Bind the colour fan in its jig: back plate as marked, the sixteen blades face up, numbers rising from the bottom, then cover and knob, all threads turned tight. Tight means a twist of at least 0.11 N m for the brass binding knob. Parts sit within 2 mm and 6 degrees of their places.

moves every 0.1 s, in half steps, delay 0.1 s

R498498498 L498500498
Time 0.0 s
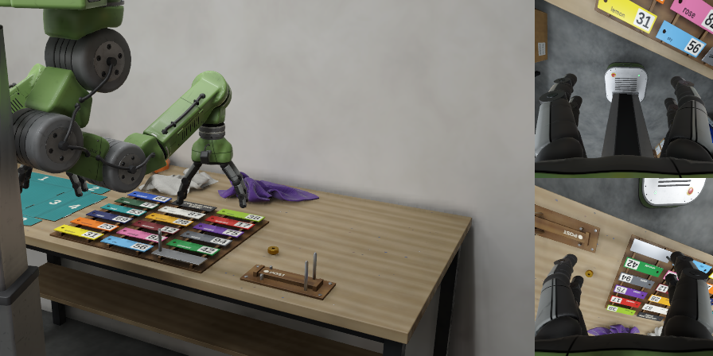C518 R469635608500600500400500509126t518426647i518574647m482574647r482426647e427597549 L371635622500600500600500491126t518574647i518426647m482426647r482574647e330596561

B501501497
B504505491
B509510482
B514515472
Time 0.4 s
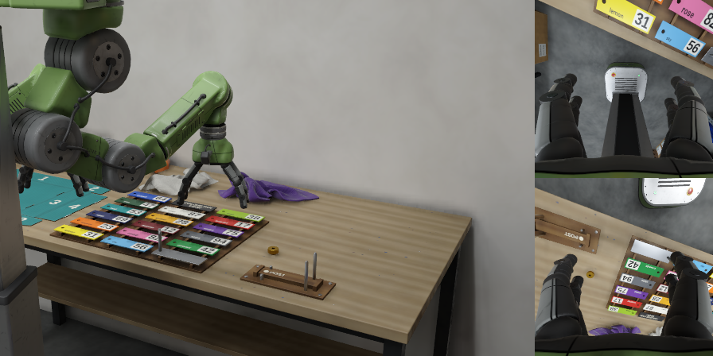C518 R470635607500600500401500512126t518426647i518574647m482574647r482426647e425597549 L372635623500600500599500488126t518574647i518426647m482426647r482574647e329596564

L494500504 B518520464
B522525455
B526528448
B529531441
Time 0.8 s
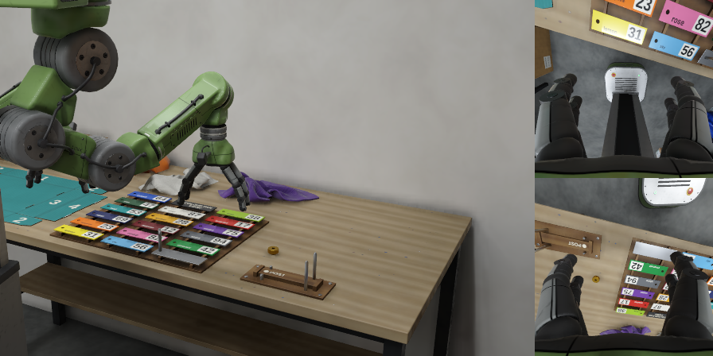C518 R470635604500600500403500525126t518426647i518574647m482574647r482426647e419597552 L375635633500600500597500475126t518574647i518426647m482426647r482574647e325596579

B532534435
B535536430
B538538426
B539540423
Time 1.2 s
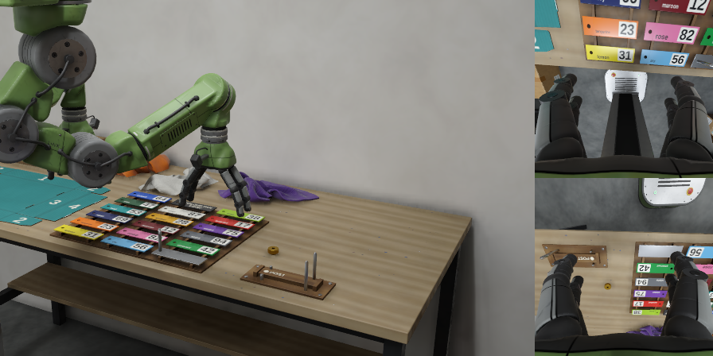C518 R471635598500600500410500545126t518426647i518574647m482574647r482426647e410597558 L384635646500600500590500456126t518574647i518426647m482426647r482574647e324596604

B541542420
B541542418
B541542418
B540541420
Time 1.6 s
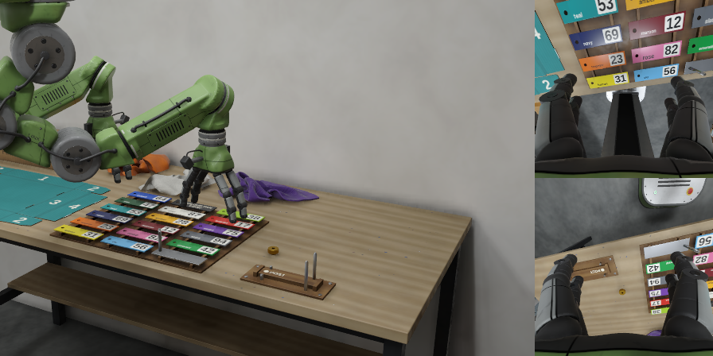C518 R470635591500600500424500565126t518426647i518574647m482574647r482426647e401597567 L398635659500600500576500435126t518574647i518426647m482426647r482574647e330596633

B540540422
B538538426
B536537430
B532534435
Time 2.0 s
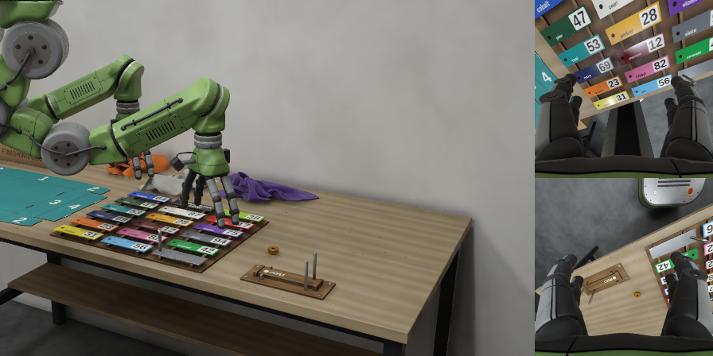C518 R468635586500600500441500581126t518426647i518574647m482574647r482426647e396597578 L413635668500600500559500419126t518574647i518426647m482426647r482574647e341596658

B529531440
B526528447
B523525454
B518520463
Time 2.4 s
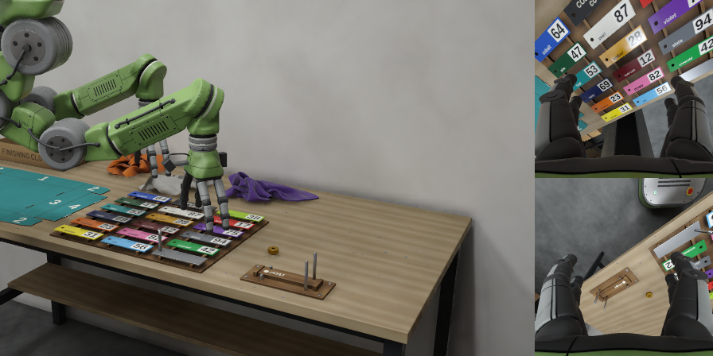C518 R466635582500600500455500589126t518426647i518574647m482574647r482426647e393597586 L425635672500600500545500411126t518574647i518426647m482426647r482574647e352596674

B514515471
B509510481
B505505490
hold
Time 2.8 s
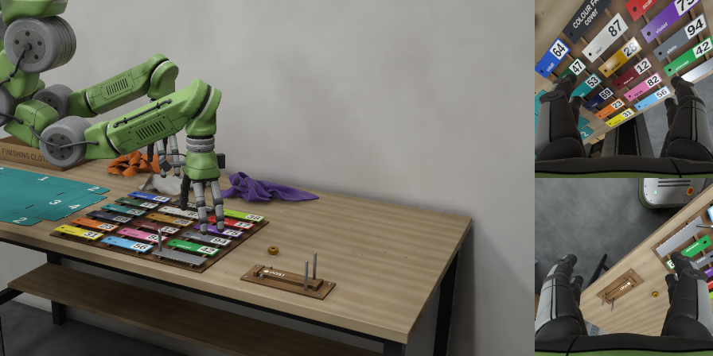C518 R465635580500600500461500592126t518426647i518574647m482574647r482426647e393597589 L430635673500600500539500408126t518574647i518426647m482426647r482574647e357596680

hold
hold
hold
hold
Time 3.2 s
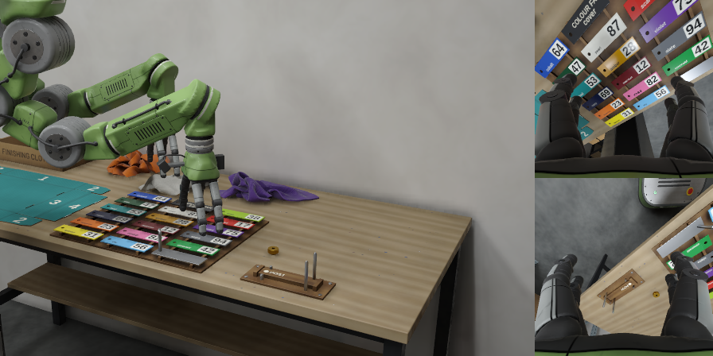C518 R465635579500600500461500592126t518426647i518574647m482574647r482426647e393597589 L430635672500600500539500408126t518574647i518426647m482426647r482574647e357596680

R499502512500488500500t500503500i500498500m500498500r500502500 L503500524500492500500
R499504520500476500500t500508500i500492500m500492500r500508500 L506500544500486500500
R499506524500462500500t500512500i500488500m500488500r500512500 L505498556500482500500
R499506524500450500500t500510500i500489500m500489500r500511500e498506504 L505498564500480500500
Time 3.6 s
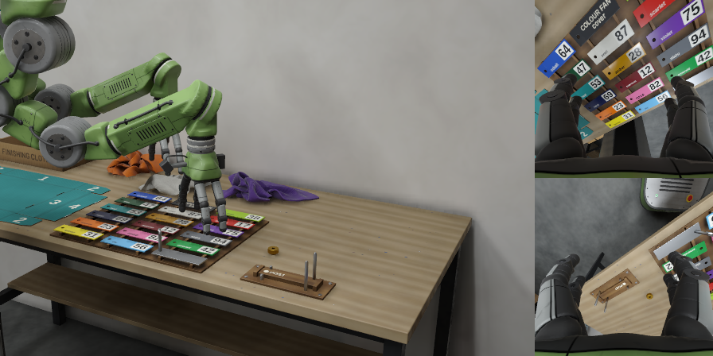C518 R465636583499600500446500584116t518434647i518566647m482566647r482434647e393597589 L431635681500600500547500412126t518574647i518426647m482426647r482574647e358596681

R498508532500446500500t500508500i500489500m500489500r500511500 L502498572500476500500
R502510542500446498500t500506500i500489500m500489500r500511500 L500500578502474500500
R501512546500446498500t500505500i500489500m500489500r500511500 L497498586502472498500
R501514546500446500500t500505500i500489500m500489500r500511500 L491500590500472498500
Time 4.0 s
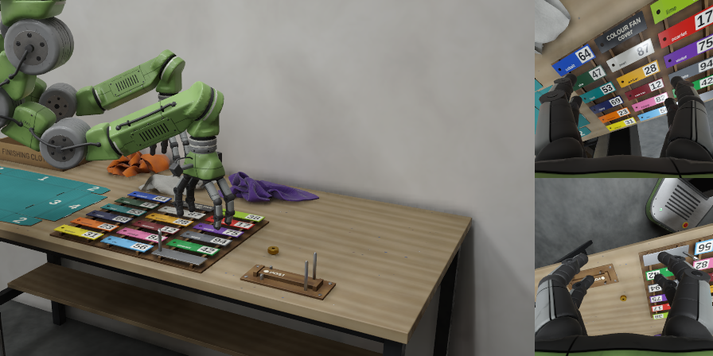C518 R466638591500600499416500555093t518444647i518552647m482552647r482448647e392598591 L432635698500600500563500423126t518574647i518426647m482426647r482574647e360596684

R497514546502446500500t500507500i500489500m500489500r500511500 L485500593500470500500
R494516544502446500500t500508500i500489500m500489500r500511500 L481500597502470500500
R494516544500446500500t500509500i500489500m500489500r500511500 L471500599502468500500
R492516546500446500500t500509500i500489500m500489500r500511500 L461498598502466500500
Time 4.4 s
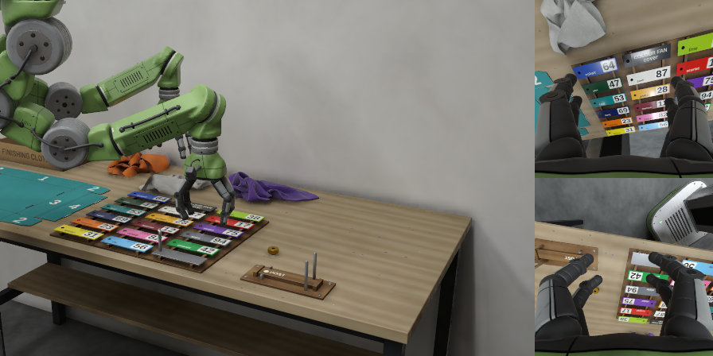C518 R465642601499600500401500516071t518453647i518539647m482539647r482461647e392599592 L427635719500600499580499439126t518574647i518426647m482426647r482574647e360596689

R486518541500446498500t500509500i500495500m500495500r500505500 L451498597502466500500
R478522537502446498500t500508500i500495500m500495500r500505500 L443498595502466500500
R474522537502446500500t500506499i500498499m500498499r500502499 L433500590502466502500
R498500498500500500500t500505499i500489498m500489498r500511498 L498498498502500500500
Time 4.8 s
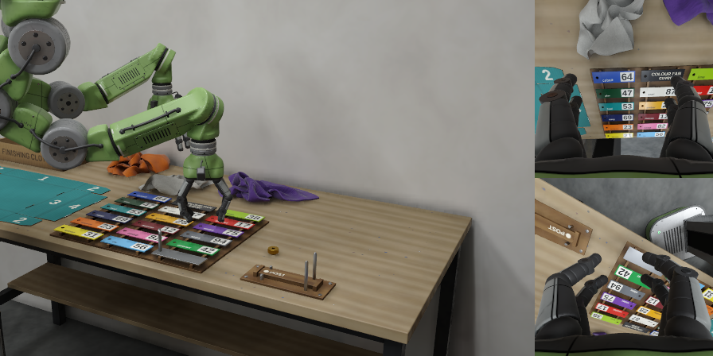C518 R464644606501600499400501495054t518463647i518533647m482533647r482467647e390599592 L422635731501600499587499451126t518574647i518426647m482426647r482574647e359596692

R498502498t500511497i500481495m500481495r500519495
Rt500515497i500477494m500477494r500523494 L500500498
Rt500514497i500484495m500484495r500516495
Rt500511498i500493498m500493498r500507498
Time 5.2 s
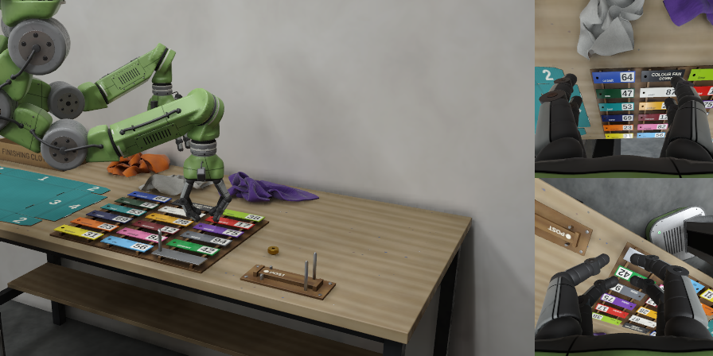C518 R464644606500600499400500495022t518476644i518513642m482513642r482487642e390599592 L422635730501600499587499451126t518574647i518426647m482426647r482574647e359596692

Rt500491503i500520505m500520505r500480505
Ri500522506m500522506r500478506
hold
hold
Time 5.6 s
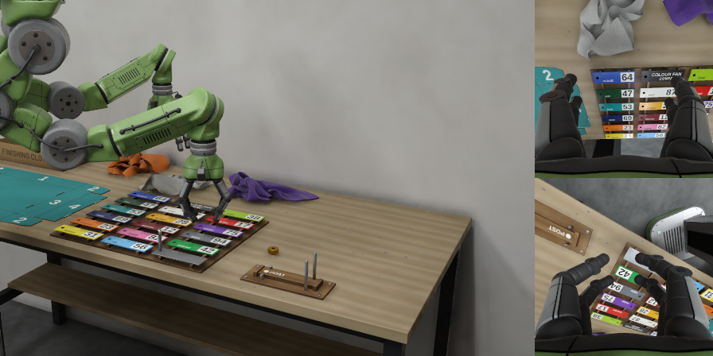C518 R464644606500600499400500495043t518470646i518529646m482529646r482471646e390599592 L422635730501600499587499451126t518574647i518426647m482426647r482574647e359596692

R516500505502490500500 L485498517500494500500
R535500512502478500500e542504508 L472498537500486500500
R543502516502470500500 L463498548500482500500
R539504520500468500500 L457500552500478500500
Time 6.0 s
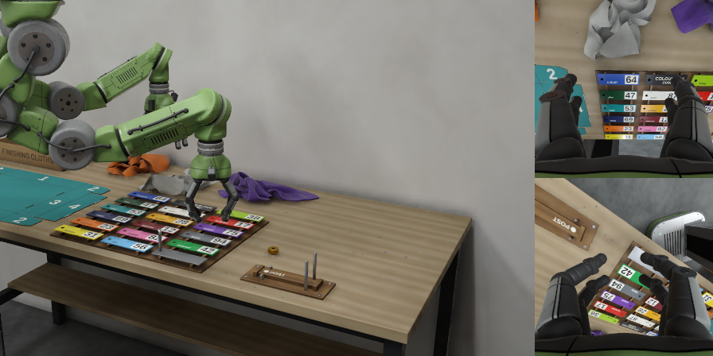C518 R471645608500600500402500481046t518469647i518531647m482531647r482469647e397600593 L417635737501600499591499459126t518574647i518426647m482426647r482574647e358596693

R527504521500468500500 L449500557500476500500
R509504521502468500500 L443500561500474500500
R497504518502468498500 L435498561502472502500
R491506520500466498500 L429498560502472502500
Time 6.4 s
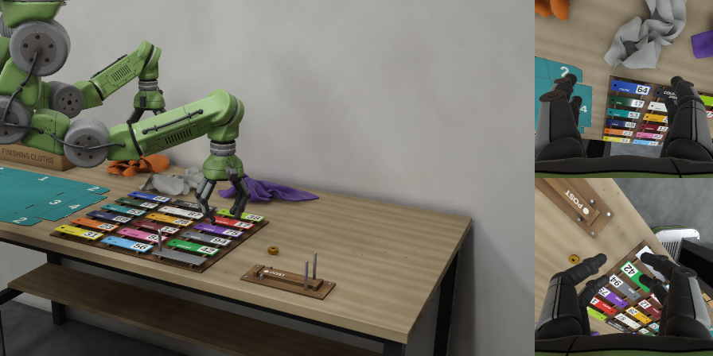C518 R474646613499600500410500457046t518469647i518531647m482531647r482469647e401599595 L405635750501600499597499478126t518574647i518426647m482426647r482574647e356596695

R485508521500466498500 L423498558502472500500
R481508523500466500500 L421498556500470500500
R477508525500464500500 L417500552500468502500
R477508525500464500500 L413498547502470502500
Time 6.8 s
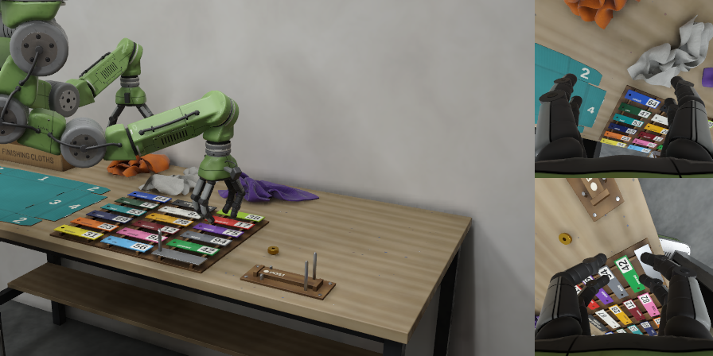C518 R470648618500600500424500435046t518469647i518531647m482531647r482469647e398599595 L387635762501600499600499500126t518574647i518426647m482426647r482574647e352596698

R477508525502466500500 L412498539502472502500
R477508523502466500500 L412498535502470500500
R477508523500466500500 L414498527500472500500
R477508523500468500500 L417498522500474502500
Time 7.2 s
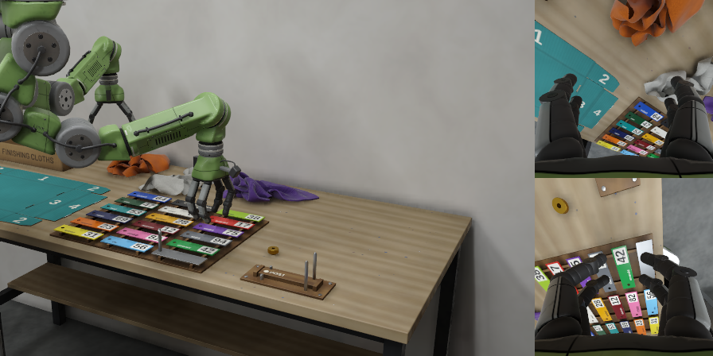C518 R466650624500600500444500417046t518469647i518531647m482531647r482469647e395599596 L368635770502600499598498522126t518574647i518426647m482426647r482574647e348596700

R481506517500474500500 L425500516502476502500
R487504511500482500500 L431500512502478502500
R494502506 L439498509500480502500
R496500500502498500500 L448498505500484502500
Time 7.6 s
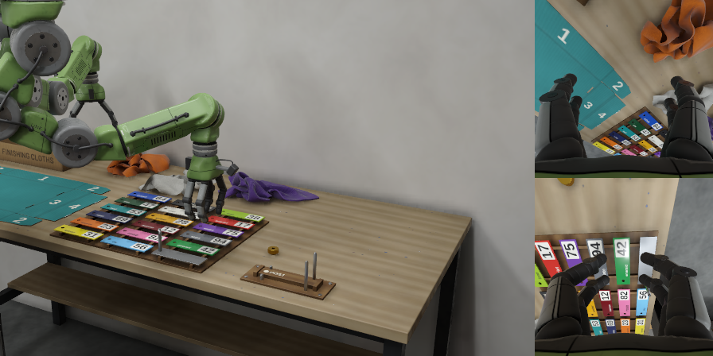C518 R463651627500600500456500410046t518469647i518531647m482531647r482469647e394599596 L353635773501600500592499538126t518574647i518426647m482426647r482574647e345596700

R498500498 L470498500500492500500
hold
L498498498
hold
hold
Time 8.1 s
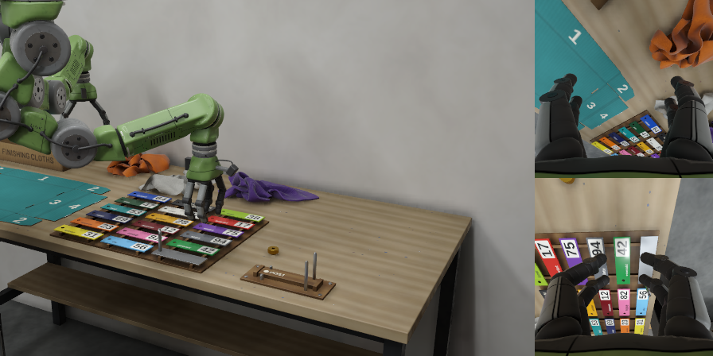C518 R463651627500600500456500410046t518469647i518531647m482531647r482469647e393599595 L349635774501600500591499542126t518574647i518426647m482426647r482574647e344596700

hold
R498498498
R498498496
L498498496
R498498498
L498498498
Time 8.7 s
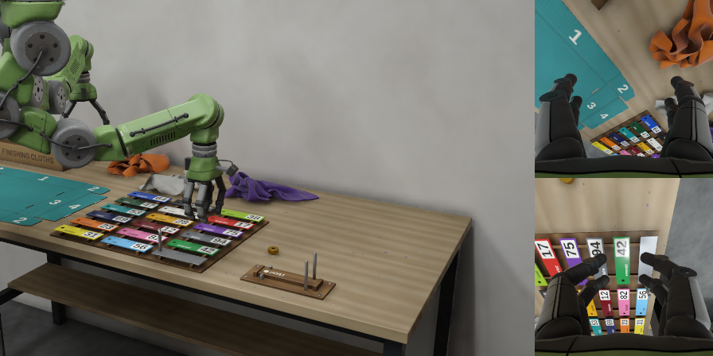C518 R463651627500600500456500410046t518469647i518531647m482531647r482469647e393599595 L349635773501600500591499542126t518574647i518426647m482426647r482574647e344596700

hold
R490502493
R475506485
R455512474
R442516465
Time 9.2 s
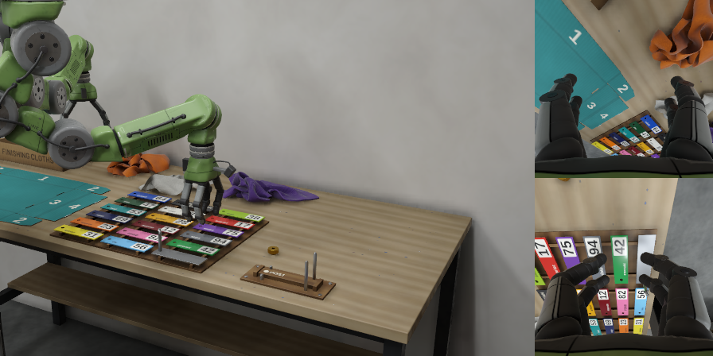C518 R459652625500600501456500410046t518469647i518531647m482531647r482469647e388600593 L350635773501600500591499542126t518574647i518426647m482426647r482574647e344595700

R442516465
R453512471498500500500
R469510482
hold
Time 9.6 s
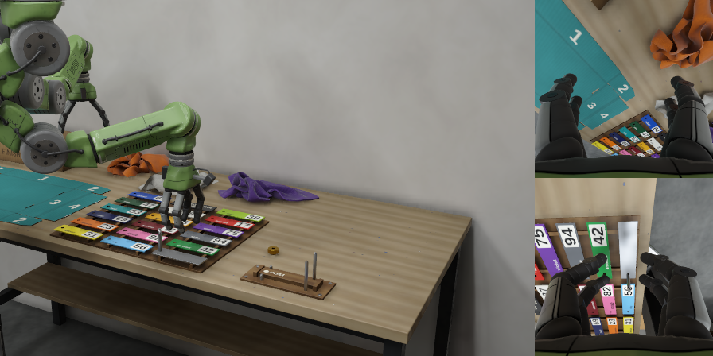C518 R448655618500600500456500410046t518469647i518531647m482531647r482469647e377601588 L349635773501600500591499542126t518574647i518426647m482426647r482574647e344595700

R498502498
hold
hold
hold
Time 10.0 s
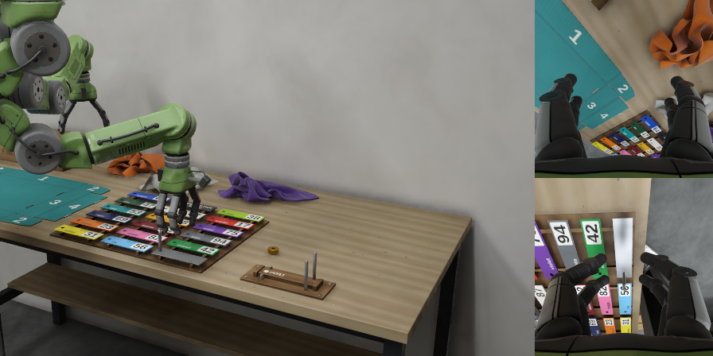C518 R448656618500600500456500410046t518469647i518531647m482531647r482469647e377601588 L349635773501600500591499542126t518574647i518426647m482426647r482574647e344596700

R498516498
R498534498
R500550498
R500558498
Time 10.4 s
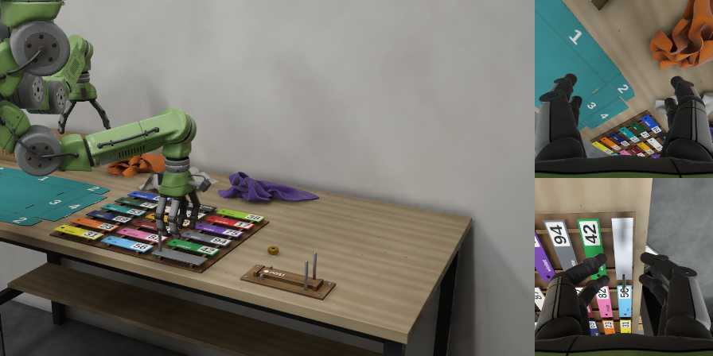C518 R447660618500600500456499410046t518469647i518531647m482531647r482469647e377604588 L349635773501600500591499542126t518574647i518426647m482426647r482574647e344596700

R500560496
R500554498
R500542498
R498530498t500503500i500497500m500497500r500503500
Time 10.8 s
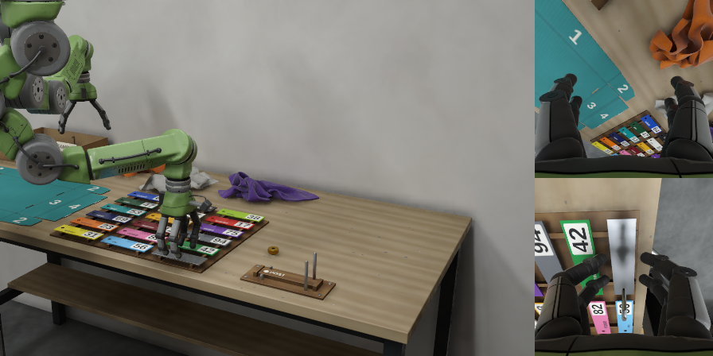C518 R448673618499600499456499410046t518469647i518531647m482531647r482469647e377608588 L349635773501600500591499542126t518574647i518426647m482426647r482574647e344596700

R498516498t500505500i500495500m500495500r500505500
R498506498t500505500i500495500m500495500r500505500
Rt500505500i500495500m500495500r500505500
R500496500t500502499i500497499m500497499r500503499
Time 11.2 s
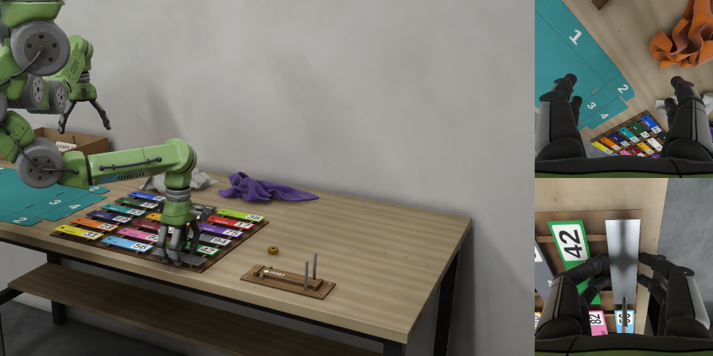C518 R448676617500600500456500410038t518473647i518527647m482527647r482473647e377609588 L349635773501600500591499542126t518574647i518426647m482426647r482574647e344596700

R504476500t500507498i500489497m500489497r500510497
R512456503t500512496i500482494m500482494r500518494
R537452514t500514496i500480494m500480494r500520494
R565456528m500481494
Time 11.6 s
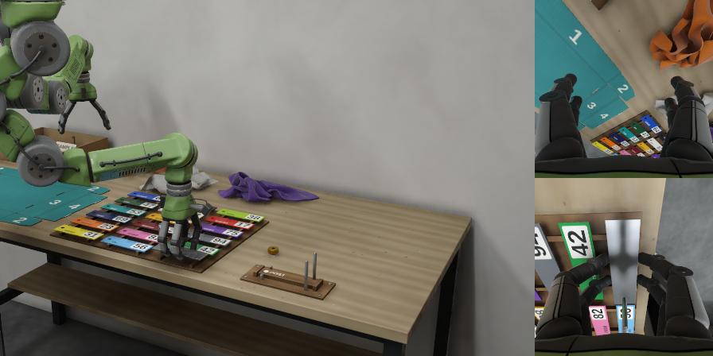C518 R450670618500600500456500410035t518475646i518526646m482525646r482474646e380607590 L349635773501600500591499542126t518574647i518426647m482426647r482574647e344596700

R586460533i500481494
R595464527
R596464505
R593464479
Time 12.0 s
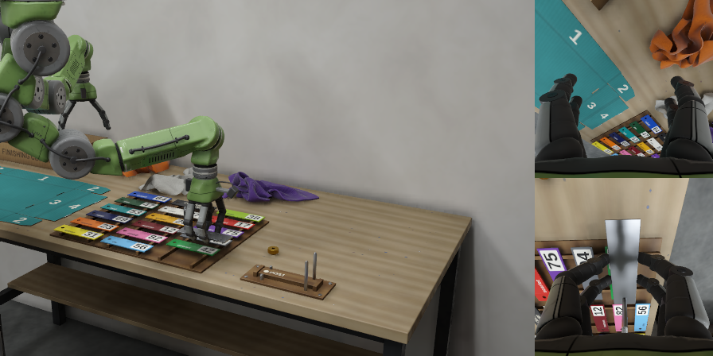C518 R469662625499600499456499410035t518475646i518525646m482525646r482475646e400604597 L349635773501600500591499542126t518574647i518426647m482426647r482574647e344596700

R587470455
R582478436
R580488430
R582496428
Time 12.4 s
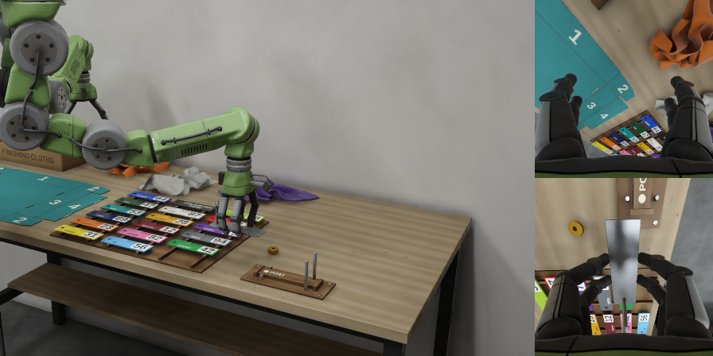C518 R488657615499600500456499410035t518475646i518525646m482525646r482475646e415599597 L349635773501600500591499542126t518574647i518426647m482426647r482574647e344595700

R584498428
R580498432
R573498438
R563500445
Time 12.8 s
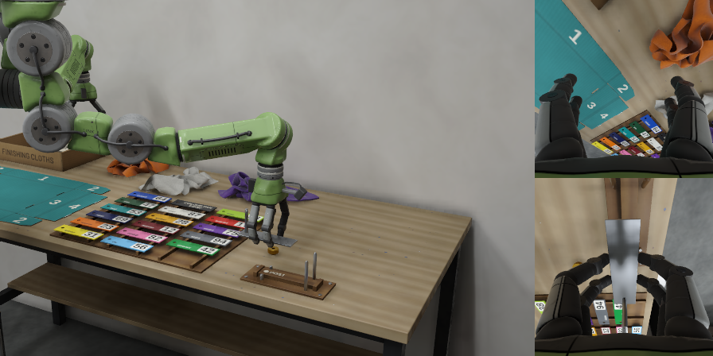C518 R506657600499600500456499410035t518475646i518525646m482525646r482475646e432594594 L350635773501600500591499542126t518574647i518426647m482426647r482574647e344596700

R540506462
R519510481
R504508494
hold
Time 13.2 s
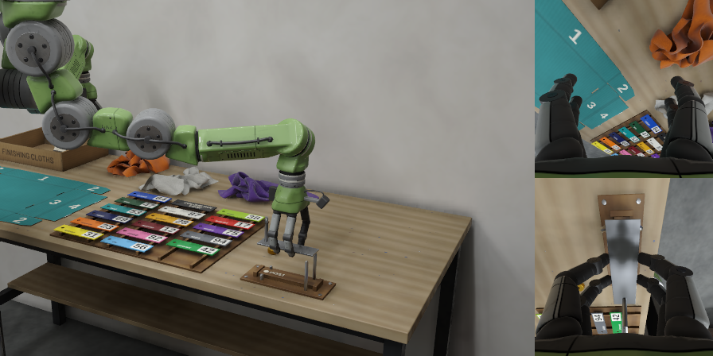C518 R515658593499600500456500410035t518475646i518525646m482525646r482475646e438592592 L350635773501600500591499542126t518574647i518426647m482426647r482574647e344595700

R496500500500500498500
hold
hold
hold
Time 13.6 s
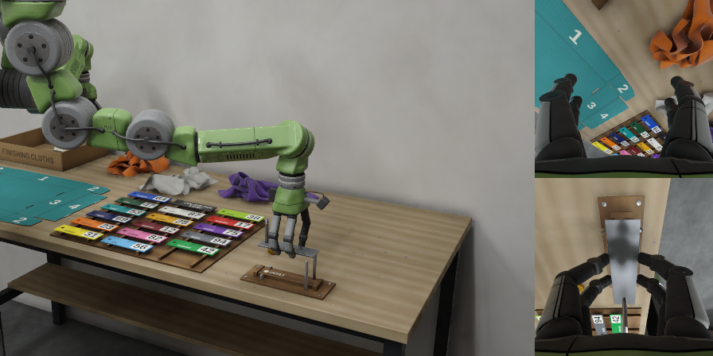C518 R514658593500600500456500410035t518475646i518525646m482525646r482475646e437593591 L349635773501600500591499542126t518574647i518426647m482426647r482574647e344595700

R500500502
R502502502502498500500
R500504502
R498506500
R498514500
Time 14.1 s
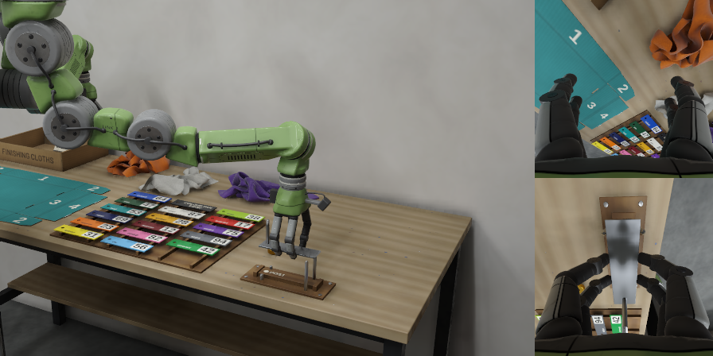C518 R515659594500600501457501410035t518475646i518525646m482525646r482475646e438593592 L349635773501600500591499542126t518574647i518426647m482426647r482574647e344595700

R498522500
R498534500
R500542498
R498538498
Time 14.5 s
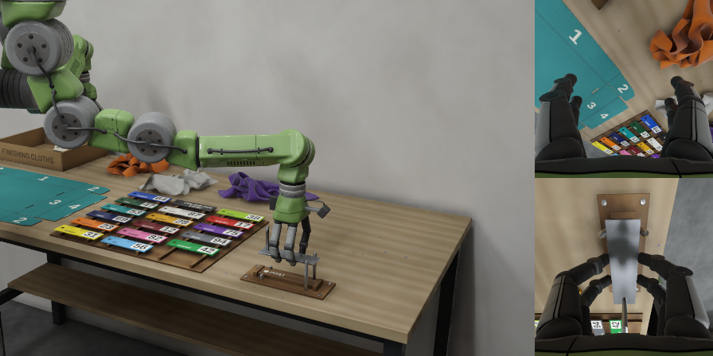C518 R515666594500600501457501410035t518475646i518525646m482525646r482475646e438595592 L349635773501600500591499542126t518574647i518426647m482426647r482574647e344595700

R498530498
R498520500
R498514500
R498506500
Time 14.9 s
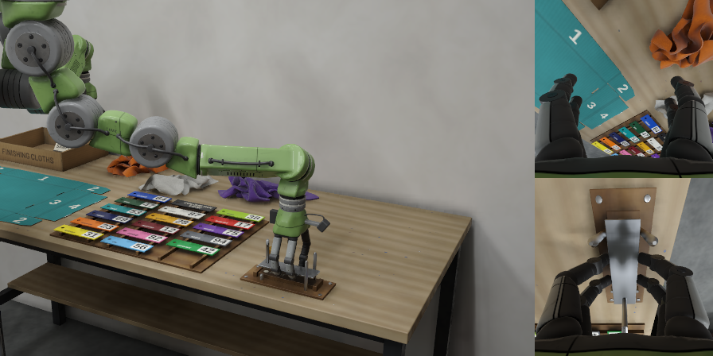C518 R515672594500600501457501410035t518475646i518525646m482525646r482475646e439597592 L350635773501600500591499542126t518574647i518426647m482426647r482574647e344595700

hold
hold
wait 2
R496504500500500498500
R494510500
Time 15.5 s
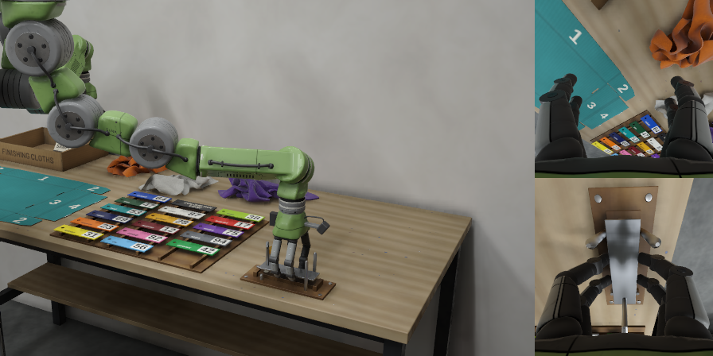C518 R515673594500600501457501410035t518475646i518525646m482525646r482475646e438598592 L349635773501600500591499542126t518574647i518426647m482426647r482574647e344595700

R494512500
R496510500
R498506500
R498502500
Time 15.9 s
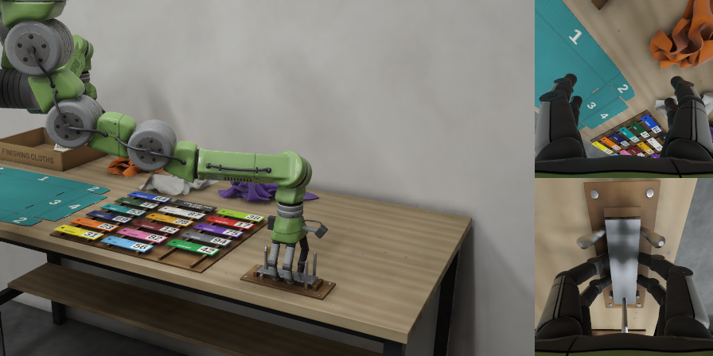C518 R514676594501600501457501410035t518475646i518525646m482525646r482475646e438599592 L349635773501600500591499542126t518574647i518426647m482426647r482574647e344595700

hold
R496498500
R496498502
R494500502
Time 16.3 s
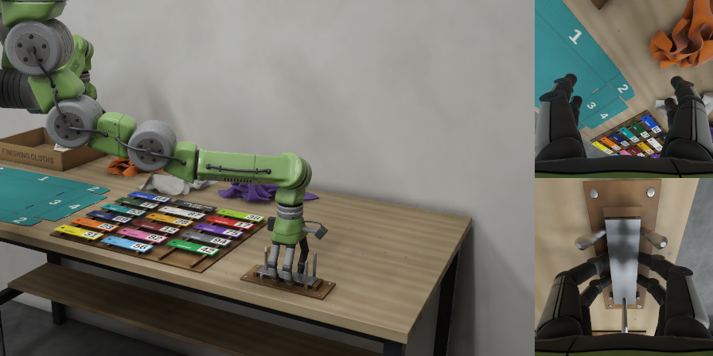C518 R514676594501600501457501410035t518475646i518525646m482525646r482475646e438599592 L349635773501600500591499542126t518574647i518426647m482426647r482574647e344595700

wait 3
Rt500507498i500490497m500490497r500510497
Rt500499500i500499500m500499500r500501500
Ri500501500m500501500r500499500
R496498502t500499500i500501500m500501500r500499500
Rt500498500i500502500m500502500r500498500
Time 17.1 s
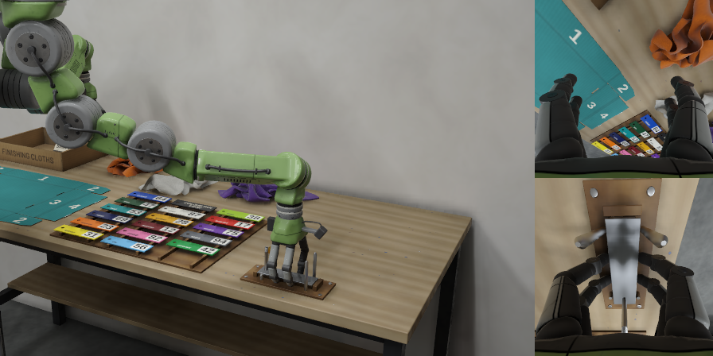C518 R514676594501600501457501410038t519473646i518528646m482527646r482473646e437599592 L349635773501600500591499542126t518574647i518426647m482426647r482574647e344595700

Rt500497500i500502500m500502500r500498500
Rt500497500i500503500m500503500r500497500
R498498498
Rt500498500m500502500r500498500
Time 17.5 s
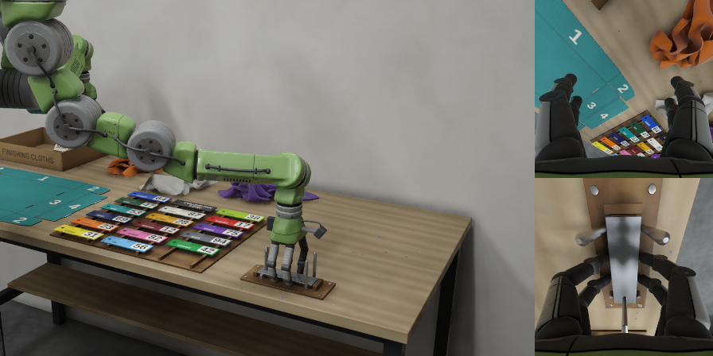C518 R514676594501600501457501410044t519470646i518530646m482530646r482470646e437599592 L349635773501600500591499542126t518574647i518426647m482426647r482574647e344595700

hold
Rr500499500
R498500500
R498498500
R498494500
R498482500
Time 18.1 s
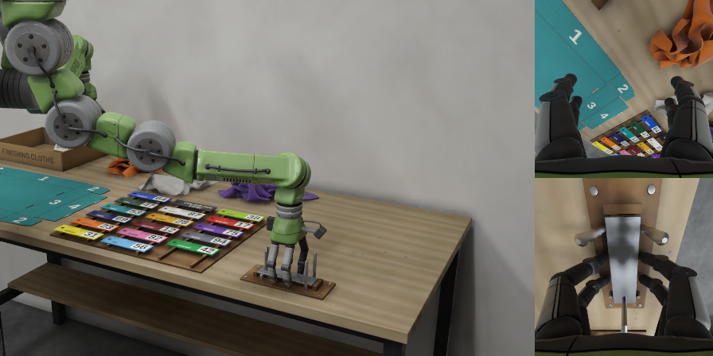C518 R514676594501600501457501410046t519469646i518531646m482531646r482469646e437599592 L349635773501600500591499542126t518574647i518426647m482426647r482574647e344595700

R498464500
R498440500
R498416498
R490416505
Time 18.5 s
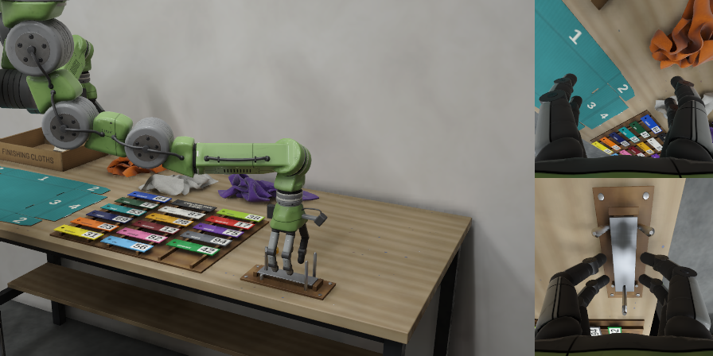C518 R514664594501600501457501410046t519469646i518531646m482531646r482469646e436596592 L349635773501600500591499542126t518574647i518426647m482426647r482574647e344595700

R473438519
R452468535
R433490552
R422502564
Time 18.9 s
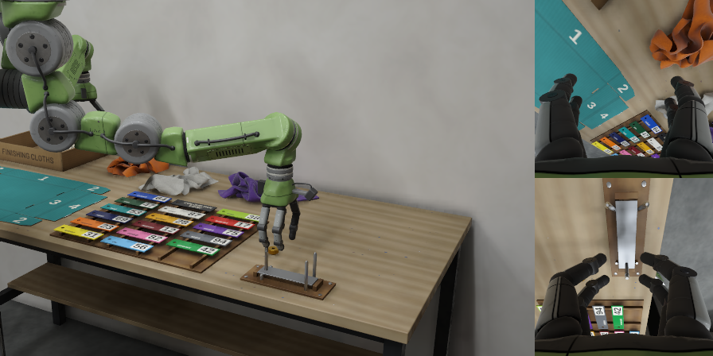C518 R507655600502600501457501410046t519469646i518531646m482531646r482469646e430595593 L349635773501600500591499542126t518574647i518426647m482426647r482574647e344596700

R416504566500502502500
R416506566
R416508566500500504500
R416508566
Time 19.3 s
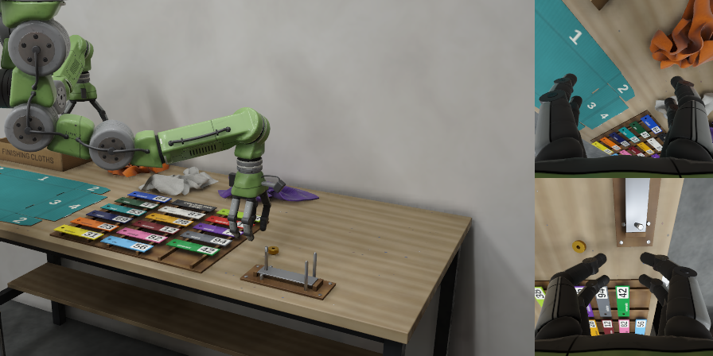C518 R486656616501600500456501410046t519469646i518531646m482531646r482469646e411601597 L349635773501600500591499542126t518574647i518426647m482426647r482574647e344595700

R418510566
R418514564
R416514564
R416514564
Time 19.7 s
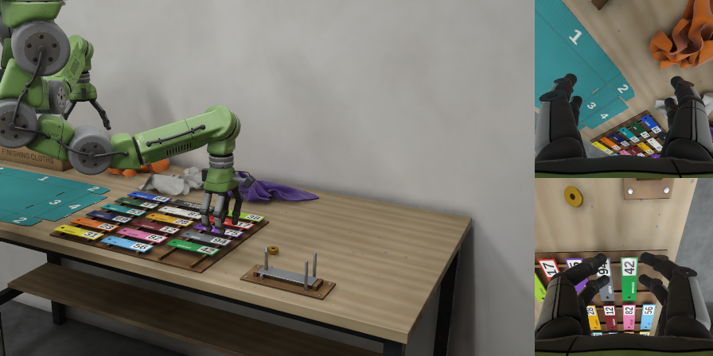C518 R468659630501600500456500410046t519469646i518531646m482531646r482469646e398605598 L349635773501600500591499542126t518574647i518426647m482426647r482574647e344596700

R418514564
R418514564
R418514564
R418514564
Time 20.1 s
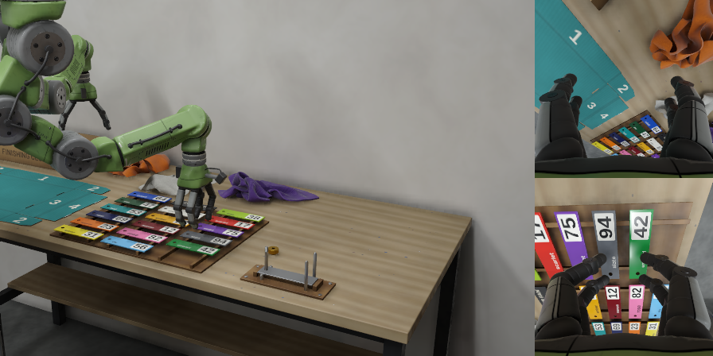C518 R451662644501600500456500410046t519469646i518531646m482531646r482469646e390608597 L349635773501600500591499542126t518574647i518426647m482426647r482574647e344596700

R420514564
R418514564
R421514562
R431516554
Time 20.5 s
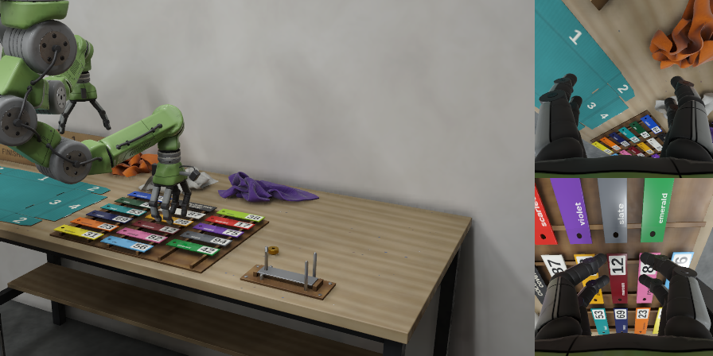C518 R433665658501600500456500410046t519469646i518531646m482531646r482469646e387610597 L349635773501600500591499542126t518574647i518426647m482426647r482574647e344596700

R450516541
R471512522
R488506507
R496500500
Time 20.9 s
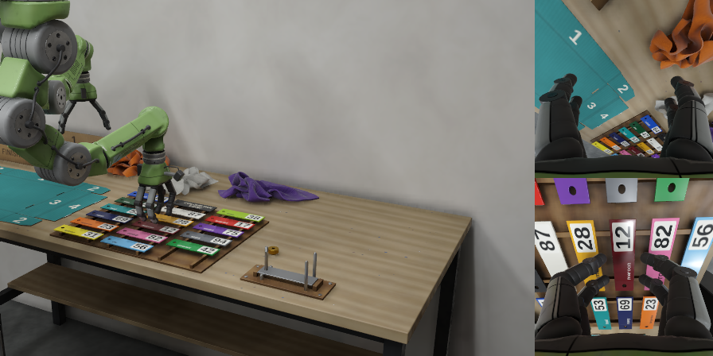C518 R426667664500600500456500410046t519469646i518531646m482531646r482469646e386611598 L349635773501600500591499542126t518574647i518426647m482426647r482574647e344596700

hold
hold
R500518498
R500536498
R500540498
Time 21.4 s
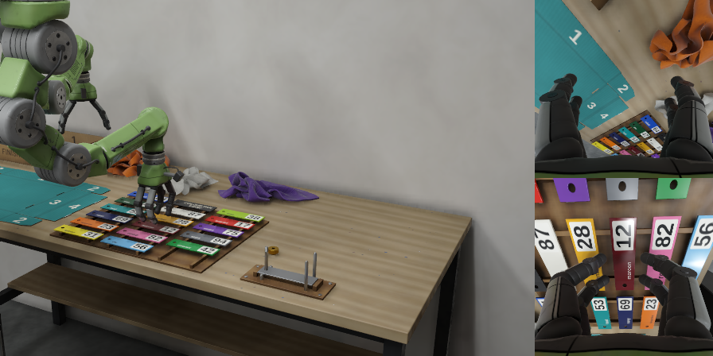C518 R425670664500600500456500410046t519469646i518531646m482531646r482469646e386613598 L349635773501600500591499542126t518574647i518426647m482426647r482574647e344596700

R500530498t500502500i500498500m500498500r500502500
R500518496t500505500i500495500m500495500r500505500
R500506498
Rt500505500i500495500m500495500r500505500
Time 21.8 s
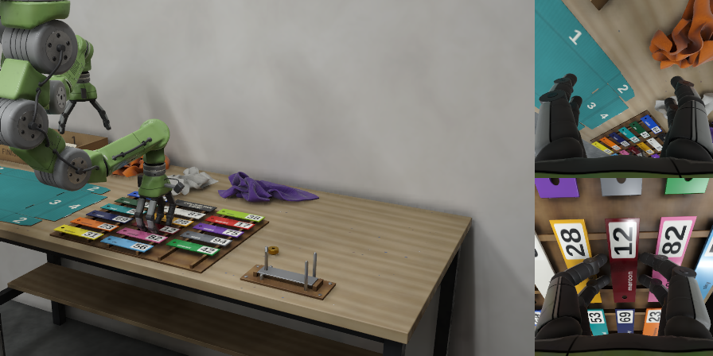C518 R426676664500600500456500410040t519472646i518528646m482528646r482472646e386614598 L349635773501600500591499542126t518574647i518426647m482426647r482574647e344596700

R498496498500502500500t500502500i500499500m500499500r500501500
R500478496t500503499i500495499m500495499r500505499
R509460490t500504499i500493498m500494498r500506498
R532458472
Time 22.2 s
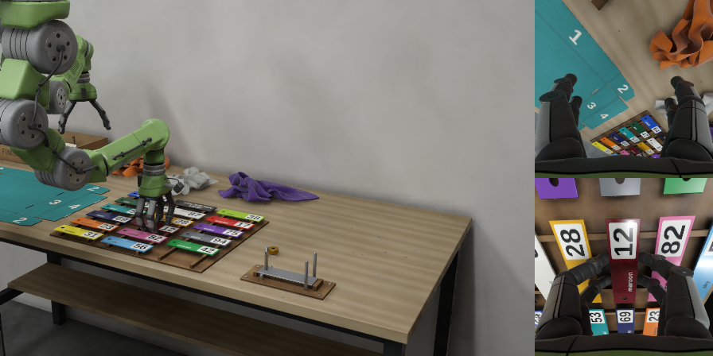C518 R426673664500600500456500410037t519474646i518527647m482527646r482473646e386613597 L349635773501600500591499542126t518574647i518426647m482426647r482574647e344596700

R555466451i500494499
R571474440i500495499m500495499
R578480434e510482499
R582480430e516482501
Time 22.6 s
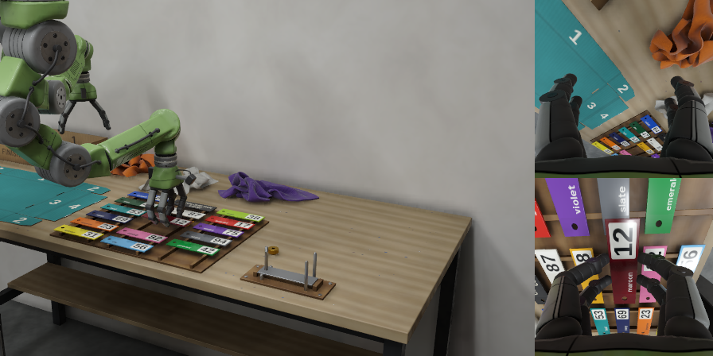C518 R436667655500600501455500410037t519474646i518526646m482526646r482474646e387611596 L349635773501600500591499542126t518574647i518426647m482426647r482574647e344596700

R582480430498498498500e522484503 Le500500500
R582482432
R582482432
R582480430
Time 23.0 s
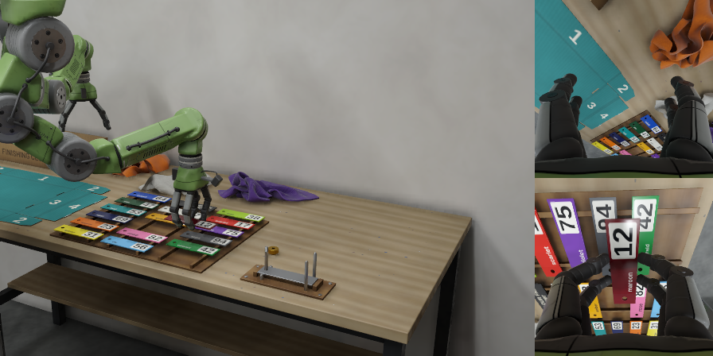C518 R457662639500600500456500410037t519474646i518526646m482526646r482474646e394607597 L349635773501600500591499542126t518574647i518426647m482426647r482574647e344595700

R582480430
R582482432
R582482432
R580486430
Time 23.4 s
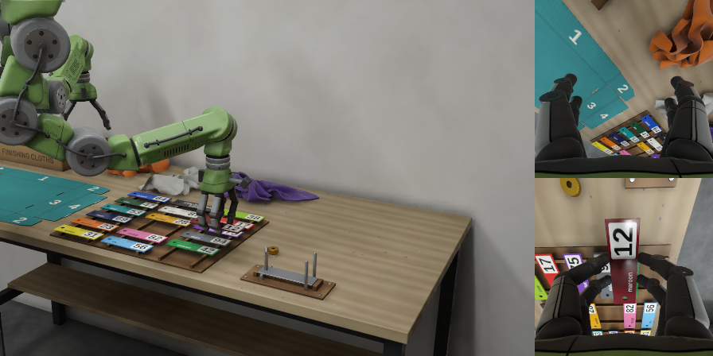C518 R473659627500600500456500410037t519474646i518526646m482526646r482474646e402604598 L349635773501600500591499542126t518574647i518426647m482426647r482574647e344595700

R580490432
R582494432
R582496430
R582498430500500498500
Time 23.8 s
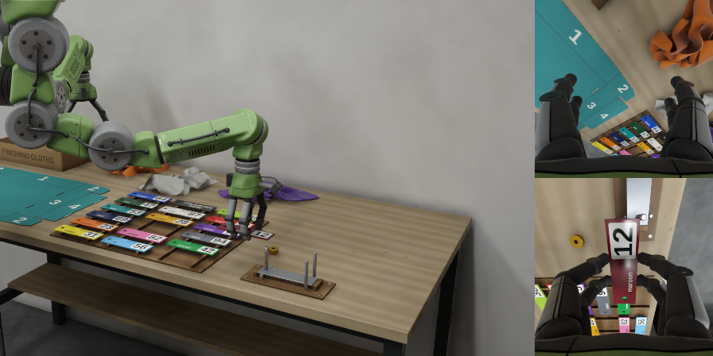C518 R493657610499600500456500410037t519474646i518526646m482526646r482474646e420599596 L349635773501600500591499542126t518574647i518426647m482426647r482574647e344595700

R582498432
R571498442
R559500453
R536506470
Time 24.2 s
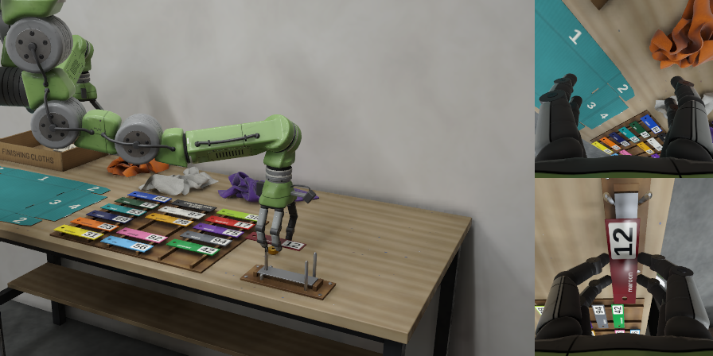C518 R510657597499600500456500410037t519474646i518526646m482526646r482474646e435594592 L350635773501600500591499542126t518574647i518426647m482426647r482574647e344595700

R515512485
R502510496
hold
hold
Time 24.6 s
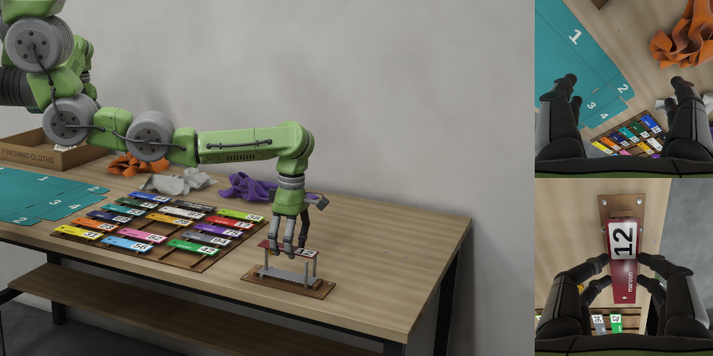C518 R514659594500600500456500410037t519474646i518526646m482526646r482474646e437594592 L349635773501600500591499542126t518574647i518426647m482426647r482574647e344595700

hold
hold
hold
R498502500
R498504500
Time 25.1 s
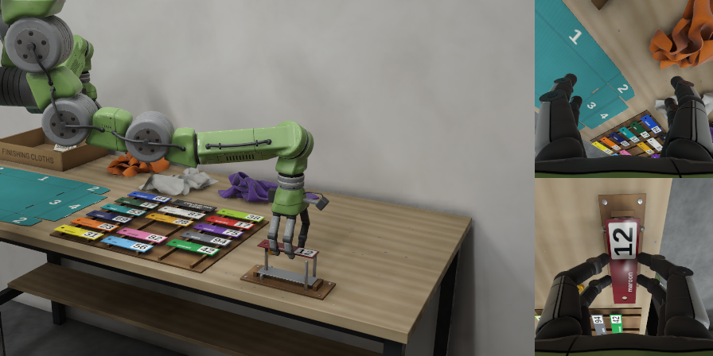C518 R514659594500600500456500410037t519474646i518526646m482526646r482474646e437594592 L349635773501600500591499542126t518574647i518426647m482426647r482574647e344595700

R498508500
R498512500
hold
R498502498500498500500
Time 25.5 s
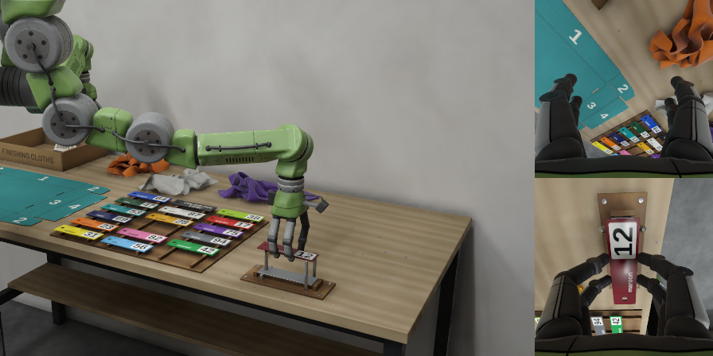C518 R514661594500600500456500410037t519474646i518526646m482526646r482474646e437595592 L349635773501600500591499542126t518574647i518426647m482426647r482574647e344595700

hold
hold
R498498500
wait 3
R498500500
R500504498
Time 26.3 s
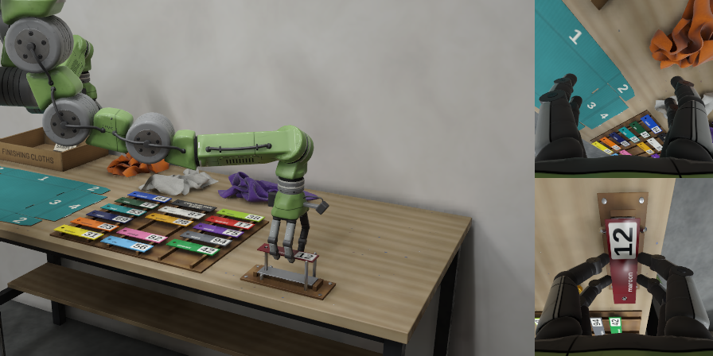C518 R514662594500600500457500410037t519474646i518526646m482526646r482474646e437595592 L349635773501600500591499542126t518574647i518426647m482426647r482574647e344595700

R500510498
R498514500
R498508500
hold
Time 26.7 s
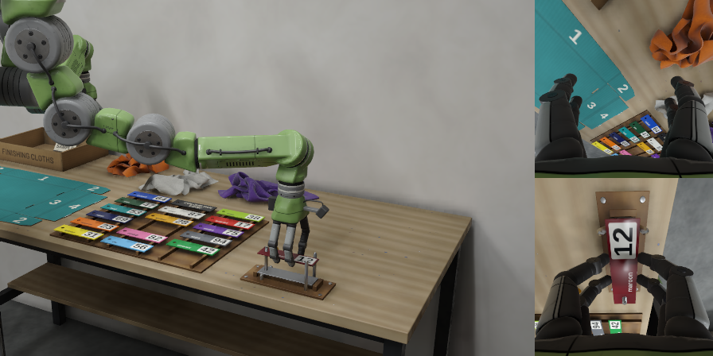C518 R514664594500600500457500410037t519474646i518526646m482526646r482474646e437595592 L349635773501600500591499542126t518574647i518426647m482426647r482574647e344595700

hold
R498512498
R498528498
R498536500
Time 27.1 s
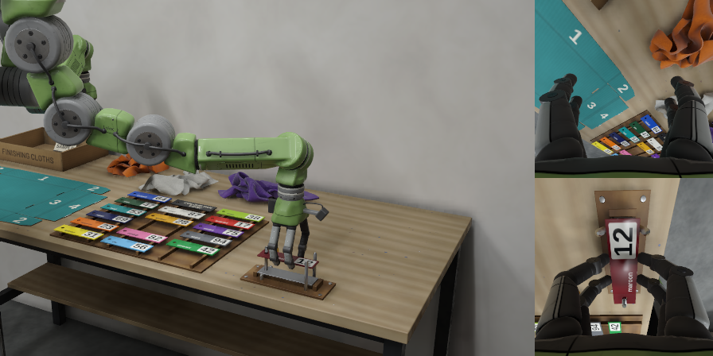C518 R514667594500600500457500410037t519474646i518526646m482526646r482474646e437596592 L349635773501600500591499542126t518574647i518426647m482426647r482574647e344595700

R498538500t500503499i500496499m500496499r500503500
R498534500t500501500i500499500m500499500r500501500
R498524500t500499500i500501500m500501500r500499500
R498514500t500499500i500501500m500502500
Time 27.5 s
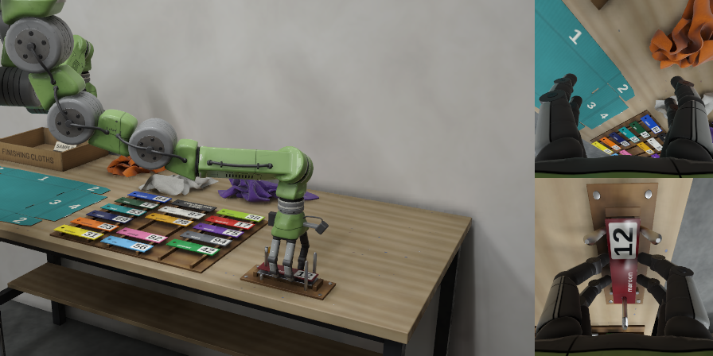C518 R514674594500600500457500410038t519473647i518527647m482527646r482473646e438598592 L350635773501600500591499542126t518574647i518426647m482426647r482574647e344595700

Rt500498500i500502500m500502500r500498500
Rt500497500i500503500m500502500r500497500
R498492498t500497500m500502500
R498472498i500502500m500502500
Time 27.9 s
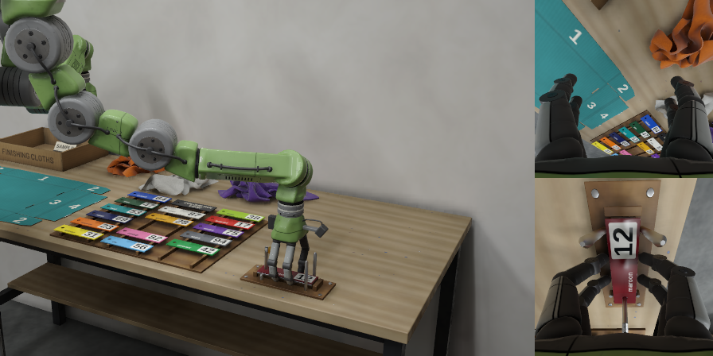C518 R514675594500600500457500410044t519470647i518530647m482529646r482470646e438598592 L349635773501600500591499542126t518574647i518426647m482426647r482574647e344595700

R498452500m500502500
R498428500t500499500i500501500r500499500
R496414504
R487430521
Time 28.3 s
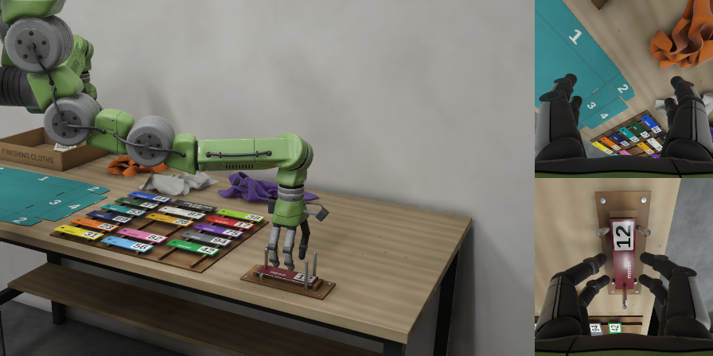C518 R514661594501600500457500410046t519469647i518531647m482531646r482469646e436595592 L349635773501600500591499542126t518574647i518426647m482426647r482574647e344595700

R478458543
R468482566
R459496586500502502500
R455504594
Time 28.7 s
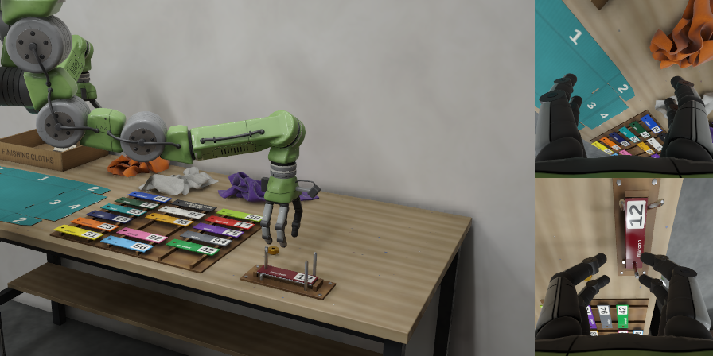C518 R509655605500600500457500410046t519469647i518531647m482531646r482469646e433595595 L349635773501600500591499542126t518574647i518426647m482426647r482574647e344595700

R455506594
R455506594
R455506592
R455510592
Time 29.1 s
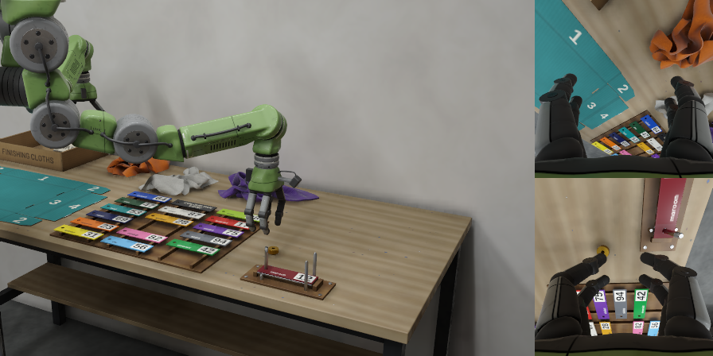C518 R499657626500600499456499410046t519469647i518531647m482531646r482469646e426598603 L349635773501600500591499542126t518574647i518426647m482426647r482574647e344595700

R455516592
R457518592
R457518592
R457518592
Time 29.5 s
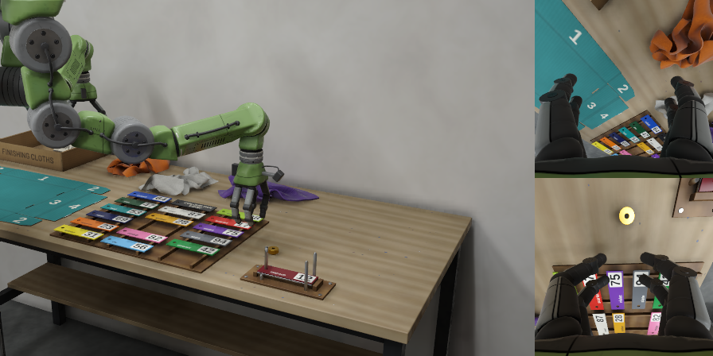C518 R488661649500600499456499410046t519469647i518531647m482531646r482469646e421601612 L349635773501600500591499542126t518574647i518426647m482426647r482574647e344595700

R455520590
R457520588e492498536 Le500502500
R459518584e494498538
R466518566e496500530
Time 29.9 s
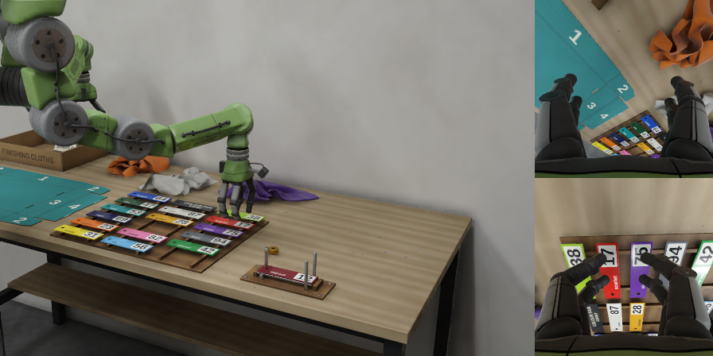C518 R479665669500600499456499410046t519469647i518531647m482531646r482469646e419601620 L349635773501600500591499542126t518574647i518426647m482426647r482574647e344596700

R476516543e497500522
R489508521
hold
hold
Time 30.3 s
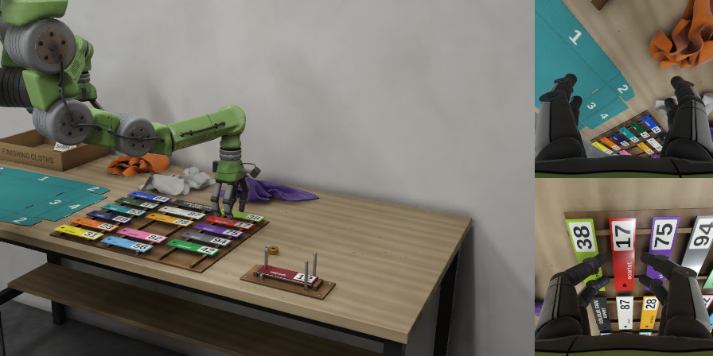C518 R475668675500600499456499410046t519469647i518531647m482531646r482469646e418601623 L349635773501600500591499542126t518574647i518426647m482426647r482574647e344596700

hold
hold
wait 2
R500516498
R500534498
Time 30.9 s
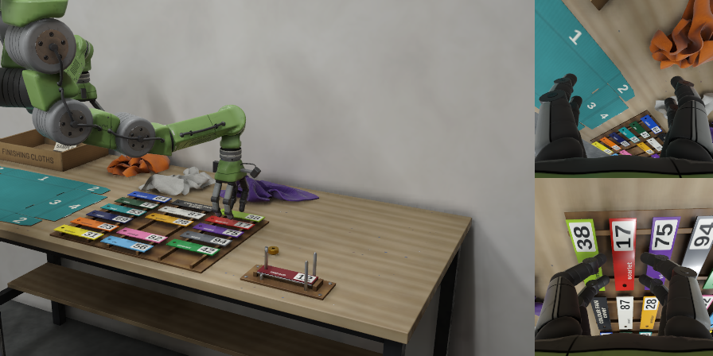C518 R476668675500600500456500410046t519469647i518531647m482531646r482469646e418602623 L349635773501600500591499542126t518574647i518426647m482426647r482574647e344596700

R498538496
R498530496t500503500i500497500m500498500r500502500
R498518498t500505500i500495500m500496500r500504500
Rt500505500m500496500r500504500
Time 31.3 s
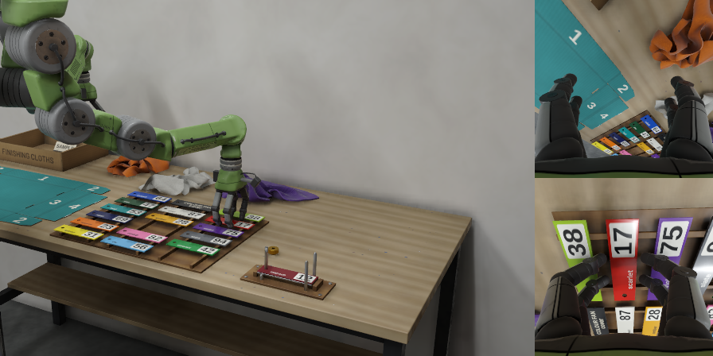C518 R476675675500600500456499410046t519469647i518531647m482531646r482469646e419603623 L349635773501600500591499542126t518574647i518426647m482426647r482574647e344596700

R498500498t500505500i500495500m500496500r500504500
R498496496t500501500i500499500m500496500r500504500
R500478494m500500501r500501500
R505458486t500504499i500494499m500495499r500505499
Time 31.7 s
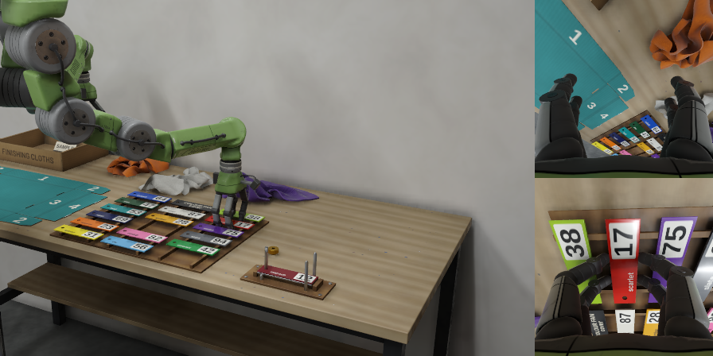C518 R475675675500600500456500410038t519473647i518527647m482527647r482473646e418603623 L349635773501600500591499542126t518574647i518426647m482426647r482574647e344596700

R518452461t500506498i500492498m500494498
R530460432m500493498r500506499
R537466414t500505499
R541472406
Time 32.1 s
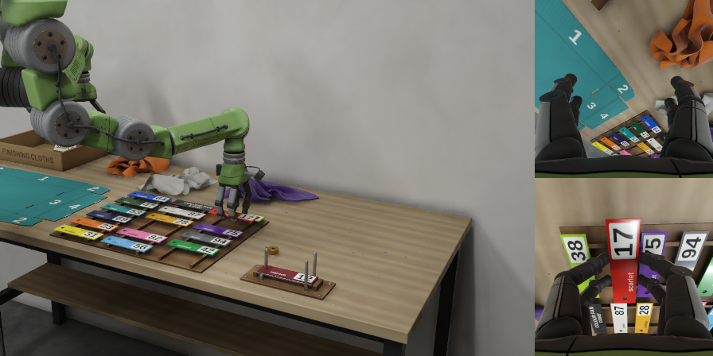C518 R480666665500600500456500410036t519474646i518526647m482526646r482474646e419602617 L349635774501600500591499542126t518574647i518426647m482426647r482574647e344596700

R543474402
R543472402
R541474404
R541474404
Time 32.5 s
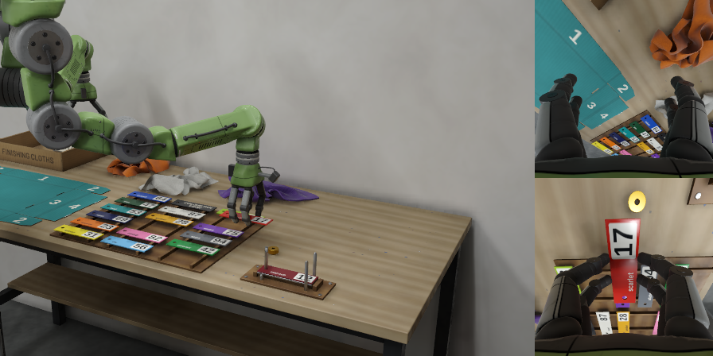C518 R490660644500600501456500410036t519474647i518526647m482526646r482474647e422600609 L349635773501600500591499542126t518574647i518426647m482426647r482574647e344596700

R543480402
R543486402
R543490400
R543496402
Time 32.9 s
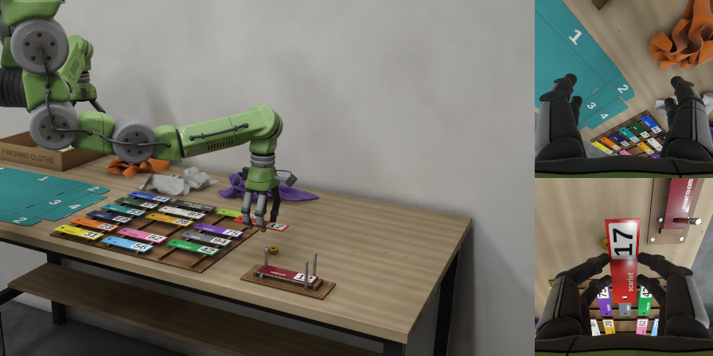C518 R500657623500600500456500410036t519474647i518526647m482526646r482474647e427598601 L349635773501600500591499542126t518574647i518426647m482426647r482574647e344596700

R543498402
R541500404
R539500412
R532500428
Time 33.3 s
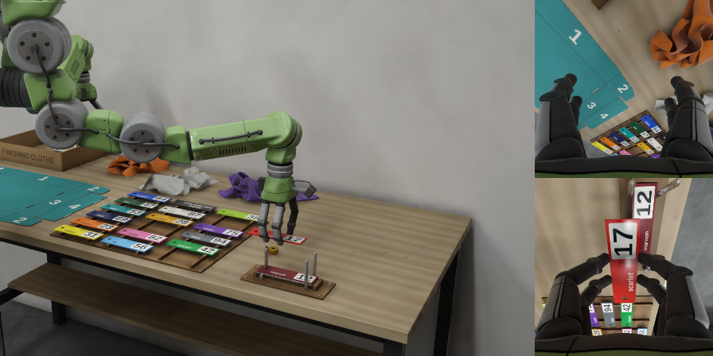C518 R510657602499600500456500410036t519474647i518526647m482526646r482474647e435595594 L349635773501600500591499542126t518574647i518426647m482426647r482574647e344596700

R518506455
R507512478
hold
hold
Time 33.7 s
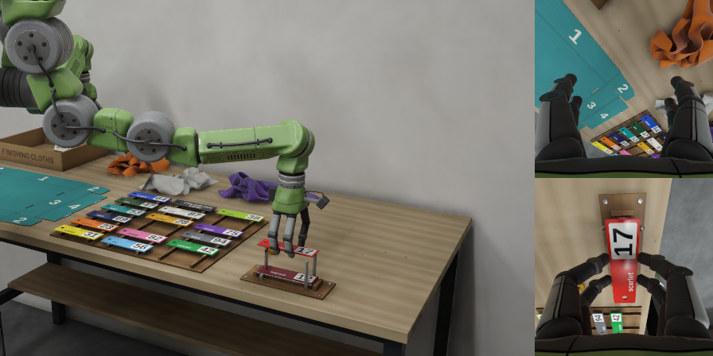C518 R514659594499600500456500410036t519474647i518526647m482526646r482474647e437594592 L350635773501600500591499542126t518574647i518426647m482426647r482574647e344596700

hold
R498500500
hold
R498502500
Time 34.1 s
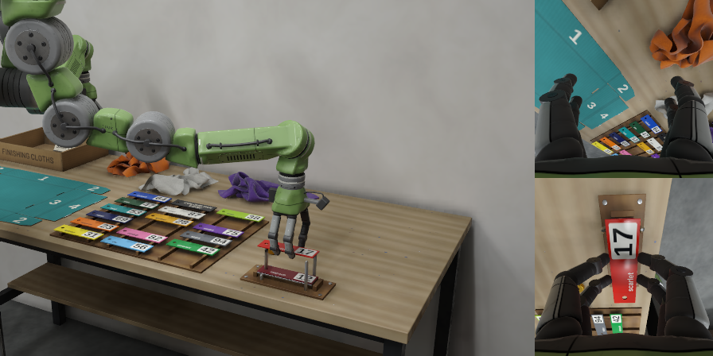C518 R514659594500600500456500410036t519474647i518526647m482526646r482474647e437594592 L349635773501600500591499542126t518574647i518426647m482426647r482574647e344596700

R498504500500498500500
R498510500
R500516500
R500518498
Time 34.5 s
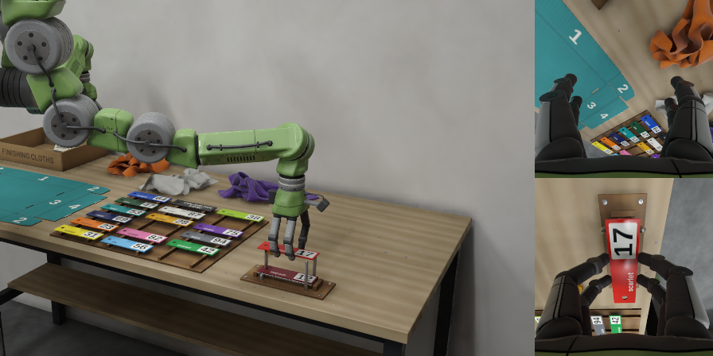C518 R514661594499600500457500410036t519474647i518526647m482526646r482474647e437595592 L349635773501600500591499542126t518574647i518426647m482426647r482574647e344596700

R498516498
R498508500
R498502500
R498500500500500498500
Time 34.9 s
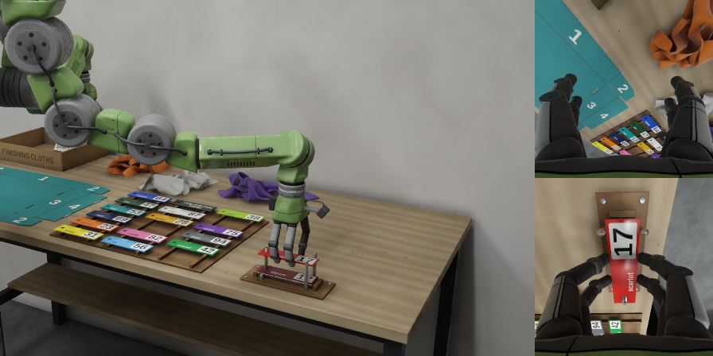C518 R514664594499600500457500410036t519474647i518526647m482526646r482474647e438596592 L349635773501600500591499542126t518574647i518426647m482426647r482574647e344596700

hold
hold
hold
R498498498
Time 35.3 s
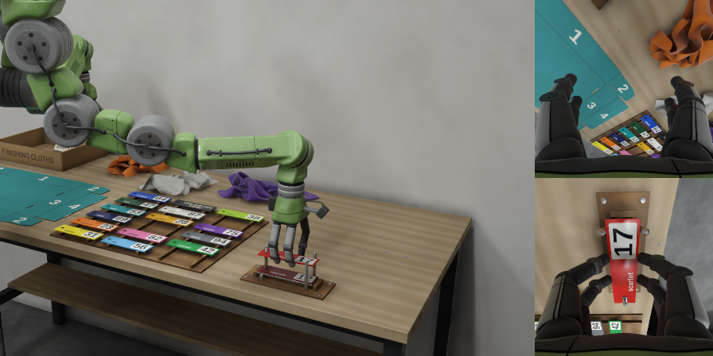C518 R514664594500600500457500410036t519474647i518526647m482526646r482474647e437596592 L349635773501600500591499542126t518574647i518426647m482426647r482574647e344596700

R498504498
R498518498
R498530500
R498534500
R498534500t500502499i500497499m500497499r500503499
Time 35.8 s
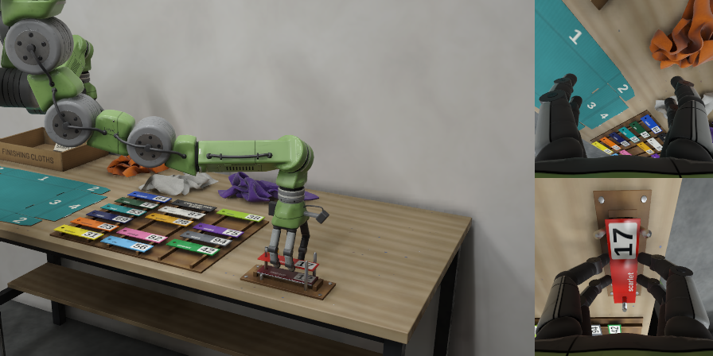C518 R514669594500600500457500410036t519474647i518526647m482526646r482474647e438598592 L349635773501600500591499542126t518574647i518426647m482426647r482574647e344596700

R498528498t500501500i500499500m500499500r500501500
R498518498t500499500i500501500m500501500r500499500
R498508500t500498500i500502500m500502500r500498500
Rt500498500i500502500m500503500r500497500
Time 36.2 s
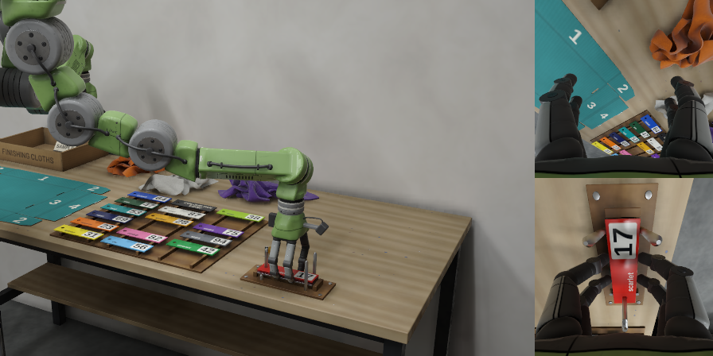C518 R514674594500600500457500410039t519473647i518527647m482527646r482473647e438599592 L349635773501600500591499542126t518574647i518426647m482426647r482574647e344596700

R498496500t500497500i500503500m500503500r500497500
R498482498t500497500i500503500r500497500
R498460498m500502500
R496438500
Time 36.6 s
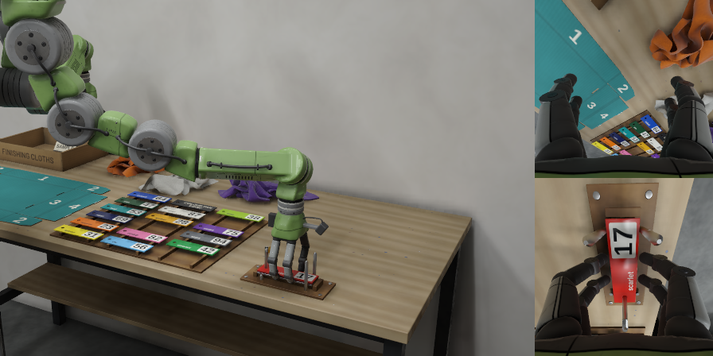C518 R514672594500600500457500410045t519470647i518530647m482530646r482470647e437598592 L349635773501600500591499542126t518574647i518426647m482426647r482574647e344596700

R496418502
R483424509
R465450524
R442478539
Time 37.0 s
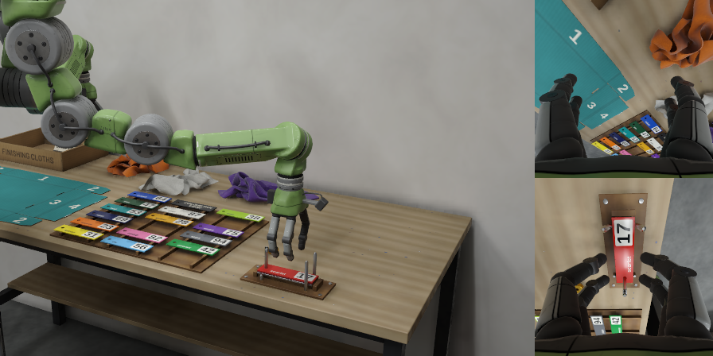C518 R512657595501600500457500410046t519469647i518531647m482531646r482469647e433596593 L349635773501600500591499542126t518574647i518426647m482426647r482574647e344596700

R423496552500502502500
R413504557
R409506557
R407506557
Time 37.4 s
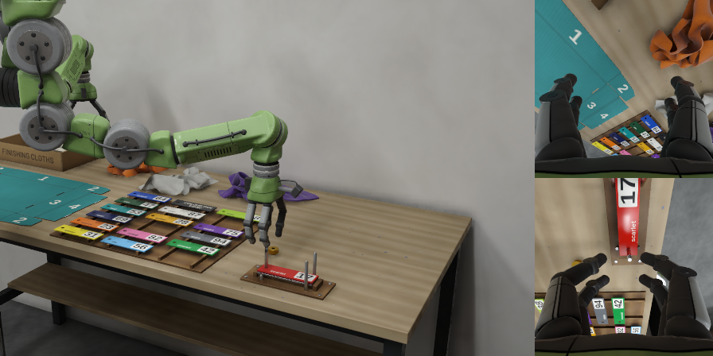C518 R496656606501600500456500410046t519469647i518531647m482531646r482469647e417601596 L349635773501600500591499542126t518574647i518426647m482426647r482574647e344596700

R407506555
R407504553
R405502551
R405502551
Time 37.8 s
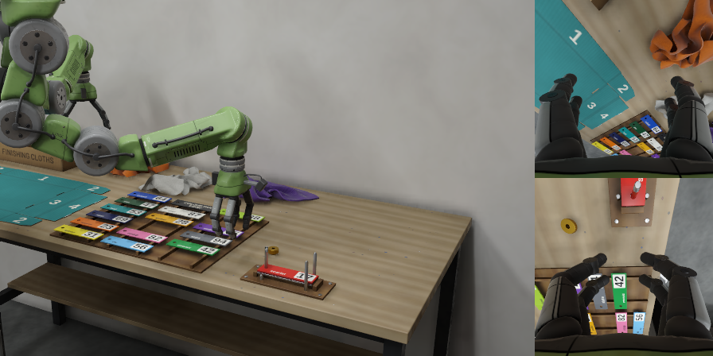C518 R478656617501600500456500410046t519469647i518531647m482531646r482469647e404604596 L349635773501600500591499542126t518574647i518426647m482426647r482574647e344596700

R405502551
R405502551e437494485 Le500502500
R405502549
R405502549
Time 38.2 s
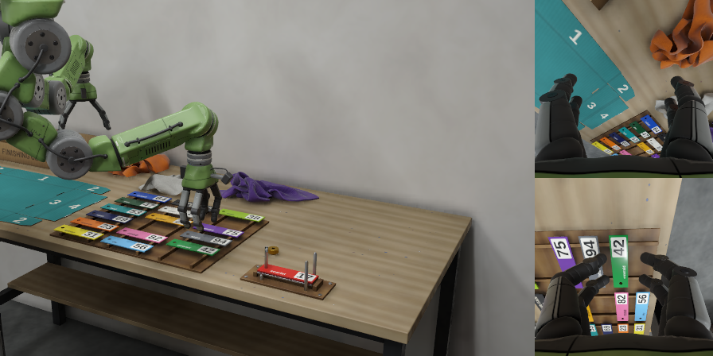C518 R455656629501600499456500410046t519469647i518531647m482531646r482469647e386605593 L349635773501600500591499542126t518574647i518426647m482426647r482574647e344596700

R403506549
R405510549
R405514549
R405516549
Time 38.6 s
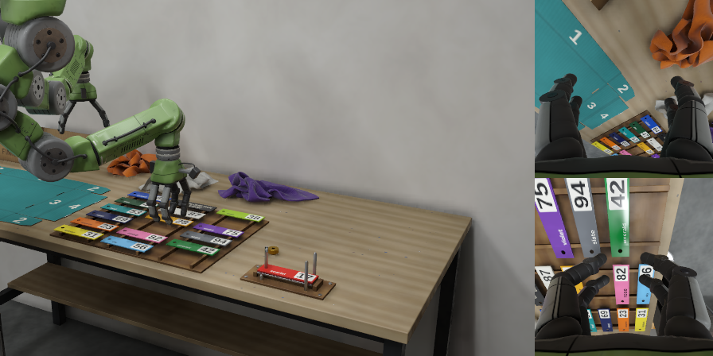C518 R435658640501600499456500410046t519469647i518531647m482531646r482469647e379606587 L349635773501600500591499542126t518574647i518426647m482426647r482574647e344596700

R407516549
R405516549
R405516549
R405516549
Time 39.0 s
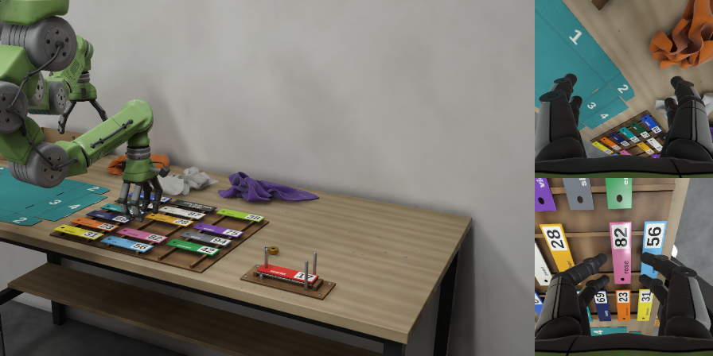C518 R414661651501600499456500410046t519469647i518531647m482531646r482469647e379609583 L349635773501600500591499542126t518574647i518426647m482426647r482574647e344596700

R407516549
R409518549
R407518549
R420518542
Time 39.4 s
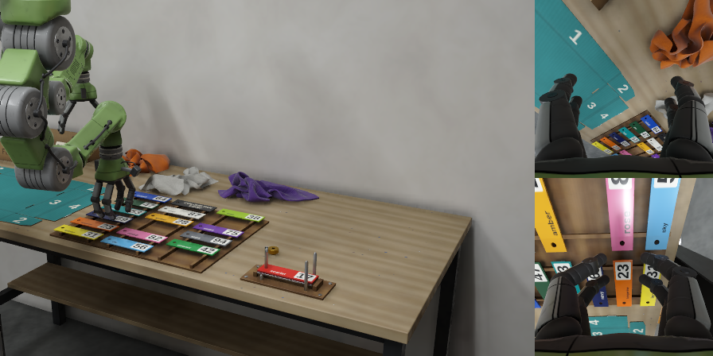C518 R397664660501600499456500410046t519469647i518531647m482531646r482469647e381611586 L349635773501600500591499542126t518574647i518426647m482426647r482574647e344596700

R438518531
R463514520
R484506507
hold
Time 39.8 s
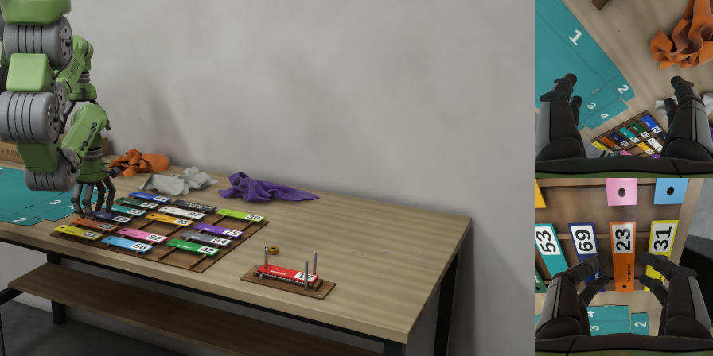C518 R383667667501600499456500410046t519469647i518531647m482531646r482469647e382614591 L349635773501600500591499542126t518574647i518426647m482426647r482574647e344596700

hold
hold
hold
hold
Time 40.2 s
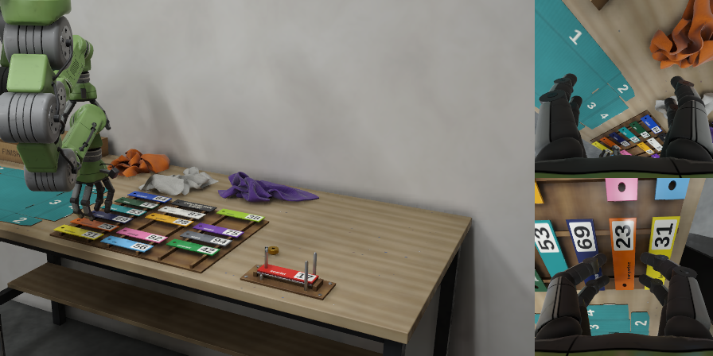C518 R383667667500600500456500410046t519469647i518531647m482531646r482469647e382614591 L349635773501600500591499542126t518574647i518426647m482426647r482574647e344596700

hold
R500520498
R500538498
R500538498
R500530498t500503500i500497500m500498500r500503500
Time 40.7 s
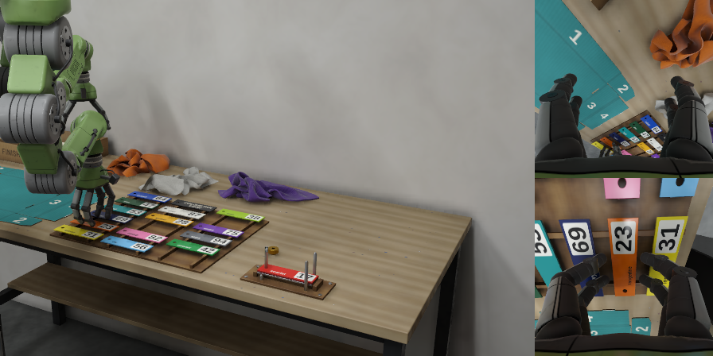C518 R383674667500600499456500410046t519469647i518531647m482531646r482469647e382616591 L349635773501600500591499542126t518574647i518426647m482426647r482574647e344596700

R500518498t500505500i500495500m500495500r500505500
Rt500505500i500495500r500505500
R500502498t500505500i500495500m500495500r500505500
R500496498t500501500i500499500m500495500r500504500
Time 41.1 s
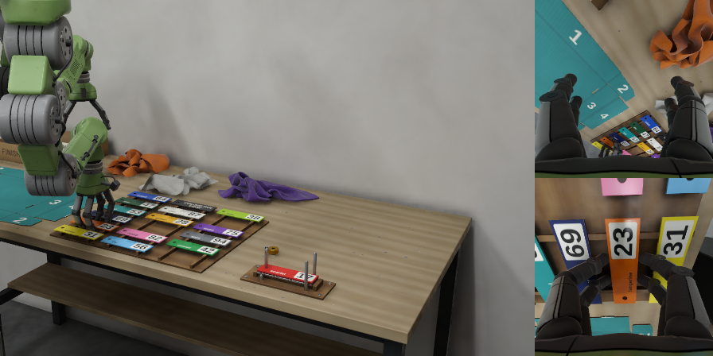C518 R383676667500600500456500410038t519474647i518527647m482527647r482473647e382616591 L349635773501600500591499542126t518574647i518426647m482426647r482574647e344596700

R502478496t500504499i500494499m500495499r500505499
R511458491t500505498i500493498m500494498r500506498
R537456478
R564466461
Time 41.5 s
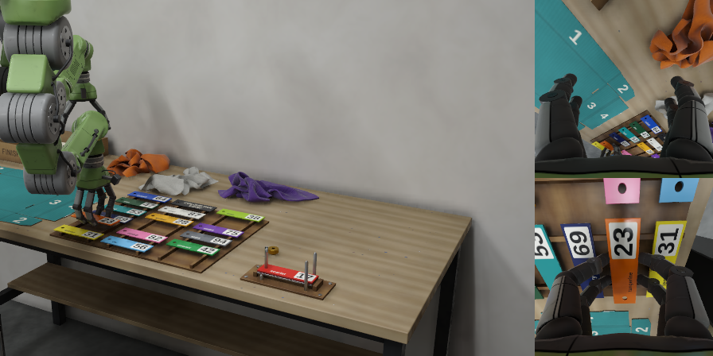C518 R386669665500600500456500410036t519474646i518526647m482526646r482474646e382614589 L349635774501600500591499542126t518574647i518426647m482426647r482574647e344596700

R583474452t500504499
R591478449
R593480447
R593480447
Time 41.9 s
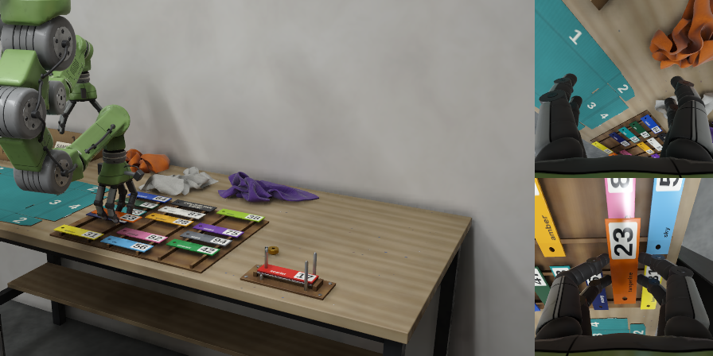C518 R406664655499600500456500410036t519474646i518526647m482526646r482474646e379611583 L349635773501600500591499542126t518574647i518426647m482426647r482574647e344596700

R595480447
R593480447
R595480445
R595480445
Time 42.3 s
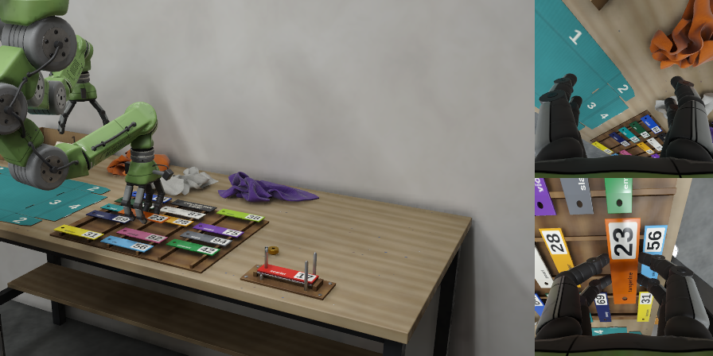C518 R426660644499600500456500410036t519474646i518526646m482526646r482474646e378609585 L349635773501600500591499542126t518574647i518426647m482426647r482574647e344596700

R595482447
R595486447
R597490447
R595494445
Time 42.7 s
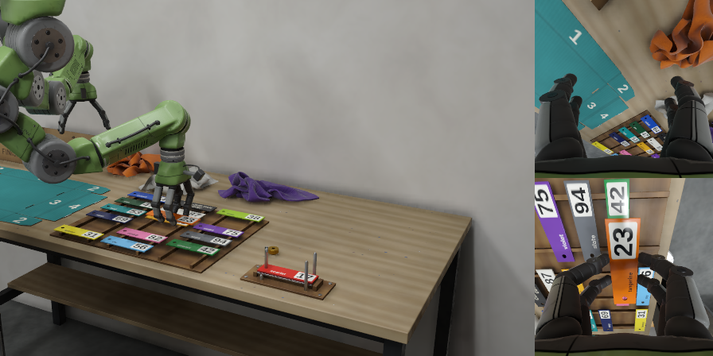C518 R447657633499600500456500410036t519474646i518526646m482526646r482474646e384606592 L349635773501600500591499542126t518574647i518426647m482426647r482574647e344596700

R597496445
R597498445
R597500445
R597500445
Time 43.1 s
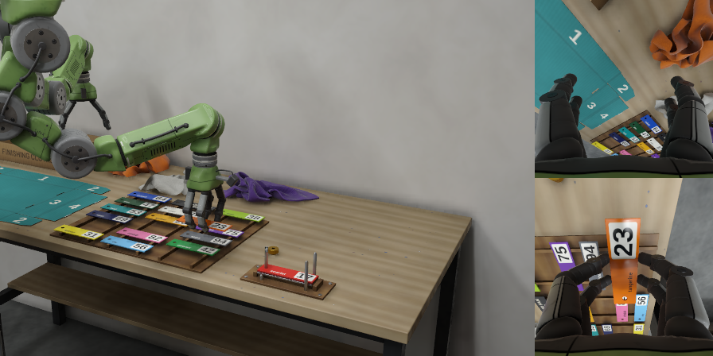C518 R468657622499600500456500410036t519474646i518526646m482526646r482474646e397605596 L349635773501600500591499542126t518574647i518426647m482426647r482574647e344596700

R595498445
R595498445
R595498441
R593498439
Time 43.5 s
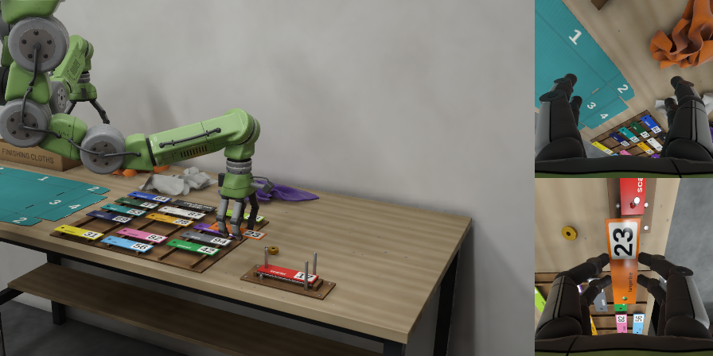C518 R489657610499600500456500410036t519474646i518526646m482526646r482474646e414602596 L349635773501600500591499542126t518574647i518426647m482426647r482574647e344596700

R591498439
R589498439
R579498444
R565498453
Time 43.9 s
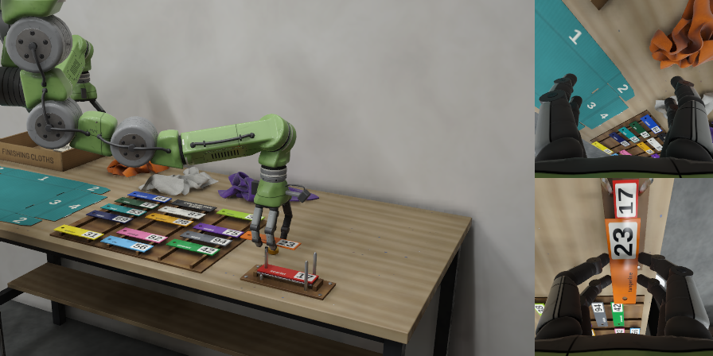C518 R508657598499600500456500410036t519474646i518526646m482526646r482474646e432596593 L350635773501600500591499542126t518574647i518426647m482426647r482574647e344596700

R542506470
R521512485
hold
R500500500
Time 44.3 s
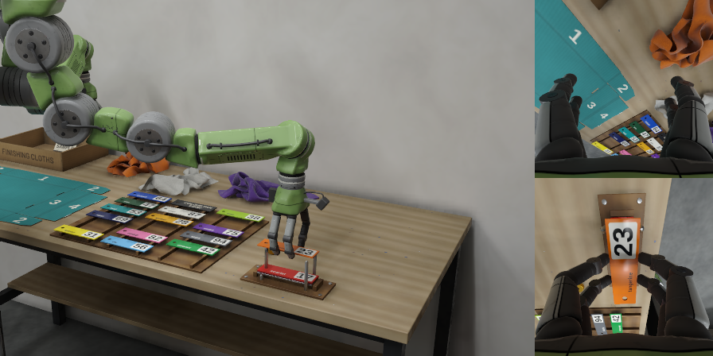C518 R514659594499600500456500410036t519474646i518526646m482526646r482474646e437594592 L350635773501600500591499542126t518574647i518426647m482426647r482574647e344596700

hold
hold
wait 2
R498502500
R498506500
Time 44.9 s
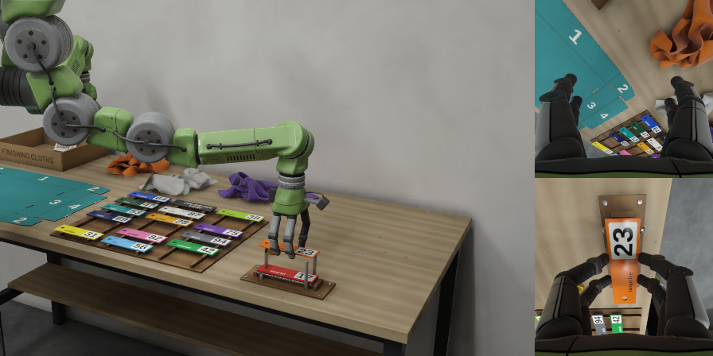C518 R514659594500600500456500410036t519474646i518526646m482526646r482474646e437594592 L349635773501600500591499542126t518574647i518426647m482426647r482574647e344596700

R498512500
R498516500
R498518498
R498518498
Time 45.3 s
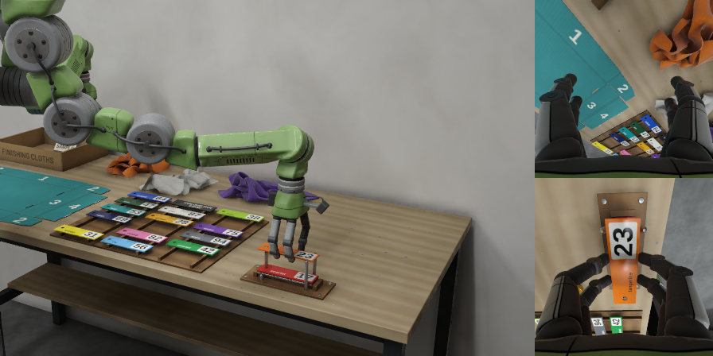C518 R514662594500600500456500410036t519474646i518526646m482526646r482474646e437595592 L349635773501600500591499542126t518574647i518426647m482426647r482574647e344596700

hold
R498502500
hold
hold
R498518500
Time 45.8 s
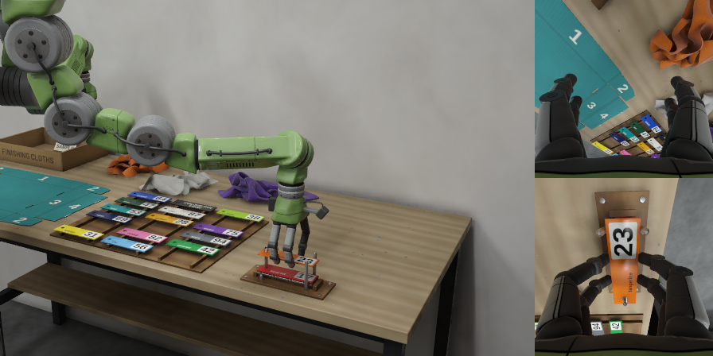C518 R514664594500600500456500410036t519474646i518526646m482526646r482474646e437596592 L349635773501600500591499542126t518574647i518426647m482426647r482574647e344596700

R498538500500498500500t500503499i500495499m500496499r500504499
R498544498t500501500i500498500m500499500r500501500
R500538498t500499500i500501500m500501500r500499500
R500522498t500499500i500501500m500501500r500499500
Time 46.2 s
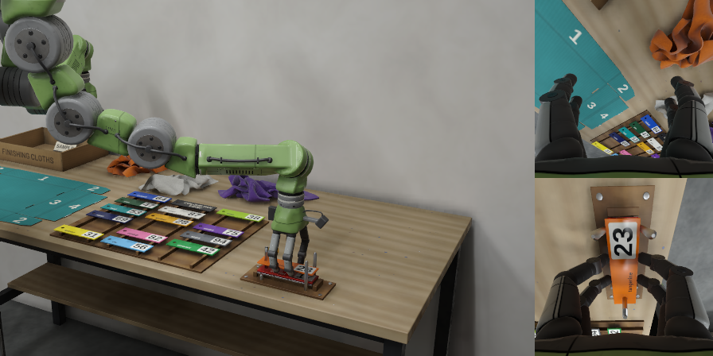C518 R514672594500600500457500410037t519474647i518527647m482527646r482473646e438598592 L349635773501600500591499542126t518574647i518426647m482426647r482574647e344596700

R498506500t500498500i500502500m500502500r500498500
R496496500t500497500i500503500m500503500r500497500
R498490500t500497500i500503500m500503500r500497500
R498472500r500497500
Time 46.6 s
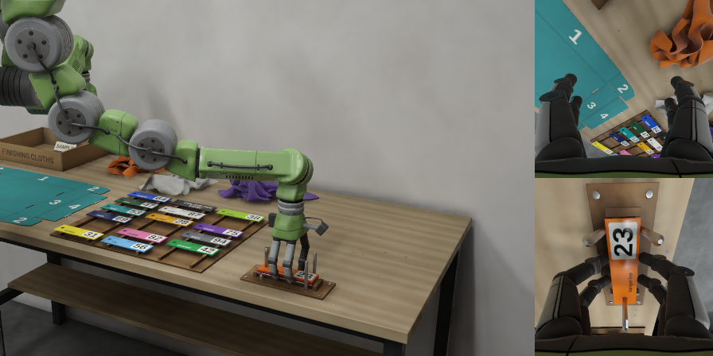C518 R514674594500600500457500410043t519471647i518529647m482529646r482471647e438598592 L349635773501600500591499542126t518574647i518426647m482426647r482574647e344596700

R498450500t500498500
R496428500t500499500i500501500
R494416504
R475438523
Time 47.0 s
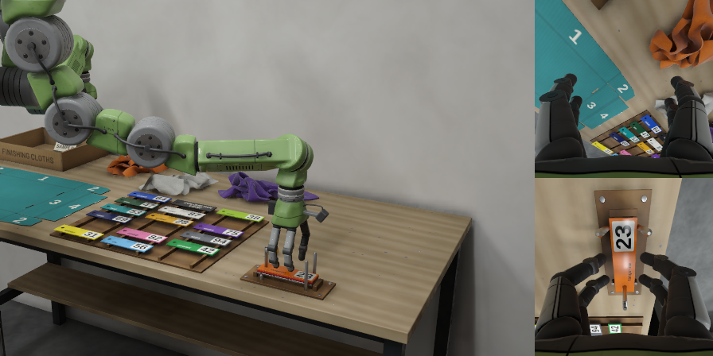C518 R514662594500600500457500410046t519469647i518531647m482531646r482469647e436595592 L350635773501600500591499542126t518574647i518426647m482426647r482574647e344596700

R456468544
R441490561
R430500572
R424504578502502502500
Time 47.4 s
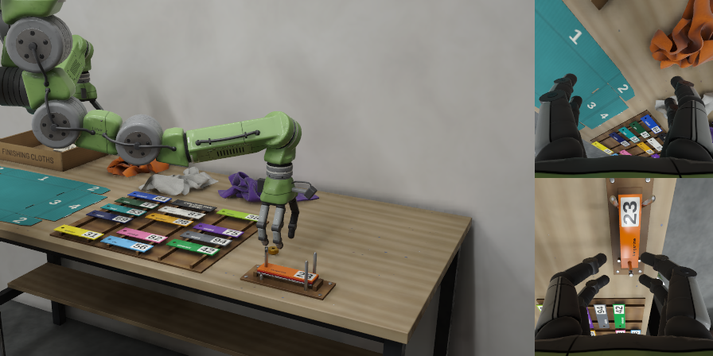C518 R506655602501600500457500410046t519469647i518531647m482531646r482469647e429597595 L349635773501600500591499542126t518574647i518426647m482426647r482574647e344596700

R424504578
R426506576
R428508574
R426510576
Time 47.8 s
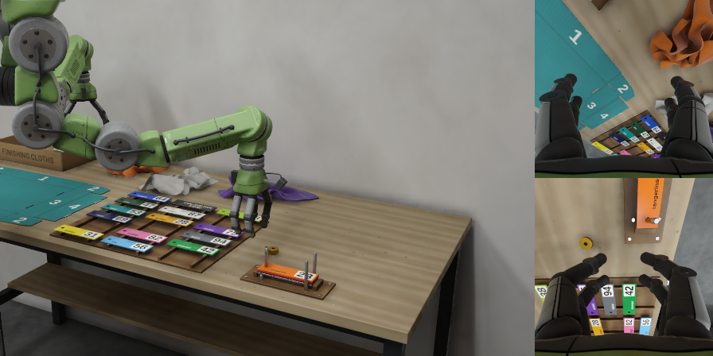C518 R488656621500600500456500410046t519469647i518531647m482531646r482469647e413603600 L349635773501600500591499542126t518574647i518426647m482426647r482574647e344596700

R426512576
R426512576
R426512574
R426514574
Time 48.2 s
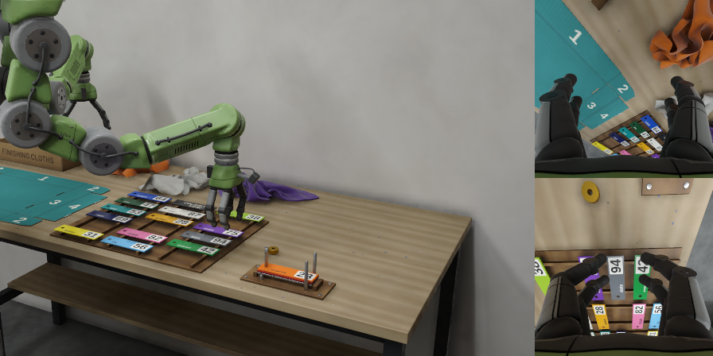C518 R472659638500600500456500410046t519469647i518531647m482531646r482469647e403606602 L349635773501600500591499542126t518574647i518426647m482426647r482574647e344596700

R428514574
R428512574
R428512574
R428512574
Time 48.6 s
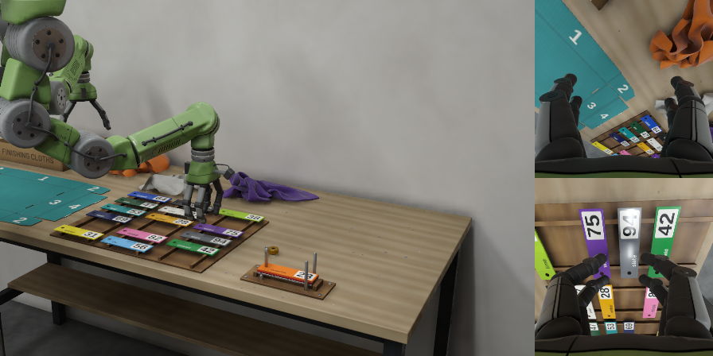C518 R455662655500600500456500410046t519469647i518531647m482531646r482469647e397609605 L349635773501600500591499542126t518574647i518426647m482426647r482574647e344596700

R426514574
R428514574
R432514570
R445514555
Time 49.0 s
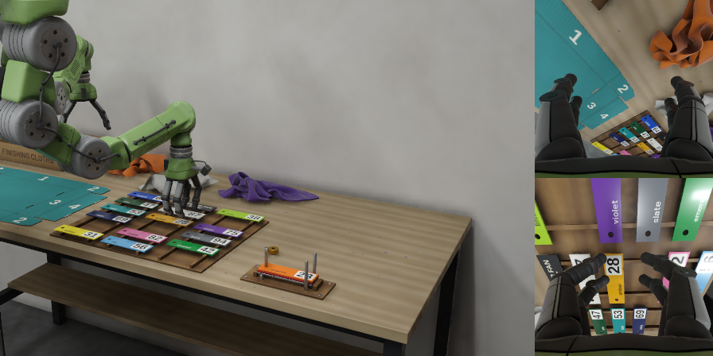C518 R439665671500600500456500410046t519469647i518531647m482531646r482469647e395611609 L349635773501600500591499542126t518574647i518426647m482426647r482574647e344596700

R462514538
R481508517
R494502502
hold
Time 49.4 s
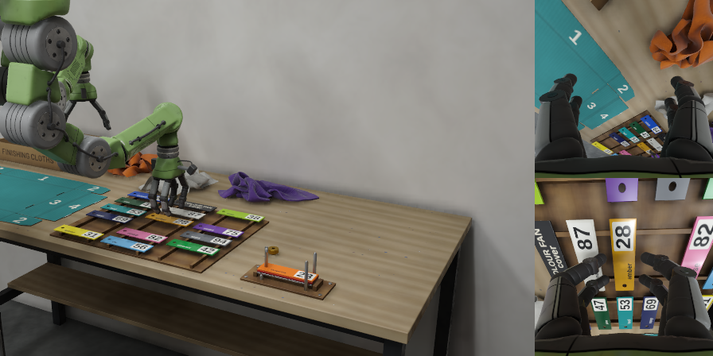C518 R433668678500600500456500410046t519469647i518531647m482531646r482469647e394611612 L349635774501600500591499542126t518574647i518426647m482426647r482574647e344596700

hold
hold
R500518498
R500536496
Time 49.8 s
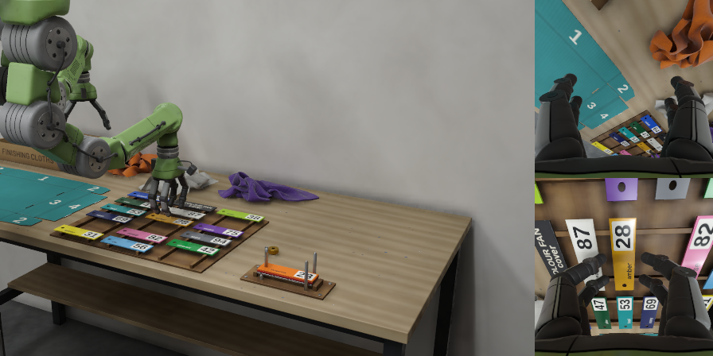C518 R433668678500600500456500410046t519469647i518531647m482531646r482469647e394612611 L349635773501600500591499542126t518574647i518426647m482426647r482574647e344596700

R500538496
R498530496t500503500i500497500m500498500r500503500
R498518496t500505500i500495500m500496500r500505500
Rt500505500i500495500m500496500
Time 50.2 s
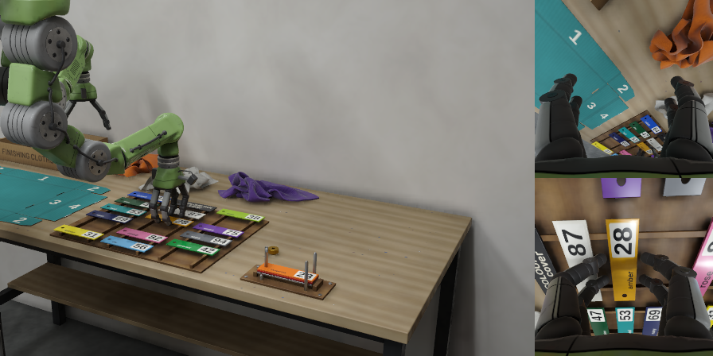C518 R433676678500600500456500410044t519470647i518530647m482530646r482470647e394614611 L349635773501600500591499542126t518574647i518426647m482426647r482574647e344596700

Rt500505500i500495500m500496500r500505500
R500496498t500501500i500499500m500496500r500505500
R502478494t500501500i500498500m500499500r500501500
R509458486t500505499i500492498m500494499r500506499
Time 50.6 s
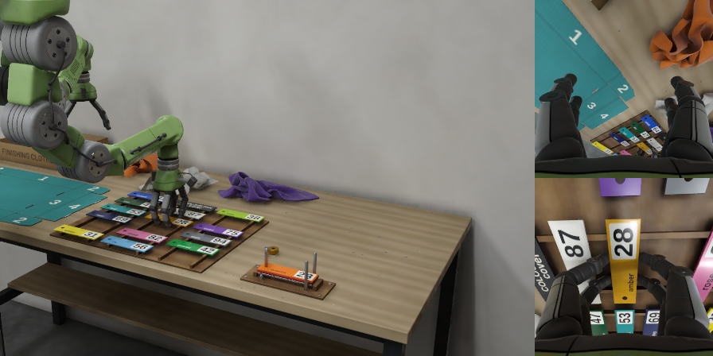C518 R433675678500600500456500410038t519474647i518528647m482527647r482474647e394614611 L349635773501600500591499542126t518574647i518426647m482426647r482574647e344596700

R530456466r500506498
R551466443
R566476427
R570480422
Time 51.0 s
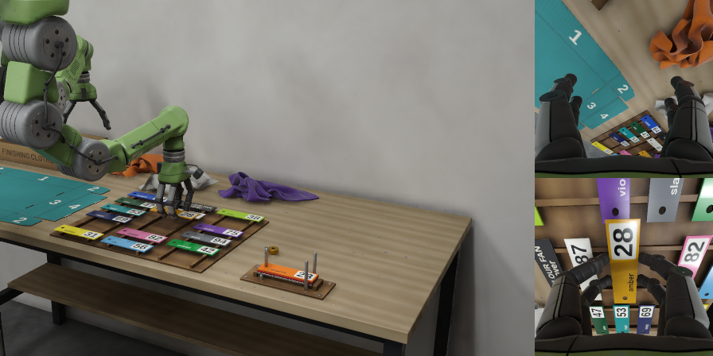C518 R441667669500600501456501410036t519474647i518526647m482527647r482474646e395612607 L349635773501600500591499542126t518574647i518426647m482426647r482574647e344596700

R572480420
R574480420
R574480420498500498500
R574480420
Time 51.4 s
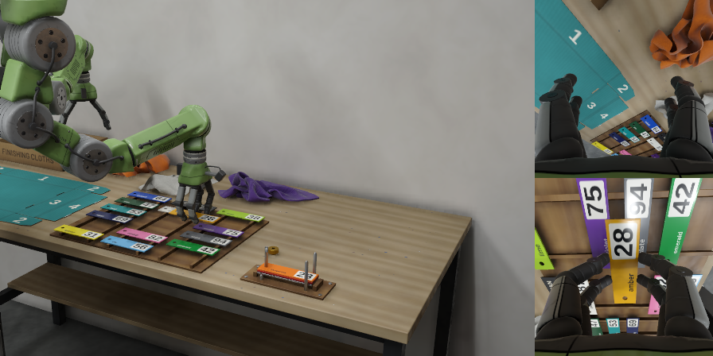C518 R457663652499600501456501410036t519474647i518526647m482527647r482474646e399609603 L349635773501600500591499542126t518574647i518426647m482426647r482574647e344596700

R574482420
R575480418
R573482418
R575482418
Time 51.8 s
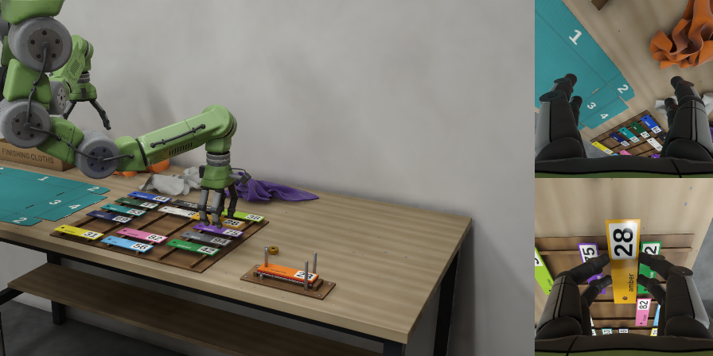C518 R474659635500600501456501410036t519474647i518526647m482527647r482474646e407606601 L349635773501600500591499542126t518574647i518426647m482426647r482574647e344596700

R574486420
R574490420
R574494420
R574496420
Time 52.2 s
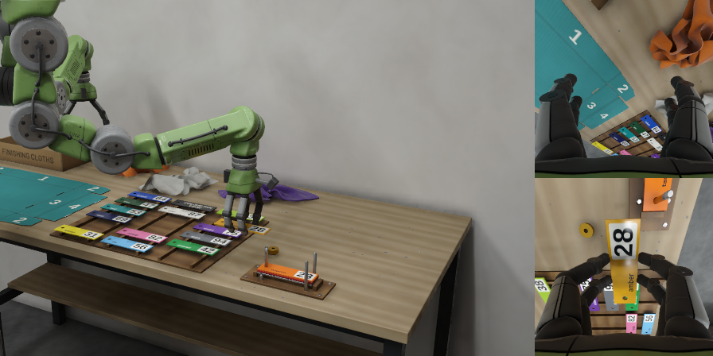C518 R491657618499600501456500410036t519474647i518526647m482527647r482474646e418602599 L349635773501600500591499542126t518574647i518426647m482426647r482574647e344596700

R575498418
R572498420
R564498427
R553500441
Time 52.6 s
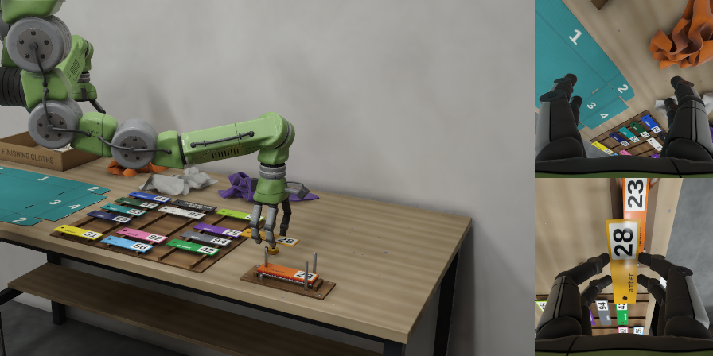C518 R505657603499600501456500410036t519474647i518526647m482527647r482474646e429598595 L349635773501600500591499542126t518574647i518426647m482426647r482574647e344596700

R534508464
R515512483
R502508494
hold
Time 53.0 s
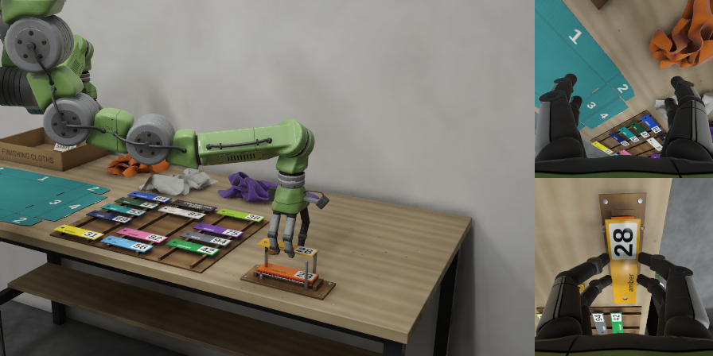C518 R514659594500600500456500410036t519474647i518526647m482527647r482474646e437595592 L350635773501600500591499542126t518574647i518426647m482426647r482574647e344596700

hold
R498500502
hold
R500502500
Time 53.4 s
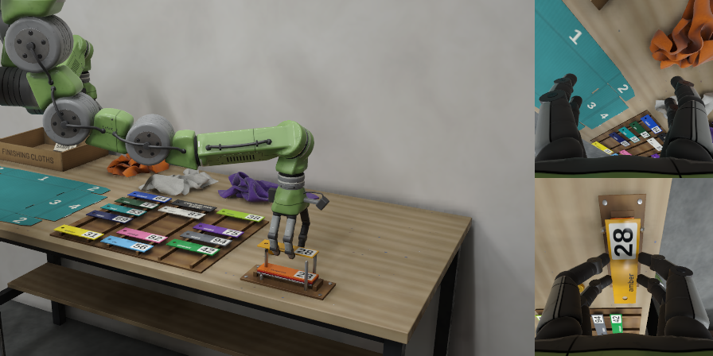C518 R514659594500600500456500410036t519474647i518526647m482527647r482474646e437596592 L349635773501600500591499542126t518574647i518426647m482426647r482574647e344596700

R500506500500498500500
R500512500
R498516500
R498518500
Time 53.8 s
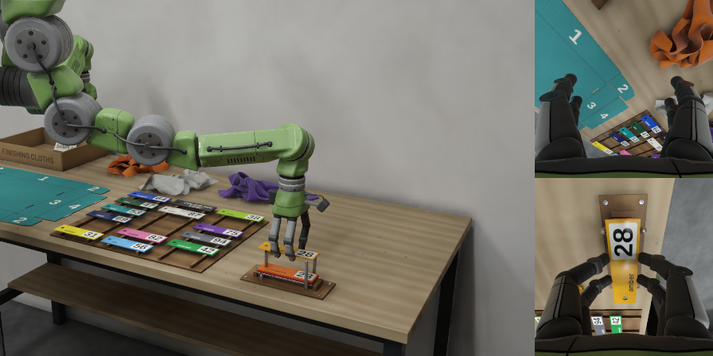C518 R515661594500600500457500410036t519474647i518526647m482527647r482474646e437596592 L349635773501600500591499542126t518574647i518426647m482426647r482574647e344596700

R498516500
R498510500
hold
hold
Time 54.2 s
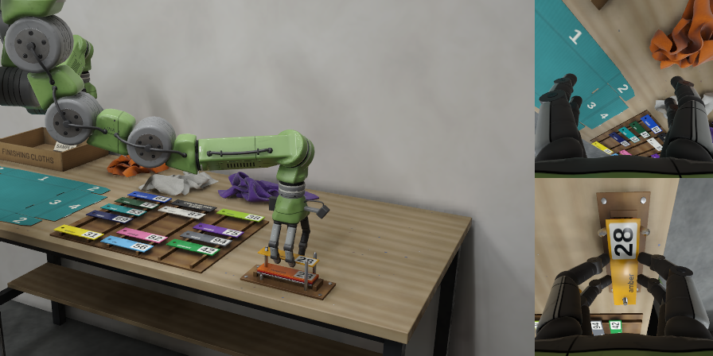C518 R514664594500600500457500410036t519474647i518527647m482527647r482474646e437597592 L349635773501600500591499542126t518574647i518426647m482426647r482574647e344596700

hold
R498500498
R500500498
hold
R498500500
hold
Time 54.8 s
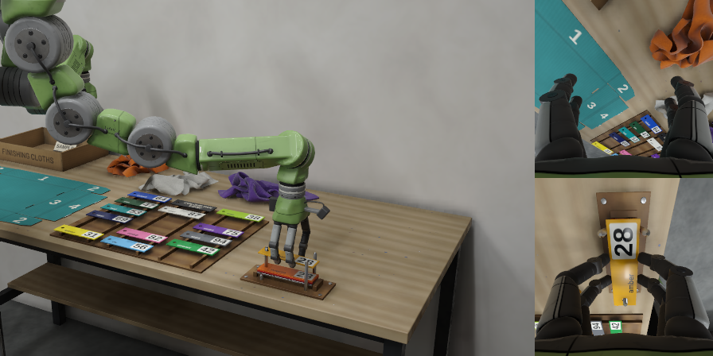C518 R514664594500600500457500410036t519474647i518527647m482527646r482474646e438597592 L349635773501600500591499542126t518574647i518426647m482426647r482574647e344596700

R496500500
hold
R496500498
R498500498m500494498r500505499
R500500498
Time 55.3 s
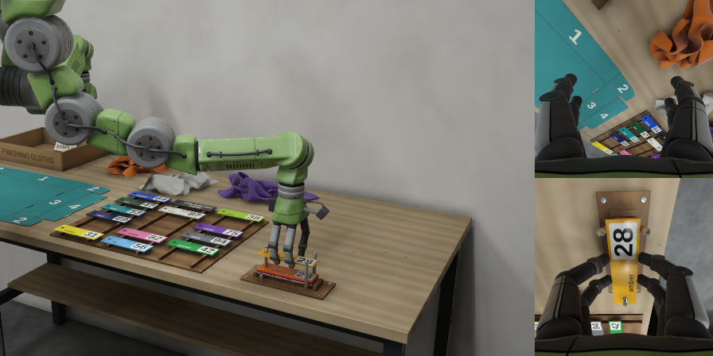C518 R514665594500600500457500410036t519474647i518527647m482527647r482474646e437597592 L349635773501600500591499542126t518574647i518426647m482426647r482574647e344596700

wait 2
R498500500
hold
R498498500
hold
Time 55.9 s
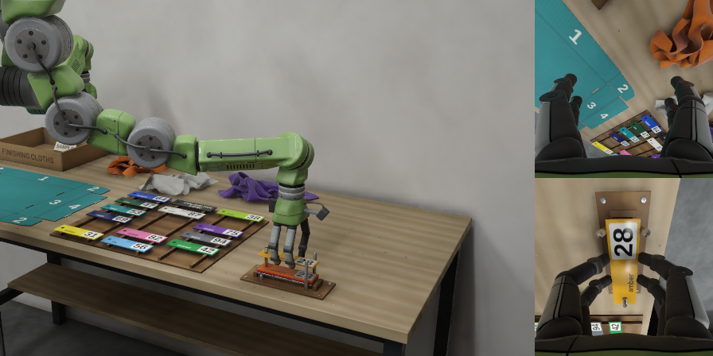C518 R514665594500600500457500410036t519474647i518526647m482526646r482474646e437597592 L349635773501600500591499542126t518574647i518426647m482426647r482574647e344596700

hold
hold
R498516500
R498534500t500504499i500495499m500496499r500504499
R498538500t500501500i500498500m500498500r500501500
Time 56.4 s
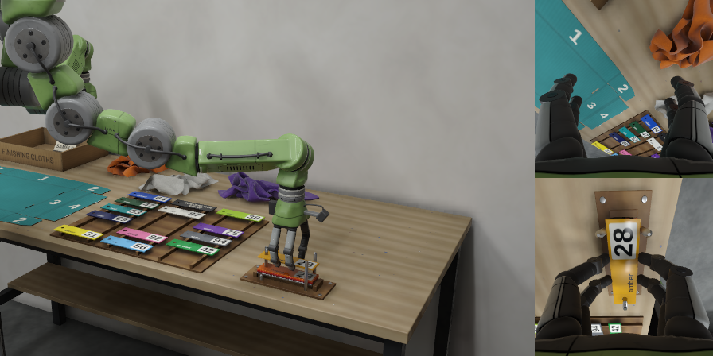C518 R514669594500600500457500410036t519474647i518526647m482526646r482474646e438598592 L349635773501600500591499542126t518574647i518426647m482426647r482574647e344596700

R500530498t500499500i500501500m500501500r500499500
R498518498t500498500i500501500m500501500
Rt500498500i500502500m500502500r500498500
R496498500t500498500i500503500m500503500r500497500
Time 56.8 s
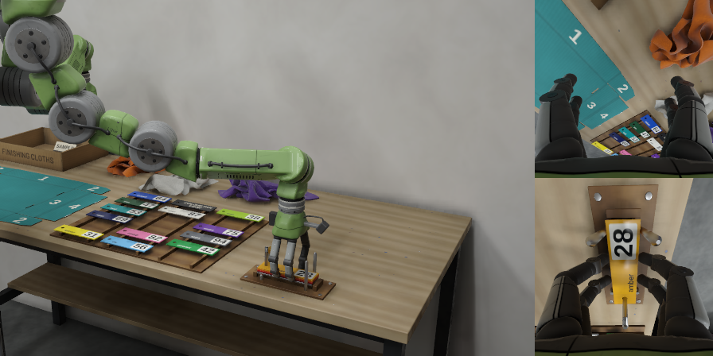C518 R515673594500600500457500410039t519473647i518528647m482528646r482473646e438599592 L350635773501600500591499542126t518574647i518426647m482426647r482574647e344596700

R498490500t500496500i500504500m500504500r500496500
R498472500m500502500r500497500
R498452500m500501500
R496430500
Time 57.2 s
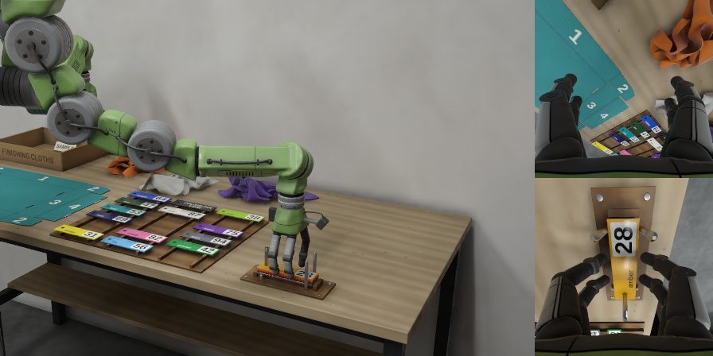C518 R514667594500600500457500410047t519469647i518532647m482531646r482469647e437598592 L349635773501600500591499542126t518574647i518426647m482426647r482574647e344596700

R490420503
R469440520
R446472537
R425492548
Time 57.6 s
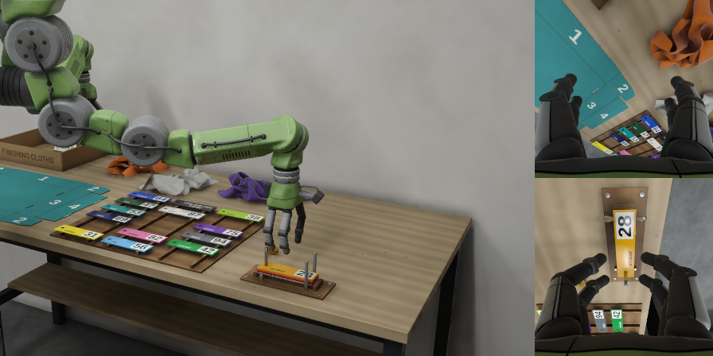C518 R508655598501600500457500410048t519468647i518532647m482531646r482469647e431598593 L349635773501600500591499542126t518574647i518426647m482426647r482574647e344596700

R415502555
R411506559500502502500
R411506561
R411506559
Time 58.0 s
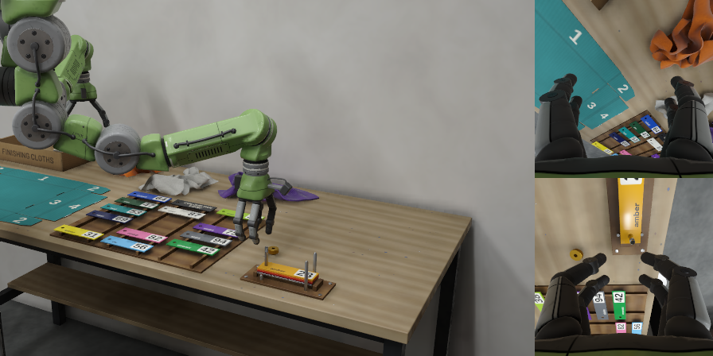C518 R490656611501600500456500410048t519468647i518532647m482531646r482469647e414604596 L349635773501600500591499542126t518574647i518426647m482426647r482574647e344596700

R409508559
R411508559
R411508559
R407510553
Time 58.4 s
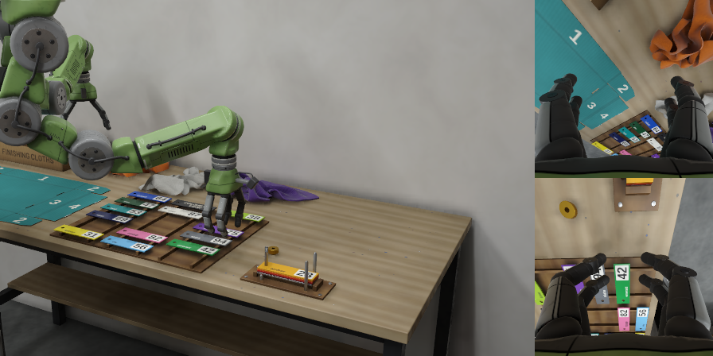C518 R471657623501600500456500410048t519468647i518532647m482531646r482469647e399607597 L349635773501600500591499542126t518574647i518426647m482426647r482574647e344596700

R403510549
R400510543
R400510537
R398512533
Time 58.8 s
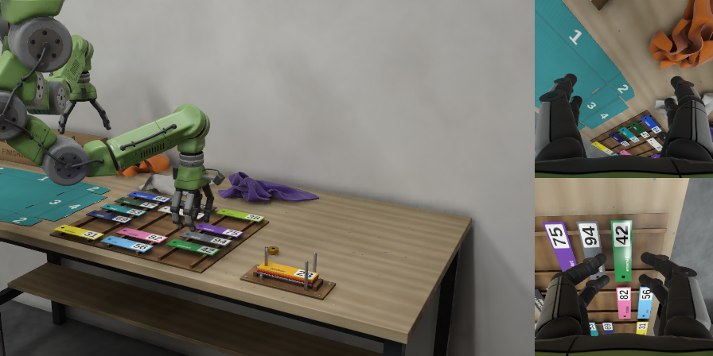C518 R449659633501600500456500410048t519468647i518532647m482531646r482469647e385610592 L349635773501600500591499542126t518574647i518426647m482426647r482574647e344596700

R396512528
R396510526
R394510526
R394512528
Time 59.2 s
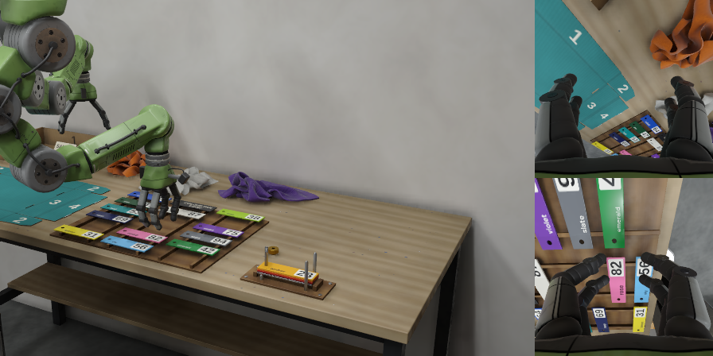C518 R427661639501600500456500410048t519468647i518532647m482531646r482469647e375611583 L349635773501600500591499542126t518574647i518426647m482426647r482574647e344596700

R396512528
R398510527
R396510526
R396510526
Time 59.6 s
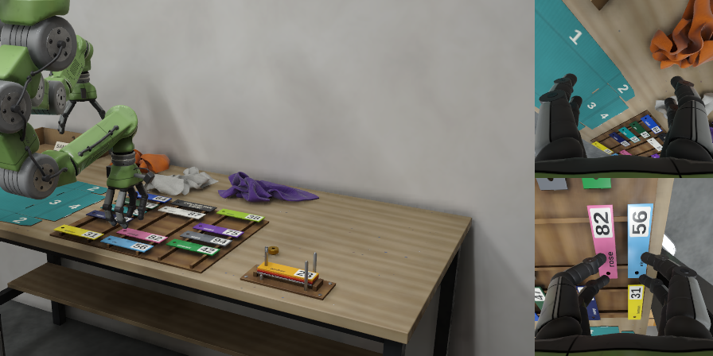C518 R405663645501600500456500410048t519468647i518532647m482531646r482469647e376612575 L349635773501600500591499542126t518574647i518426647m482426647r482574647e344596700

R396512528
R398512529
R402514527
R421516520
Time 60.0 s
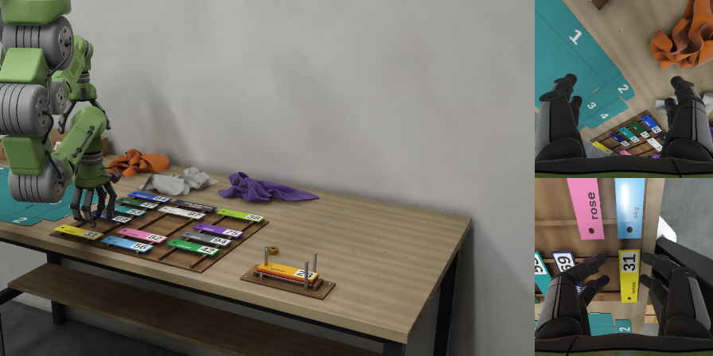C518 R383666651501600500456500410048t519468647i518532647m482531646r482469647e382615575 L349635773501600500591499542126t518574647i518426647m482426647r482574647e344596700

R443516513
R472510506
hold
hold
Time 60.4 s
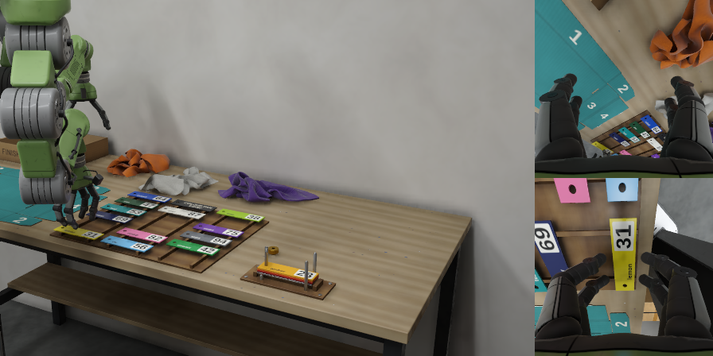C518 R376668653500600500456500410048t519468647i518532647m482531646r482469647e383616577 L349635773501600500591499542126t518574647i518426647m482426647r482574647e344596700

hold
hold
hold
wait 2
R500518498
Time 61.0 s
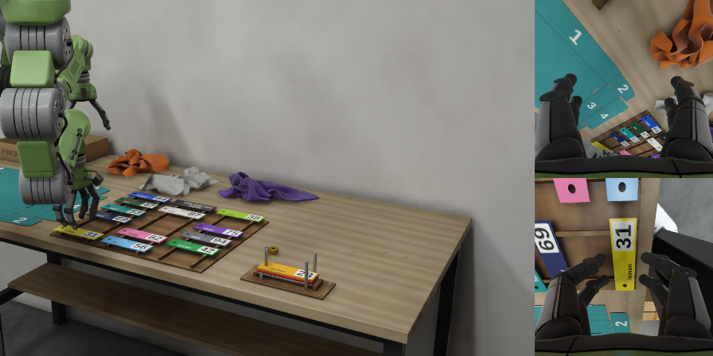C518 R376668653500600500456500410048t519468647i518532647m482531646r482469647e383616577 L349635773501600500591499542126t518574647i518426647m482426647r482574647e344596700

R500536498
R500538498
R500530498t500504499i500496499m500498500r500503500
R500520498t500506499i500494499m500496500r500505500
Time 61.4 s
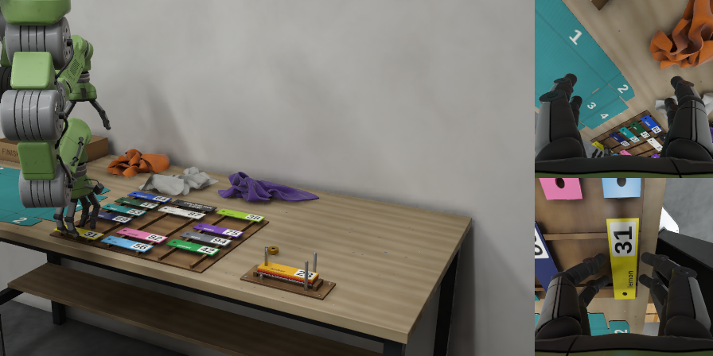C518 R376674653500600500456500410047t519468647i518532647m482531646r482469647e383618577 L349635773501600500591499542126t518574647i518426647m482426647r482574647e344596700

Rm500496500
Rt500504500i500495500m500496500r500505500
R500496498t500499500i500501500m500496500r500504500
R504478498t500501500i500499500m500499500r500501500
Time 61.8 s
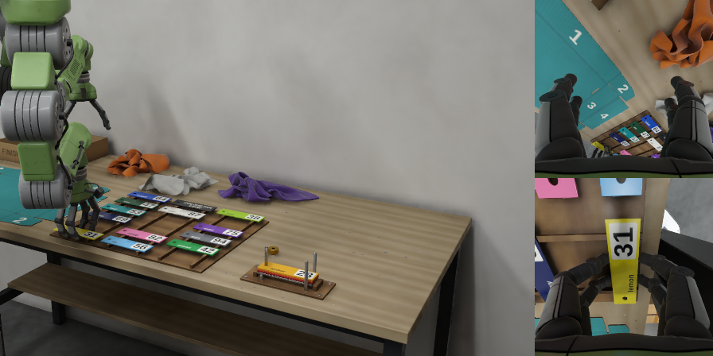C518 R376676653500600500456500410038t519473646i518527647m482527647r482474647e383618576 L349635773501600500591499542126t518574647i518426647m482426647r482574647e344596700

R512460495t500504499i500493498m500494498r500506498
R541462486
R571472478t500504499m500493499r500507498
R592480473m500494499
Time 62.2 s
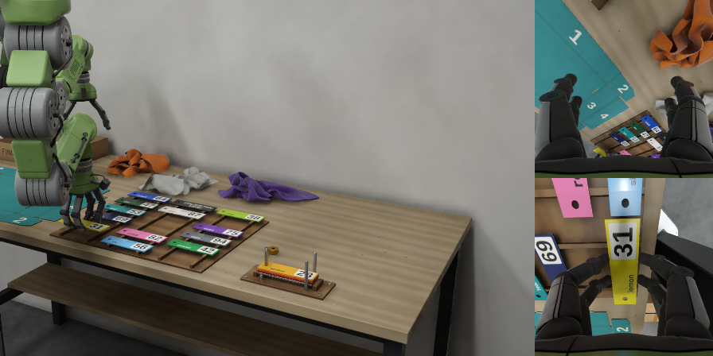C518 R385669651500600500456500410037t519474646i518526646m482526646r482474646e381616574 L349635773501600500591499542126t518574647i518426647m482426647r482574647e344596700

R602486469i500495499
R604488468
R606488468
R606488468
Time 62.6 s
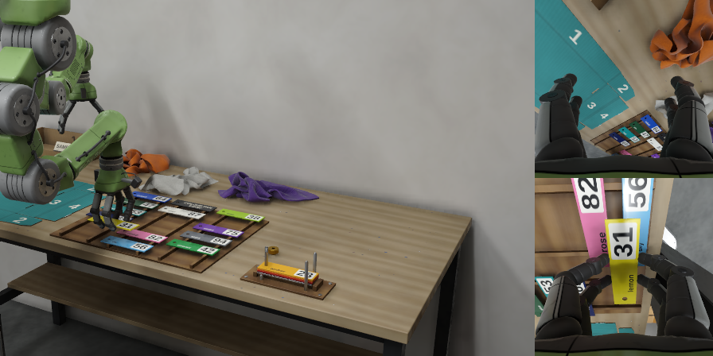C518 R407666645499600500456500410037t519474646i518526646m482526646r482474646e375614575 L349635773501600500591499542126t518574647i518426647m482426647r482574647e344596700

R606488470
R606488470
R606488468
R608486468
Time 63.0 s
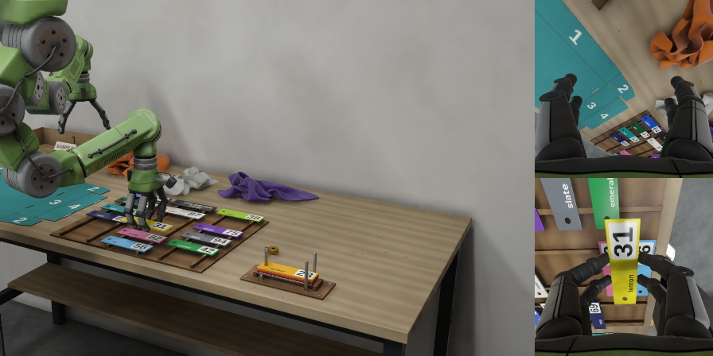C518 R430663638499600500456500410037t519474646i518526646m482526646r482474646e376612585 L349635773501600500591499542126t518574647i518426647m482426647r482574647e344596700

R608486468
R606486466
R606486464
R602486460
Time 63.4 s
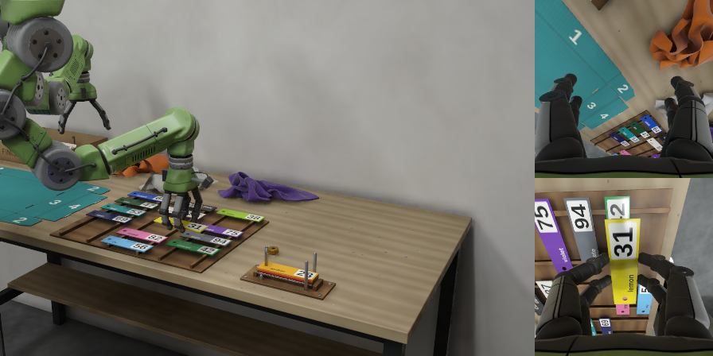C518 R450661633499600500456500410037t519474646i518526646m482526646r482474646e384611592 L349635773501600500591499542126t518574647i518426647m482426647r482574647e344596700

R599486453
R597486447
R593486441
R592490437
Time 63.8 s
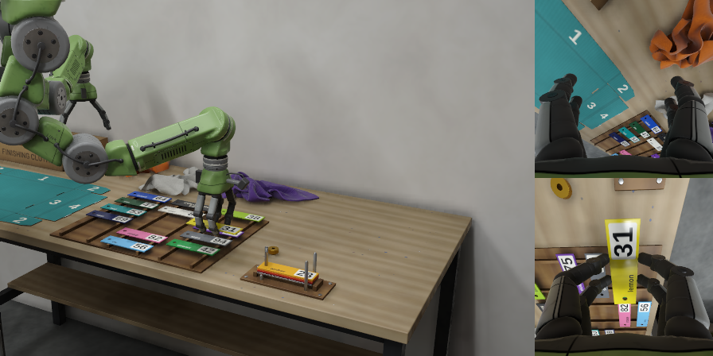C518 R474658621499600500456500410037t519474646i518526646m482526646r482474646e402608597 L349635773501600500591499542126t518574647i518426647m482426647r482574647e344596700

R590492435
R590494435
R590496437
R592498437
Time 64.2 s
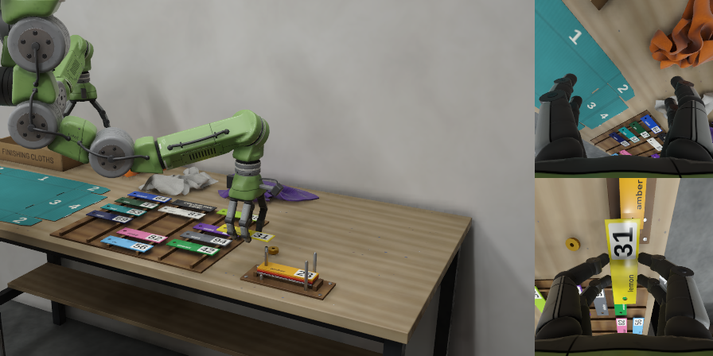C518 R494657608499600500456500410037t519474646i518526646m482526646r482474646e419603596 L349635773501600500591499542126t518574647i518426647m482426647r482574647e344596700

R590498437
R581498442
R567500454
R542506470
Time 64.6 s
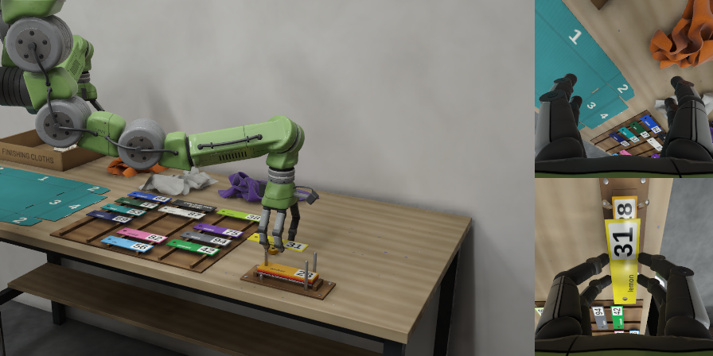C518 R512657596499600500456500410037t519474646i518526646m482526646r482474646e435597592 L350635773501600500591499542126t518574647i518426647m482426647r482574647e344596700

R519512485
hold
hold
hold
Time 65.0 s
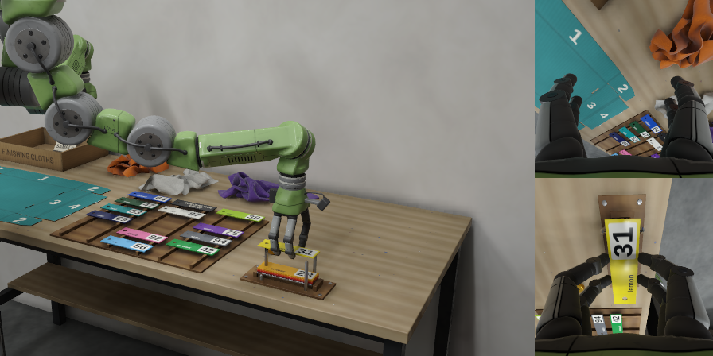C518 R514659594500600500456500410037t519474646i518526646m482526646r482474646e437596592 L349635773501600500591499542126t518574647i518426647m482426647r482574647e344596700

hold
R500500500
hold
R498500500
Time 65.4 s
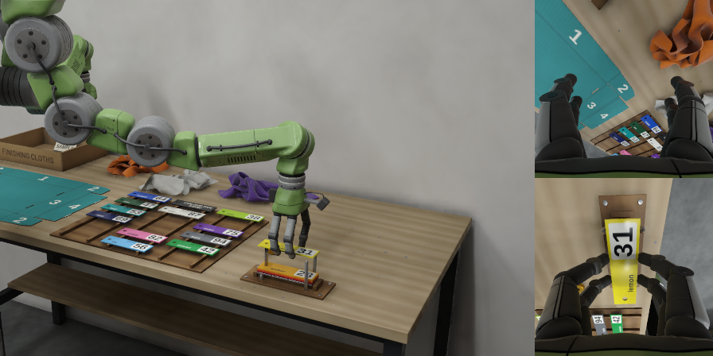C518 R514659594500600500456500410037t519474646i518526646m482526646r482474646e437596592 L349635773501600500591499542126t518574647i518426647m482426647r482574647e344596700

R498504500
R498510500
R498516498
R498518498
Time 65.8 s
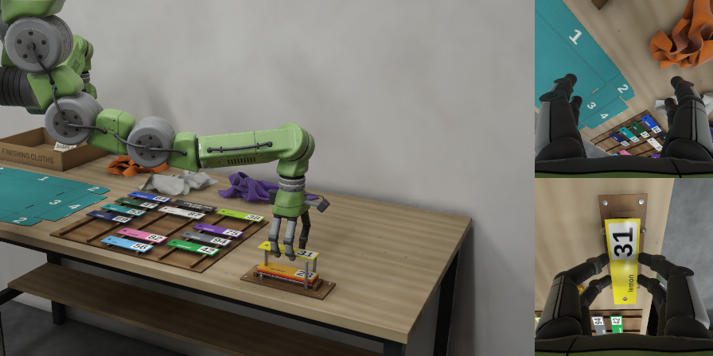C518 R514661594500600500456500410037t519474646i518526646m482526646r482474646e437597592 L349635773501600500591499542126t518574647i518426647m482426647r482574647e344596700

R500518500
R498514500
hold
hold
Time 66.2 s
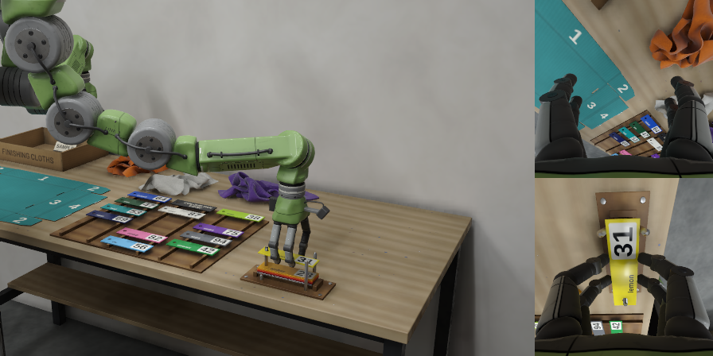C518 R514664594500600500456500410037t519474646i518526646m482526646r482474646e437598592 L349635773501600500591499542126t518574647i518426647m482426647r482574647e344596700

hold
hold
hold
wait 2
R498514500
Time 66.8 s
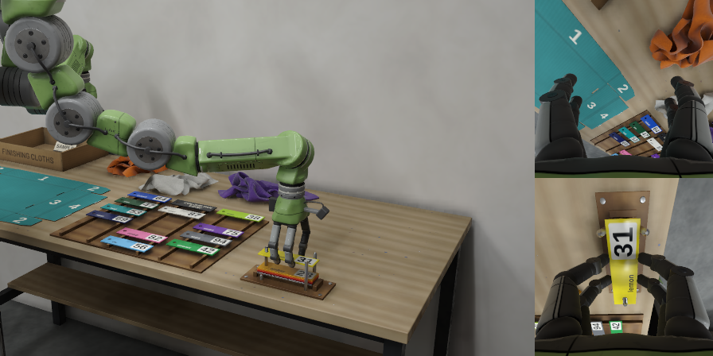C518 R514664594500600500456500410037t519474646i518526646m482526646r482474646e437598592 L349635773501600500591499542126t518574647i518426647m482426647r482574647e344596700

R498532500i500496499m500496499r500504499
R498536500t500501500i500499500m500498500r500501500
R498530500t500499500i500501500m500501500r500499500
R498518500t500498500i500501500m500501500r500499500
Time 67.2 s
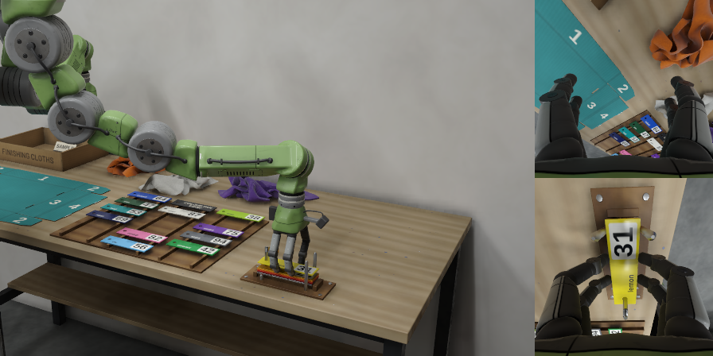C518 R514671594500600500456500410038t519473646i518527646m482527647r482473646e438600592 L349635773501600500591499542126t518574647i518426647m482426647r482574647e344596700

R498506500t500498500i500502500m500502500r500498500
R498498498t500497500i500503500m500502500r500497500
R496490498m500503500
R498470500t500498500r500497500
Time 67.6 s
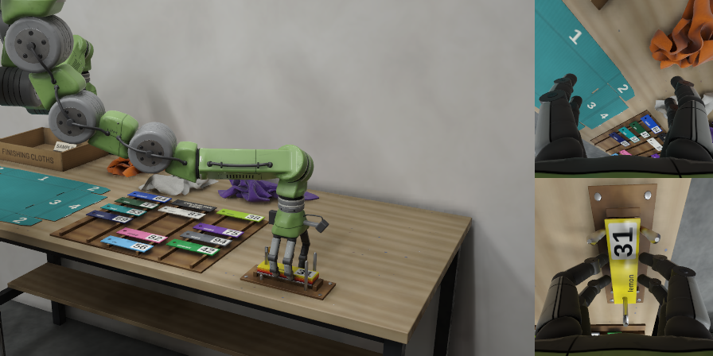C518 R514672594500600500456500410044t519470646i518530646m482530647r482471646e438600592 L349635773501600500591499542126t518574647i518426647m482426647r482574647e344596700

R498448500
R496430504t500499500i500501500
R493424512
R486446541
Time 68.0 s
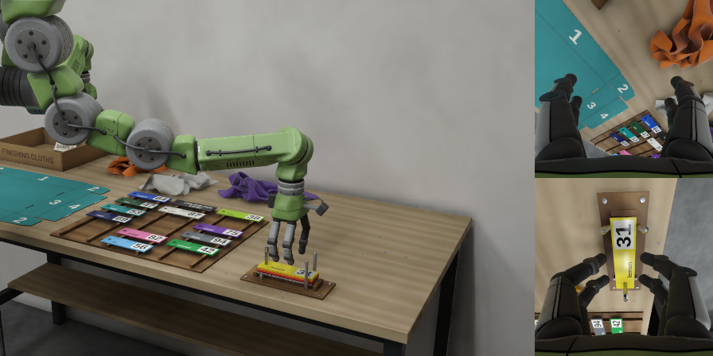C518 R514658595501600500456500410046t519469646i518531646m482531647r482469646e436597592 L349635773501600500591499542126t518574647i518426647m482426647r482574647e344596700

R476476571
R469496590
R466504602
R464508604
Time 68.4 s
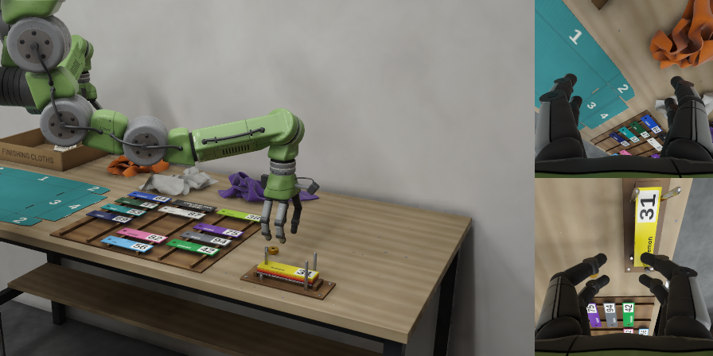C518 R508656614500600500456500410046t519469646i518531646m482531647r482469646e432598600 L349635773501600500591499542126t518574647i518426647m482426647r482574647e344596700

R464508604
R464510602
R464512602
R464514602
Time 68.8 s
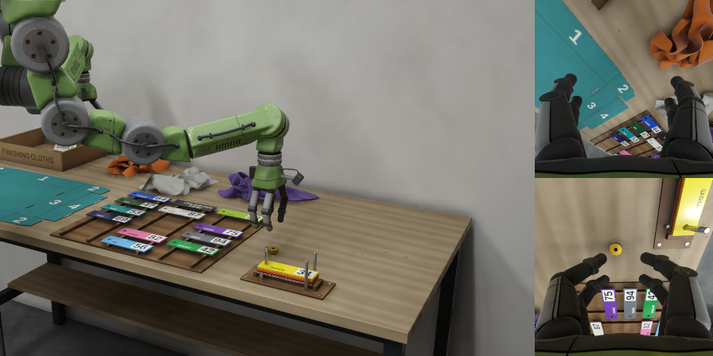C518 R500658637500600499456500410046t519469646i518531646m482531647r482469646e428600609 L349635773501600500591499542126t518574647i518426647m482426647r482574647e344596700

R466514602
R466514602
R464514602
R466514600
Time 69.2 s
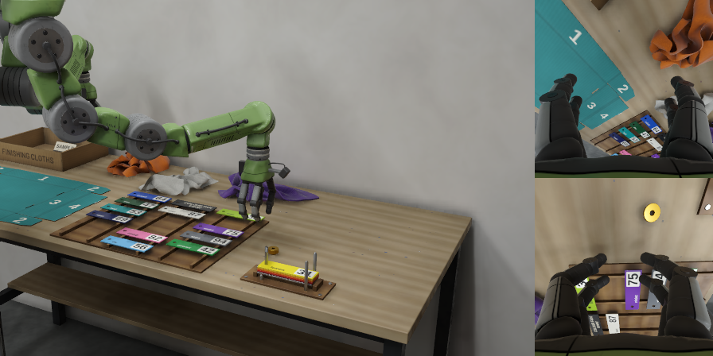C518 R492662660500600499456499410046t519469646i518531646m482531647r482469646e427600619 L349635773501600500591499542126t518574647i518426647m482426647r482574647e344596700

R466512600
R464514600
R467516596
R474516577
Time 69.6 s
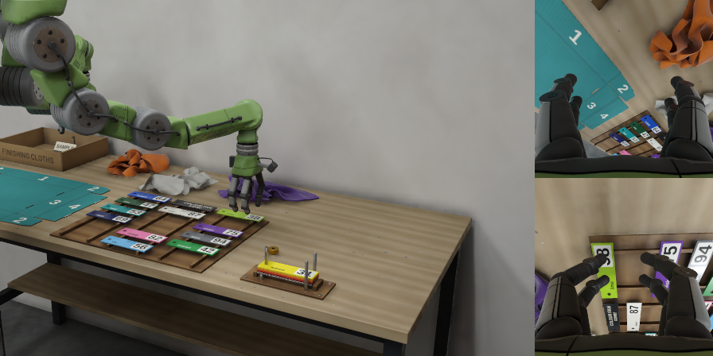C518 R486665679500600499456499410046t519469646i518531646m482531647r482469646e427598628 L349635773501600500591499542126t518574647i518426647m482426647r482574647e344596700

R481514553
R491508524
hold
R498498496
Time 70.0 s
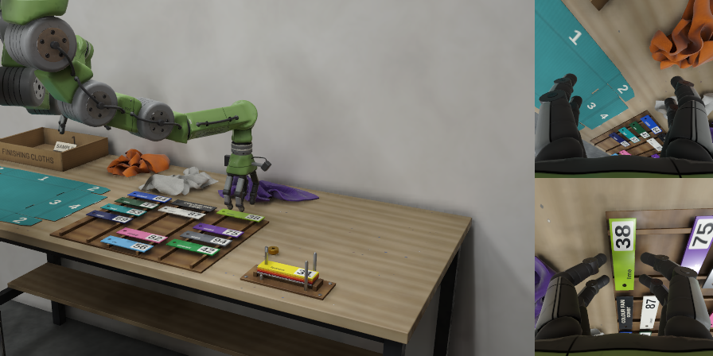C518 R482667689500600500456500410046t519469646i518531646m482531647r482469646e428595635 L349635774501600500591499542126t518574647i518426647m482426647r482574647e344596700

hold
hold
hold
R500518498
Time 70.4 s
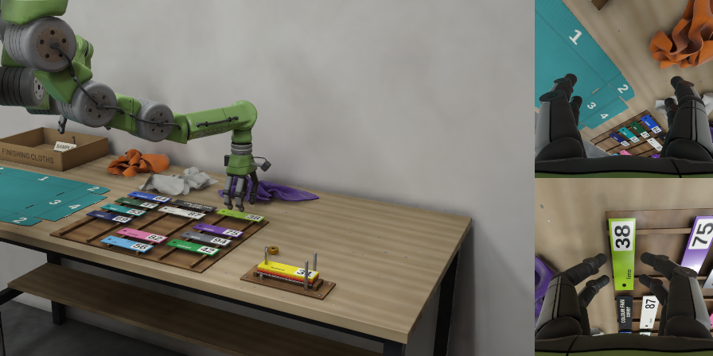C518 R482667689500600500456500410046t519469646i518531646m482531647r482469646e428595635 L349635773501600500591499542126t518574647i518426647m482426647r482574647e344596700

R500536498
R498538498
R500530498t500502500i500498500m500497500r500503500
R498518498t500505500i500496500m500495500r500505500
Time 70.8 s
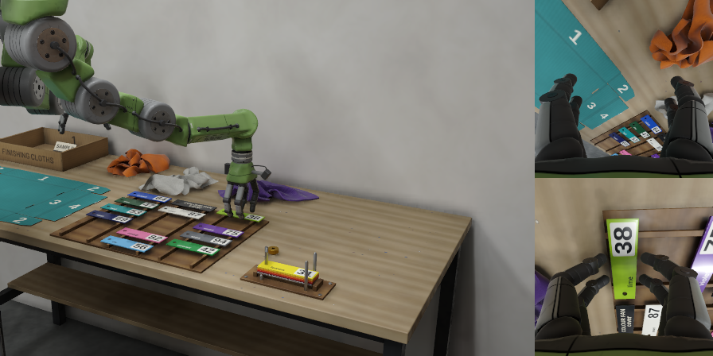C518 R482675689500600500456500410046t519469646i518531646m482531647r482469646e429595636 L349635773501600500591499542126t518574647i518426647m482426647r482574647e344596700

R500506498i500496500
Rt500504500i500496500m500495500r500505500
R498494496t500504500i500496500m500499500r500504500
R498476494t500501500i500499500m500498500r500501500
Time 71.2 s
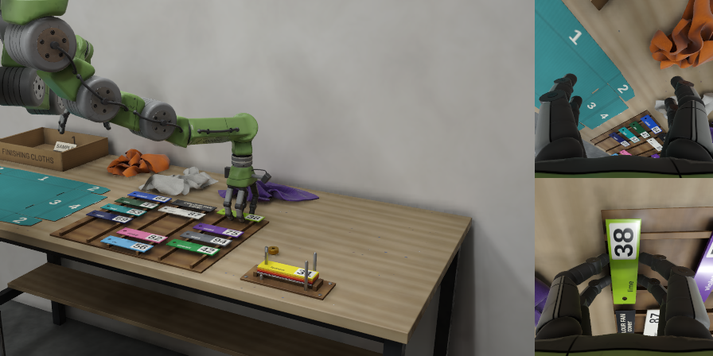C518 R483676689500600500456500410038t519474647i518528647m482527647r482473647e429595636 L349635773501600500591499542126t518574647i518426647m482426647r482574647e344596700

R503458486t500504499i500494499m500493498r500506498
R512456459m500492498
R520464429
R525472409
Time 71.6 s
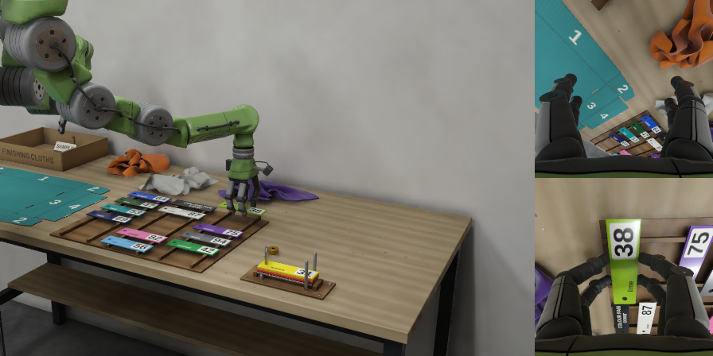C518 R485668681500600500456500410037t519474646i518527647m482526646r482474646e427598630 L349635774501600500591499542126t518574647i518426647m482426647r482574647e344596700

R530478399m500494499
R532480396
R532480398
R532480400
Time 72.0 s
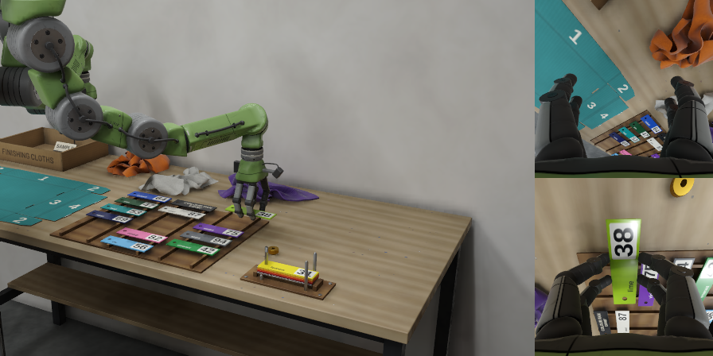C518 R491664662500600501456501410037t519474646i518527647m482526647r482474646e427601621 L349635773501600500591499542126t518574647i518426647m482426647r482574647e344596700

R530480399
R530478397e508490458 Le500502500
R532480398
R532482398
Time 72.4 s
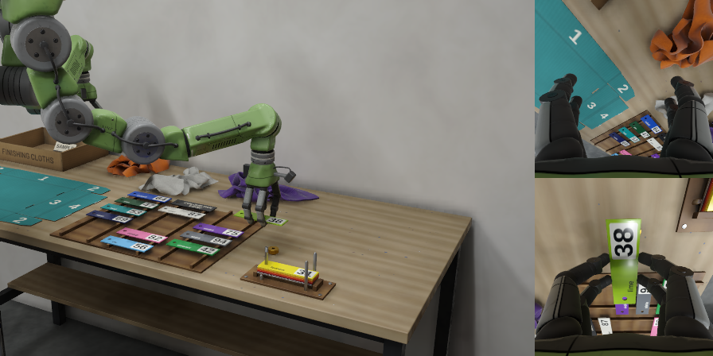C518 R500659638500600501456501410037t519474646i518527647m482526647r482474646e428600609 L349635773501600500591499542126t518574647i518426647m482426647r482574647e344596700

R530486397
R530490397
R532494398
R532496400
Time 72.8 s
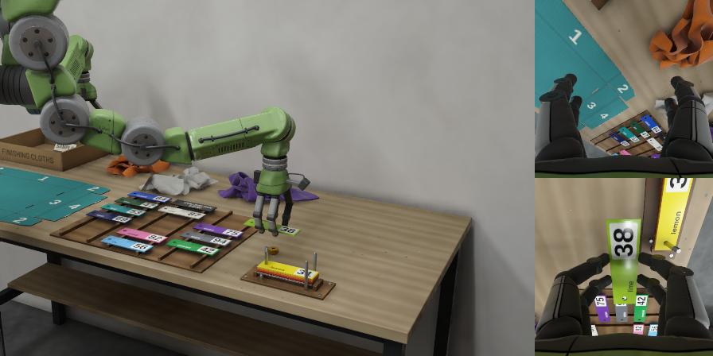C518 R507657616500600501456500410037t519474646i518527647m482526647r482474646e431599600 L349635773501600500591499542126t518574647i518426647m482426647r482574647e344596700

R529498401
R527500409
R522500425
R512506455
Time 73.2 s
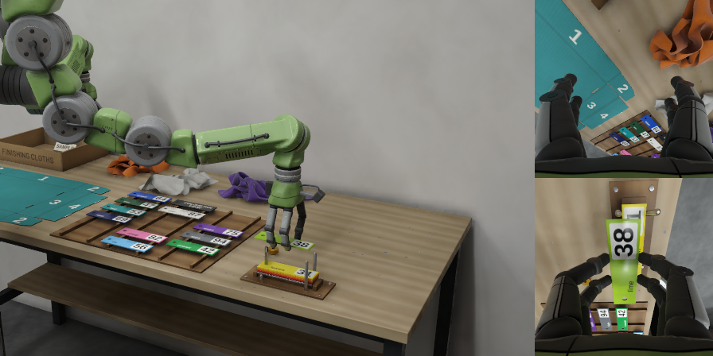C518 R513657597500600501456500410037t519474646i518527647m482526647r482474646e436596593 L349635773501600500591499542126t518574647i518426647m482426647r482574647e344596700

R505512480
R500508494
hold
R496498500
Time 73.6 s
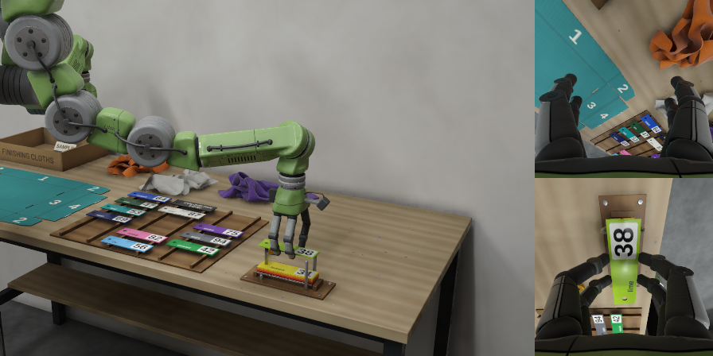C518 R514659594500600500456500410037t519474646i518527647m482526647r482474646e437596592 L349635773501600500591499542126t518574647i518426647m482426647r482574647e344596700

hold
R498500500
R500502500500498500500
R500506500500496500500
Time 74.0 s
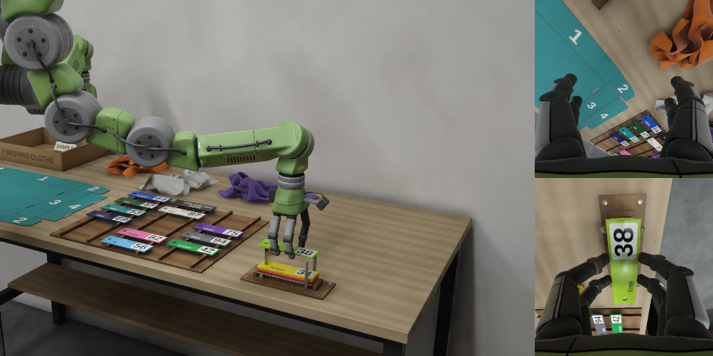C518 R514659594500600500457500410037t519474646i518527647m482526647r482474646e437597592 L349635773501600500591499542126t518574647i518426647m482426647r482574647e344596700

R498512500
R498516498
R498518498
R498516500
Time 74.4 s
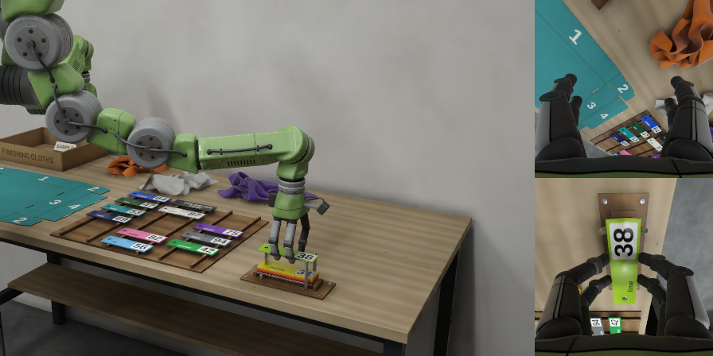C518 R514663594500600500458500409037t519474646i518527647m482526647r482474646e437598592 L349635773501600500591499542126t518574647i518426647m482426647r482574647e344596700

R498510500
hold
hold
R498514500
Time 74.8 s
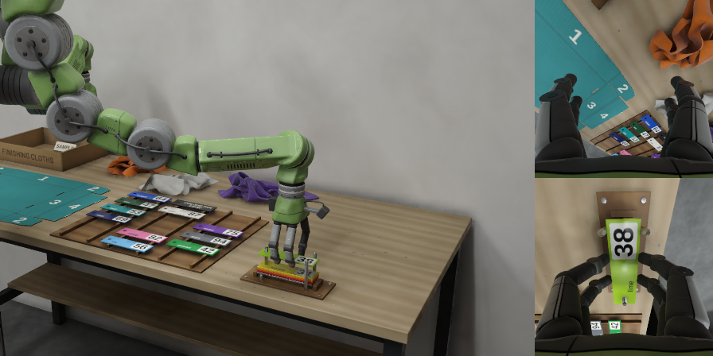C518 R514664594500600500458500409037t519474646i518527647m482526647r482474646e437598592 L349635773501600500591499542126t518574647i518426647m482426647r482574647e344596700

R498530500t500503499i500495499m500495499r500504500
R498534500t500501500i500498500m500498500r500501500
R500528498t500499500i500501500m500501500r500499500
R500516498t500499500i500502500m500502500
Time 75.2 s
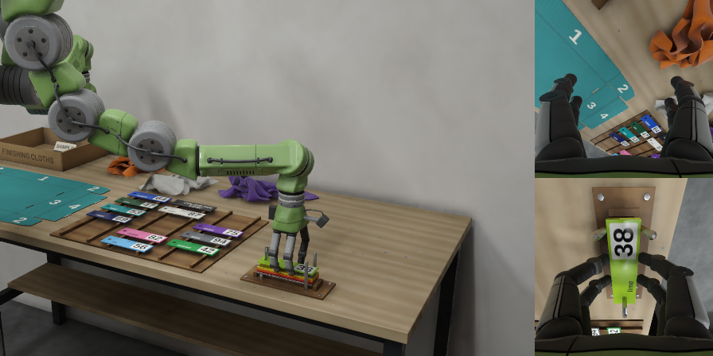C518 R514671594500600500458500409038t519474647i518527647m482527647r482473647e438599592 L349635773501600500591499542126t518574647i518426647m482426647r482574647e344596700

Rt500498500i500502500m500502500r500498500
R496498500t500497500i500503500m500503500r500498500
R496492500t500496500m500503500r500497500
R498472500
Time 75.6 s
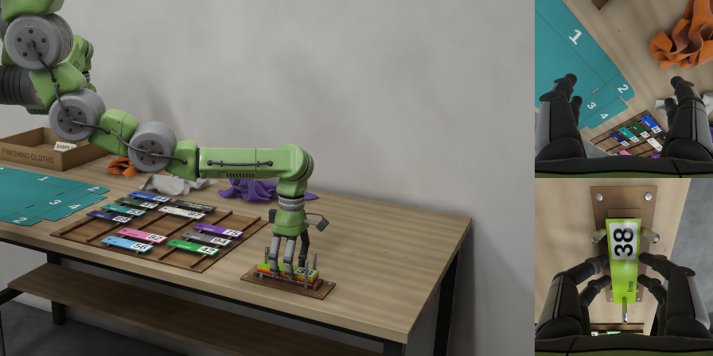C518 R514671594500600500458500409044t519470647i518530647m482530647r482471646e438600592 L349635773501600500591499542126t518574647i518426647m482426647r482574647e344596700

R498450500r500498500
R494432502i500501500
R486426507r500499500
R465448524
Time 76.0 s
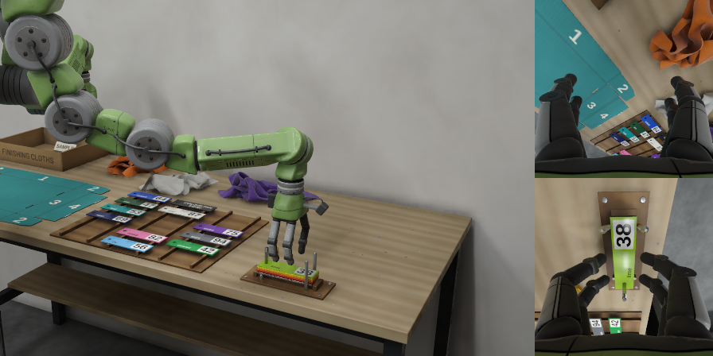C518 R513658595500600500458500409046t519469647i518531647m482531647r482469646e436597592 L349635773501600500591499542126t518574647i518426647m482426647r482574647e344596700

R440478541
R423496554500502502500
R415502559
R411506561500502502500
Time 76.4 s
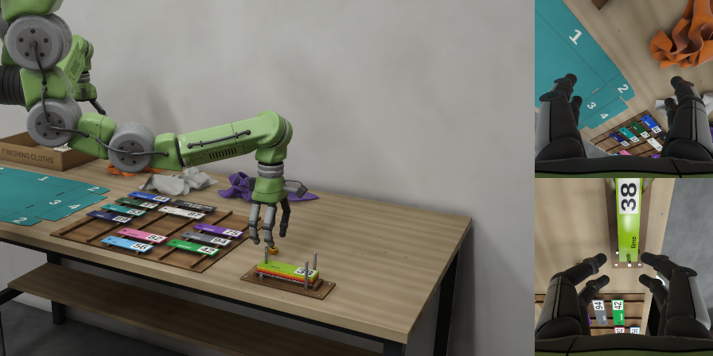C518 R498655605501600500457500410047t519469647i518531647m482531647r482469646e422603595 L349635773501600500591499542126t518574647i518426647m482426647r482574647e344596700

R409506561
R411506559
R409508557
R409512555502502502500
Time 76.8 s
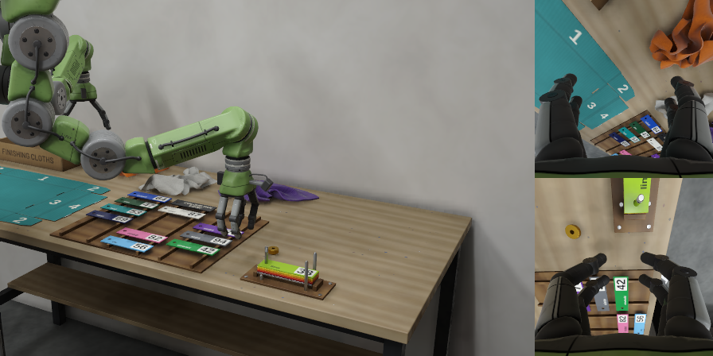C518 R479656618501600500456500410047t519469647i518531647m482531647r482469646e405607597 L349635773501600500591499542126t518574647i518426647m482426647r482574647e344596700

R409522551
R413536547
R422548544
R438542533
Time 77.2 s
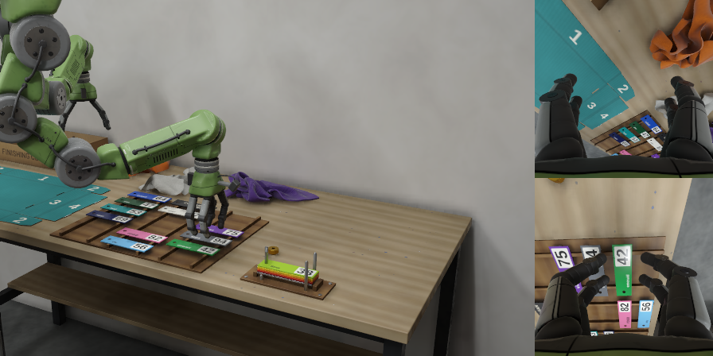C518 R460664629500600500456500410047t519469647i518531647m482531647r482469646e392612595 L349635773501600500591499542126t518574647i518426647m482426647r482574647e344596700

R457530522
R475516511
hold
hold
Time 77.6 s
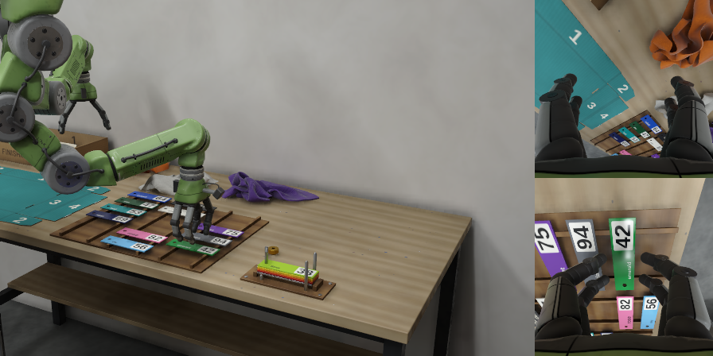C518 R454668632500600500455500410047t519469647i518531647m482531647r482469646e388614594 L349635773501600500591499542126t518574647i518426647m482426647r482574647e344596701

hold
hold
R500518498
R500536498500498500500
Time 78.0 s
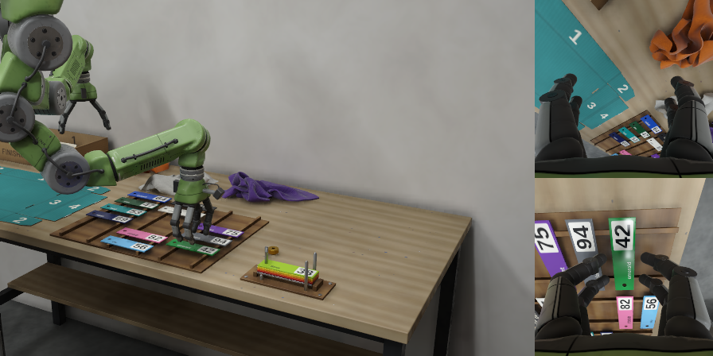C518 R454669632500600500456500410047t519469647i518531647m482531647r482469646e388614594 L349635773501600500591499542126t518574647i518426647m482426647r482574647e344596700

R500538496
R498530498t500503500i500497500m500497500r500503500
R498518498t500505500i500495500m500495500r500505500
R498508498t500505500i500495500m500495500
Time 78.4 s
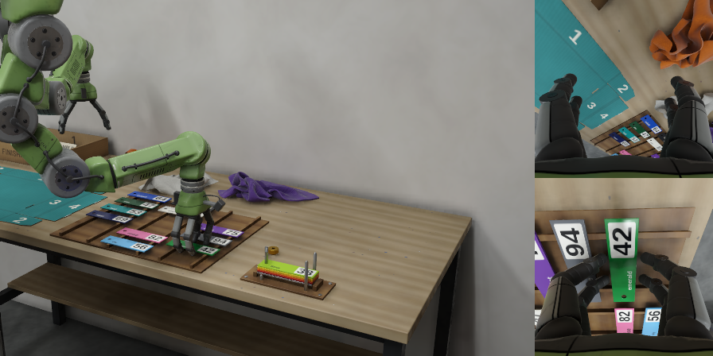C518 R454676632500600500456500410042t519471647i518529647m482529647r482471646e388616594 L349635773501600500591499542126t518574647i518426647m482426647r482574647e344596700

Rt500505500i500495500m500495500r500505500
R500496498t500501500i500498500m500498500r500501500
R502478498t500504498i500493498m500493498r500506498
R506456494
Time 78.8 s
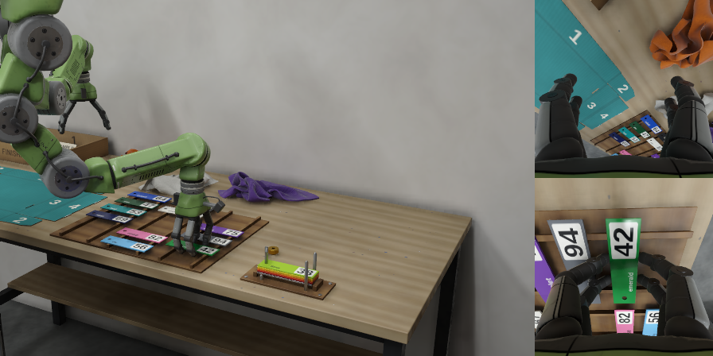C518 R454676632500600500456500410038t519473647i518527647m482527647r482473647e388616594 L349635773501600500591499542126t518574647i518426647m482426647r482574647e344596700

R527442481t500504499
R550436469
R564438461i500495499m500495499r500506499
R573446456
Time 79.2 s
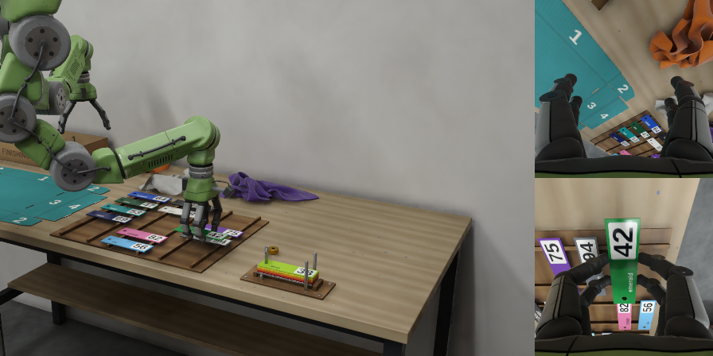C518 R464662626500600501456500410036t519474646i518526646m482526646r482473646e395611596 L349635773501600500591499542126t518574647i518426647m482426647r482574647e344596701

R579466450
R585482449
R585492445
R583496440
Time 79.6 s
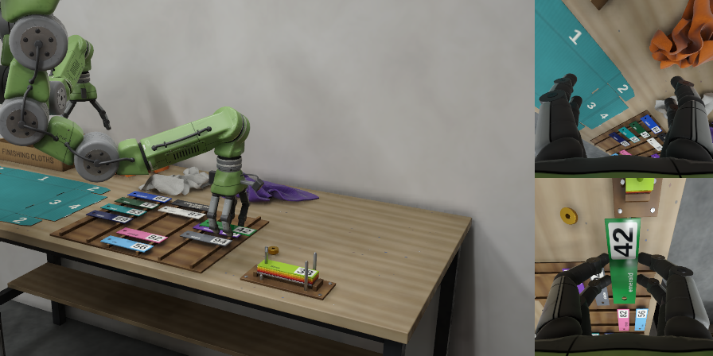C518 R483657616499600500456500410036t519474646i518526646m482526646r482473646e409607597 L349635773501600500591499542126t518574647i518426647m482426647r482574647e344596701

R581498440
R581498440
R581498440
R579500442
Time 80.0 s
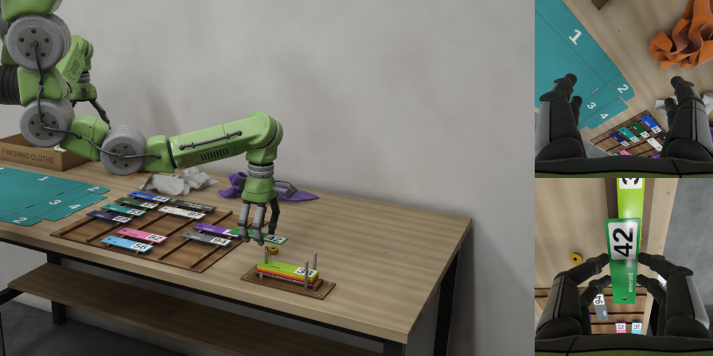C518 R501657603499600500456500410036t519474646i518526646m482526646r482473646e425602595 L349635773501600500591499542126t518574647i518426647m482426647r482574647e344596700

R569500450
R556502459
R533508474
R515512489
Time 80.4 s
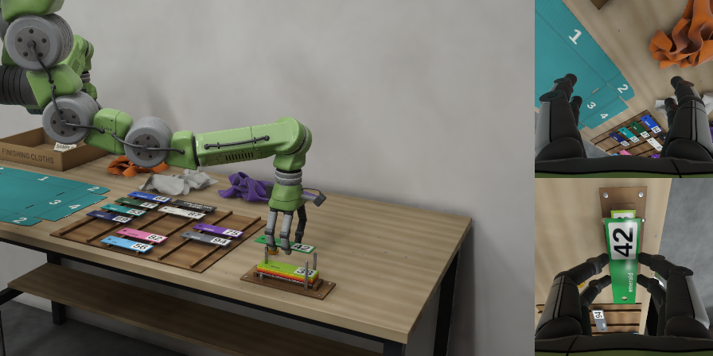C518 R514658594499600500456500410036t519474646i518526646m482526646r482473646e437596592 L350635773501600500591499542126t518574647i518426647m482426647r482574647e344596700

R502508496
hold
hold
R498500502500500498500
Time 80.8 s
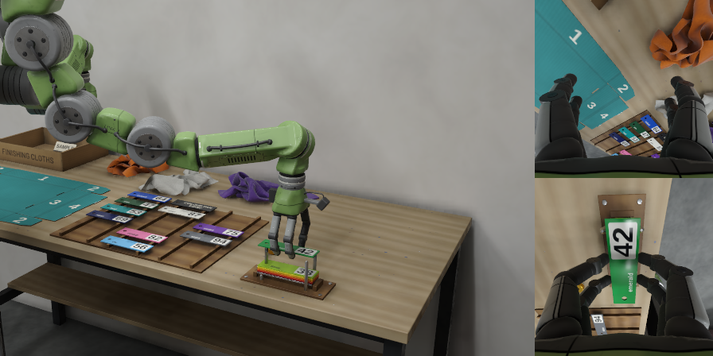C518 R514659594500600500456500410036t519474646i518526646m482526646r482473646e437597592 L349635773501600500591499542126t518574647i518426647m482426647r482574647e344596700

hold
hold
R498502498500498500500
R498506498
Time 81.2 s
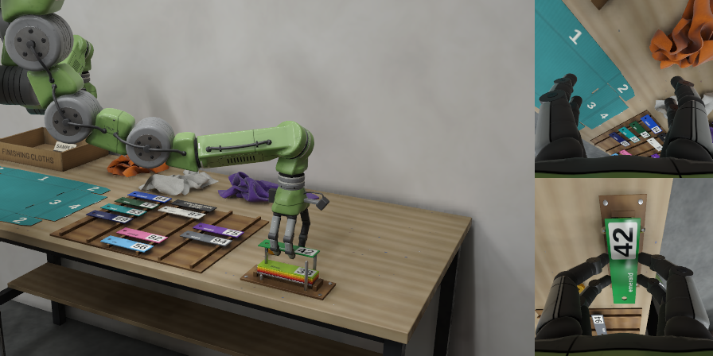C518 R514659594500600500457500410036t519474646i518526646m482526646r482473646e437597592 L349635773501600500591499542126t518574647i518426647m482426647r482574647e344596700

R498512498
R498518500
R498518500
R498516500
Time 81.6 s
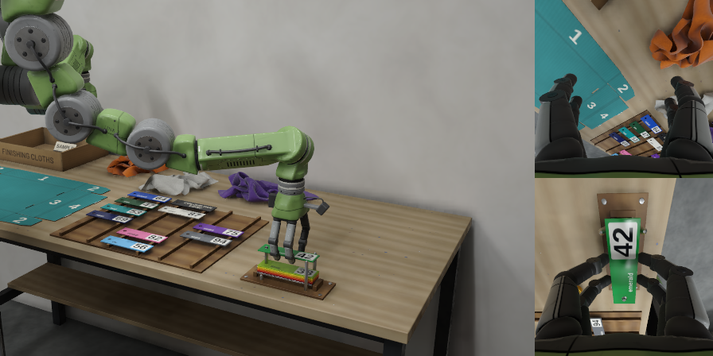C518 R514662594500600500457500410036t519474646i518526646m482526646r482473646e437598592 L349635773501600500591499542126t518574647i518426647m482426647r482574647e344596700

R500508498
R498502498
hold
hold
R498512500
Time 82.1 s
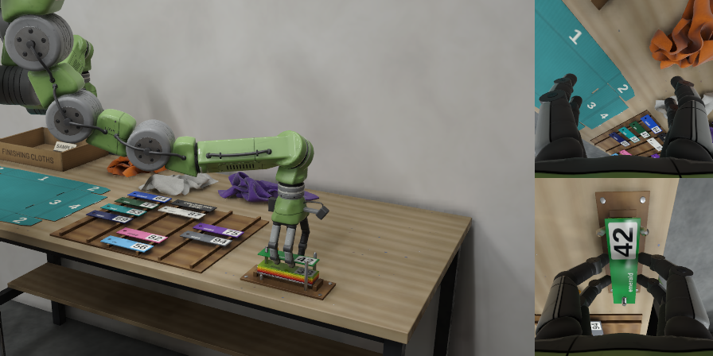C518 R514664594500600500457500410036t519474646i518526646m482526646r482473646e437599592 L349635773501600500591499542126t518574647i518426647m482426647r482574647e344596700

R498528500t500503499i500496499m500496499r500504499
R498530500t500501500i500499500m500499500r500501500
R498524500t500499500i500501500m500501500r500499500
R498514500t500499500i500501500m500501500r500499500
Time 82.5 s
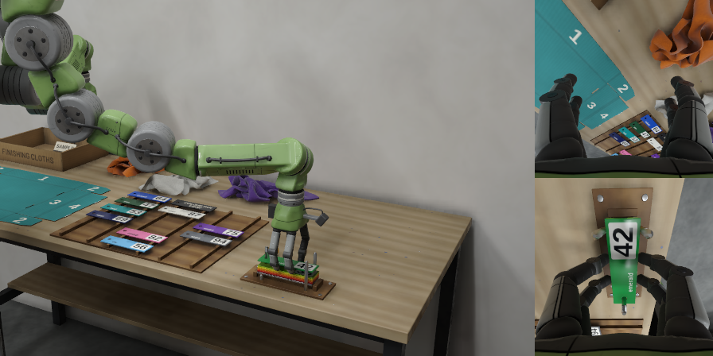C518 R514669594500600500457500410037t519474646i518526646m482526646r482473646e437600592 L349635773501600500591499542126t518574647i518426647m482426647r482574647e344596700

R498506500t500498500i500502500m500502500r500498500
R498498498t500497500i500503500m500503500r500497500
R498490498t500497500i500503500m500503500r500497500
R498470500m500503500
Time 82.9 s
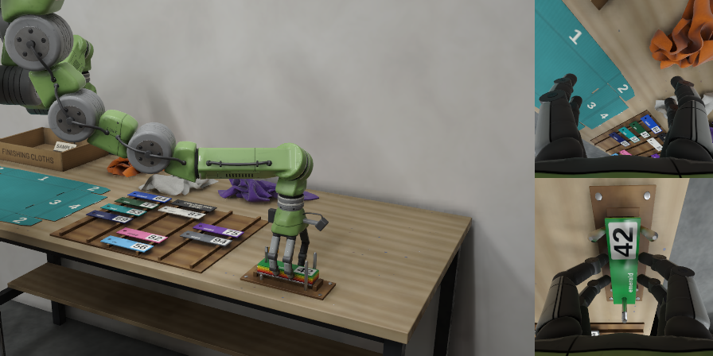C518 R514671594500600500457500410043t519471647i518529647m482529647r482471646e437600592 L349635773501600500591499542126t518574647i518426647m482426647r482574647e344596700

R498450500
R494432504t500499500i500501500
R485428513
R464452536
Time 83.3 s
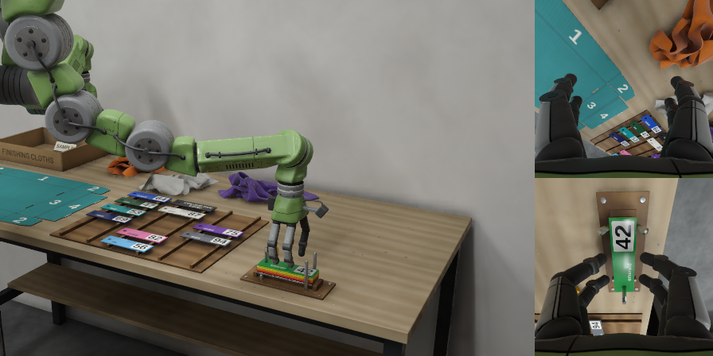C518 R514659595501600500457501410046t519469647i518531647m482531647r482469646e435598592 L350635773501600500591499542126t518574647i518426647m482426647r482574647e344596700

R445482557
R430498572
R426504578
R424506580
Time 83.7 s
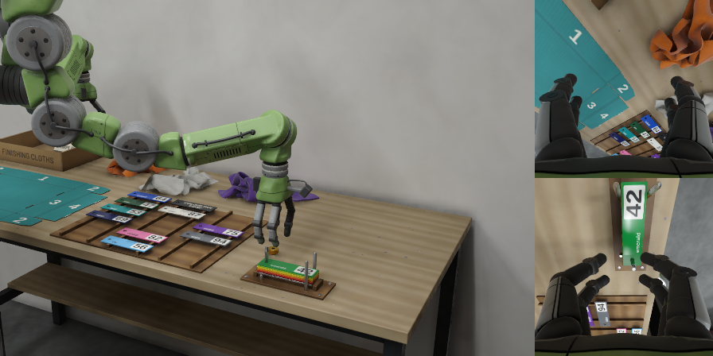C518 R501655607501600500457500410046t519469647i518531647m482531647r482469646e423603597 L349635773501600500591499542126t518574647i518426647m482426647r482574647e344596700

R424506580500502502500
R424506578
R424508578
R424508578
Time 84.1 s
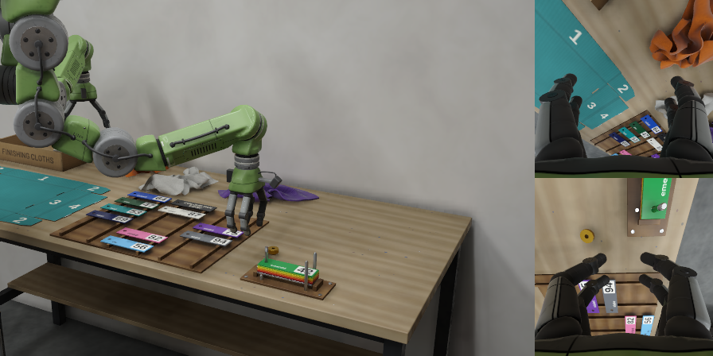C518 R485657625501600499456500410046t519469647i518531647m482531647r482469646e411607601 L349635773501600500591499542126t518574647i518426647m482426647r482574647e344596700

R424508580
R426508578
R426510578
R426508576
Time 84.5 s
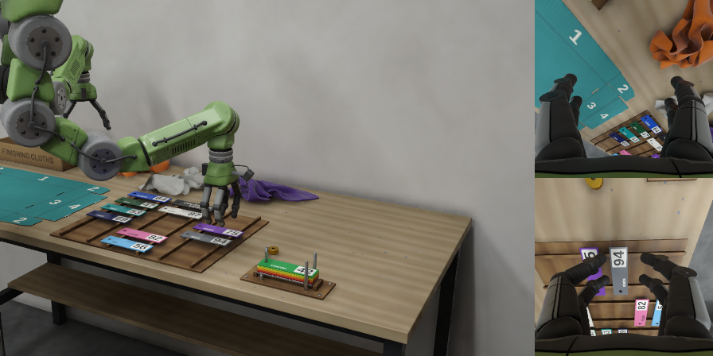C518 R468658642501600499456500410046t519469647i518531647m482531647r482469646e402610603 L349635773501600500591499542126t518574647i518426647m482426647r482574647e344596700

R426508576
R426508578
R426508578
R424508578
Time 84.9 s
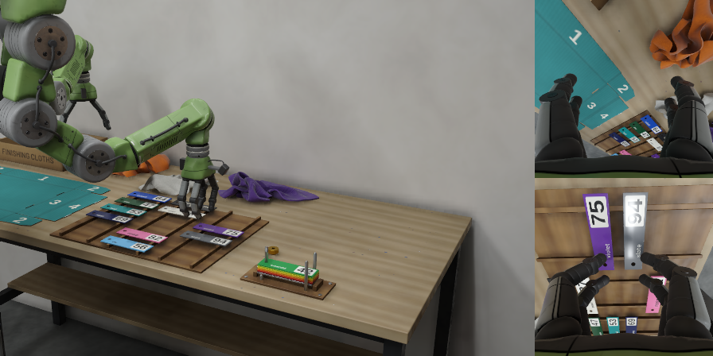C518 R452660659501600499456499410046t519469647i518531647m482531647r482469646e397612607 L349635773501600500591499542126t518574647i518426647m482426647r482574647e344596700

R426508578
R426506578
R426506576
R426508576
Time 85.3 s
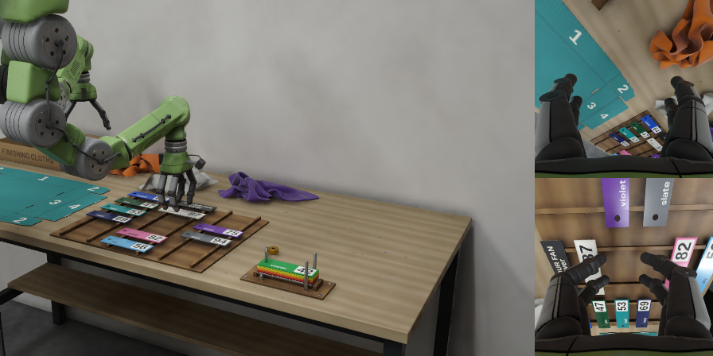C518 R435662677501600499456499410046t519469647i518531647m482531647r482469646e395612613 L349635773501600500591499542126t518574647i518426647m482426647r482574647e344596700

R426508578
R426506578
R426506578
R428508576
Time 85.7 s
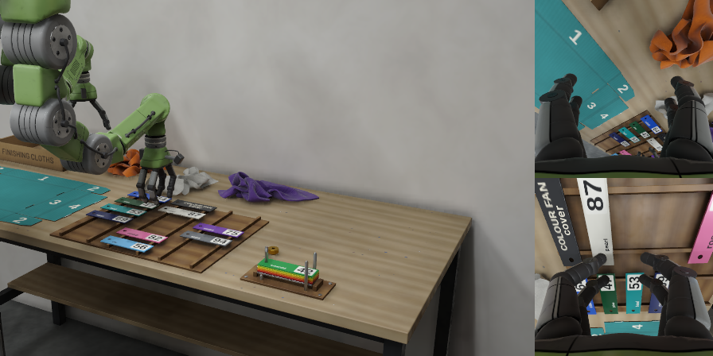C518 R419664694501600499456499410047t519469647i518531647m482531647r482469646e393611624 L349635773501600500591499542126t518574647i518426647m482426647r482574647e344596700

R430510574
R445512557
R462512540
R481506519
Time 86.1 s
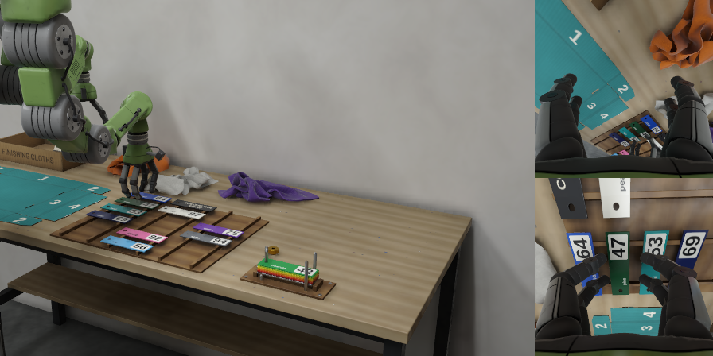C518 R406667707501600499456499410047t519469647i518531647m482531647r482469646e390609632 L349635774501600500591499542126t518574647i518426647m482426647r482574647e344596700

hold
hold
hold
hold
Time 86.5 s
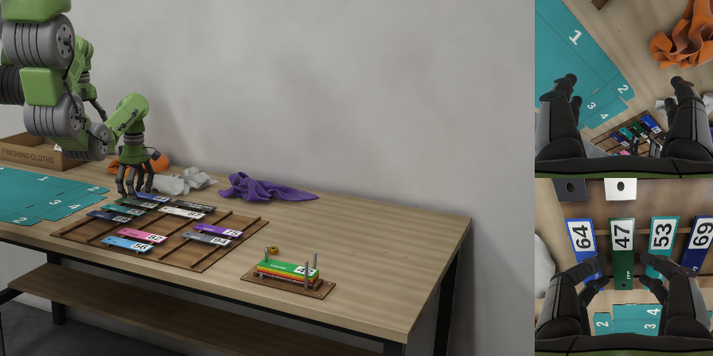C518 R403668710500600500456500410047t519469647i518531647m482531647r482469646e390609634 L349635773501600500591499542126t518574647i518426647m482426647r482574647e344596700

hold
R500520500
R502538500
R502538498
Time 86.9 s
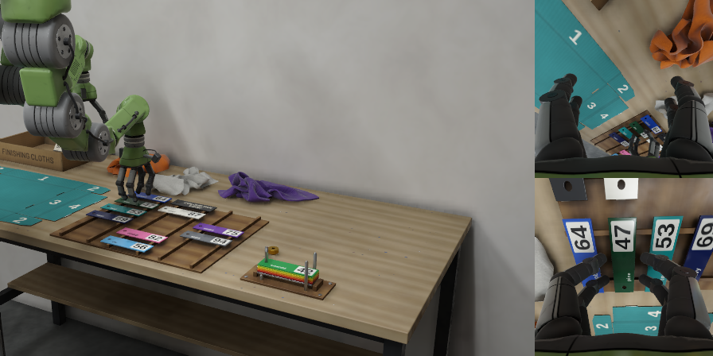C518 R404672710500600500456500410047t519469647i518531647m482531647r482469646e390610634 L349635773501600500591499542126t518574647i518426647m482426647r482574647e344596700

R500528498t500503500i500497500m500497500r500502500
R500516498t500505500i500495500m500495500r500505500
Rt500505500m500495500
R498500496t500505500i500495500m500495500r500505500
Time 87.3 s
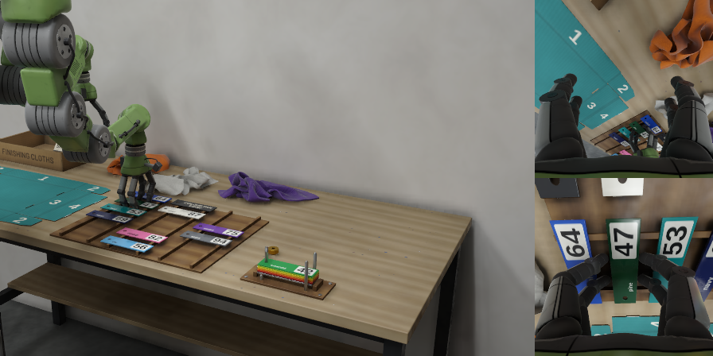C518 R404676710500600500456500410039t519473647i518528647m482527647r482472646e390610634 L349635773501600500591499542126t518574647i518426647m482426647r482574647e344596700

R500496496t500501500i500495500m500496500r500505500
R502478494t500503499i500495499m500495499r500505499
R509460488t500504498i500493498m500493498r500506498
R526460469i500494498
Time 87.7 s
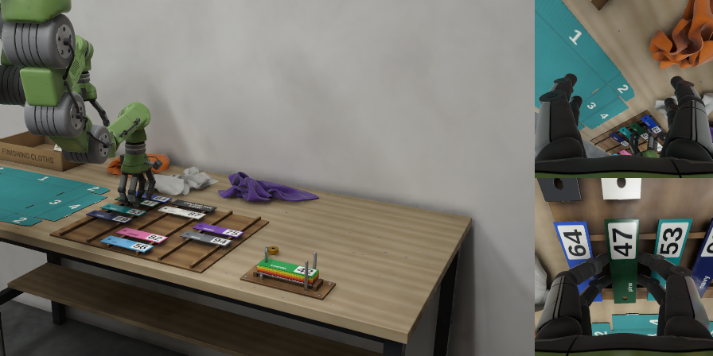C518 R405672709500600500456500410037t519473646i518526647m482526647r482474647e390610633 L349635774501600500591499542126t518574647i518426647m482426647r482574647e344596700

R547472446t500504499m500494498
R562480429
R568486422
R572488420i500495499
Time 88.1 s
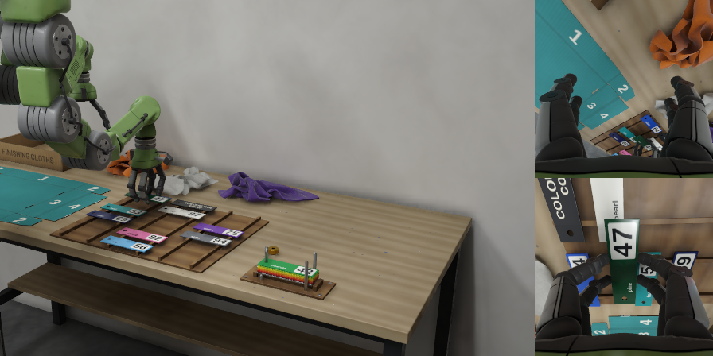C518 R417667696500600501456500410036t519473646i518526646m482526646r482474646e393613622 L349635773501600500591499542126t518574647i518426647m482426647r482574647e344596700

R572488420
R572488420
R572490420
R572488420
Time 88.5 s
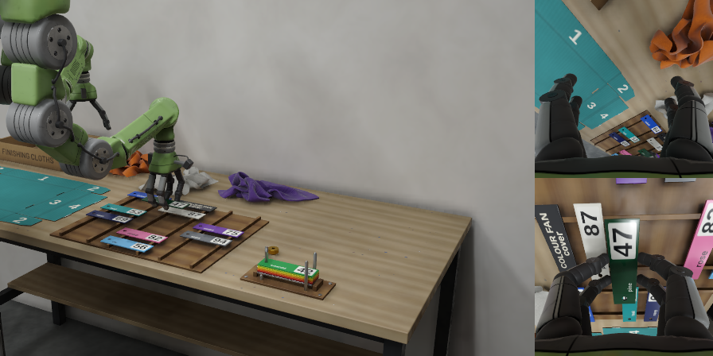C518 R434665679500600501456500410036t519474646i518526646m482526646r482474646e395614613 L349635773501600500591499542126t518574647i518426647m482426647r482574647e344596700

R573488418
R573488418
R570488420
R572488420
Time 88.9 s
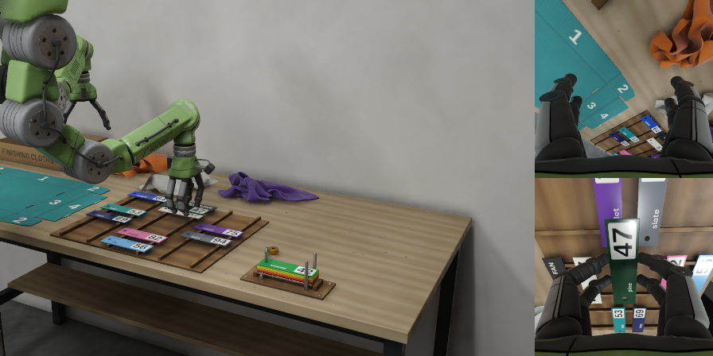C518 R449662662500600501456500410036t519474646i518526646m482526646r482474646e397613606 L349635773501600500591499542126t518574647i518426647m482426647r482574647e344596700

R572488420
R572488420
R570488420
R570488420
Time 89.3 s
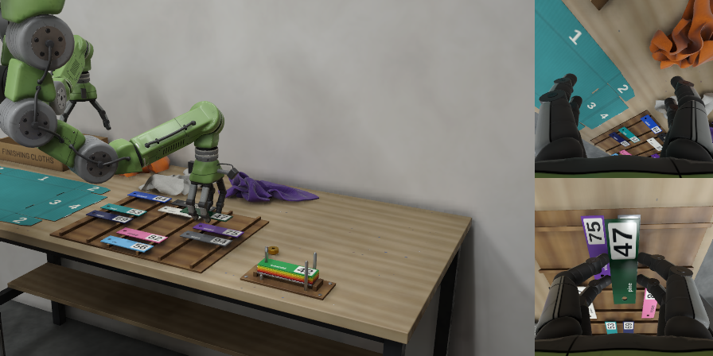C518 R466660645500600500456500410036t519474646i518526646m482526646r482474646e402611603 L349635773501600500591499542126t518574647i518426647m482426647r482574647e344596701

R572488420
R572488420
R570488422
R570492420
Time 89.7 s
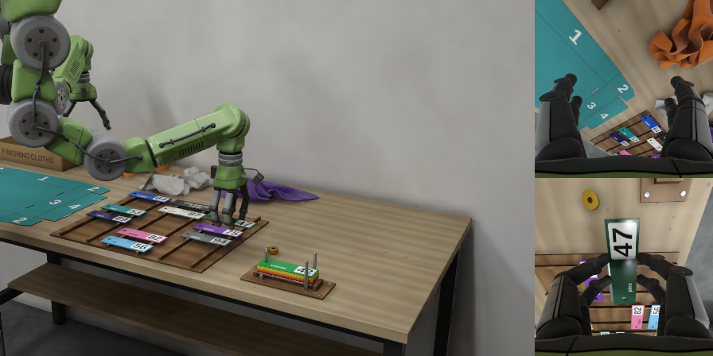C518 R480658630499600500456500410036t519474646i518526646m482526646r482474646e408608602 L349635773501600500591499542126t518574647i518426647m482426647r482574647e344596700

R572494420
R572496420
R572498420
R570498420
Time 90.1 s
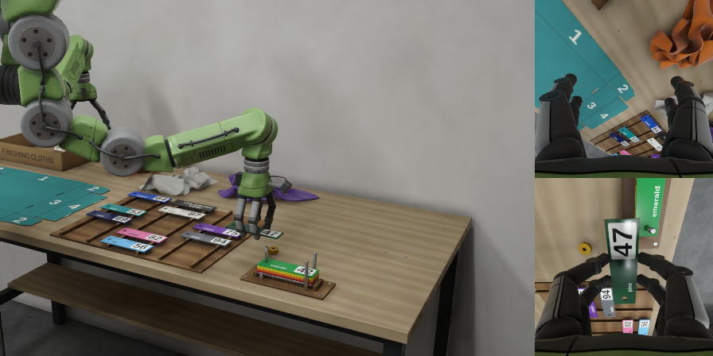C518 R498657611499600500456500410036t519474646i518526646m482526646r482474646e423603597 L349635773501600500591499542126t518574647i518426647m482426647r482574647e344596700

R568498422
R562498431
R551500443
R532506464
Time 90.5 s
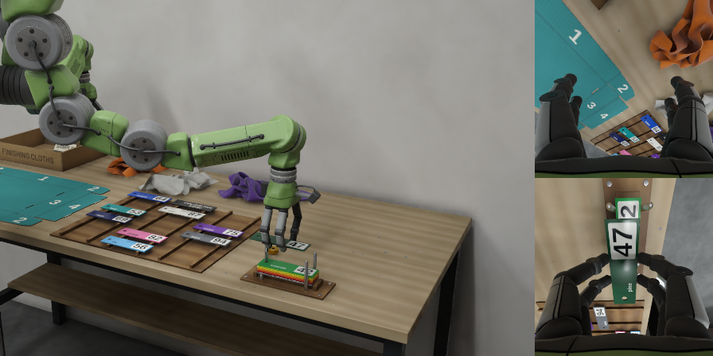C518 R512657596499600500456500410036t519474646i518526646m482526646r482474646e435598593 L350635773501600500591499542126t518574647i518426647m482426647r482574647e344596700

R513512485
R502508496
hold
hold
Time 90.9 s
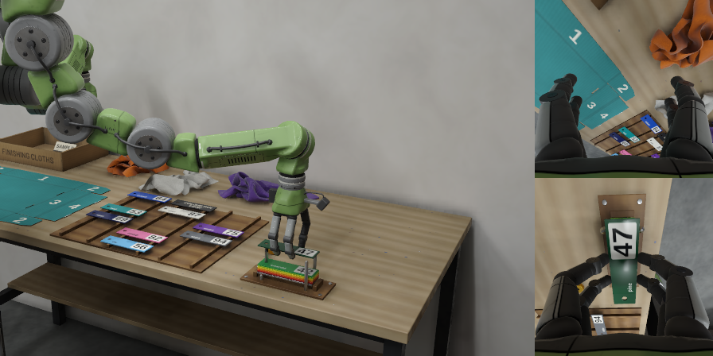C518 R514659594500600500456500410036t519474646i518526646m482526646r482474646e437597592 L349635773501600500591499542126t518574647i518426647m482426647r482574647e344596700

hold
R498504500
R500508498
R500512498
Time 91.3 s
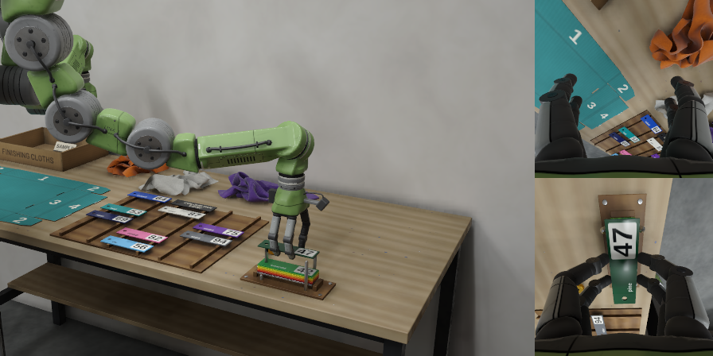C518 R514660594500600500456500410036t519474646i518526646m482526646r482474646e437598592 L349635773501600500591499542126t518574647i518426647m482426647r482574647e344596700

R498516500
R496518500
R498516500
R498510500
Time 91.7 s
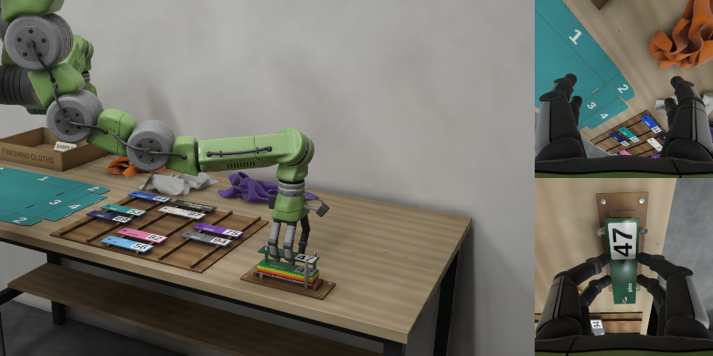C518 R514664594500600500456500410036t519474646i518526646m482526646r482474646e437599592 L349635773501600500591499542126t518574647i518426647m482426647r482574647e344596700

hold
hold
hold
R498510498
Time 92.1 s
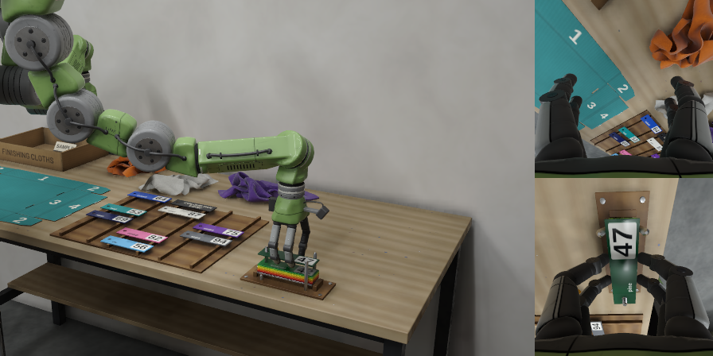C518 R514664594500600500456500410036t519474646i518526646m482526646r482474646e437599592 L349635773501600500591499542126t518574647i518426647m482426647r482574647e344596700

R498524498t500503499i500496499m500496499r500504499
R498526500t500501500i500499500m500499500r500501500
R498520500t500499500i500501500m500501500r500499500
R498512500t500499500i500501500m500501500r500499500
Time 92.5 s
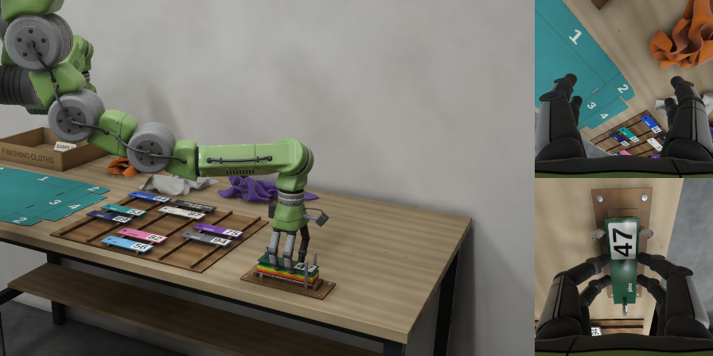C518 R514669594500600500456500410038t519473646i518527647m482527646r482473646e437600592 L349635773501600500591499542126t518574647i518426647m482426647r482574647e344596700

R498504498t500498500i500502500m500502500r500498500
R498498498t500497500i500503500m500502500r500497500
R498492500m500503500
R498472500t500498500i500503500m500503500
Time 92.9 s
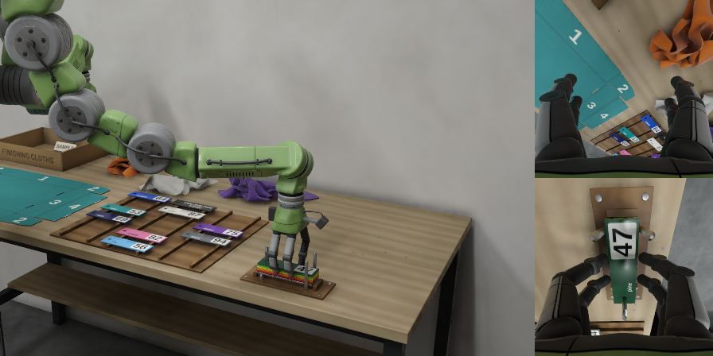C518 R514670594500600500456500410043t519470646i518529647m482529646r482471646e437600592 L349635773501600500591499542126t518574647i518426647m482426647r482574647e344596700

R498452500
R494436504t500499500r500499500
R483432511
R462454532
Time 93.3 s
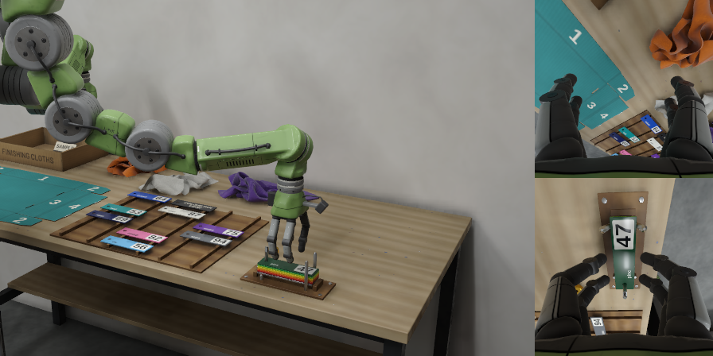C518 R513657595501600500456500410046t519469646i518531647m482531646r482469646e435598592 L349635773501600500591499542126t518574647i518426647m482426647r482574647e344596700

R441482551
R424500564
R420504568
R418506570
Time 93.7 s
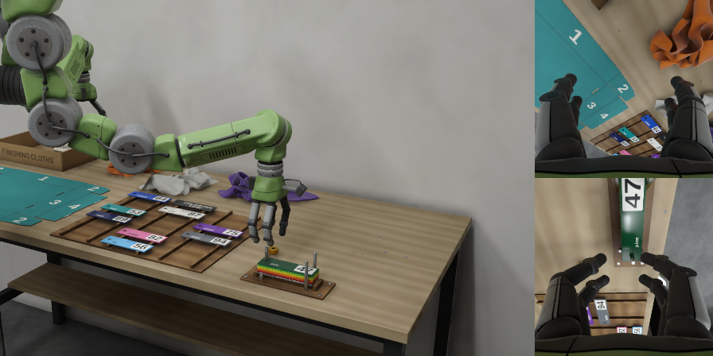C518 R498655608501600500456500410047t519469646i518531647m482531646r482469646e422604596 L349635773501600500591499542126t518574647i518426647m482426647r482574647e344596700

R418506572
R418508572
R420508570
R420508568
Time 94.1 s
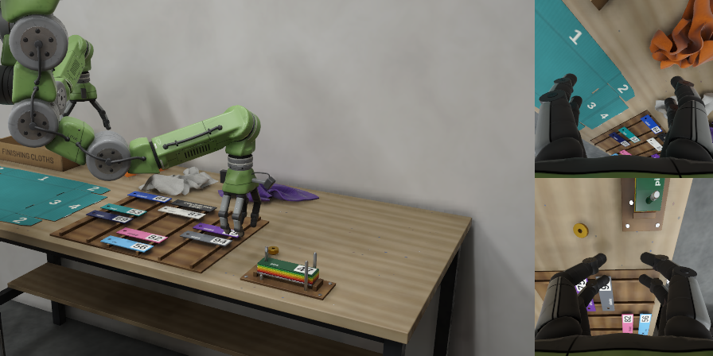C518 R483657621501600500456500410047t519469646i518531647m482531646r482469646e411607599 L349635773501600500591499542126t518574647i518426647m482426647r482574647e344596700

R420508568
R418510570
R420510570
R420510568
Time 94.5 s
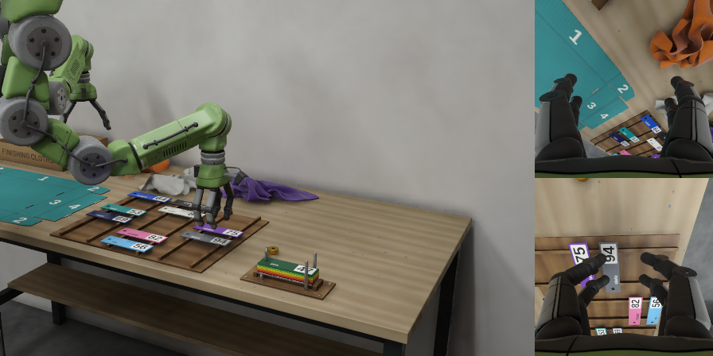C518 R463659638501600499456500410047t519469646i518531647m482531646r482469646e398611600 L349635773501600500591499542126t518574647i518426647m482426647r482574647e344596700

R420508568
R420508568
R420508568
R420510568
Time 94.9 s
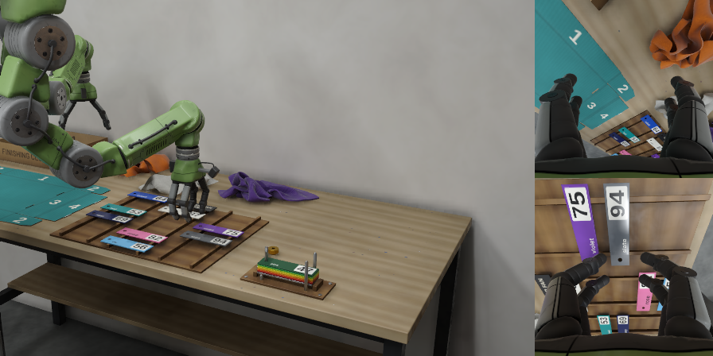C518 R446661653501600499456500410047t519469646i518531647m482531646r482469646e392613600 L349635773501600500591499542126t518574647i518426647m482426647r482574647e344596700

R420508568
R420508570
R420508570
R420508570
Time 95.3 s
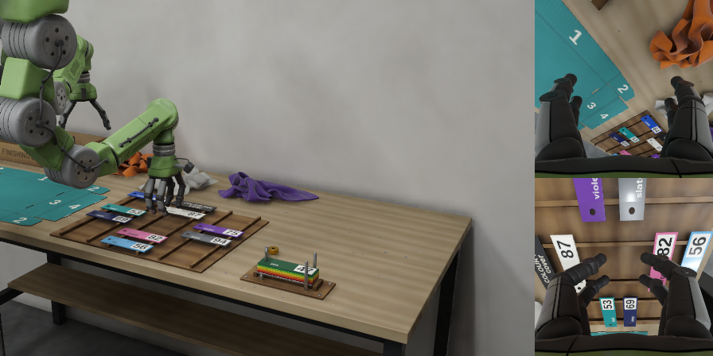C518 R428663669501600499456500410047t519469646i518531647m482531646r482469646e390615604 L349635773501600500591499542126t518574647i518426647m482426647r482574647e344596700

R420506568
R422506568
R422508568
R422508570
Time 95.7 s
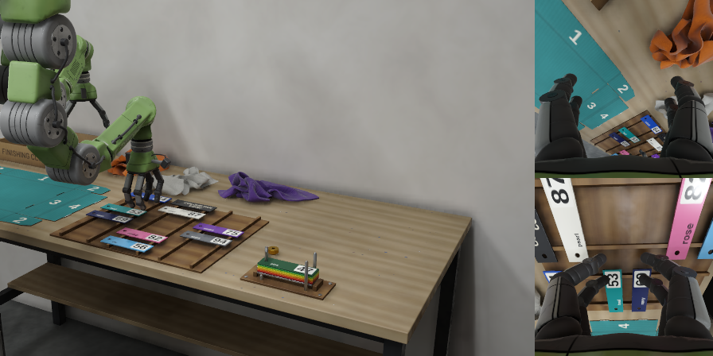C518 R411665684501600499456500410047t519469646i518531647m482531646r482469646e388615611 L349635773501600500591499542126t518574647i518426647m482426647r482574647e344596700

R426510564
R441512551
R458512534
R479506517
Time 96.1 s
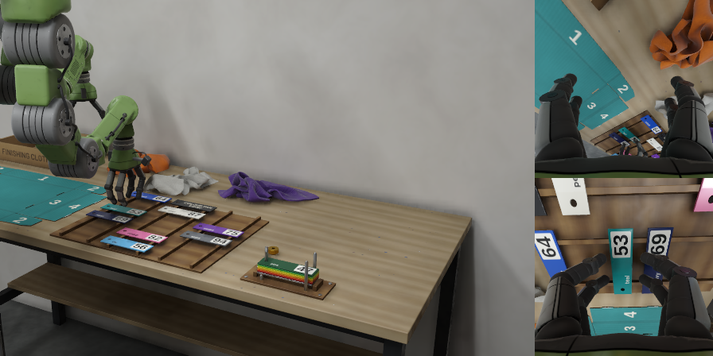C518 R398667694501600499456500410047t519469646i518531647m482531646r482469646e387615618 L349635774501600500591499542126t518574647i518426647m482426647r482574647e344596700

R494502504
hold
hold
hold
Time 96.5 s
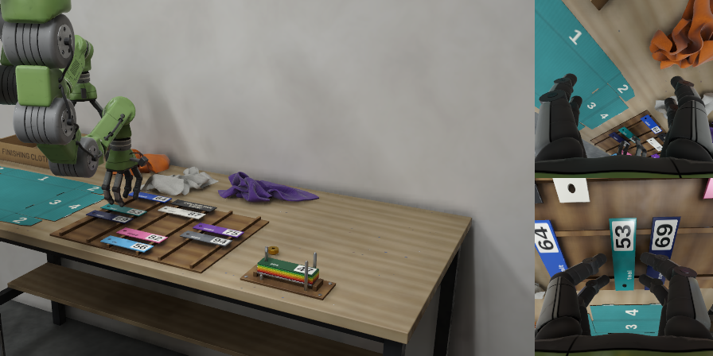C518 R397668696500600500456500410047t519469646i518531647m482531646r482469646e386615620 L349635773501600500591499542126t518574647i518426647m482426647r482574647e344596700

hold
R500518498
R502534498
R502536498
R500530500t500502500i500497500m500497500r500502500
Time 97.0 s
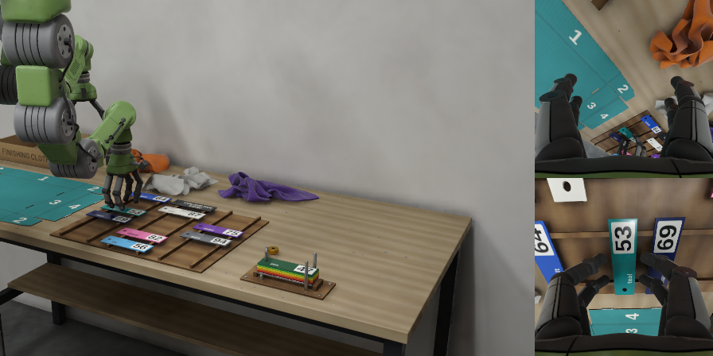C518 R397673696500600500456500410047t519469646i518531647m482531646r482469646e386616620 L349635773501600500591499542126t518574647i518426647m482426647r482574647e344596700

R498518500t500505500i500495500m500495500r500504500
R498506498i500495500r500504500
Rt500505500i500495500m500495500r500504500
R500496496t500505500i500495500m500496500r500504500
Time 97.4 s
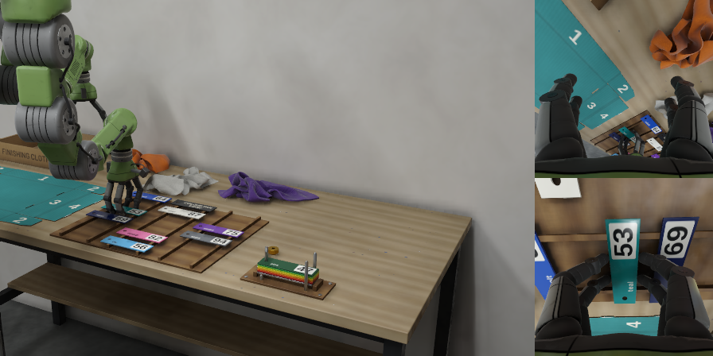C518 R397676696500600500456500410039t519472646i518528647m482527646r482472646e386617620 L349635773501600500591499542126t518574647i518426647m482426647r482574647e344596700

R502478494t500501500i500498500m500499500r500501500
R511458489t500504499i500493498m500494498r500506499
R534458468m500493498
R557470447
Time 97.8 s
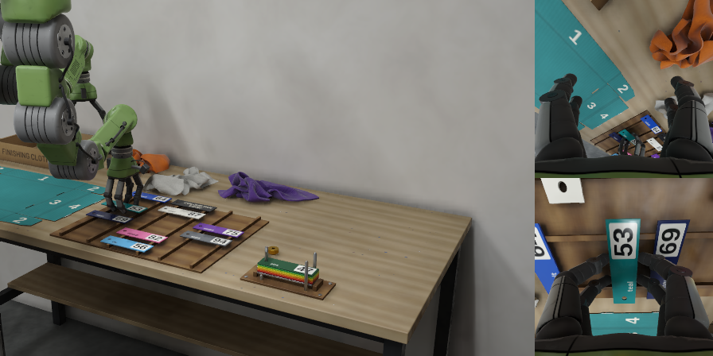C518 R399670695500600500456500410037t519474647i518526647m482526646r482473647e387616617 L349635774501600500591499542126t518574647i518426647m482426647r482574647e344596700

R572482432m500495499
R580486424
R582488424
R584488424
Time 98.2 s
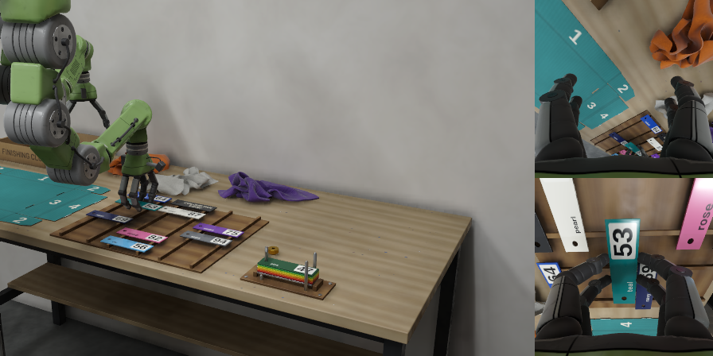C518 R415666680500600501456500410036t519474647i518526647m482526646r482473647e389616607 L349635773501600500591499542126t518574647i518426647m482426647r482574647e344596700

R582488422
R582488422
R584486422
R584486422
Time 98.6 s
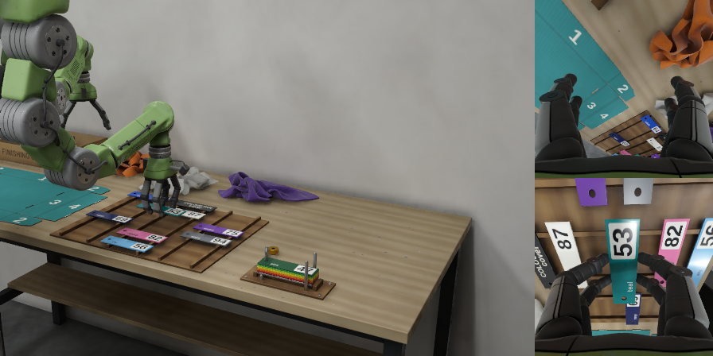C518 R433664664499600501456500410036t519474647i518526647m482526646r482473647e390615602 L349635773501600500591499542126t518574647i518426647m482426647r482574647e344596701

R582488422
R584488422
R582488422
R582488424
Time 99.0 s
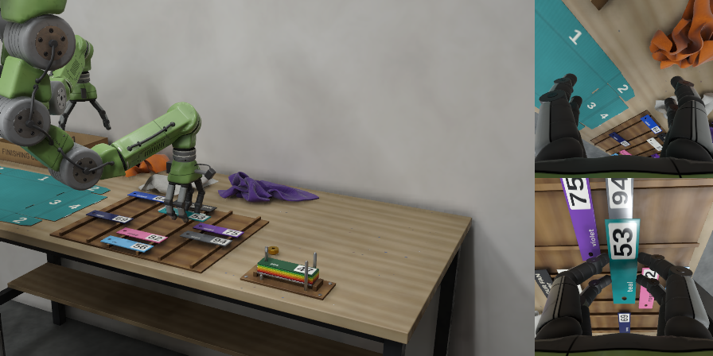C518 R452661648499600500456500410036t519474647i518526647m482526646r482473647e394613600 L349635773501600500591499542126t518574647i518426647m482426647r482574647e344596701

R582486424
R582486422
R584486422
R582488424
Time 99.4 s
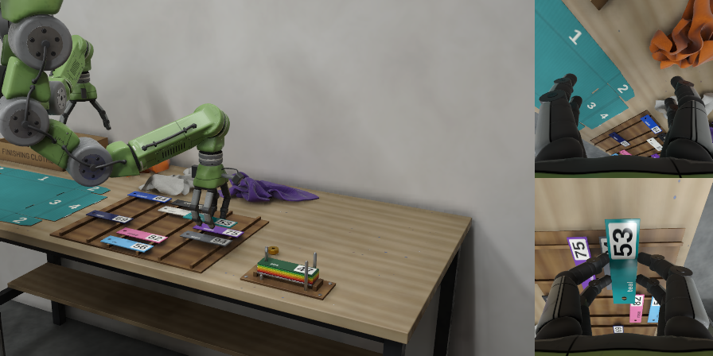C518 R470659632499600500456500410036t519474647i518526647m482526646r482473647e403610600 L349635773501600500591499542126t518574647i518426647m482426647r482574647e344596701

R582490424
R582492424
R582494422
R582496422
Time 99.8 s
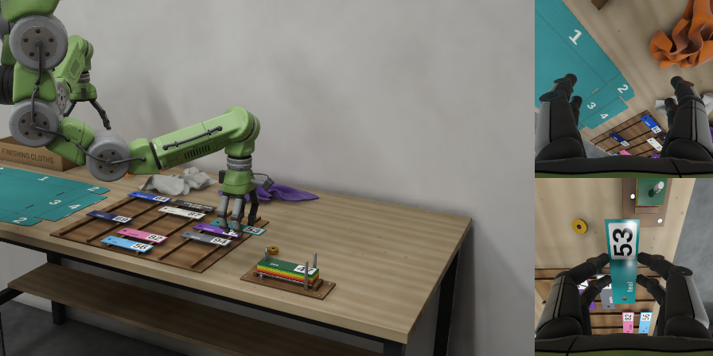C518 R488657616499600500456500410036t519474647i518526647m482526646r482473647e417606598 L349635773501600500591499542126t518574647i518426647m482426647r482574647e344596700

R582498424
R582498426
R574498432
R561500443
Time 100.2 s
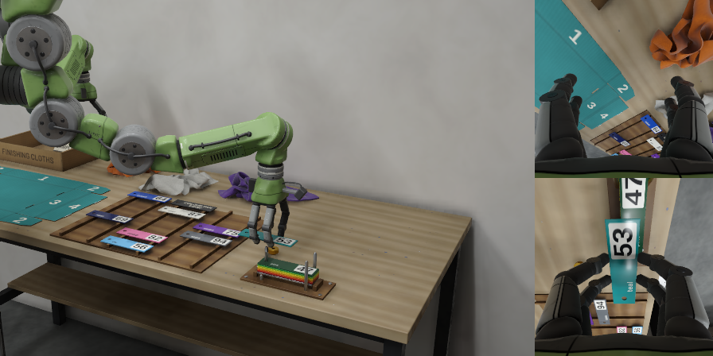C518 R507657601499600500456500410036t519474647i518526647m482526646r482473647e432600594 L349635773501600500591499542126t518574647i518426647m482426647r482574647e344596700

R538506462
R517512483
R504510496
hold
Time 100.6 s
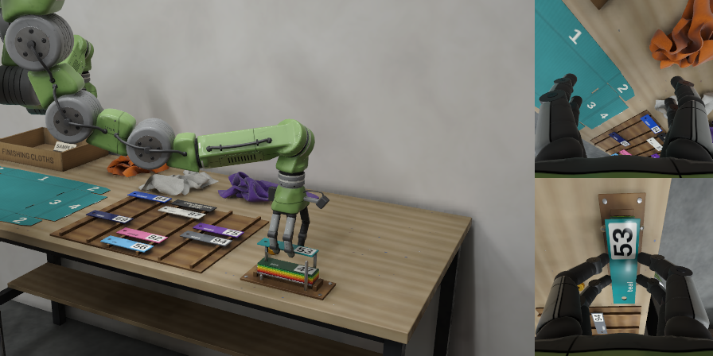C518 R514659594499600500456500410036t519474647i518526647m482526646r482473647e437598592 L350635773501600500591499542126t518574647i518426647m482426647r482574647e344596700

hold
R498498500
hold
R500502498500498500500
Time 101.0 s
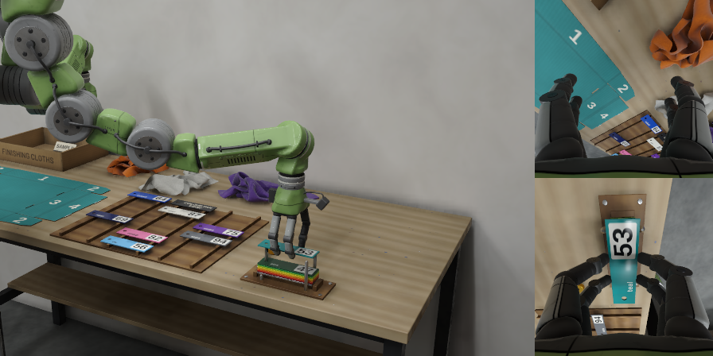C518 R514659594500600500456500410036t519474647i518526647m482526646r482473647e437598592 L349635773501600500591499542126t518574647i518426647m482426647r482574647e344596700

R500504498
R498510498
R496516500
R498520500
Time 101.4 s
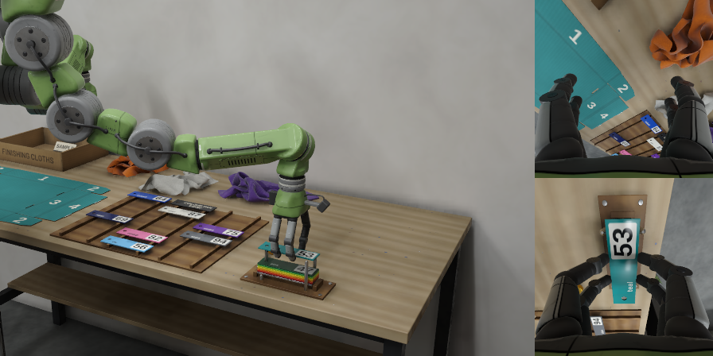C518 R514661594500600500457500410036t519474647i518526647m482526646r482473647e437599592 L349635773501600500591499542126t518574647i518426647m482426647r482574647e344596700

R498518500
hold
R498502500
hold
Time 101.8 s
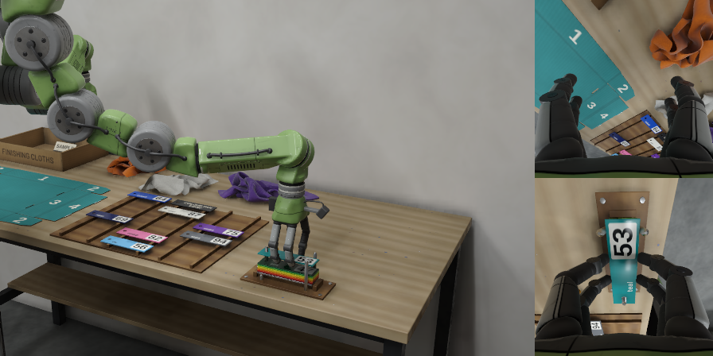C518 R514664594500600500457500410036t519474647i518526647m482526646r482473647e437599592 L349635773501600500591499542126t518574647i518426647m482426647r482574647e344596700

hold
R498508498
R498520498i500496499m500496500r500505499
R498524500t500501500i500499500m500499500r500502500
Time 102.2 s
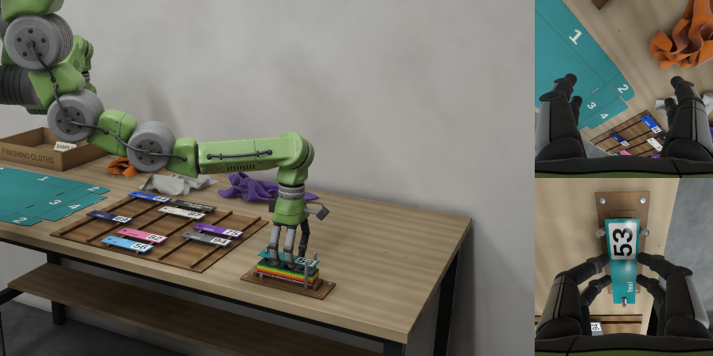C518 R514666594500600500457500410036t519474647i518526647m482526646r482473647e437600592 L349635773501600500591499542126t518574647i518426647m482426647r482574647e344596700

R498518500t500499500i500501500m500501500r500499500
R498510500t500498500i500501500r500498500
Rt500498500i500502500m500502500r500498500
R498498498t500497500i500502500m500502500r500497500
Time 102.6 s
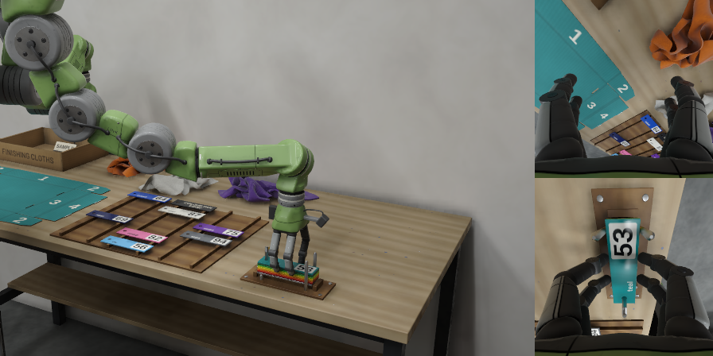C518 R514669594500600500457500410040t519472647i518528647m482527647r482471647e437600592 L349635773501600500591499542126t518574647i518426647m482426647r482574647e344596700

R498490498t500496500i500504500m500504500r500497500
R498470500t500497500
R498452502500498500500
R492438506
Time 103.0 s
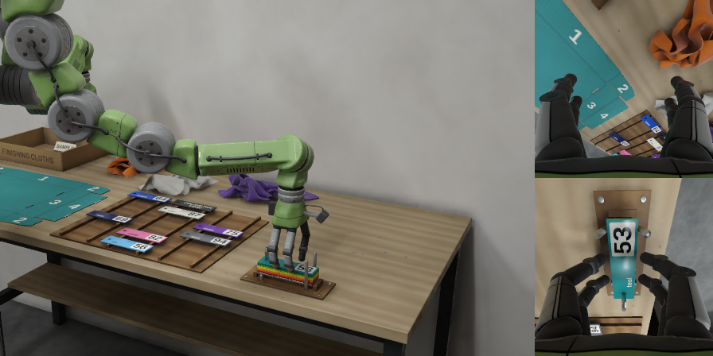C518 R514663594500600500458500409047t519468647i518531647m482531647r482469647e437599592 L349635773501600500591499542126t518574647i518426647m482426647r482574647e344596700

R477438515
R452460535
R429486552500502500500
R416502564
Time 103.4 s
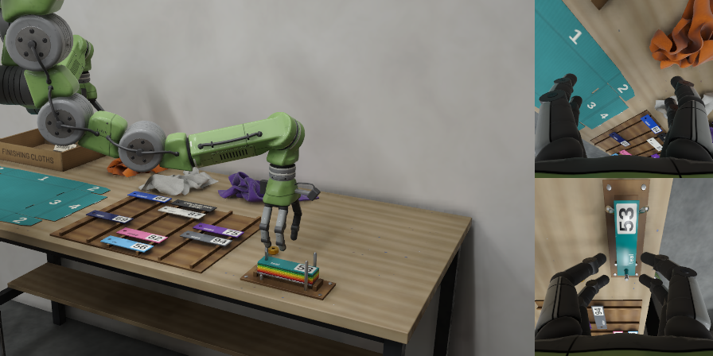C518 R505655601501600500457500410047t519468647i518531647m482531647r482469647e428602594 L349635773501600500591499542126t518574647i518426647m482426647r482574647e344596700

R414504567
R412506565
R410506563502502502500
R407506559
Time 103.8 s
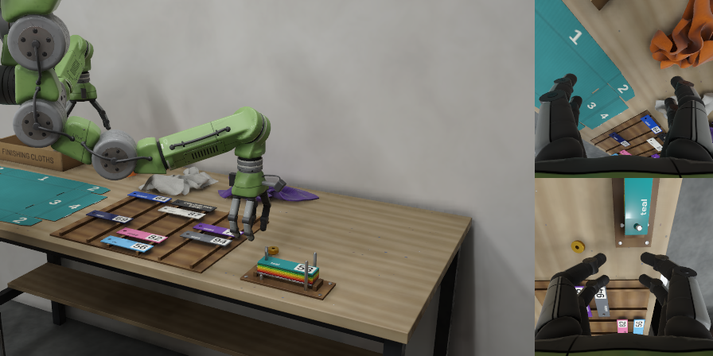C518 R486656615501600500457500410047t519468647i518531647m482531647r482469647e412607597 L349635773501600500591499542126t518574647i518426647m482426647r482574647e344596700

R403504553
R397504544
R396504536
R394504528
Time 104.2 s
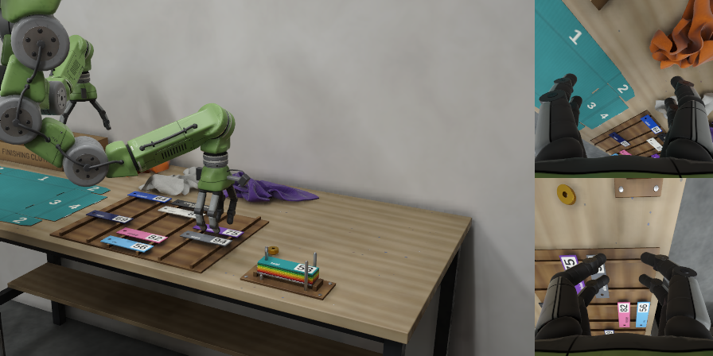C518 R465656625501600500456501410047t519468647i518531647m482531647r482469647e395611596 L349635773501600500591499542126t518574647i518426647m482426647r482574647e344596700

R391504522
R391512520
R393520520
R395526518
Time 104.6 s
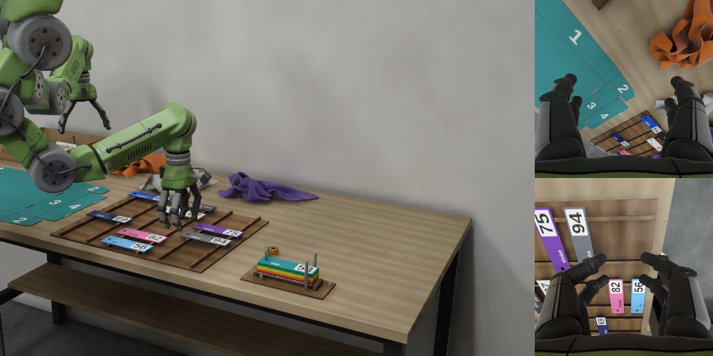C518 R442658630501600500456501410047t519468647i518531647m482531647r482469647e378613588 L349635773501600500591499542126t518574647i518426647m482426647r482574647e344596701

R395528518
R395530520
R401532519
R419528514
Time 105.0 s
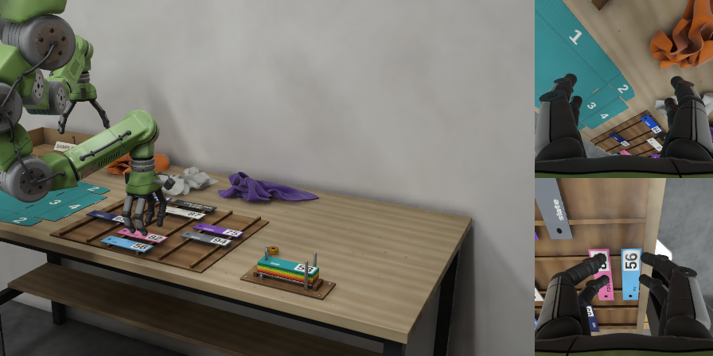C518 R419665634501600500456500410047t519468647i518531647m482531647r482469647e370614576 L349635773501600500591499542126t518574647i518426647m482426647r482574647e344596701

R443522509
R472514504
hold
hold
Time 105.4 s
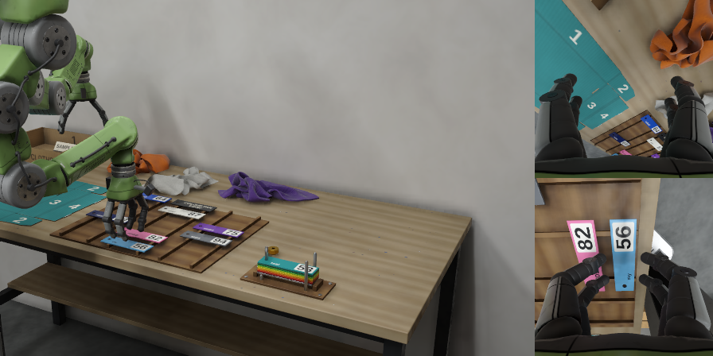C518 R412668635501600500456501410047t519468647i518531647m482531647r482469647e370615571 L349635773501600500591499542126t518574647i518426647m482426647r482574647e344596700

hold
hold
hold
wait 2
R498520498
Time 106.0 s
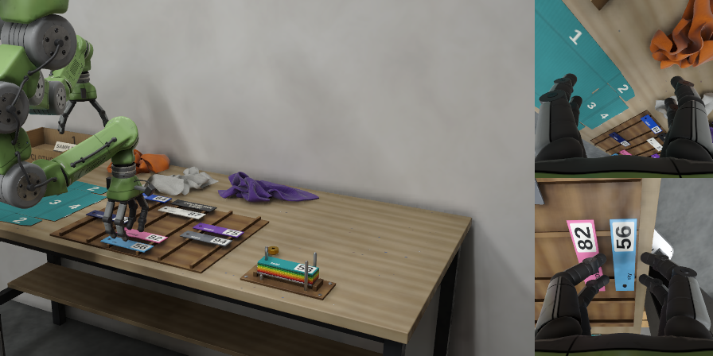C518 R412668635500600500456501410047t519468647i518531647m482531647r482469647e369615572 L349635773501600500591499542126t518574647i518426647m482426647r482574647e344596700

R496538498500502500500
R498540498
R498530496t500503500i500497500m500497500r500503500
R498516498500500500500t500506500i500495500m500495500r500505500
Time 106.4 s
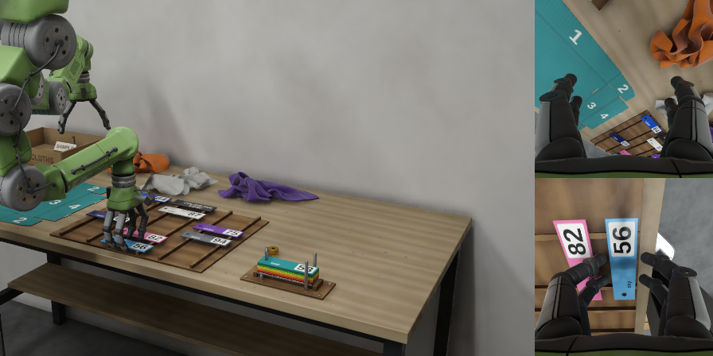C518 R412675635500600500456500410047t519469647i518531647m482531647r482469647e369617571 L349635773501600500591499542126t518574647i518426647m482426647r482574647e344596700

R498508498i500495500m500495500r500505500
R500502498t500506500i500494500m500495500r500505500
R500496498t500502499i500498499m500498499r500502499
R504478498t500505498i500493498m500493498r500507498
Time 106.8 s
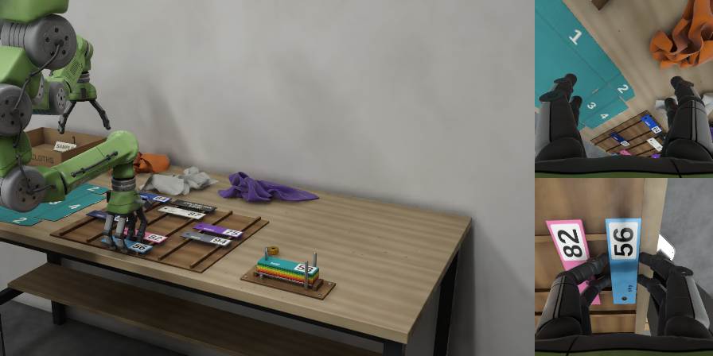C518 R411676635500600500456500410037t519474647i518527647m482527647r482473647e369617571 L349635773501600500591499542126t518574647i518426647m482426647r482574647e344596700

R512460497
R540458492t500504499
R571466488
R593474485
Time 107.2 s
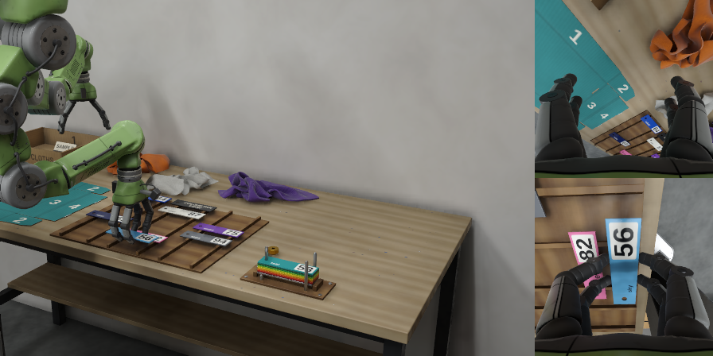C518 R418669634500600500456500410036t519474646i518527646m482526646r482474646e369616573 L349635773501600500591499542126t518574647i518426647m482426647r482574647e344596701

R601480483m500494499
R605482482
R605480482
R605480482
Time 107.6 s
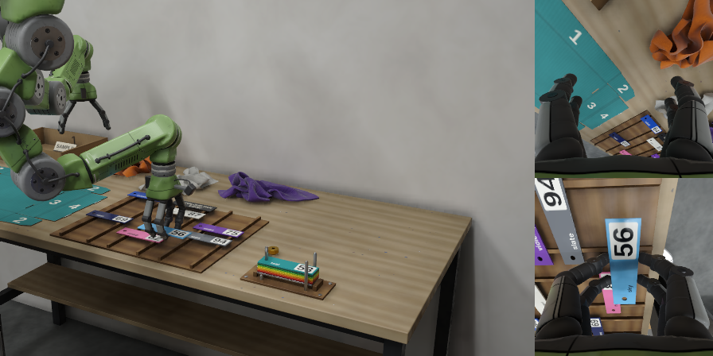C518 R440665631499600500456500410036t519474646i518527646m482526646r482474646e376615586 L349635773501600500591499542126t518574647i518426647m482426647r482574647e344596701

R603480480
R601480477500498498500
R602480473
R598480461
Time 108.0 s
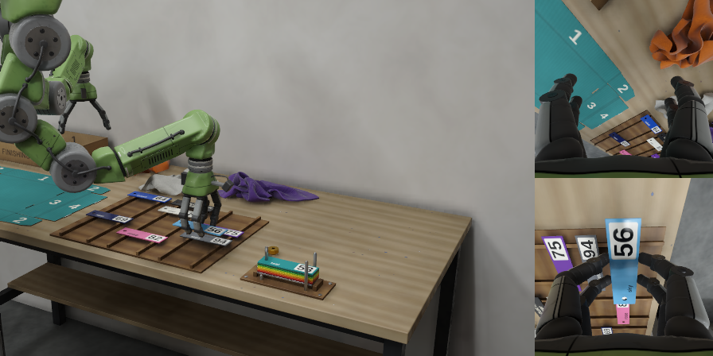C518 R466660626499600500456500410036t519474646i518527646m482526646r482474646e396612596 L349635773501600500591499542126t518574647i518426647m482426647r482574647e344596700

R593482451
R587486443
R586490437
R584494436
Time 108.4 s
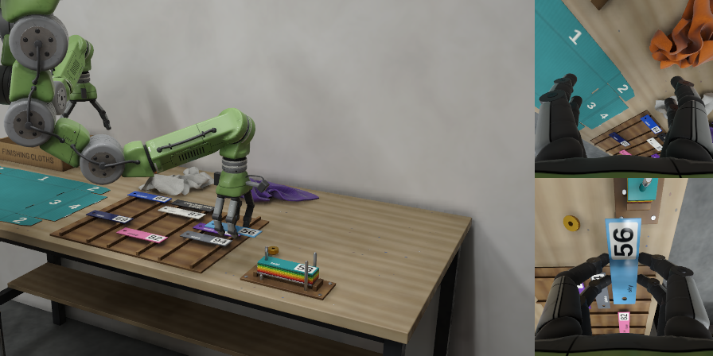C518 R486657614499600501456500410036t519474646i518527646m482526646r482474646e412608597 L349635773501600500591499542126t518574647i518426647m482426647r482574647e344596700

R584496434
R586498435
R584500436
R575500444
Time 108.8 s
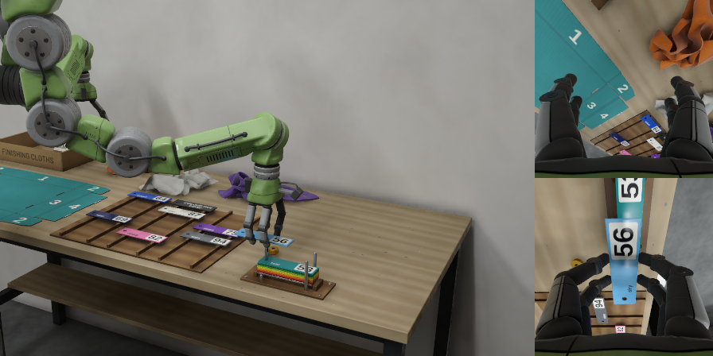C518 R505657601499600500456500410036t519474646i518527646m482526646r482474646e429602594 L349635773501600500591499542126t518574647i518426647m482426647r482574647e344596700

R561500453
R538506472
R515514489
R502510498
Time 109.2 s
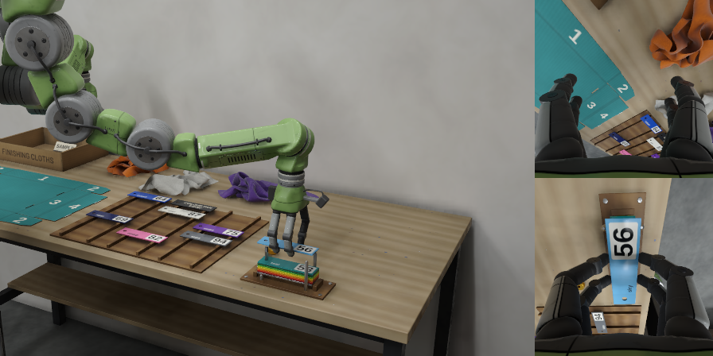C518 R514658594499600500456500410036t519474646i518527646m482526646r482474646e437598592 L350635773501600500591499542126t518574647i518426647m482426647r482574647e344596700

hold
hold
R498500500
hold
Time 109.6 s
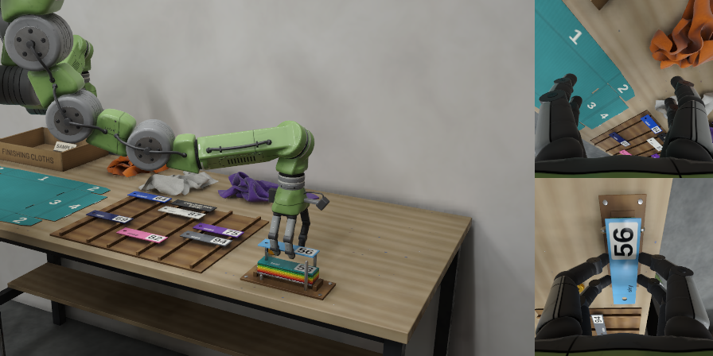C518 R514659594500600500457500410036t519474646i518527646m482526646r482474646e437598592 L349635773501600500591499542126t518574647i518426647m482426647r482574647e344596700

R498504500500498500500
R498510500
R498514500500498500500
R500516500
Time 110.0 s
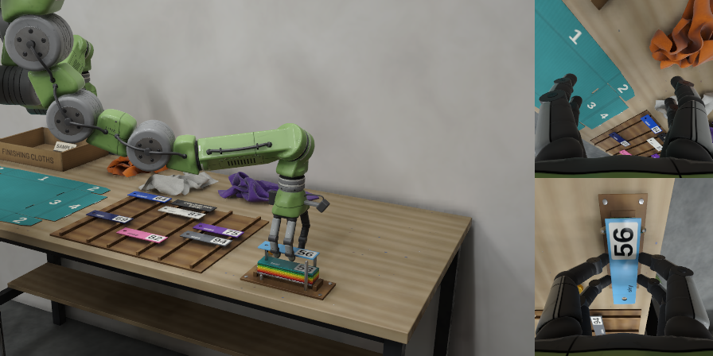C518 R514661594500600500458500409036t519474646i518527646m482526646r482474646e437599592 L349635773501600500591499542126t518574647i518426647m482426647r482574647e344596700

R498518500
R498518500
R498510500
hold
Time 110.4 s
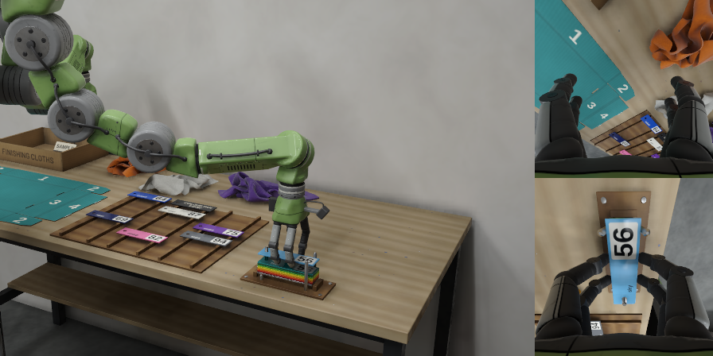C518 R514665594500600500458500409036t519474646i518527646m482526646r482474646e437600592 L349635773501600500591499542126t518574647i518426647m482426647r482574647e344596700

hold
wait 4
R498496498
hold
R498498500
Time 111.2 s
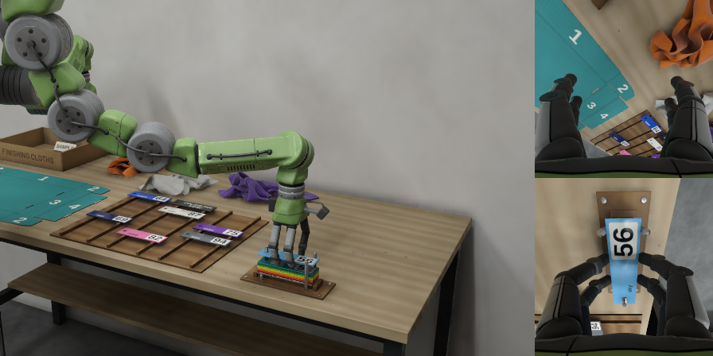C518 R514664594500600500458500409036t519474646i518527646m482526646r482474646e437600592 L349635773501600500591499542126t518574647i518426647m482426647r482574647e344596700

hold
R498500500
R498508500
R498518500t500503499i500495499m500495499r500504499
R498520498t500501500i500498500m500498500r500501500
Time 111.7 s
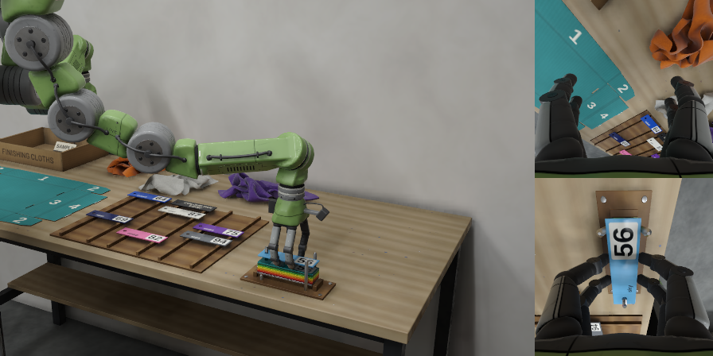C518 R514667594500600500458500409036t519474646i518527646m482526646r482474646e437600592 L349635773501600500591499542126t518574647i518426647m482426647r482574647e344596700

R498514498t500499500i500501500m500501500r500499500
R496508500t500499500i500501500m500501500r500499500
R498504500t500498500i500502500m500502500r500498500
R498500500t500497500i500503500m500503500r500498500
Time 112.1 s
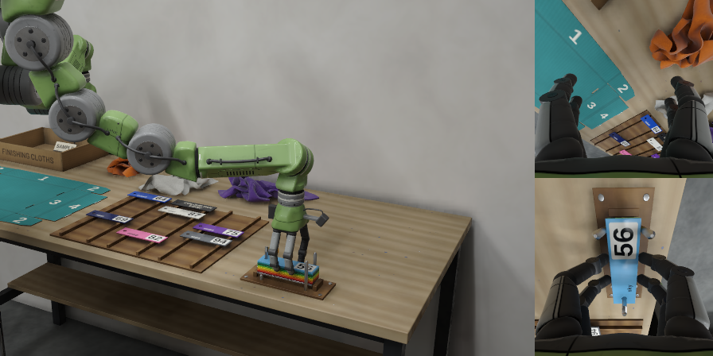C518 R514669594500600500458500409040t519473646i518528647m482528647r482472646e437601592 L349635773501600500591499542126t518574647i518426647m482426647r482574647e344596700

R498490498t500497500i500503500m500503500r500497500
R498470498t500497500m500503500
R496448500
R489438509r500499500
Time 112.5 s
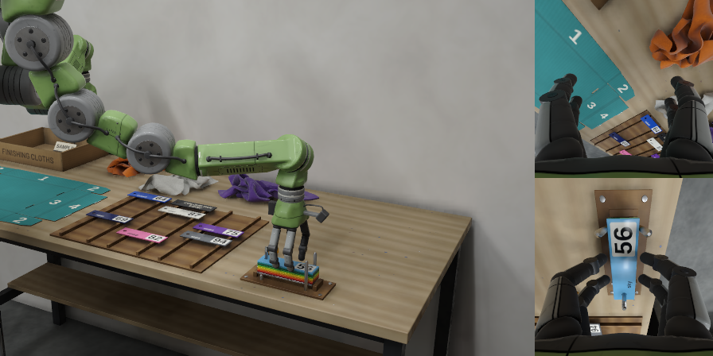C518 R514663594500600500458500409046t519469647i518531647m482531647r482469646e437600592 L350635773501600500591499542126t518574647i518426647m482426647r482574647e344596700

R481440525
R461464550
R442488571500502500500
R431502584
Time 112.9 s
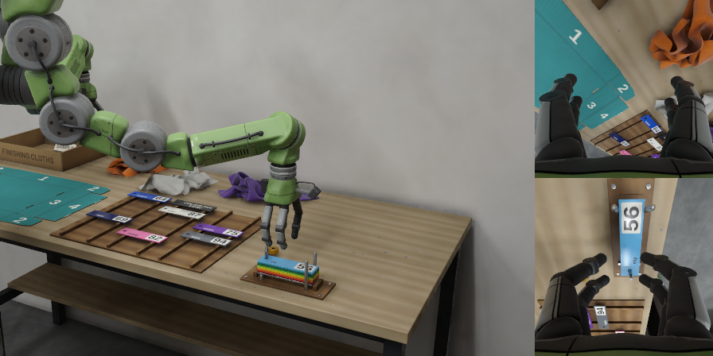C518 R506655604501600500457500410046t519469647i518531647m482531647r482469646e429601596 L349635773501600500591499542126t518574647i518426647m482426647r482574647e344596700

R431504588500502502500
R431506586
R431506586
R431508586502502502500
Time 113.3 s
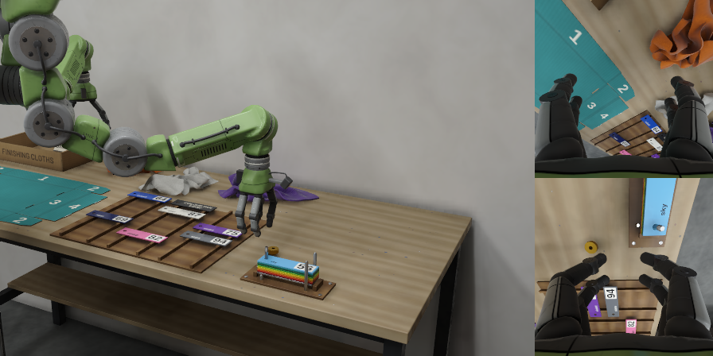C518 R491656623501600499456500410046t519469647i518531647m482531647r482469646e418606601 L349635773501600500591499542126t518574647i518426647m482426647r482574647e344596700

R429508588
R429508586
R431508584500500500500
R433508584
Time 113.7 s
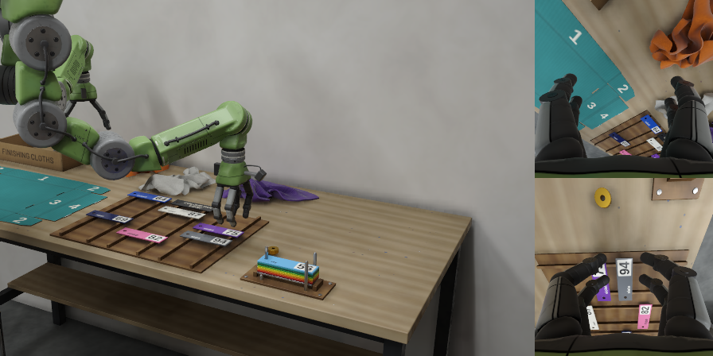C518 R476658642501600499456500410046t519469647i518531647m482531647r482469646e409609606 L349635773501600500591499542126t518574647i518426647m482426647r482574647e344596700

R431508586
R431506586
R431506586
R431508584
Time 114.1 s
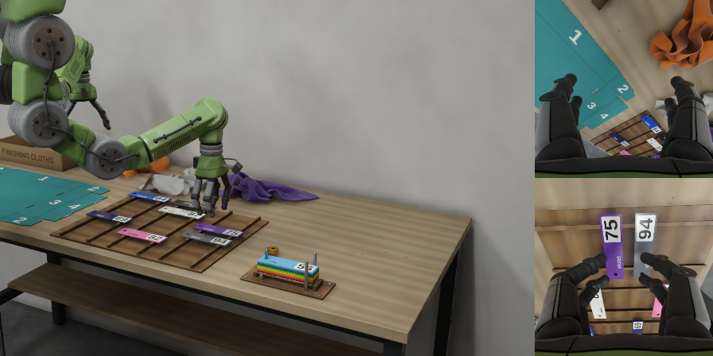C518 R461660661501600499456499410046t519469647i518531647m482531647r482469646e404611611 L349635773501600500591499542126t518574647i518426647m482426647r482574647e344596700

R431508584
R431508586
R433506586
R433506584
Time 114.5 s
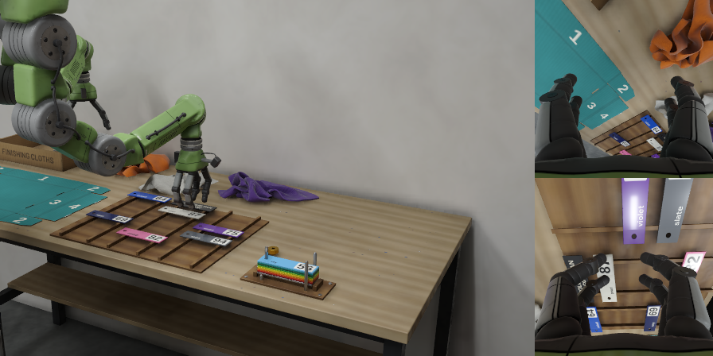C518 R446662681501600499456499410046t519469647i518531647m482531647r482469646e402611619 L349635773501600500591499542126t518574647i518426647m482426647r482574647e344596700

R431506584
R431506584
R433506584
R433506584
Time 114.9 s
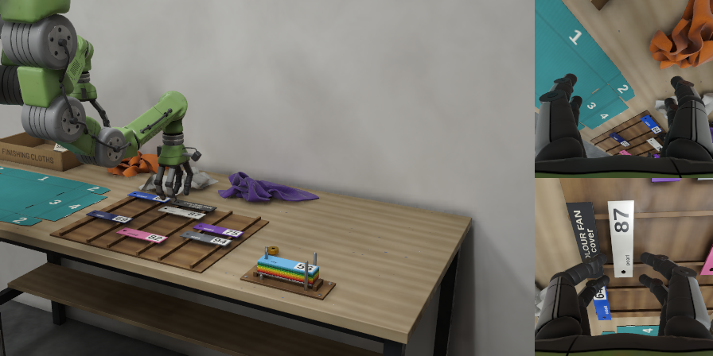C518 R432663697501600499456499410046t519469647i518531647m482531647r482469646e400610627 L349635773501600500591499542126t518574647i518426647m482426647r482574647e344596700

R433508584
R431508584
R436508581
R448510565
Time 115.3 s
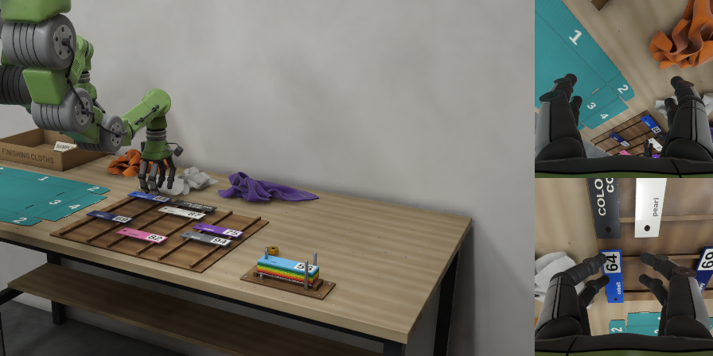C518 R415666718500600499456499410046t519469647i518531647m482531647r482469646e396603644 L349635774501600500591499542126t518574647i518426647m482426647r482574647e344596700

R464512544
R483506521
hold
hold
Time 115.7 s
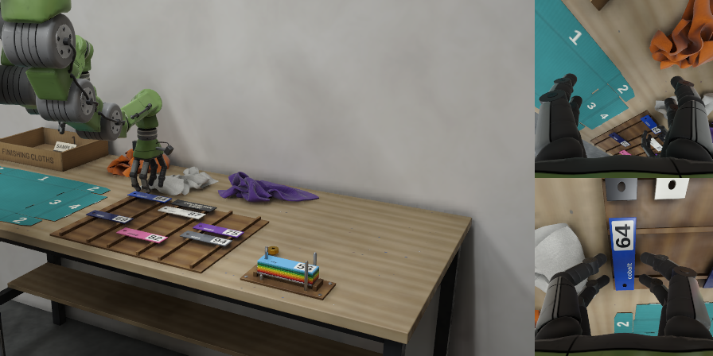C518 R410668725500600499456500410046t519469647i518531647m482531647r482469646e394600649 L349635774501600500591499542126t518574647i518426647m482426647r482574647e344596700

R500500496
hold
hold
R500516498
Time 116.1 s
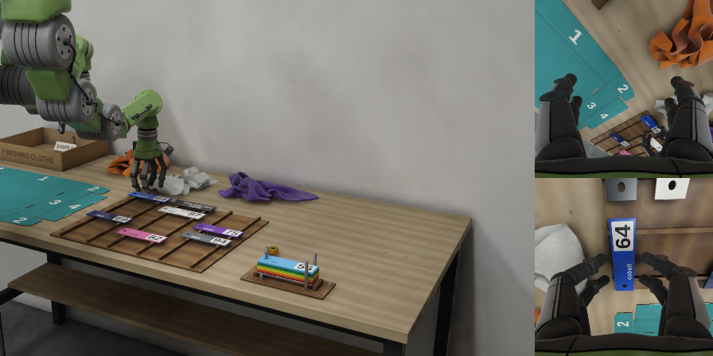C518 R411668724500600500456500410046t519469647i518531647m482531647r482469646e394600649 L349635773501600500591499542126t518574647i518426647m482426647r482574647e344596700

R500534498
R500536496
R500528498t500503500i500497500m500497500r500502500
R500518498t500505500i500495500m500495500r500505500
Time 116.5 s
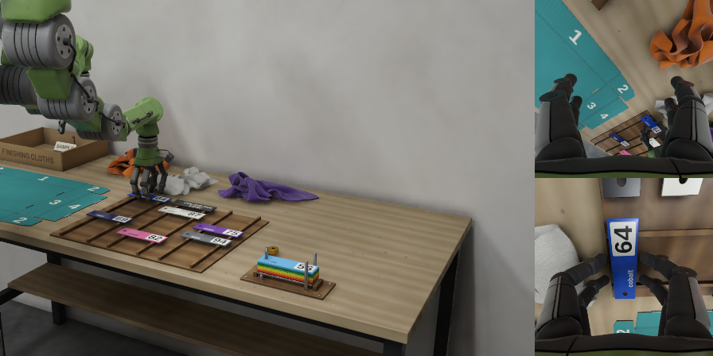C518 R411675724500600499456500410045t519469647i518531647m482531647r482469646e395600650 L349635773501600500591499542126t518574647i518426647m482426647r482574647e344596700

R498506498t500505500i500495500m500495500
Rt500505500i500495500m500495500r500505500
R500494496t500501500i500499500m500499500r500501500
R502476494t500503499i500494499m500494499r500505499
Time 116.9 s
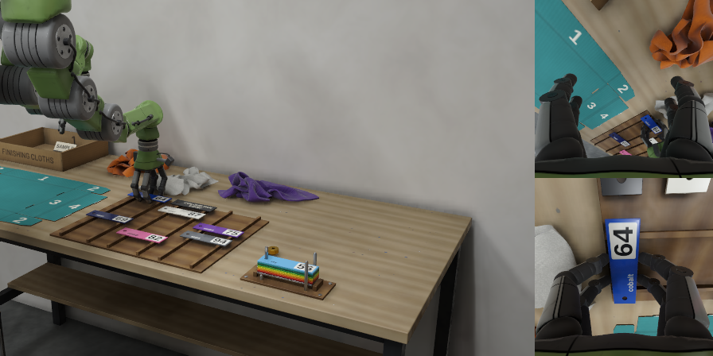C518 R411676724500600500456500410038t519473647i518527647m482527647r482473647e395600650 L349635773501600500591499542126t518574647i518426647m482426647r482574647e344596700

R507458486t500504499i500493498m500493498r500506499
R526460461
R546472436t500504499
R558482419m500495499
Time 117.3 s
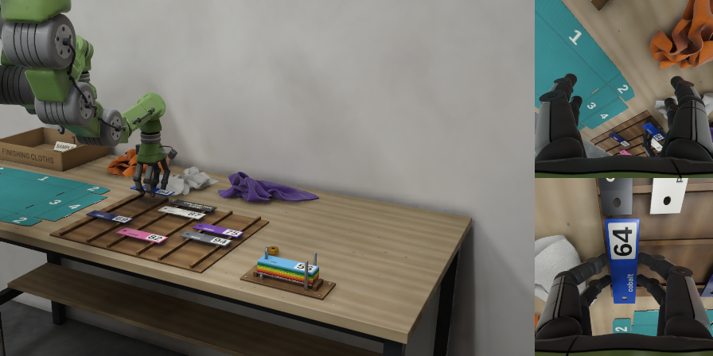C518 R415669719500600500456500410036t519473647i518526646m482526646r482473647e395603645 L349635774501600499591499542126t518574647i518426647m482426647r482574647e344596700

R565486411i500495499r500506498
R567488410
R567488410498498500500
R567488410
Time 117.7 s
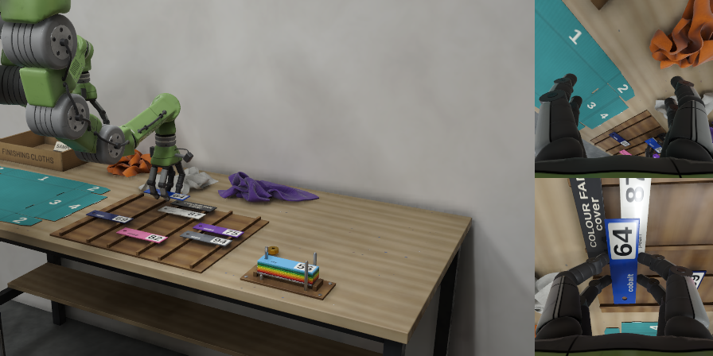C518 R431665699500600501456501410036t519474647i518526647m482526647r482474646e399610628 L349635773501600500591499542126t518574647i518426647m482426647r482574647e344596700

R567490412
R569490410
R569488410
R567488410
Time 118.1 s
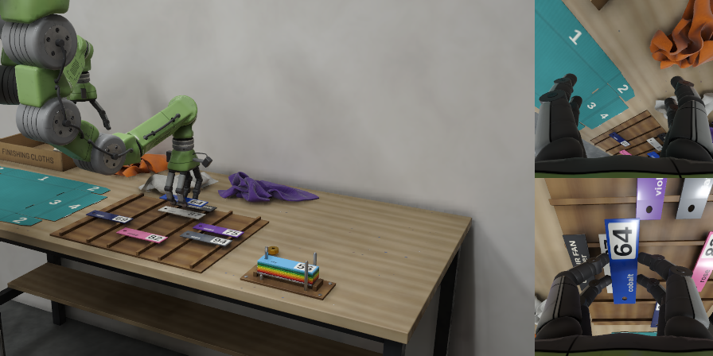C518 R444663682500600500456500410036t519474647i518526647m482526647r482474646e401612620 L349635773501600499591499542126t518574647i518426647m482426647r482574647e344596700

R567490410
R567490410
R567488410
R567488412
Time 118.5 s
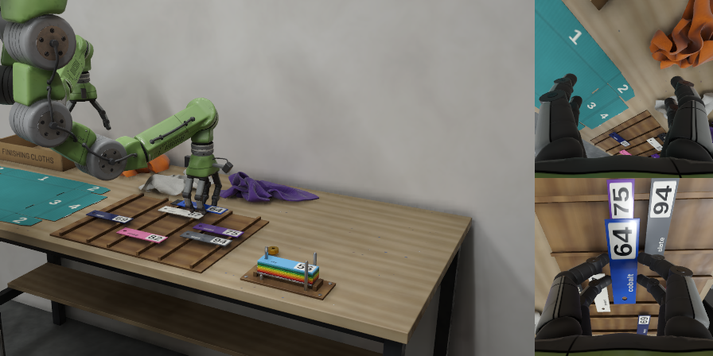C518 R459661663500600500456500410036t519474647i518526647m482526647r482474646e404612612 L349635773501600500591499542126t518574647i518426647m482426647r482574647e344596700

R567488412
R567488412
R567488410
R565488411
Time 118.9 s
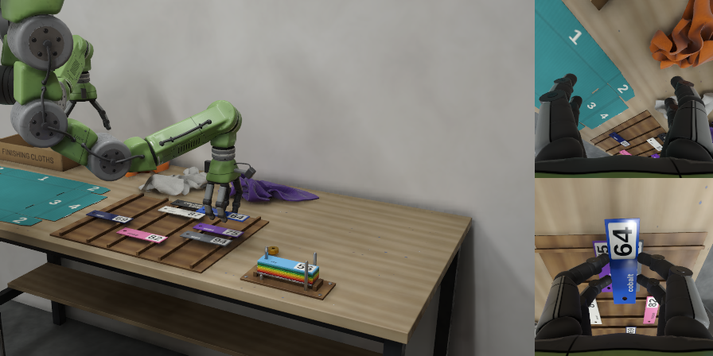C518 R476658642500600500456500410036t519474647i518526647m482526647r482474646e410610605 L349635773501600500591499542126t518574647i518426647m482426647r482574647e344596700

R565490411
R567490412
R567494410
R567496412
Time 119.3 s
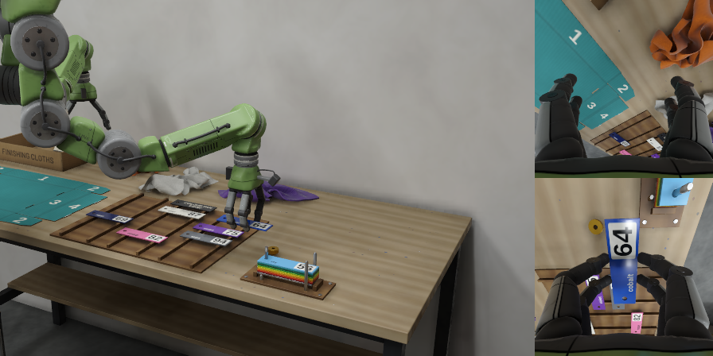C518 R491657623500600500456500410036t519474647i518526647m482526647r482474646e419606601 L349635773501600500591499542126t518574647i518426647m482426647r482574647e344596700

R565498411
R565498411
R565498413
R558498421500500498500
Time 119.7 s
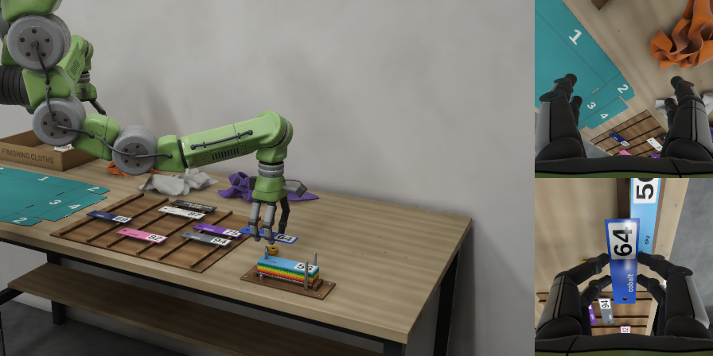C518 R504657606499600500456500410036t519474647i518526647m482526647r482474646e427603597 L349635773501600500591499542126t518574647i518426647m482426647r482574647e344596700

R548500434
R530506458
R515512479
hold
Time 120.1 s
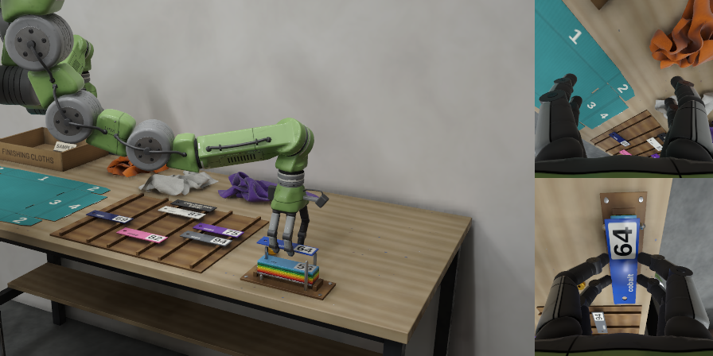C518 R514658594500600500457500410036t519474647i518526647m482526647r482474646e437598592 L350635773501600500591499542126t518574647i518426647m482426647r482574647e344596700

R498502500
hold
hold
R498500500
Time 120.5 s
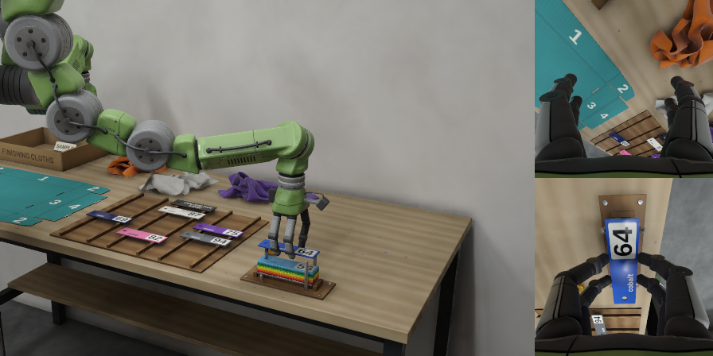C518 R514659594500600500457500410036t519474647i518526647m482526647r482474646e437599592 L349635773501600500591499542126t518574647i518426647m482426647r482574647e344596700

R498504500
R498512500
R498516500
R498518500
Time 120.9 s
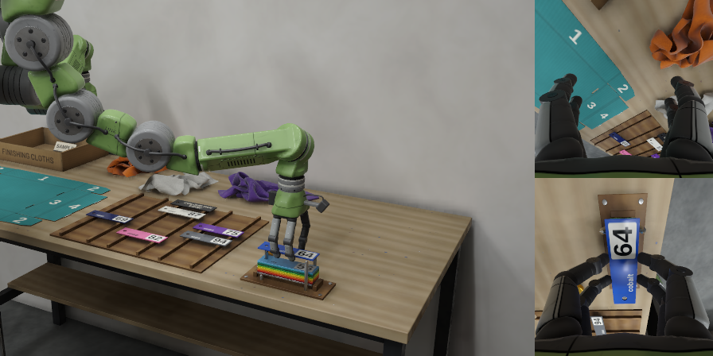C518 R514661594500600500456500410036t519474647i518526647m482526647r482474646e437599592 L349635773501600500591499542126t518574647i518426647m482426647r482574647e344596700

R498518500
R498510498
hold
hold
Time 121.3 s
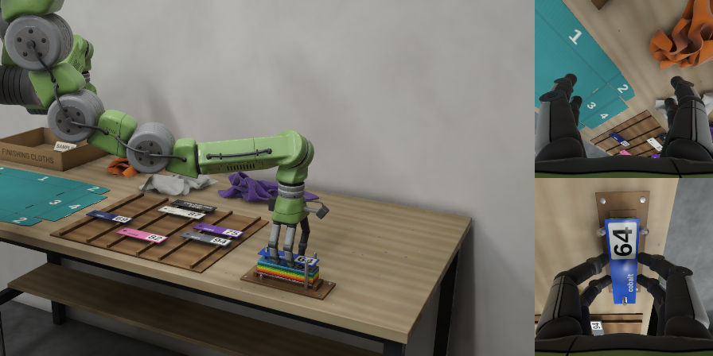C518 R514664594500600500457500410036t519474647i518526647m482526647r482474646e437600592 L349635773501600500591499542126t518574647i518426647m482426647r482574647e344596700

R498498500
R498500500
R498508500
R498514500t500503499i500496499m500496499r500504499
R498514498t500501500i500499500m500499500r500501500
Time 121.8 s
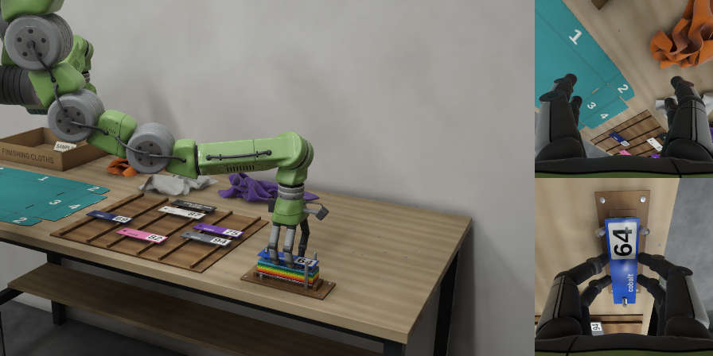C518 R514666594500600500457500410036t519474647i518526647m482526647r482474646e437601592 L349635773501600500591499542126t518574647i518426647m482426647r482574647e344596700

R498512498t500499500i500501500m500501500r500499500
R498508498t500499500i500501500m500501500r500499500
R500502500t500498500i500502500m500502500r500498500
R498498500t500497500i500503500m500503500r500498500
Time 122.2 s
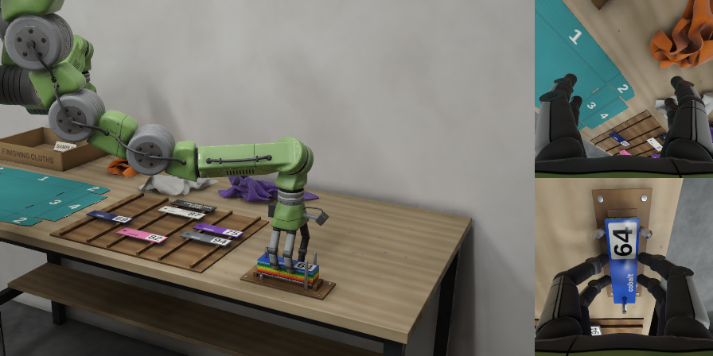C518 R514668594500600500456500410040t519472647i518528647m482528647r482472646e437601592 L349635773501600500591499542126t518574647i518426647m482426647r482574647e344596700

R498490500t500497500i500503500m500503500r500497500
R498470500i500503500m500503500
R496450500
R486442507t500499500
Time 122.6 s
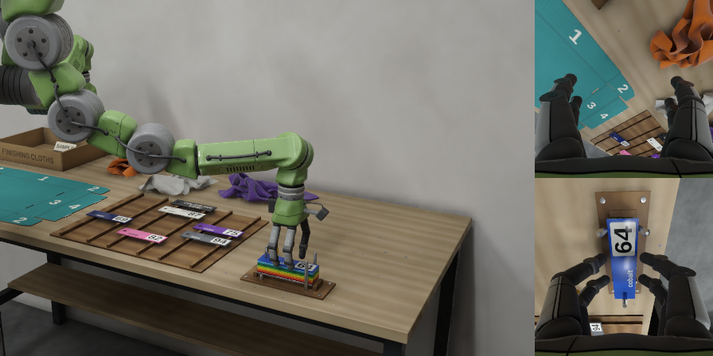C518 R514662594500600500457500410046t519469647i518531647m482531647r482469646e436600592 L350635773501600500591499542126t518574647i518426647m482426647r482574647e344596700

R471448518
R446470537
R423492554
R413504561
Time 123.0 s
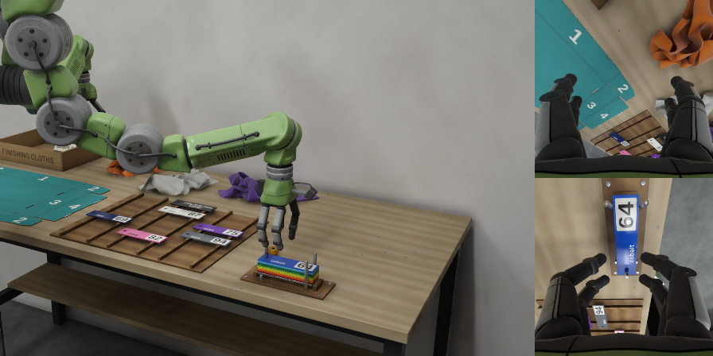C518 R503655602501600500457501410047t519468647i518531647m482531647r482469646e427603594 L349635773501600500591499542126t518574647i518426647m482426647r482574647e344596700

R408506563
R408506565
R408508565
R408510563
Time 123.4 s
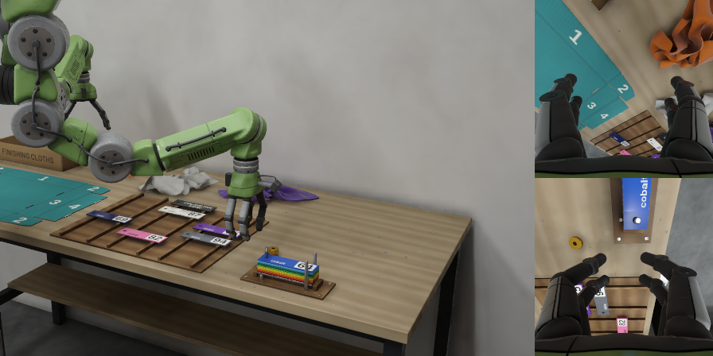C518 R484656615501600500457500410047t519468647i518531647m482531647r482469646e410609597 L349635773501600500591499542126t518574647i518426647m482426647r482574647e344596700

R408510563
R410510563
R408510563
R408510563
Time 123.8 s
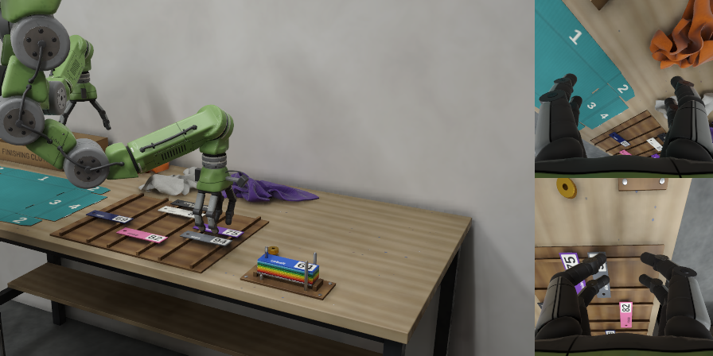C518 R464658629501600500456500410047t519468647i518531647m482531647r482469646e396612597 L349635773501600500591499542126t518574647i518426647m482426647r482574647e344596700

R408510563
R410510563
R410512563
R411512561
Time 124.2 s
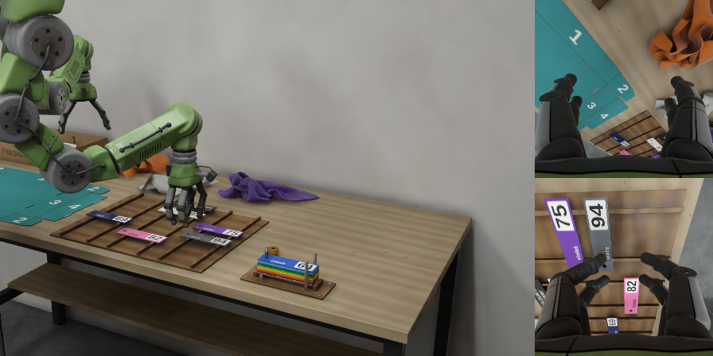C518 R445660643501600500456500410047t519468647i518531647m482531647r482469646e387615594 L349635773501600500591499542126t518574647i518426647m482426647r482574647e344596701

R411510561
R411510561
R408510563
R408510563
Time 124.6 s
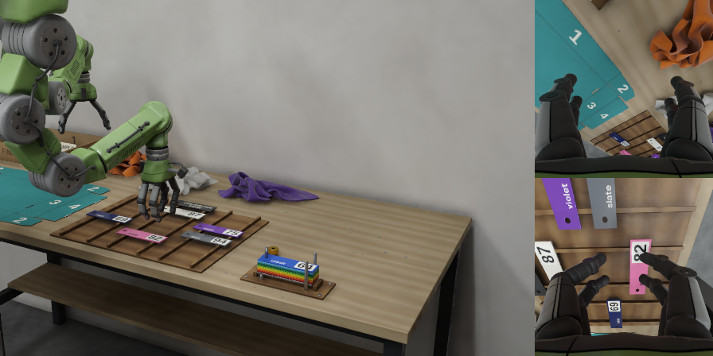C518 R425662657501600500456500410047t519468647i518531647m482531647r482469646e384616593 L349635773501600500591499542126t518574647i518426647m482426647r482574647e344596700

R410510563
R410508565
R410508563
R410510563
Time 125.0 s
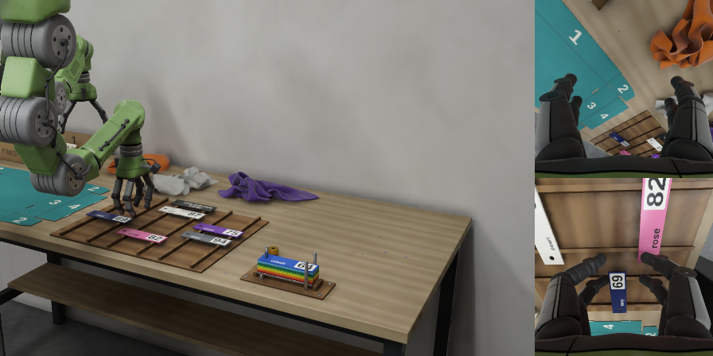C518 R405664670501600500457500410047t519468647i518531647m482531647r482469646e384618598 L349635773501600500591499542126t518574647i518426647m482426647r482574647e344596700

R415512559
R431514548
R452514533
R475508515
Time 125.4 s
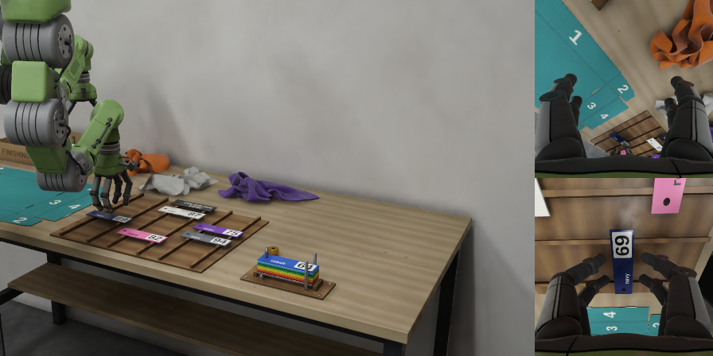C518 R391667680501600500457500410047t519468647i518531647m482531647r482469646e384619604 L349635774501600500591499542126t518574647i518426647m482426647r482574647e344596700

R492502504
hold
hold
hold
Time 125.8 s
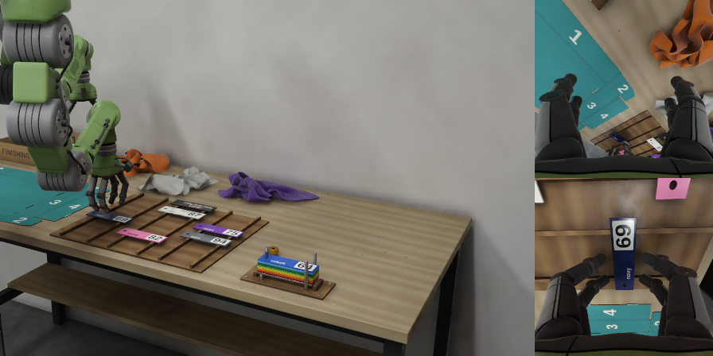C518 R390668682500600500456500410047t519468647i518531647m482531647r482469646e383619606 L349635773501600500591499542126t518574647i518426647m482426647r482574647e344596700

R500518498500502500500
R500536498
R500538498
R500530496t500503500i500497500m500497500r500502500
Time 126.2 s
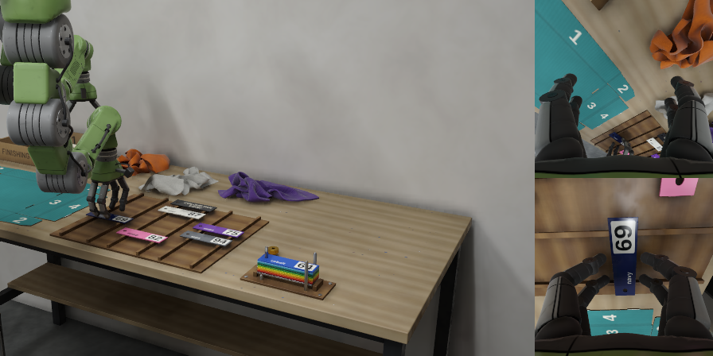C518 R390673682500600500456500410047t519468647i518531647m482531647r482469646e383620606 L349635773501600500591499542126t518574647i518426647m482426647r482574647e344596700

R500518496t500505500i500495500m500495500r500505500
R500508498t500505500i500495500m500495500
Rt500505500i500495500m500495500r500505500
R500496498t500502500i500499500m500499500r500501500
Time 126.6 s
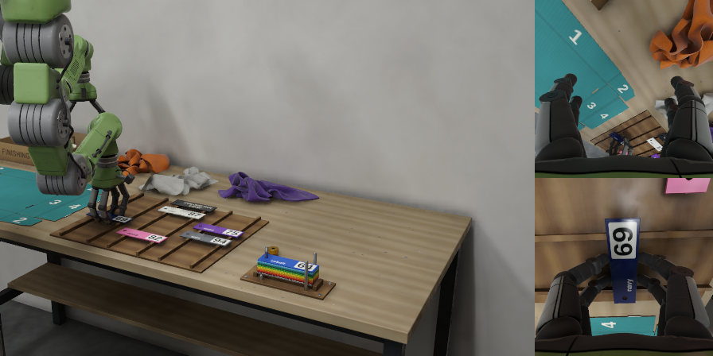C518 R390676682500600500456500410038t519473647i518527647m482527647r482473646e383621605 L349635773501600500591499542126t518574647i518426647m482426647r482574647e344596700

R502478494t500504499i500494499m500494499r500505499
R511460489i500493498m500493498r500506499
R535460474
R561470455t500504499
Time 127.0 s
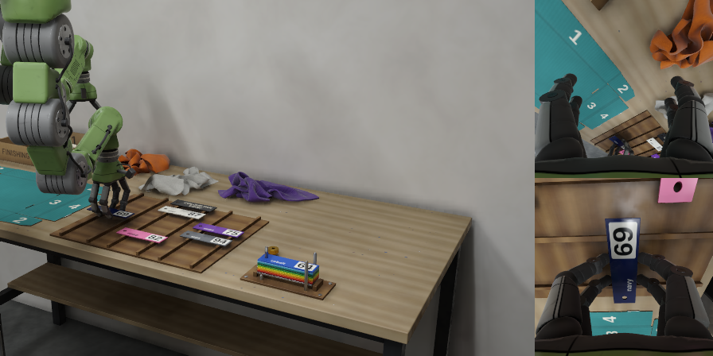C518 R393670679500600500456500410036t519474647i518526647m482526647r482473647e384620603 L349635774501600500591499542126t518574647i518426647m482426647r482574647e344596700

R575480442
R584486434
R588488435m500495499
R588488435
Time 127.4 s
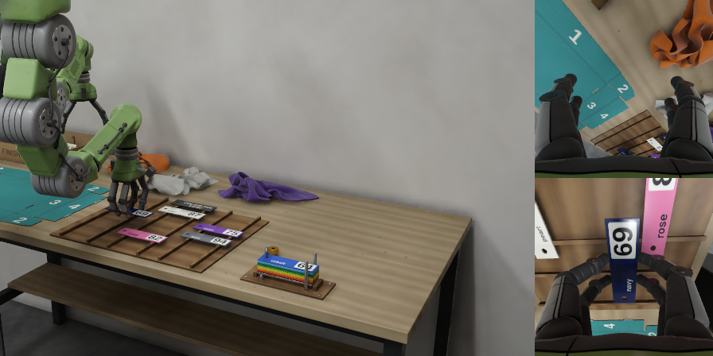C518 R411666666500600501456500410036t519474647i518526647m482526646r482473647e384619596 L349635773501600500591499542126t518574647i518426647m482426647r482574647e344596700

R588488435
R588488435
R590488433
R590488433
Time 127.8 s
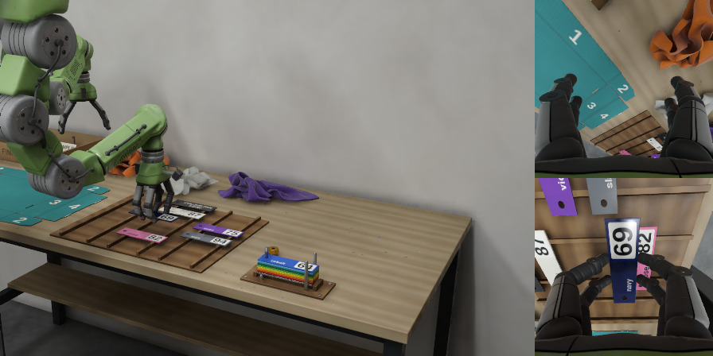C518 R431664653499600501456500410036t519474647i518526647m482526647r482473647e384617593 L349635773501600500591499542126t518574647i518426647m482426647r482574647e344596701

R590486433
R590486435
R590488435498498498500
R588488433
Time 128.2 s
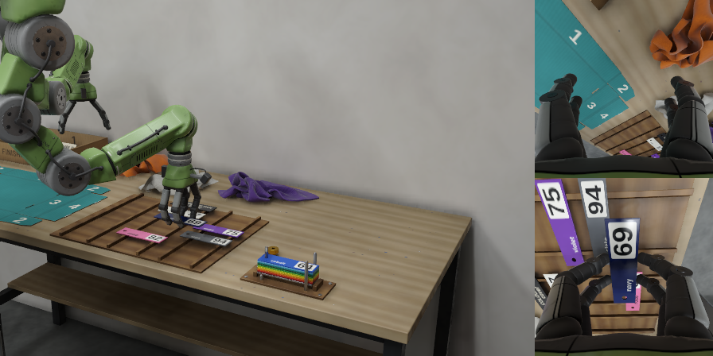C518 R450661639499600500456500410036t519474647i518526647m482526647r482473647e389615595 L349635773501600500591499542126t518574647i518426647m482426647r482574647e344596701

R588486435
R590486435
R590486435
R588488433
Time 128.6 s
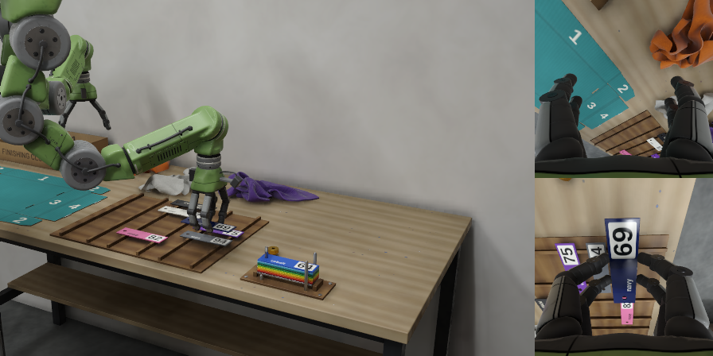C518 R470658625500600500456500410036t519474647i518526647m482526647r482473647e400612597 L349635773501600500591499542126t518574647i518426647m482426647r482574647e344596701

R588490433
R588492435
R590494435
R588496435
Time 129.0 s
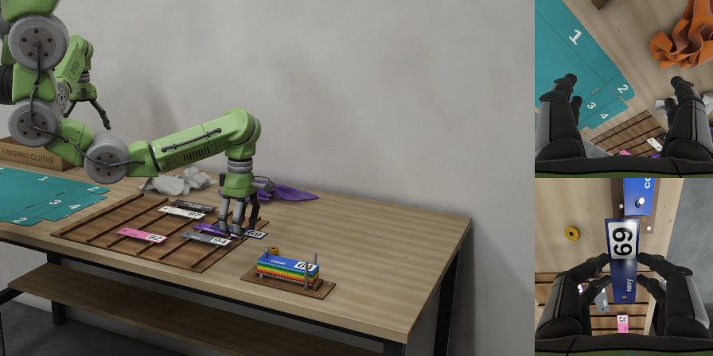C518 R489657611499600500456500410036t519474647i518526647m482526647r482473647e415608597 L349635773501600500591499542126t518574647i518426647m482426647r482574647e344596700

R588498435500500498500
R588498437
R579498442
R565500451
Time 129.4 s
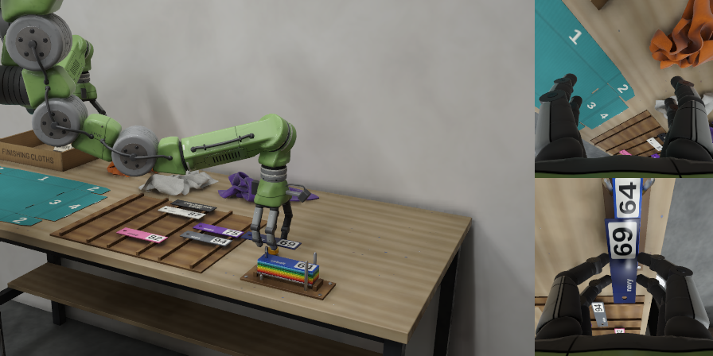C518 R508657598499600500457500410036t519474647i518526647m482526647r482473647e432601593 L350635773501600500591499542126t518574647i518426647m482426647r482574647e344596700

R542506468
R519510485
R504508496
hold
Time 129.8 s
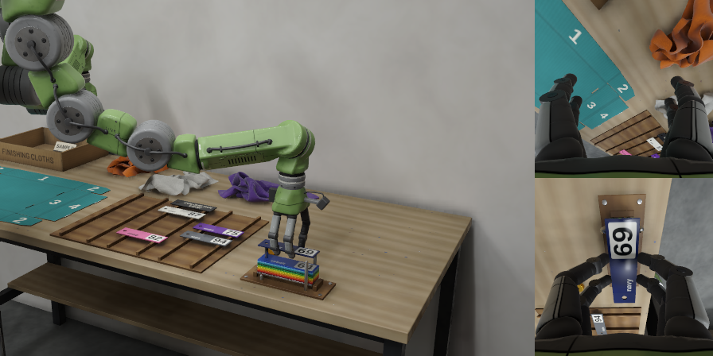C518 R514659594500600500456500410036t519474647i518526647m482526647r482473647e437599592 L349635773501600500591499542126t518574647i518426647m482426647r482574647e344596700

hold
Ri500495499r500507498
hold
R498502500
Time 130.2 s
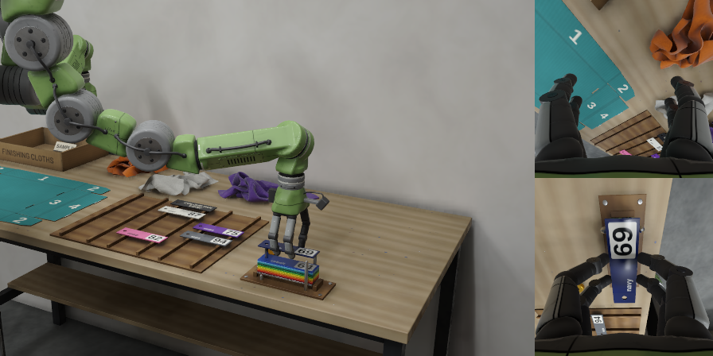C518 R514659594500600500457500410036t519474647i518526647m482526647r482474646e437599592 L349635773501600500591499542126t518574647i518426647m482426647r482574647e344596700

R498506500500498500500
R498510500
R498514500
R498520500
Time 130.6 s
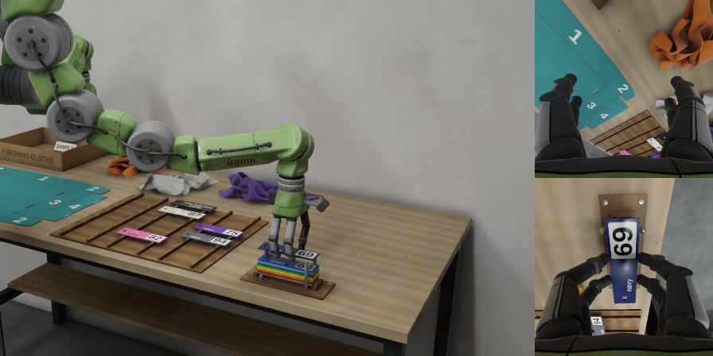C518 R514661594500600500457500410036t519474647i518526647m482526647r482474646e437599592 L349635773501600500591499542126t518574647i518426647m482426647r482574647e344596700

R498518498
R498510498
hold
hold
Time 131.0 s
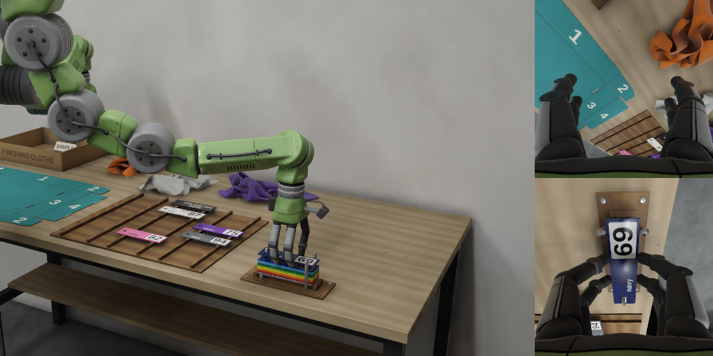C518 R514664594500600500457500410036t519474647i518526647m482526647r482474646e437600592 L349635773501600500591499542126t518574647i518426647m482426647r482574647e344596700

hold
R498508500t500502499i500497499m500497499r500503499
R498518500t500499500i500499500m500499500r500501500
R498514500i500501500m500501500r500499500
R498506498t500498500i500502500m500502500r500498500
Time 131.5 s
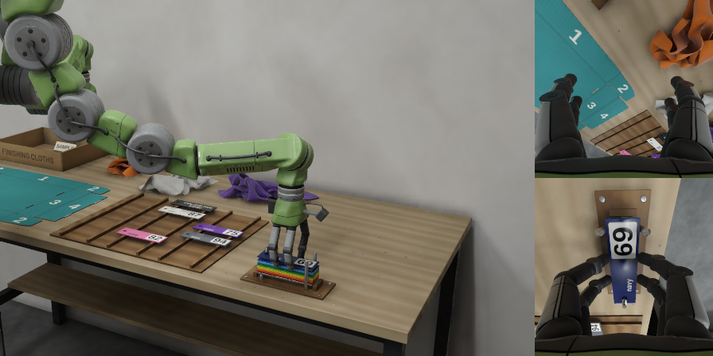C518 R514667594500600500457500410038t519473647i518527647m482527647r482473646e437601592 L349635773501600500591499542126t518574647i518426647m482426647r482574647e344596700

R500498498t500498500i500503500m500503500r500498500
R498490500t500497500i500503500m500503500r500497500
R498470500t500497500i500503500m500503500r500497500
R496452502
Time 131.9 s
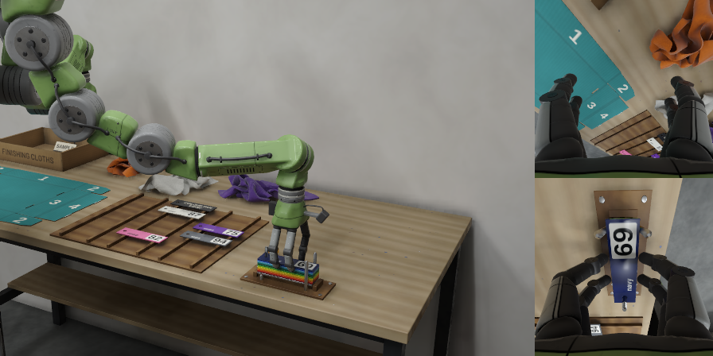C518 R514666594500600500457500410044t519470647i518530647m482530647r482471646e437600592 L349635773501600500591499542126t518574647i518426647m482426647r482574647e344596700

R489446513
R476452533
R459472558
R444494579
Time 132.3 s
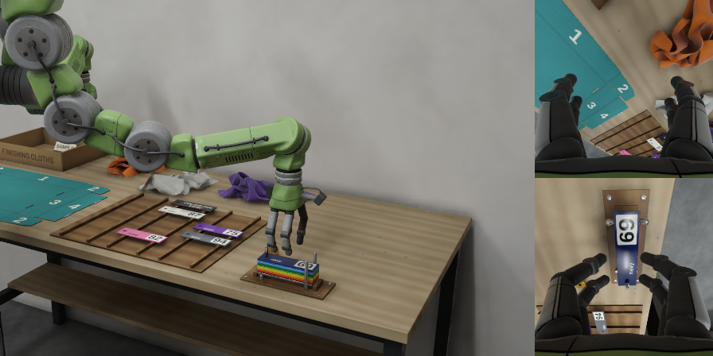C518 R511655599501600500457500410047t519469647i518531647m482531647r482469646e432600595 L349635773501600500591499542126t518574647i518426647m482426647r482574647e344596700

R439504589500502502500
R439504591
R437504591
R437506591
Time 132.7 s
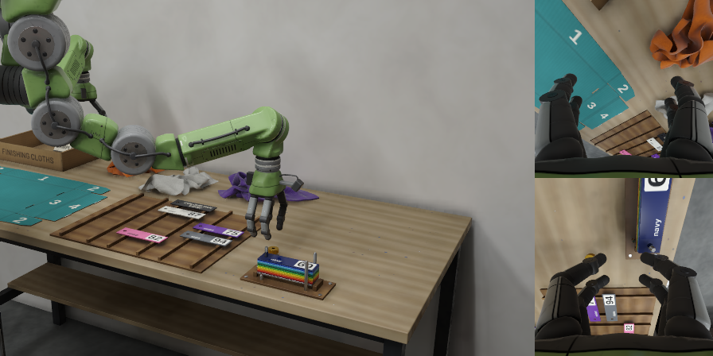C518 R498656618500600500456500410047t519469647i518531647m482531647r482469646e422605601 L349635773501600500591499542126t518574647i518426647m482426647r482574647e344596700

R439512589
R439518589
R439524587
R439528587
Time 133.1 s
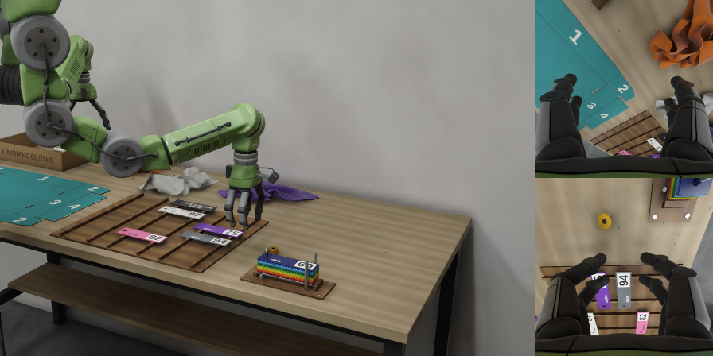C518 R486658636500600499456500410047t519469647i518531647m482531647r482469646e416608605 L349635773501600500591499542126t518574647i518426647m482426647r482574647e344596700

R441530585
R444530581
R454526564
R468520544
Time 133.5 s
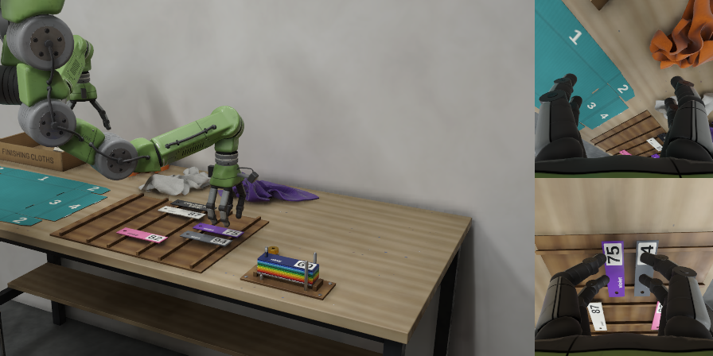C518 R471665656500600499457499410047t519469647i518531647m482531647r482469646e410612611 L349635773501600500591499542126t518574647i518426647m482426647r482574647e344596700

R485510521
R496502504
hold
hold
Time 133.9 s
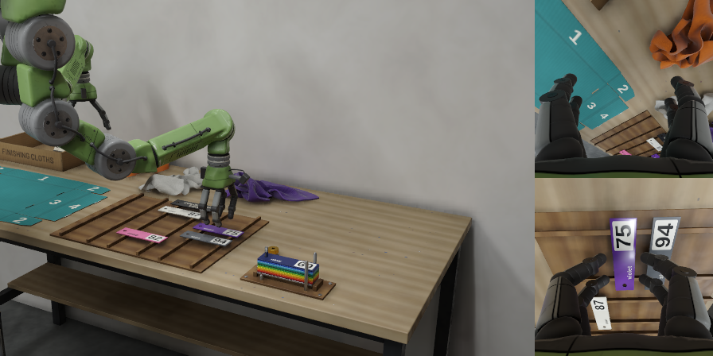C518 R468668661500600500456500410047t519469647i518531647m482531647r482469646e409612612 L349635773501600500591499542126t518574647i518426647m482426647r482574647e344596700

hold
hold
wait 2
R500518496500502500500
R500536496
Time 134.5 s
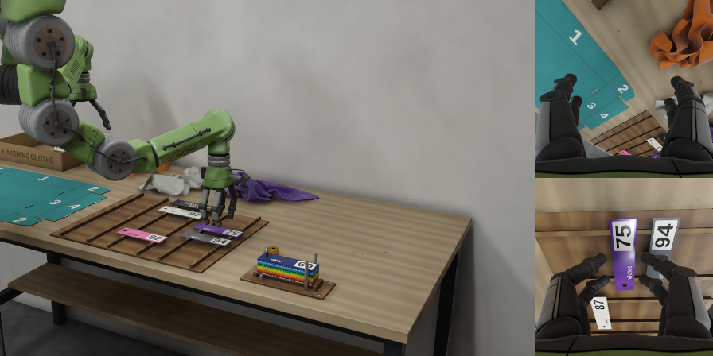C518 R469668661500600500456500410047t519469647i518531647m482531647r482469646e409612612 L349635773501600500591499542126t518574647i518426647m482426647r482574647e344596700

R498538498
R498530498t500503500i500497500m500497500r500503500
R498518498t500505500i500495500m500495500r500505500
R498508498t500505500i500495500m500495500
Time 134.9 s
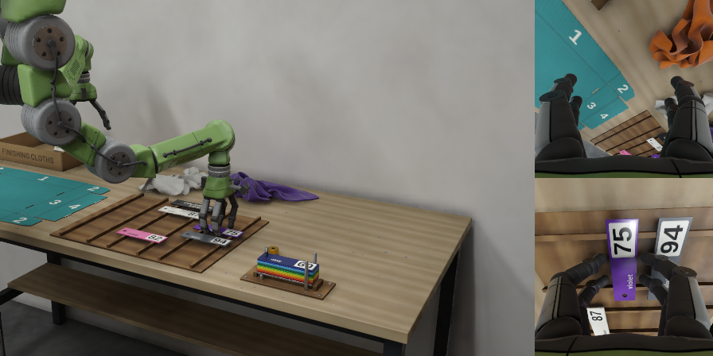C518 R469676660499600500456499410044t519470647i518530647m482530647r482470646e409614612 L349635773501600500591499542126t518574647i518426647m482426647r482574647e344596700

Rt500505500i500495500m500495500r500505500
R500494498t500501500i500498500m500498500r500501500
R502474494t500504498i500493498m500493498r500506498
R507454486
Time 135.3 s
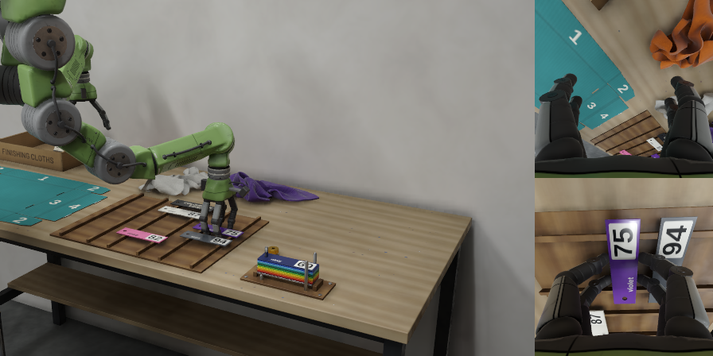C518 R469675660500600500456500410038t519473647i518527647m482527647r482473647e409614612 L349635773501600500591499542126t518574647i518426647m482426647r482574647e344596700

R522450461t500504499
R540452434
R551456419i500495499m500495499r500506499
R557460413500498500500
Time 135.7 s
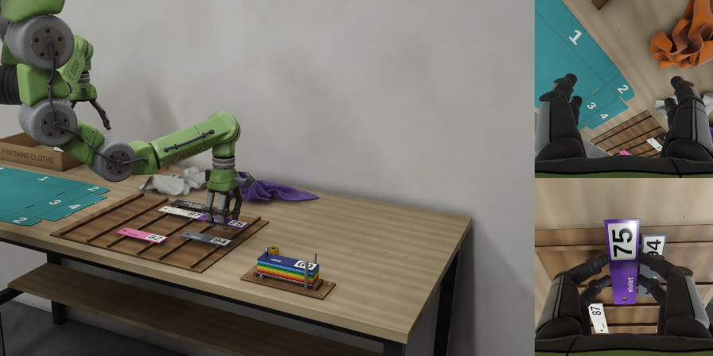C518 R475665651500600500456500410036t519473646i518526646m482526646r482473646e412611608 L349635773501600500591499542126t518574647i518426647m482426647r482574647e344596700

R559466409
R559468409
R557476409
R559486409
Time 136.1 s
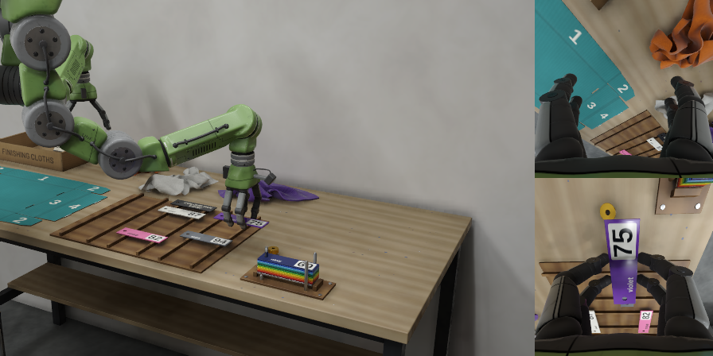C518 R488658632500600501457501410036t519474646i518526646m482526646r482474646e419607603 L349635773501600500591499542126t518574647i518426647m482426647r482574647e344596700

R559494407
R559498407
R561498405
R559498407
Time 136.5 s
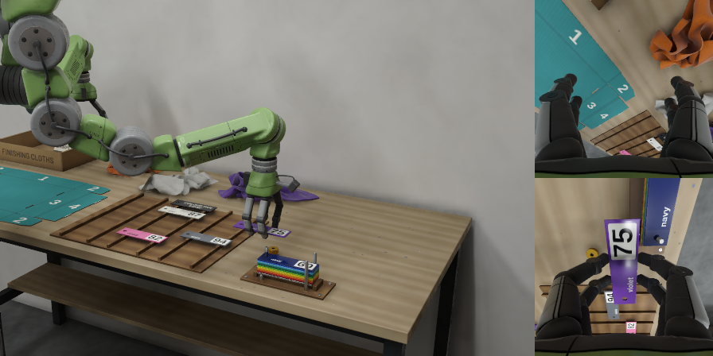C518 R502657612499600501457500410036t519474646i518526646m482526646r482474646e428603597 L349635773501600500591499542126t518574647i518426647m482426647r482574647e344596700

R553498417
R544500430
R526506455
R511512479
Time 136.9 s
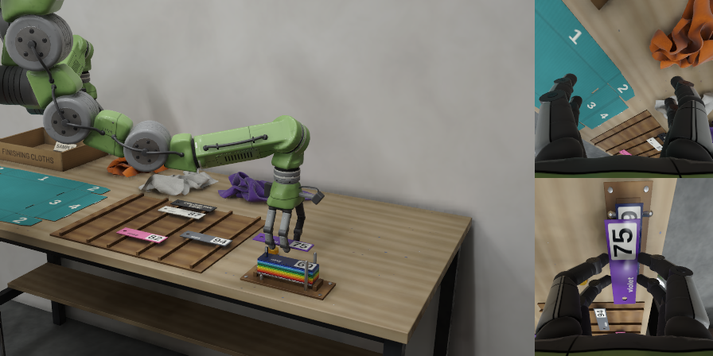C518 R513657595499600501457500410036t519474646i518526646m482526646r482474646e437598592 L350635773501600500591499542126t518574647i518426647m482426647r482574647e344596700

R502510494
hold
hold
hold
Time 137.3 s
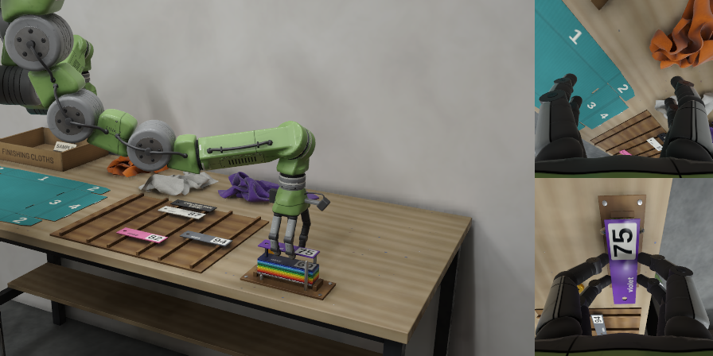C518 R514659594500600500457500410036t519474646i518526646m482526646r482474646e437599592 L349635773501600500591499542126t518574647i518426647m482426647r482574647e344596700

hold
hold
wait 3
R498502500
R498506500
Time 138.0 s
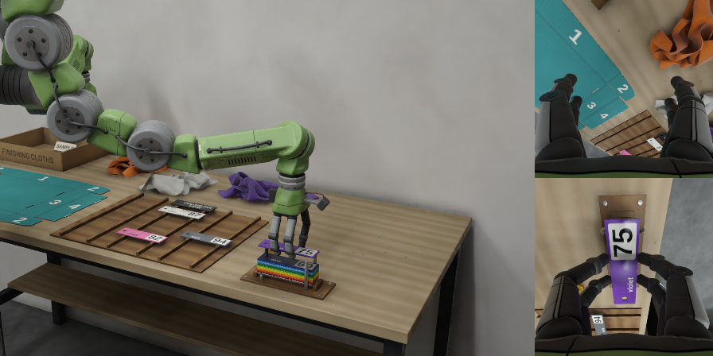C518 R514659594500600500457500410036t519474646i518526646m482526646r482474646e437599592 L349635773501600500591499542126t518574647i518426647m482426647r482574647e344596700

R498512500
R498516500
R498518500
R498516500
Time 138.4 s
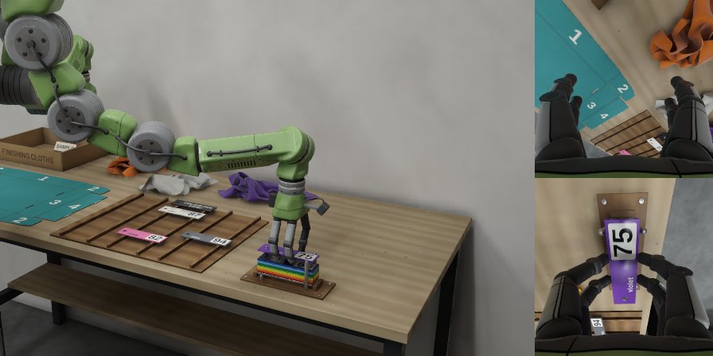C518 R514663594500600500457500410036t519474646i518526646m482526646r482474646e437600592 L349635773501600500591499542126t518574647i518426647m482426647r482574647e344596700

R498510498
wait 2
R498498500
R498500500t500503499i500496499m500496499r500504499
R498508500t500501500i500499500m500499500r500501500
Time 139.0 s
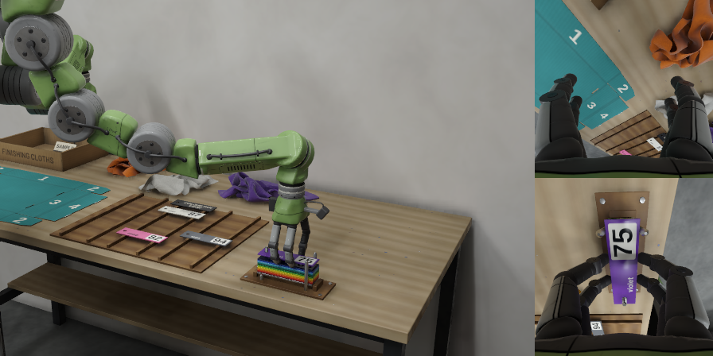C518 R514664594500600500457500410036t519474646i518526646m482526646r482474646e437600592 L349635773501600500591499542126t518574647i518426647m482426647r482574647e344596700

R498514500t500499500i500501500m500501500r500499500
R498510500i500501500m500501500r500499500
R498504498t500498500i500502500m500502500r500498500
R498498498t500497500i500503500m500502500r500497500
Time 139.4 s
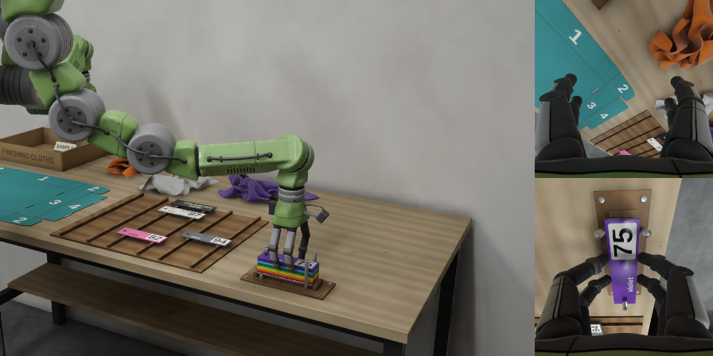C518 R514667594500600500457500410039t519472647i518527647m482527647r482472646e437601592 L349635773501600500591499542126t518574647i518426647m482426647r482574647e344596700

R498490498t500497500i500503500m500503500r500497500
R498472500i500503500m500503500
R496454502
R483448509t500499500
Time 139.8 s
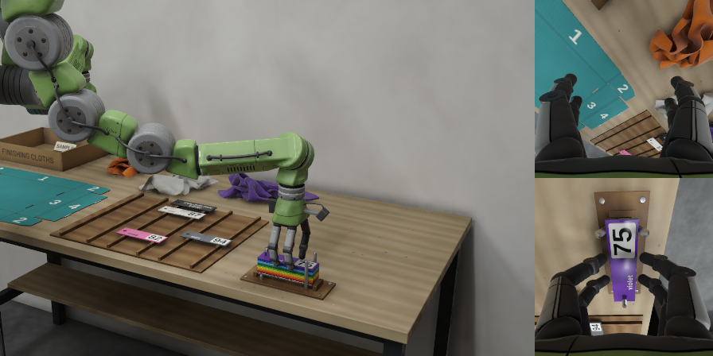C518 R514663594500600500457500410045t519469647i518531647m482530647r482469646e437600592 L349635773501600500591499542126t518574647i518426647m482426647r482574647e344596700

R467454520
R444474537
R425492552
R415502559
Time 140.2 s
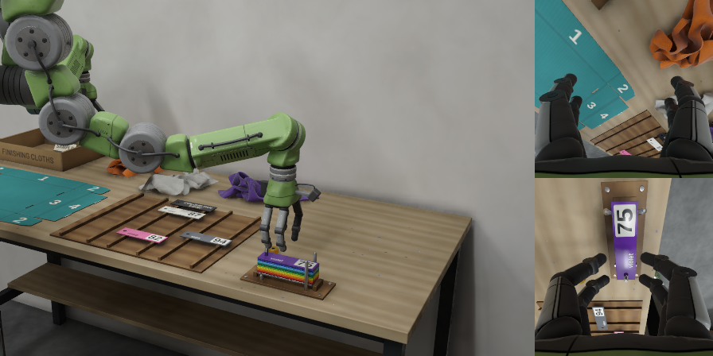C518 R505655600501600500457500410047t519469647i518531647m482531647r482469646e427603594 L349635773501600500591499542126t518574647i518426647m482426647r482574647e344596700

R413504561
R411506561
R411506559500502502500
R411506557
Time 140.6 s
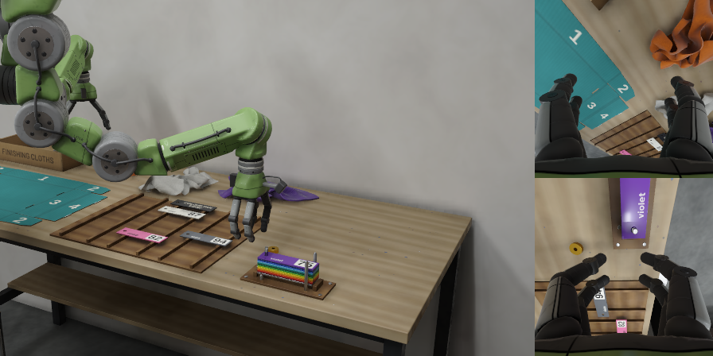C518 R487656613501600500456500410047t519468647i518531647m482531647r482469646e410609597 L349635773501600500591499542126t518574647i518426647m482426647r482574647e344596700

R409504557
R409504555
R407504553
R405504549
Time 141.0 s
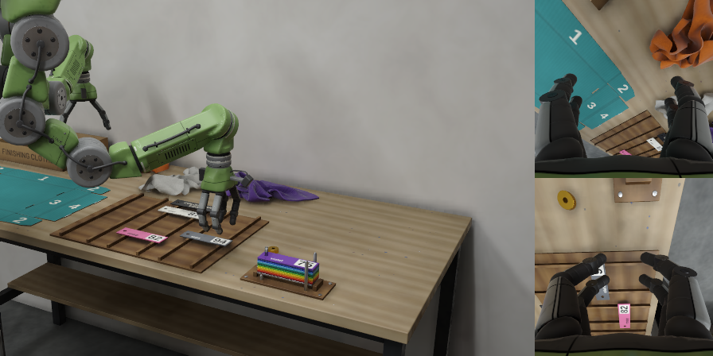C518 R467656625501600500456500410047t519468647i518531647m482531647r482469646e396612596 L349635773501600500591499542126t518574647i518426647m482426647r482574647e344596700

R403504549
R405510547
R407518547
R407524547
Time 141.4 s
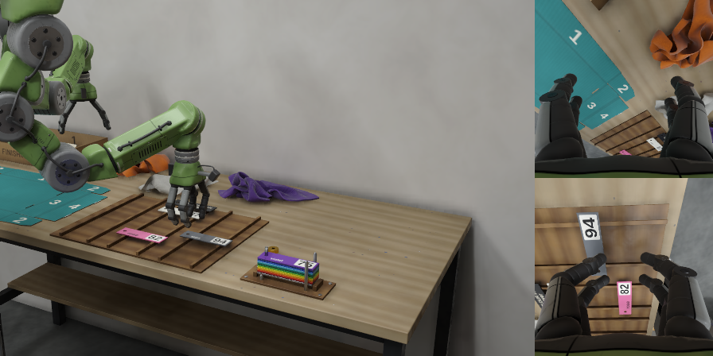C518 R447658636501600500456500410047t519468647i518531647m482531647r482469646e384614592 L349635773501600500591499542126t518574647i518426647m482426647r482574647e344596701

R409528545
R409532545
R414532543
R432528532
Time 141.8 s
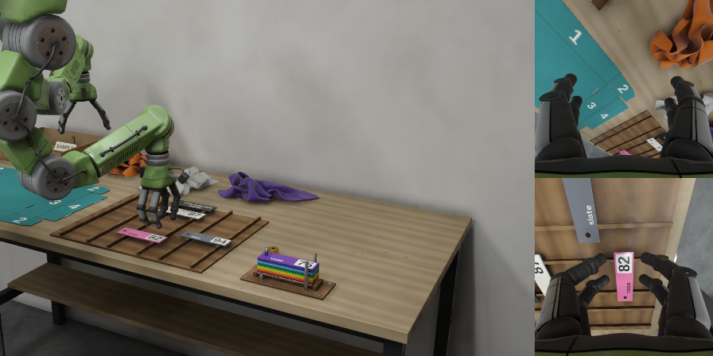C518 R427664646501600499456500410047t519468647i518531647m482531647r482469646e379617587 L349635773501600500591499542126t518574647i518426647m482426647r482574647e344596701

R453522521
R475512511
R492504504
hold
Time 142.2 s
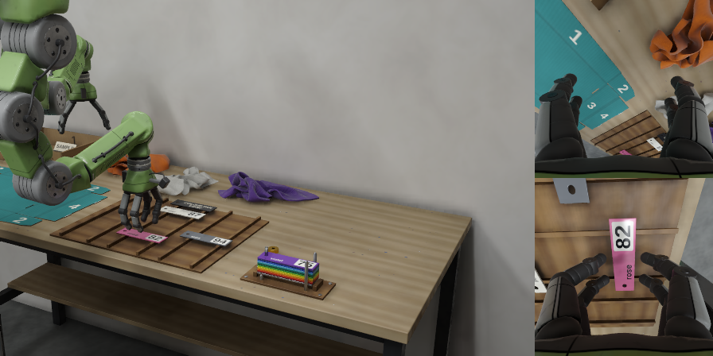C518 R418668650500600500456500410047t519468647i518531647m482531647r482469646e379618585 L349635773501600500591499542126t518574647i518426647m482426647r482574647e344596700

hold
hold
hold
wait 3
R500518496
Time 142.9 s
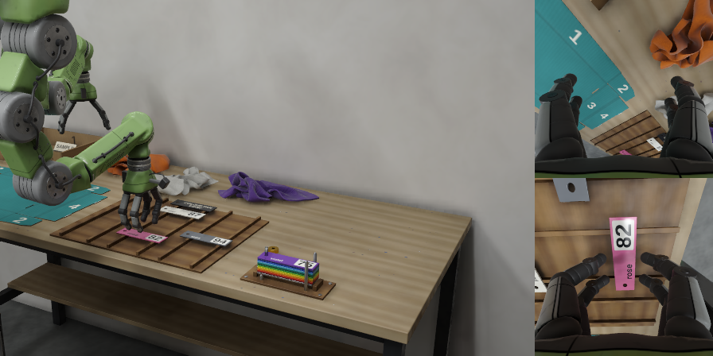C518 R418668650500600500456500410047t519468647i518531647m482531647r482469646e379619585 L349635773501600500591499542126t518574647i518426647m482426647r482574647e344596700

R502536496
R500538496
R500530498t500503500i500497500m500497500r500502500
R500518498t500505500i500495500m500495500r500505500
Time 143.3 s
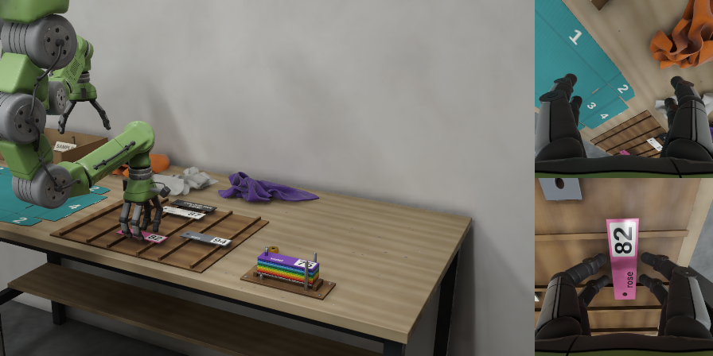C518 R419675650500600500456500410047t519469647i518531647m482531647r482469646e378620585 L349635773501600500591499542126t518574647i518426647m482426647r482574647e344596700

R498506498t500505500i500495500m500495500
Rt500505500i500495500m500495500r500505500
R500496498t500502500i500498500m500499500r500501500
R502478496t500503499i500494499m500494499r500505499
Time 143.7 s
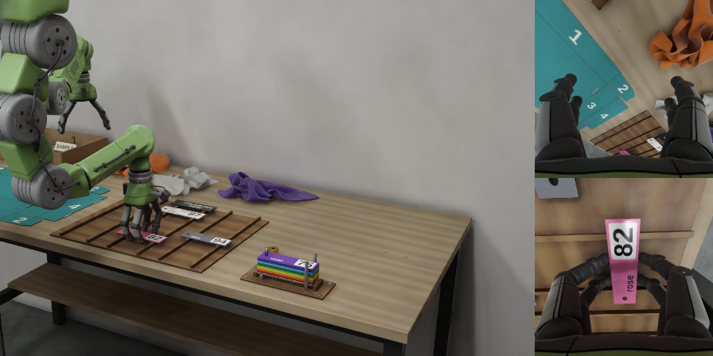C518 R419676650500600500456500410038t519474647i518527647m482527647r482473647e378620585 L349635773501600500591499542126t518574647i518426647m482426647r482574647e344596700

R510458493t500504499i500493498m500493498r500506499
R535450480
R560454467
R577458456
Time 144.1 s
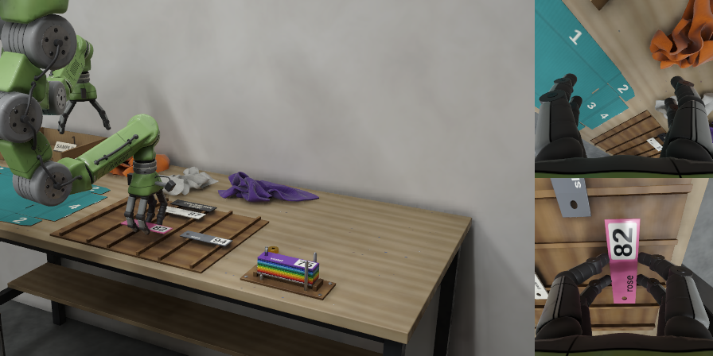C518 R424668647500600500456500410036t519473647i518526646m482526646r482473647e379619586 L349635773501600500591499542126t518574647i518426647m482426647r482574647e344596701

R587462453i500495499m500495499
R589464453r500506498
R589468453
R591476451
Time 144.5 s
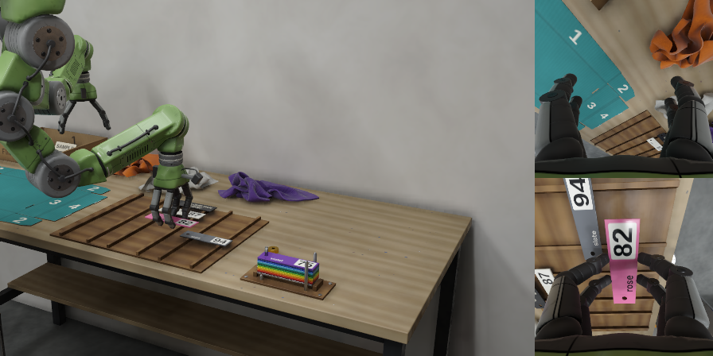C518 R445659636499600500456500410036t519474647i518526647m482526647r482474646e385614592 L349635773501600500591499542126t518574647i518426647m482426647r482574647e344596701

R593482449500498498500
R593490447
R593496447
R593500447
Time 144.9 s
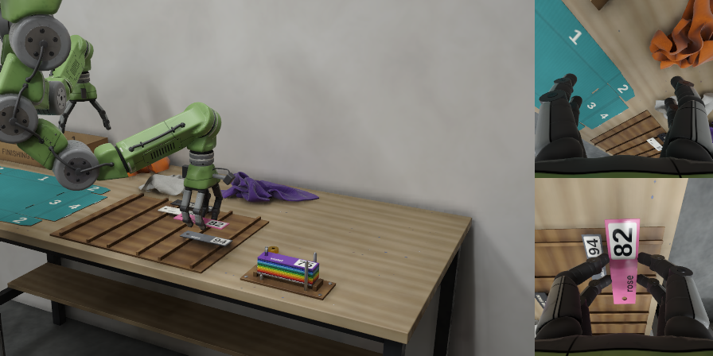C518 R466657625499600501456500410036t519474647i518526647m482526647r482474646e397612596 L349635773501600500591499542126t518574647i518426647m482426647r482574647e344596701

R591500445498500498500
R587498443
R585498441
R585500439
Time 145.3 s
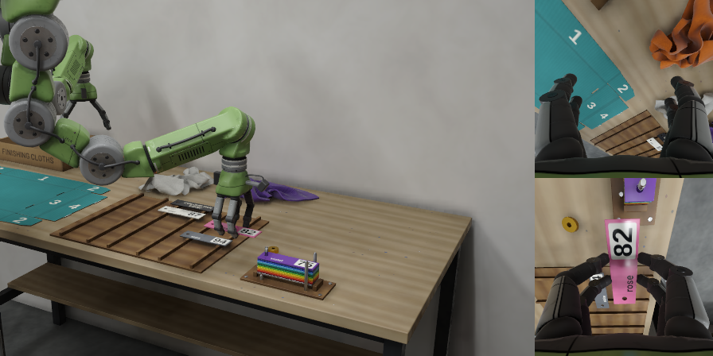C518 R486657613499600500456500410036t519474647i518526647m482526647r482474646e412608597 L349635773501600500591499542126t518574647i518426647m482426647r482574647e344596700

R587500439
R587498439
R583498440
R575500446
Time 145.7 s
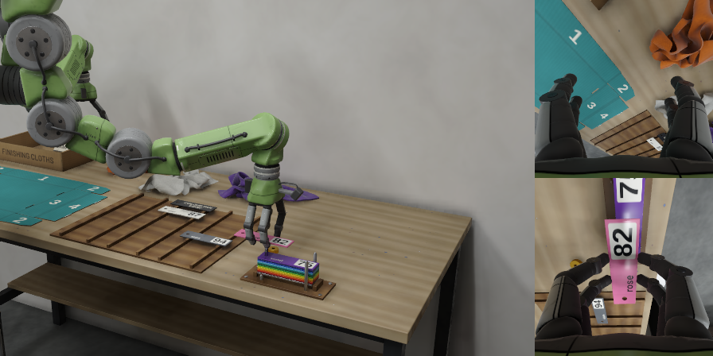C518 R505657600499600500456500410036t519474647i518526647m482526647r482474646e429603594 L349635773501600500591499542126t518574647i518426647m482426647r482574647e344596700

R563500455
R540506472
R517512489
hold
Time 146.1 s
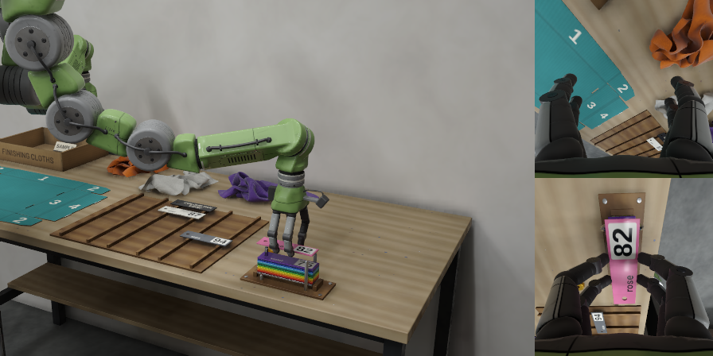C518 R514658594499600500456500410036t519474647i518526647m482526647r482474646e437599592 L350635773501600500591499542126t518574647i518426647m482426647r482574647e344596700

R498502502
hold
hold
hold
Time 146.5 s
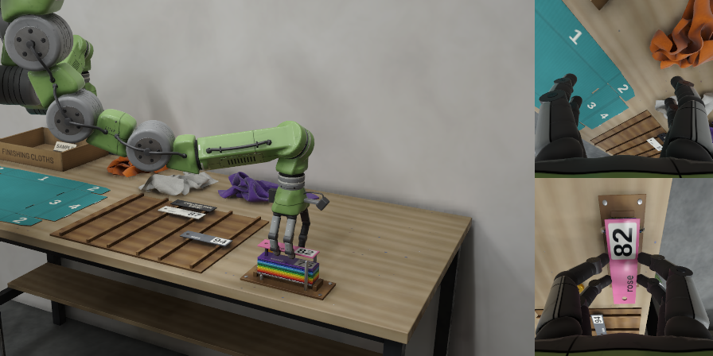C518 R514659594500600500456500410036t519474647i518526647m482526647r482474646e437599592 L349635773501600500591499542126t518574647i518426647m482426647r482574647e344596700

hold
R500502498
R500506498
R498510498
R498516500
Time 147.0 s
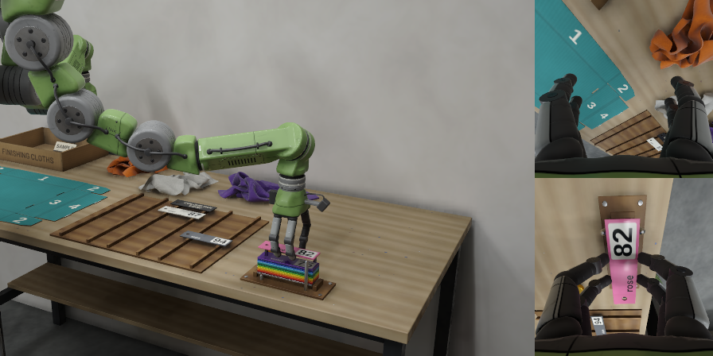C518 R514660594500600500456500410036t519474647i518526647m482526647r482474646e437599592 L349635773501600500591499542126t518574647i518426647m482426647r482574647e344596700

R498518500
R498518500
hold
hold
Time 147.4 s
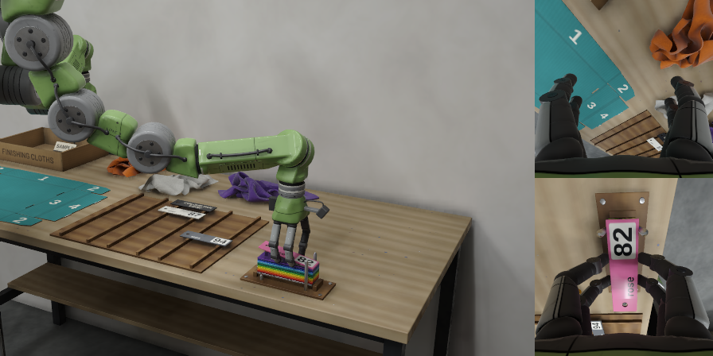C518 R514664594500600500456500410036t519474647i518526647m482523646r482476645e437600592 L349635773501600500591499542126t518574647i518426647m482426647r482574647e344596700

hold
hold
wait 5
R496496502496500494500
R494490502495500488500
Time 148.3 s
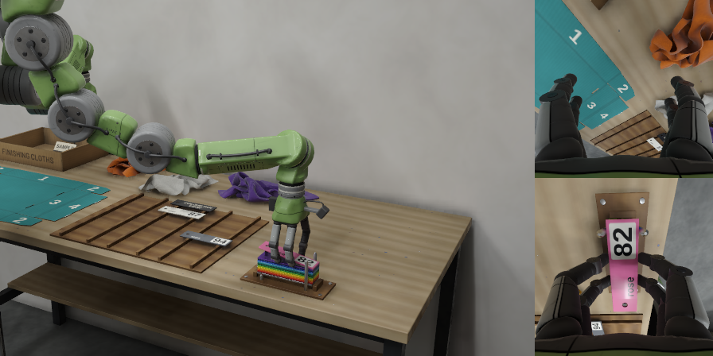C518 R514664594502600499456500410036t519474647i518526647m482523646r482477645e436601592 L350635773501600500591499542126t518574647i518426647m482426647r482574647e344596700

R494488502493500488500
R496488500493500488500t500505498r500500501
R496490500493500486500
R498490500493500486500r500501500
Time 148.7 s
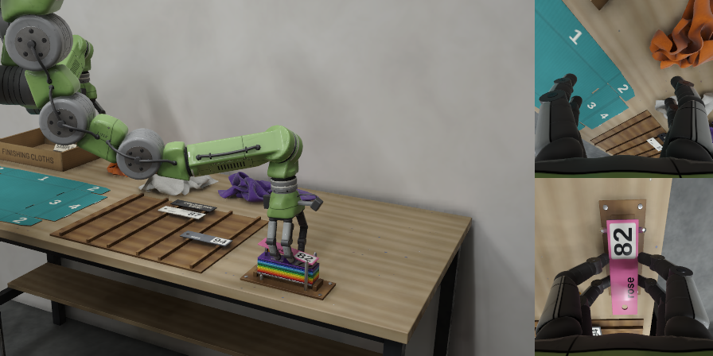C518 R514661594512599494456500410036t519474646i518526647m482522646r482477646e429605593 L349635773501600500591499542126t518574647i518426647m482426647r482574647e344596700

hold
R498498498498500498500
hold
hold
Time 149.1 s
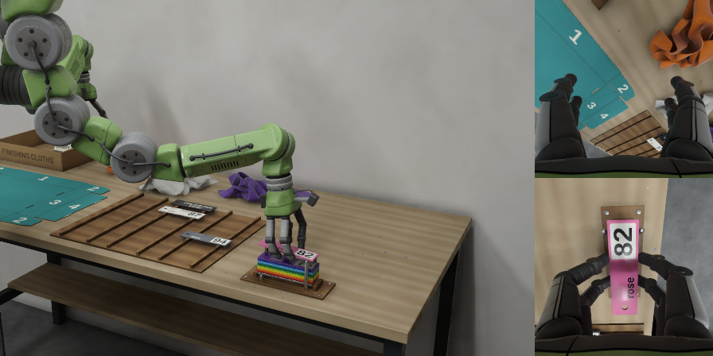C518 R514661594516598491456499410036t519474646i518526647m482522646r482478645e427606594 L349635773501600500591499542126t518574647i518426647m482426647r482574647e344596700

hold
R498496500498500492500
R496496500495498488500
R494500500496498492500
R498504500498500496500
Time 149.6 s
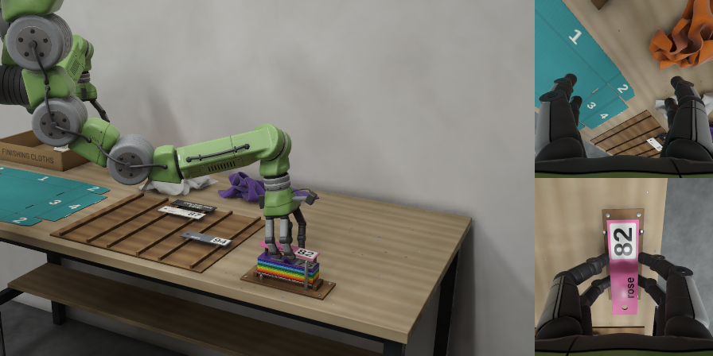C518 R514660594521597489457500410036t519474646i518526647m482522646r482478645e424608594 L349635773501600500591499542126t518574647i518426647m482426647r482574647e344596700

R500510500
R500512500
R498508498
hold
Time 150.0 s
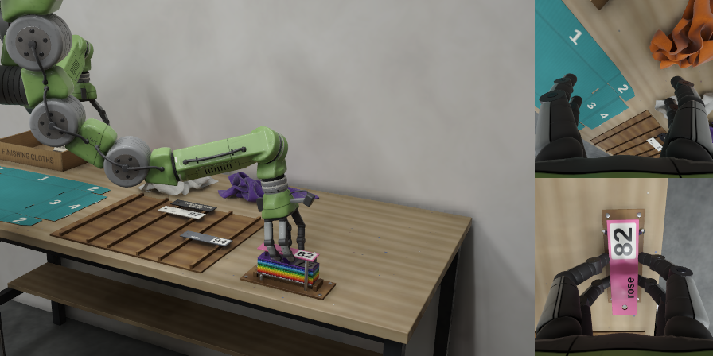C518 R514663594522597489457500410036t519474646i518526647m482522646r482478645e424609594 L349635773501600500591499542126t518574647i518426647m482426647r482574647e344596700

hold
hold
R498500500
R500504500
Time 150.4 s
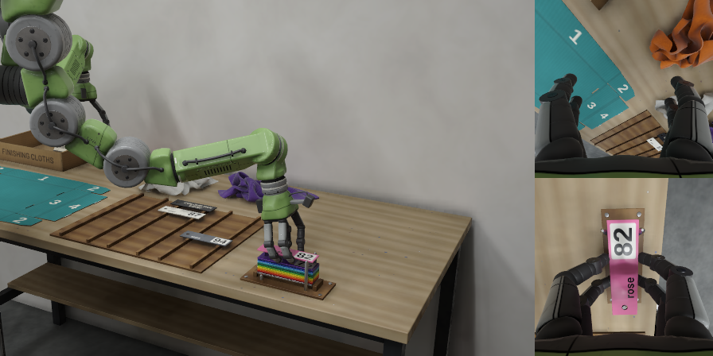C518 R514663594522597489457500410036t519474646i518526647m482522646r482478645e423609594 L349635773501600500591499542126t518574647i518426647m482426647r482574647e344596700

R500510500
R498514500
R496516498t500503499i500494498
hold
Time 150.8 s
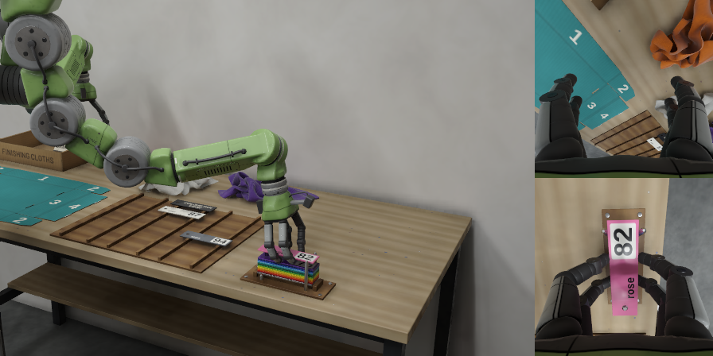C518 R514663594523597489457500410036t519474646i518526647m482522645r482478645e424609594 L349635773501600500591499542126t518574647i518426647m482426647r482574647e344596700

hold
hold
R498516498
hold
hold
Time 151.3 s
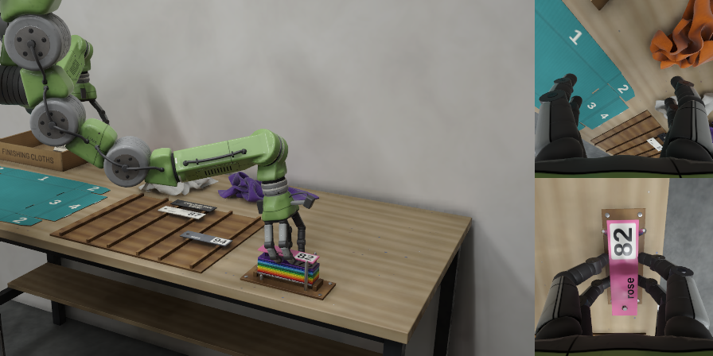C518 R514663594522597489457500410036t519474646i518526646m482522645r482478645e424609594 L349635773501600500591499542126t518574647i518426647m482426647r482574647e344596700

hold
R496516500
R494518500
R494518498
hold
R496518496
R496520496
hold
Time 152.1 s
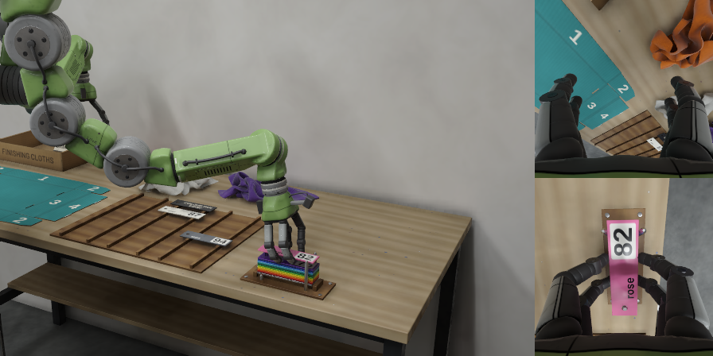C518 R514663594523597489457500410036t519474646i518526646m482522645r482478645e424609594 L349635773501600500591499542126t518574647i518426647m482426647r482574647e344596700

R496520498
hold
hold
R496522498500500498500
R496524498498500498500
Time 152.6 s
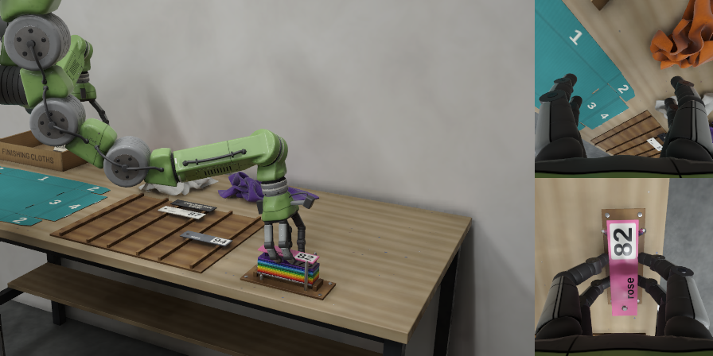C518 R514663594523597489457500410036t519474646i518526646m482522644r482478644e424609594 L349635773501600500591499542126t518574647i518426647m482426647r482574647e344596700

R496530498
R496536498t500503500i500496500
R496540496500500500500t500501500i500498500m500499501
R496546496t500499500i500501500m500500501r500499501
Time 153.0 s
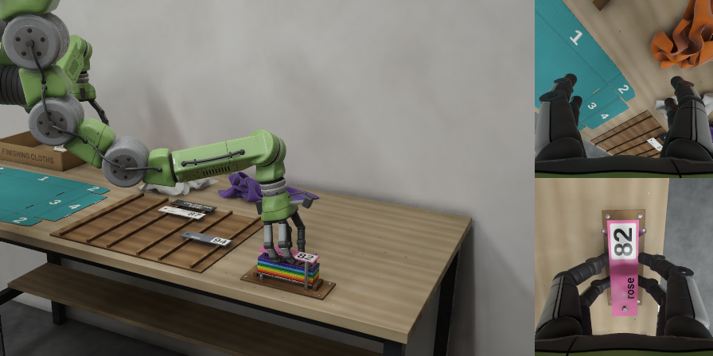C518 R514664594525596489457500410037t519474646i518527647m482522644r482478644e423610594 L348635773501600500591499542126t518574647i518426647m482426647r482574647e344596700

Rt500498500m500501501r500498501
R494546496t500498500i500502500m500502502r500497502
R494544496t500497500i500502500m500503502r500496502
R494536498t500498500i500502500r500495503
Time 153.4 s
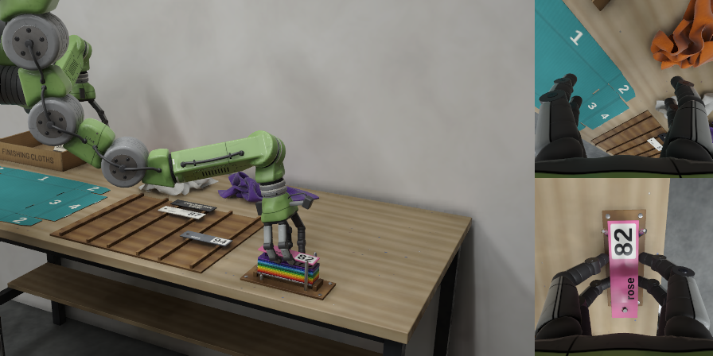C518 R514664594525596489457501410041t519471646i518529646m482523642r482478642e424610594 L348635773501600500591499542126t518574647i518426647m482426647r482574647e344596700

R494516498m500504504
R492494500m500505504r500494504
R489470509500500502500m500504503r500494503
R481450525502500504500m500501501r500498501
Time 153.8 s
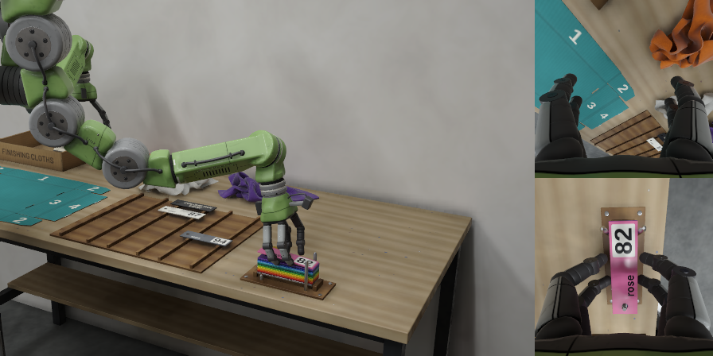C518 R514662595523597489457500410044t519470646i518530646m482528646r482472646e423610594 L350635773501600500591499542126t518574647i518426647m482426647r482574647e344596701

R459466548506500508500m500498500r500501500
R444488569507500512500m500497499r500502499
R437502583507502516500m500496498
R439504585507502516500t500499500i500501500m500501500r500498500
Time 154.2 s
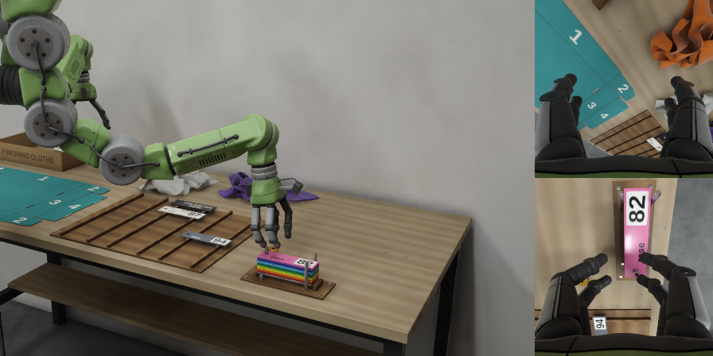C518 R502658609515599493457500410044t519470646i518530646m482526645r482473645e419609598 L349635773501600500591499542126t518574647i518426647m482426647r482574647e344596700

R439506585509500519500m500504501r500497501
R437506583509500519500r500496501
R437506583509502515500i500501500m500503501
R435508583507502510500
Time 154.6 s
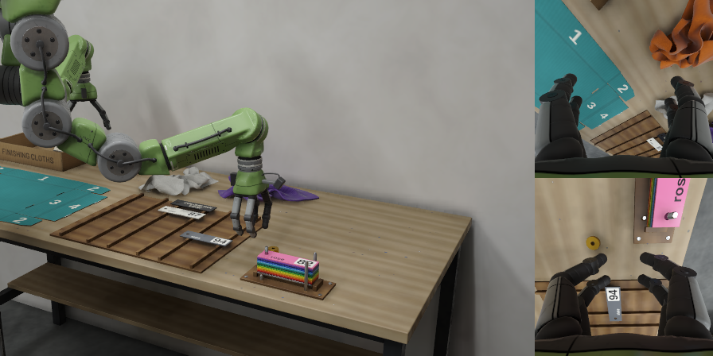C518 R489659627503600498456500410045t519469646i518531646m482530646r482470646e415609602 L350635773501600500591499542126t518574647i518426647m482426647r482574647e344596700

R435508583504500506500
R435510583m500501500
R437512583
R437514583
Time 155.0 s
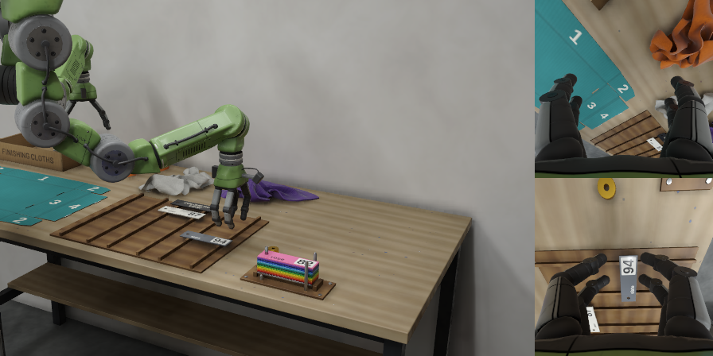C518 R476661643501600499456500410046t519469646i518531646m482531647r482469646e411611606 L349635773501600500591499542126t518574647i518426647m482426647r482574647e344596700

R437512583
R437512583
R438512581
R436512581
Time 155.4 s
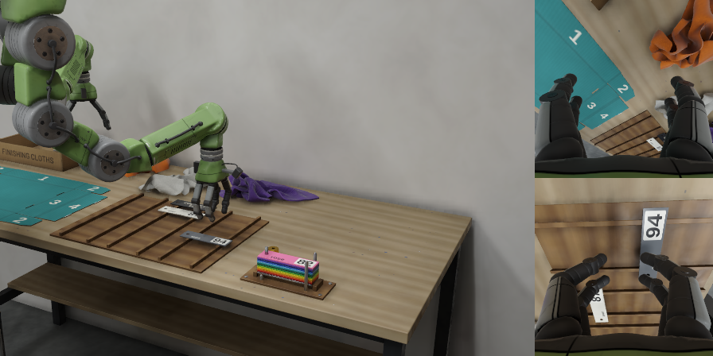C518 R461664664500600499456499410046t519469646i518531646m482531647r482469646e405613612 L349635773501600500591499542126t518574647i518426647m482426647r482574647e344596700

R437510583
R438512581
R438514581
R442514577
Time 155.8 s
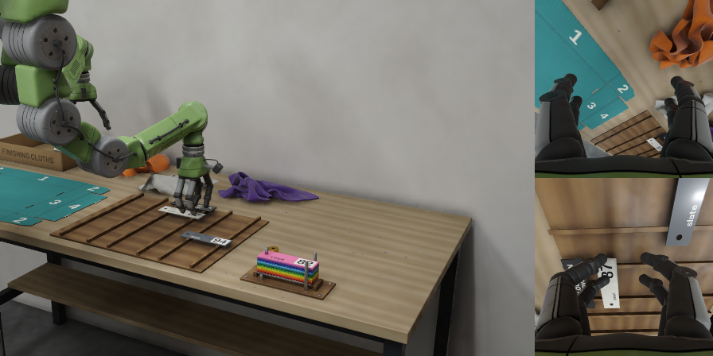C518 R447667682500600499456499410046t519469646i518531646m482531647r482469646e403613620 L349635773501600500591499542126t518574647i518426647m482426647r482574647e344596700

R455514560
R468512540
R483508519
hold
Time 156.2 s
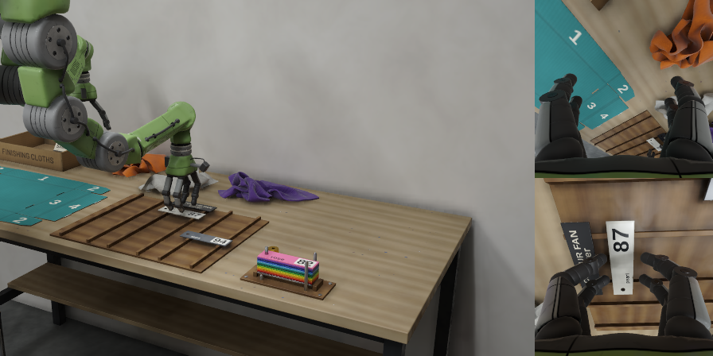C518 R439670692500600499456499410046t519469646i518531646m482531647r482469646e401612625 L349635774501600500591499542126t518574647i518426647m482426647r482574647e344596700

hold
hold
hold
hold
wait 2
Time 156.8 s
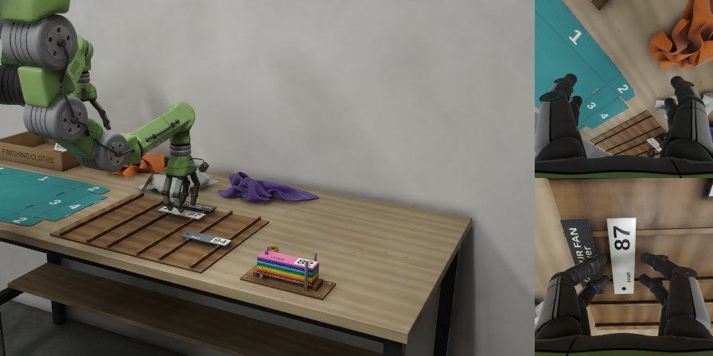C518 R439670692500600500456500410046t519469646i518531646m482531647r482469646e401612625 L349635773501600500591499542126t518574647i518426647m482426647r482574647e344596700

hold
R500498496
hold
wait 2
R498512498
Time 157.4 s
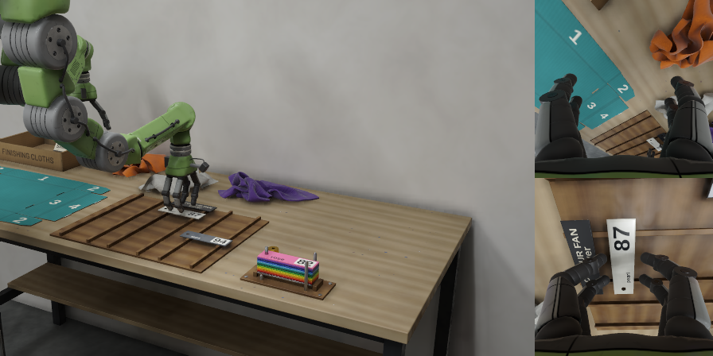C518 R439670692500600500456500410046t519469646i518531646m482531647r482469646e401612625 L349635773501600500591499542126t518574647i518426647m482426647r482574647e344596700

R498522496
R498524496
R498520498502500500500
R498514496
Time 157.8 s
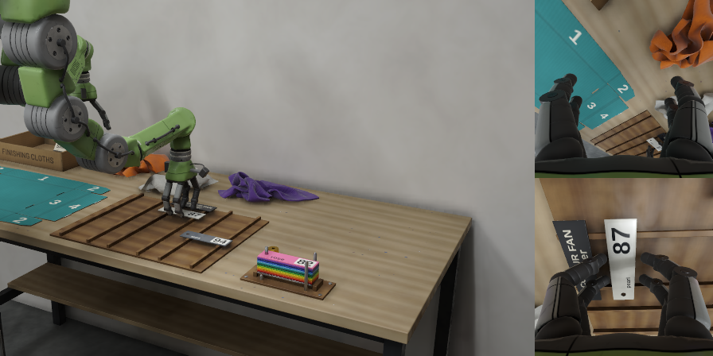C518 R439675692500600500456500410046t519469646i518531646m482531647r482469646e401613625 L349635773501600500591499542126t518574647i518426647m482426647r482574647e344596700

R498506494t500502500i500497500m500497500r500502500
R498502496t500504500i500495500m500495500r500504500
Rm500495500
R498500498t500504500i500495500m500495500r500504500
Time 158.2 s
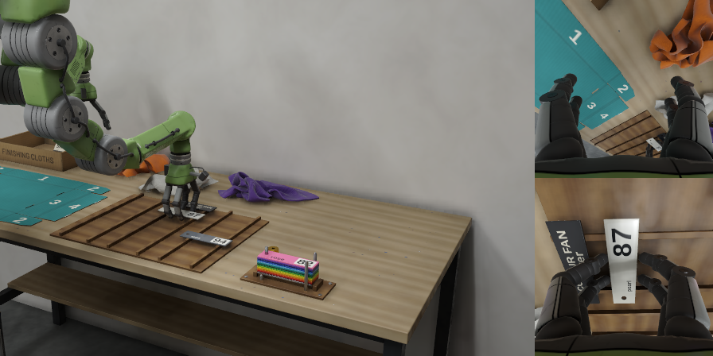C518 R439676692500600500456500410039t519472646i518527646m482527647r482472646e401614624 L349635773501600500591499542126t518574647i518426647m482426647r482574647e344596700

R500496496t500504500i500496500m500495500r500504500
R500478494t500501500i500498499m500498499r500501500
R507460488t500504499i500493498m500493498r500506499
R524458467
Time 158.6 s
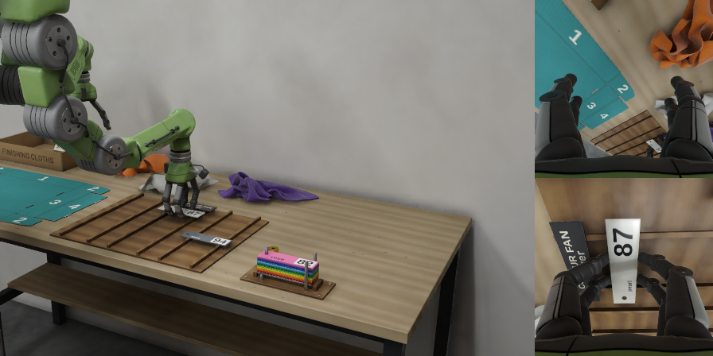C518 R440672691500600501456501410037t519473647i518526646m482526646r482473646e401613623 L349635774501600500591499542126t518574647i518426647m482426647r482574647e344596700

R541466442i500494499m500494499
R552476425i500495499
R561480415
R563482413
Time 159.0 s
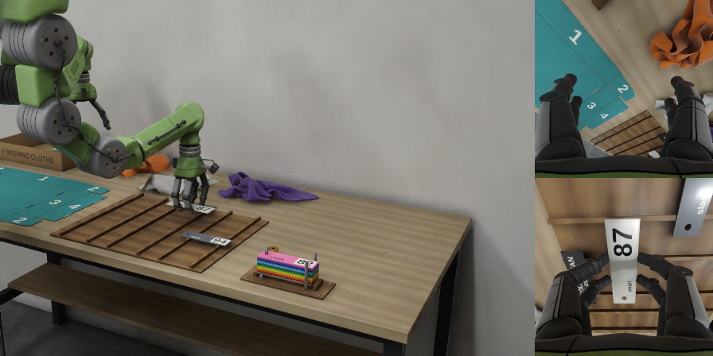C518 R451666676500600501456501410037t519473646i518526646m482526647r482473646e403613616 L349635773501600500591499542126t518574647i518426647m482426647r482574647e344596700

R561484415
R563484415
R563482413
R561482413
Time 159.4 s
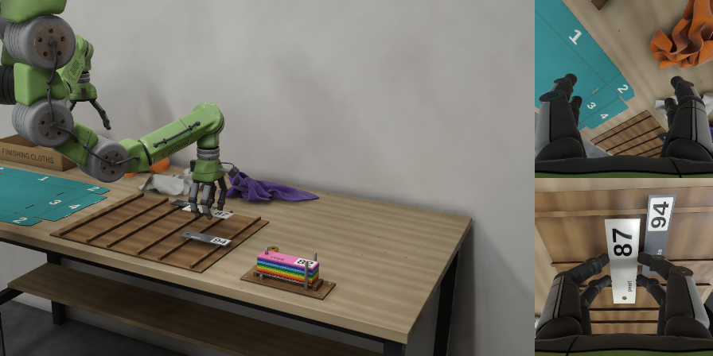C518 R463663660500600501456501410037t519473646i518526646m482526647r482473646e405613611 L349635773501600500591499542126t518574647i518426647m482426647r482574647e344596700

R561484413
R563482415
R563482415
R563484415
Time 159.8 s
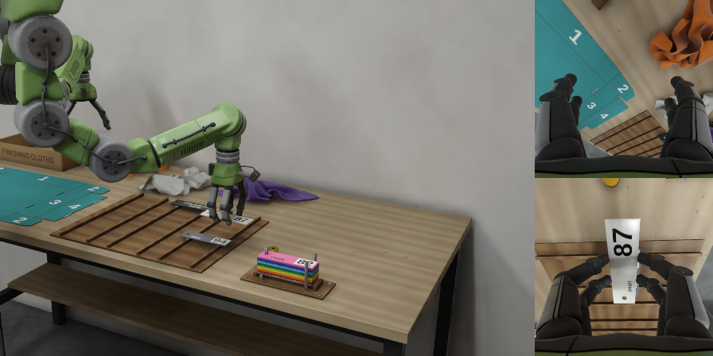C518 R479659640500600501456501410037t519473646i518526646m482526647r482473646e411610605 L349635773501600500591499542126t518574647i518426647m482426647r482574647e344596700

R561488413
R561490413
R561494413
R563496415
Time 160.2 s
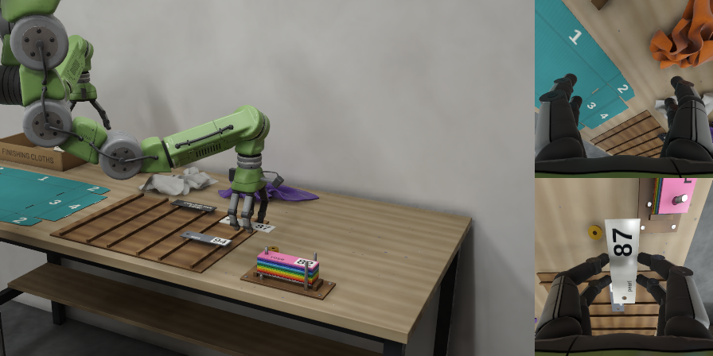C518 R493657621499600501456501410037t519473646i518526646m482526647r482473646e420607601 L349635773501600500591499542126t518574647i518426647m482426647r482574647e344596700

R563498413
R563498413
R559500417
R552500427
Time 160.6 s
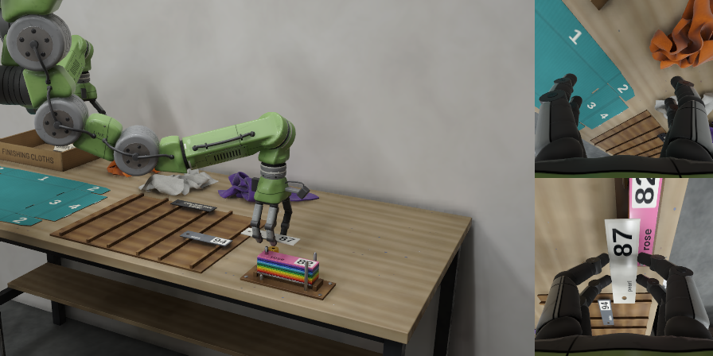C518 R507657603499600501456500410037t519473646i518526646m482526647r482473646e431602595 L349635773501600500591499542126t518574647i518426647m482426647r482574647e344596700

R543500438
R526506461
R511512483
hold
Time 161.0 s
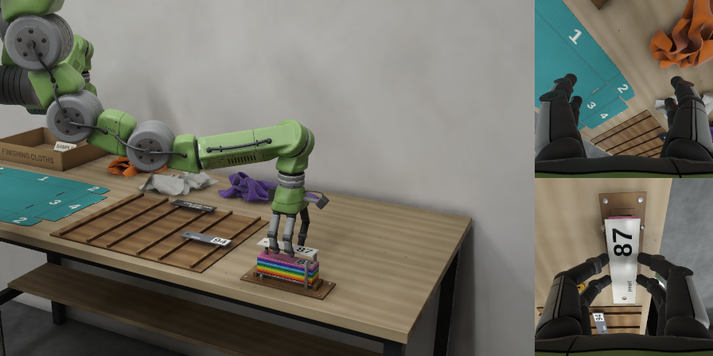C518 R514659594499600501456500410037t519473646i518526646m482526647r482473646e437599592 L350635773501600500591499542126t518574647i518426647m482426647r482574647e344596700

R498500500
hold
hold
hold
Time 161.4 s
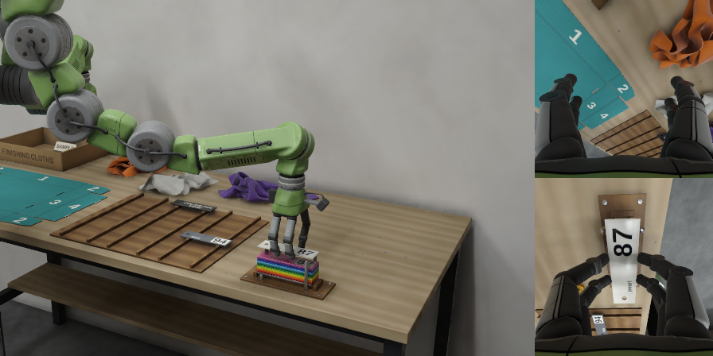C518 R514659594500600500456500410037t519473646i518526646m482526647r482473646e437599592 L349635773501600500591499542126t518574647i518426647m482426647r482574647e344596700

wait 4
R498500500500498500500
R498502500
R498508500
R498512500
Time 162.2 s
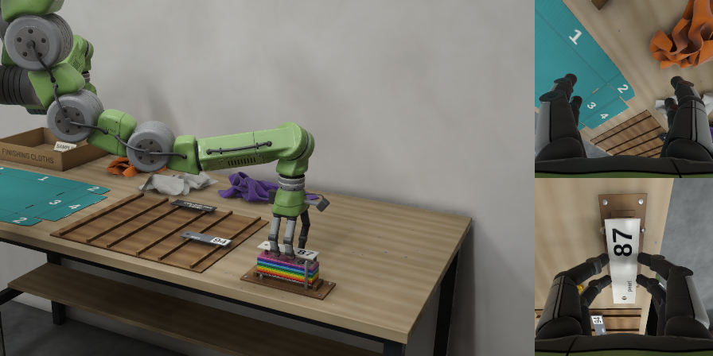C518 R514660594500600500457500410037t519473646i518526646m482526647r482473646e437599592 L349635773501600500591499542126t518574647i518426647m482426647r482574647e344596700

hold
hold
R498498498
hold
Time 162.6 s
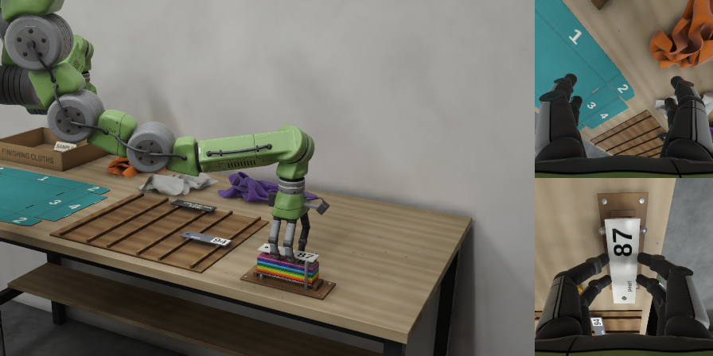C518 R514661594500600500457500410037t519473646i518526646m482526647r482473646e437600592 L349635773501600500591499542126t518574647i518426647m482426647r482574647e344596700

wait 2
R498500500
R500504500
R500506500
R498510498
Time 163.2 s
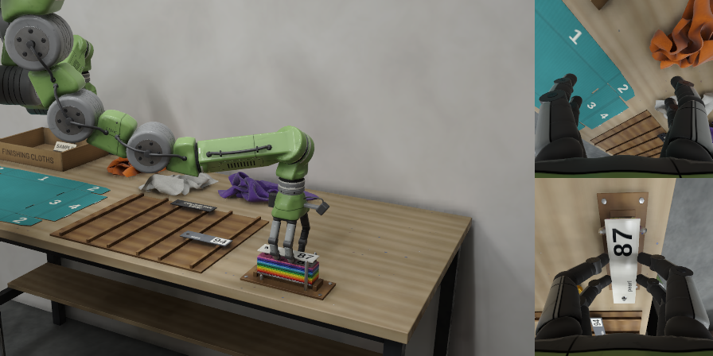C518 R514662594500600500457500410037t519473646i518526646m482526647r482473646e437600592 L349635773501600500591499542126t518574647i518426647m482426647r482574647e344596700

R498512498
R498510498
R498506500
hold
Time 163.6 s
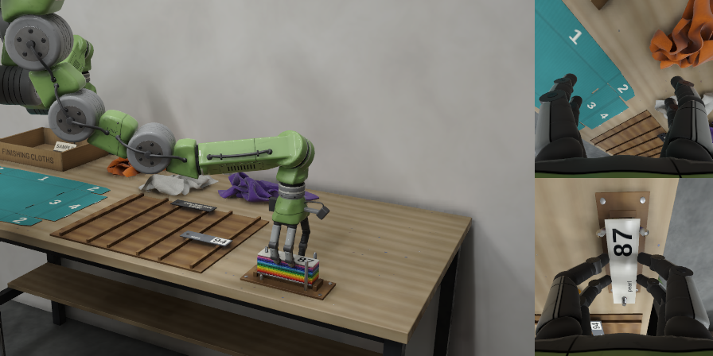C518 R514665594500600500457500410036t519473646i518526646m482526647r482473646e437600592 L349635773501600500591499542126t518574647i518426647m482426647r482574647e344596700

hold
Rt500503499i500497499m500496499
Rt500501500i500499500m500499500r500502500
Rt500499500i500501500m500501500r500499500
Rt500498500i500501500m500501500r500498500
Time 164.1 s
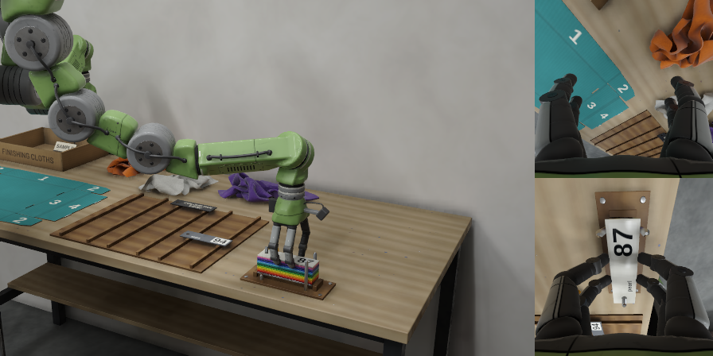C518 R514665594500600500457500410037t519473646i518527646m482526647r482473647e437600592 L349635773501600500591499542126t518574647i518426647m482426647r482574647e344596700

Rt500498500i500502500m500502500r500498500
Rt500497500i500502500m500502500r500497500
Ri500503500m500504500
Rt500498500i500503500
hold
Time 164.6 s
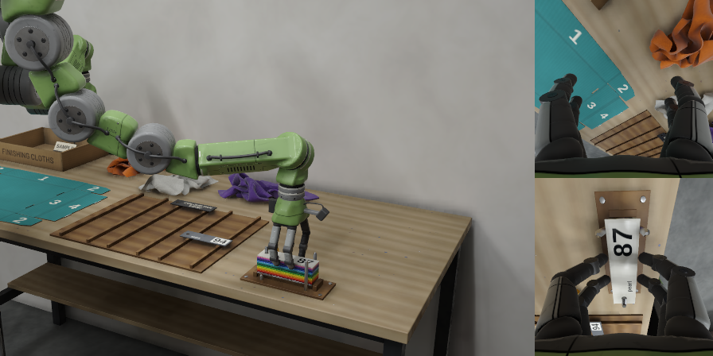C518 R514665594500600500457500410044t519470646i518530646m482530647r482470647e437601592 L349635773501600500591499542126t518574647i518426647m482426647r482574647e344596700

Rt500499500r500499500
hold
R498496500
R498490500
R498474500
R496458502
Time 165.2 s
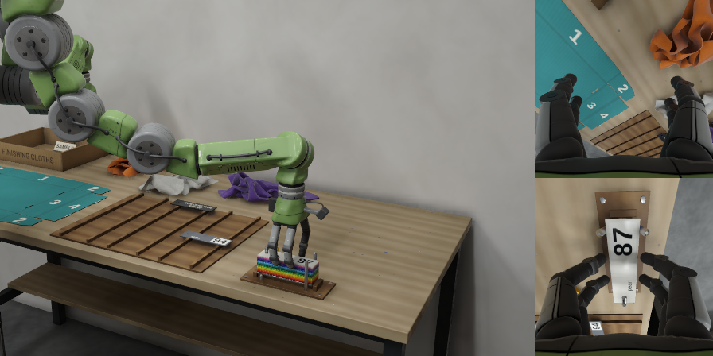C518 R514664594500600500457500410046t519469646i518531646m482531647r482469647e437600592 L349635773501600500591499542126t518574647i518426647m482426647r482574647e344596700

R483456513
R466464530
R449480547
R436496563
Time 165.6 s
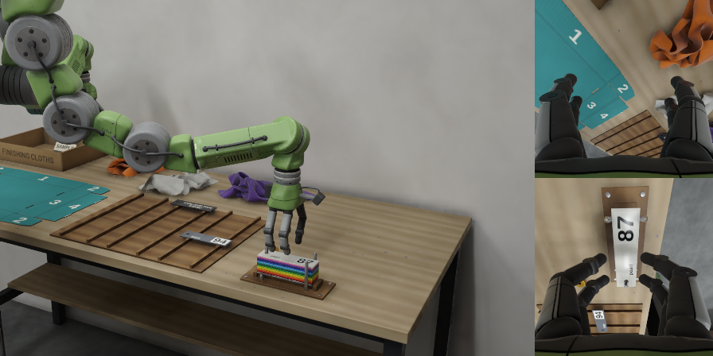C518 R510655598500600500457501410046t519469646i518531646m482531647r482469647e431601594 L349635773501600500591499542126t518574647i518426647m482426647r482574647e344596700

R428504570
R428504572
R428506572500502502500
R428508570
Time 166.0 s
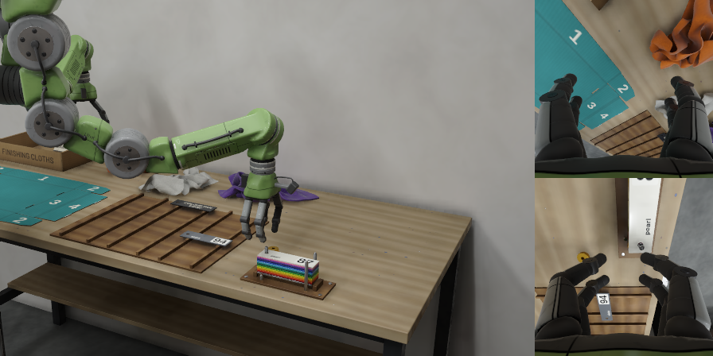C518 R494656614501600500457500410046t519469646i518531646m482531647r482469647e418607599 L349635773501600500591499542126t518574647i518426647m482426647r482574647e344596700

R428514570
R430518570
R432524568
R430528566
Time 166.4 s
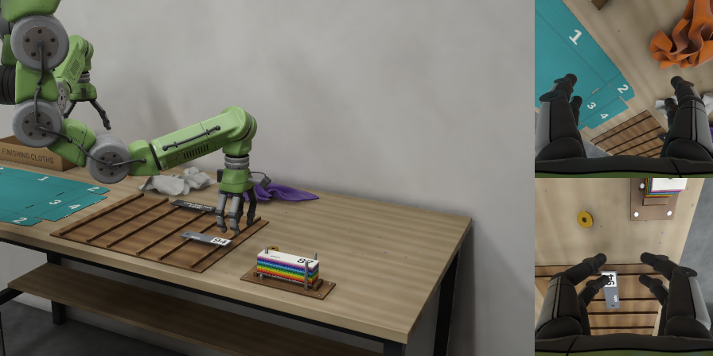C518 R479659629500600500456500410046t519469646i518531646m482531647r482469647e407611601 L349635773501600500591499542126t518574647i518426647m482426647r482574647e344596700

R432532564
R437530561
R449526547
R466520532
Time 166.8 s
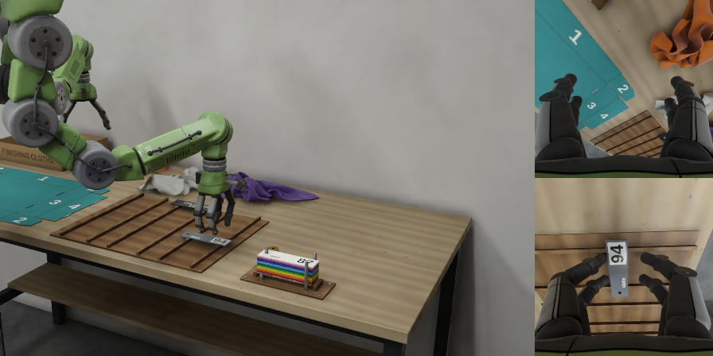C518 R465666643500600499456500410046t519469646i518531646m482531647r482469647e400615602 L349635773501600500591499542126t518574647i518426647m482426647r482574647e344596700

R483510515
hold
hold
hold
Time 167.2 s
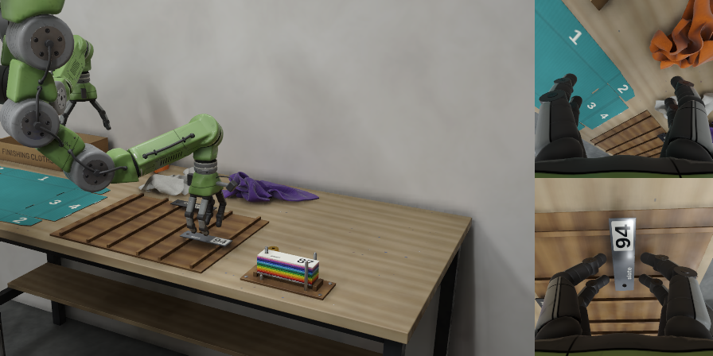C518 R461668646500600500456500410046t519469646i518531646m482531647r482469647e399616602 L349635773501600500591499542126t518574647i518426647m482426647r482574647e344596700

hold
hold
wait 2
R500518498
R500536498
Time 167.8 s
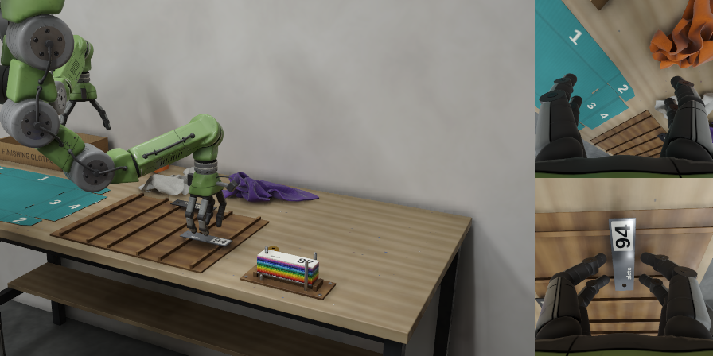C518 R461669646500600500456500410047t519469646i518531646m482531647r482469647e399616602 L349635773501600500591499542126t518574647i518426647m482426647r482574647e344596700

R500538498
R500528498t500502500i500498500m500497500r500503500
R498518498t500505500i500495500m500495500r500505500
R498508498m500495500
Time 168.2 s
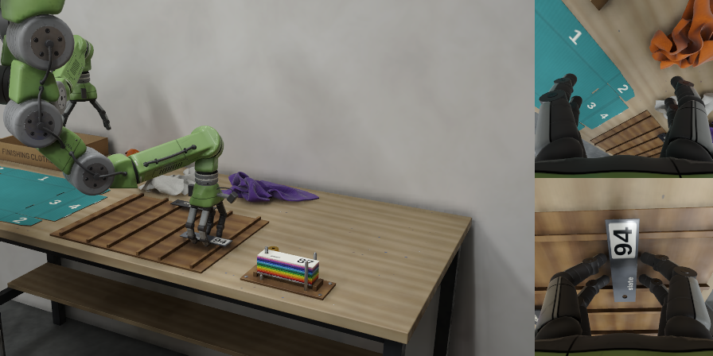C518 R462676646499600500456500410043t519471646i518529646m482529647r482471647e399618602 L349635773501600500591499542126t518574647i518426647m482426647r482574647e344596700

R498500498500500498500t500505500i500495500m500495500r500505500
R500494498t500505500i500495500m500496500r500505500
R502478496t500503499i500495499m500494498r500505499
R507458490t500503499i500493498m500493498r500506498
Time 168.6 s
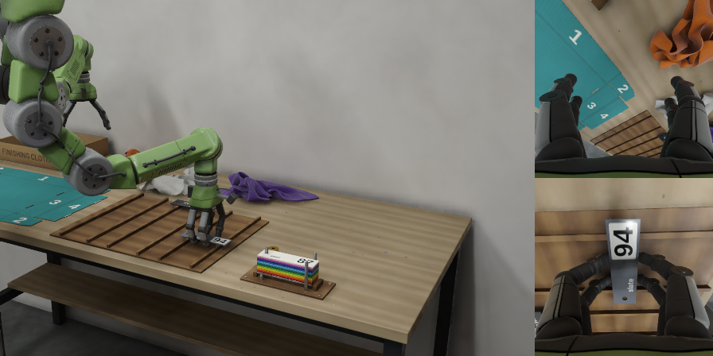C518 R462674646500600500456500410037t519474647i518527647m482527647r482474647e399617602 L349635773501600500591499542126t518574647i518426647m482426647r482574647e344596700

R524450471
R545450450i500495498
R560456437t500504499i500495499
R566460429
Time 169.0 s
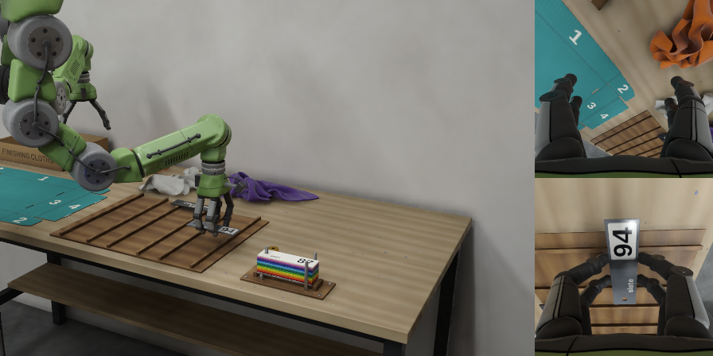C518 R471664637500600500456500410037t519474647i518526646m482526647r482474646e403614601 L349635773501600500591499542126t518574647i518426647m482426647r482574647e344596700

R568464428
R570466428500498500500
R568476426
R570486426
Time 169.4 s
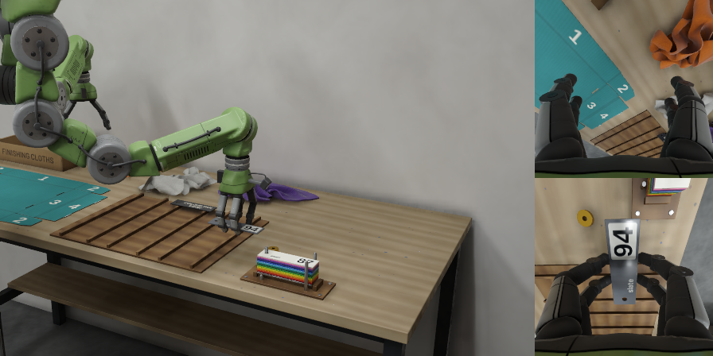C518 R486657622500600501457500410037t519474646i518526646m482526647r482474646e414609600 L349635773501600500591499542126t518574647i518426647m482426647r482574647e344596700

R570494424
R570496424
R572498424
R570498426
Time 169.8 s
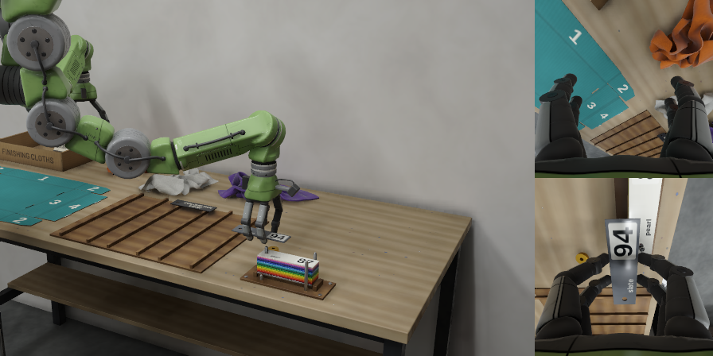C518 R502657605499600501457500410037t519474646i518526646m482526647r482474646e427604596 L349635773501600500591499542126t518574647i518426647m482426647r482574647e344596700

R562500435
R549502449
R530506468
R513510485
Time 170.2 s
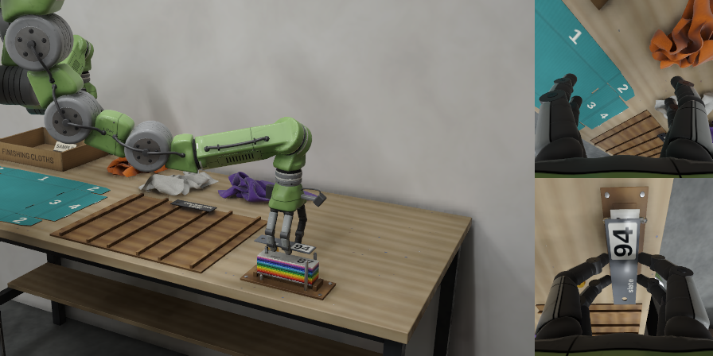C518 R514658594499600501457500410037t519474646i518526646m482526647r482474646e437599592 L350635773501600500591499542126t518574647i518426647m482426647r482574647e344596700

R502508496
hold
hold
hold
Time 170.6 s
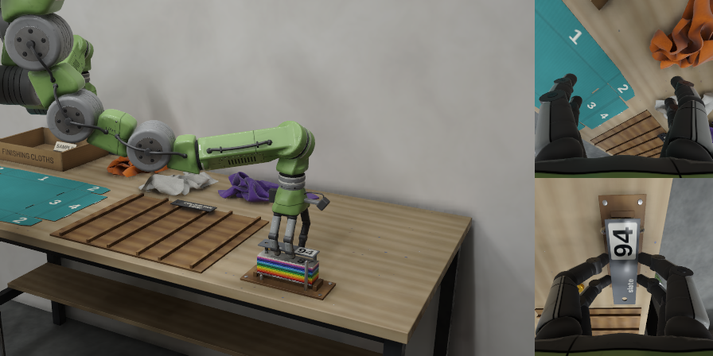C518 R514659594500600500457500410037t519474646i518526646m482526647r482474646e437599592 L349635773501600500591499542126t518574647i518426647m482426647r482574647e344596700

hold
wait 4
R498504500
R498508500
R498512500
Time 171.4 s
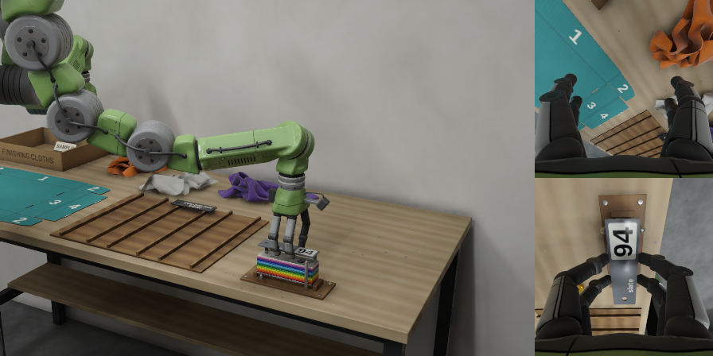C518 R514660594500600500457500410037t519474646i518526646m482526647r482474646e437599592 L349635773501600500591499542126t518574647i518426647m482426647r482574647e344596700

R498516500
R498518500
R498518498
R498510498
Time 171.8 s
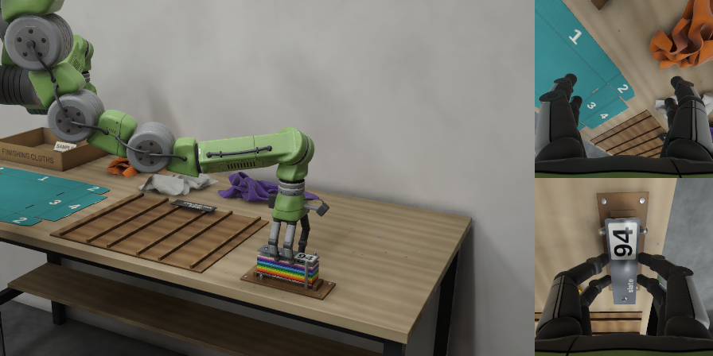C518 R514663594500600500457500410037t519474646i518526646m482526647r482474646e437600592 L349635773501600500591499542126t518574647i518426647m482426647r482574647e344596700

R498504500
R498504500
hold
hold
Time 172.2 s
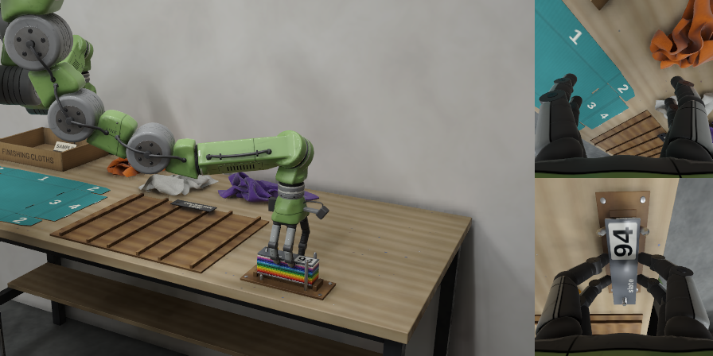C518 R514664594500600500457500410036t519474646i518526646m482526646r482474646e437600592 L349635773501600500591499542126t518574647i518426647m482426647r482574647e344596700

Rt500503499i500496499m500496499r500504499
Rt500501500i500499500m500499500r500501500
Rt500499500i500501500m500501500r500499500
R498500498t500498500i500501500m500501500r500499500
Rt500498500i500502500m500502500r500498500
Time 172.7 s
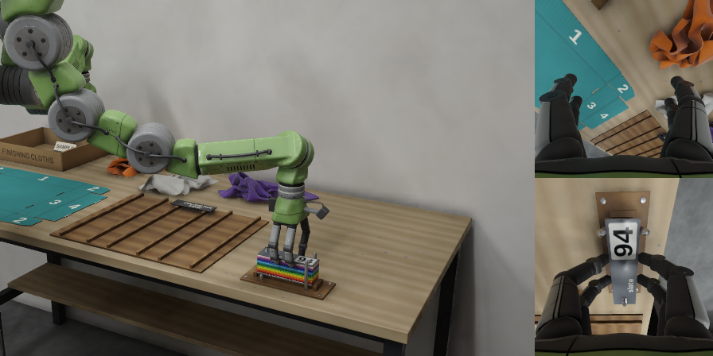C518 R514665594500600500457500410039t519473646i518527646m482527647r482473646e437600592 L349635773501600500591499542126t518574647i518426647m482426647r482574647e344596700

Rt500497500i500503500m500502500r500498500
Rt500497500i500503500m500503500r500497500
Rm500503500
hold
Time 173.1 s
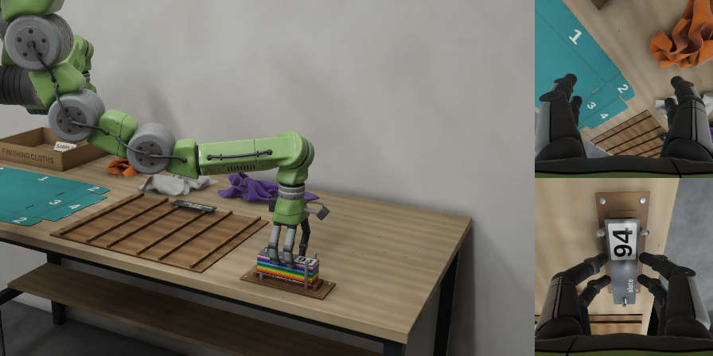C518 R514664594500600500457500410045t519469646i518530646m482530647r482470646e437600592 L349635773501600500591499542126t518574647i518426647m482426647r482574647e344596700

R498500500i500501500
Rr500499500
R498496500
R498490500
R496472500
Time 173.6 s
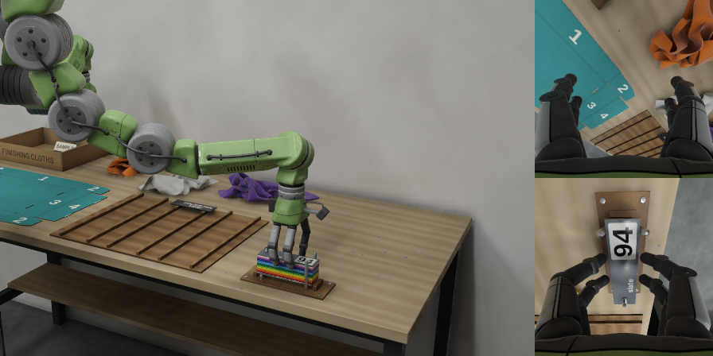C518 R514664594500600500457500410046t519469646i518531646m482531647r482469646e437600592 L349635773501600500591499542126t518574647i518426647m482426647r482574647e344596700

R494454504
R485456523
R469470548500502500500
R456486572
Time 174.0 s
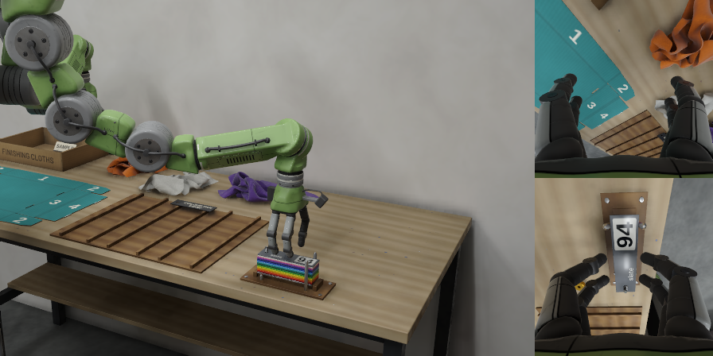C518 R512656597500600500457500410046t519469646i518531646m482531647r482469646e434600594 L349635773501600500591499542126t518574647i518426647m482426647r482574647e344596700

R447498587500504502500
R443504591500506502500
R443506591
R443506593500504500500
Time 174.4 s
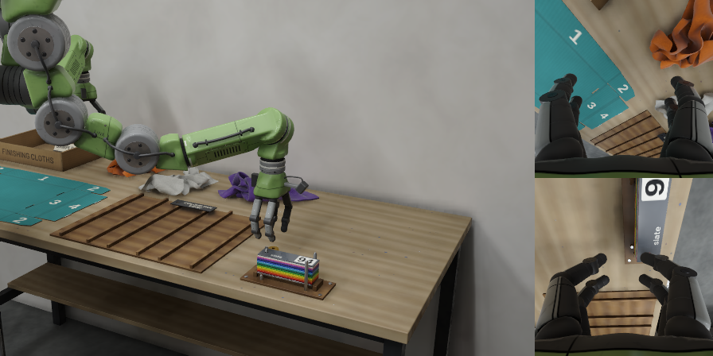C518 R501656616500600500454500411046t519469646i518531646m482531647r482469646e425605601 L349635773501600500591499542126t518574647i518426647m482426647r482574647e344596700

R445506593
R445506591502504502500
R443508589
R443510589
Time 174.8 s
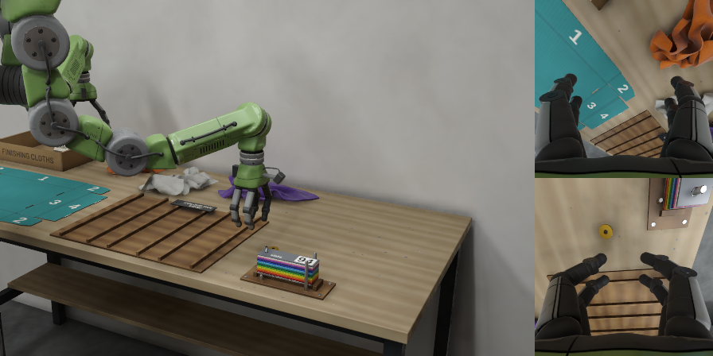C518 R488657637500600500451500413046t519469646i518531646m482531647r482469646e418607607 L349635773501600500591499542126t518574647i518426647m482426647r482574647e344596700

R443512591
R445510593
R445510591
R445512589
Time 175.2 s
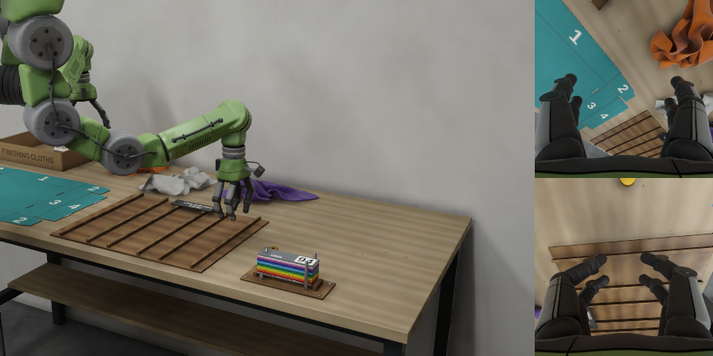C518 R476660657500600500451500413046t519469646i518531646m482531647r482469646e413609614 L349635773501600500591499542126t518574647i518426647m482426647r482574647e344596700

R445512589
R445510591
R445510591
R443510589
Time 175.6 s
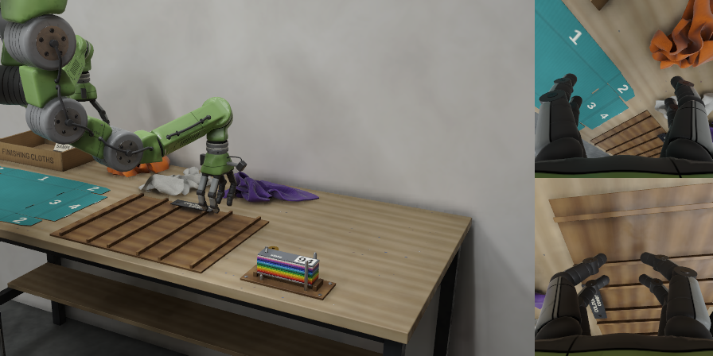C518 R464663677500600499451499413046t519469646i518531646m482531647r482469646e411608623 L349635773501600500591499542126t518574647i518426647m482426647r482574647e344596700

R443510589
R447510589
R449512585
R458512568
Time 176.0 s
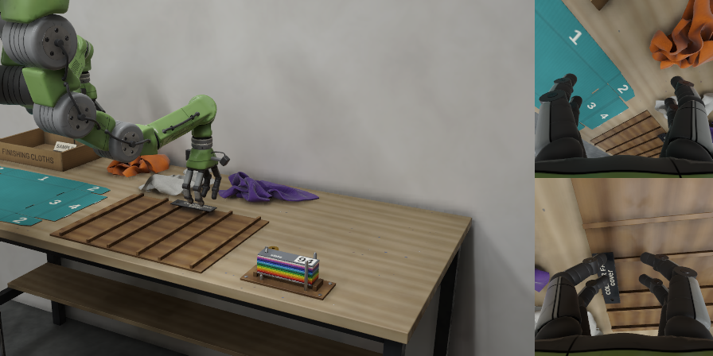C518 R452666697500600499451499413046t519469646i518531646m482531647r482469646e409605634 L349635773501600500591499542126t518574647i518426647m482426647r482574647e344596700

R470512544
R485508521
R496502504
hold
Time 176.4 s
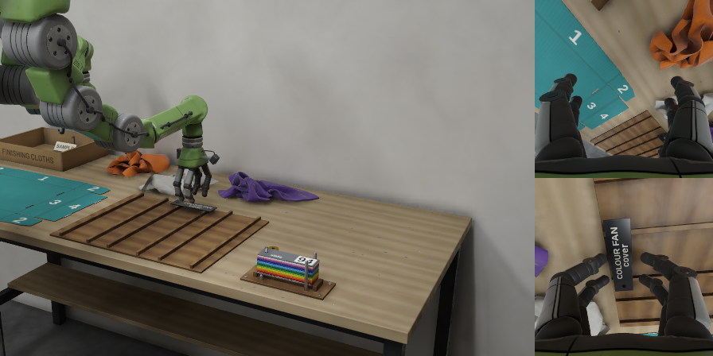C518 R446668706500600500451500413046t519469646i518531646m482531647r482469646e409604638 L349635774501600500591499542126t518574647i518426647m482426647r482574647e344596700

hold
hold
hold
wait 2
R500498496
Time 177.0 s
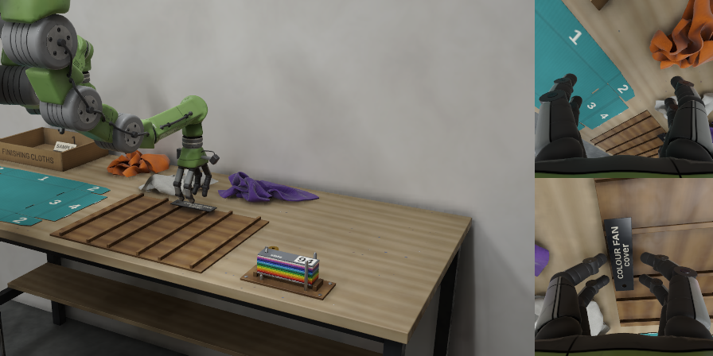C518 R446668706500600500451500413046t519469646i518531646m482531647r482469646e409604638 L349635774501600500591499542126t518574647i518426647m482426647r482574647e344596700

hold
hold
hold
R500514500500494500500
R502528504500488500500
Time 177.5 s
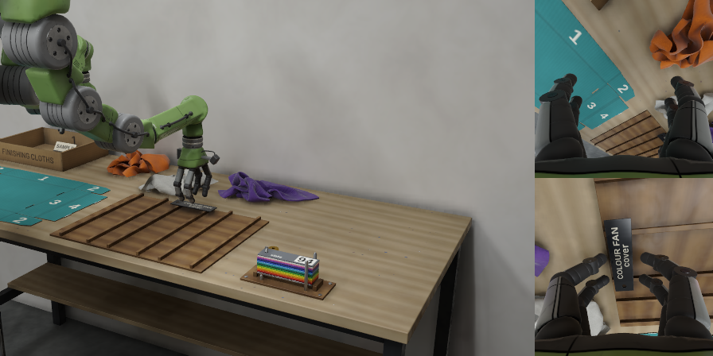C518 R446668706500600500452500412046t519469646i518531646m482531647r482469646e409604638 L349635773501600500591499542126t518574647i518426647m482426647r482574647e344596700

R502534502
R500532500t500502500i500497500m500497500r500502500
R500522496t500505500i500495500m500495500r500504500
R498508496m500495500r500504500
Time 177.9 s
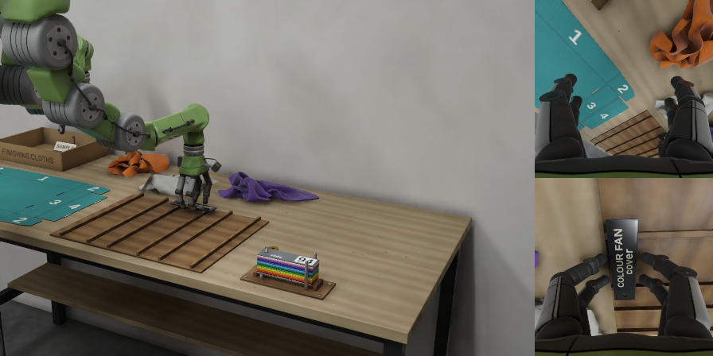C518 R447676707499600500456499410044t519470646i518530646m482530647r482469646e410604640 L349635774501600500591499542126t518574647i518426647m482426647r482574647e344596700

Rt500505500i500495500m500495500r500504500
R498496496500498498500t500500501i500496500m500496500r500504500
R502476494t500499500i500501500m500499500r500501500
R507456486500500500500t500504499i500495499m500495499r500505499
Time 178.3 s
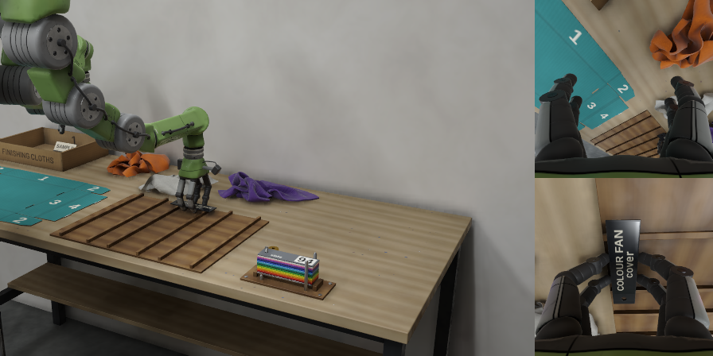C518 R447676706500600500456500410038t519473647i518527647m482526647r482472646e409604639 L349635773501600500591499542126t518574647i518426647m482426647r482574647e344596700

R522456459t500506498i500494498m500493498r500506498
R538470430
R549478411r500506499
R553480403i500494499
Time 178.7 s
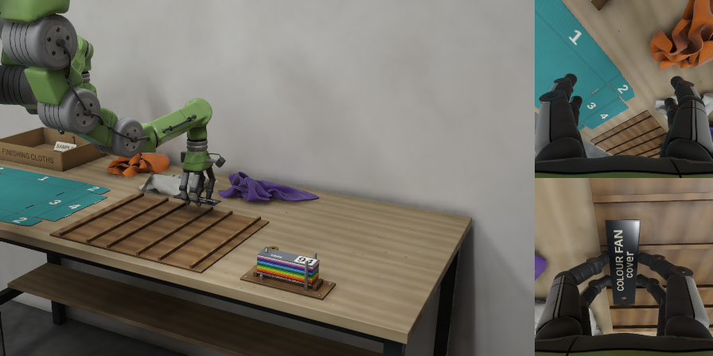C518 R453668696500600500456500410036t519474646i518526646m482525647r482473646e410607630 L349635774501600500591499542126t518574647i518426647m482426647r482574647e344596700

R555482401
R555484403
R555484403
R555484403
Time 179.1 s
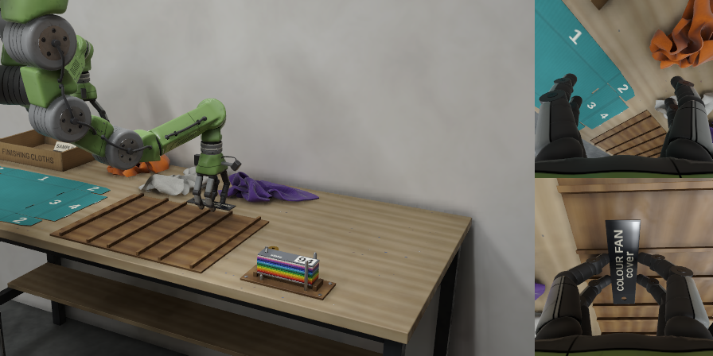C518 R465664675500600501456500410036t519474646i518526646m482525647r482473646e412609619 L349635773501600500591499542126t518574647i518426647m482426647r482574647e344596700

R555484401
R555484401
R555482401
R555482403
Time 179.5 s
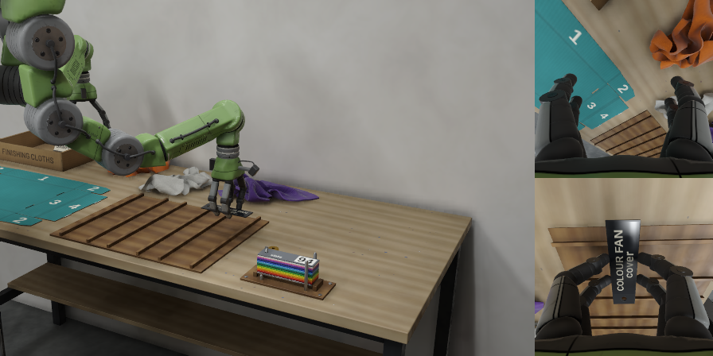C518 R478660655500600500456500410036t519474646i518526646m482525647r482473646e415609611 L349635773501600500591499542126t518574647i518426647m482426647r482574647e344596700

R555484401
R555486403
R555490403
R553492403
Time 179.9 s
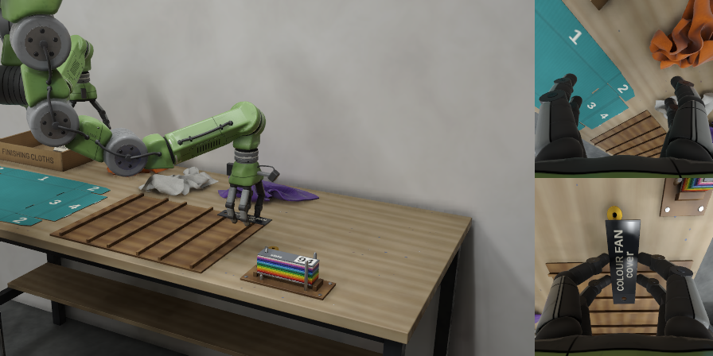C518 R490657634500600500456500410036t519474646i518526646m482525647r482473646e421606604 L349635773501600500591499542126t518574647i518426647m482426647r482574647e344596700

R553494403
R555498403
R555498403
R553498403
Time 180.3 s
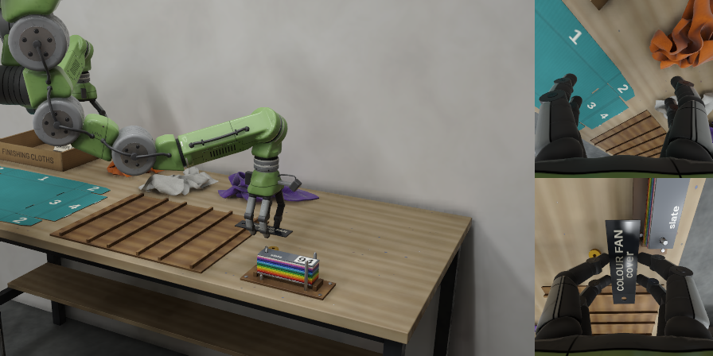C518 R501657615499600500456500410036t519474646i518526646m482525647r482473646e427604600 L349635773501600500591499542126t518574647i518426647m482426647r482574647e344596700

R549498413
R540500426
R525506453
R511512479
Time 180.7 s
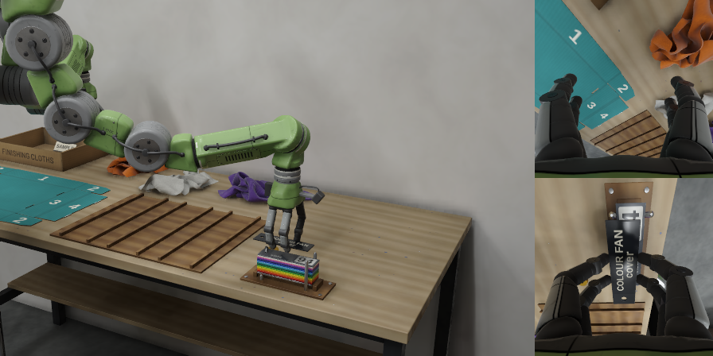C518 R513657595499600500456500410036t519474646i518526646m482525647r482473646e437599592 L350635773501600500591499542126t518574647i518426647m482426647r482574647e344596700

R502510492
hold
hold
hold
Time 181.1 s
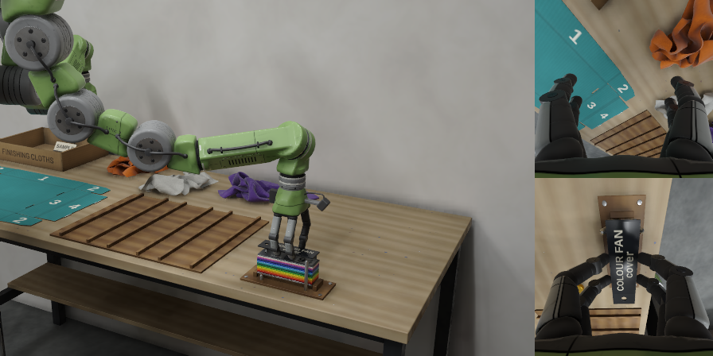C518 R514659594500600500456500410036t519474646i518526646m482525647r482473646e437599592 L349635773501600500591499542126t518574647i518426647m482426647r482574647e344596700

R498498500
hold
R496498502
hold
hold
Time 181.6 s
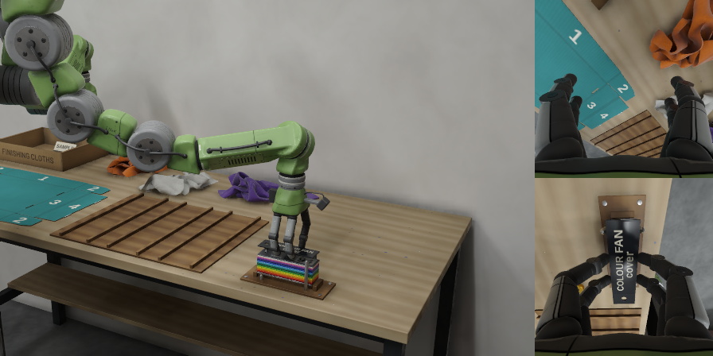C518 R514659594500600500456500410036t519474646i518526646m482525647r482473646e437599592 L349635773501600500591499542126t518574647i518426647m482426647r482574647e344596700

hold
R500500498500498500500
R502500496500496500500
R500502498
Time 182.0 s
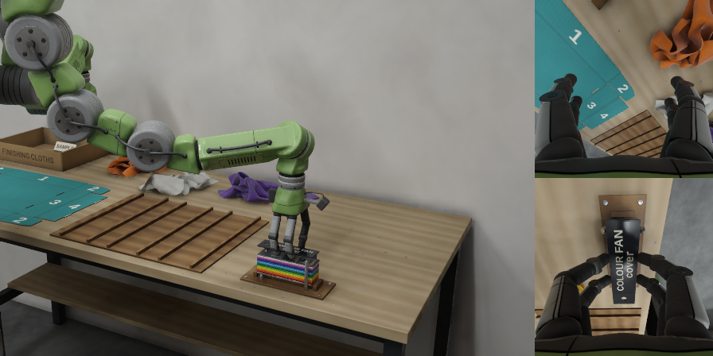C518 R514659594500600500458500409036t519474646i518526646m482525647r482473646e437599592 L349635773501600500591499542126t518574647i518426647m482426647r482574647e344596700

R498504498
R498508500
R498512500
R498512500
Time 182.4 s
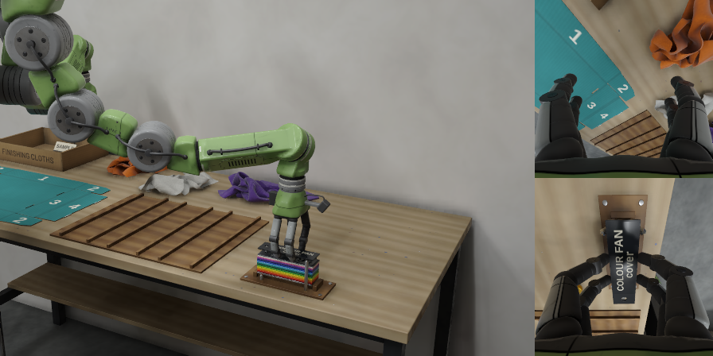C518 R514661594500600500458500409036t519474646i518526646m482525647r482473646e437599592 L349635773501600500591499542126t518574647i518426647m482426647r482574647e344596700

R498512500
R498508500
hold
R498500498
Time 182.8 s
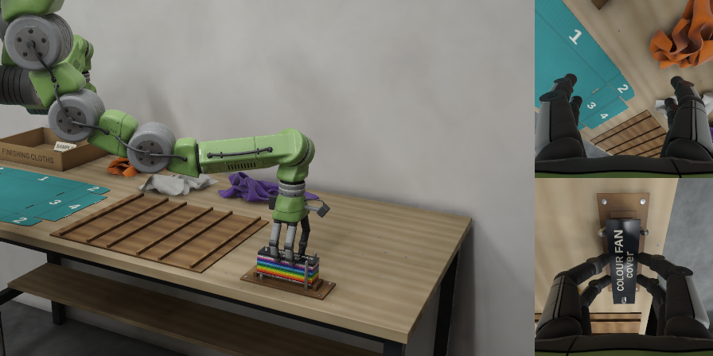C518 R514663594500600500458500409036t519474646i518526646m482525647r482473646e437600592 L349635773501600500591499542126t518574647i518426647m482426647r482574647e344596700

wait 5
R498502498
hold
hold
Rt500503500i500495499m500495499r500505499
Rt500501500i500498500m500498500r500502500
R498500498t500499500i500501500m500501500r500499500
Ri500502500m500501500r500499500
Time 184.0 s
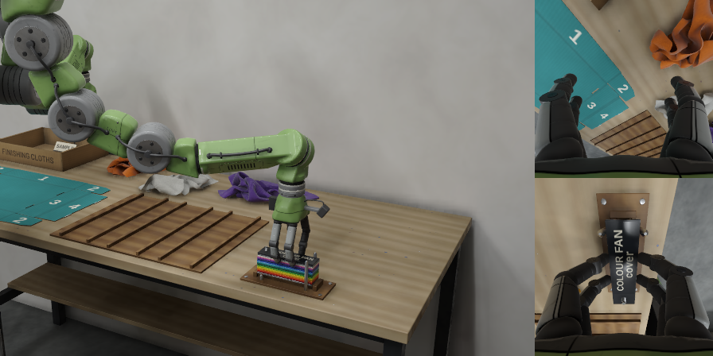C518 R514663594500600500458500409038t519473647i518527647m482526647r482472647e437600592 L349635773501600500591499542126t518574647i518426647m482426647r482574647e344596700

Rt500498500i500502500m500502500r500498500
Rt500498500i500503500m500503500r500498500
Rt500497500i500503500m500503500r500497500
Ri500503500m500504500r500498500
hold
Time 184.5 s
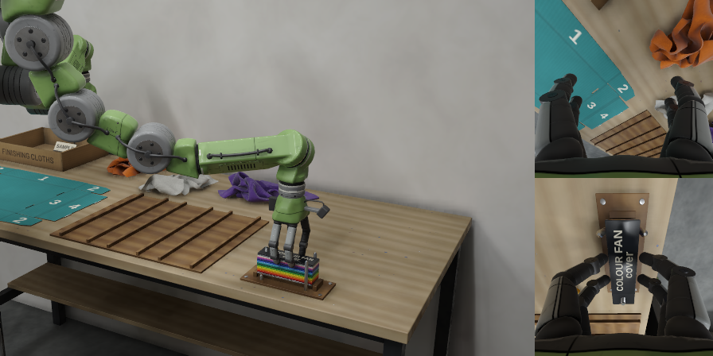C518 R514664593500600500458500409045t519470647i518530647m482530647r482469647e437600592 L349635773501600500591499542126t518574647i518426647m482426647r482574647e344596700

Rt500499500
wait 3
R498496500
R498490500
R498474500
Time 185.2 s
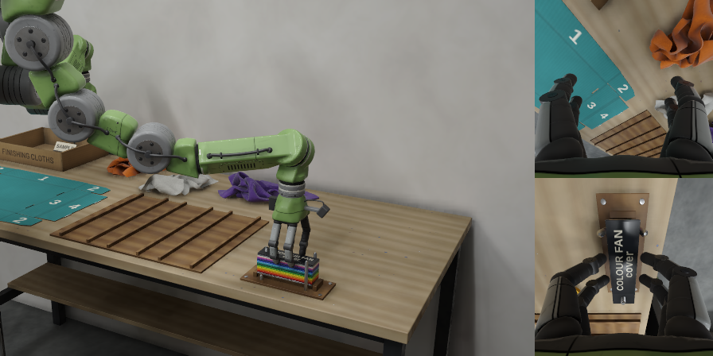C518 R514663594500600500458500409046t519469647i518531647m482531647r482469647e437600592 L349635773501600500591499542126t518574647i518426647m482426647r482574647e344596700

R498460506
R491458526
R483464549500498500500
R478478573500492500500
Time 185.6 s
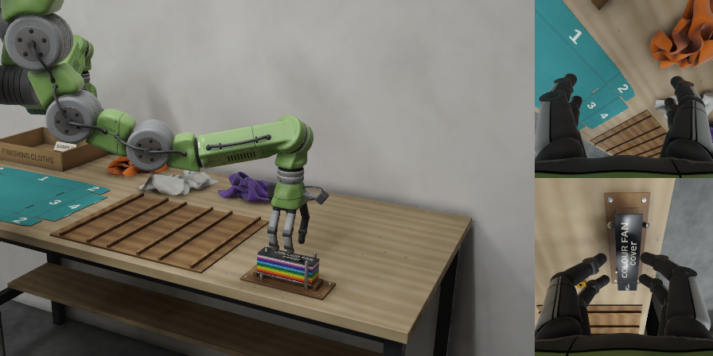C518 R513655599500600500459500409047t519469647i518531647m482531647r482469647e436599594 L349635773501600500591499542126t518574647i518426647m482426647r482574647e344596700

R473494589500484500500
R471504593500476500500
R471512593502470502500
R473520589502466502500
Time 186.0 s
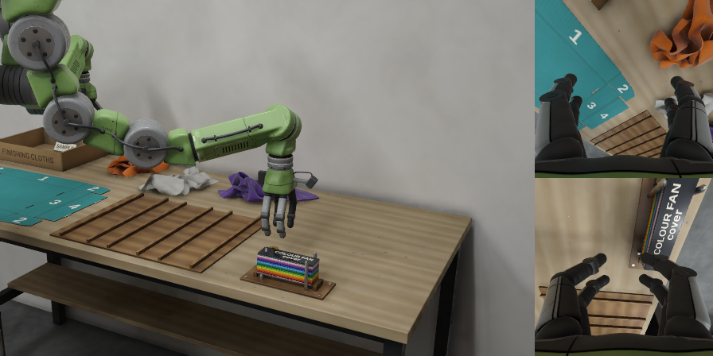C518 R507655619500600500474500403047t519469647i518531647m482531647r482469647e432600602 L349635773501600500591499542126t518574647i518426647m482426647r482574647e344596700

R476528581502466500500
R479526563500472500500
R486518543500482500500
R493510520502490500500
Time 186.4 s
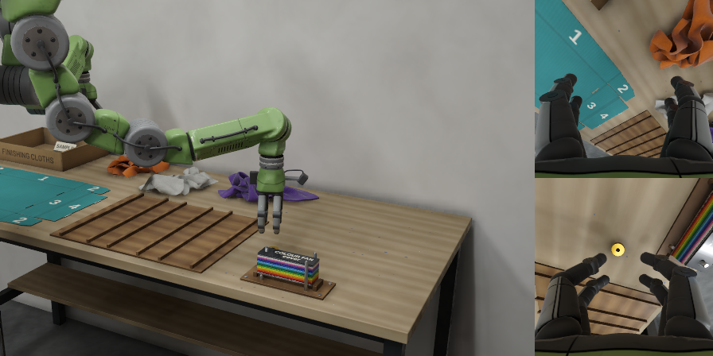C518 R503660633500600499494499400047t519469647i518531647m482531647r482469647e430601607 L349635773501600500591499542126t518574647i518426647m482426647r482574647e344596700

R496504504
hold
hold
hold
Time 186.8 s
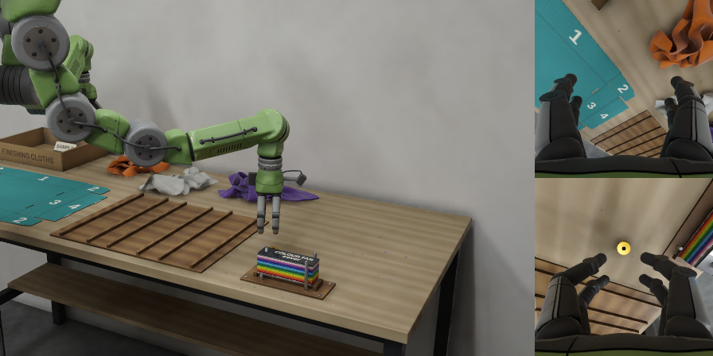C518 R502661634500600500496500400047t519469647i518531647m482531647r482469647e430602608 L349635773501600500591499542126t518574647i518426647m482426647r482574647e344596700

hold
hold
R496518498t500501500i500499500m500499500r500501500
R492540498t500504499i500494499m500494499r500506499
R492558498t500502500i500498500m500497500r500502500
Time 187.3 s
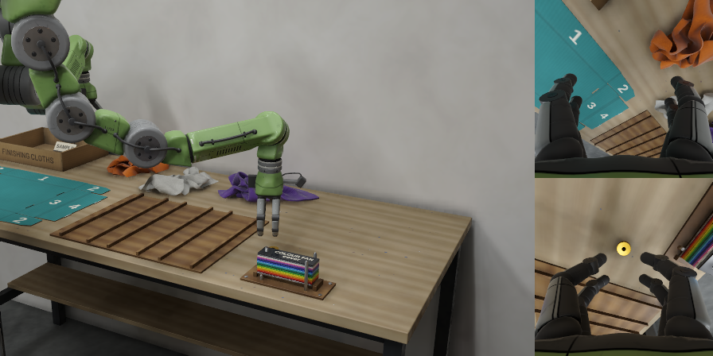C518 R501665634499600500496500400044t519470646i518530647m482530647r482470646e429603608 L349635773501600500591499542126t518574647i518426647m482426647r482574647e344596700

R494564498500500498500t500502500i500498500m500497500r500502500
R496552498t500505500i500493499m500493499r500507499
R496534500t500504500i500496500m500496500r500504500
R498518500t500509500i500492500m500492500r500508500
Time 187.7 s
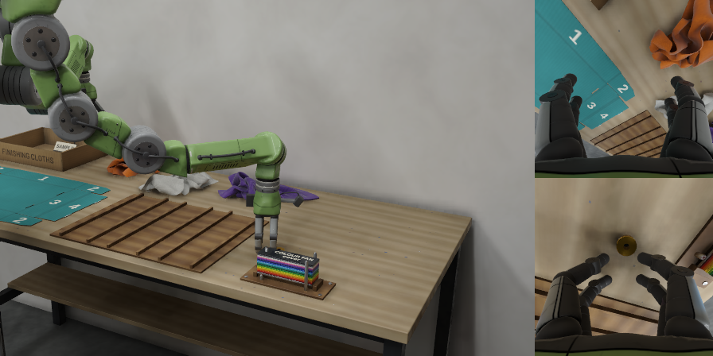C518 R501677634500600500496500400033t519475646i518524646m482524646r482476646e429606608 L349635773501600500591499542126t518574647i518426647m482426647r482574647e344596700

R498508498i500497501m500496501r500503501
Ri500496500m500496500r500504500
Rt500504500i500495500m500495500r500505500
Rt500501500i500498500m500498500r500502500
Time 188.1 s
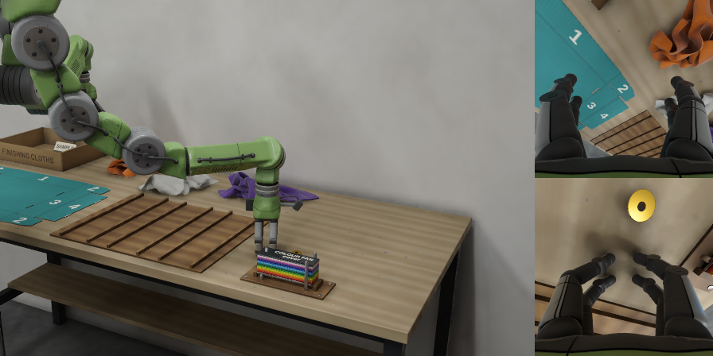C518 R501678634500600500496500400022t519482646i518520646m482519647r482481646e429606608 L349635773501600500591499542126t518574647i518426647m482426647r482574647e344596700

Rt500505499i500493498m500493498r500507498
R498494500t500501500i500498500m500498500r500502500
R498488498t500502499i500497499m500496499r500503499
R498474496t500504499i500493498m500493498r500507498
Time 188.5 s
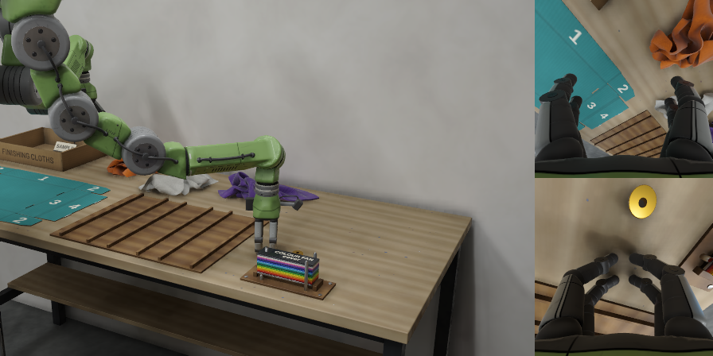C518 R501677634500600500496500400015t519485646i518516646m482515646r482485646e428606607 L349635773501600500591499542126t518574647i518426647m482426647r482574647e344596700

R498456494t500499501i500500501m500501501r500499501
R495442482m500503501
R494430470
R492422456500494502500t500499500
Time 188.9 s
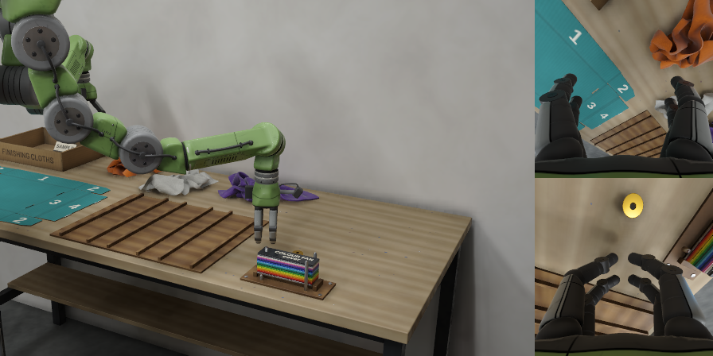C518 R500665631501600500496500400015t519484647i518515647m482515646r482484647e427605606 L349635773501600500591499542126t518574647i518426647m482426647r482574647e344596700

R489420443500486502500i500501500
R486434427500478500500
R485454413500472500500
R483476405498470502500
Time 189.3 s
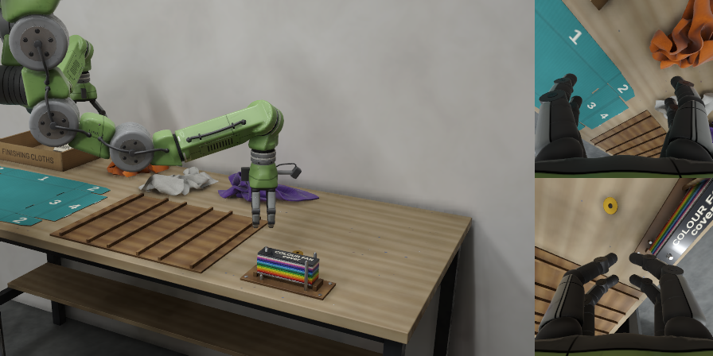C518 R498651616501600501511501401016t519484647i518516647m482516646r482484647e423602599 L349635773501600500591499542126t518574647i518426647m482426647r482574647e344596700

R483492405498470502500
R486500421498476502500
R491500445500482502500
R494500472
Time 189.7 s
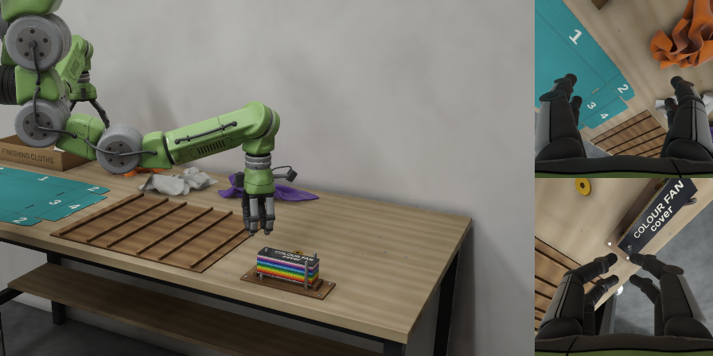C518 R495650599500600501529501404016t519484647i518516647m482516646r482484647e420601593 L349635773501600500591499542126t518574647i518426647m482426647r482574647e344596700

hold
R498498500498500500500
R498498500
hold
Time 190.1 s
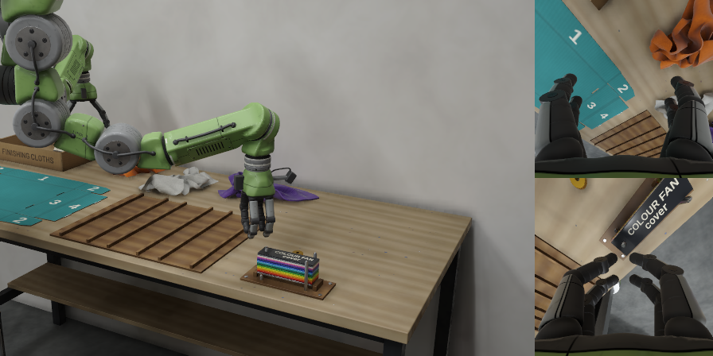C518 R495650599500600500530500405016t519484647i518516647m482516646r482484647e419601593 L349635773501600500591499542126t518574647i518426647m482426647r482574647e344596700

hold
hold
R513500515500502500500t500495500i500506500m500506500r500494500
R528502536500504500500t500489500i500512500m500511500r500489500
R545504557500506500500t500489500m500511500r500489500
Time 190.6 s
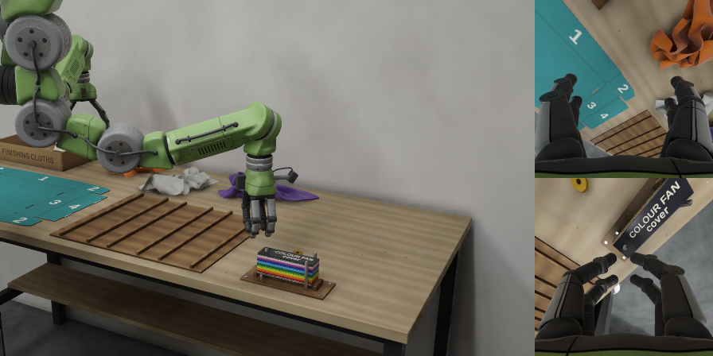C518 R497650601500600500529500404021t519481647i518518647m482518646r482481647e421601593 L349635773501600500591499542126t518574647i518426647m482426647r482574647e344596700

R554506571500508500500e554476531 Le500502500
R556514573500508498500
R552526569502506498500
R545540561502504498500
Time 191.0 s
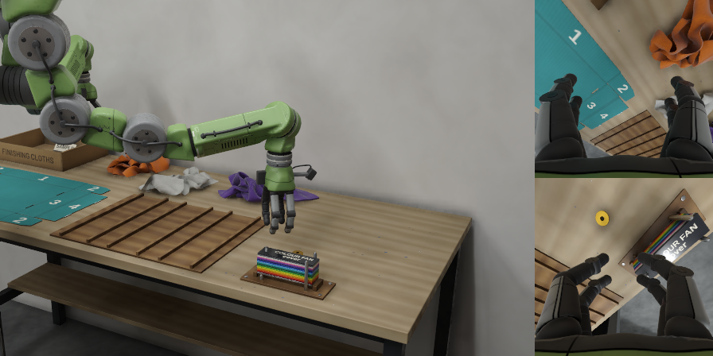C518 R510654618499600499524500403040t519472647i518527647m482528647r482472647e435596602 L350635773501600500591499542126t518574647i518426647m482426647r482574647e344596700

R537548550
R528544538
R521534527
R509520513
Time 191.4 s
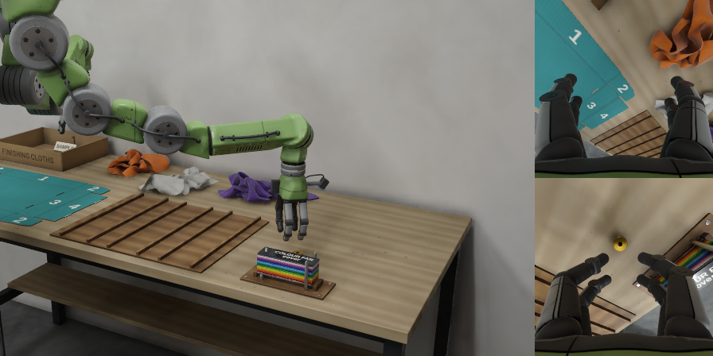C518 R517664627499600500523500403040t519472647i518528647m482528647r482472647e443593607 L349635773501600500591499542126t518574647i518426647m482426647r482574647e344596700

R502506502
hold
hold
hold
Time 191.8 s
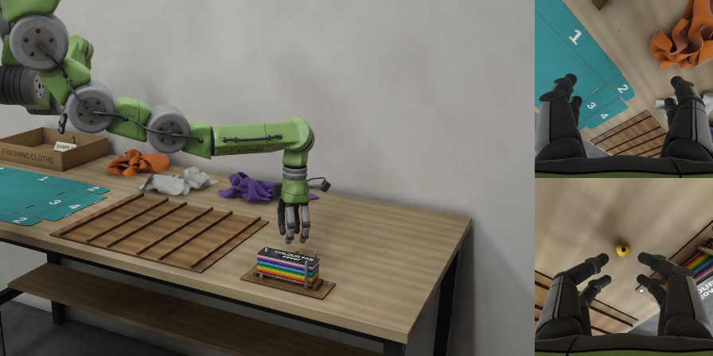C518 R517665627500600500523500403040t519472647i518528647m482528647r482472647e443593607 L349635773501600500591499542126t518574647i518426647m482426647r482574647e344596700

R498514498i500499500r500501500
R496532498t500504499i500494499m500494499r500506499
R494546498t500502500i500499500m500499500r500501500
R492548498t500504499i500495499m500495499r500505499
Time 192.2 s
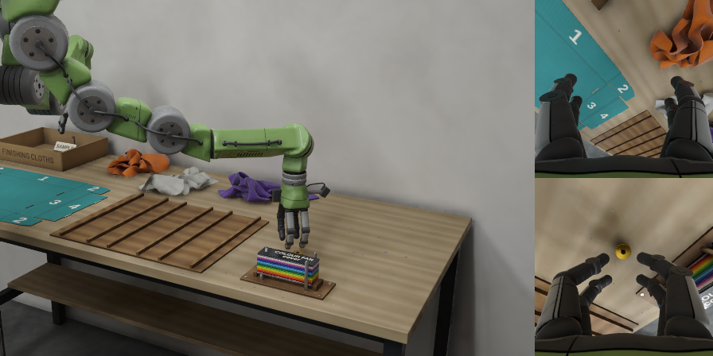C518 R517671627500600500523500403034t519474646i518525646m482525646r482475646e444594607 L349635773501600500591499542126t518574647i518426647m482426647r482574647e344596700

R494540498t500499500i500502500m500502500r500498500
R496526498
R496514498t500498501
Rm500501501
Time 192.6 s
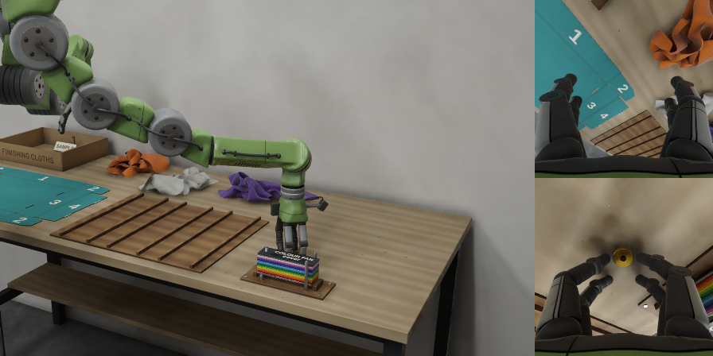C518 R516678627500600500523500403036t519474646i518526646m482526646r482474646e444595607 L349635773501600500591499542126t518574647i518426647m482426647r482574647e344596700

R498500498
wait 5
R498496500
hold
hold
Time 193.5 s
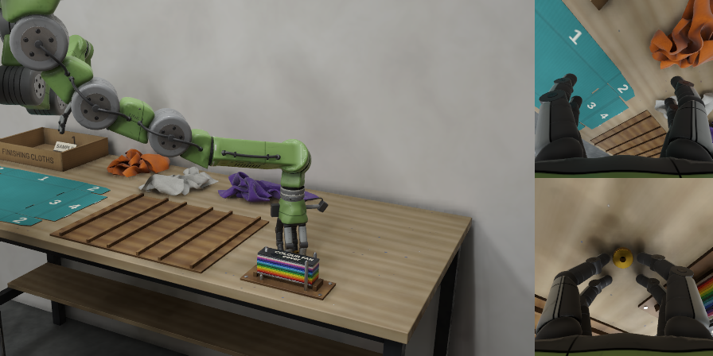C518 R516677627500600500523500403037t519473647i518526646m482527647r482473646e444595607 L349635773501600500591499542126t518574647i518426647m482426647r482574647e344596700

hold
Rt500506500i500495501m500494500r500505501
Rt500511500i500490501r500511501
R498500498t500506500i500494500m500494500r500510500
Rt500505500i500494500m500494500
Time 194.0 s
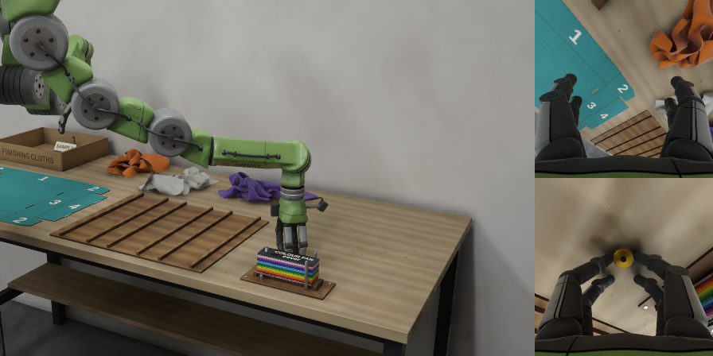C518 R516678627500600500523500403024t519481647i518520647m482521647r482481647e444595607 L349635773501600500591499542126t518574647i518426647m482426647r482574647e344596700

Rt500502499i500496499m500497499r500503499
Rt500506498i500491497m500494497r500506497
Rt500507497i500489496m500493497r500508497
hold
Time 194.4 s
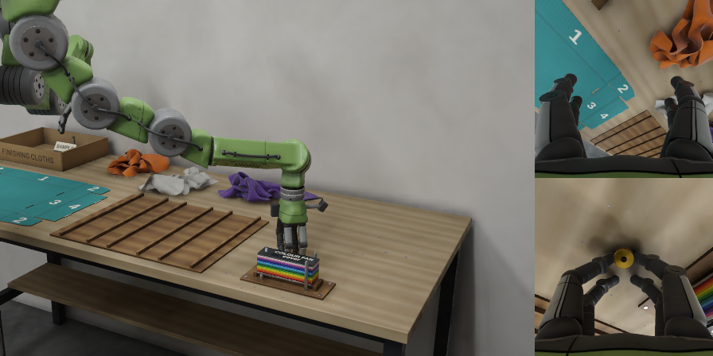C518 R516678627500600500523500403022t519481647i518519647m482516645r482486645e444595607 L349635773501600500591499542126t518574647i518426647m482426647r482574647e344596700

Rt500507498
hold
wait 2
R498496498
R498494498
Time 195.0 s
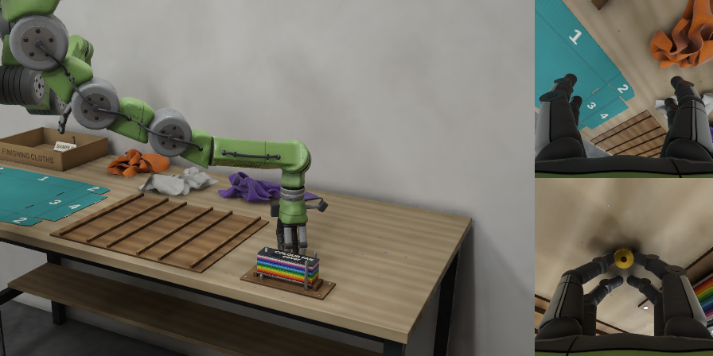C518 R516678627500600500523500403022t519482647i518519647m482512644r482491644e444595607 L349635773501600500591499542126t518574647i518426647m482426647r482574647e344596700

R498488498
R498482500
R498478500
R496478498
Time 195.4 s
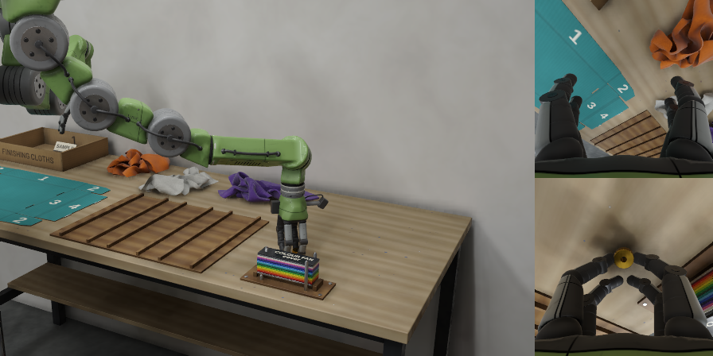C518 R516675627500600500523500403022t519482647i518519647m482512644r482491644e443595607 L349635773501600500591499542126t518574647i518426647m482426647r482574647e344596700

R498482498
hold
hold
hold
R492480492500498500500
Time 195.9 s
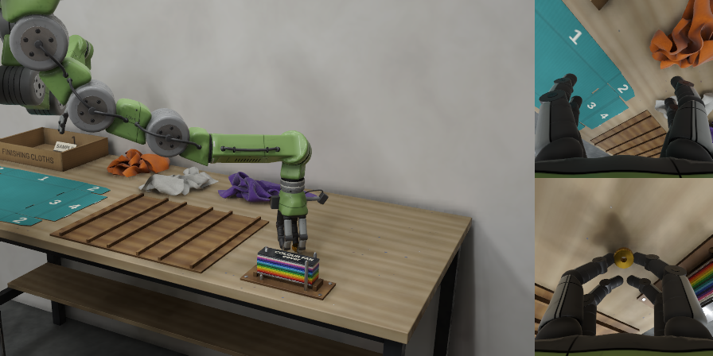C518 R516673627500600500523500403022t519482647i518519647m482512644r482491644e443595607 L349635773501600500591499542126t518574647i518426647m482426647r482574647e344596700

R487460483500494500500
R481440473500490500500
R476428467500488500500
R472426460500486500500
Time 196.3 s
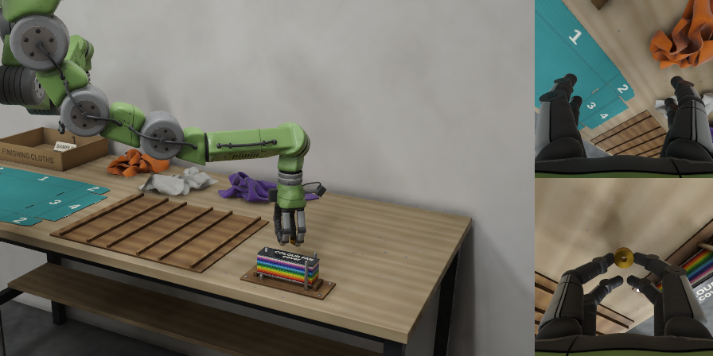C518 R514663623500600500528500404022t519482647i518519647m482512644r482491644e437597604 L349635773501600500591499542126t518574647i518426647m482426647r482574647e344596700

R466434454500484502500
R459452444500482502500
R454472433500482502500
R450488427498482502500
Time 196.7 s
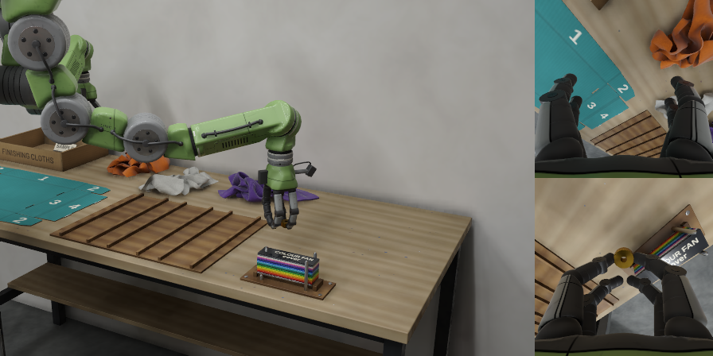C518 R506651612501600501540500408022t519482647i518519647m482512644r482491644e428598598 L349635773501600500591499542126t518574647i518426647m482426647r482574647e344596700

R452496429498484502500
R459500442500486502500
R470502458500490502500
R483502477
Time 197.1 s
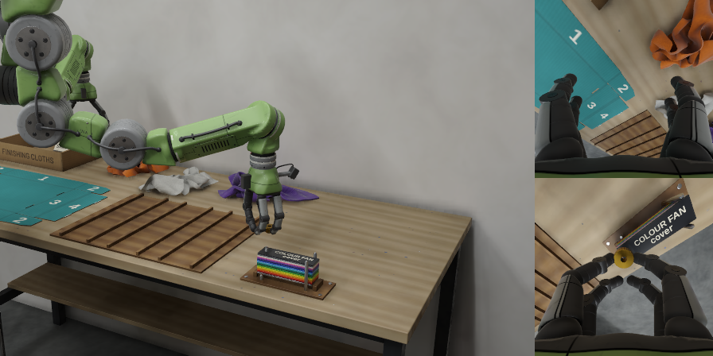C518 R497650599500600501550500413022t519482647i518519647m482512644r482491644e420599593 L349635773501600500591499542126t518574647i518426647m482426647r482574647e344596701

hold
hold
hold
hold
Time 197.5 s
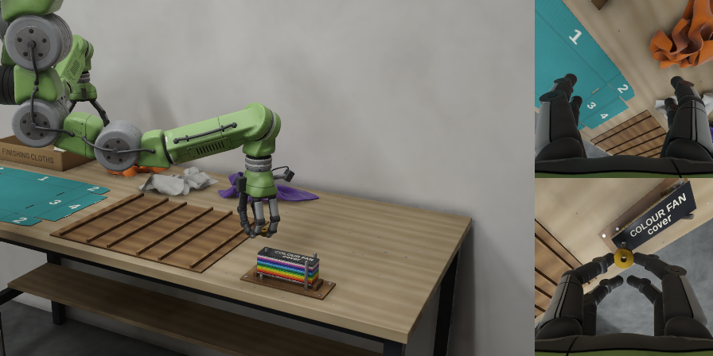C518 R496650597500600500551500414022t519482647i518519647m482512644r482491644e420599592 L350635773501600500591499542126t518574647i518426647m482426647r482574647e344596701

R502514502
R506528504
R506530504
R504526502
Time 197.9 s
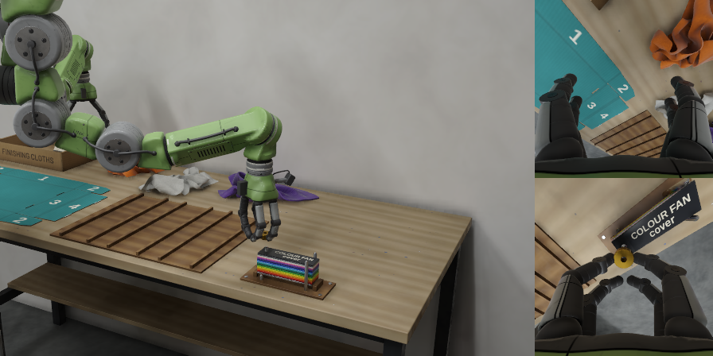C518 R497654598499600500551500414022t519482647i518519647m482512644r482491644e421601593 L349635773501600500591499542126t518574647i518426647m482426647r482574647e344596700

R500520500
R498512500
R498508498500500498500
R498508498
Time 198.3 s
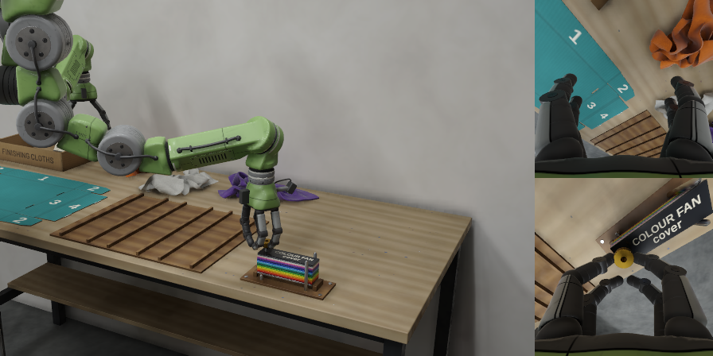C518 R497658598499600500551500414022t519482647i518519647m482512644r482491644e421602593 L350635773501600500591499542126t518574647i518426647m482426647r482574647e344596700

hold
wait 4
R500502500
hold
hold
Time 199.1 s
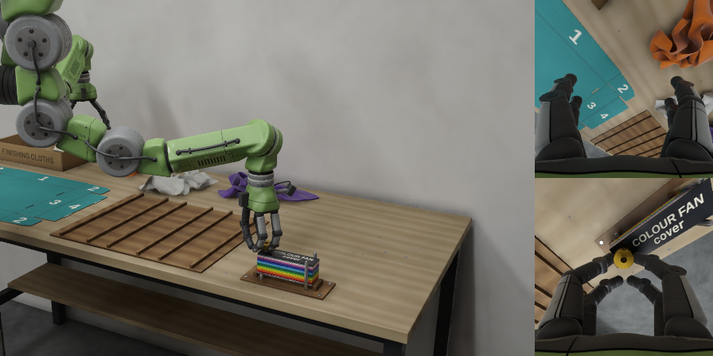C518 R497659598500600500551500414021t518482647i518519647m482512644r482491644e420603593 L349635773501600500591499542126t518574647i518426647m482426647r482574647e344596701

hold
R498500506500548500500i500491497
R495498514500598500500
R497498516500616500500i500492498m500501501r500499501
R501498516500616500500
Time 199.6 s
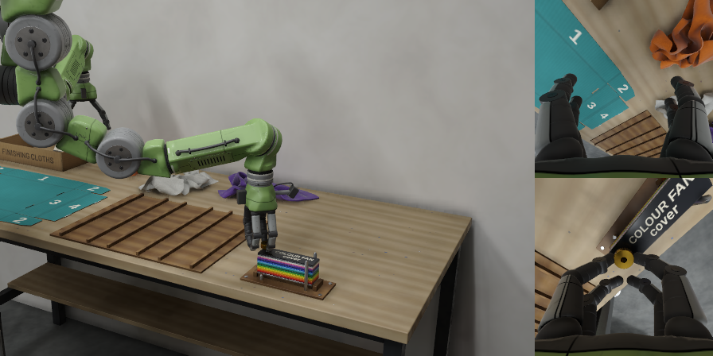C518 R497659600500600500506500400022t518482647i518519647m482512644r482491644e420605594 L349635773501600500591499542126t518574647i518426647m482426647r482574647e344596701

R505498516500616500500r500499500
R509498515500618500500t500506498
R511498511500616500500
R514498507502616500500
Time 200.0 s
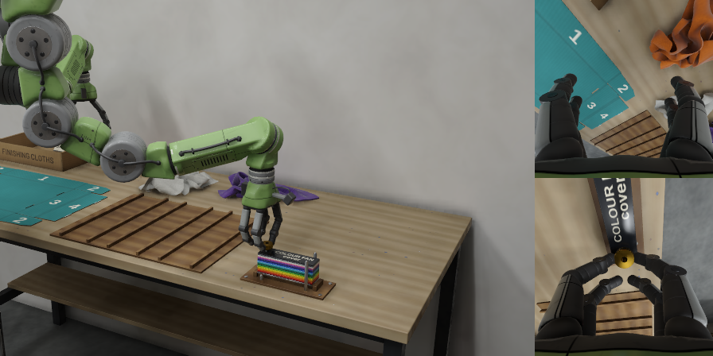C518 R498659604500600500427500431022t518482647i518520647m482513645r482490644e423607595 L349635773501600500591499542126t518574647i518426647m482426647r482574647e344596701

R514500505502616500500
R516500501500618500500
R516498497500618500500
R514498493500618500500
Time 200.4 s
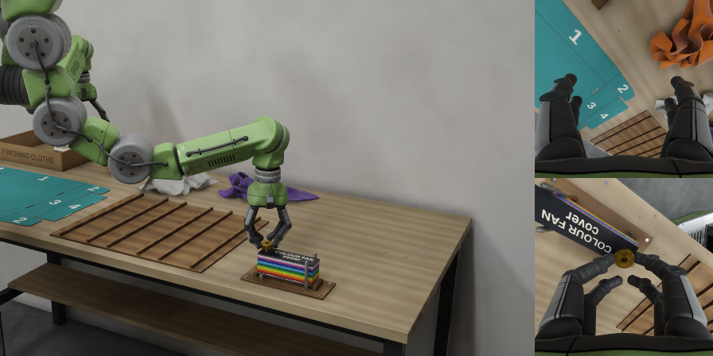C518 R502659605500600500401500512022t518482647i518520647m482513645r482490644e427608596 L349635773501600500591499542126t518574647i518426647m482426647r482574647e344596700

R513500489500618500500
R511500487500616500500
R507498484500616500500
R505498482500618500500
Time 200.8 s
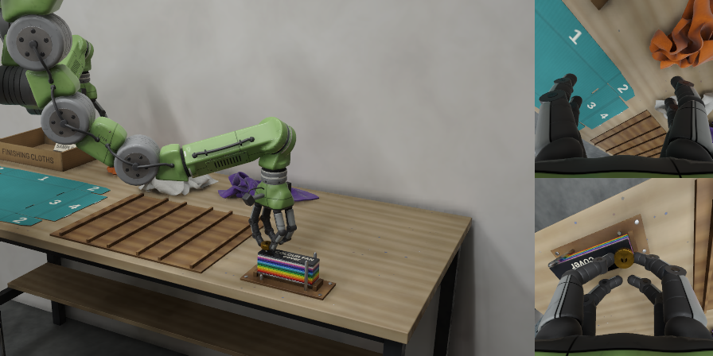C518 R505659603500600500446500584022t518482647i518520647m482513645r482490644e429609595 L349635773501600500591499542126t518574647i518426647m482426647r482574647e344596700

R501498482500618500500
R497500482500618500500
R493498482500616500500
R489498483500616500500
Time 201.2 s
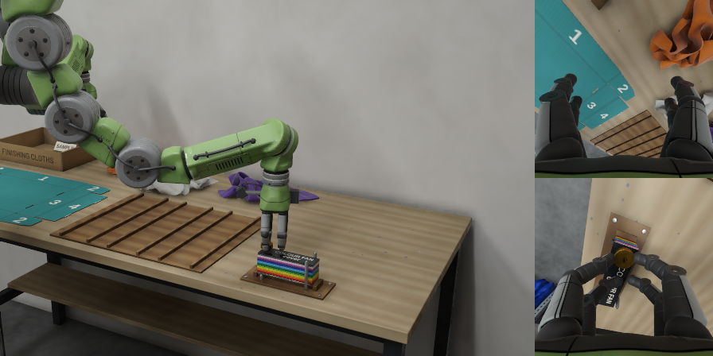C518 R506659599500600500520500598022t518482647i518520647m482513645r482490644e430610594 L349635773501600500591499542126t518574647i518426647m482426647r482574647e344596700

R487500485500618500500
R485500489500616500500
R482498493500616500500
R482498495500616500500t500505498i500494498
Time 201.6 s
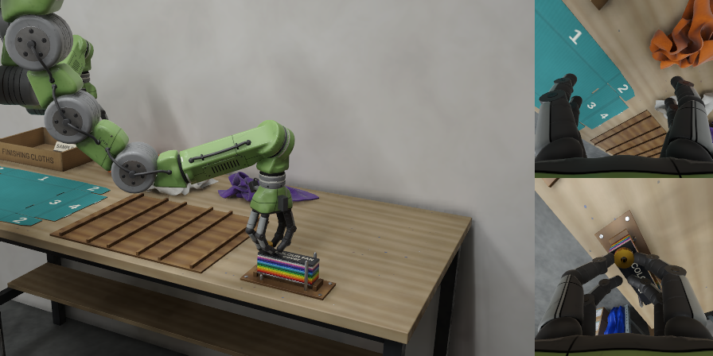C518 R503659596500600500593500537022t518482647i518520647m482513645r482490644e427613592 L349635773501600500591499542126t518574647i518426647m482426647r482574647e344596700

R482500501500618500500t500502499i500498499
R484500503500610500500t500499500i500501500m500501500
R488500503500568500500t500499500i500502500m500502500r500498500
R496498500500524500500t500498500i500502500m500503500r500497500
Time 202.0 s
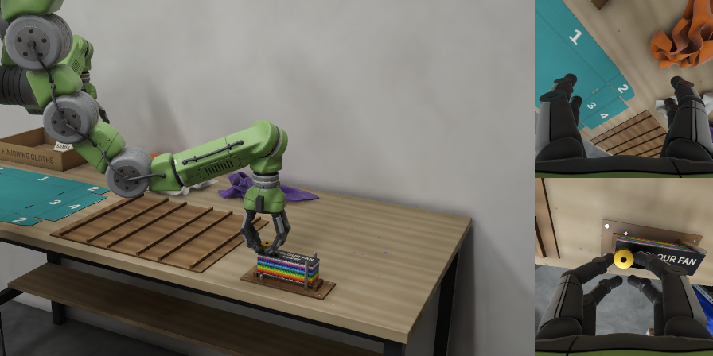C518 R499659596500600500591500458024t518480647i518520647m482513645r482490644e424615593 L349635773501600500591499542126t518574647i518426647m482426647r482574647e344596700

Rt500498500i500503500m500503500r500496500
Rt500495500i500505500m500507501r500492501
Rt500495500i500504500m500508501r500490502
Rt500497500i500502500m500507501r500491502
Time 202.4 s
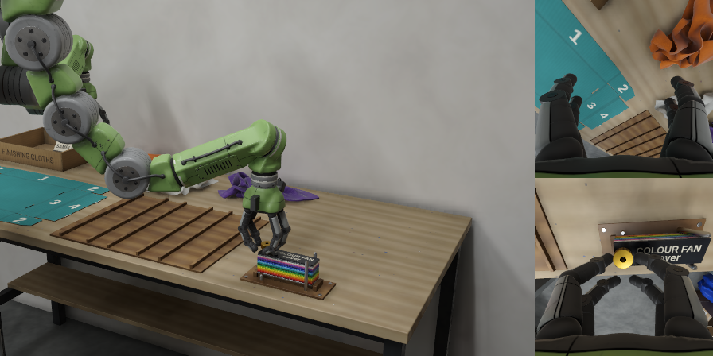C518 R499659596500600500589500454030t518477647i518523647m482517645r482486644e424615593 L349635773501600500591499542126t518574647i518426647m482426647r482574647e344596701

R498500500500498500500m500505501r500493502
R502498498500466500500r500496501
R508496494500420500500
R514494495500394500500
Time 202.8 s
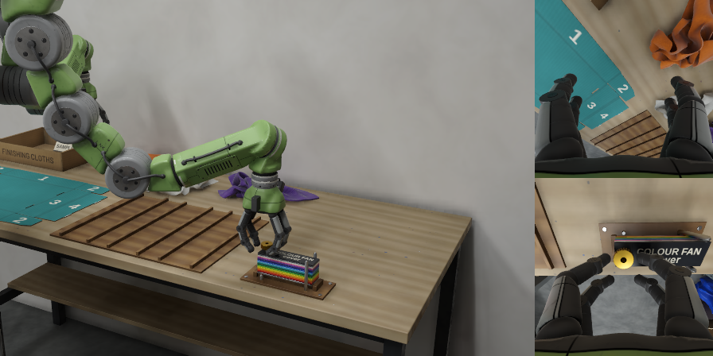C518 R500659596500600500596500471035t518474647i518526647m482524646r482476647e425614592 L349635773501600500591499542126t518574647i518426647m482426647r482574647e344596700

R516496499500388500500m500501500r500499500
R516496503500386500500
R514498507500386500500
R511498511500386500500
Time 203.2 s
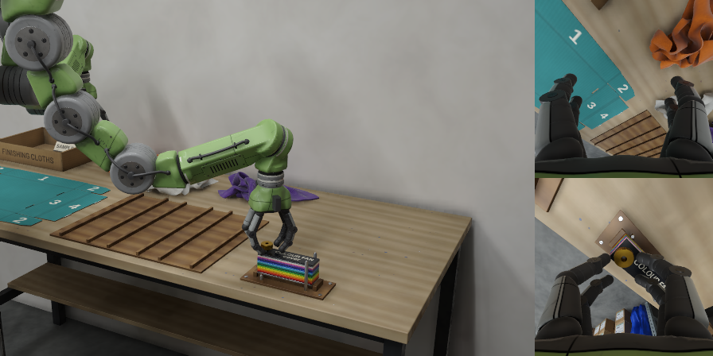C518 R503659596500600500585500552035t518474647i518526647m482525646r482475647e428611593 L349635773501600500591499542126t518574647i518426647m482426647r482574647e344596700

R509498513500388500500
R507498514502388498500
R503498514502388500500
R497498516500386500500
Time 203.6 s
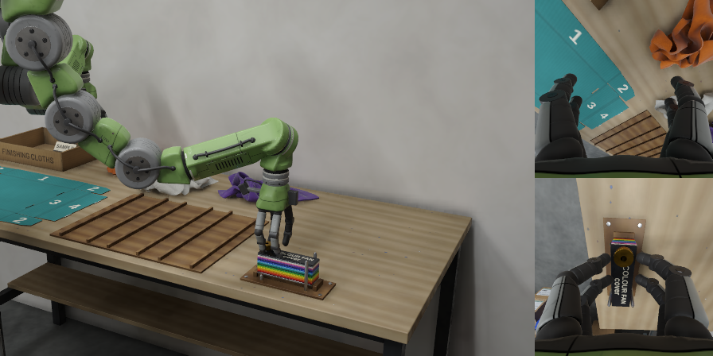C518 R506659600500600500517500599035t518474647i518526647m482525646r482475647e430609594 L349635773501600500591499542126t518574647i518426647m482426647r482574647e344596700

R495498516500386498500
R491500516500388498500
R487500513500388500500
R485498509500388500500
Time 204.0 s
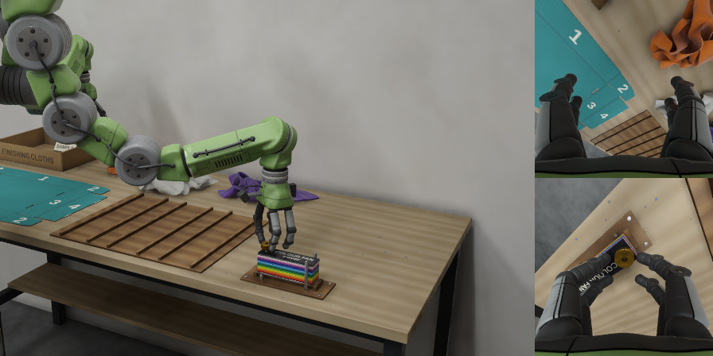C518 R505659603500600500437500578035t518474647i518526647m482525646r482475647e428608595 L349635773501600500591499542126t518574647i518426647m482426647r482574647e344596700

R484498507500386500500
R484498505500388500500
R482498501500386500500
R482500497500386500500
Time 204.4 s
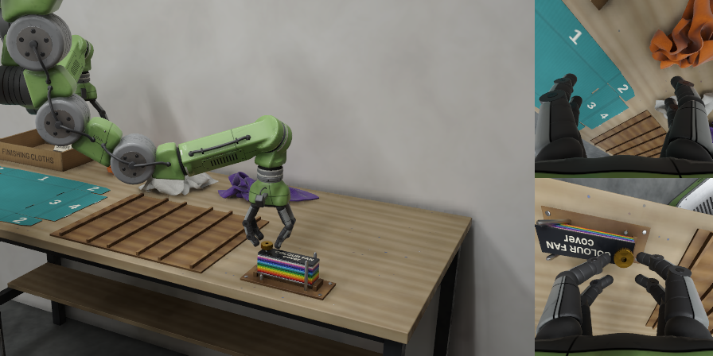C518 R501658605500600500400500504035t518474647i518526647m482525646r482475647e425607595 L349635773501600500591499542126t518574647i518426647m482426647r482574647e344596700

R482500495500386500500
R482500491500388500500
R485498487500388500500t500502499i500498499m500499500r500501500
R489500483500388500500t500506499i500494499m500495500r500505500
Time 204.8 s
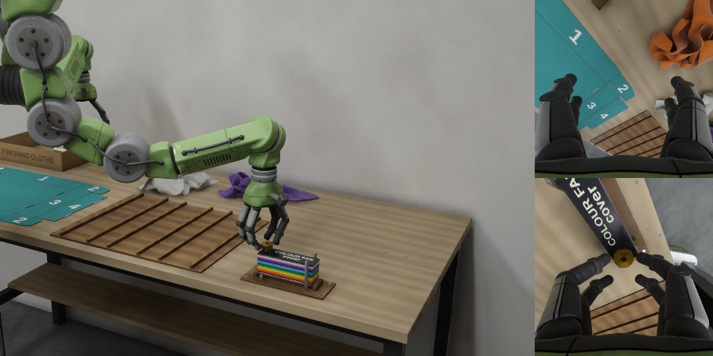C518 R498659603500600500431500427035t518474647i518525647m482525646r482475647e422606595 L349635773501600500591499542126t518574647i518426647m482426647r482574647e344596700

R493502482500386500500
R495502482500388500500t500504500i500495500m500495500r500505500
R499502482500390500500i500496500m500495500r500505500
R499502488502420500500t501500500i500499500m500499500r500501500
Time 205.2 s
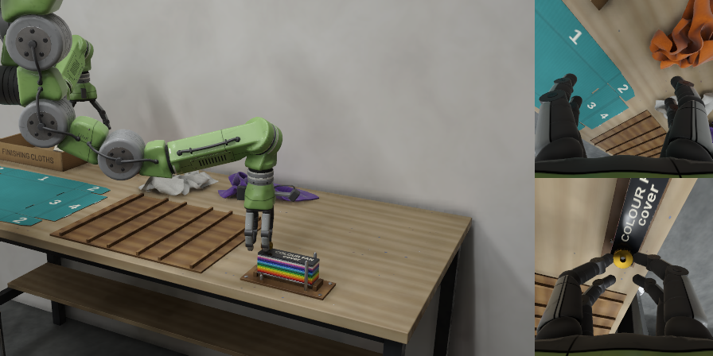C518 R497659600500600500509500400026t518479647i518520647m482520646r482480647e420604593 L349635773501600500591499542126t518574647i518426647m482426647r482574647e344596701

R498500494t500504498i500495498m500496498r500505498
R498500502500528500500t500504499
R497498512500582500500m500497499
R499498516500610500500
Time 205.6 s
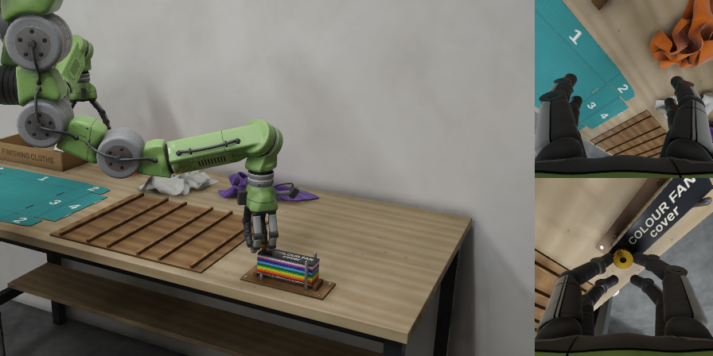C518 R497659600500600500516500401023t518480646i518519646m482516645r482485645e420605593 L349635773501600500591499542126t518574647i518426647m482426647r482574647e344596701

R503498516500618500500
R507498516500618500500
R509500513500618500500i500495499m500499500
R514500509500618500500t500504499i500494499r500501500
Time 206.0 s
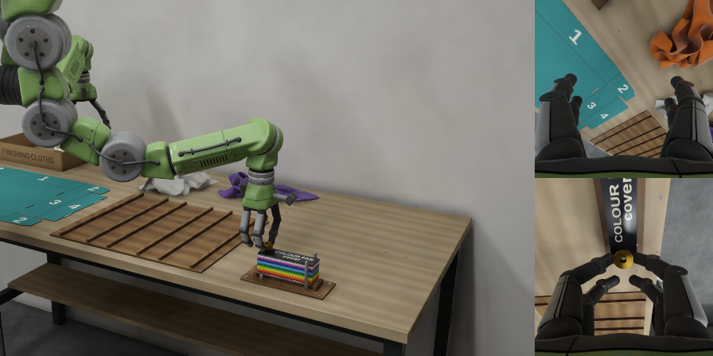C518 R498659603500600500443500418023t518480646i518520646m482515645r482485645e422607595 L349635773501600500591499542126t518574647i518426647m482426647r482574647e344596701

R516498507500618500500i500493499m500498500r500503500
R516498503500616500500t500504499i500492498
R516500499500616500500
R516500495500618500500
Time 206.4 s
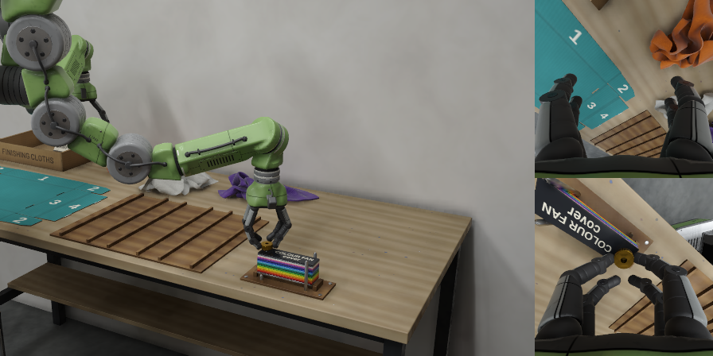C518 R501659605500600500400500503023t518481646i518519647m482513645r482488645e426608596 L349635773501600500591499542126t518574647i518426647m482426647r482574647e344596700

R515498491500618500500
R513498489500618500500
R511500485500618500500
R507500482500618500500
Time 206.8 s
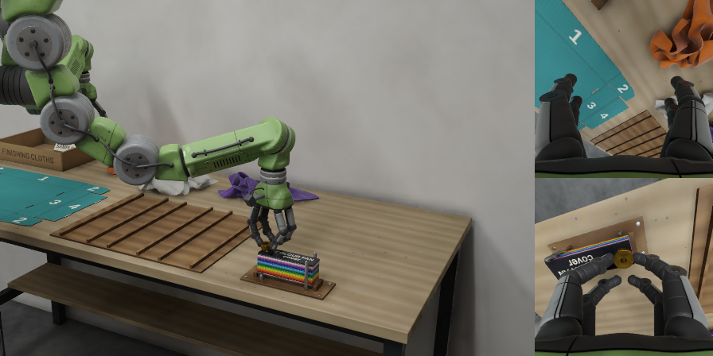C518 R505659603500600500439500579023t518481646i518519647m482513645r482488645e429608595 L349635773501600500591499542126t518574647i518426647m482426647r482574647e344596700

R503498480500618500500
R499500480500618500500
R495500482500616500500
R491498481500618500500
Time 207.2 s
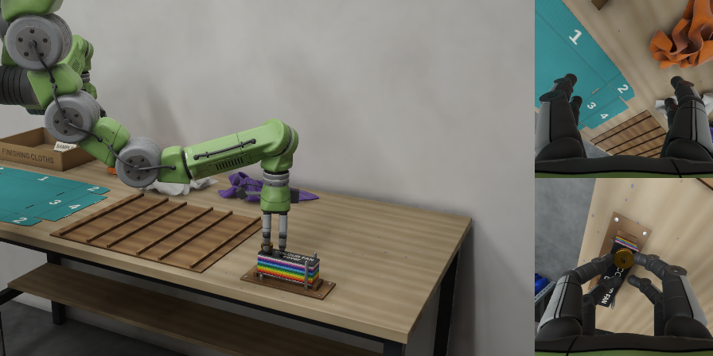C518 R506659599500600500523500597023t518481646i518519647m482513645r482488645e430610594 L349635773501600500591499542126t518574647i518426647m482426647r482574647e344596700

R489498483500618500500
R485500487500616500500
R482500491500618500500
R480500495500618500500i499493498
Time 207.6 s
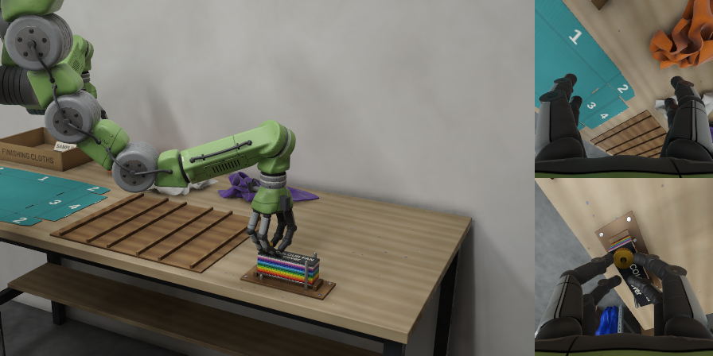C518 R503660596500600500590500544023t518480646i518519647m482513645r482488645e427613592 L349635773501600500591499542126t518574647i518426647m482426647r482574647e344596700

R480500497500618500500i499494498
R482498501500618500500t500502499i499497499
R482500505500614500500t500499500i500501500
R488500505500582500500t500499500m500501500r500499500
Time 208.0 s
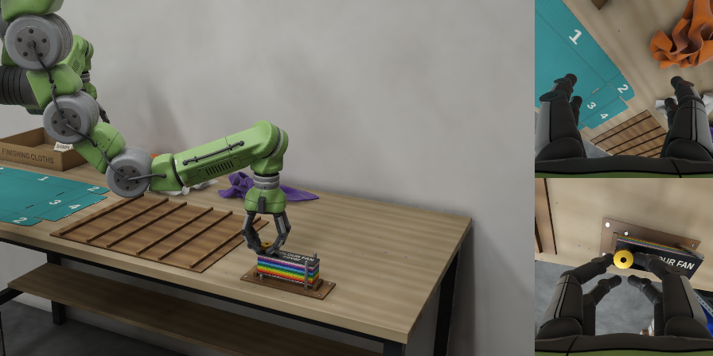C518 R499659596500600500591500458024t518480647i518519647m482513645r482488645e424615593 L349635773501600500591499542126t518574647i518426647m482426647r482574647e344596700

R494500502500536500500t500498500i500502500m500502500r500498500
R498498500t500498500i500502500m500503500r500497500
Rt500496500i500504500m500505500r500495500
Ri500504500m500508501r500490501
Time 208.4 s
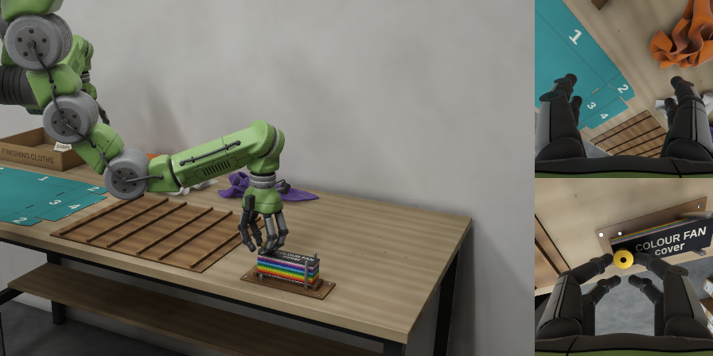C518 R498660597500600500577499436028t518478647i518522647m482515645r482487645e423616593 L349635773501600500591499542126t518574647i518426647m482426647r482574647e344596700

Rt500498500m500508501r500491501
R500498498500486500500i500501500m500506501r500493501
R506496494500442500500m500504501r500496501
R512496493500400500500
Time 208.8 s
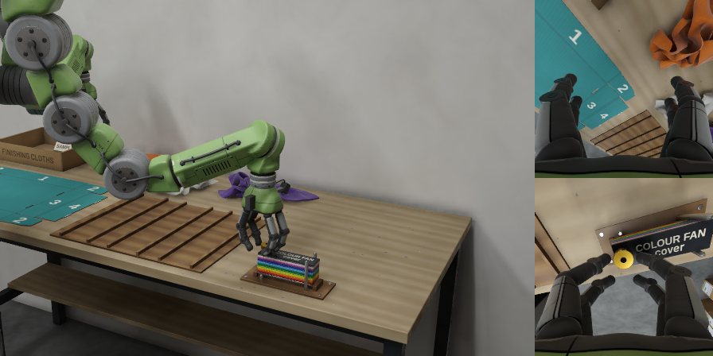C518 R499660597500600500579500439034t518475647i518525647m482523646r482478646e424616593 L349635773501600500591499542126t518574647i518426647m482426647r482574647e344596700

R514496495500384500500
R516496497500382500500
R514496501500384500500r500499500
R514496505500384500500
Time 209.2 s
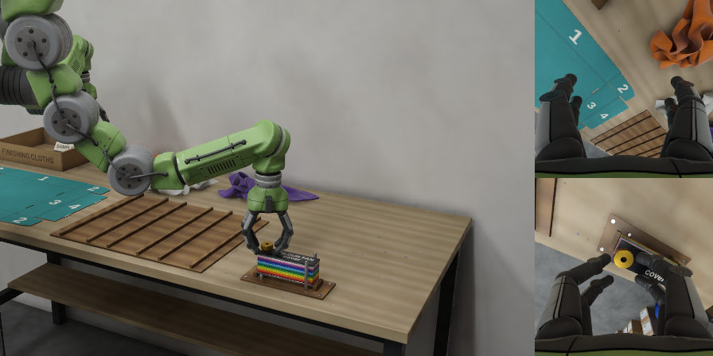C518 R502659596500600500597500526034t518475647i518525647m482524647r482476646e427612592 L349635773501600500591499542126t518574647i518426647m482426647r482574647e344596700

R513498511500382500500
R511498513500382500500
R507498514500382500500
R501500516500384500500
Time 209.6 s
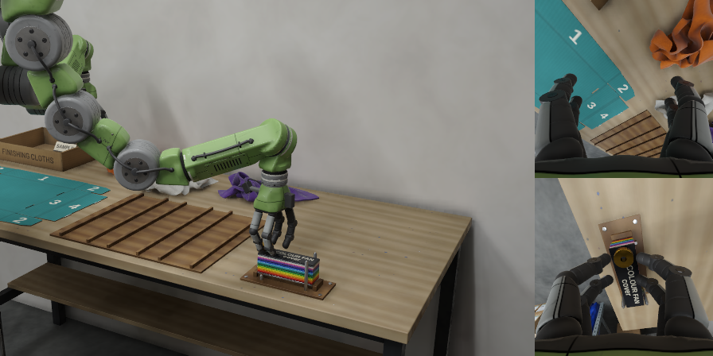C518 R505659599500600500541500591034t518475647i518525647m482524647r482475646e430610594 L349635773501600500591499542126t518574647i518426647m482426647r482574647e344596700

R497500516500382498500
R495498516500382498500
R493498516500384500500
R489498513500384500500
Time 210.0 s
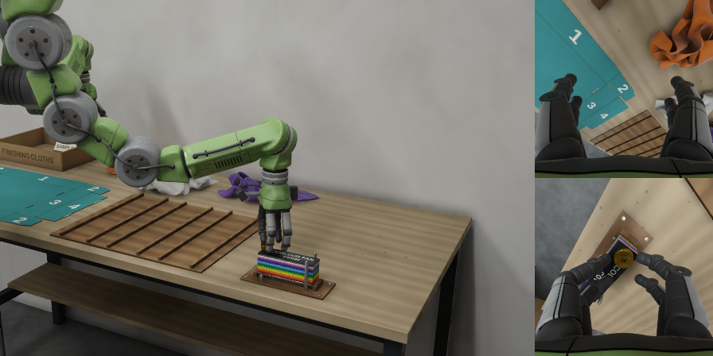C518 R505659602500600500455500589034t518475647i518525647m482525647r482475646e429608595 L349635773501600500591499542126t518574647i518426647m482426647r482574647e344596700

R485498511500384500500
R482500507500382500500
R482500503500382500500
R482498501500382500500
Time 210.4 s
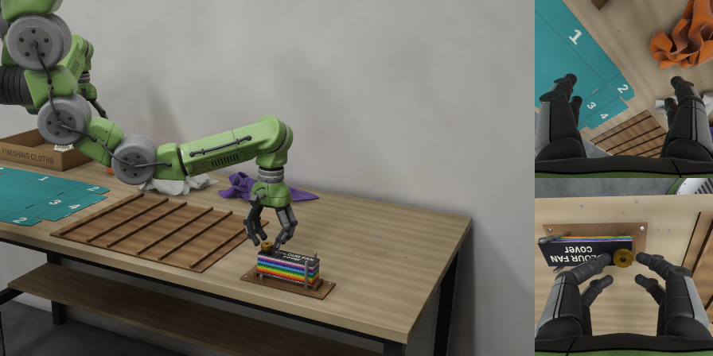C518 R502659605500600500403500522034t518475647i518525647m482525647r482475646e426608595 L349635773501600500591499542126t518574647i518426647m482426647r482574647e344596700

R480498497500384500500
R482498493500382500500
R485500489500382500500
R487500487500382500500t500504500i500496500m500496500r500503500
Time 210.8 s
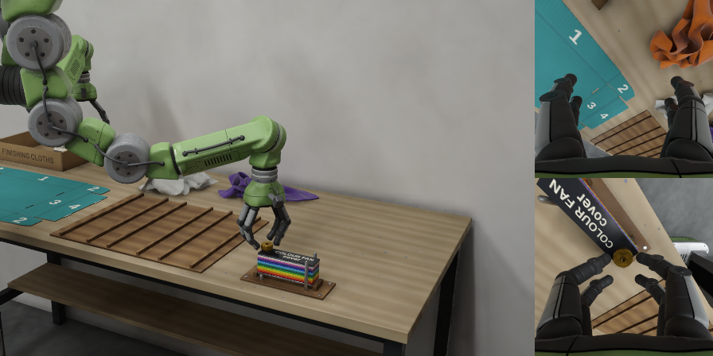C518 R499659604500600500414500448034t518475647i518525647m482525647r482475646e423607595 L349635773501600500591499542126t518574647i518426647m482426647r482574647e344596700

R489502483500384500500t500505500i500494500m500495500r500504500
R493502482500384500500t500505500m500495500r500504500
R495502480500384500500t500505500i500494500m500495500r500504500
R499502484500396500500t500501500i500499500m500496500r500504500
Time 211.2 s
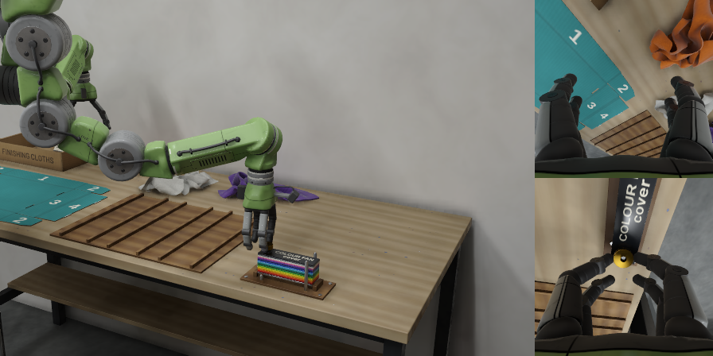C518 R497659600500600500497500400026t518479647i518521647m482520647r482479646e420605593 L349635773501600500591499542126t518574647i518426647m482426647r482574647e344596701

R499502490500440500500r500504500
R500498498500496500500t500503499i500495498m500498499r500501499
R498498508500558500500t500506498i500490497m500494498r500505498
R497498514500600500500i500491497
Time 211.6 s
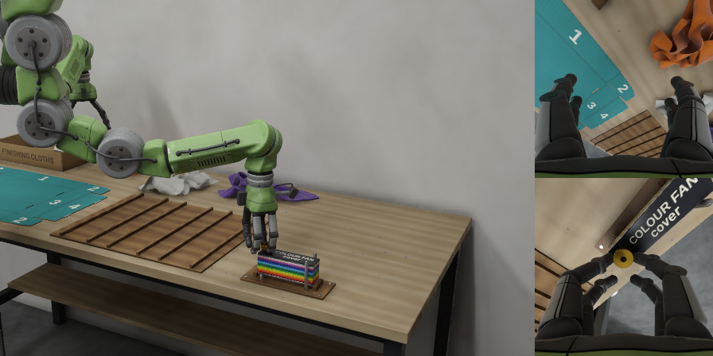C518 R497659599500600500524500403024t518480647i518520647m482516646r482482646e420604593 L349635773501600500591499542126t518574647i518426647m482426647r482574647e344596701

R501498516500614500500
R505498516500616500500
R509498515500618498500
R511498511500618498500
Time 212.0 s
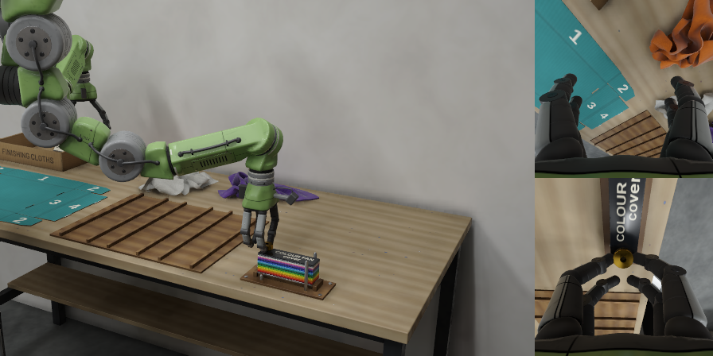C518 R497660603500600500443500418022t518481647i518519647m482512645r482486644e422607595 L349635773501600500591499542126t518574647i518426647m482426647r482574647e344596700

R514498509500618500500
R516498505500618500500
R516498501500618500500
R516498497500616500500
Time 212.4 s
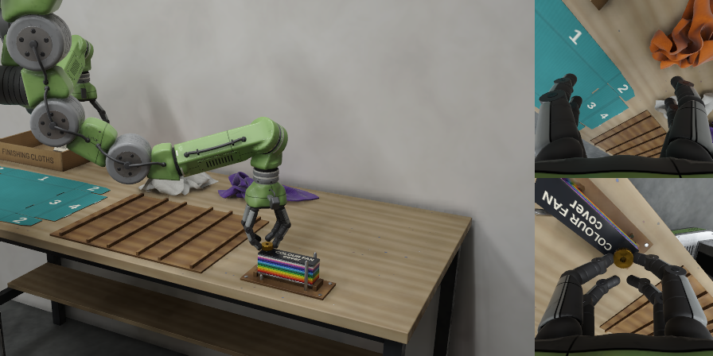C518 R501660605500600500400500493022t518481647i518519647m482511645r482486644e426608596 L349635773501600500591499542126t518574647i518426647m482426647r482574647e344596700

R514498493500616500500
R513498489500618500500
R511498487500618500500
R507498484500618500500
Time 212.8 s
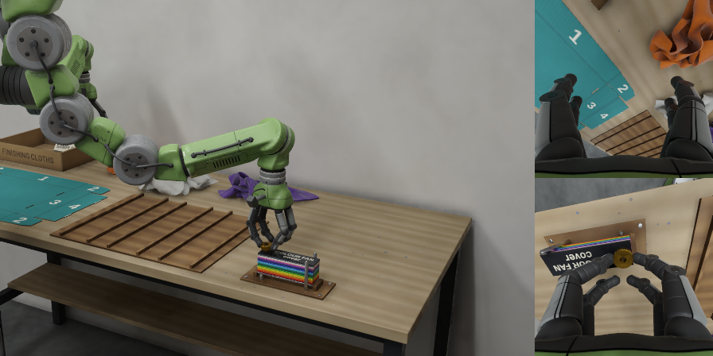C518 R504660603500600500431500572022t518481647i518519647m482511645r482486644e429608595 L349635773501600500591499542126t518574647i518426647m482426647r482574647e344596700

R503498482500618500500
R501498482500618498500
R497498482500618500500
R493498484500616500500
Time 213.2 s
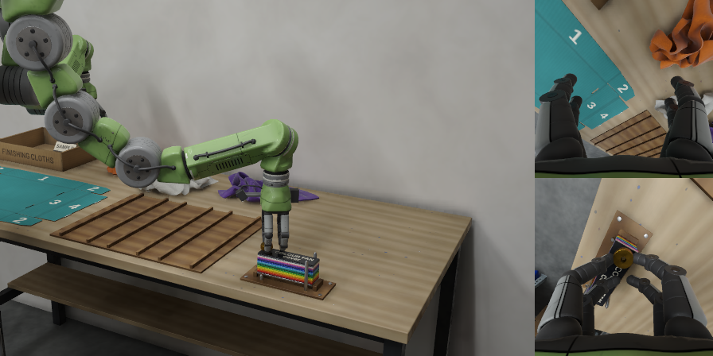C518 R506660600500600500513500599022t518481647i518519647m482511645r482486644e429610594 L349635773501600500591499542126t518574647i518426647m482426647r482574647e344596700

R489498483500616500500
R485498485500618500500
R483498489500618500500
R482498493500616500500
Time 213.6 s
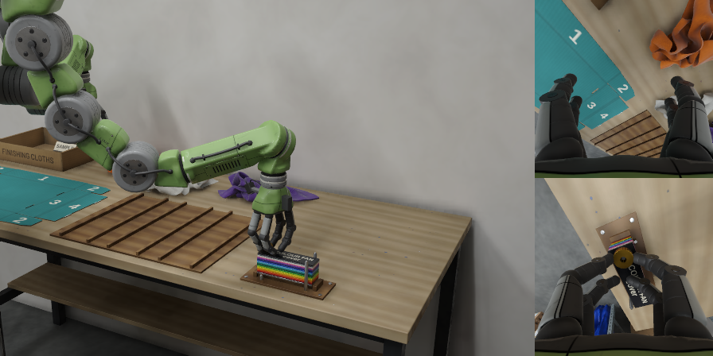C518 R503660597500600500585500553022t518481647i518519647m482511645r482486644e427612593 L350635773501600500591499542126t518574647i518426647m482426647r482574647e344596700

R482498497500618500500
R482498501502618500500t500504499i500495499
R482498505500618500500t500501500i500499500
R484498505500604500500t500499500i500501500m500501500r500499500
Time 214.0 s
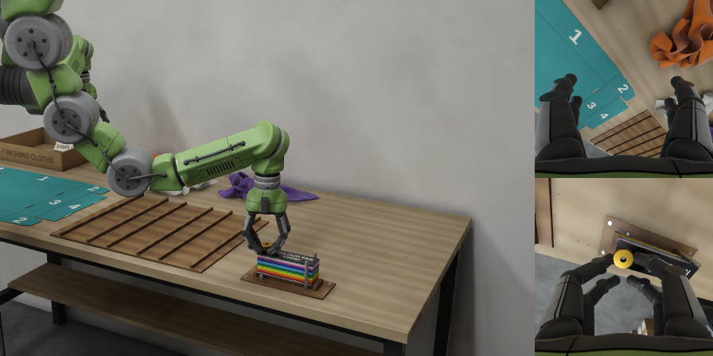C518 R500660596500600500595500468023t518480647i518519647m482511645r482486644e424615593 L349635773501600500591499542126t518574647i518426647m482426647r482574647e344596700

R490500503500558500500t500499500i500501500m500502500r500498500
R496500502500518500500t500498499i500502499m500503500r500497500
Rt500497499i500503499m500503500r500497500
Rt500495500i500505500m500509501r500494501
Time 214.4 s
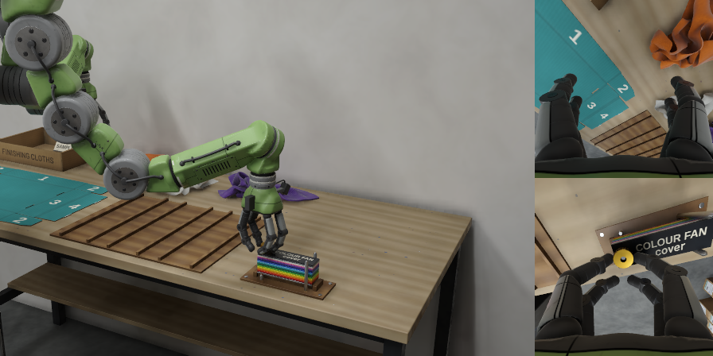C518 R498660597500600500576500436027t518478647i518521647m482513645r482484644e423616593 L349635773501600500591499542126t518574647i518426647m482426647r482574647e344596700

Rt500497500i500504500m500509501r500493501
R498498498500496500500m500508501r500494501
R504496496500460500500m500505501r500495501
R510496493500414500500m500503501r500497501
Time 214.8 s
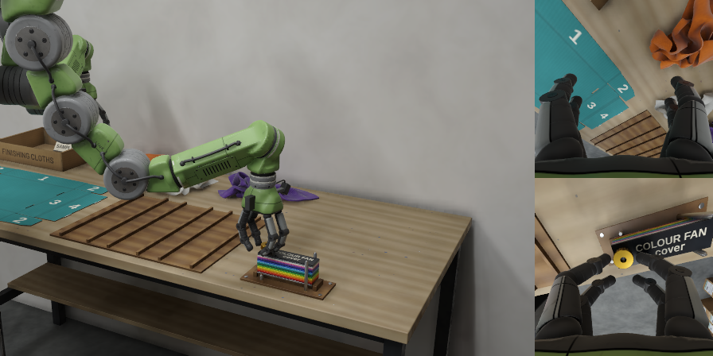C518 R498660597500600500580500440034t518475646i518525646m482522646r482478645e424615593 L349635773501600500591499542126t518574647i518426647m482426647r482574647e344596700

R514496493500390500500
R516496495500382500500
R516496501500380500500m500501500
R516496505500382500500
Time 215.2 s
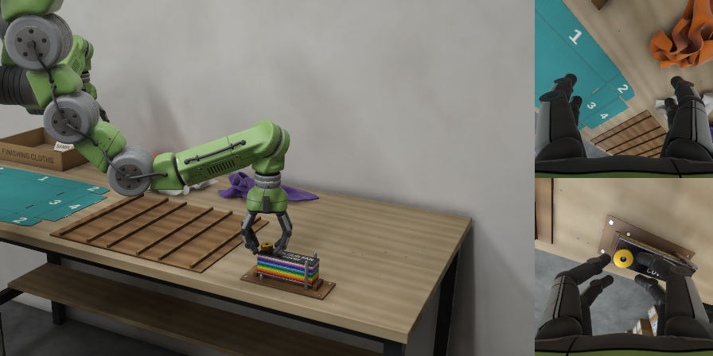C518 R502659596500600500599500517035t518475646i518525646m482524647r482475646e427613593 L349635773501600500591499542126t518574647i518426647m482426647r482574647e344596700

R514498509500382500500
R511498511500382500500
R507500514500382500500
R505498516502382500500
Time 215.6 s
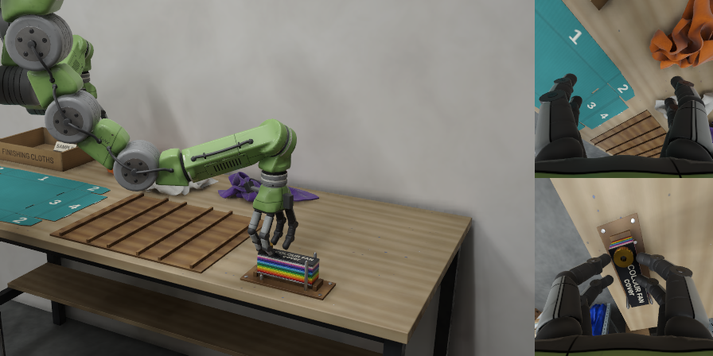C518 R505659598500600500549501587035t518475646i518525646m482525647r482475646e430610594 L349635773501600500591499542126t518574647i518426647m482426647r482574647e344596700

R499498516502384500500
R497498516500384498500
R493498516500382498500
R489500515500382500500
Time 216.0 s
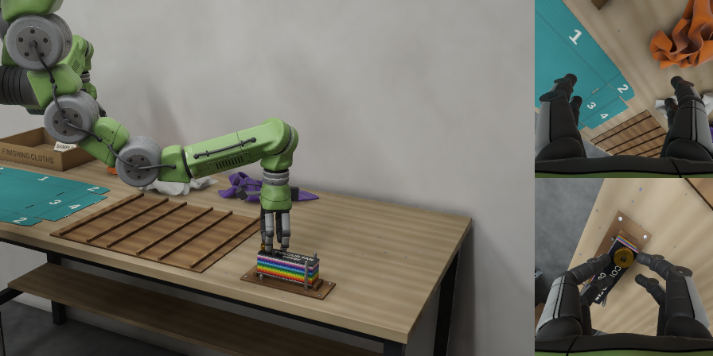C518 R505659602500600500464500593035t518475646i518525646m482525647r482475646e429609595 L349635773501600500591499542126t518574647i518426647m482426647r482574647e344596700

R487500511500384500500
R483500509500382500500
R482498505500382500500
R480498501500384500500
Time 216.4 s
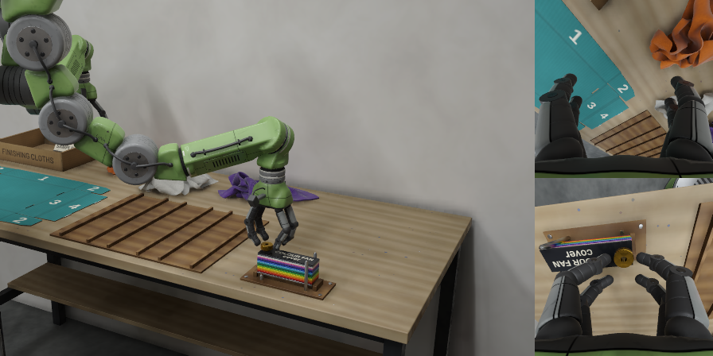C518 R502659605500600500405500531035t518475646i518525646m482525647r482475646e426608596 L349635773501600500591499542126t518574647i518426647m482426647r482574647e344596700

R480498497500382500500
R482498495500382500500
R484500491500384500500
R485500487500382500500t501501500i500499500m500499500r500501500
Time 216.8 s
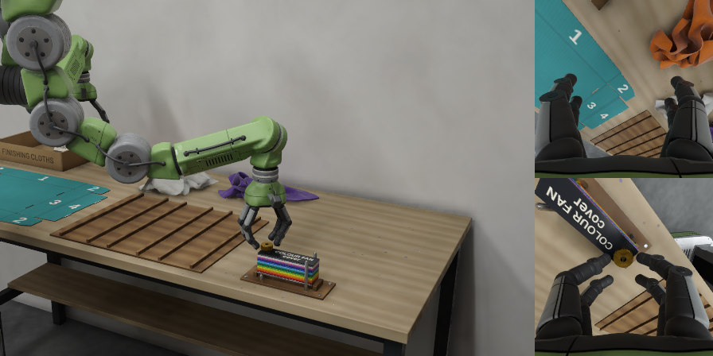C518 R499659604500600500416500446035t518475646i518525646m482525647r482475646e423607595 L349635773501600500591499542126t518574647i518426647m482426647r482574647e344596700

R487500485500382500500t501504500i500495500m500495500r500504500
R491502481502382500500
R495502480502382500500t500504500i500495500m500495500r500504500
R499502482500386500500t500504500i500495500m500495500r500504500
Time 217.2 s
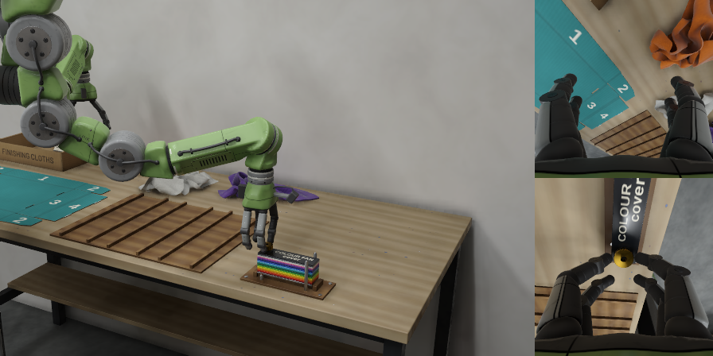C518 R497659602500600500478500402028t519478646i518522646m482522647r482478646e421606594 L349635773501600500591499542126t518574647i518426647m482426647r482574647e344596701

R501502488500422500500t500499500i500495500m500495500r500504500
Rt499500500i500499500m500499500r500501500e498490498
R498498504500534500500t500504499i500495498m500496498r500504499
R495498514500586500500i500494498m500495498r500504499
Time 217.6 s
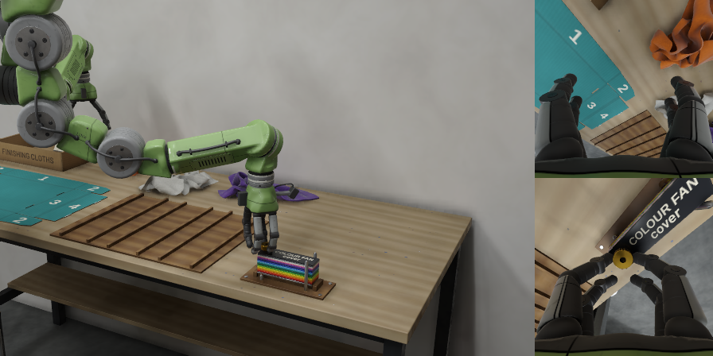C518 R497660599500600500530500405025t518479647i518519647m482517646r482482646e420604593 L349635773501600500591499542126t518574647i518426647m482426647r482574647e344596701

R499498516500612500500t500506498i500493497r500505498
R503498516500618500500t500505499i500493498
R507498514500618500500
R509498513500618500500m500499500r500501500
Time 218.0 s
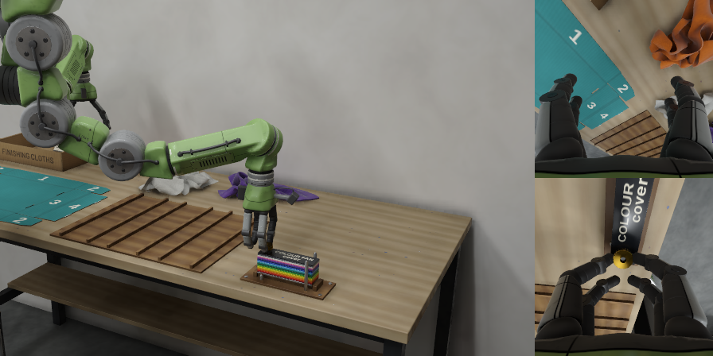C518 R497660603500600500450500413022t518480646i518519646m482512645r482487644e422606595 L349635773501600500591499542126t518574647i518426647m482426647r482574647e344596701

R513498511500618500500
R516500507500618500500
R516500503500618500500
R516498499500618500500
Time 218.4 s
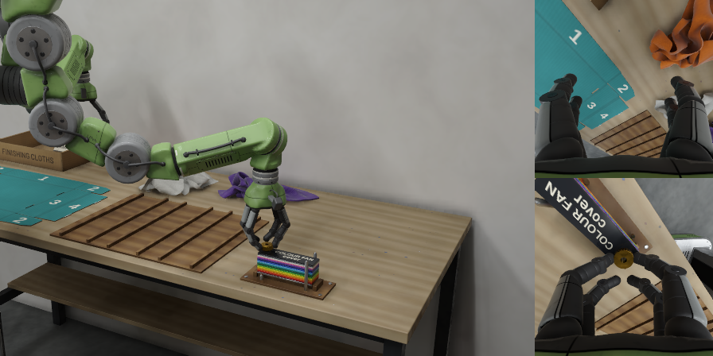C518 R500660605500600500401500483022t518481647i518519647m482512645r482487644e425608595 L349635773501600500591499542126t518574647i518426647m482426647r482574647e344596700

R516500495500618500500
R515500491500618500500
R513498487500616500500
R509498484500616500500
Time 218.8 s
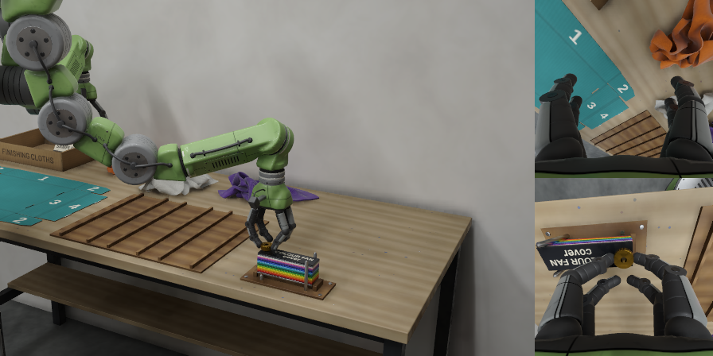C518 R504660604500600500425500566022t518481647i518519647m482512645r482487644e429608595 L349635773501600500591499542126t518574647i518426647m482426647r482574647e344596700

R507498482500618500500
R503500480500618500500
R499498480500618500500
R495498482500618500500
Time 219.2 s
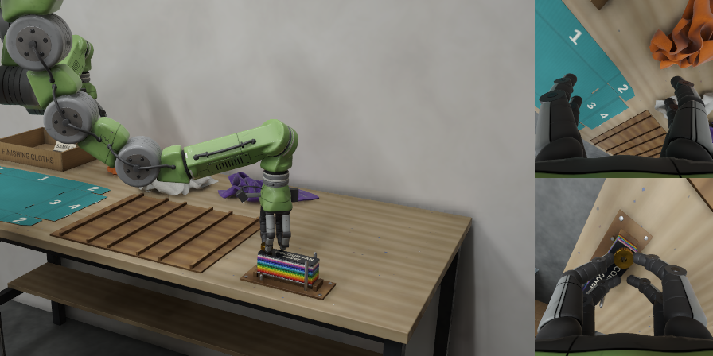C518 R506660600500600500503500600022t518481647i518519647m482512645r482487644e430609594 L349635773501600500591499542126t518574647i518426647m482426647r482574647e344596700

R491498481500618500500
R489498483500616500500
R485500487500618500500
R482500491500618500500
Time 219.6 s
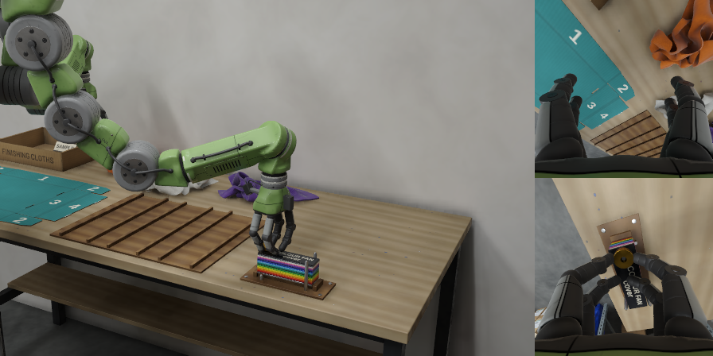C518 R504660597500600500579500561022t518481647i518519647m482512645r482487644e428612593 L349635773501600500591499542126t518574647i518426647m482426647r482574647e344596700

R482500495500618500500
R480498497500618500500t500503499i500494498
R482498501500616500500t500502499i500498499
R484500505500614500500t500499500i500501500
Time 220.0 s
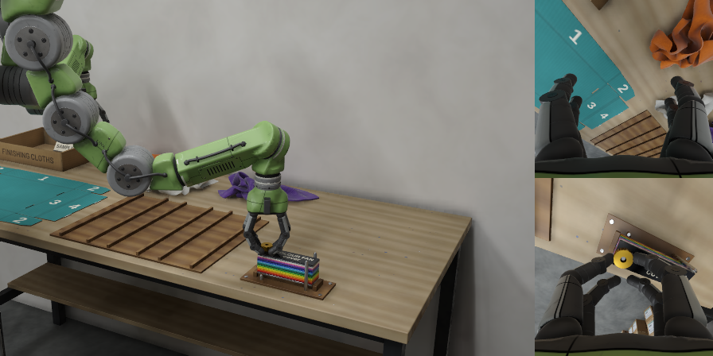C518 R501660596500600500599500488022t518481647i518519647m482512645r482487644e425614592 L349635773501600500591499542126t518574647i518426647m482426647r482574647e344596700

R488500505502578500500i500502500m500501500r500499500
R494498502502532500500t500499500i500502500m500503500r500497500
Rt500498500i500503500m500504500r500496500
Rt500496500i500504500m500506501r500494501
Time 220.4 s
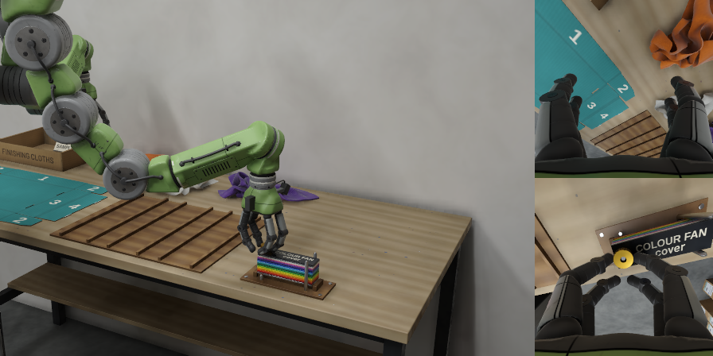C518 R498660597500600500577500436026t518479647i518521647m482512645r482486645e423616593 L349635773501600500591499542126t518574647i518426647m482426647r482574647e344596700

Rt500496500m500509501r500492501
R498500500500498500500t500498500m500508502r500493502
R502498496500464500500m500507501r500494501
R508496492500418500500
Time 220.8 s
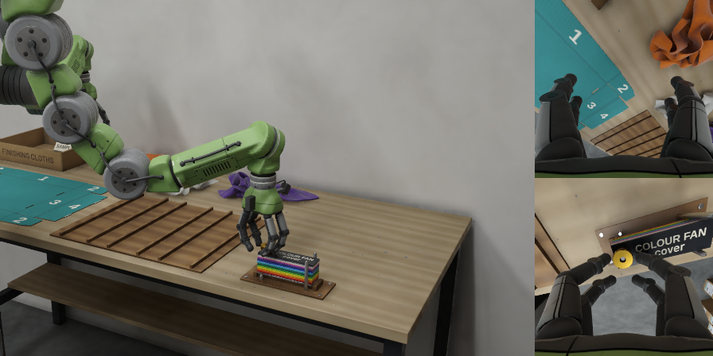C518 R498660597500600500579500439034t518475647i518525647m482522646r482478646e424615592 L349635773501600500591499542126t518574647i518426647m482426647r482574647e344596700

R514496493500392500500
R516496497500386500500
R516496501500384500500
R516496503500384498500
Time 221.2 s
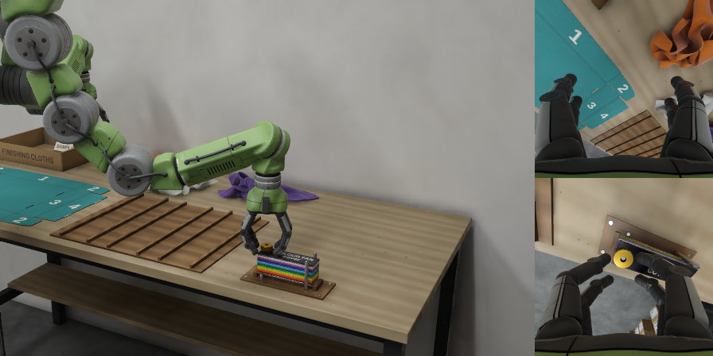C518 R502659596500600500599500514034t518475647i518525647m482525646r482475646e427612592 L349635773501600500591499542126t518574647i518426647m482426647r482574647e344596700

R514498507500384498500
R511498511500382498500
R507498514500384500500
R505498514500386500500
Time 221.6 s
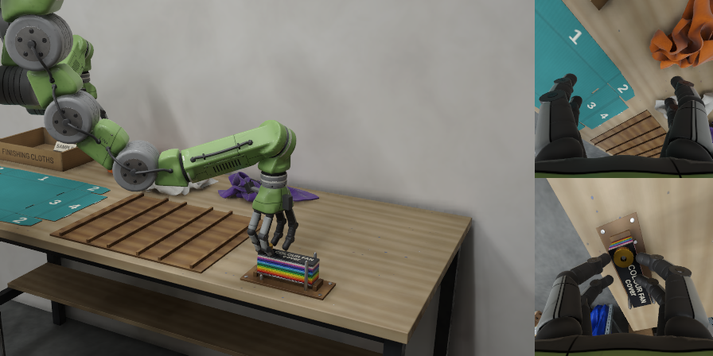C518 R505659598500600500552500585034t518475647i518525647m482525646r482475646e429610593 L349635773501600500591499542126t518574647i518426647m482426647r482574647e344596700

R501498516500384500500
R497498516500384500500
R493498516500384498500
R491500516500384498500
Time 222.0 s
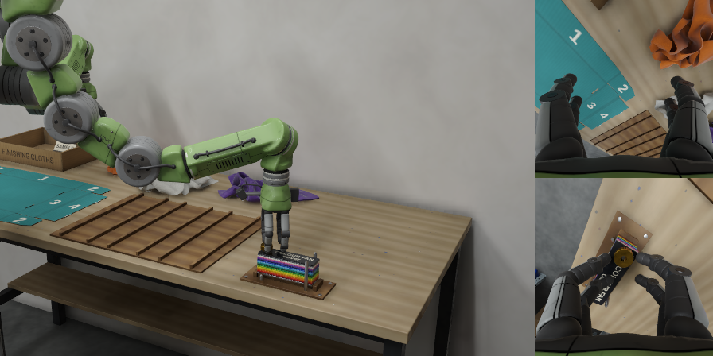C518 R505659602500600500468500595034t518475647i518525647m482525646r482475646e429608595 L349635773501600500591499542126t518574647i518426647m482426647r482574647e344596700

R487500513500384500500
R483498509500384500500
R484498505500384500500
R482500503500384500500t500502500i500498500
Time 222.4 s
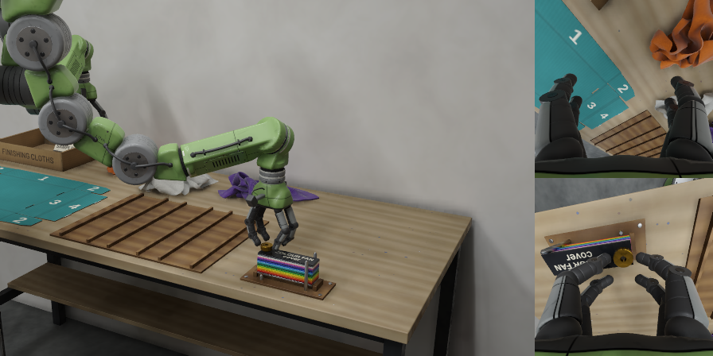C518 R503659604500600500407500536034t518475647i518525647m482525646r482475646e426608596 L349635773501600500591499542126t518574647i518426647m482426647r482574647e344596700

R480500499500384500500t500506500i500495500m500496501r500504501
R480500495500384500500i500495500m500496501
R482502491500384500500t500506500i500495500m500495500r500505500
R485504489500384500500t500502500i500495500m500494500r500506500
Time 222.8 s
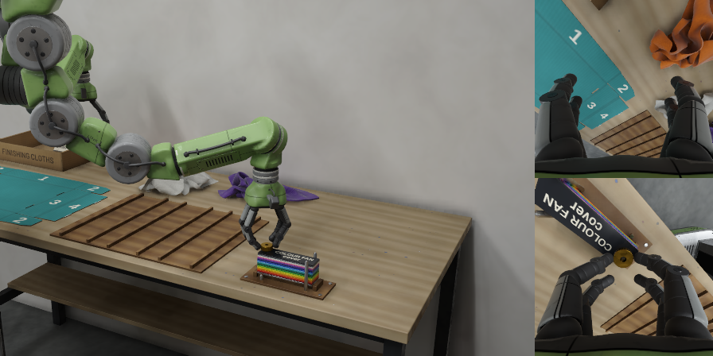C518 R499659604500600500412500452025t518480647i518521647m482522647r482478647e423607595 L349635773501600500591499542126t518574647i518426647m482426647r482574647e344596700

R488502491500418500500t500504499i500496499m500495499r500504499
Rt500506497i500492497m500493497r500506497
R502502502500526500500r500504498
R508500506500574500500
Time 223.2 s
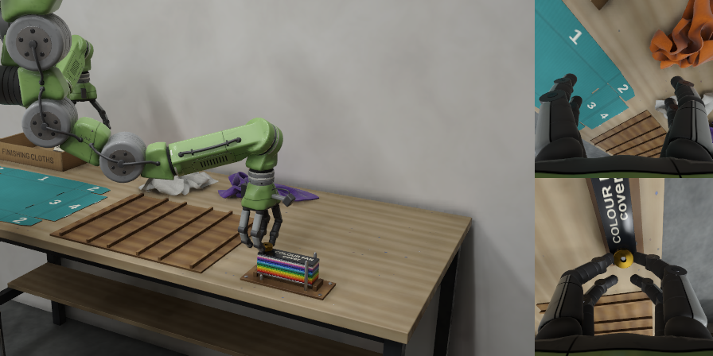C518 R497660603500600500442500419023t519481647i518520647m482515645r482485645e422607595 L349635773501600500591499542126t518574647i518426647m482426647r482574647e344596701

R512498509500600500500t500505499m500499500
R514498507502608500500
R514500503502606500500
R514500501500606500500
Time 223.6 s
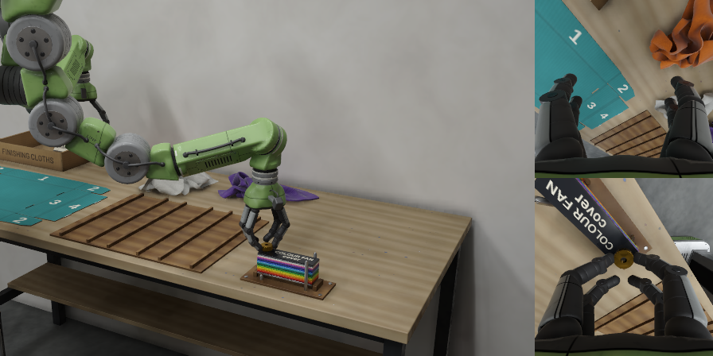C518 R500660605500600500402500479023t518481647i518520646m482513645r482486645e425608595 L349635773501600500591499542126t518574647i518426647m482426647r482574647e344596701

R514500497500606500500
R514498495500606500500
R513498491500608500500
R511498489500606500500
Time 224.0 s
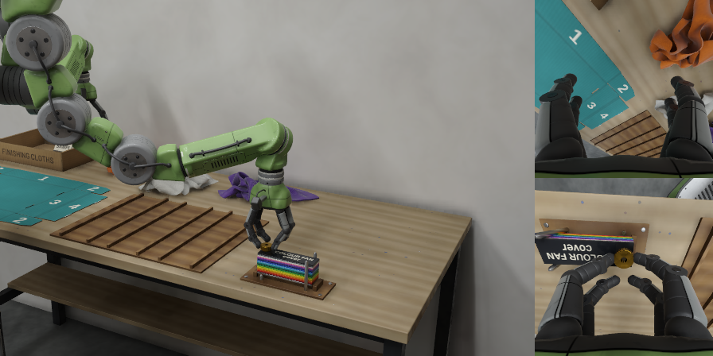C518 R504660604500600500417500555022t518481647i518520646m482513645r482486645e428608595 L349635773501600500591499542126t518574647i518426647m482426647r482574647e344596700

R507498490500576500500
R502498494500532500500
Rt500503499i500495499m500502501r500499501
hold
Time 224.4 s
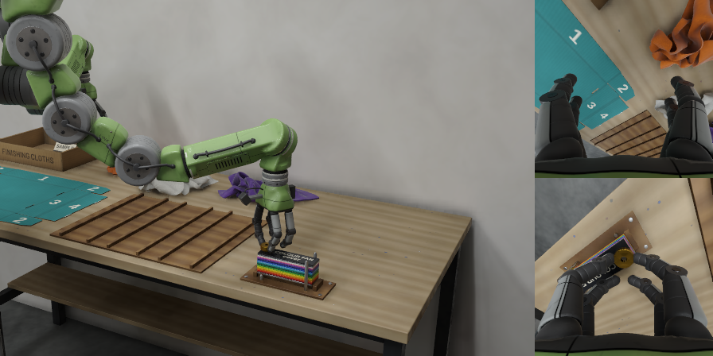C518 R505660603500600500449500586022t518481647i518520646m482513645r482486645e429608595 L349635773501600500591499542126t518574647i518426647m482426647r482574647e344596700

Rm500502500r500499500
hold
Rt500505498i500491497m500497499r500503499
Rt500509497i500486495m500492497r500507497
Ri500485495m500491497r500509497
Rt500511496i500484494m500492497r500508497
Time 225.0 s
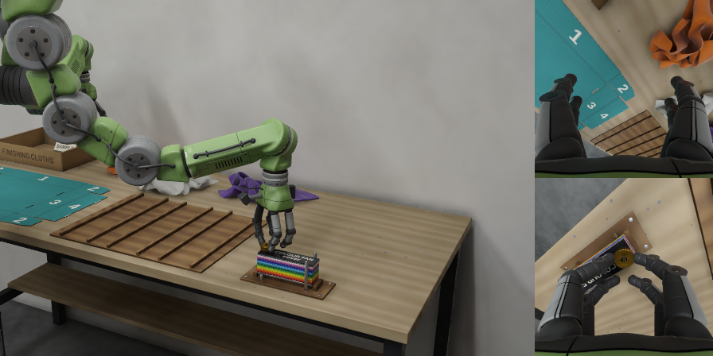C518 R505660603500600500448500586022t518482647i518519646m482510644r482489644e429608595 L349635773501600500591499542126t518574647i518426647m482426647r482574647e344596700

hold
hold
Ri500484495
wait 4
R500498498
hold
hold
R498498498
hold
hold
hold
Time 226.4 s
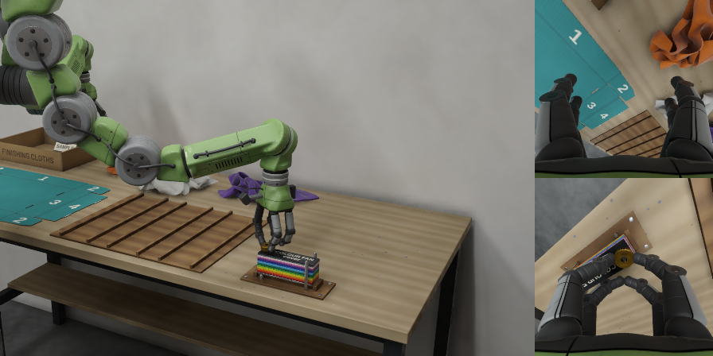C518 R505660603500600500448500586021t518482646i518519647m482507642r482493642e429608595 L349635773501600500591499542126t518574647i518426647m482426647r482574647e344596700

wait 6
R500498496500516498500
R500498494500532498500
R500498492500538500500
R500498492500540500500
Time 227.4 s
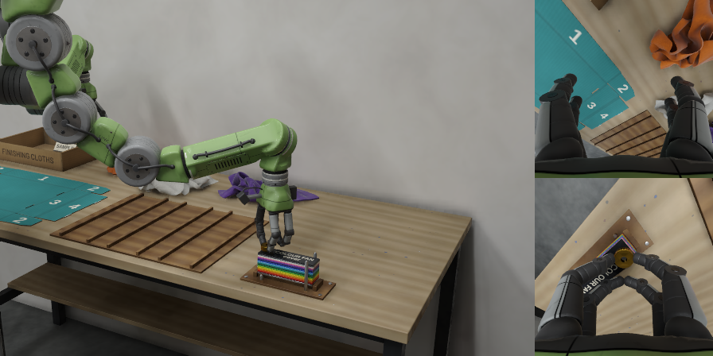C518 R505660602500600500466500594021t518482646i518519647m482507642r482493642e429609595 L349635773501600500591499542126t518574647i518426647m482426647r482574647e344596700

R500498492500538500500
R500498494500538500500
R498498494500538500500
R498498492500538500500
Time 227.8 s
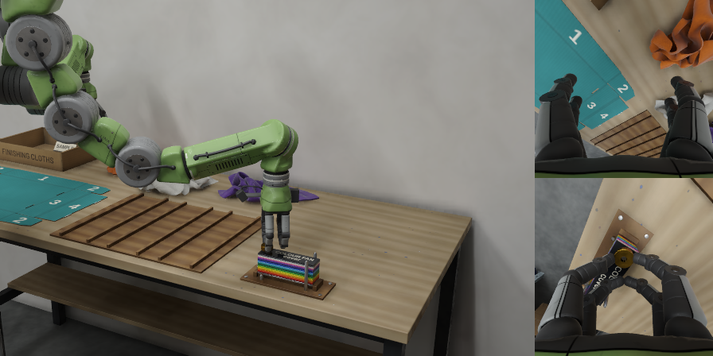C518 R506660600500600500494500600021t518482647i518519647m482507642r482493642e430609594 L349635773501600500591499542126t518574647i518426647m482426647r482574647e344596700

R498498492500538500500
R498498494500538500500
R498498494500538500500
R496498492500538500500
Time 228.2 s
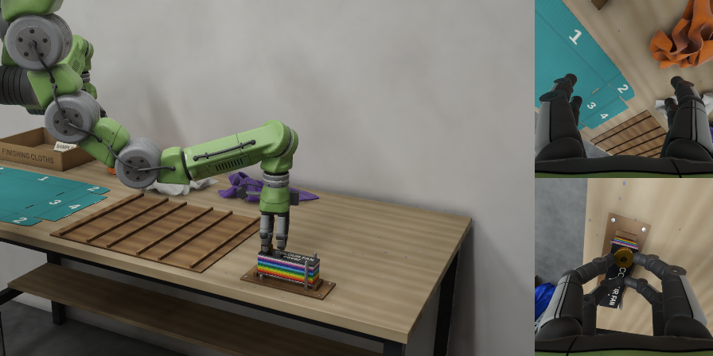C518 R506660599500600500523500597021t518482647i518519647m482507642r482493642e430610594 L349635773501600500591499542126t518574647i518426647m482426647r482574647e344596700

R496498492500538500500
R496498494500538500500
R496498494500538500500
R494498494500538500500
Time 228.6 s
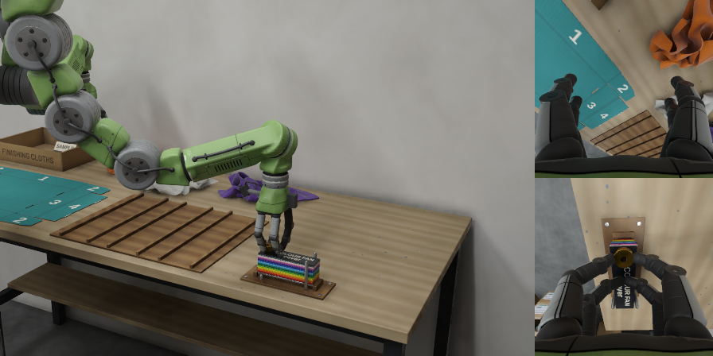C518 R505660598500600500550500587021t518482647i518519647m482507642r482493642e429610593 L349635773501600500591499542126t518574647i518426647m482426647r482574647e344596700

R494498494500538500500
R494498494500538500500
R494498494500536500500t501511496i499482493m500497499r500503499
R494498496500538500500t501513495i499479491m500494497r500506497
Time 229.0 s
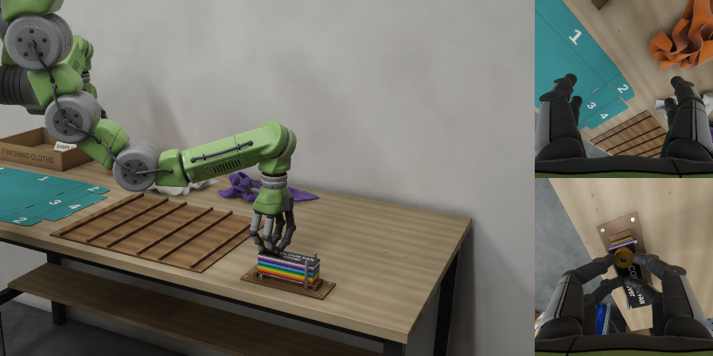C518 R504660597500600500572500569021t518482646i518519647m482507642r482493642e428611593 L349635773501600500591499542126t518574647i518426647m482426647r482574647e344596700

R494498496500538500500t501516494i499476490m500491496r500509496
R492498496502538500500t501518493i499474488m500488494r500512494
R492498496502538500500t501520492i499471486m500486493r500514493
R492498496500538500500t501521490i499468484m500484491r500516491
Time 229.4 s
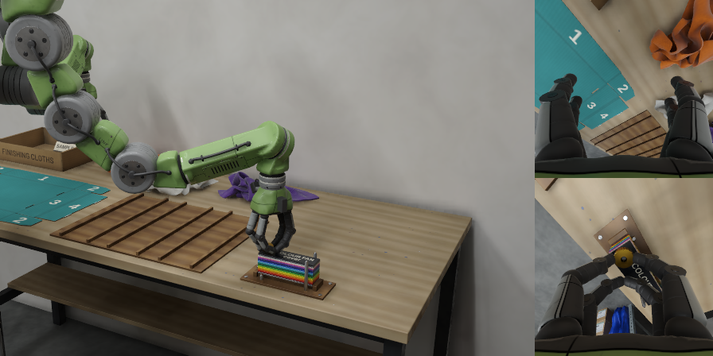C518 R504660596500600500587500549020t518483647i518518646m482505642r482494642e428612593 L349635773501600500591499542126t518574647i518426647m482426647r482574647e344596700

R494498496500530500500
R496498498500518500500i499468484
R500498500500492500500i499468484
R500498500500486500500
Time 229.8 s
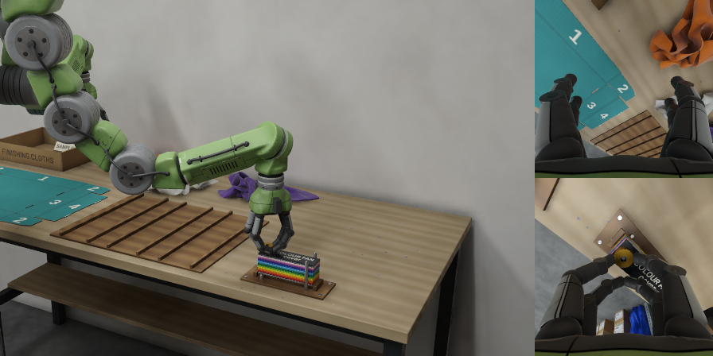C518 R503660596500600500593500537020t517483646i518518646m482505642r482495642e427612592 L349635773501600500591499542126t518574647i518426647m482426647r482574647e344596700

hold
Ri499468484
Ri499468484
R496498498500508500500i499468484
R494498498500522500500i499468484
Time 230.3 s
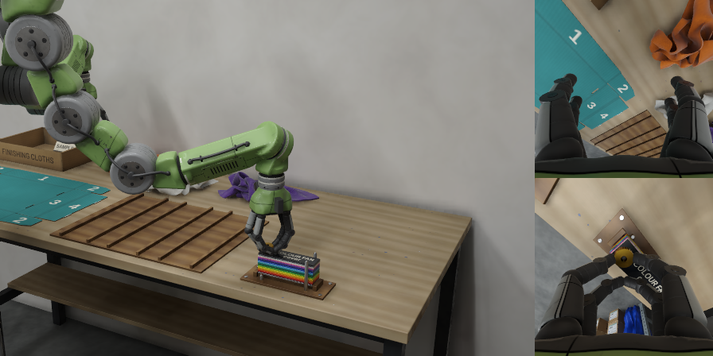C518 R503660596500600500593500538020t518483646i518519646m482505642r482495642e427612592 L349635773501600500591499542126t518574647i518426647m482426647r482574647e344596700

R494498500500524500500i498468484
Ri498468484
Ri498468484
Ri498468484
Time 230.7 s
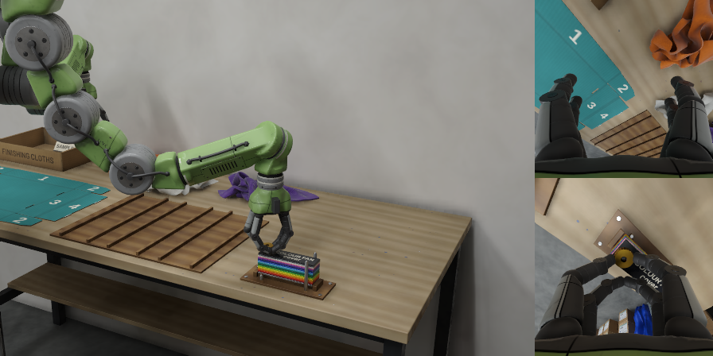C518 R503660596500600500596500529021t517482647i518519646m482505642r482494642e427613592 L349635773501600500591499542126t518574647i518426647m482426647r482574647e344596700

Ri498468484
Rt501511496i499483493m500492496r500508496
Rt500501500i500499500m500499500r500501500
R496498498t500499500i500501500m500501500r500499500
Rt500498500i500501500m500501500r500499500
Rt500498500i500501500m500502500r500498500
Rt500497500i500501500m500502500r500498500
Rt501494499i500506499m500512502r500488502
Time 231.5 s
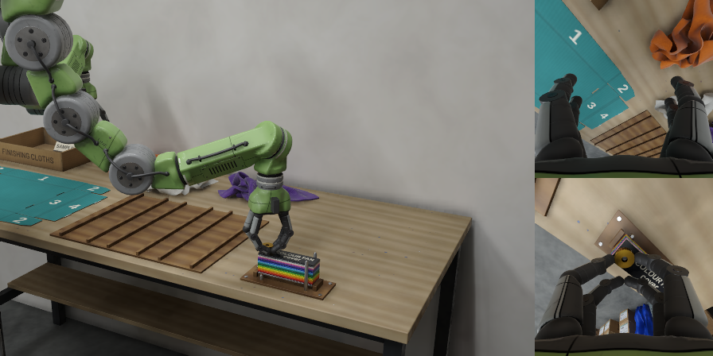C518 R502660596500600500596500528027t517479647i518522647m482508642r482492642e427613592 L349635773501600500591499542126t518574647i518426647m482426647r482574647e344596700

Rt501495500i500507499m500515503r500486503
Ri500505500m500514503r500487503
Rt501499500i500500501m500509502r500491502
Ri500498500
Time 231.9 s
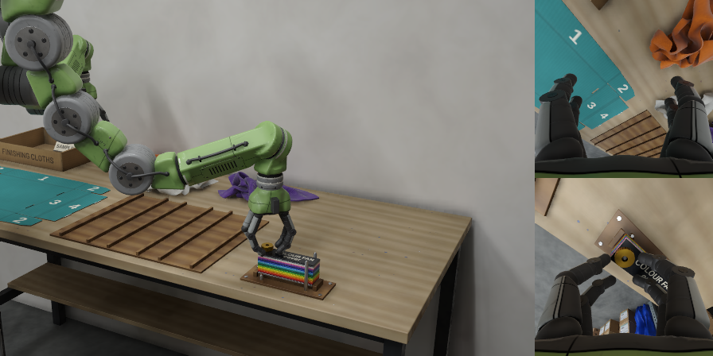C518 R502660596500600500596500528038t518474647i518528647m482523645r482477646e427613592 L349635773501600500591499542126t518574647i518426647m482426647r482574647e344596700

Rm500503501r500497501
hold
hold
R498478500t500494500i500506500m500506500r500494500
R498454500t500497500i500503500m500503500r500497500
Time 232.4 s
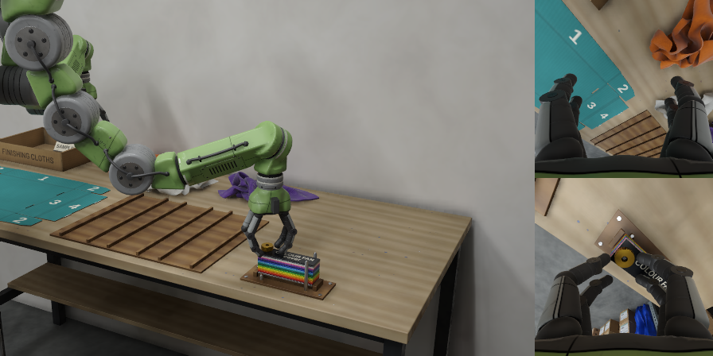C518 R502658596500600500596500528038t518473646i518527646m482527646r482474646e427612592 L349635773501600500591499542126t518574647i518426647m482426647r482574647e344596700

R500434500t500492500i500508500m500508500r500492500
R498426498t500498500i500503500m500503500r500497500
R498432498t500493500i500507500m500508500r500492500
R498444500t500494500i500506500
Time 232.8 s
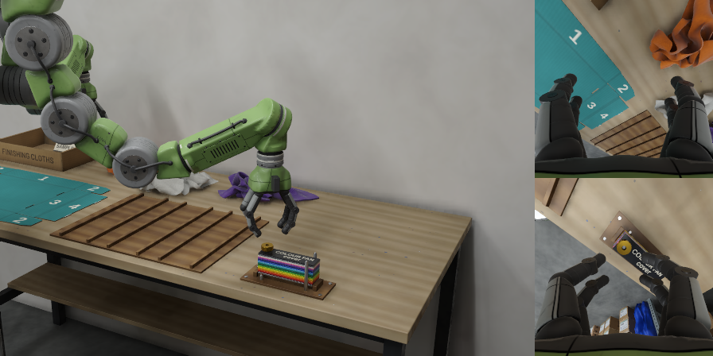C518 R502644596501600500596499528050t518467646i518533646m482533646r482467646e429607592 L349635773501600500591499542126t518574647i518426647m482426647r482574647e344596700

R498468500t500495500
hold
hold
Rr500499500
R498498498
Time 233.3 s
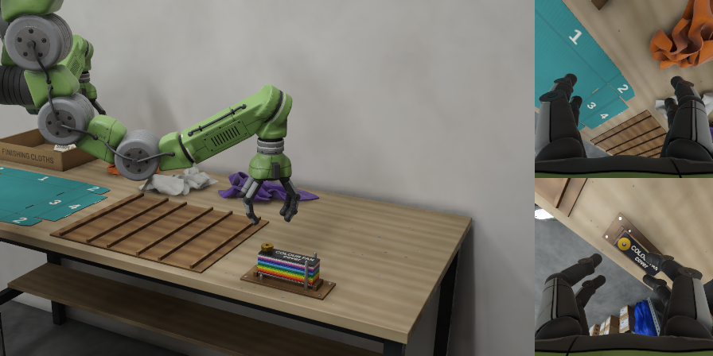C518 R502640596500600500596500528060t518462646i518538646m482537646r482463646e430605593 L349635773501600500591499542126t518574647i518426647m482426647r482574647e344596700

hold
R498508498t500505500i500494500m500495500r500506500e500498500
R498528498t500511500i500489500m500489500r500511500e496506500
R500546500t500502500i500496500m500496500r500504500e492514500
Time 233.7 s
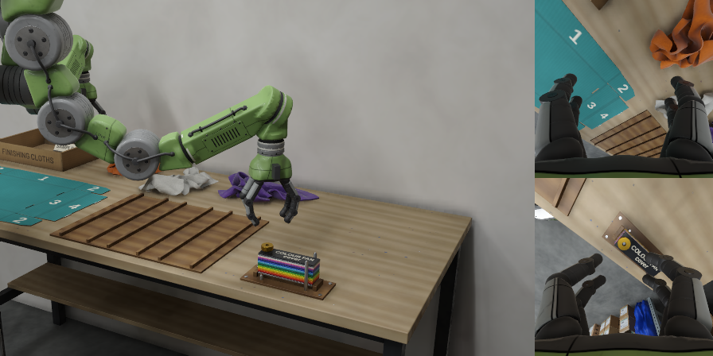C518 R502642596500600500596500528051t518467646i518533647m482533646r482467647e430605592 L349635773501600500591499542126t518574647i518426647m482426647r482574647e344596700

R500562500t500506499i500491499m500491499r500509499
R500562500t500503500i500497500m500497500r500503500
R498552500i500496500m500496500r500504500
R498540500t500500501i500499500m500499500r500501500
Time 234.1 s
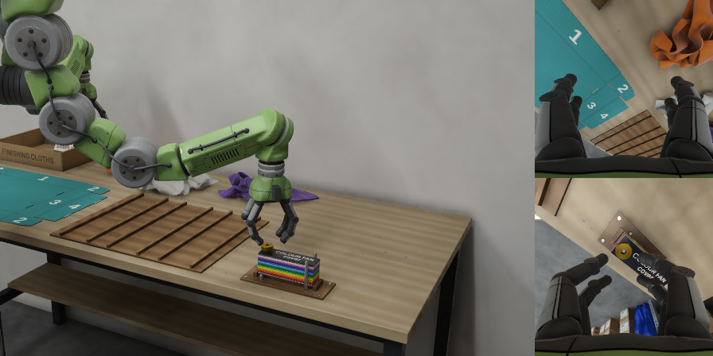C518 R503655596500600500596500528040t518472646i518527646m482527646r482473646e428610592 L350635773501600500591499542126t518574647i518426647m482426647r482574647e344596700

R498528500t500504499i500493499m500493499r500507499
R498516500t500502500i500499500m500499500r500501500
Rt500503499i500496499m500497499r500504499
R498500498t500500501i500502501m500502501r500498501
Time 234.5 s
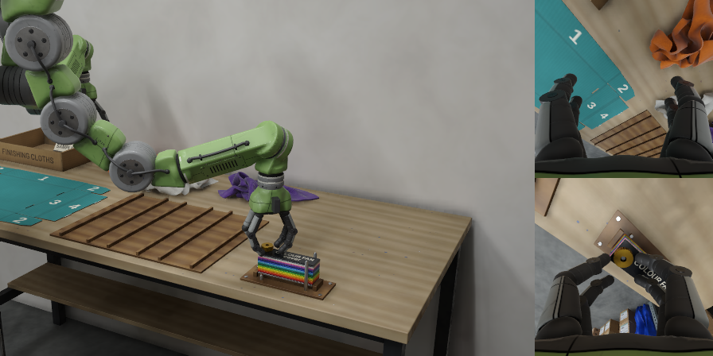C518 R503660596500600500596500528034t518474646i518524646m482524646r482476646e427611592 L349635773501600500591499542126t518574647i518426647m482426647r482574647e344596700

Rm500502501r500498501
Rt500504501i500497501m500497501r500503501
Rt500505500i500495500r500505500
Rt500506500m500495500
Rt500506500i500495500m500495500r500505500
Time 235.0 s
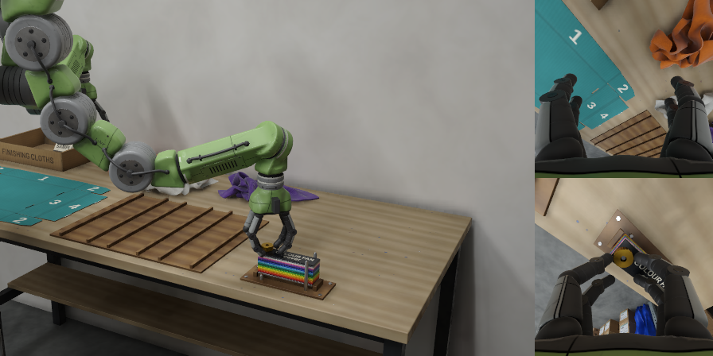C518 R503660596500600500596500528026t518479647i518521647m482521647r482479647e427611592 L349635773501600500591499542126t518574647i518426647m482426647r482574647e344596700

Rt500502500i500498500m500495500r500505500
Rt500504498i500495498m500496498r500504498
Rt500506497i500491496m500493497r500507497
Ri500491497
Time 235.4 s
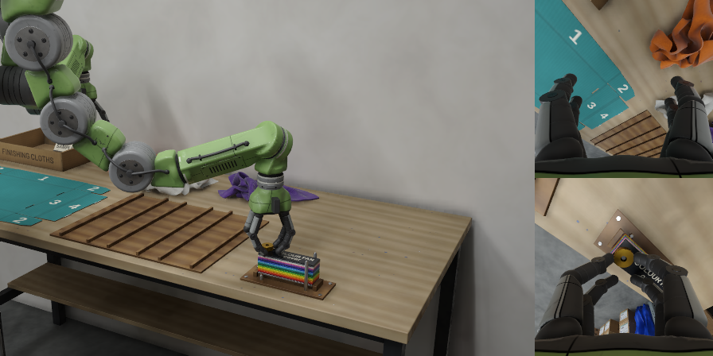C518 R503660596500600500596500528024t518480647i518520647m482516646r482484646e427611592 L349635773501600500591499542126t518574647i518426647m482426647r482574647e344596700

Rt500507498i500490497m500495499r500505499
hold
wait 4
R496498500
hold
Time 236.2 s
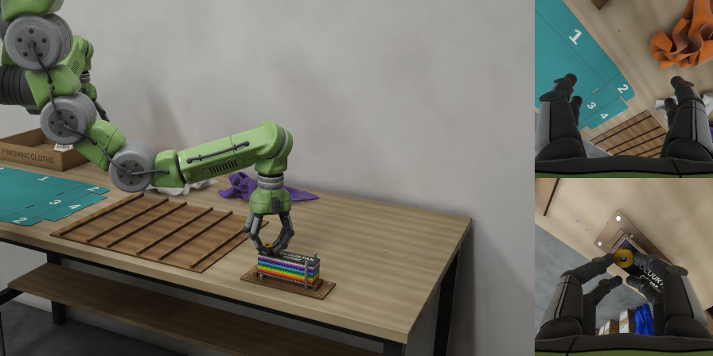C518 R503660596500600500596500528023t518481647i518520646m482511644r482490644e427611592 L349635773501600500591499542126t518574647i518426647m482426647r482574647e344596700

R496498500
Rt500505498i500492498m500501500r500499500
Rt500504499i500494499m500503501r500496501
R496498498
Rt500502499i500496499m500501500r500499500
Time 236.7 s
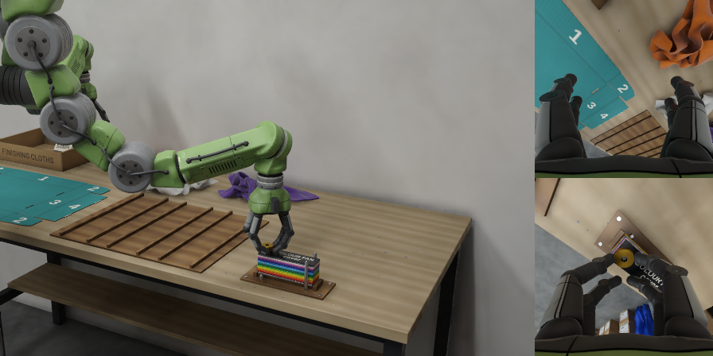C518 R502660596500600500596500528024t518481647i518521647m482512645r482487645e426612592 L349635773501600500591499542126t518574647i518426647m482426647r482574647e344596700

Rt500499500i500499500m500498500r500502500
Ri500500499m500499500
R498498500t500498500i500501500m500501500r500500499
Rt500498500i500502500m500502500r500498500
Rt500497500i500502500m500503500r500497500
Rt500495500i500506500m500510501r500490502
Ri500504500m500511502r500489502
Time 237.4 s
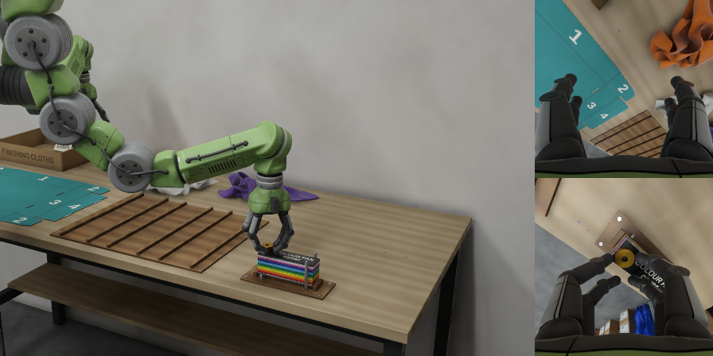C518 R502660596500600500596500528032t518477647i518525647m482515645r482485645e426612592 L349635773501600500591499542126t518574647i518426647m482426647r482574647e344596700

Ri500501500r500490502
Rm500506501r500494501
hold
Rr500498500
hold
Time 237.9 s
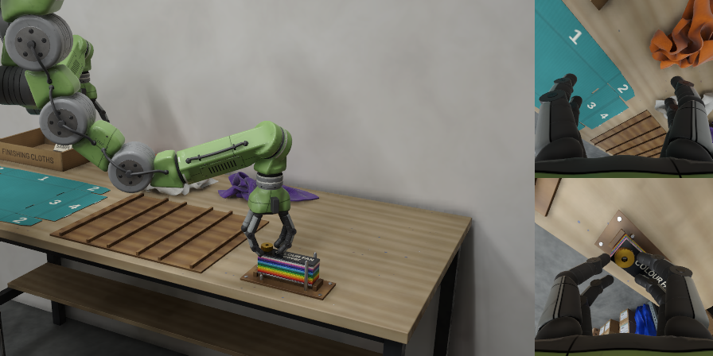C518 R502660596500600500596500528036t518474647i518526647m482526647r482474646e426612592 L349635773501600500591499542126t518574647i518426647m482426647r482574647e344596700

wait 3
R498478498t500495500i500505500m500506500r500494500
R498456498t500498500i500502500m500503500r500497500
R500436500t500493500i500507500m500507500r500493500
R498426500t500498500i500502500m500502500r500498500
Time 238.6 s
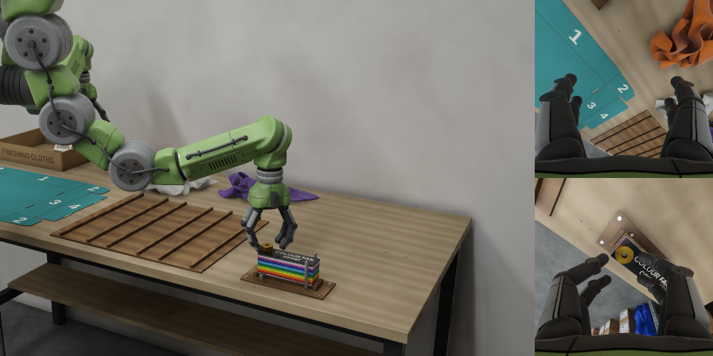C518 R502654596500600500596500528042t518471647i518529647m482529647r482471646e428609592 L349635773501600500591499542126t518574647i518426647m482426647r482574647e344596700

R498430500t500493500i500507500m500507500r500493500
R498444498t500494500i500507500m500507500r500493500
R500468498m500506500r500494500e506472500 Le500502500
hold
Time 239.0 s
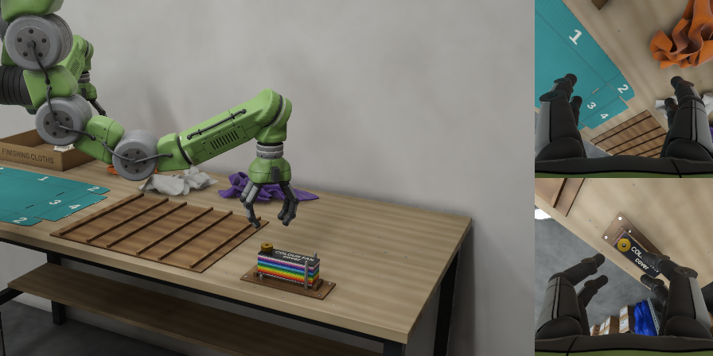C518 R502641596501600500596499528054t518465647i518534647m482535647r482465647e429604593 L349635773501600500591499542126t518574647i518426647m482426647r482574647e344596700

hold
hold
hold
hold
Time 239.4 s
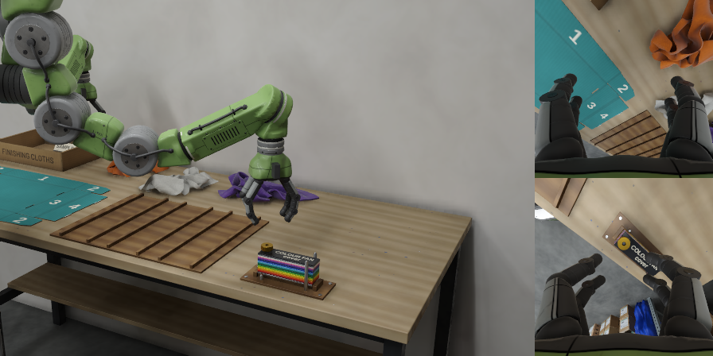C518 R502640596500600500596500528059t518463647i518538647m482538647r482462646e429602592 L349635773501600500591499542126t518574647i518426647m482426647r482574647e344597701

hold
hold
hold
hold
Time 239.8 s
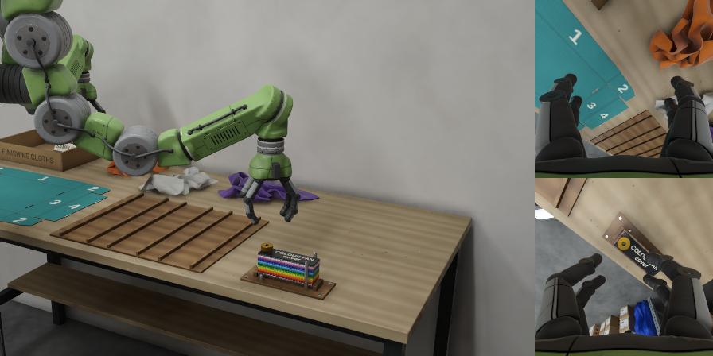C518 R502640596500600500596500528059t518463647i518538647m482538647r482462646e429602593 L349635773501600500591499542126t518574647i518426647m482426647r482574647e344597701

hold
hold
hold
hold
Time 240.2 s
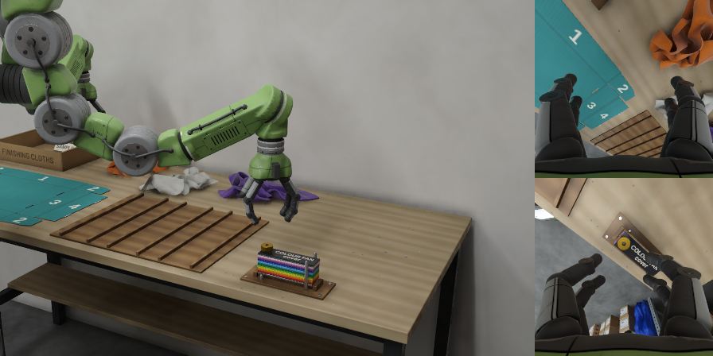C518 R502640596500600500596500528059t518463647i518538647m482538647r482462646e429602592 L349635773501600500591499542126t518574647i518426647m482426647r482574647e344597701

done
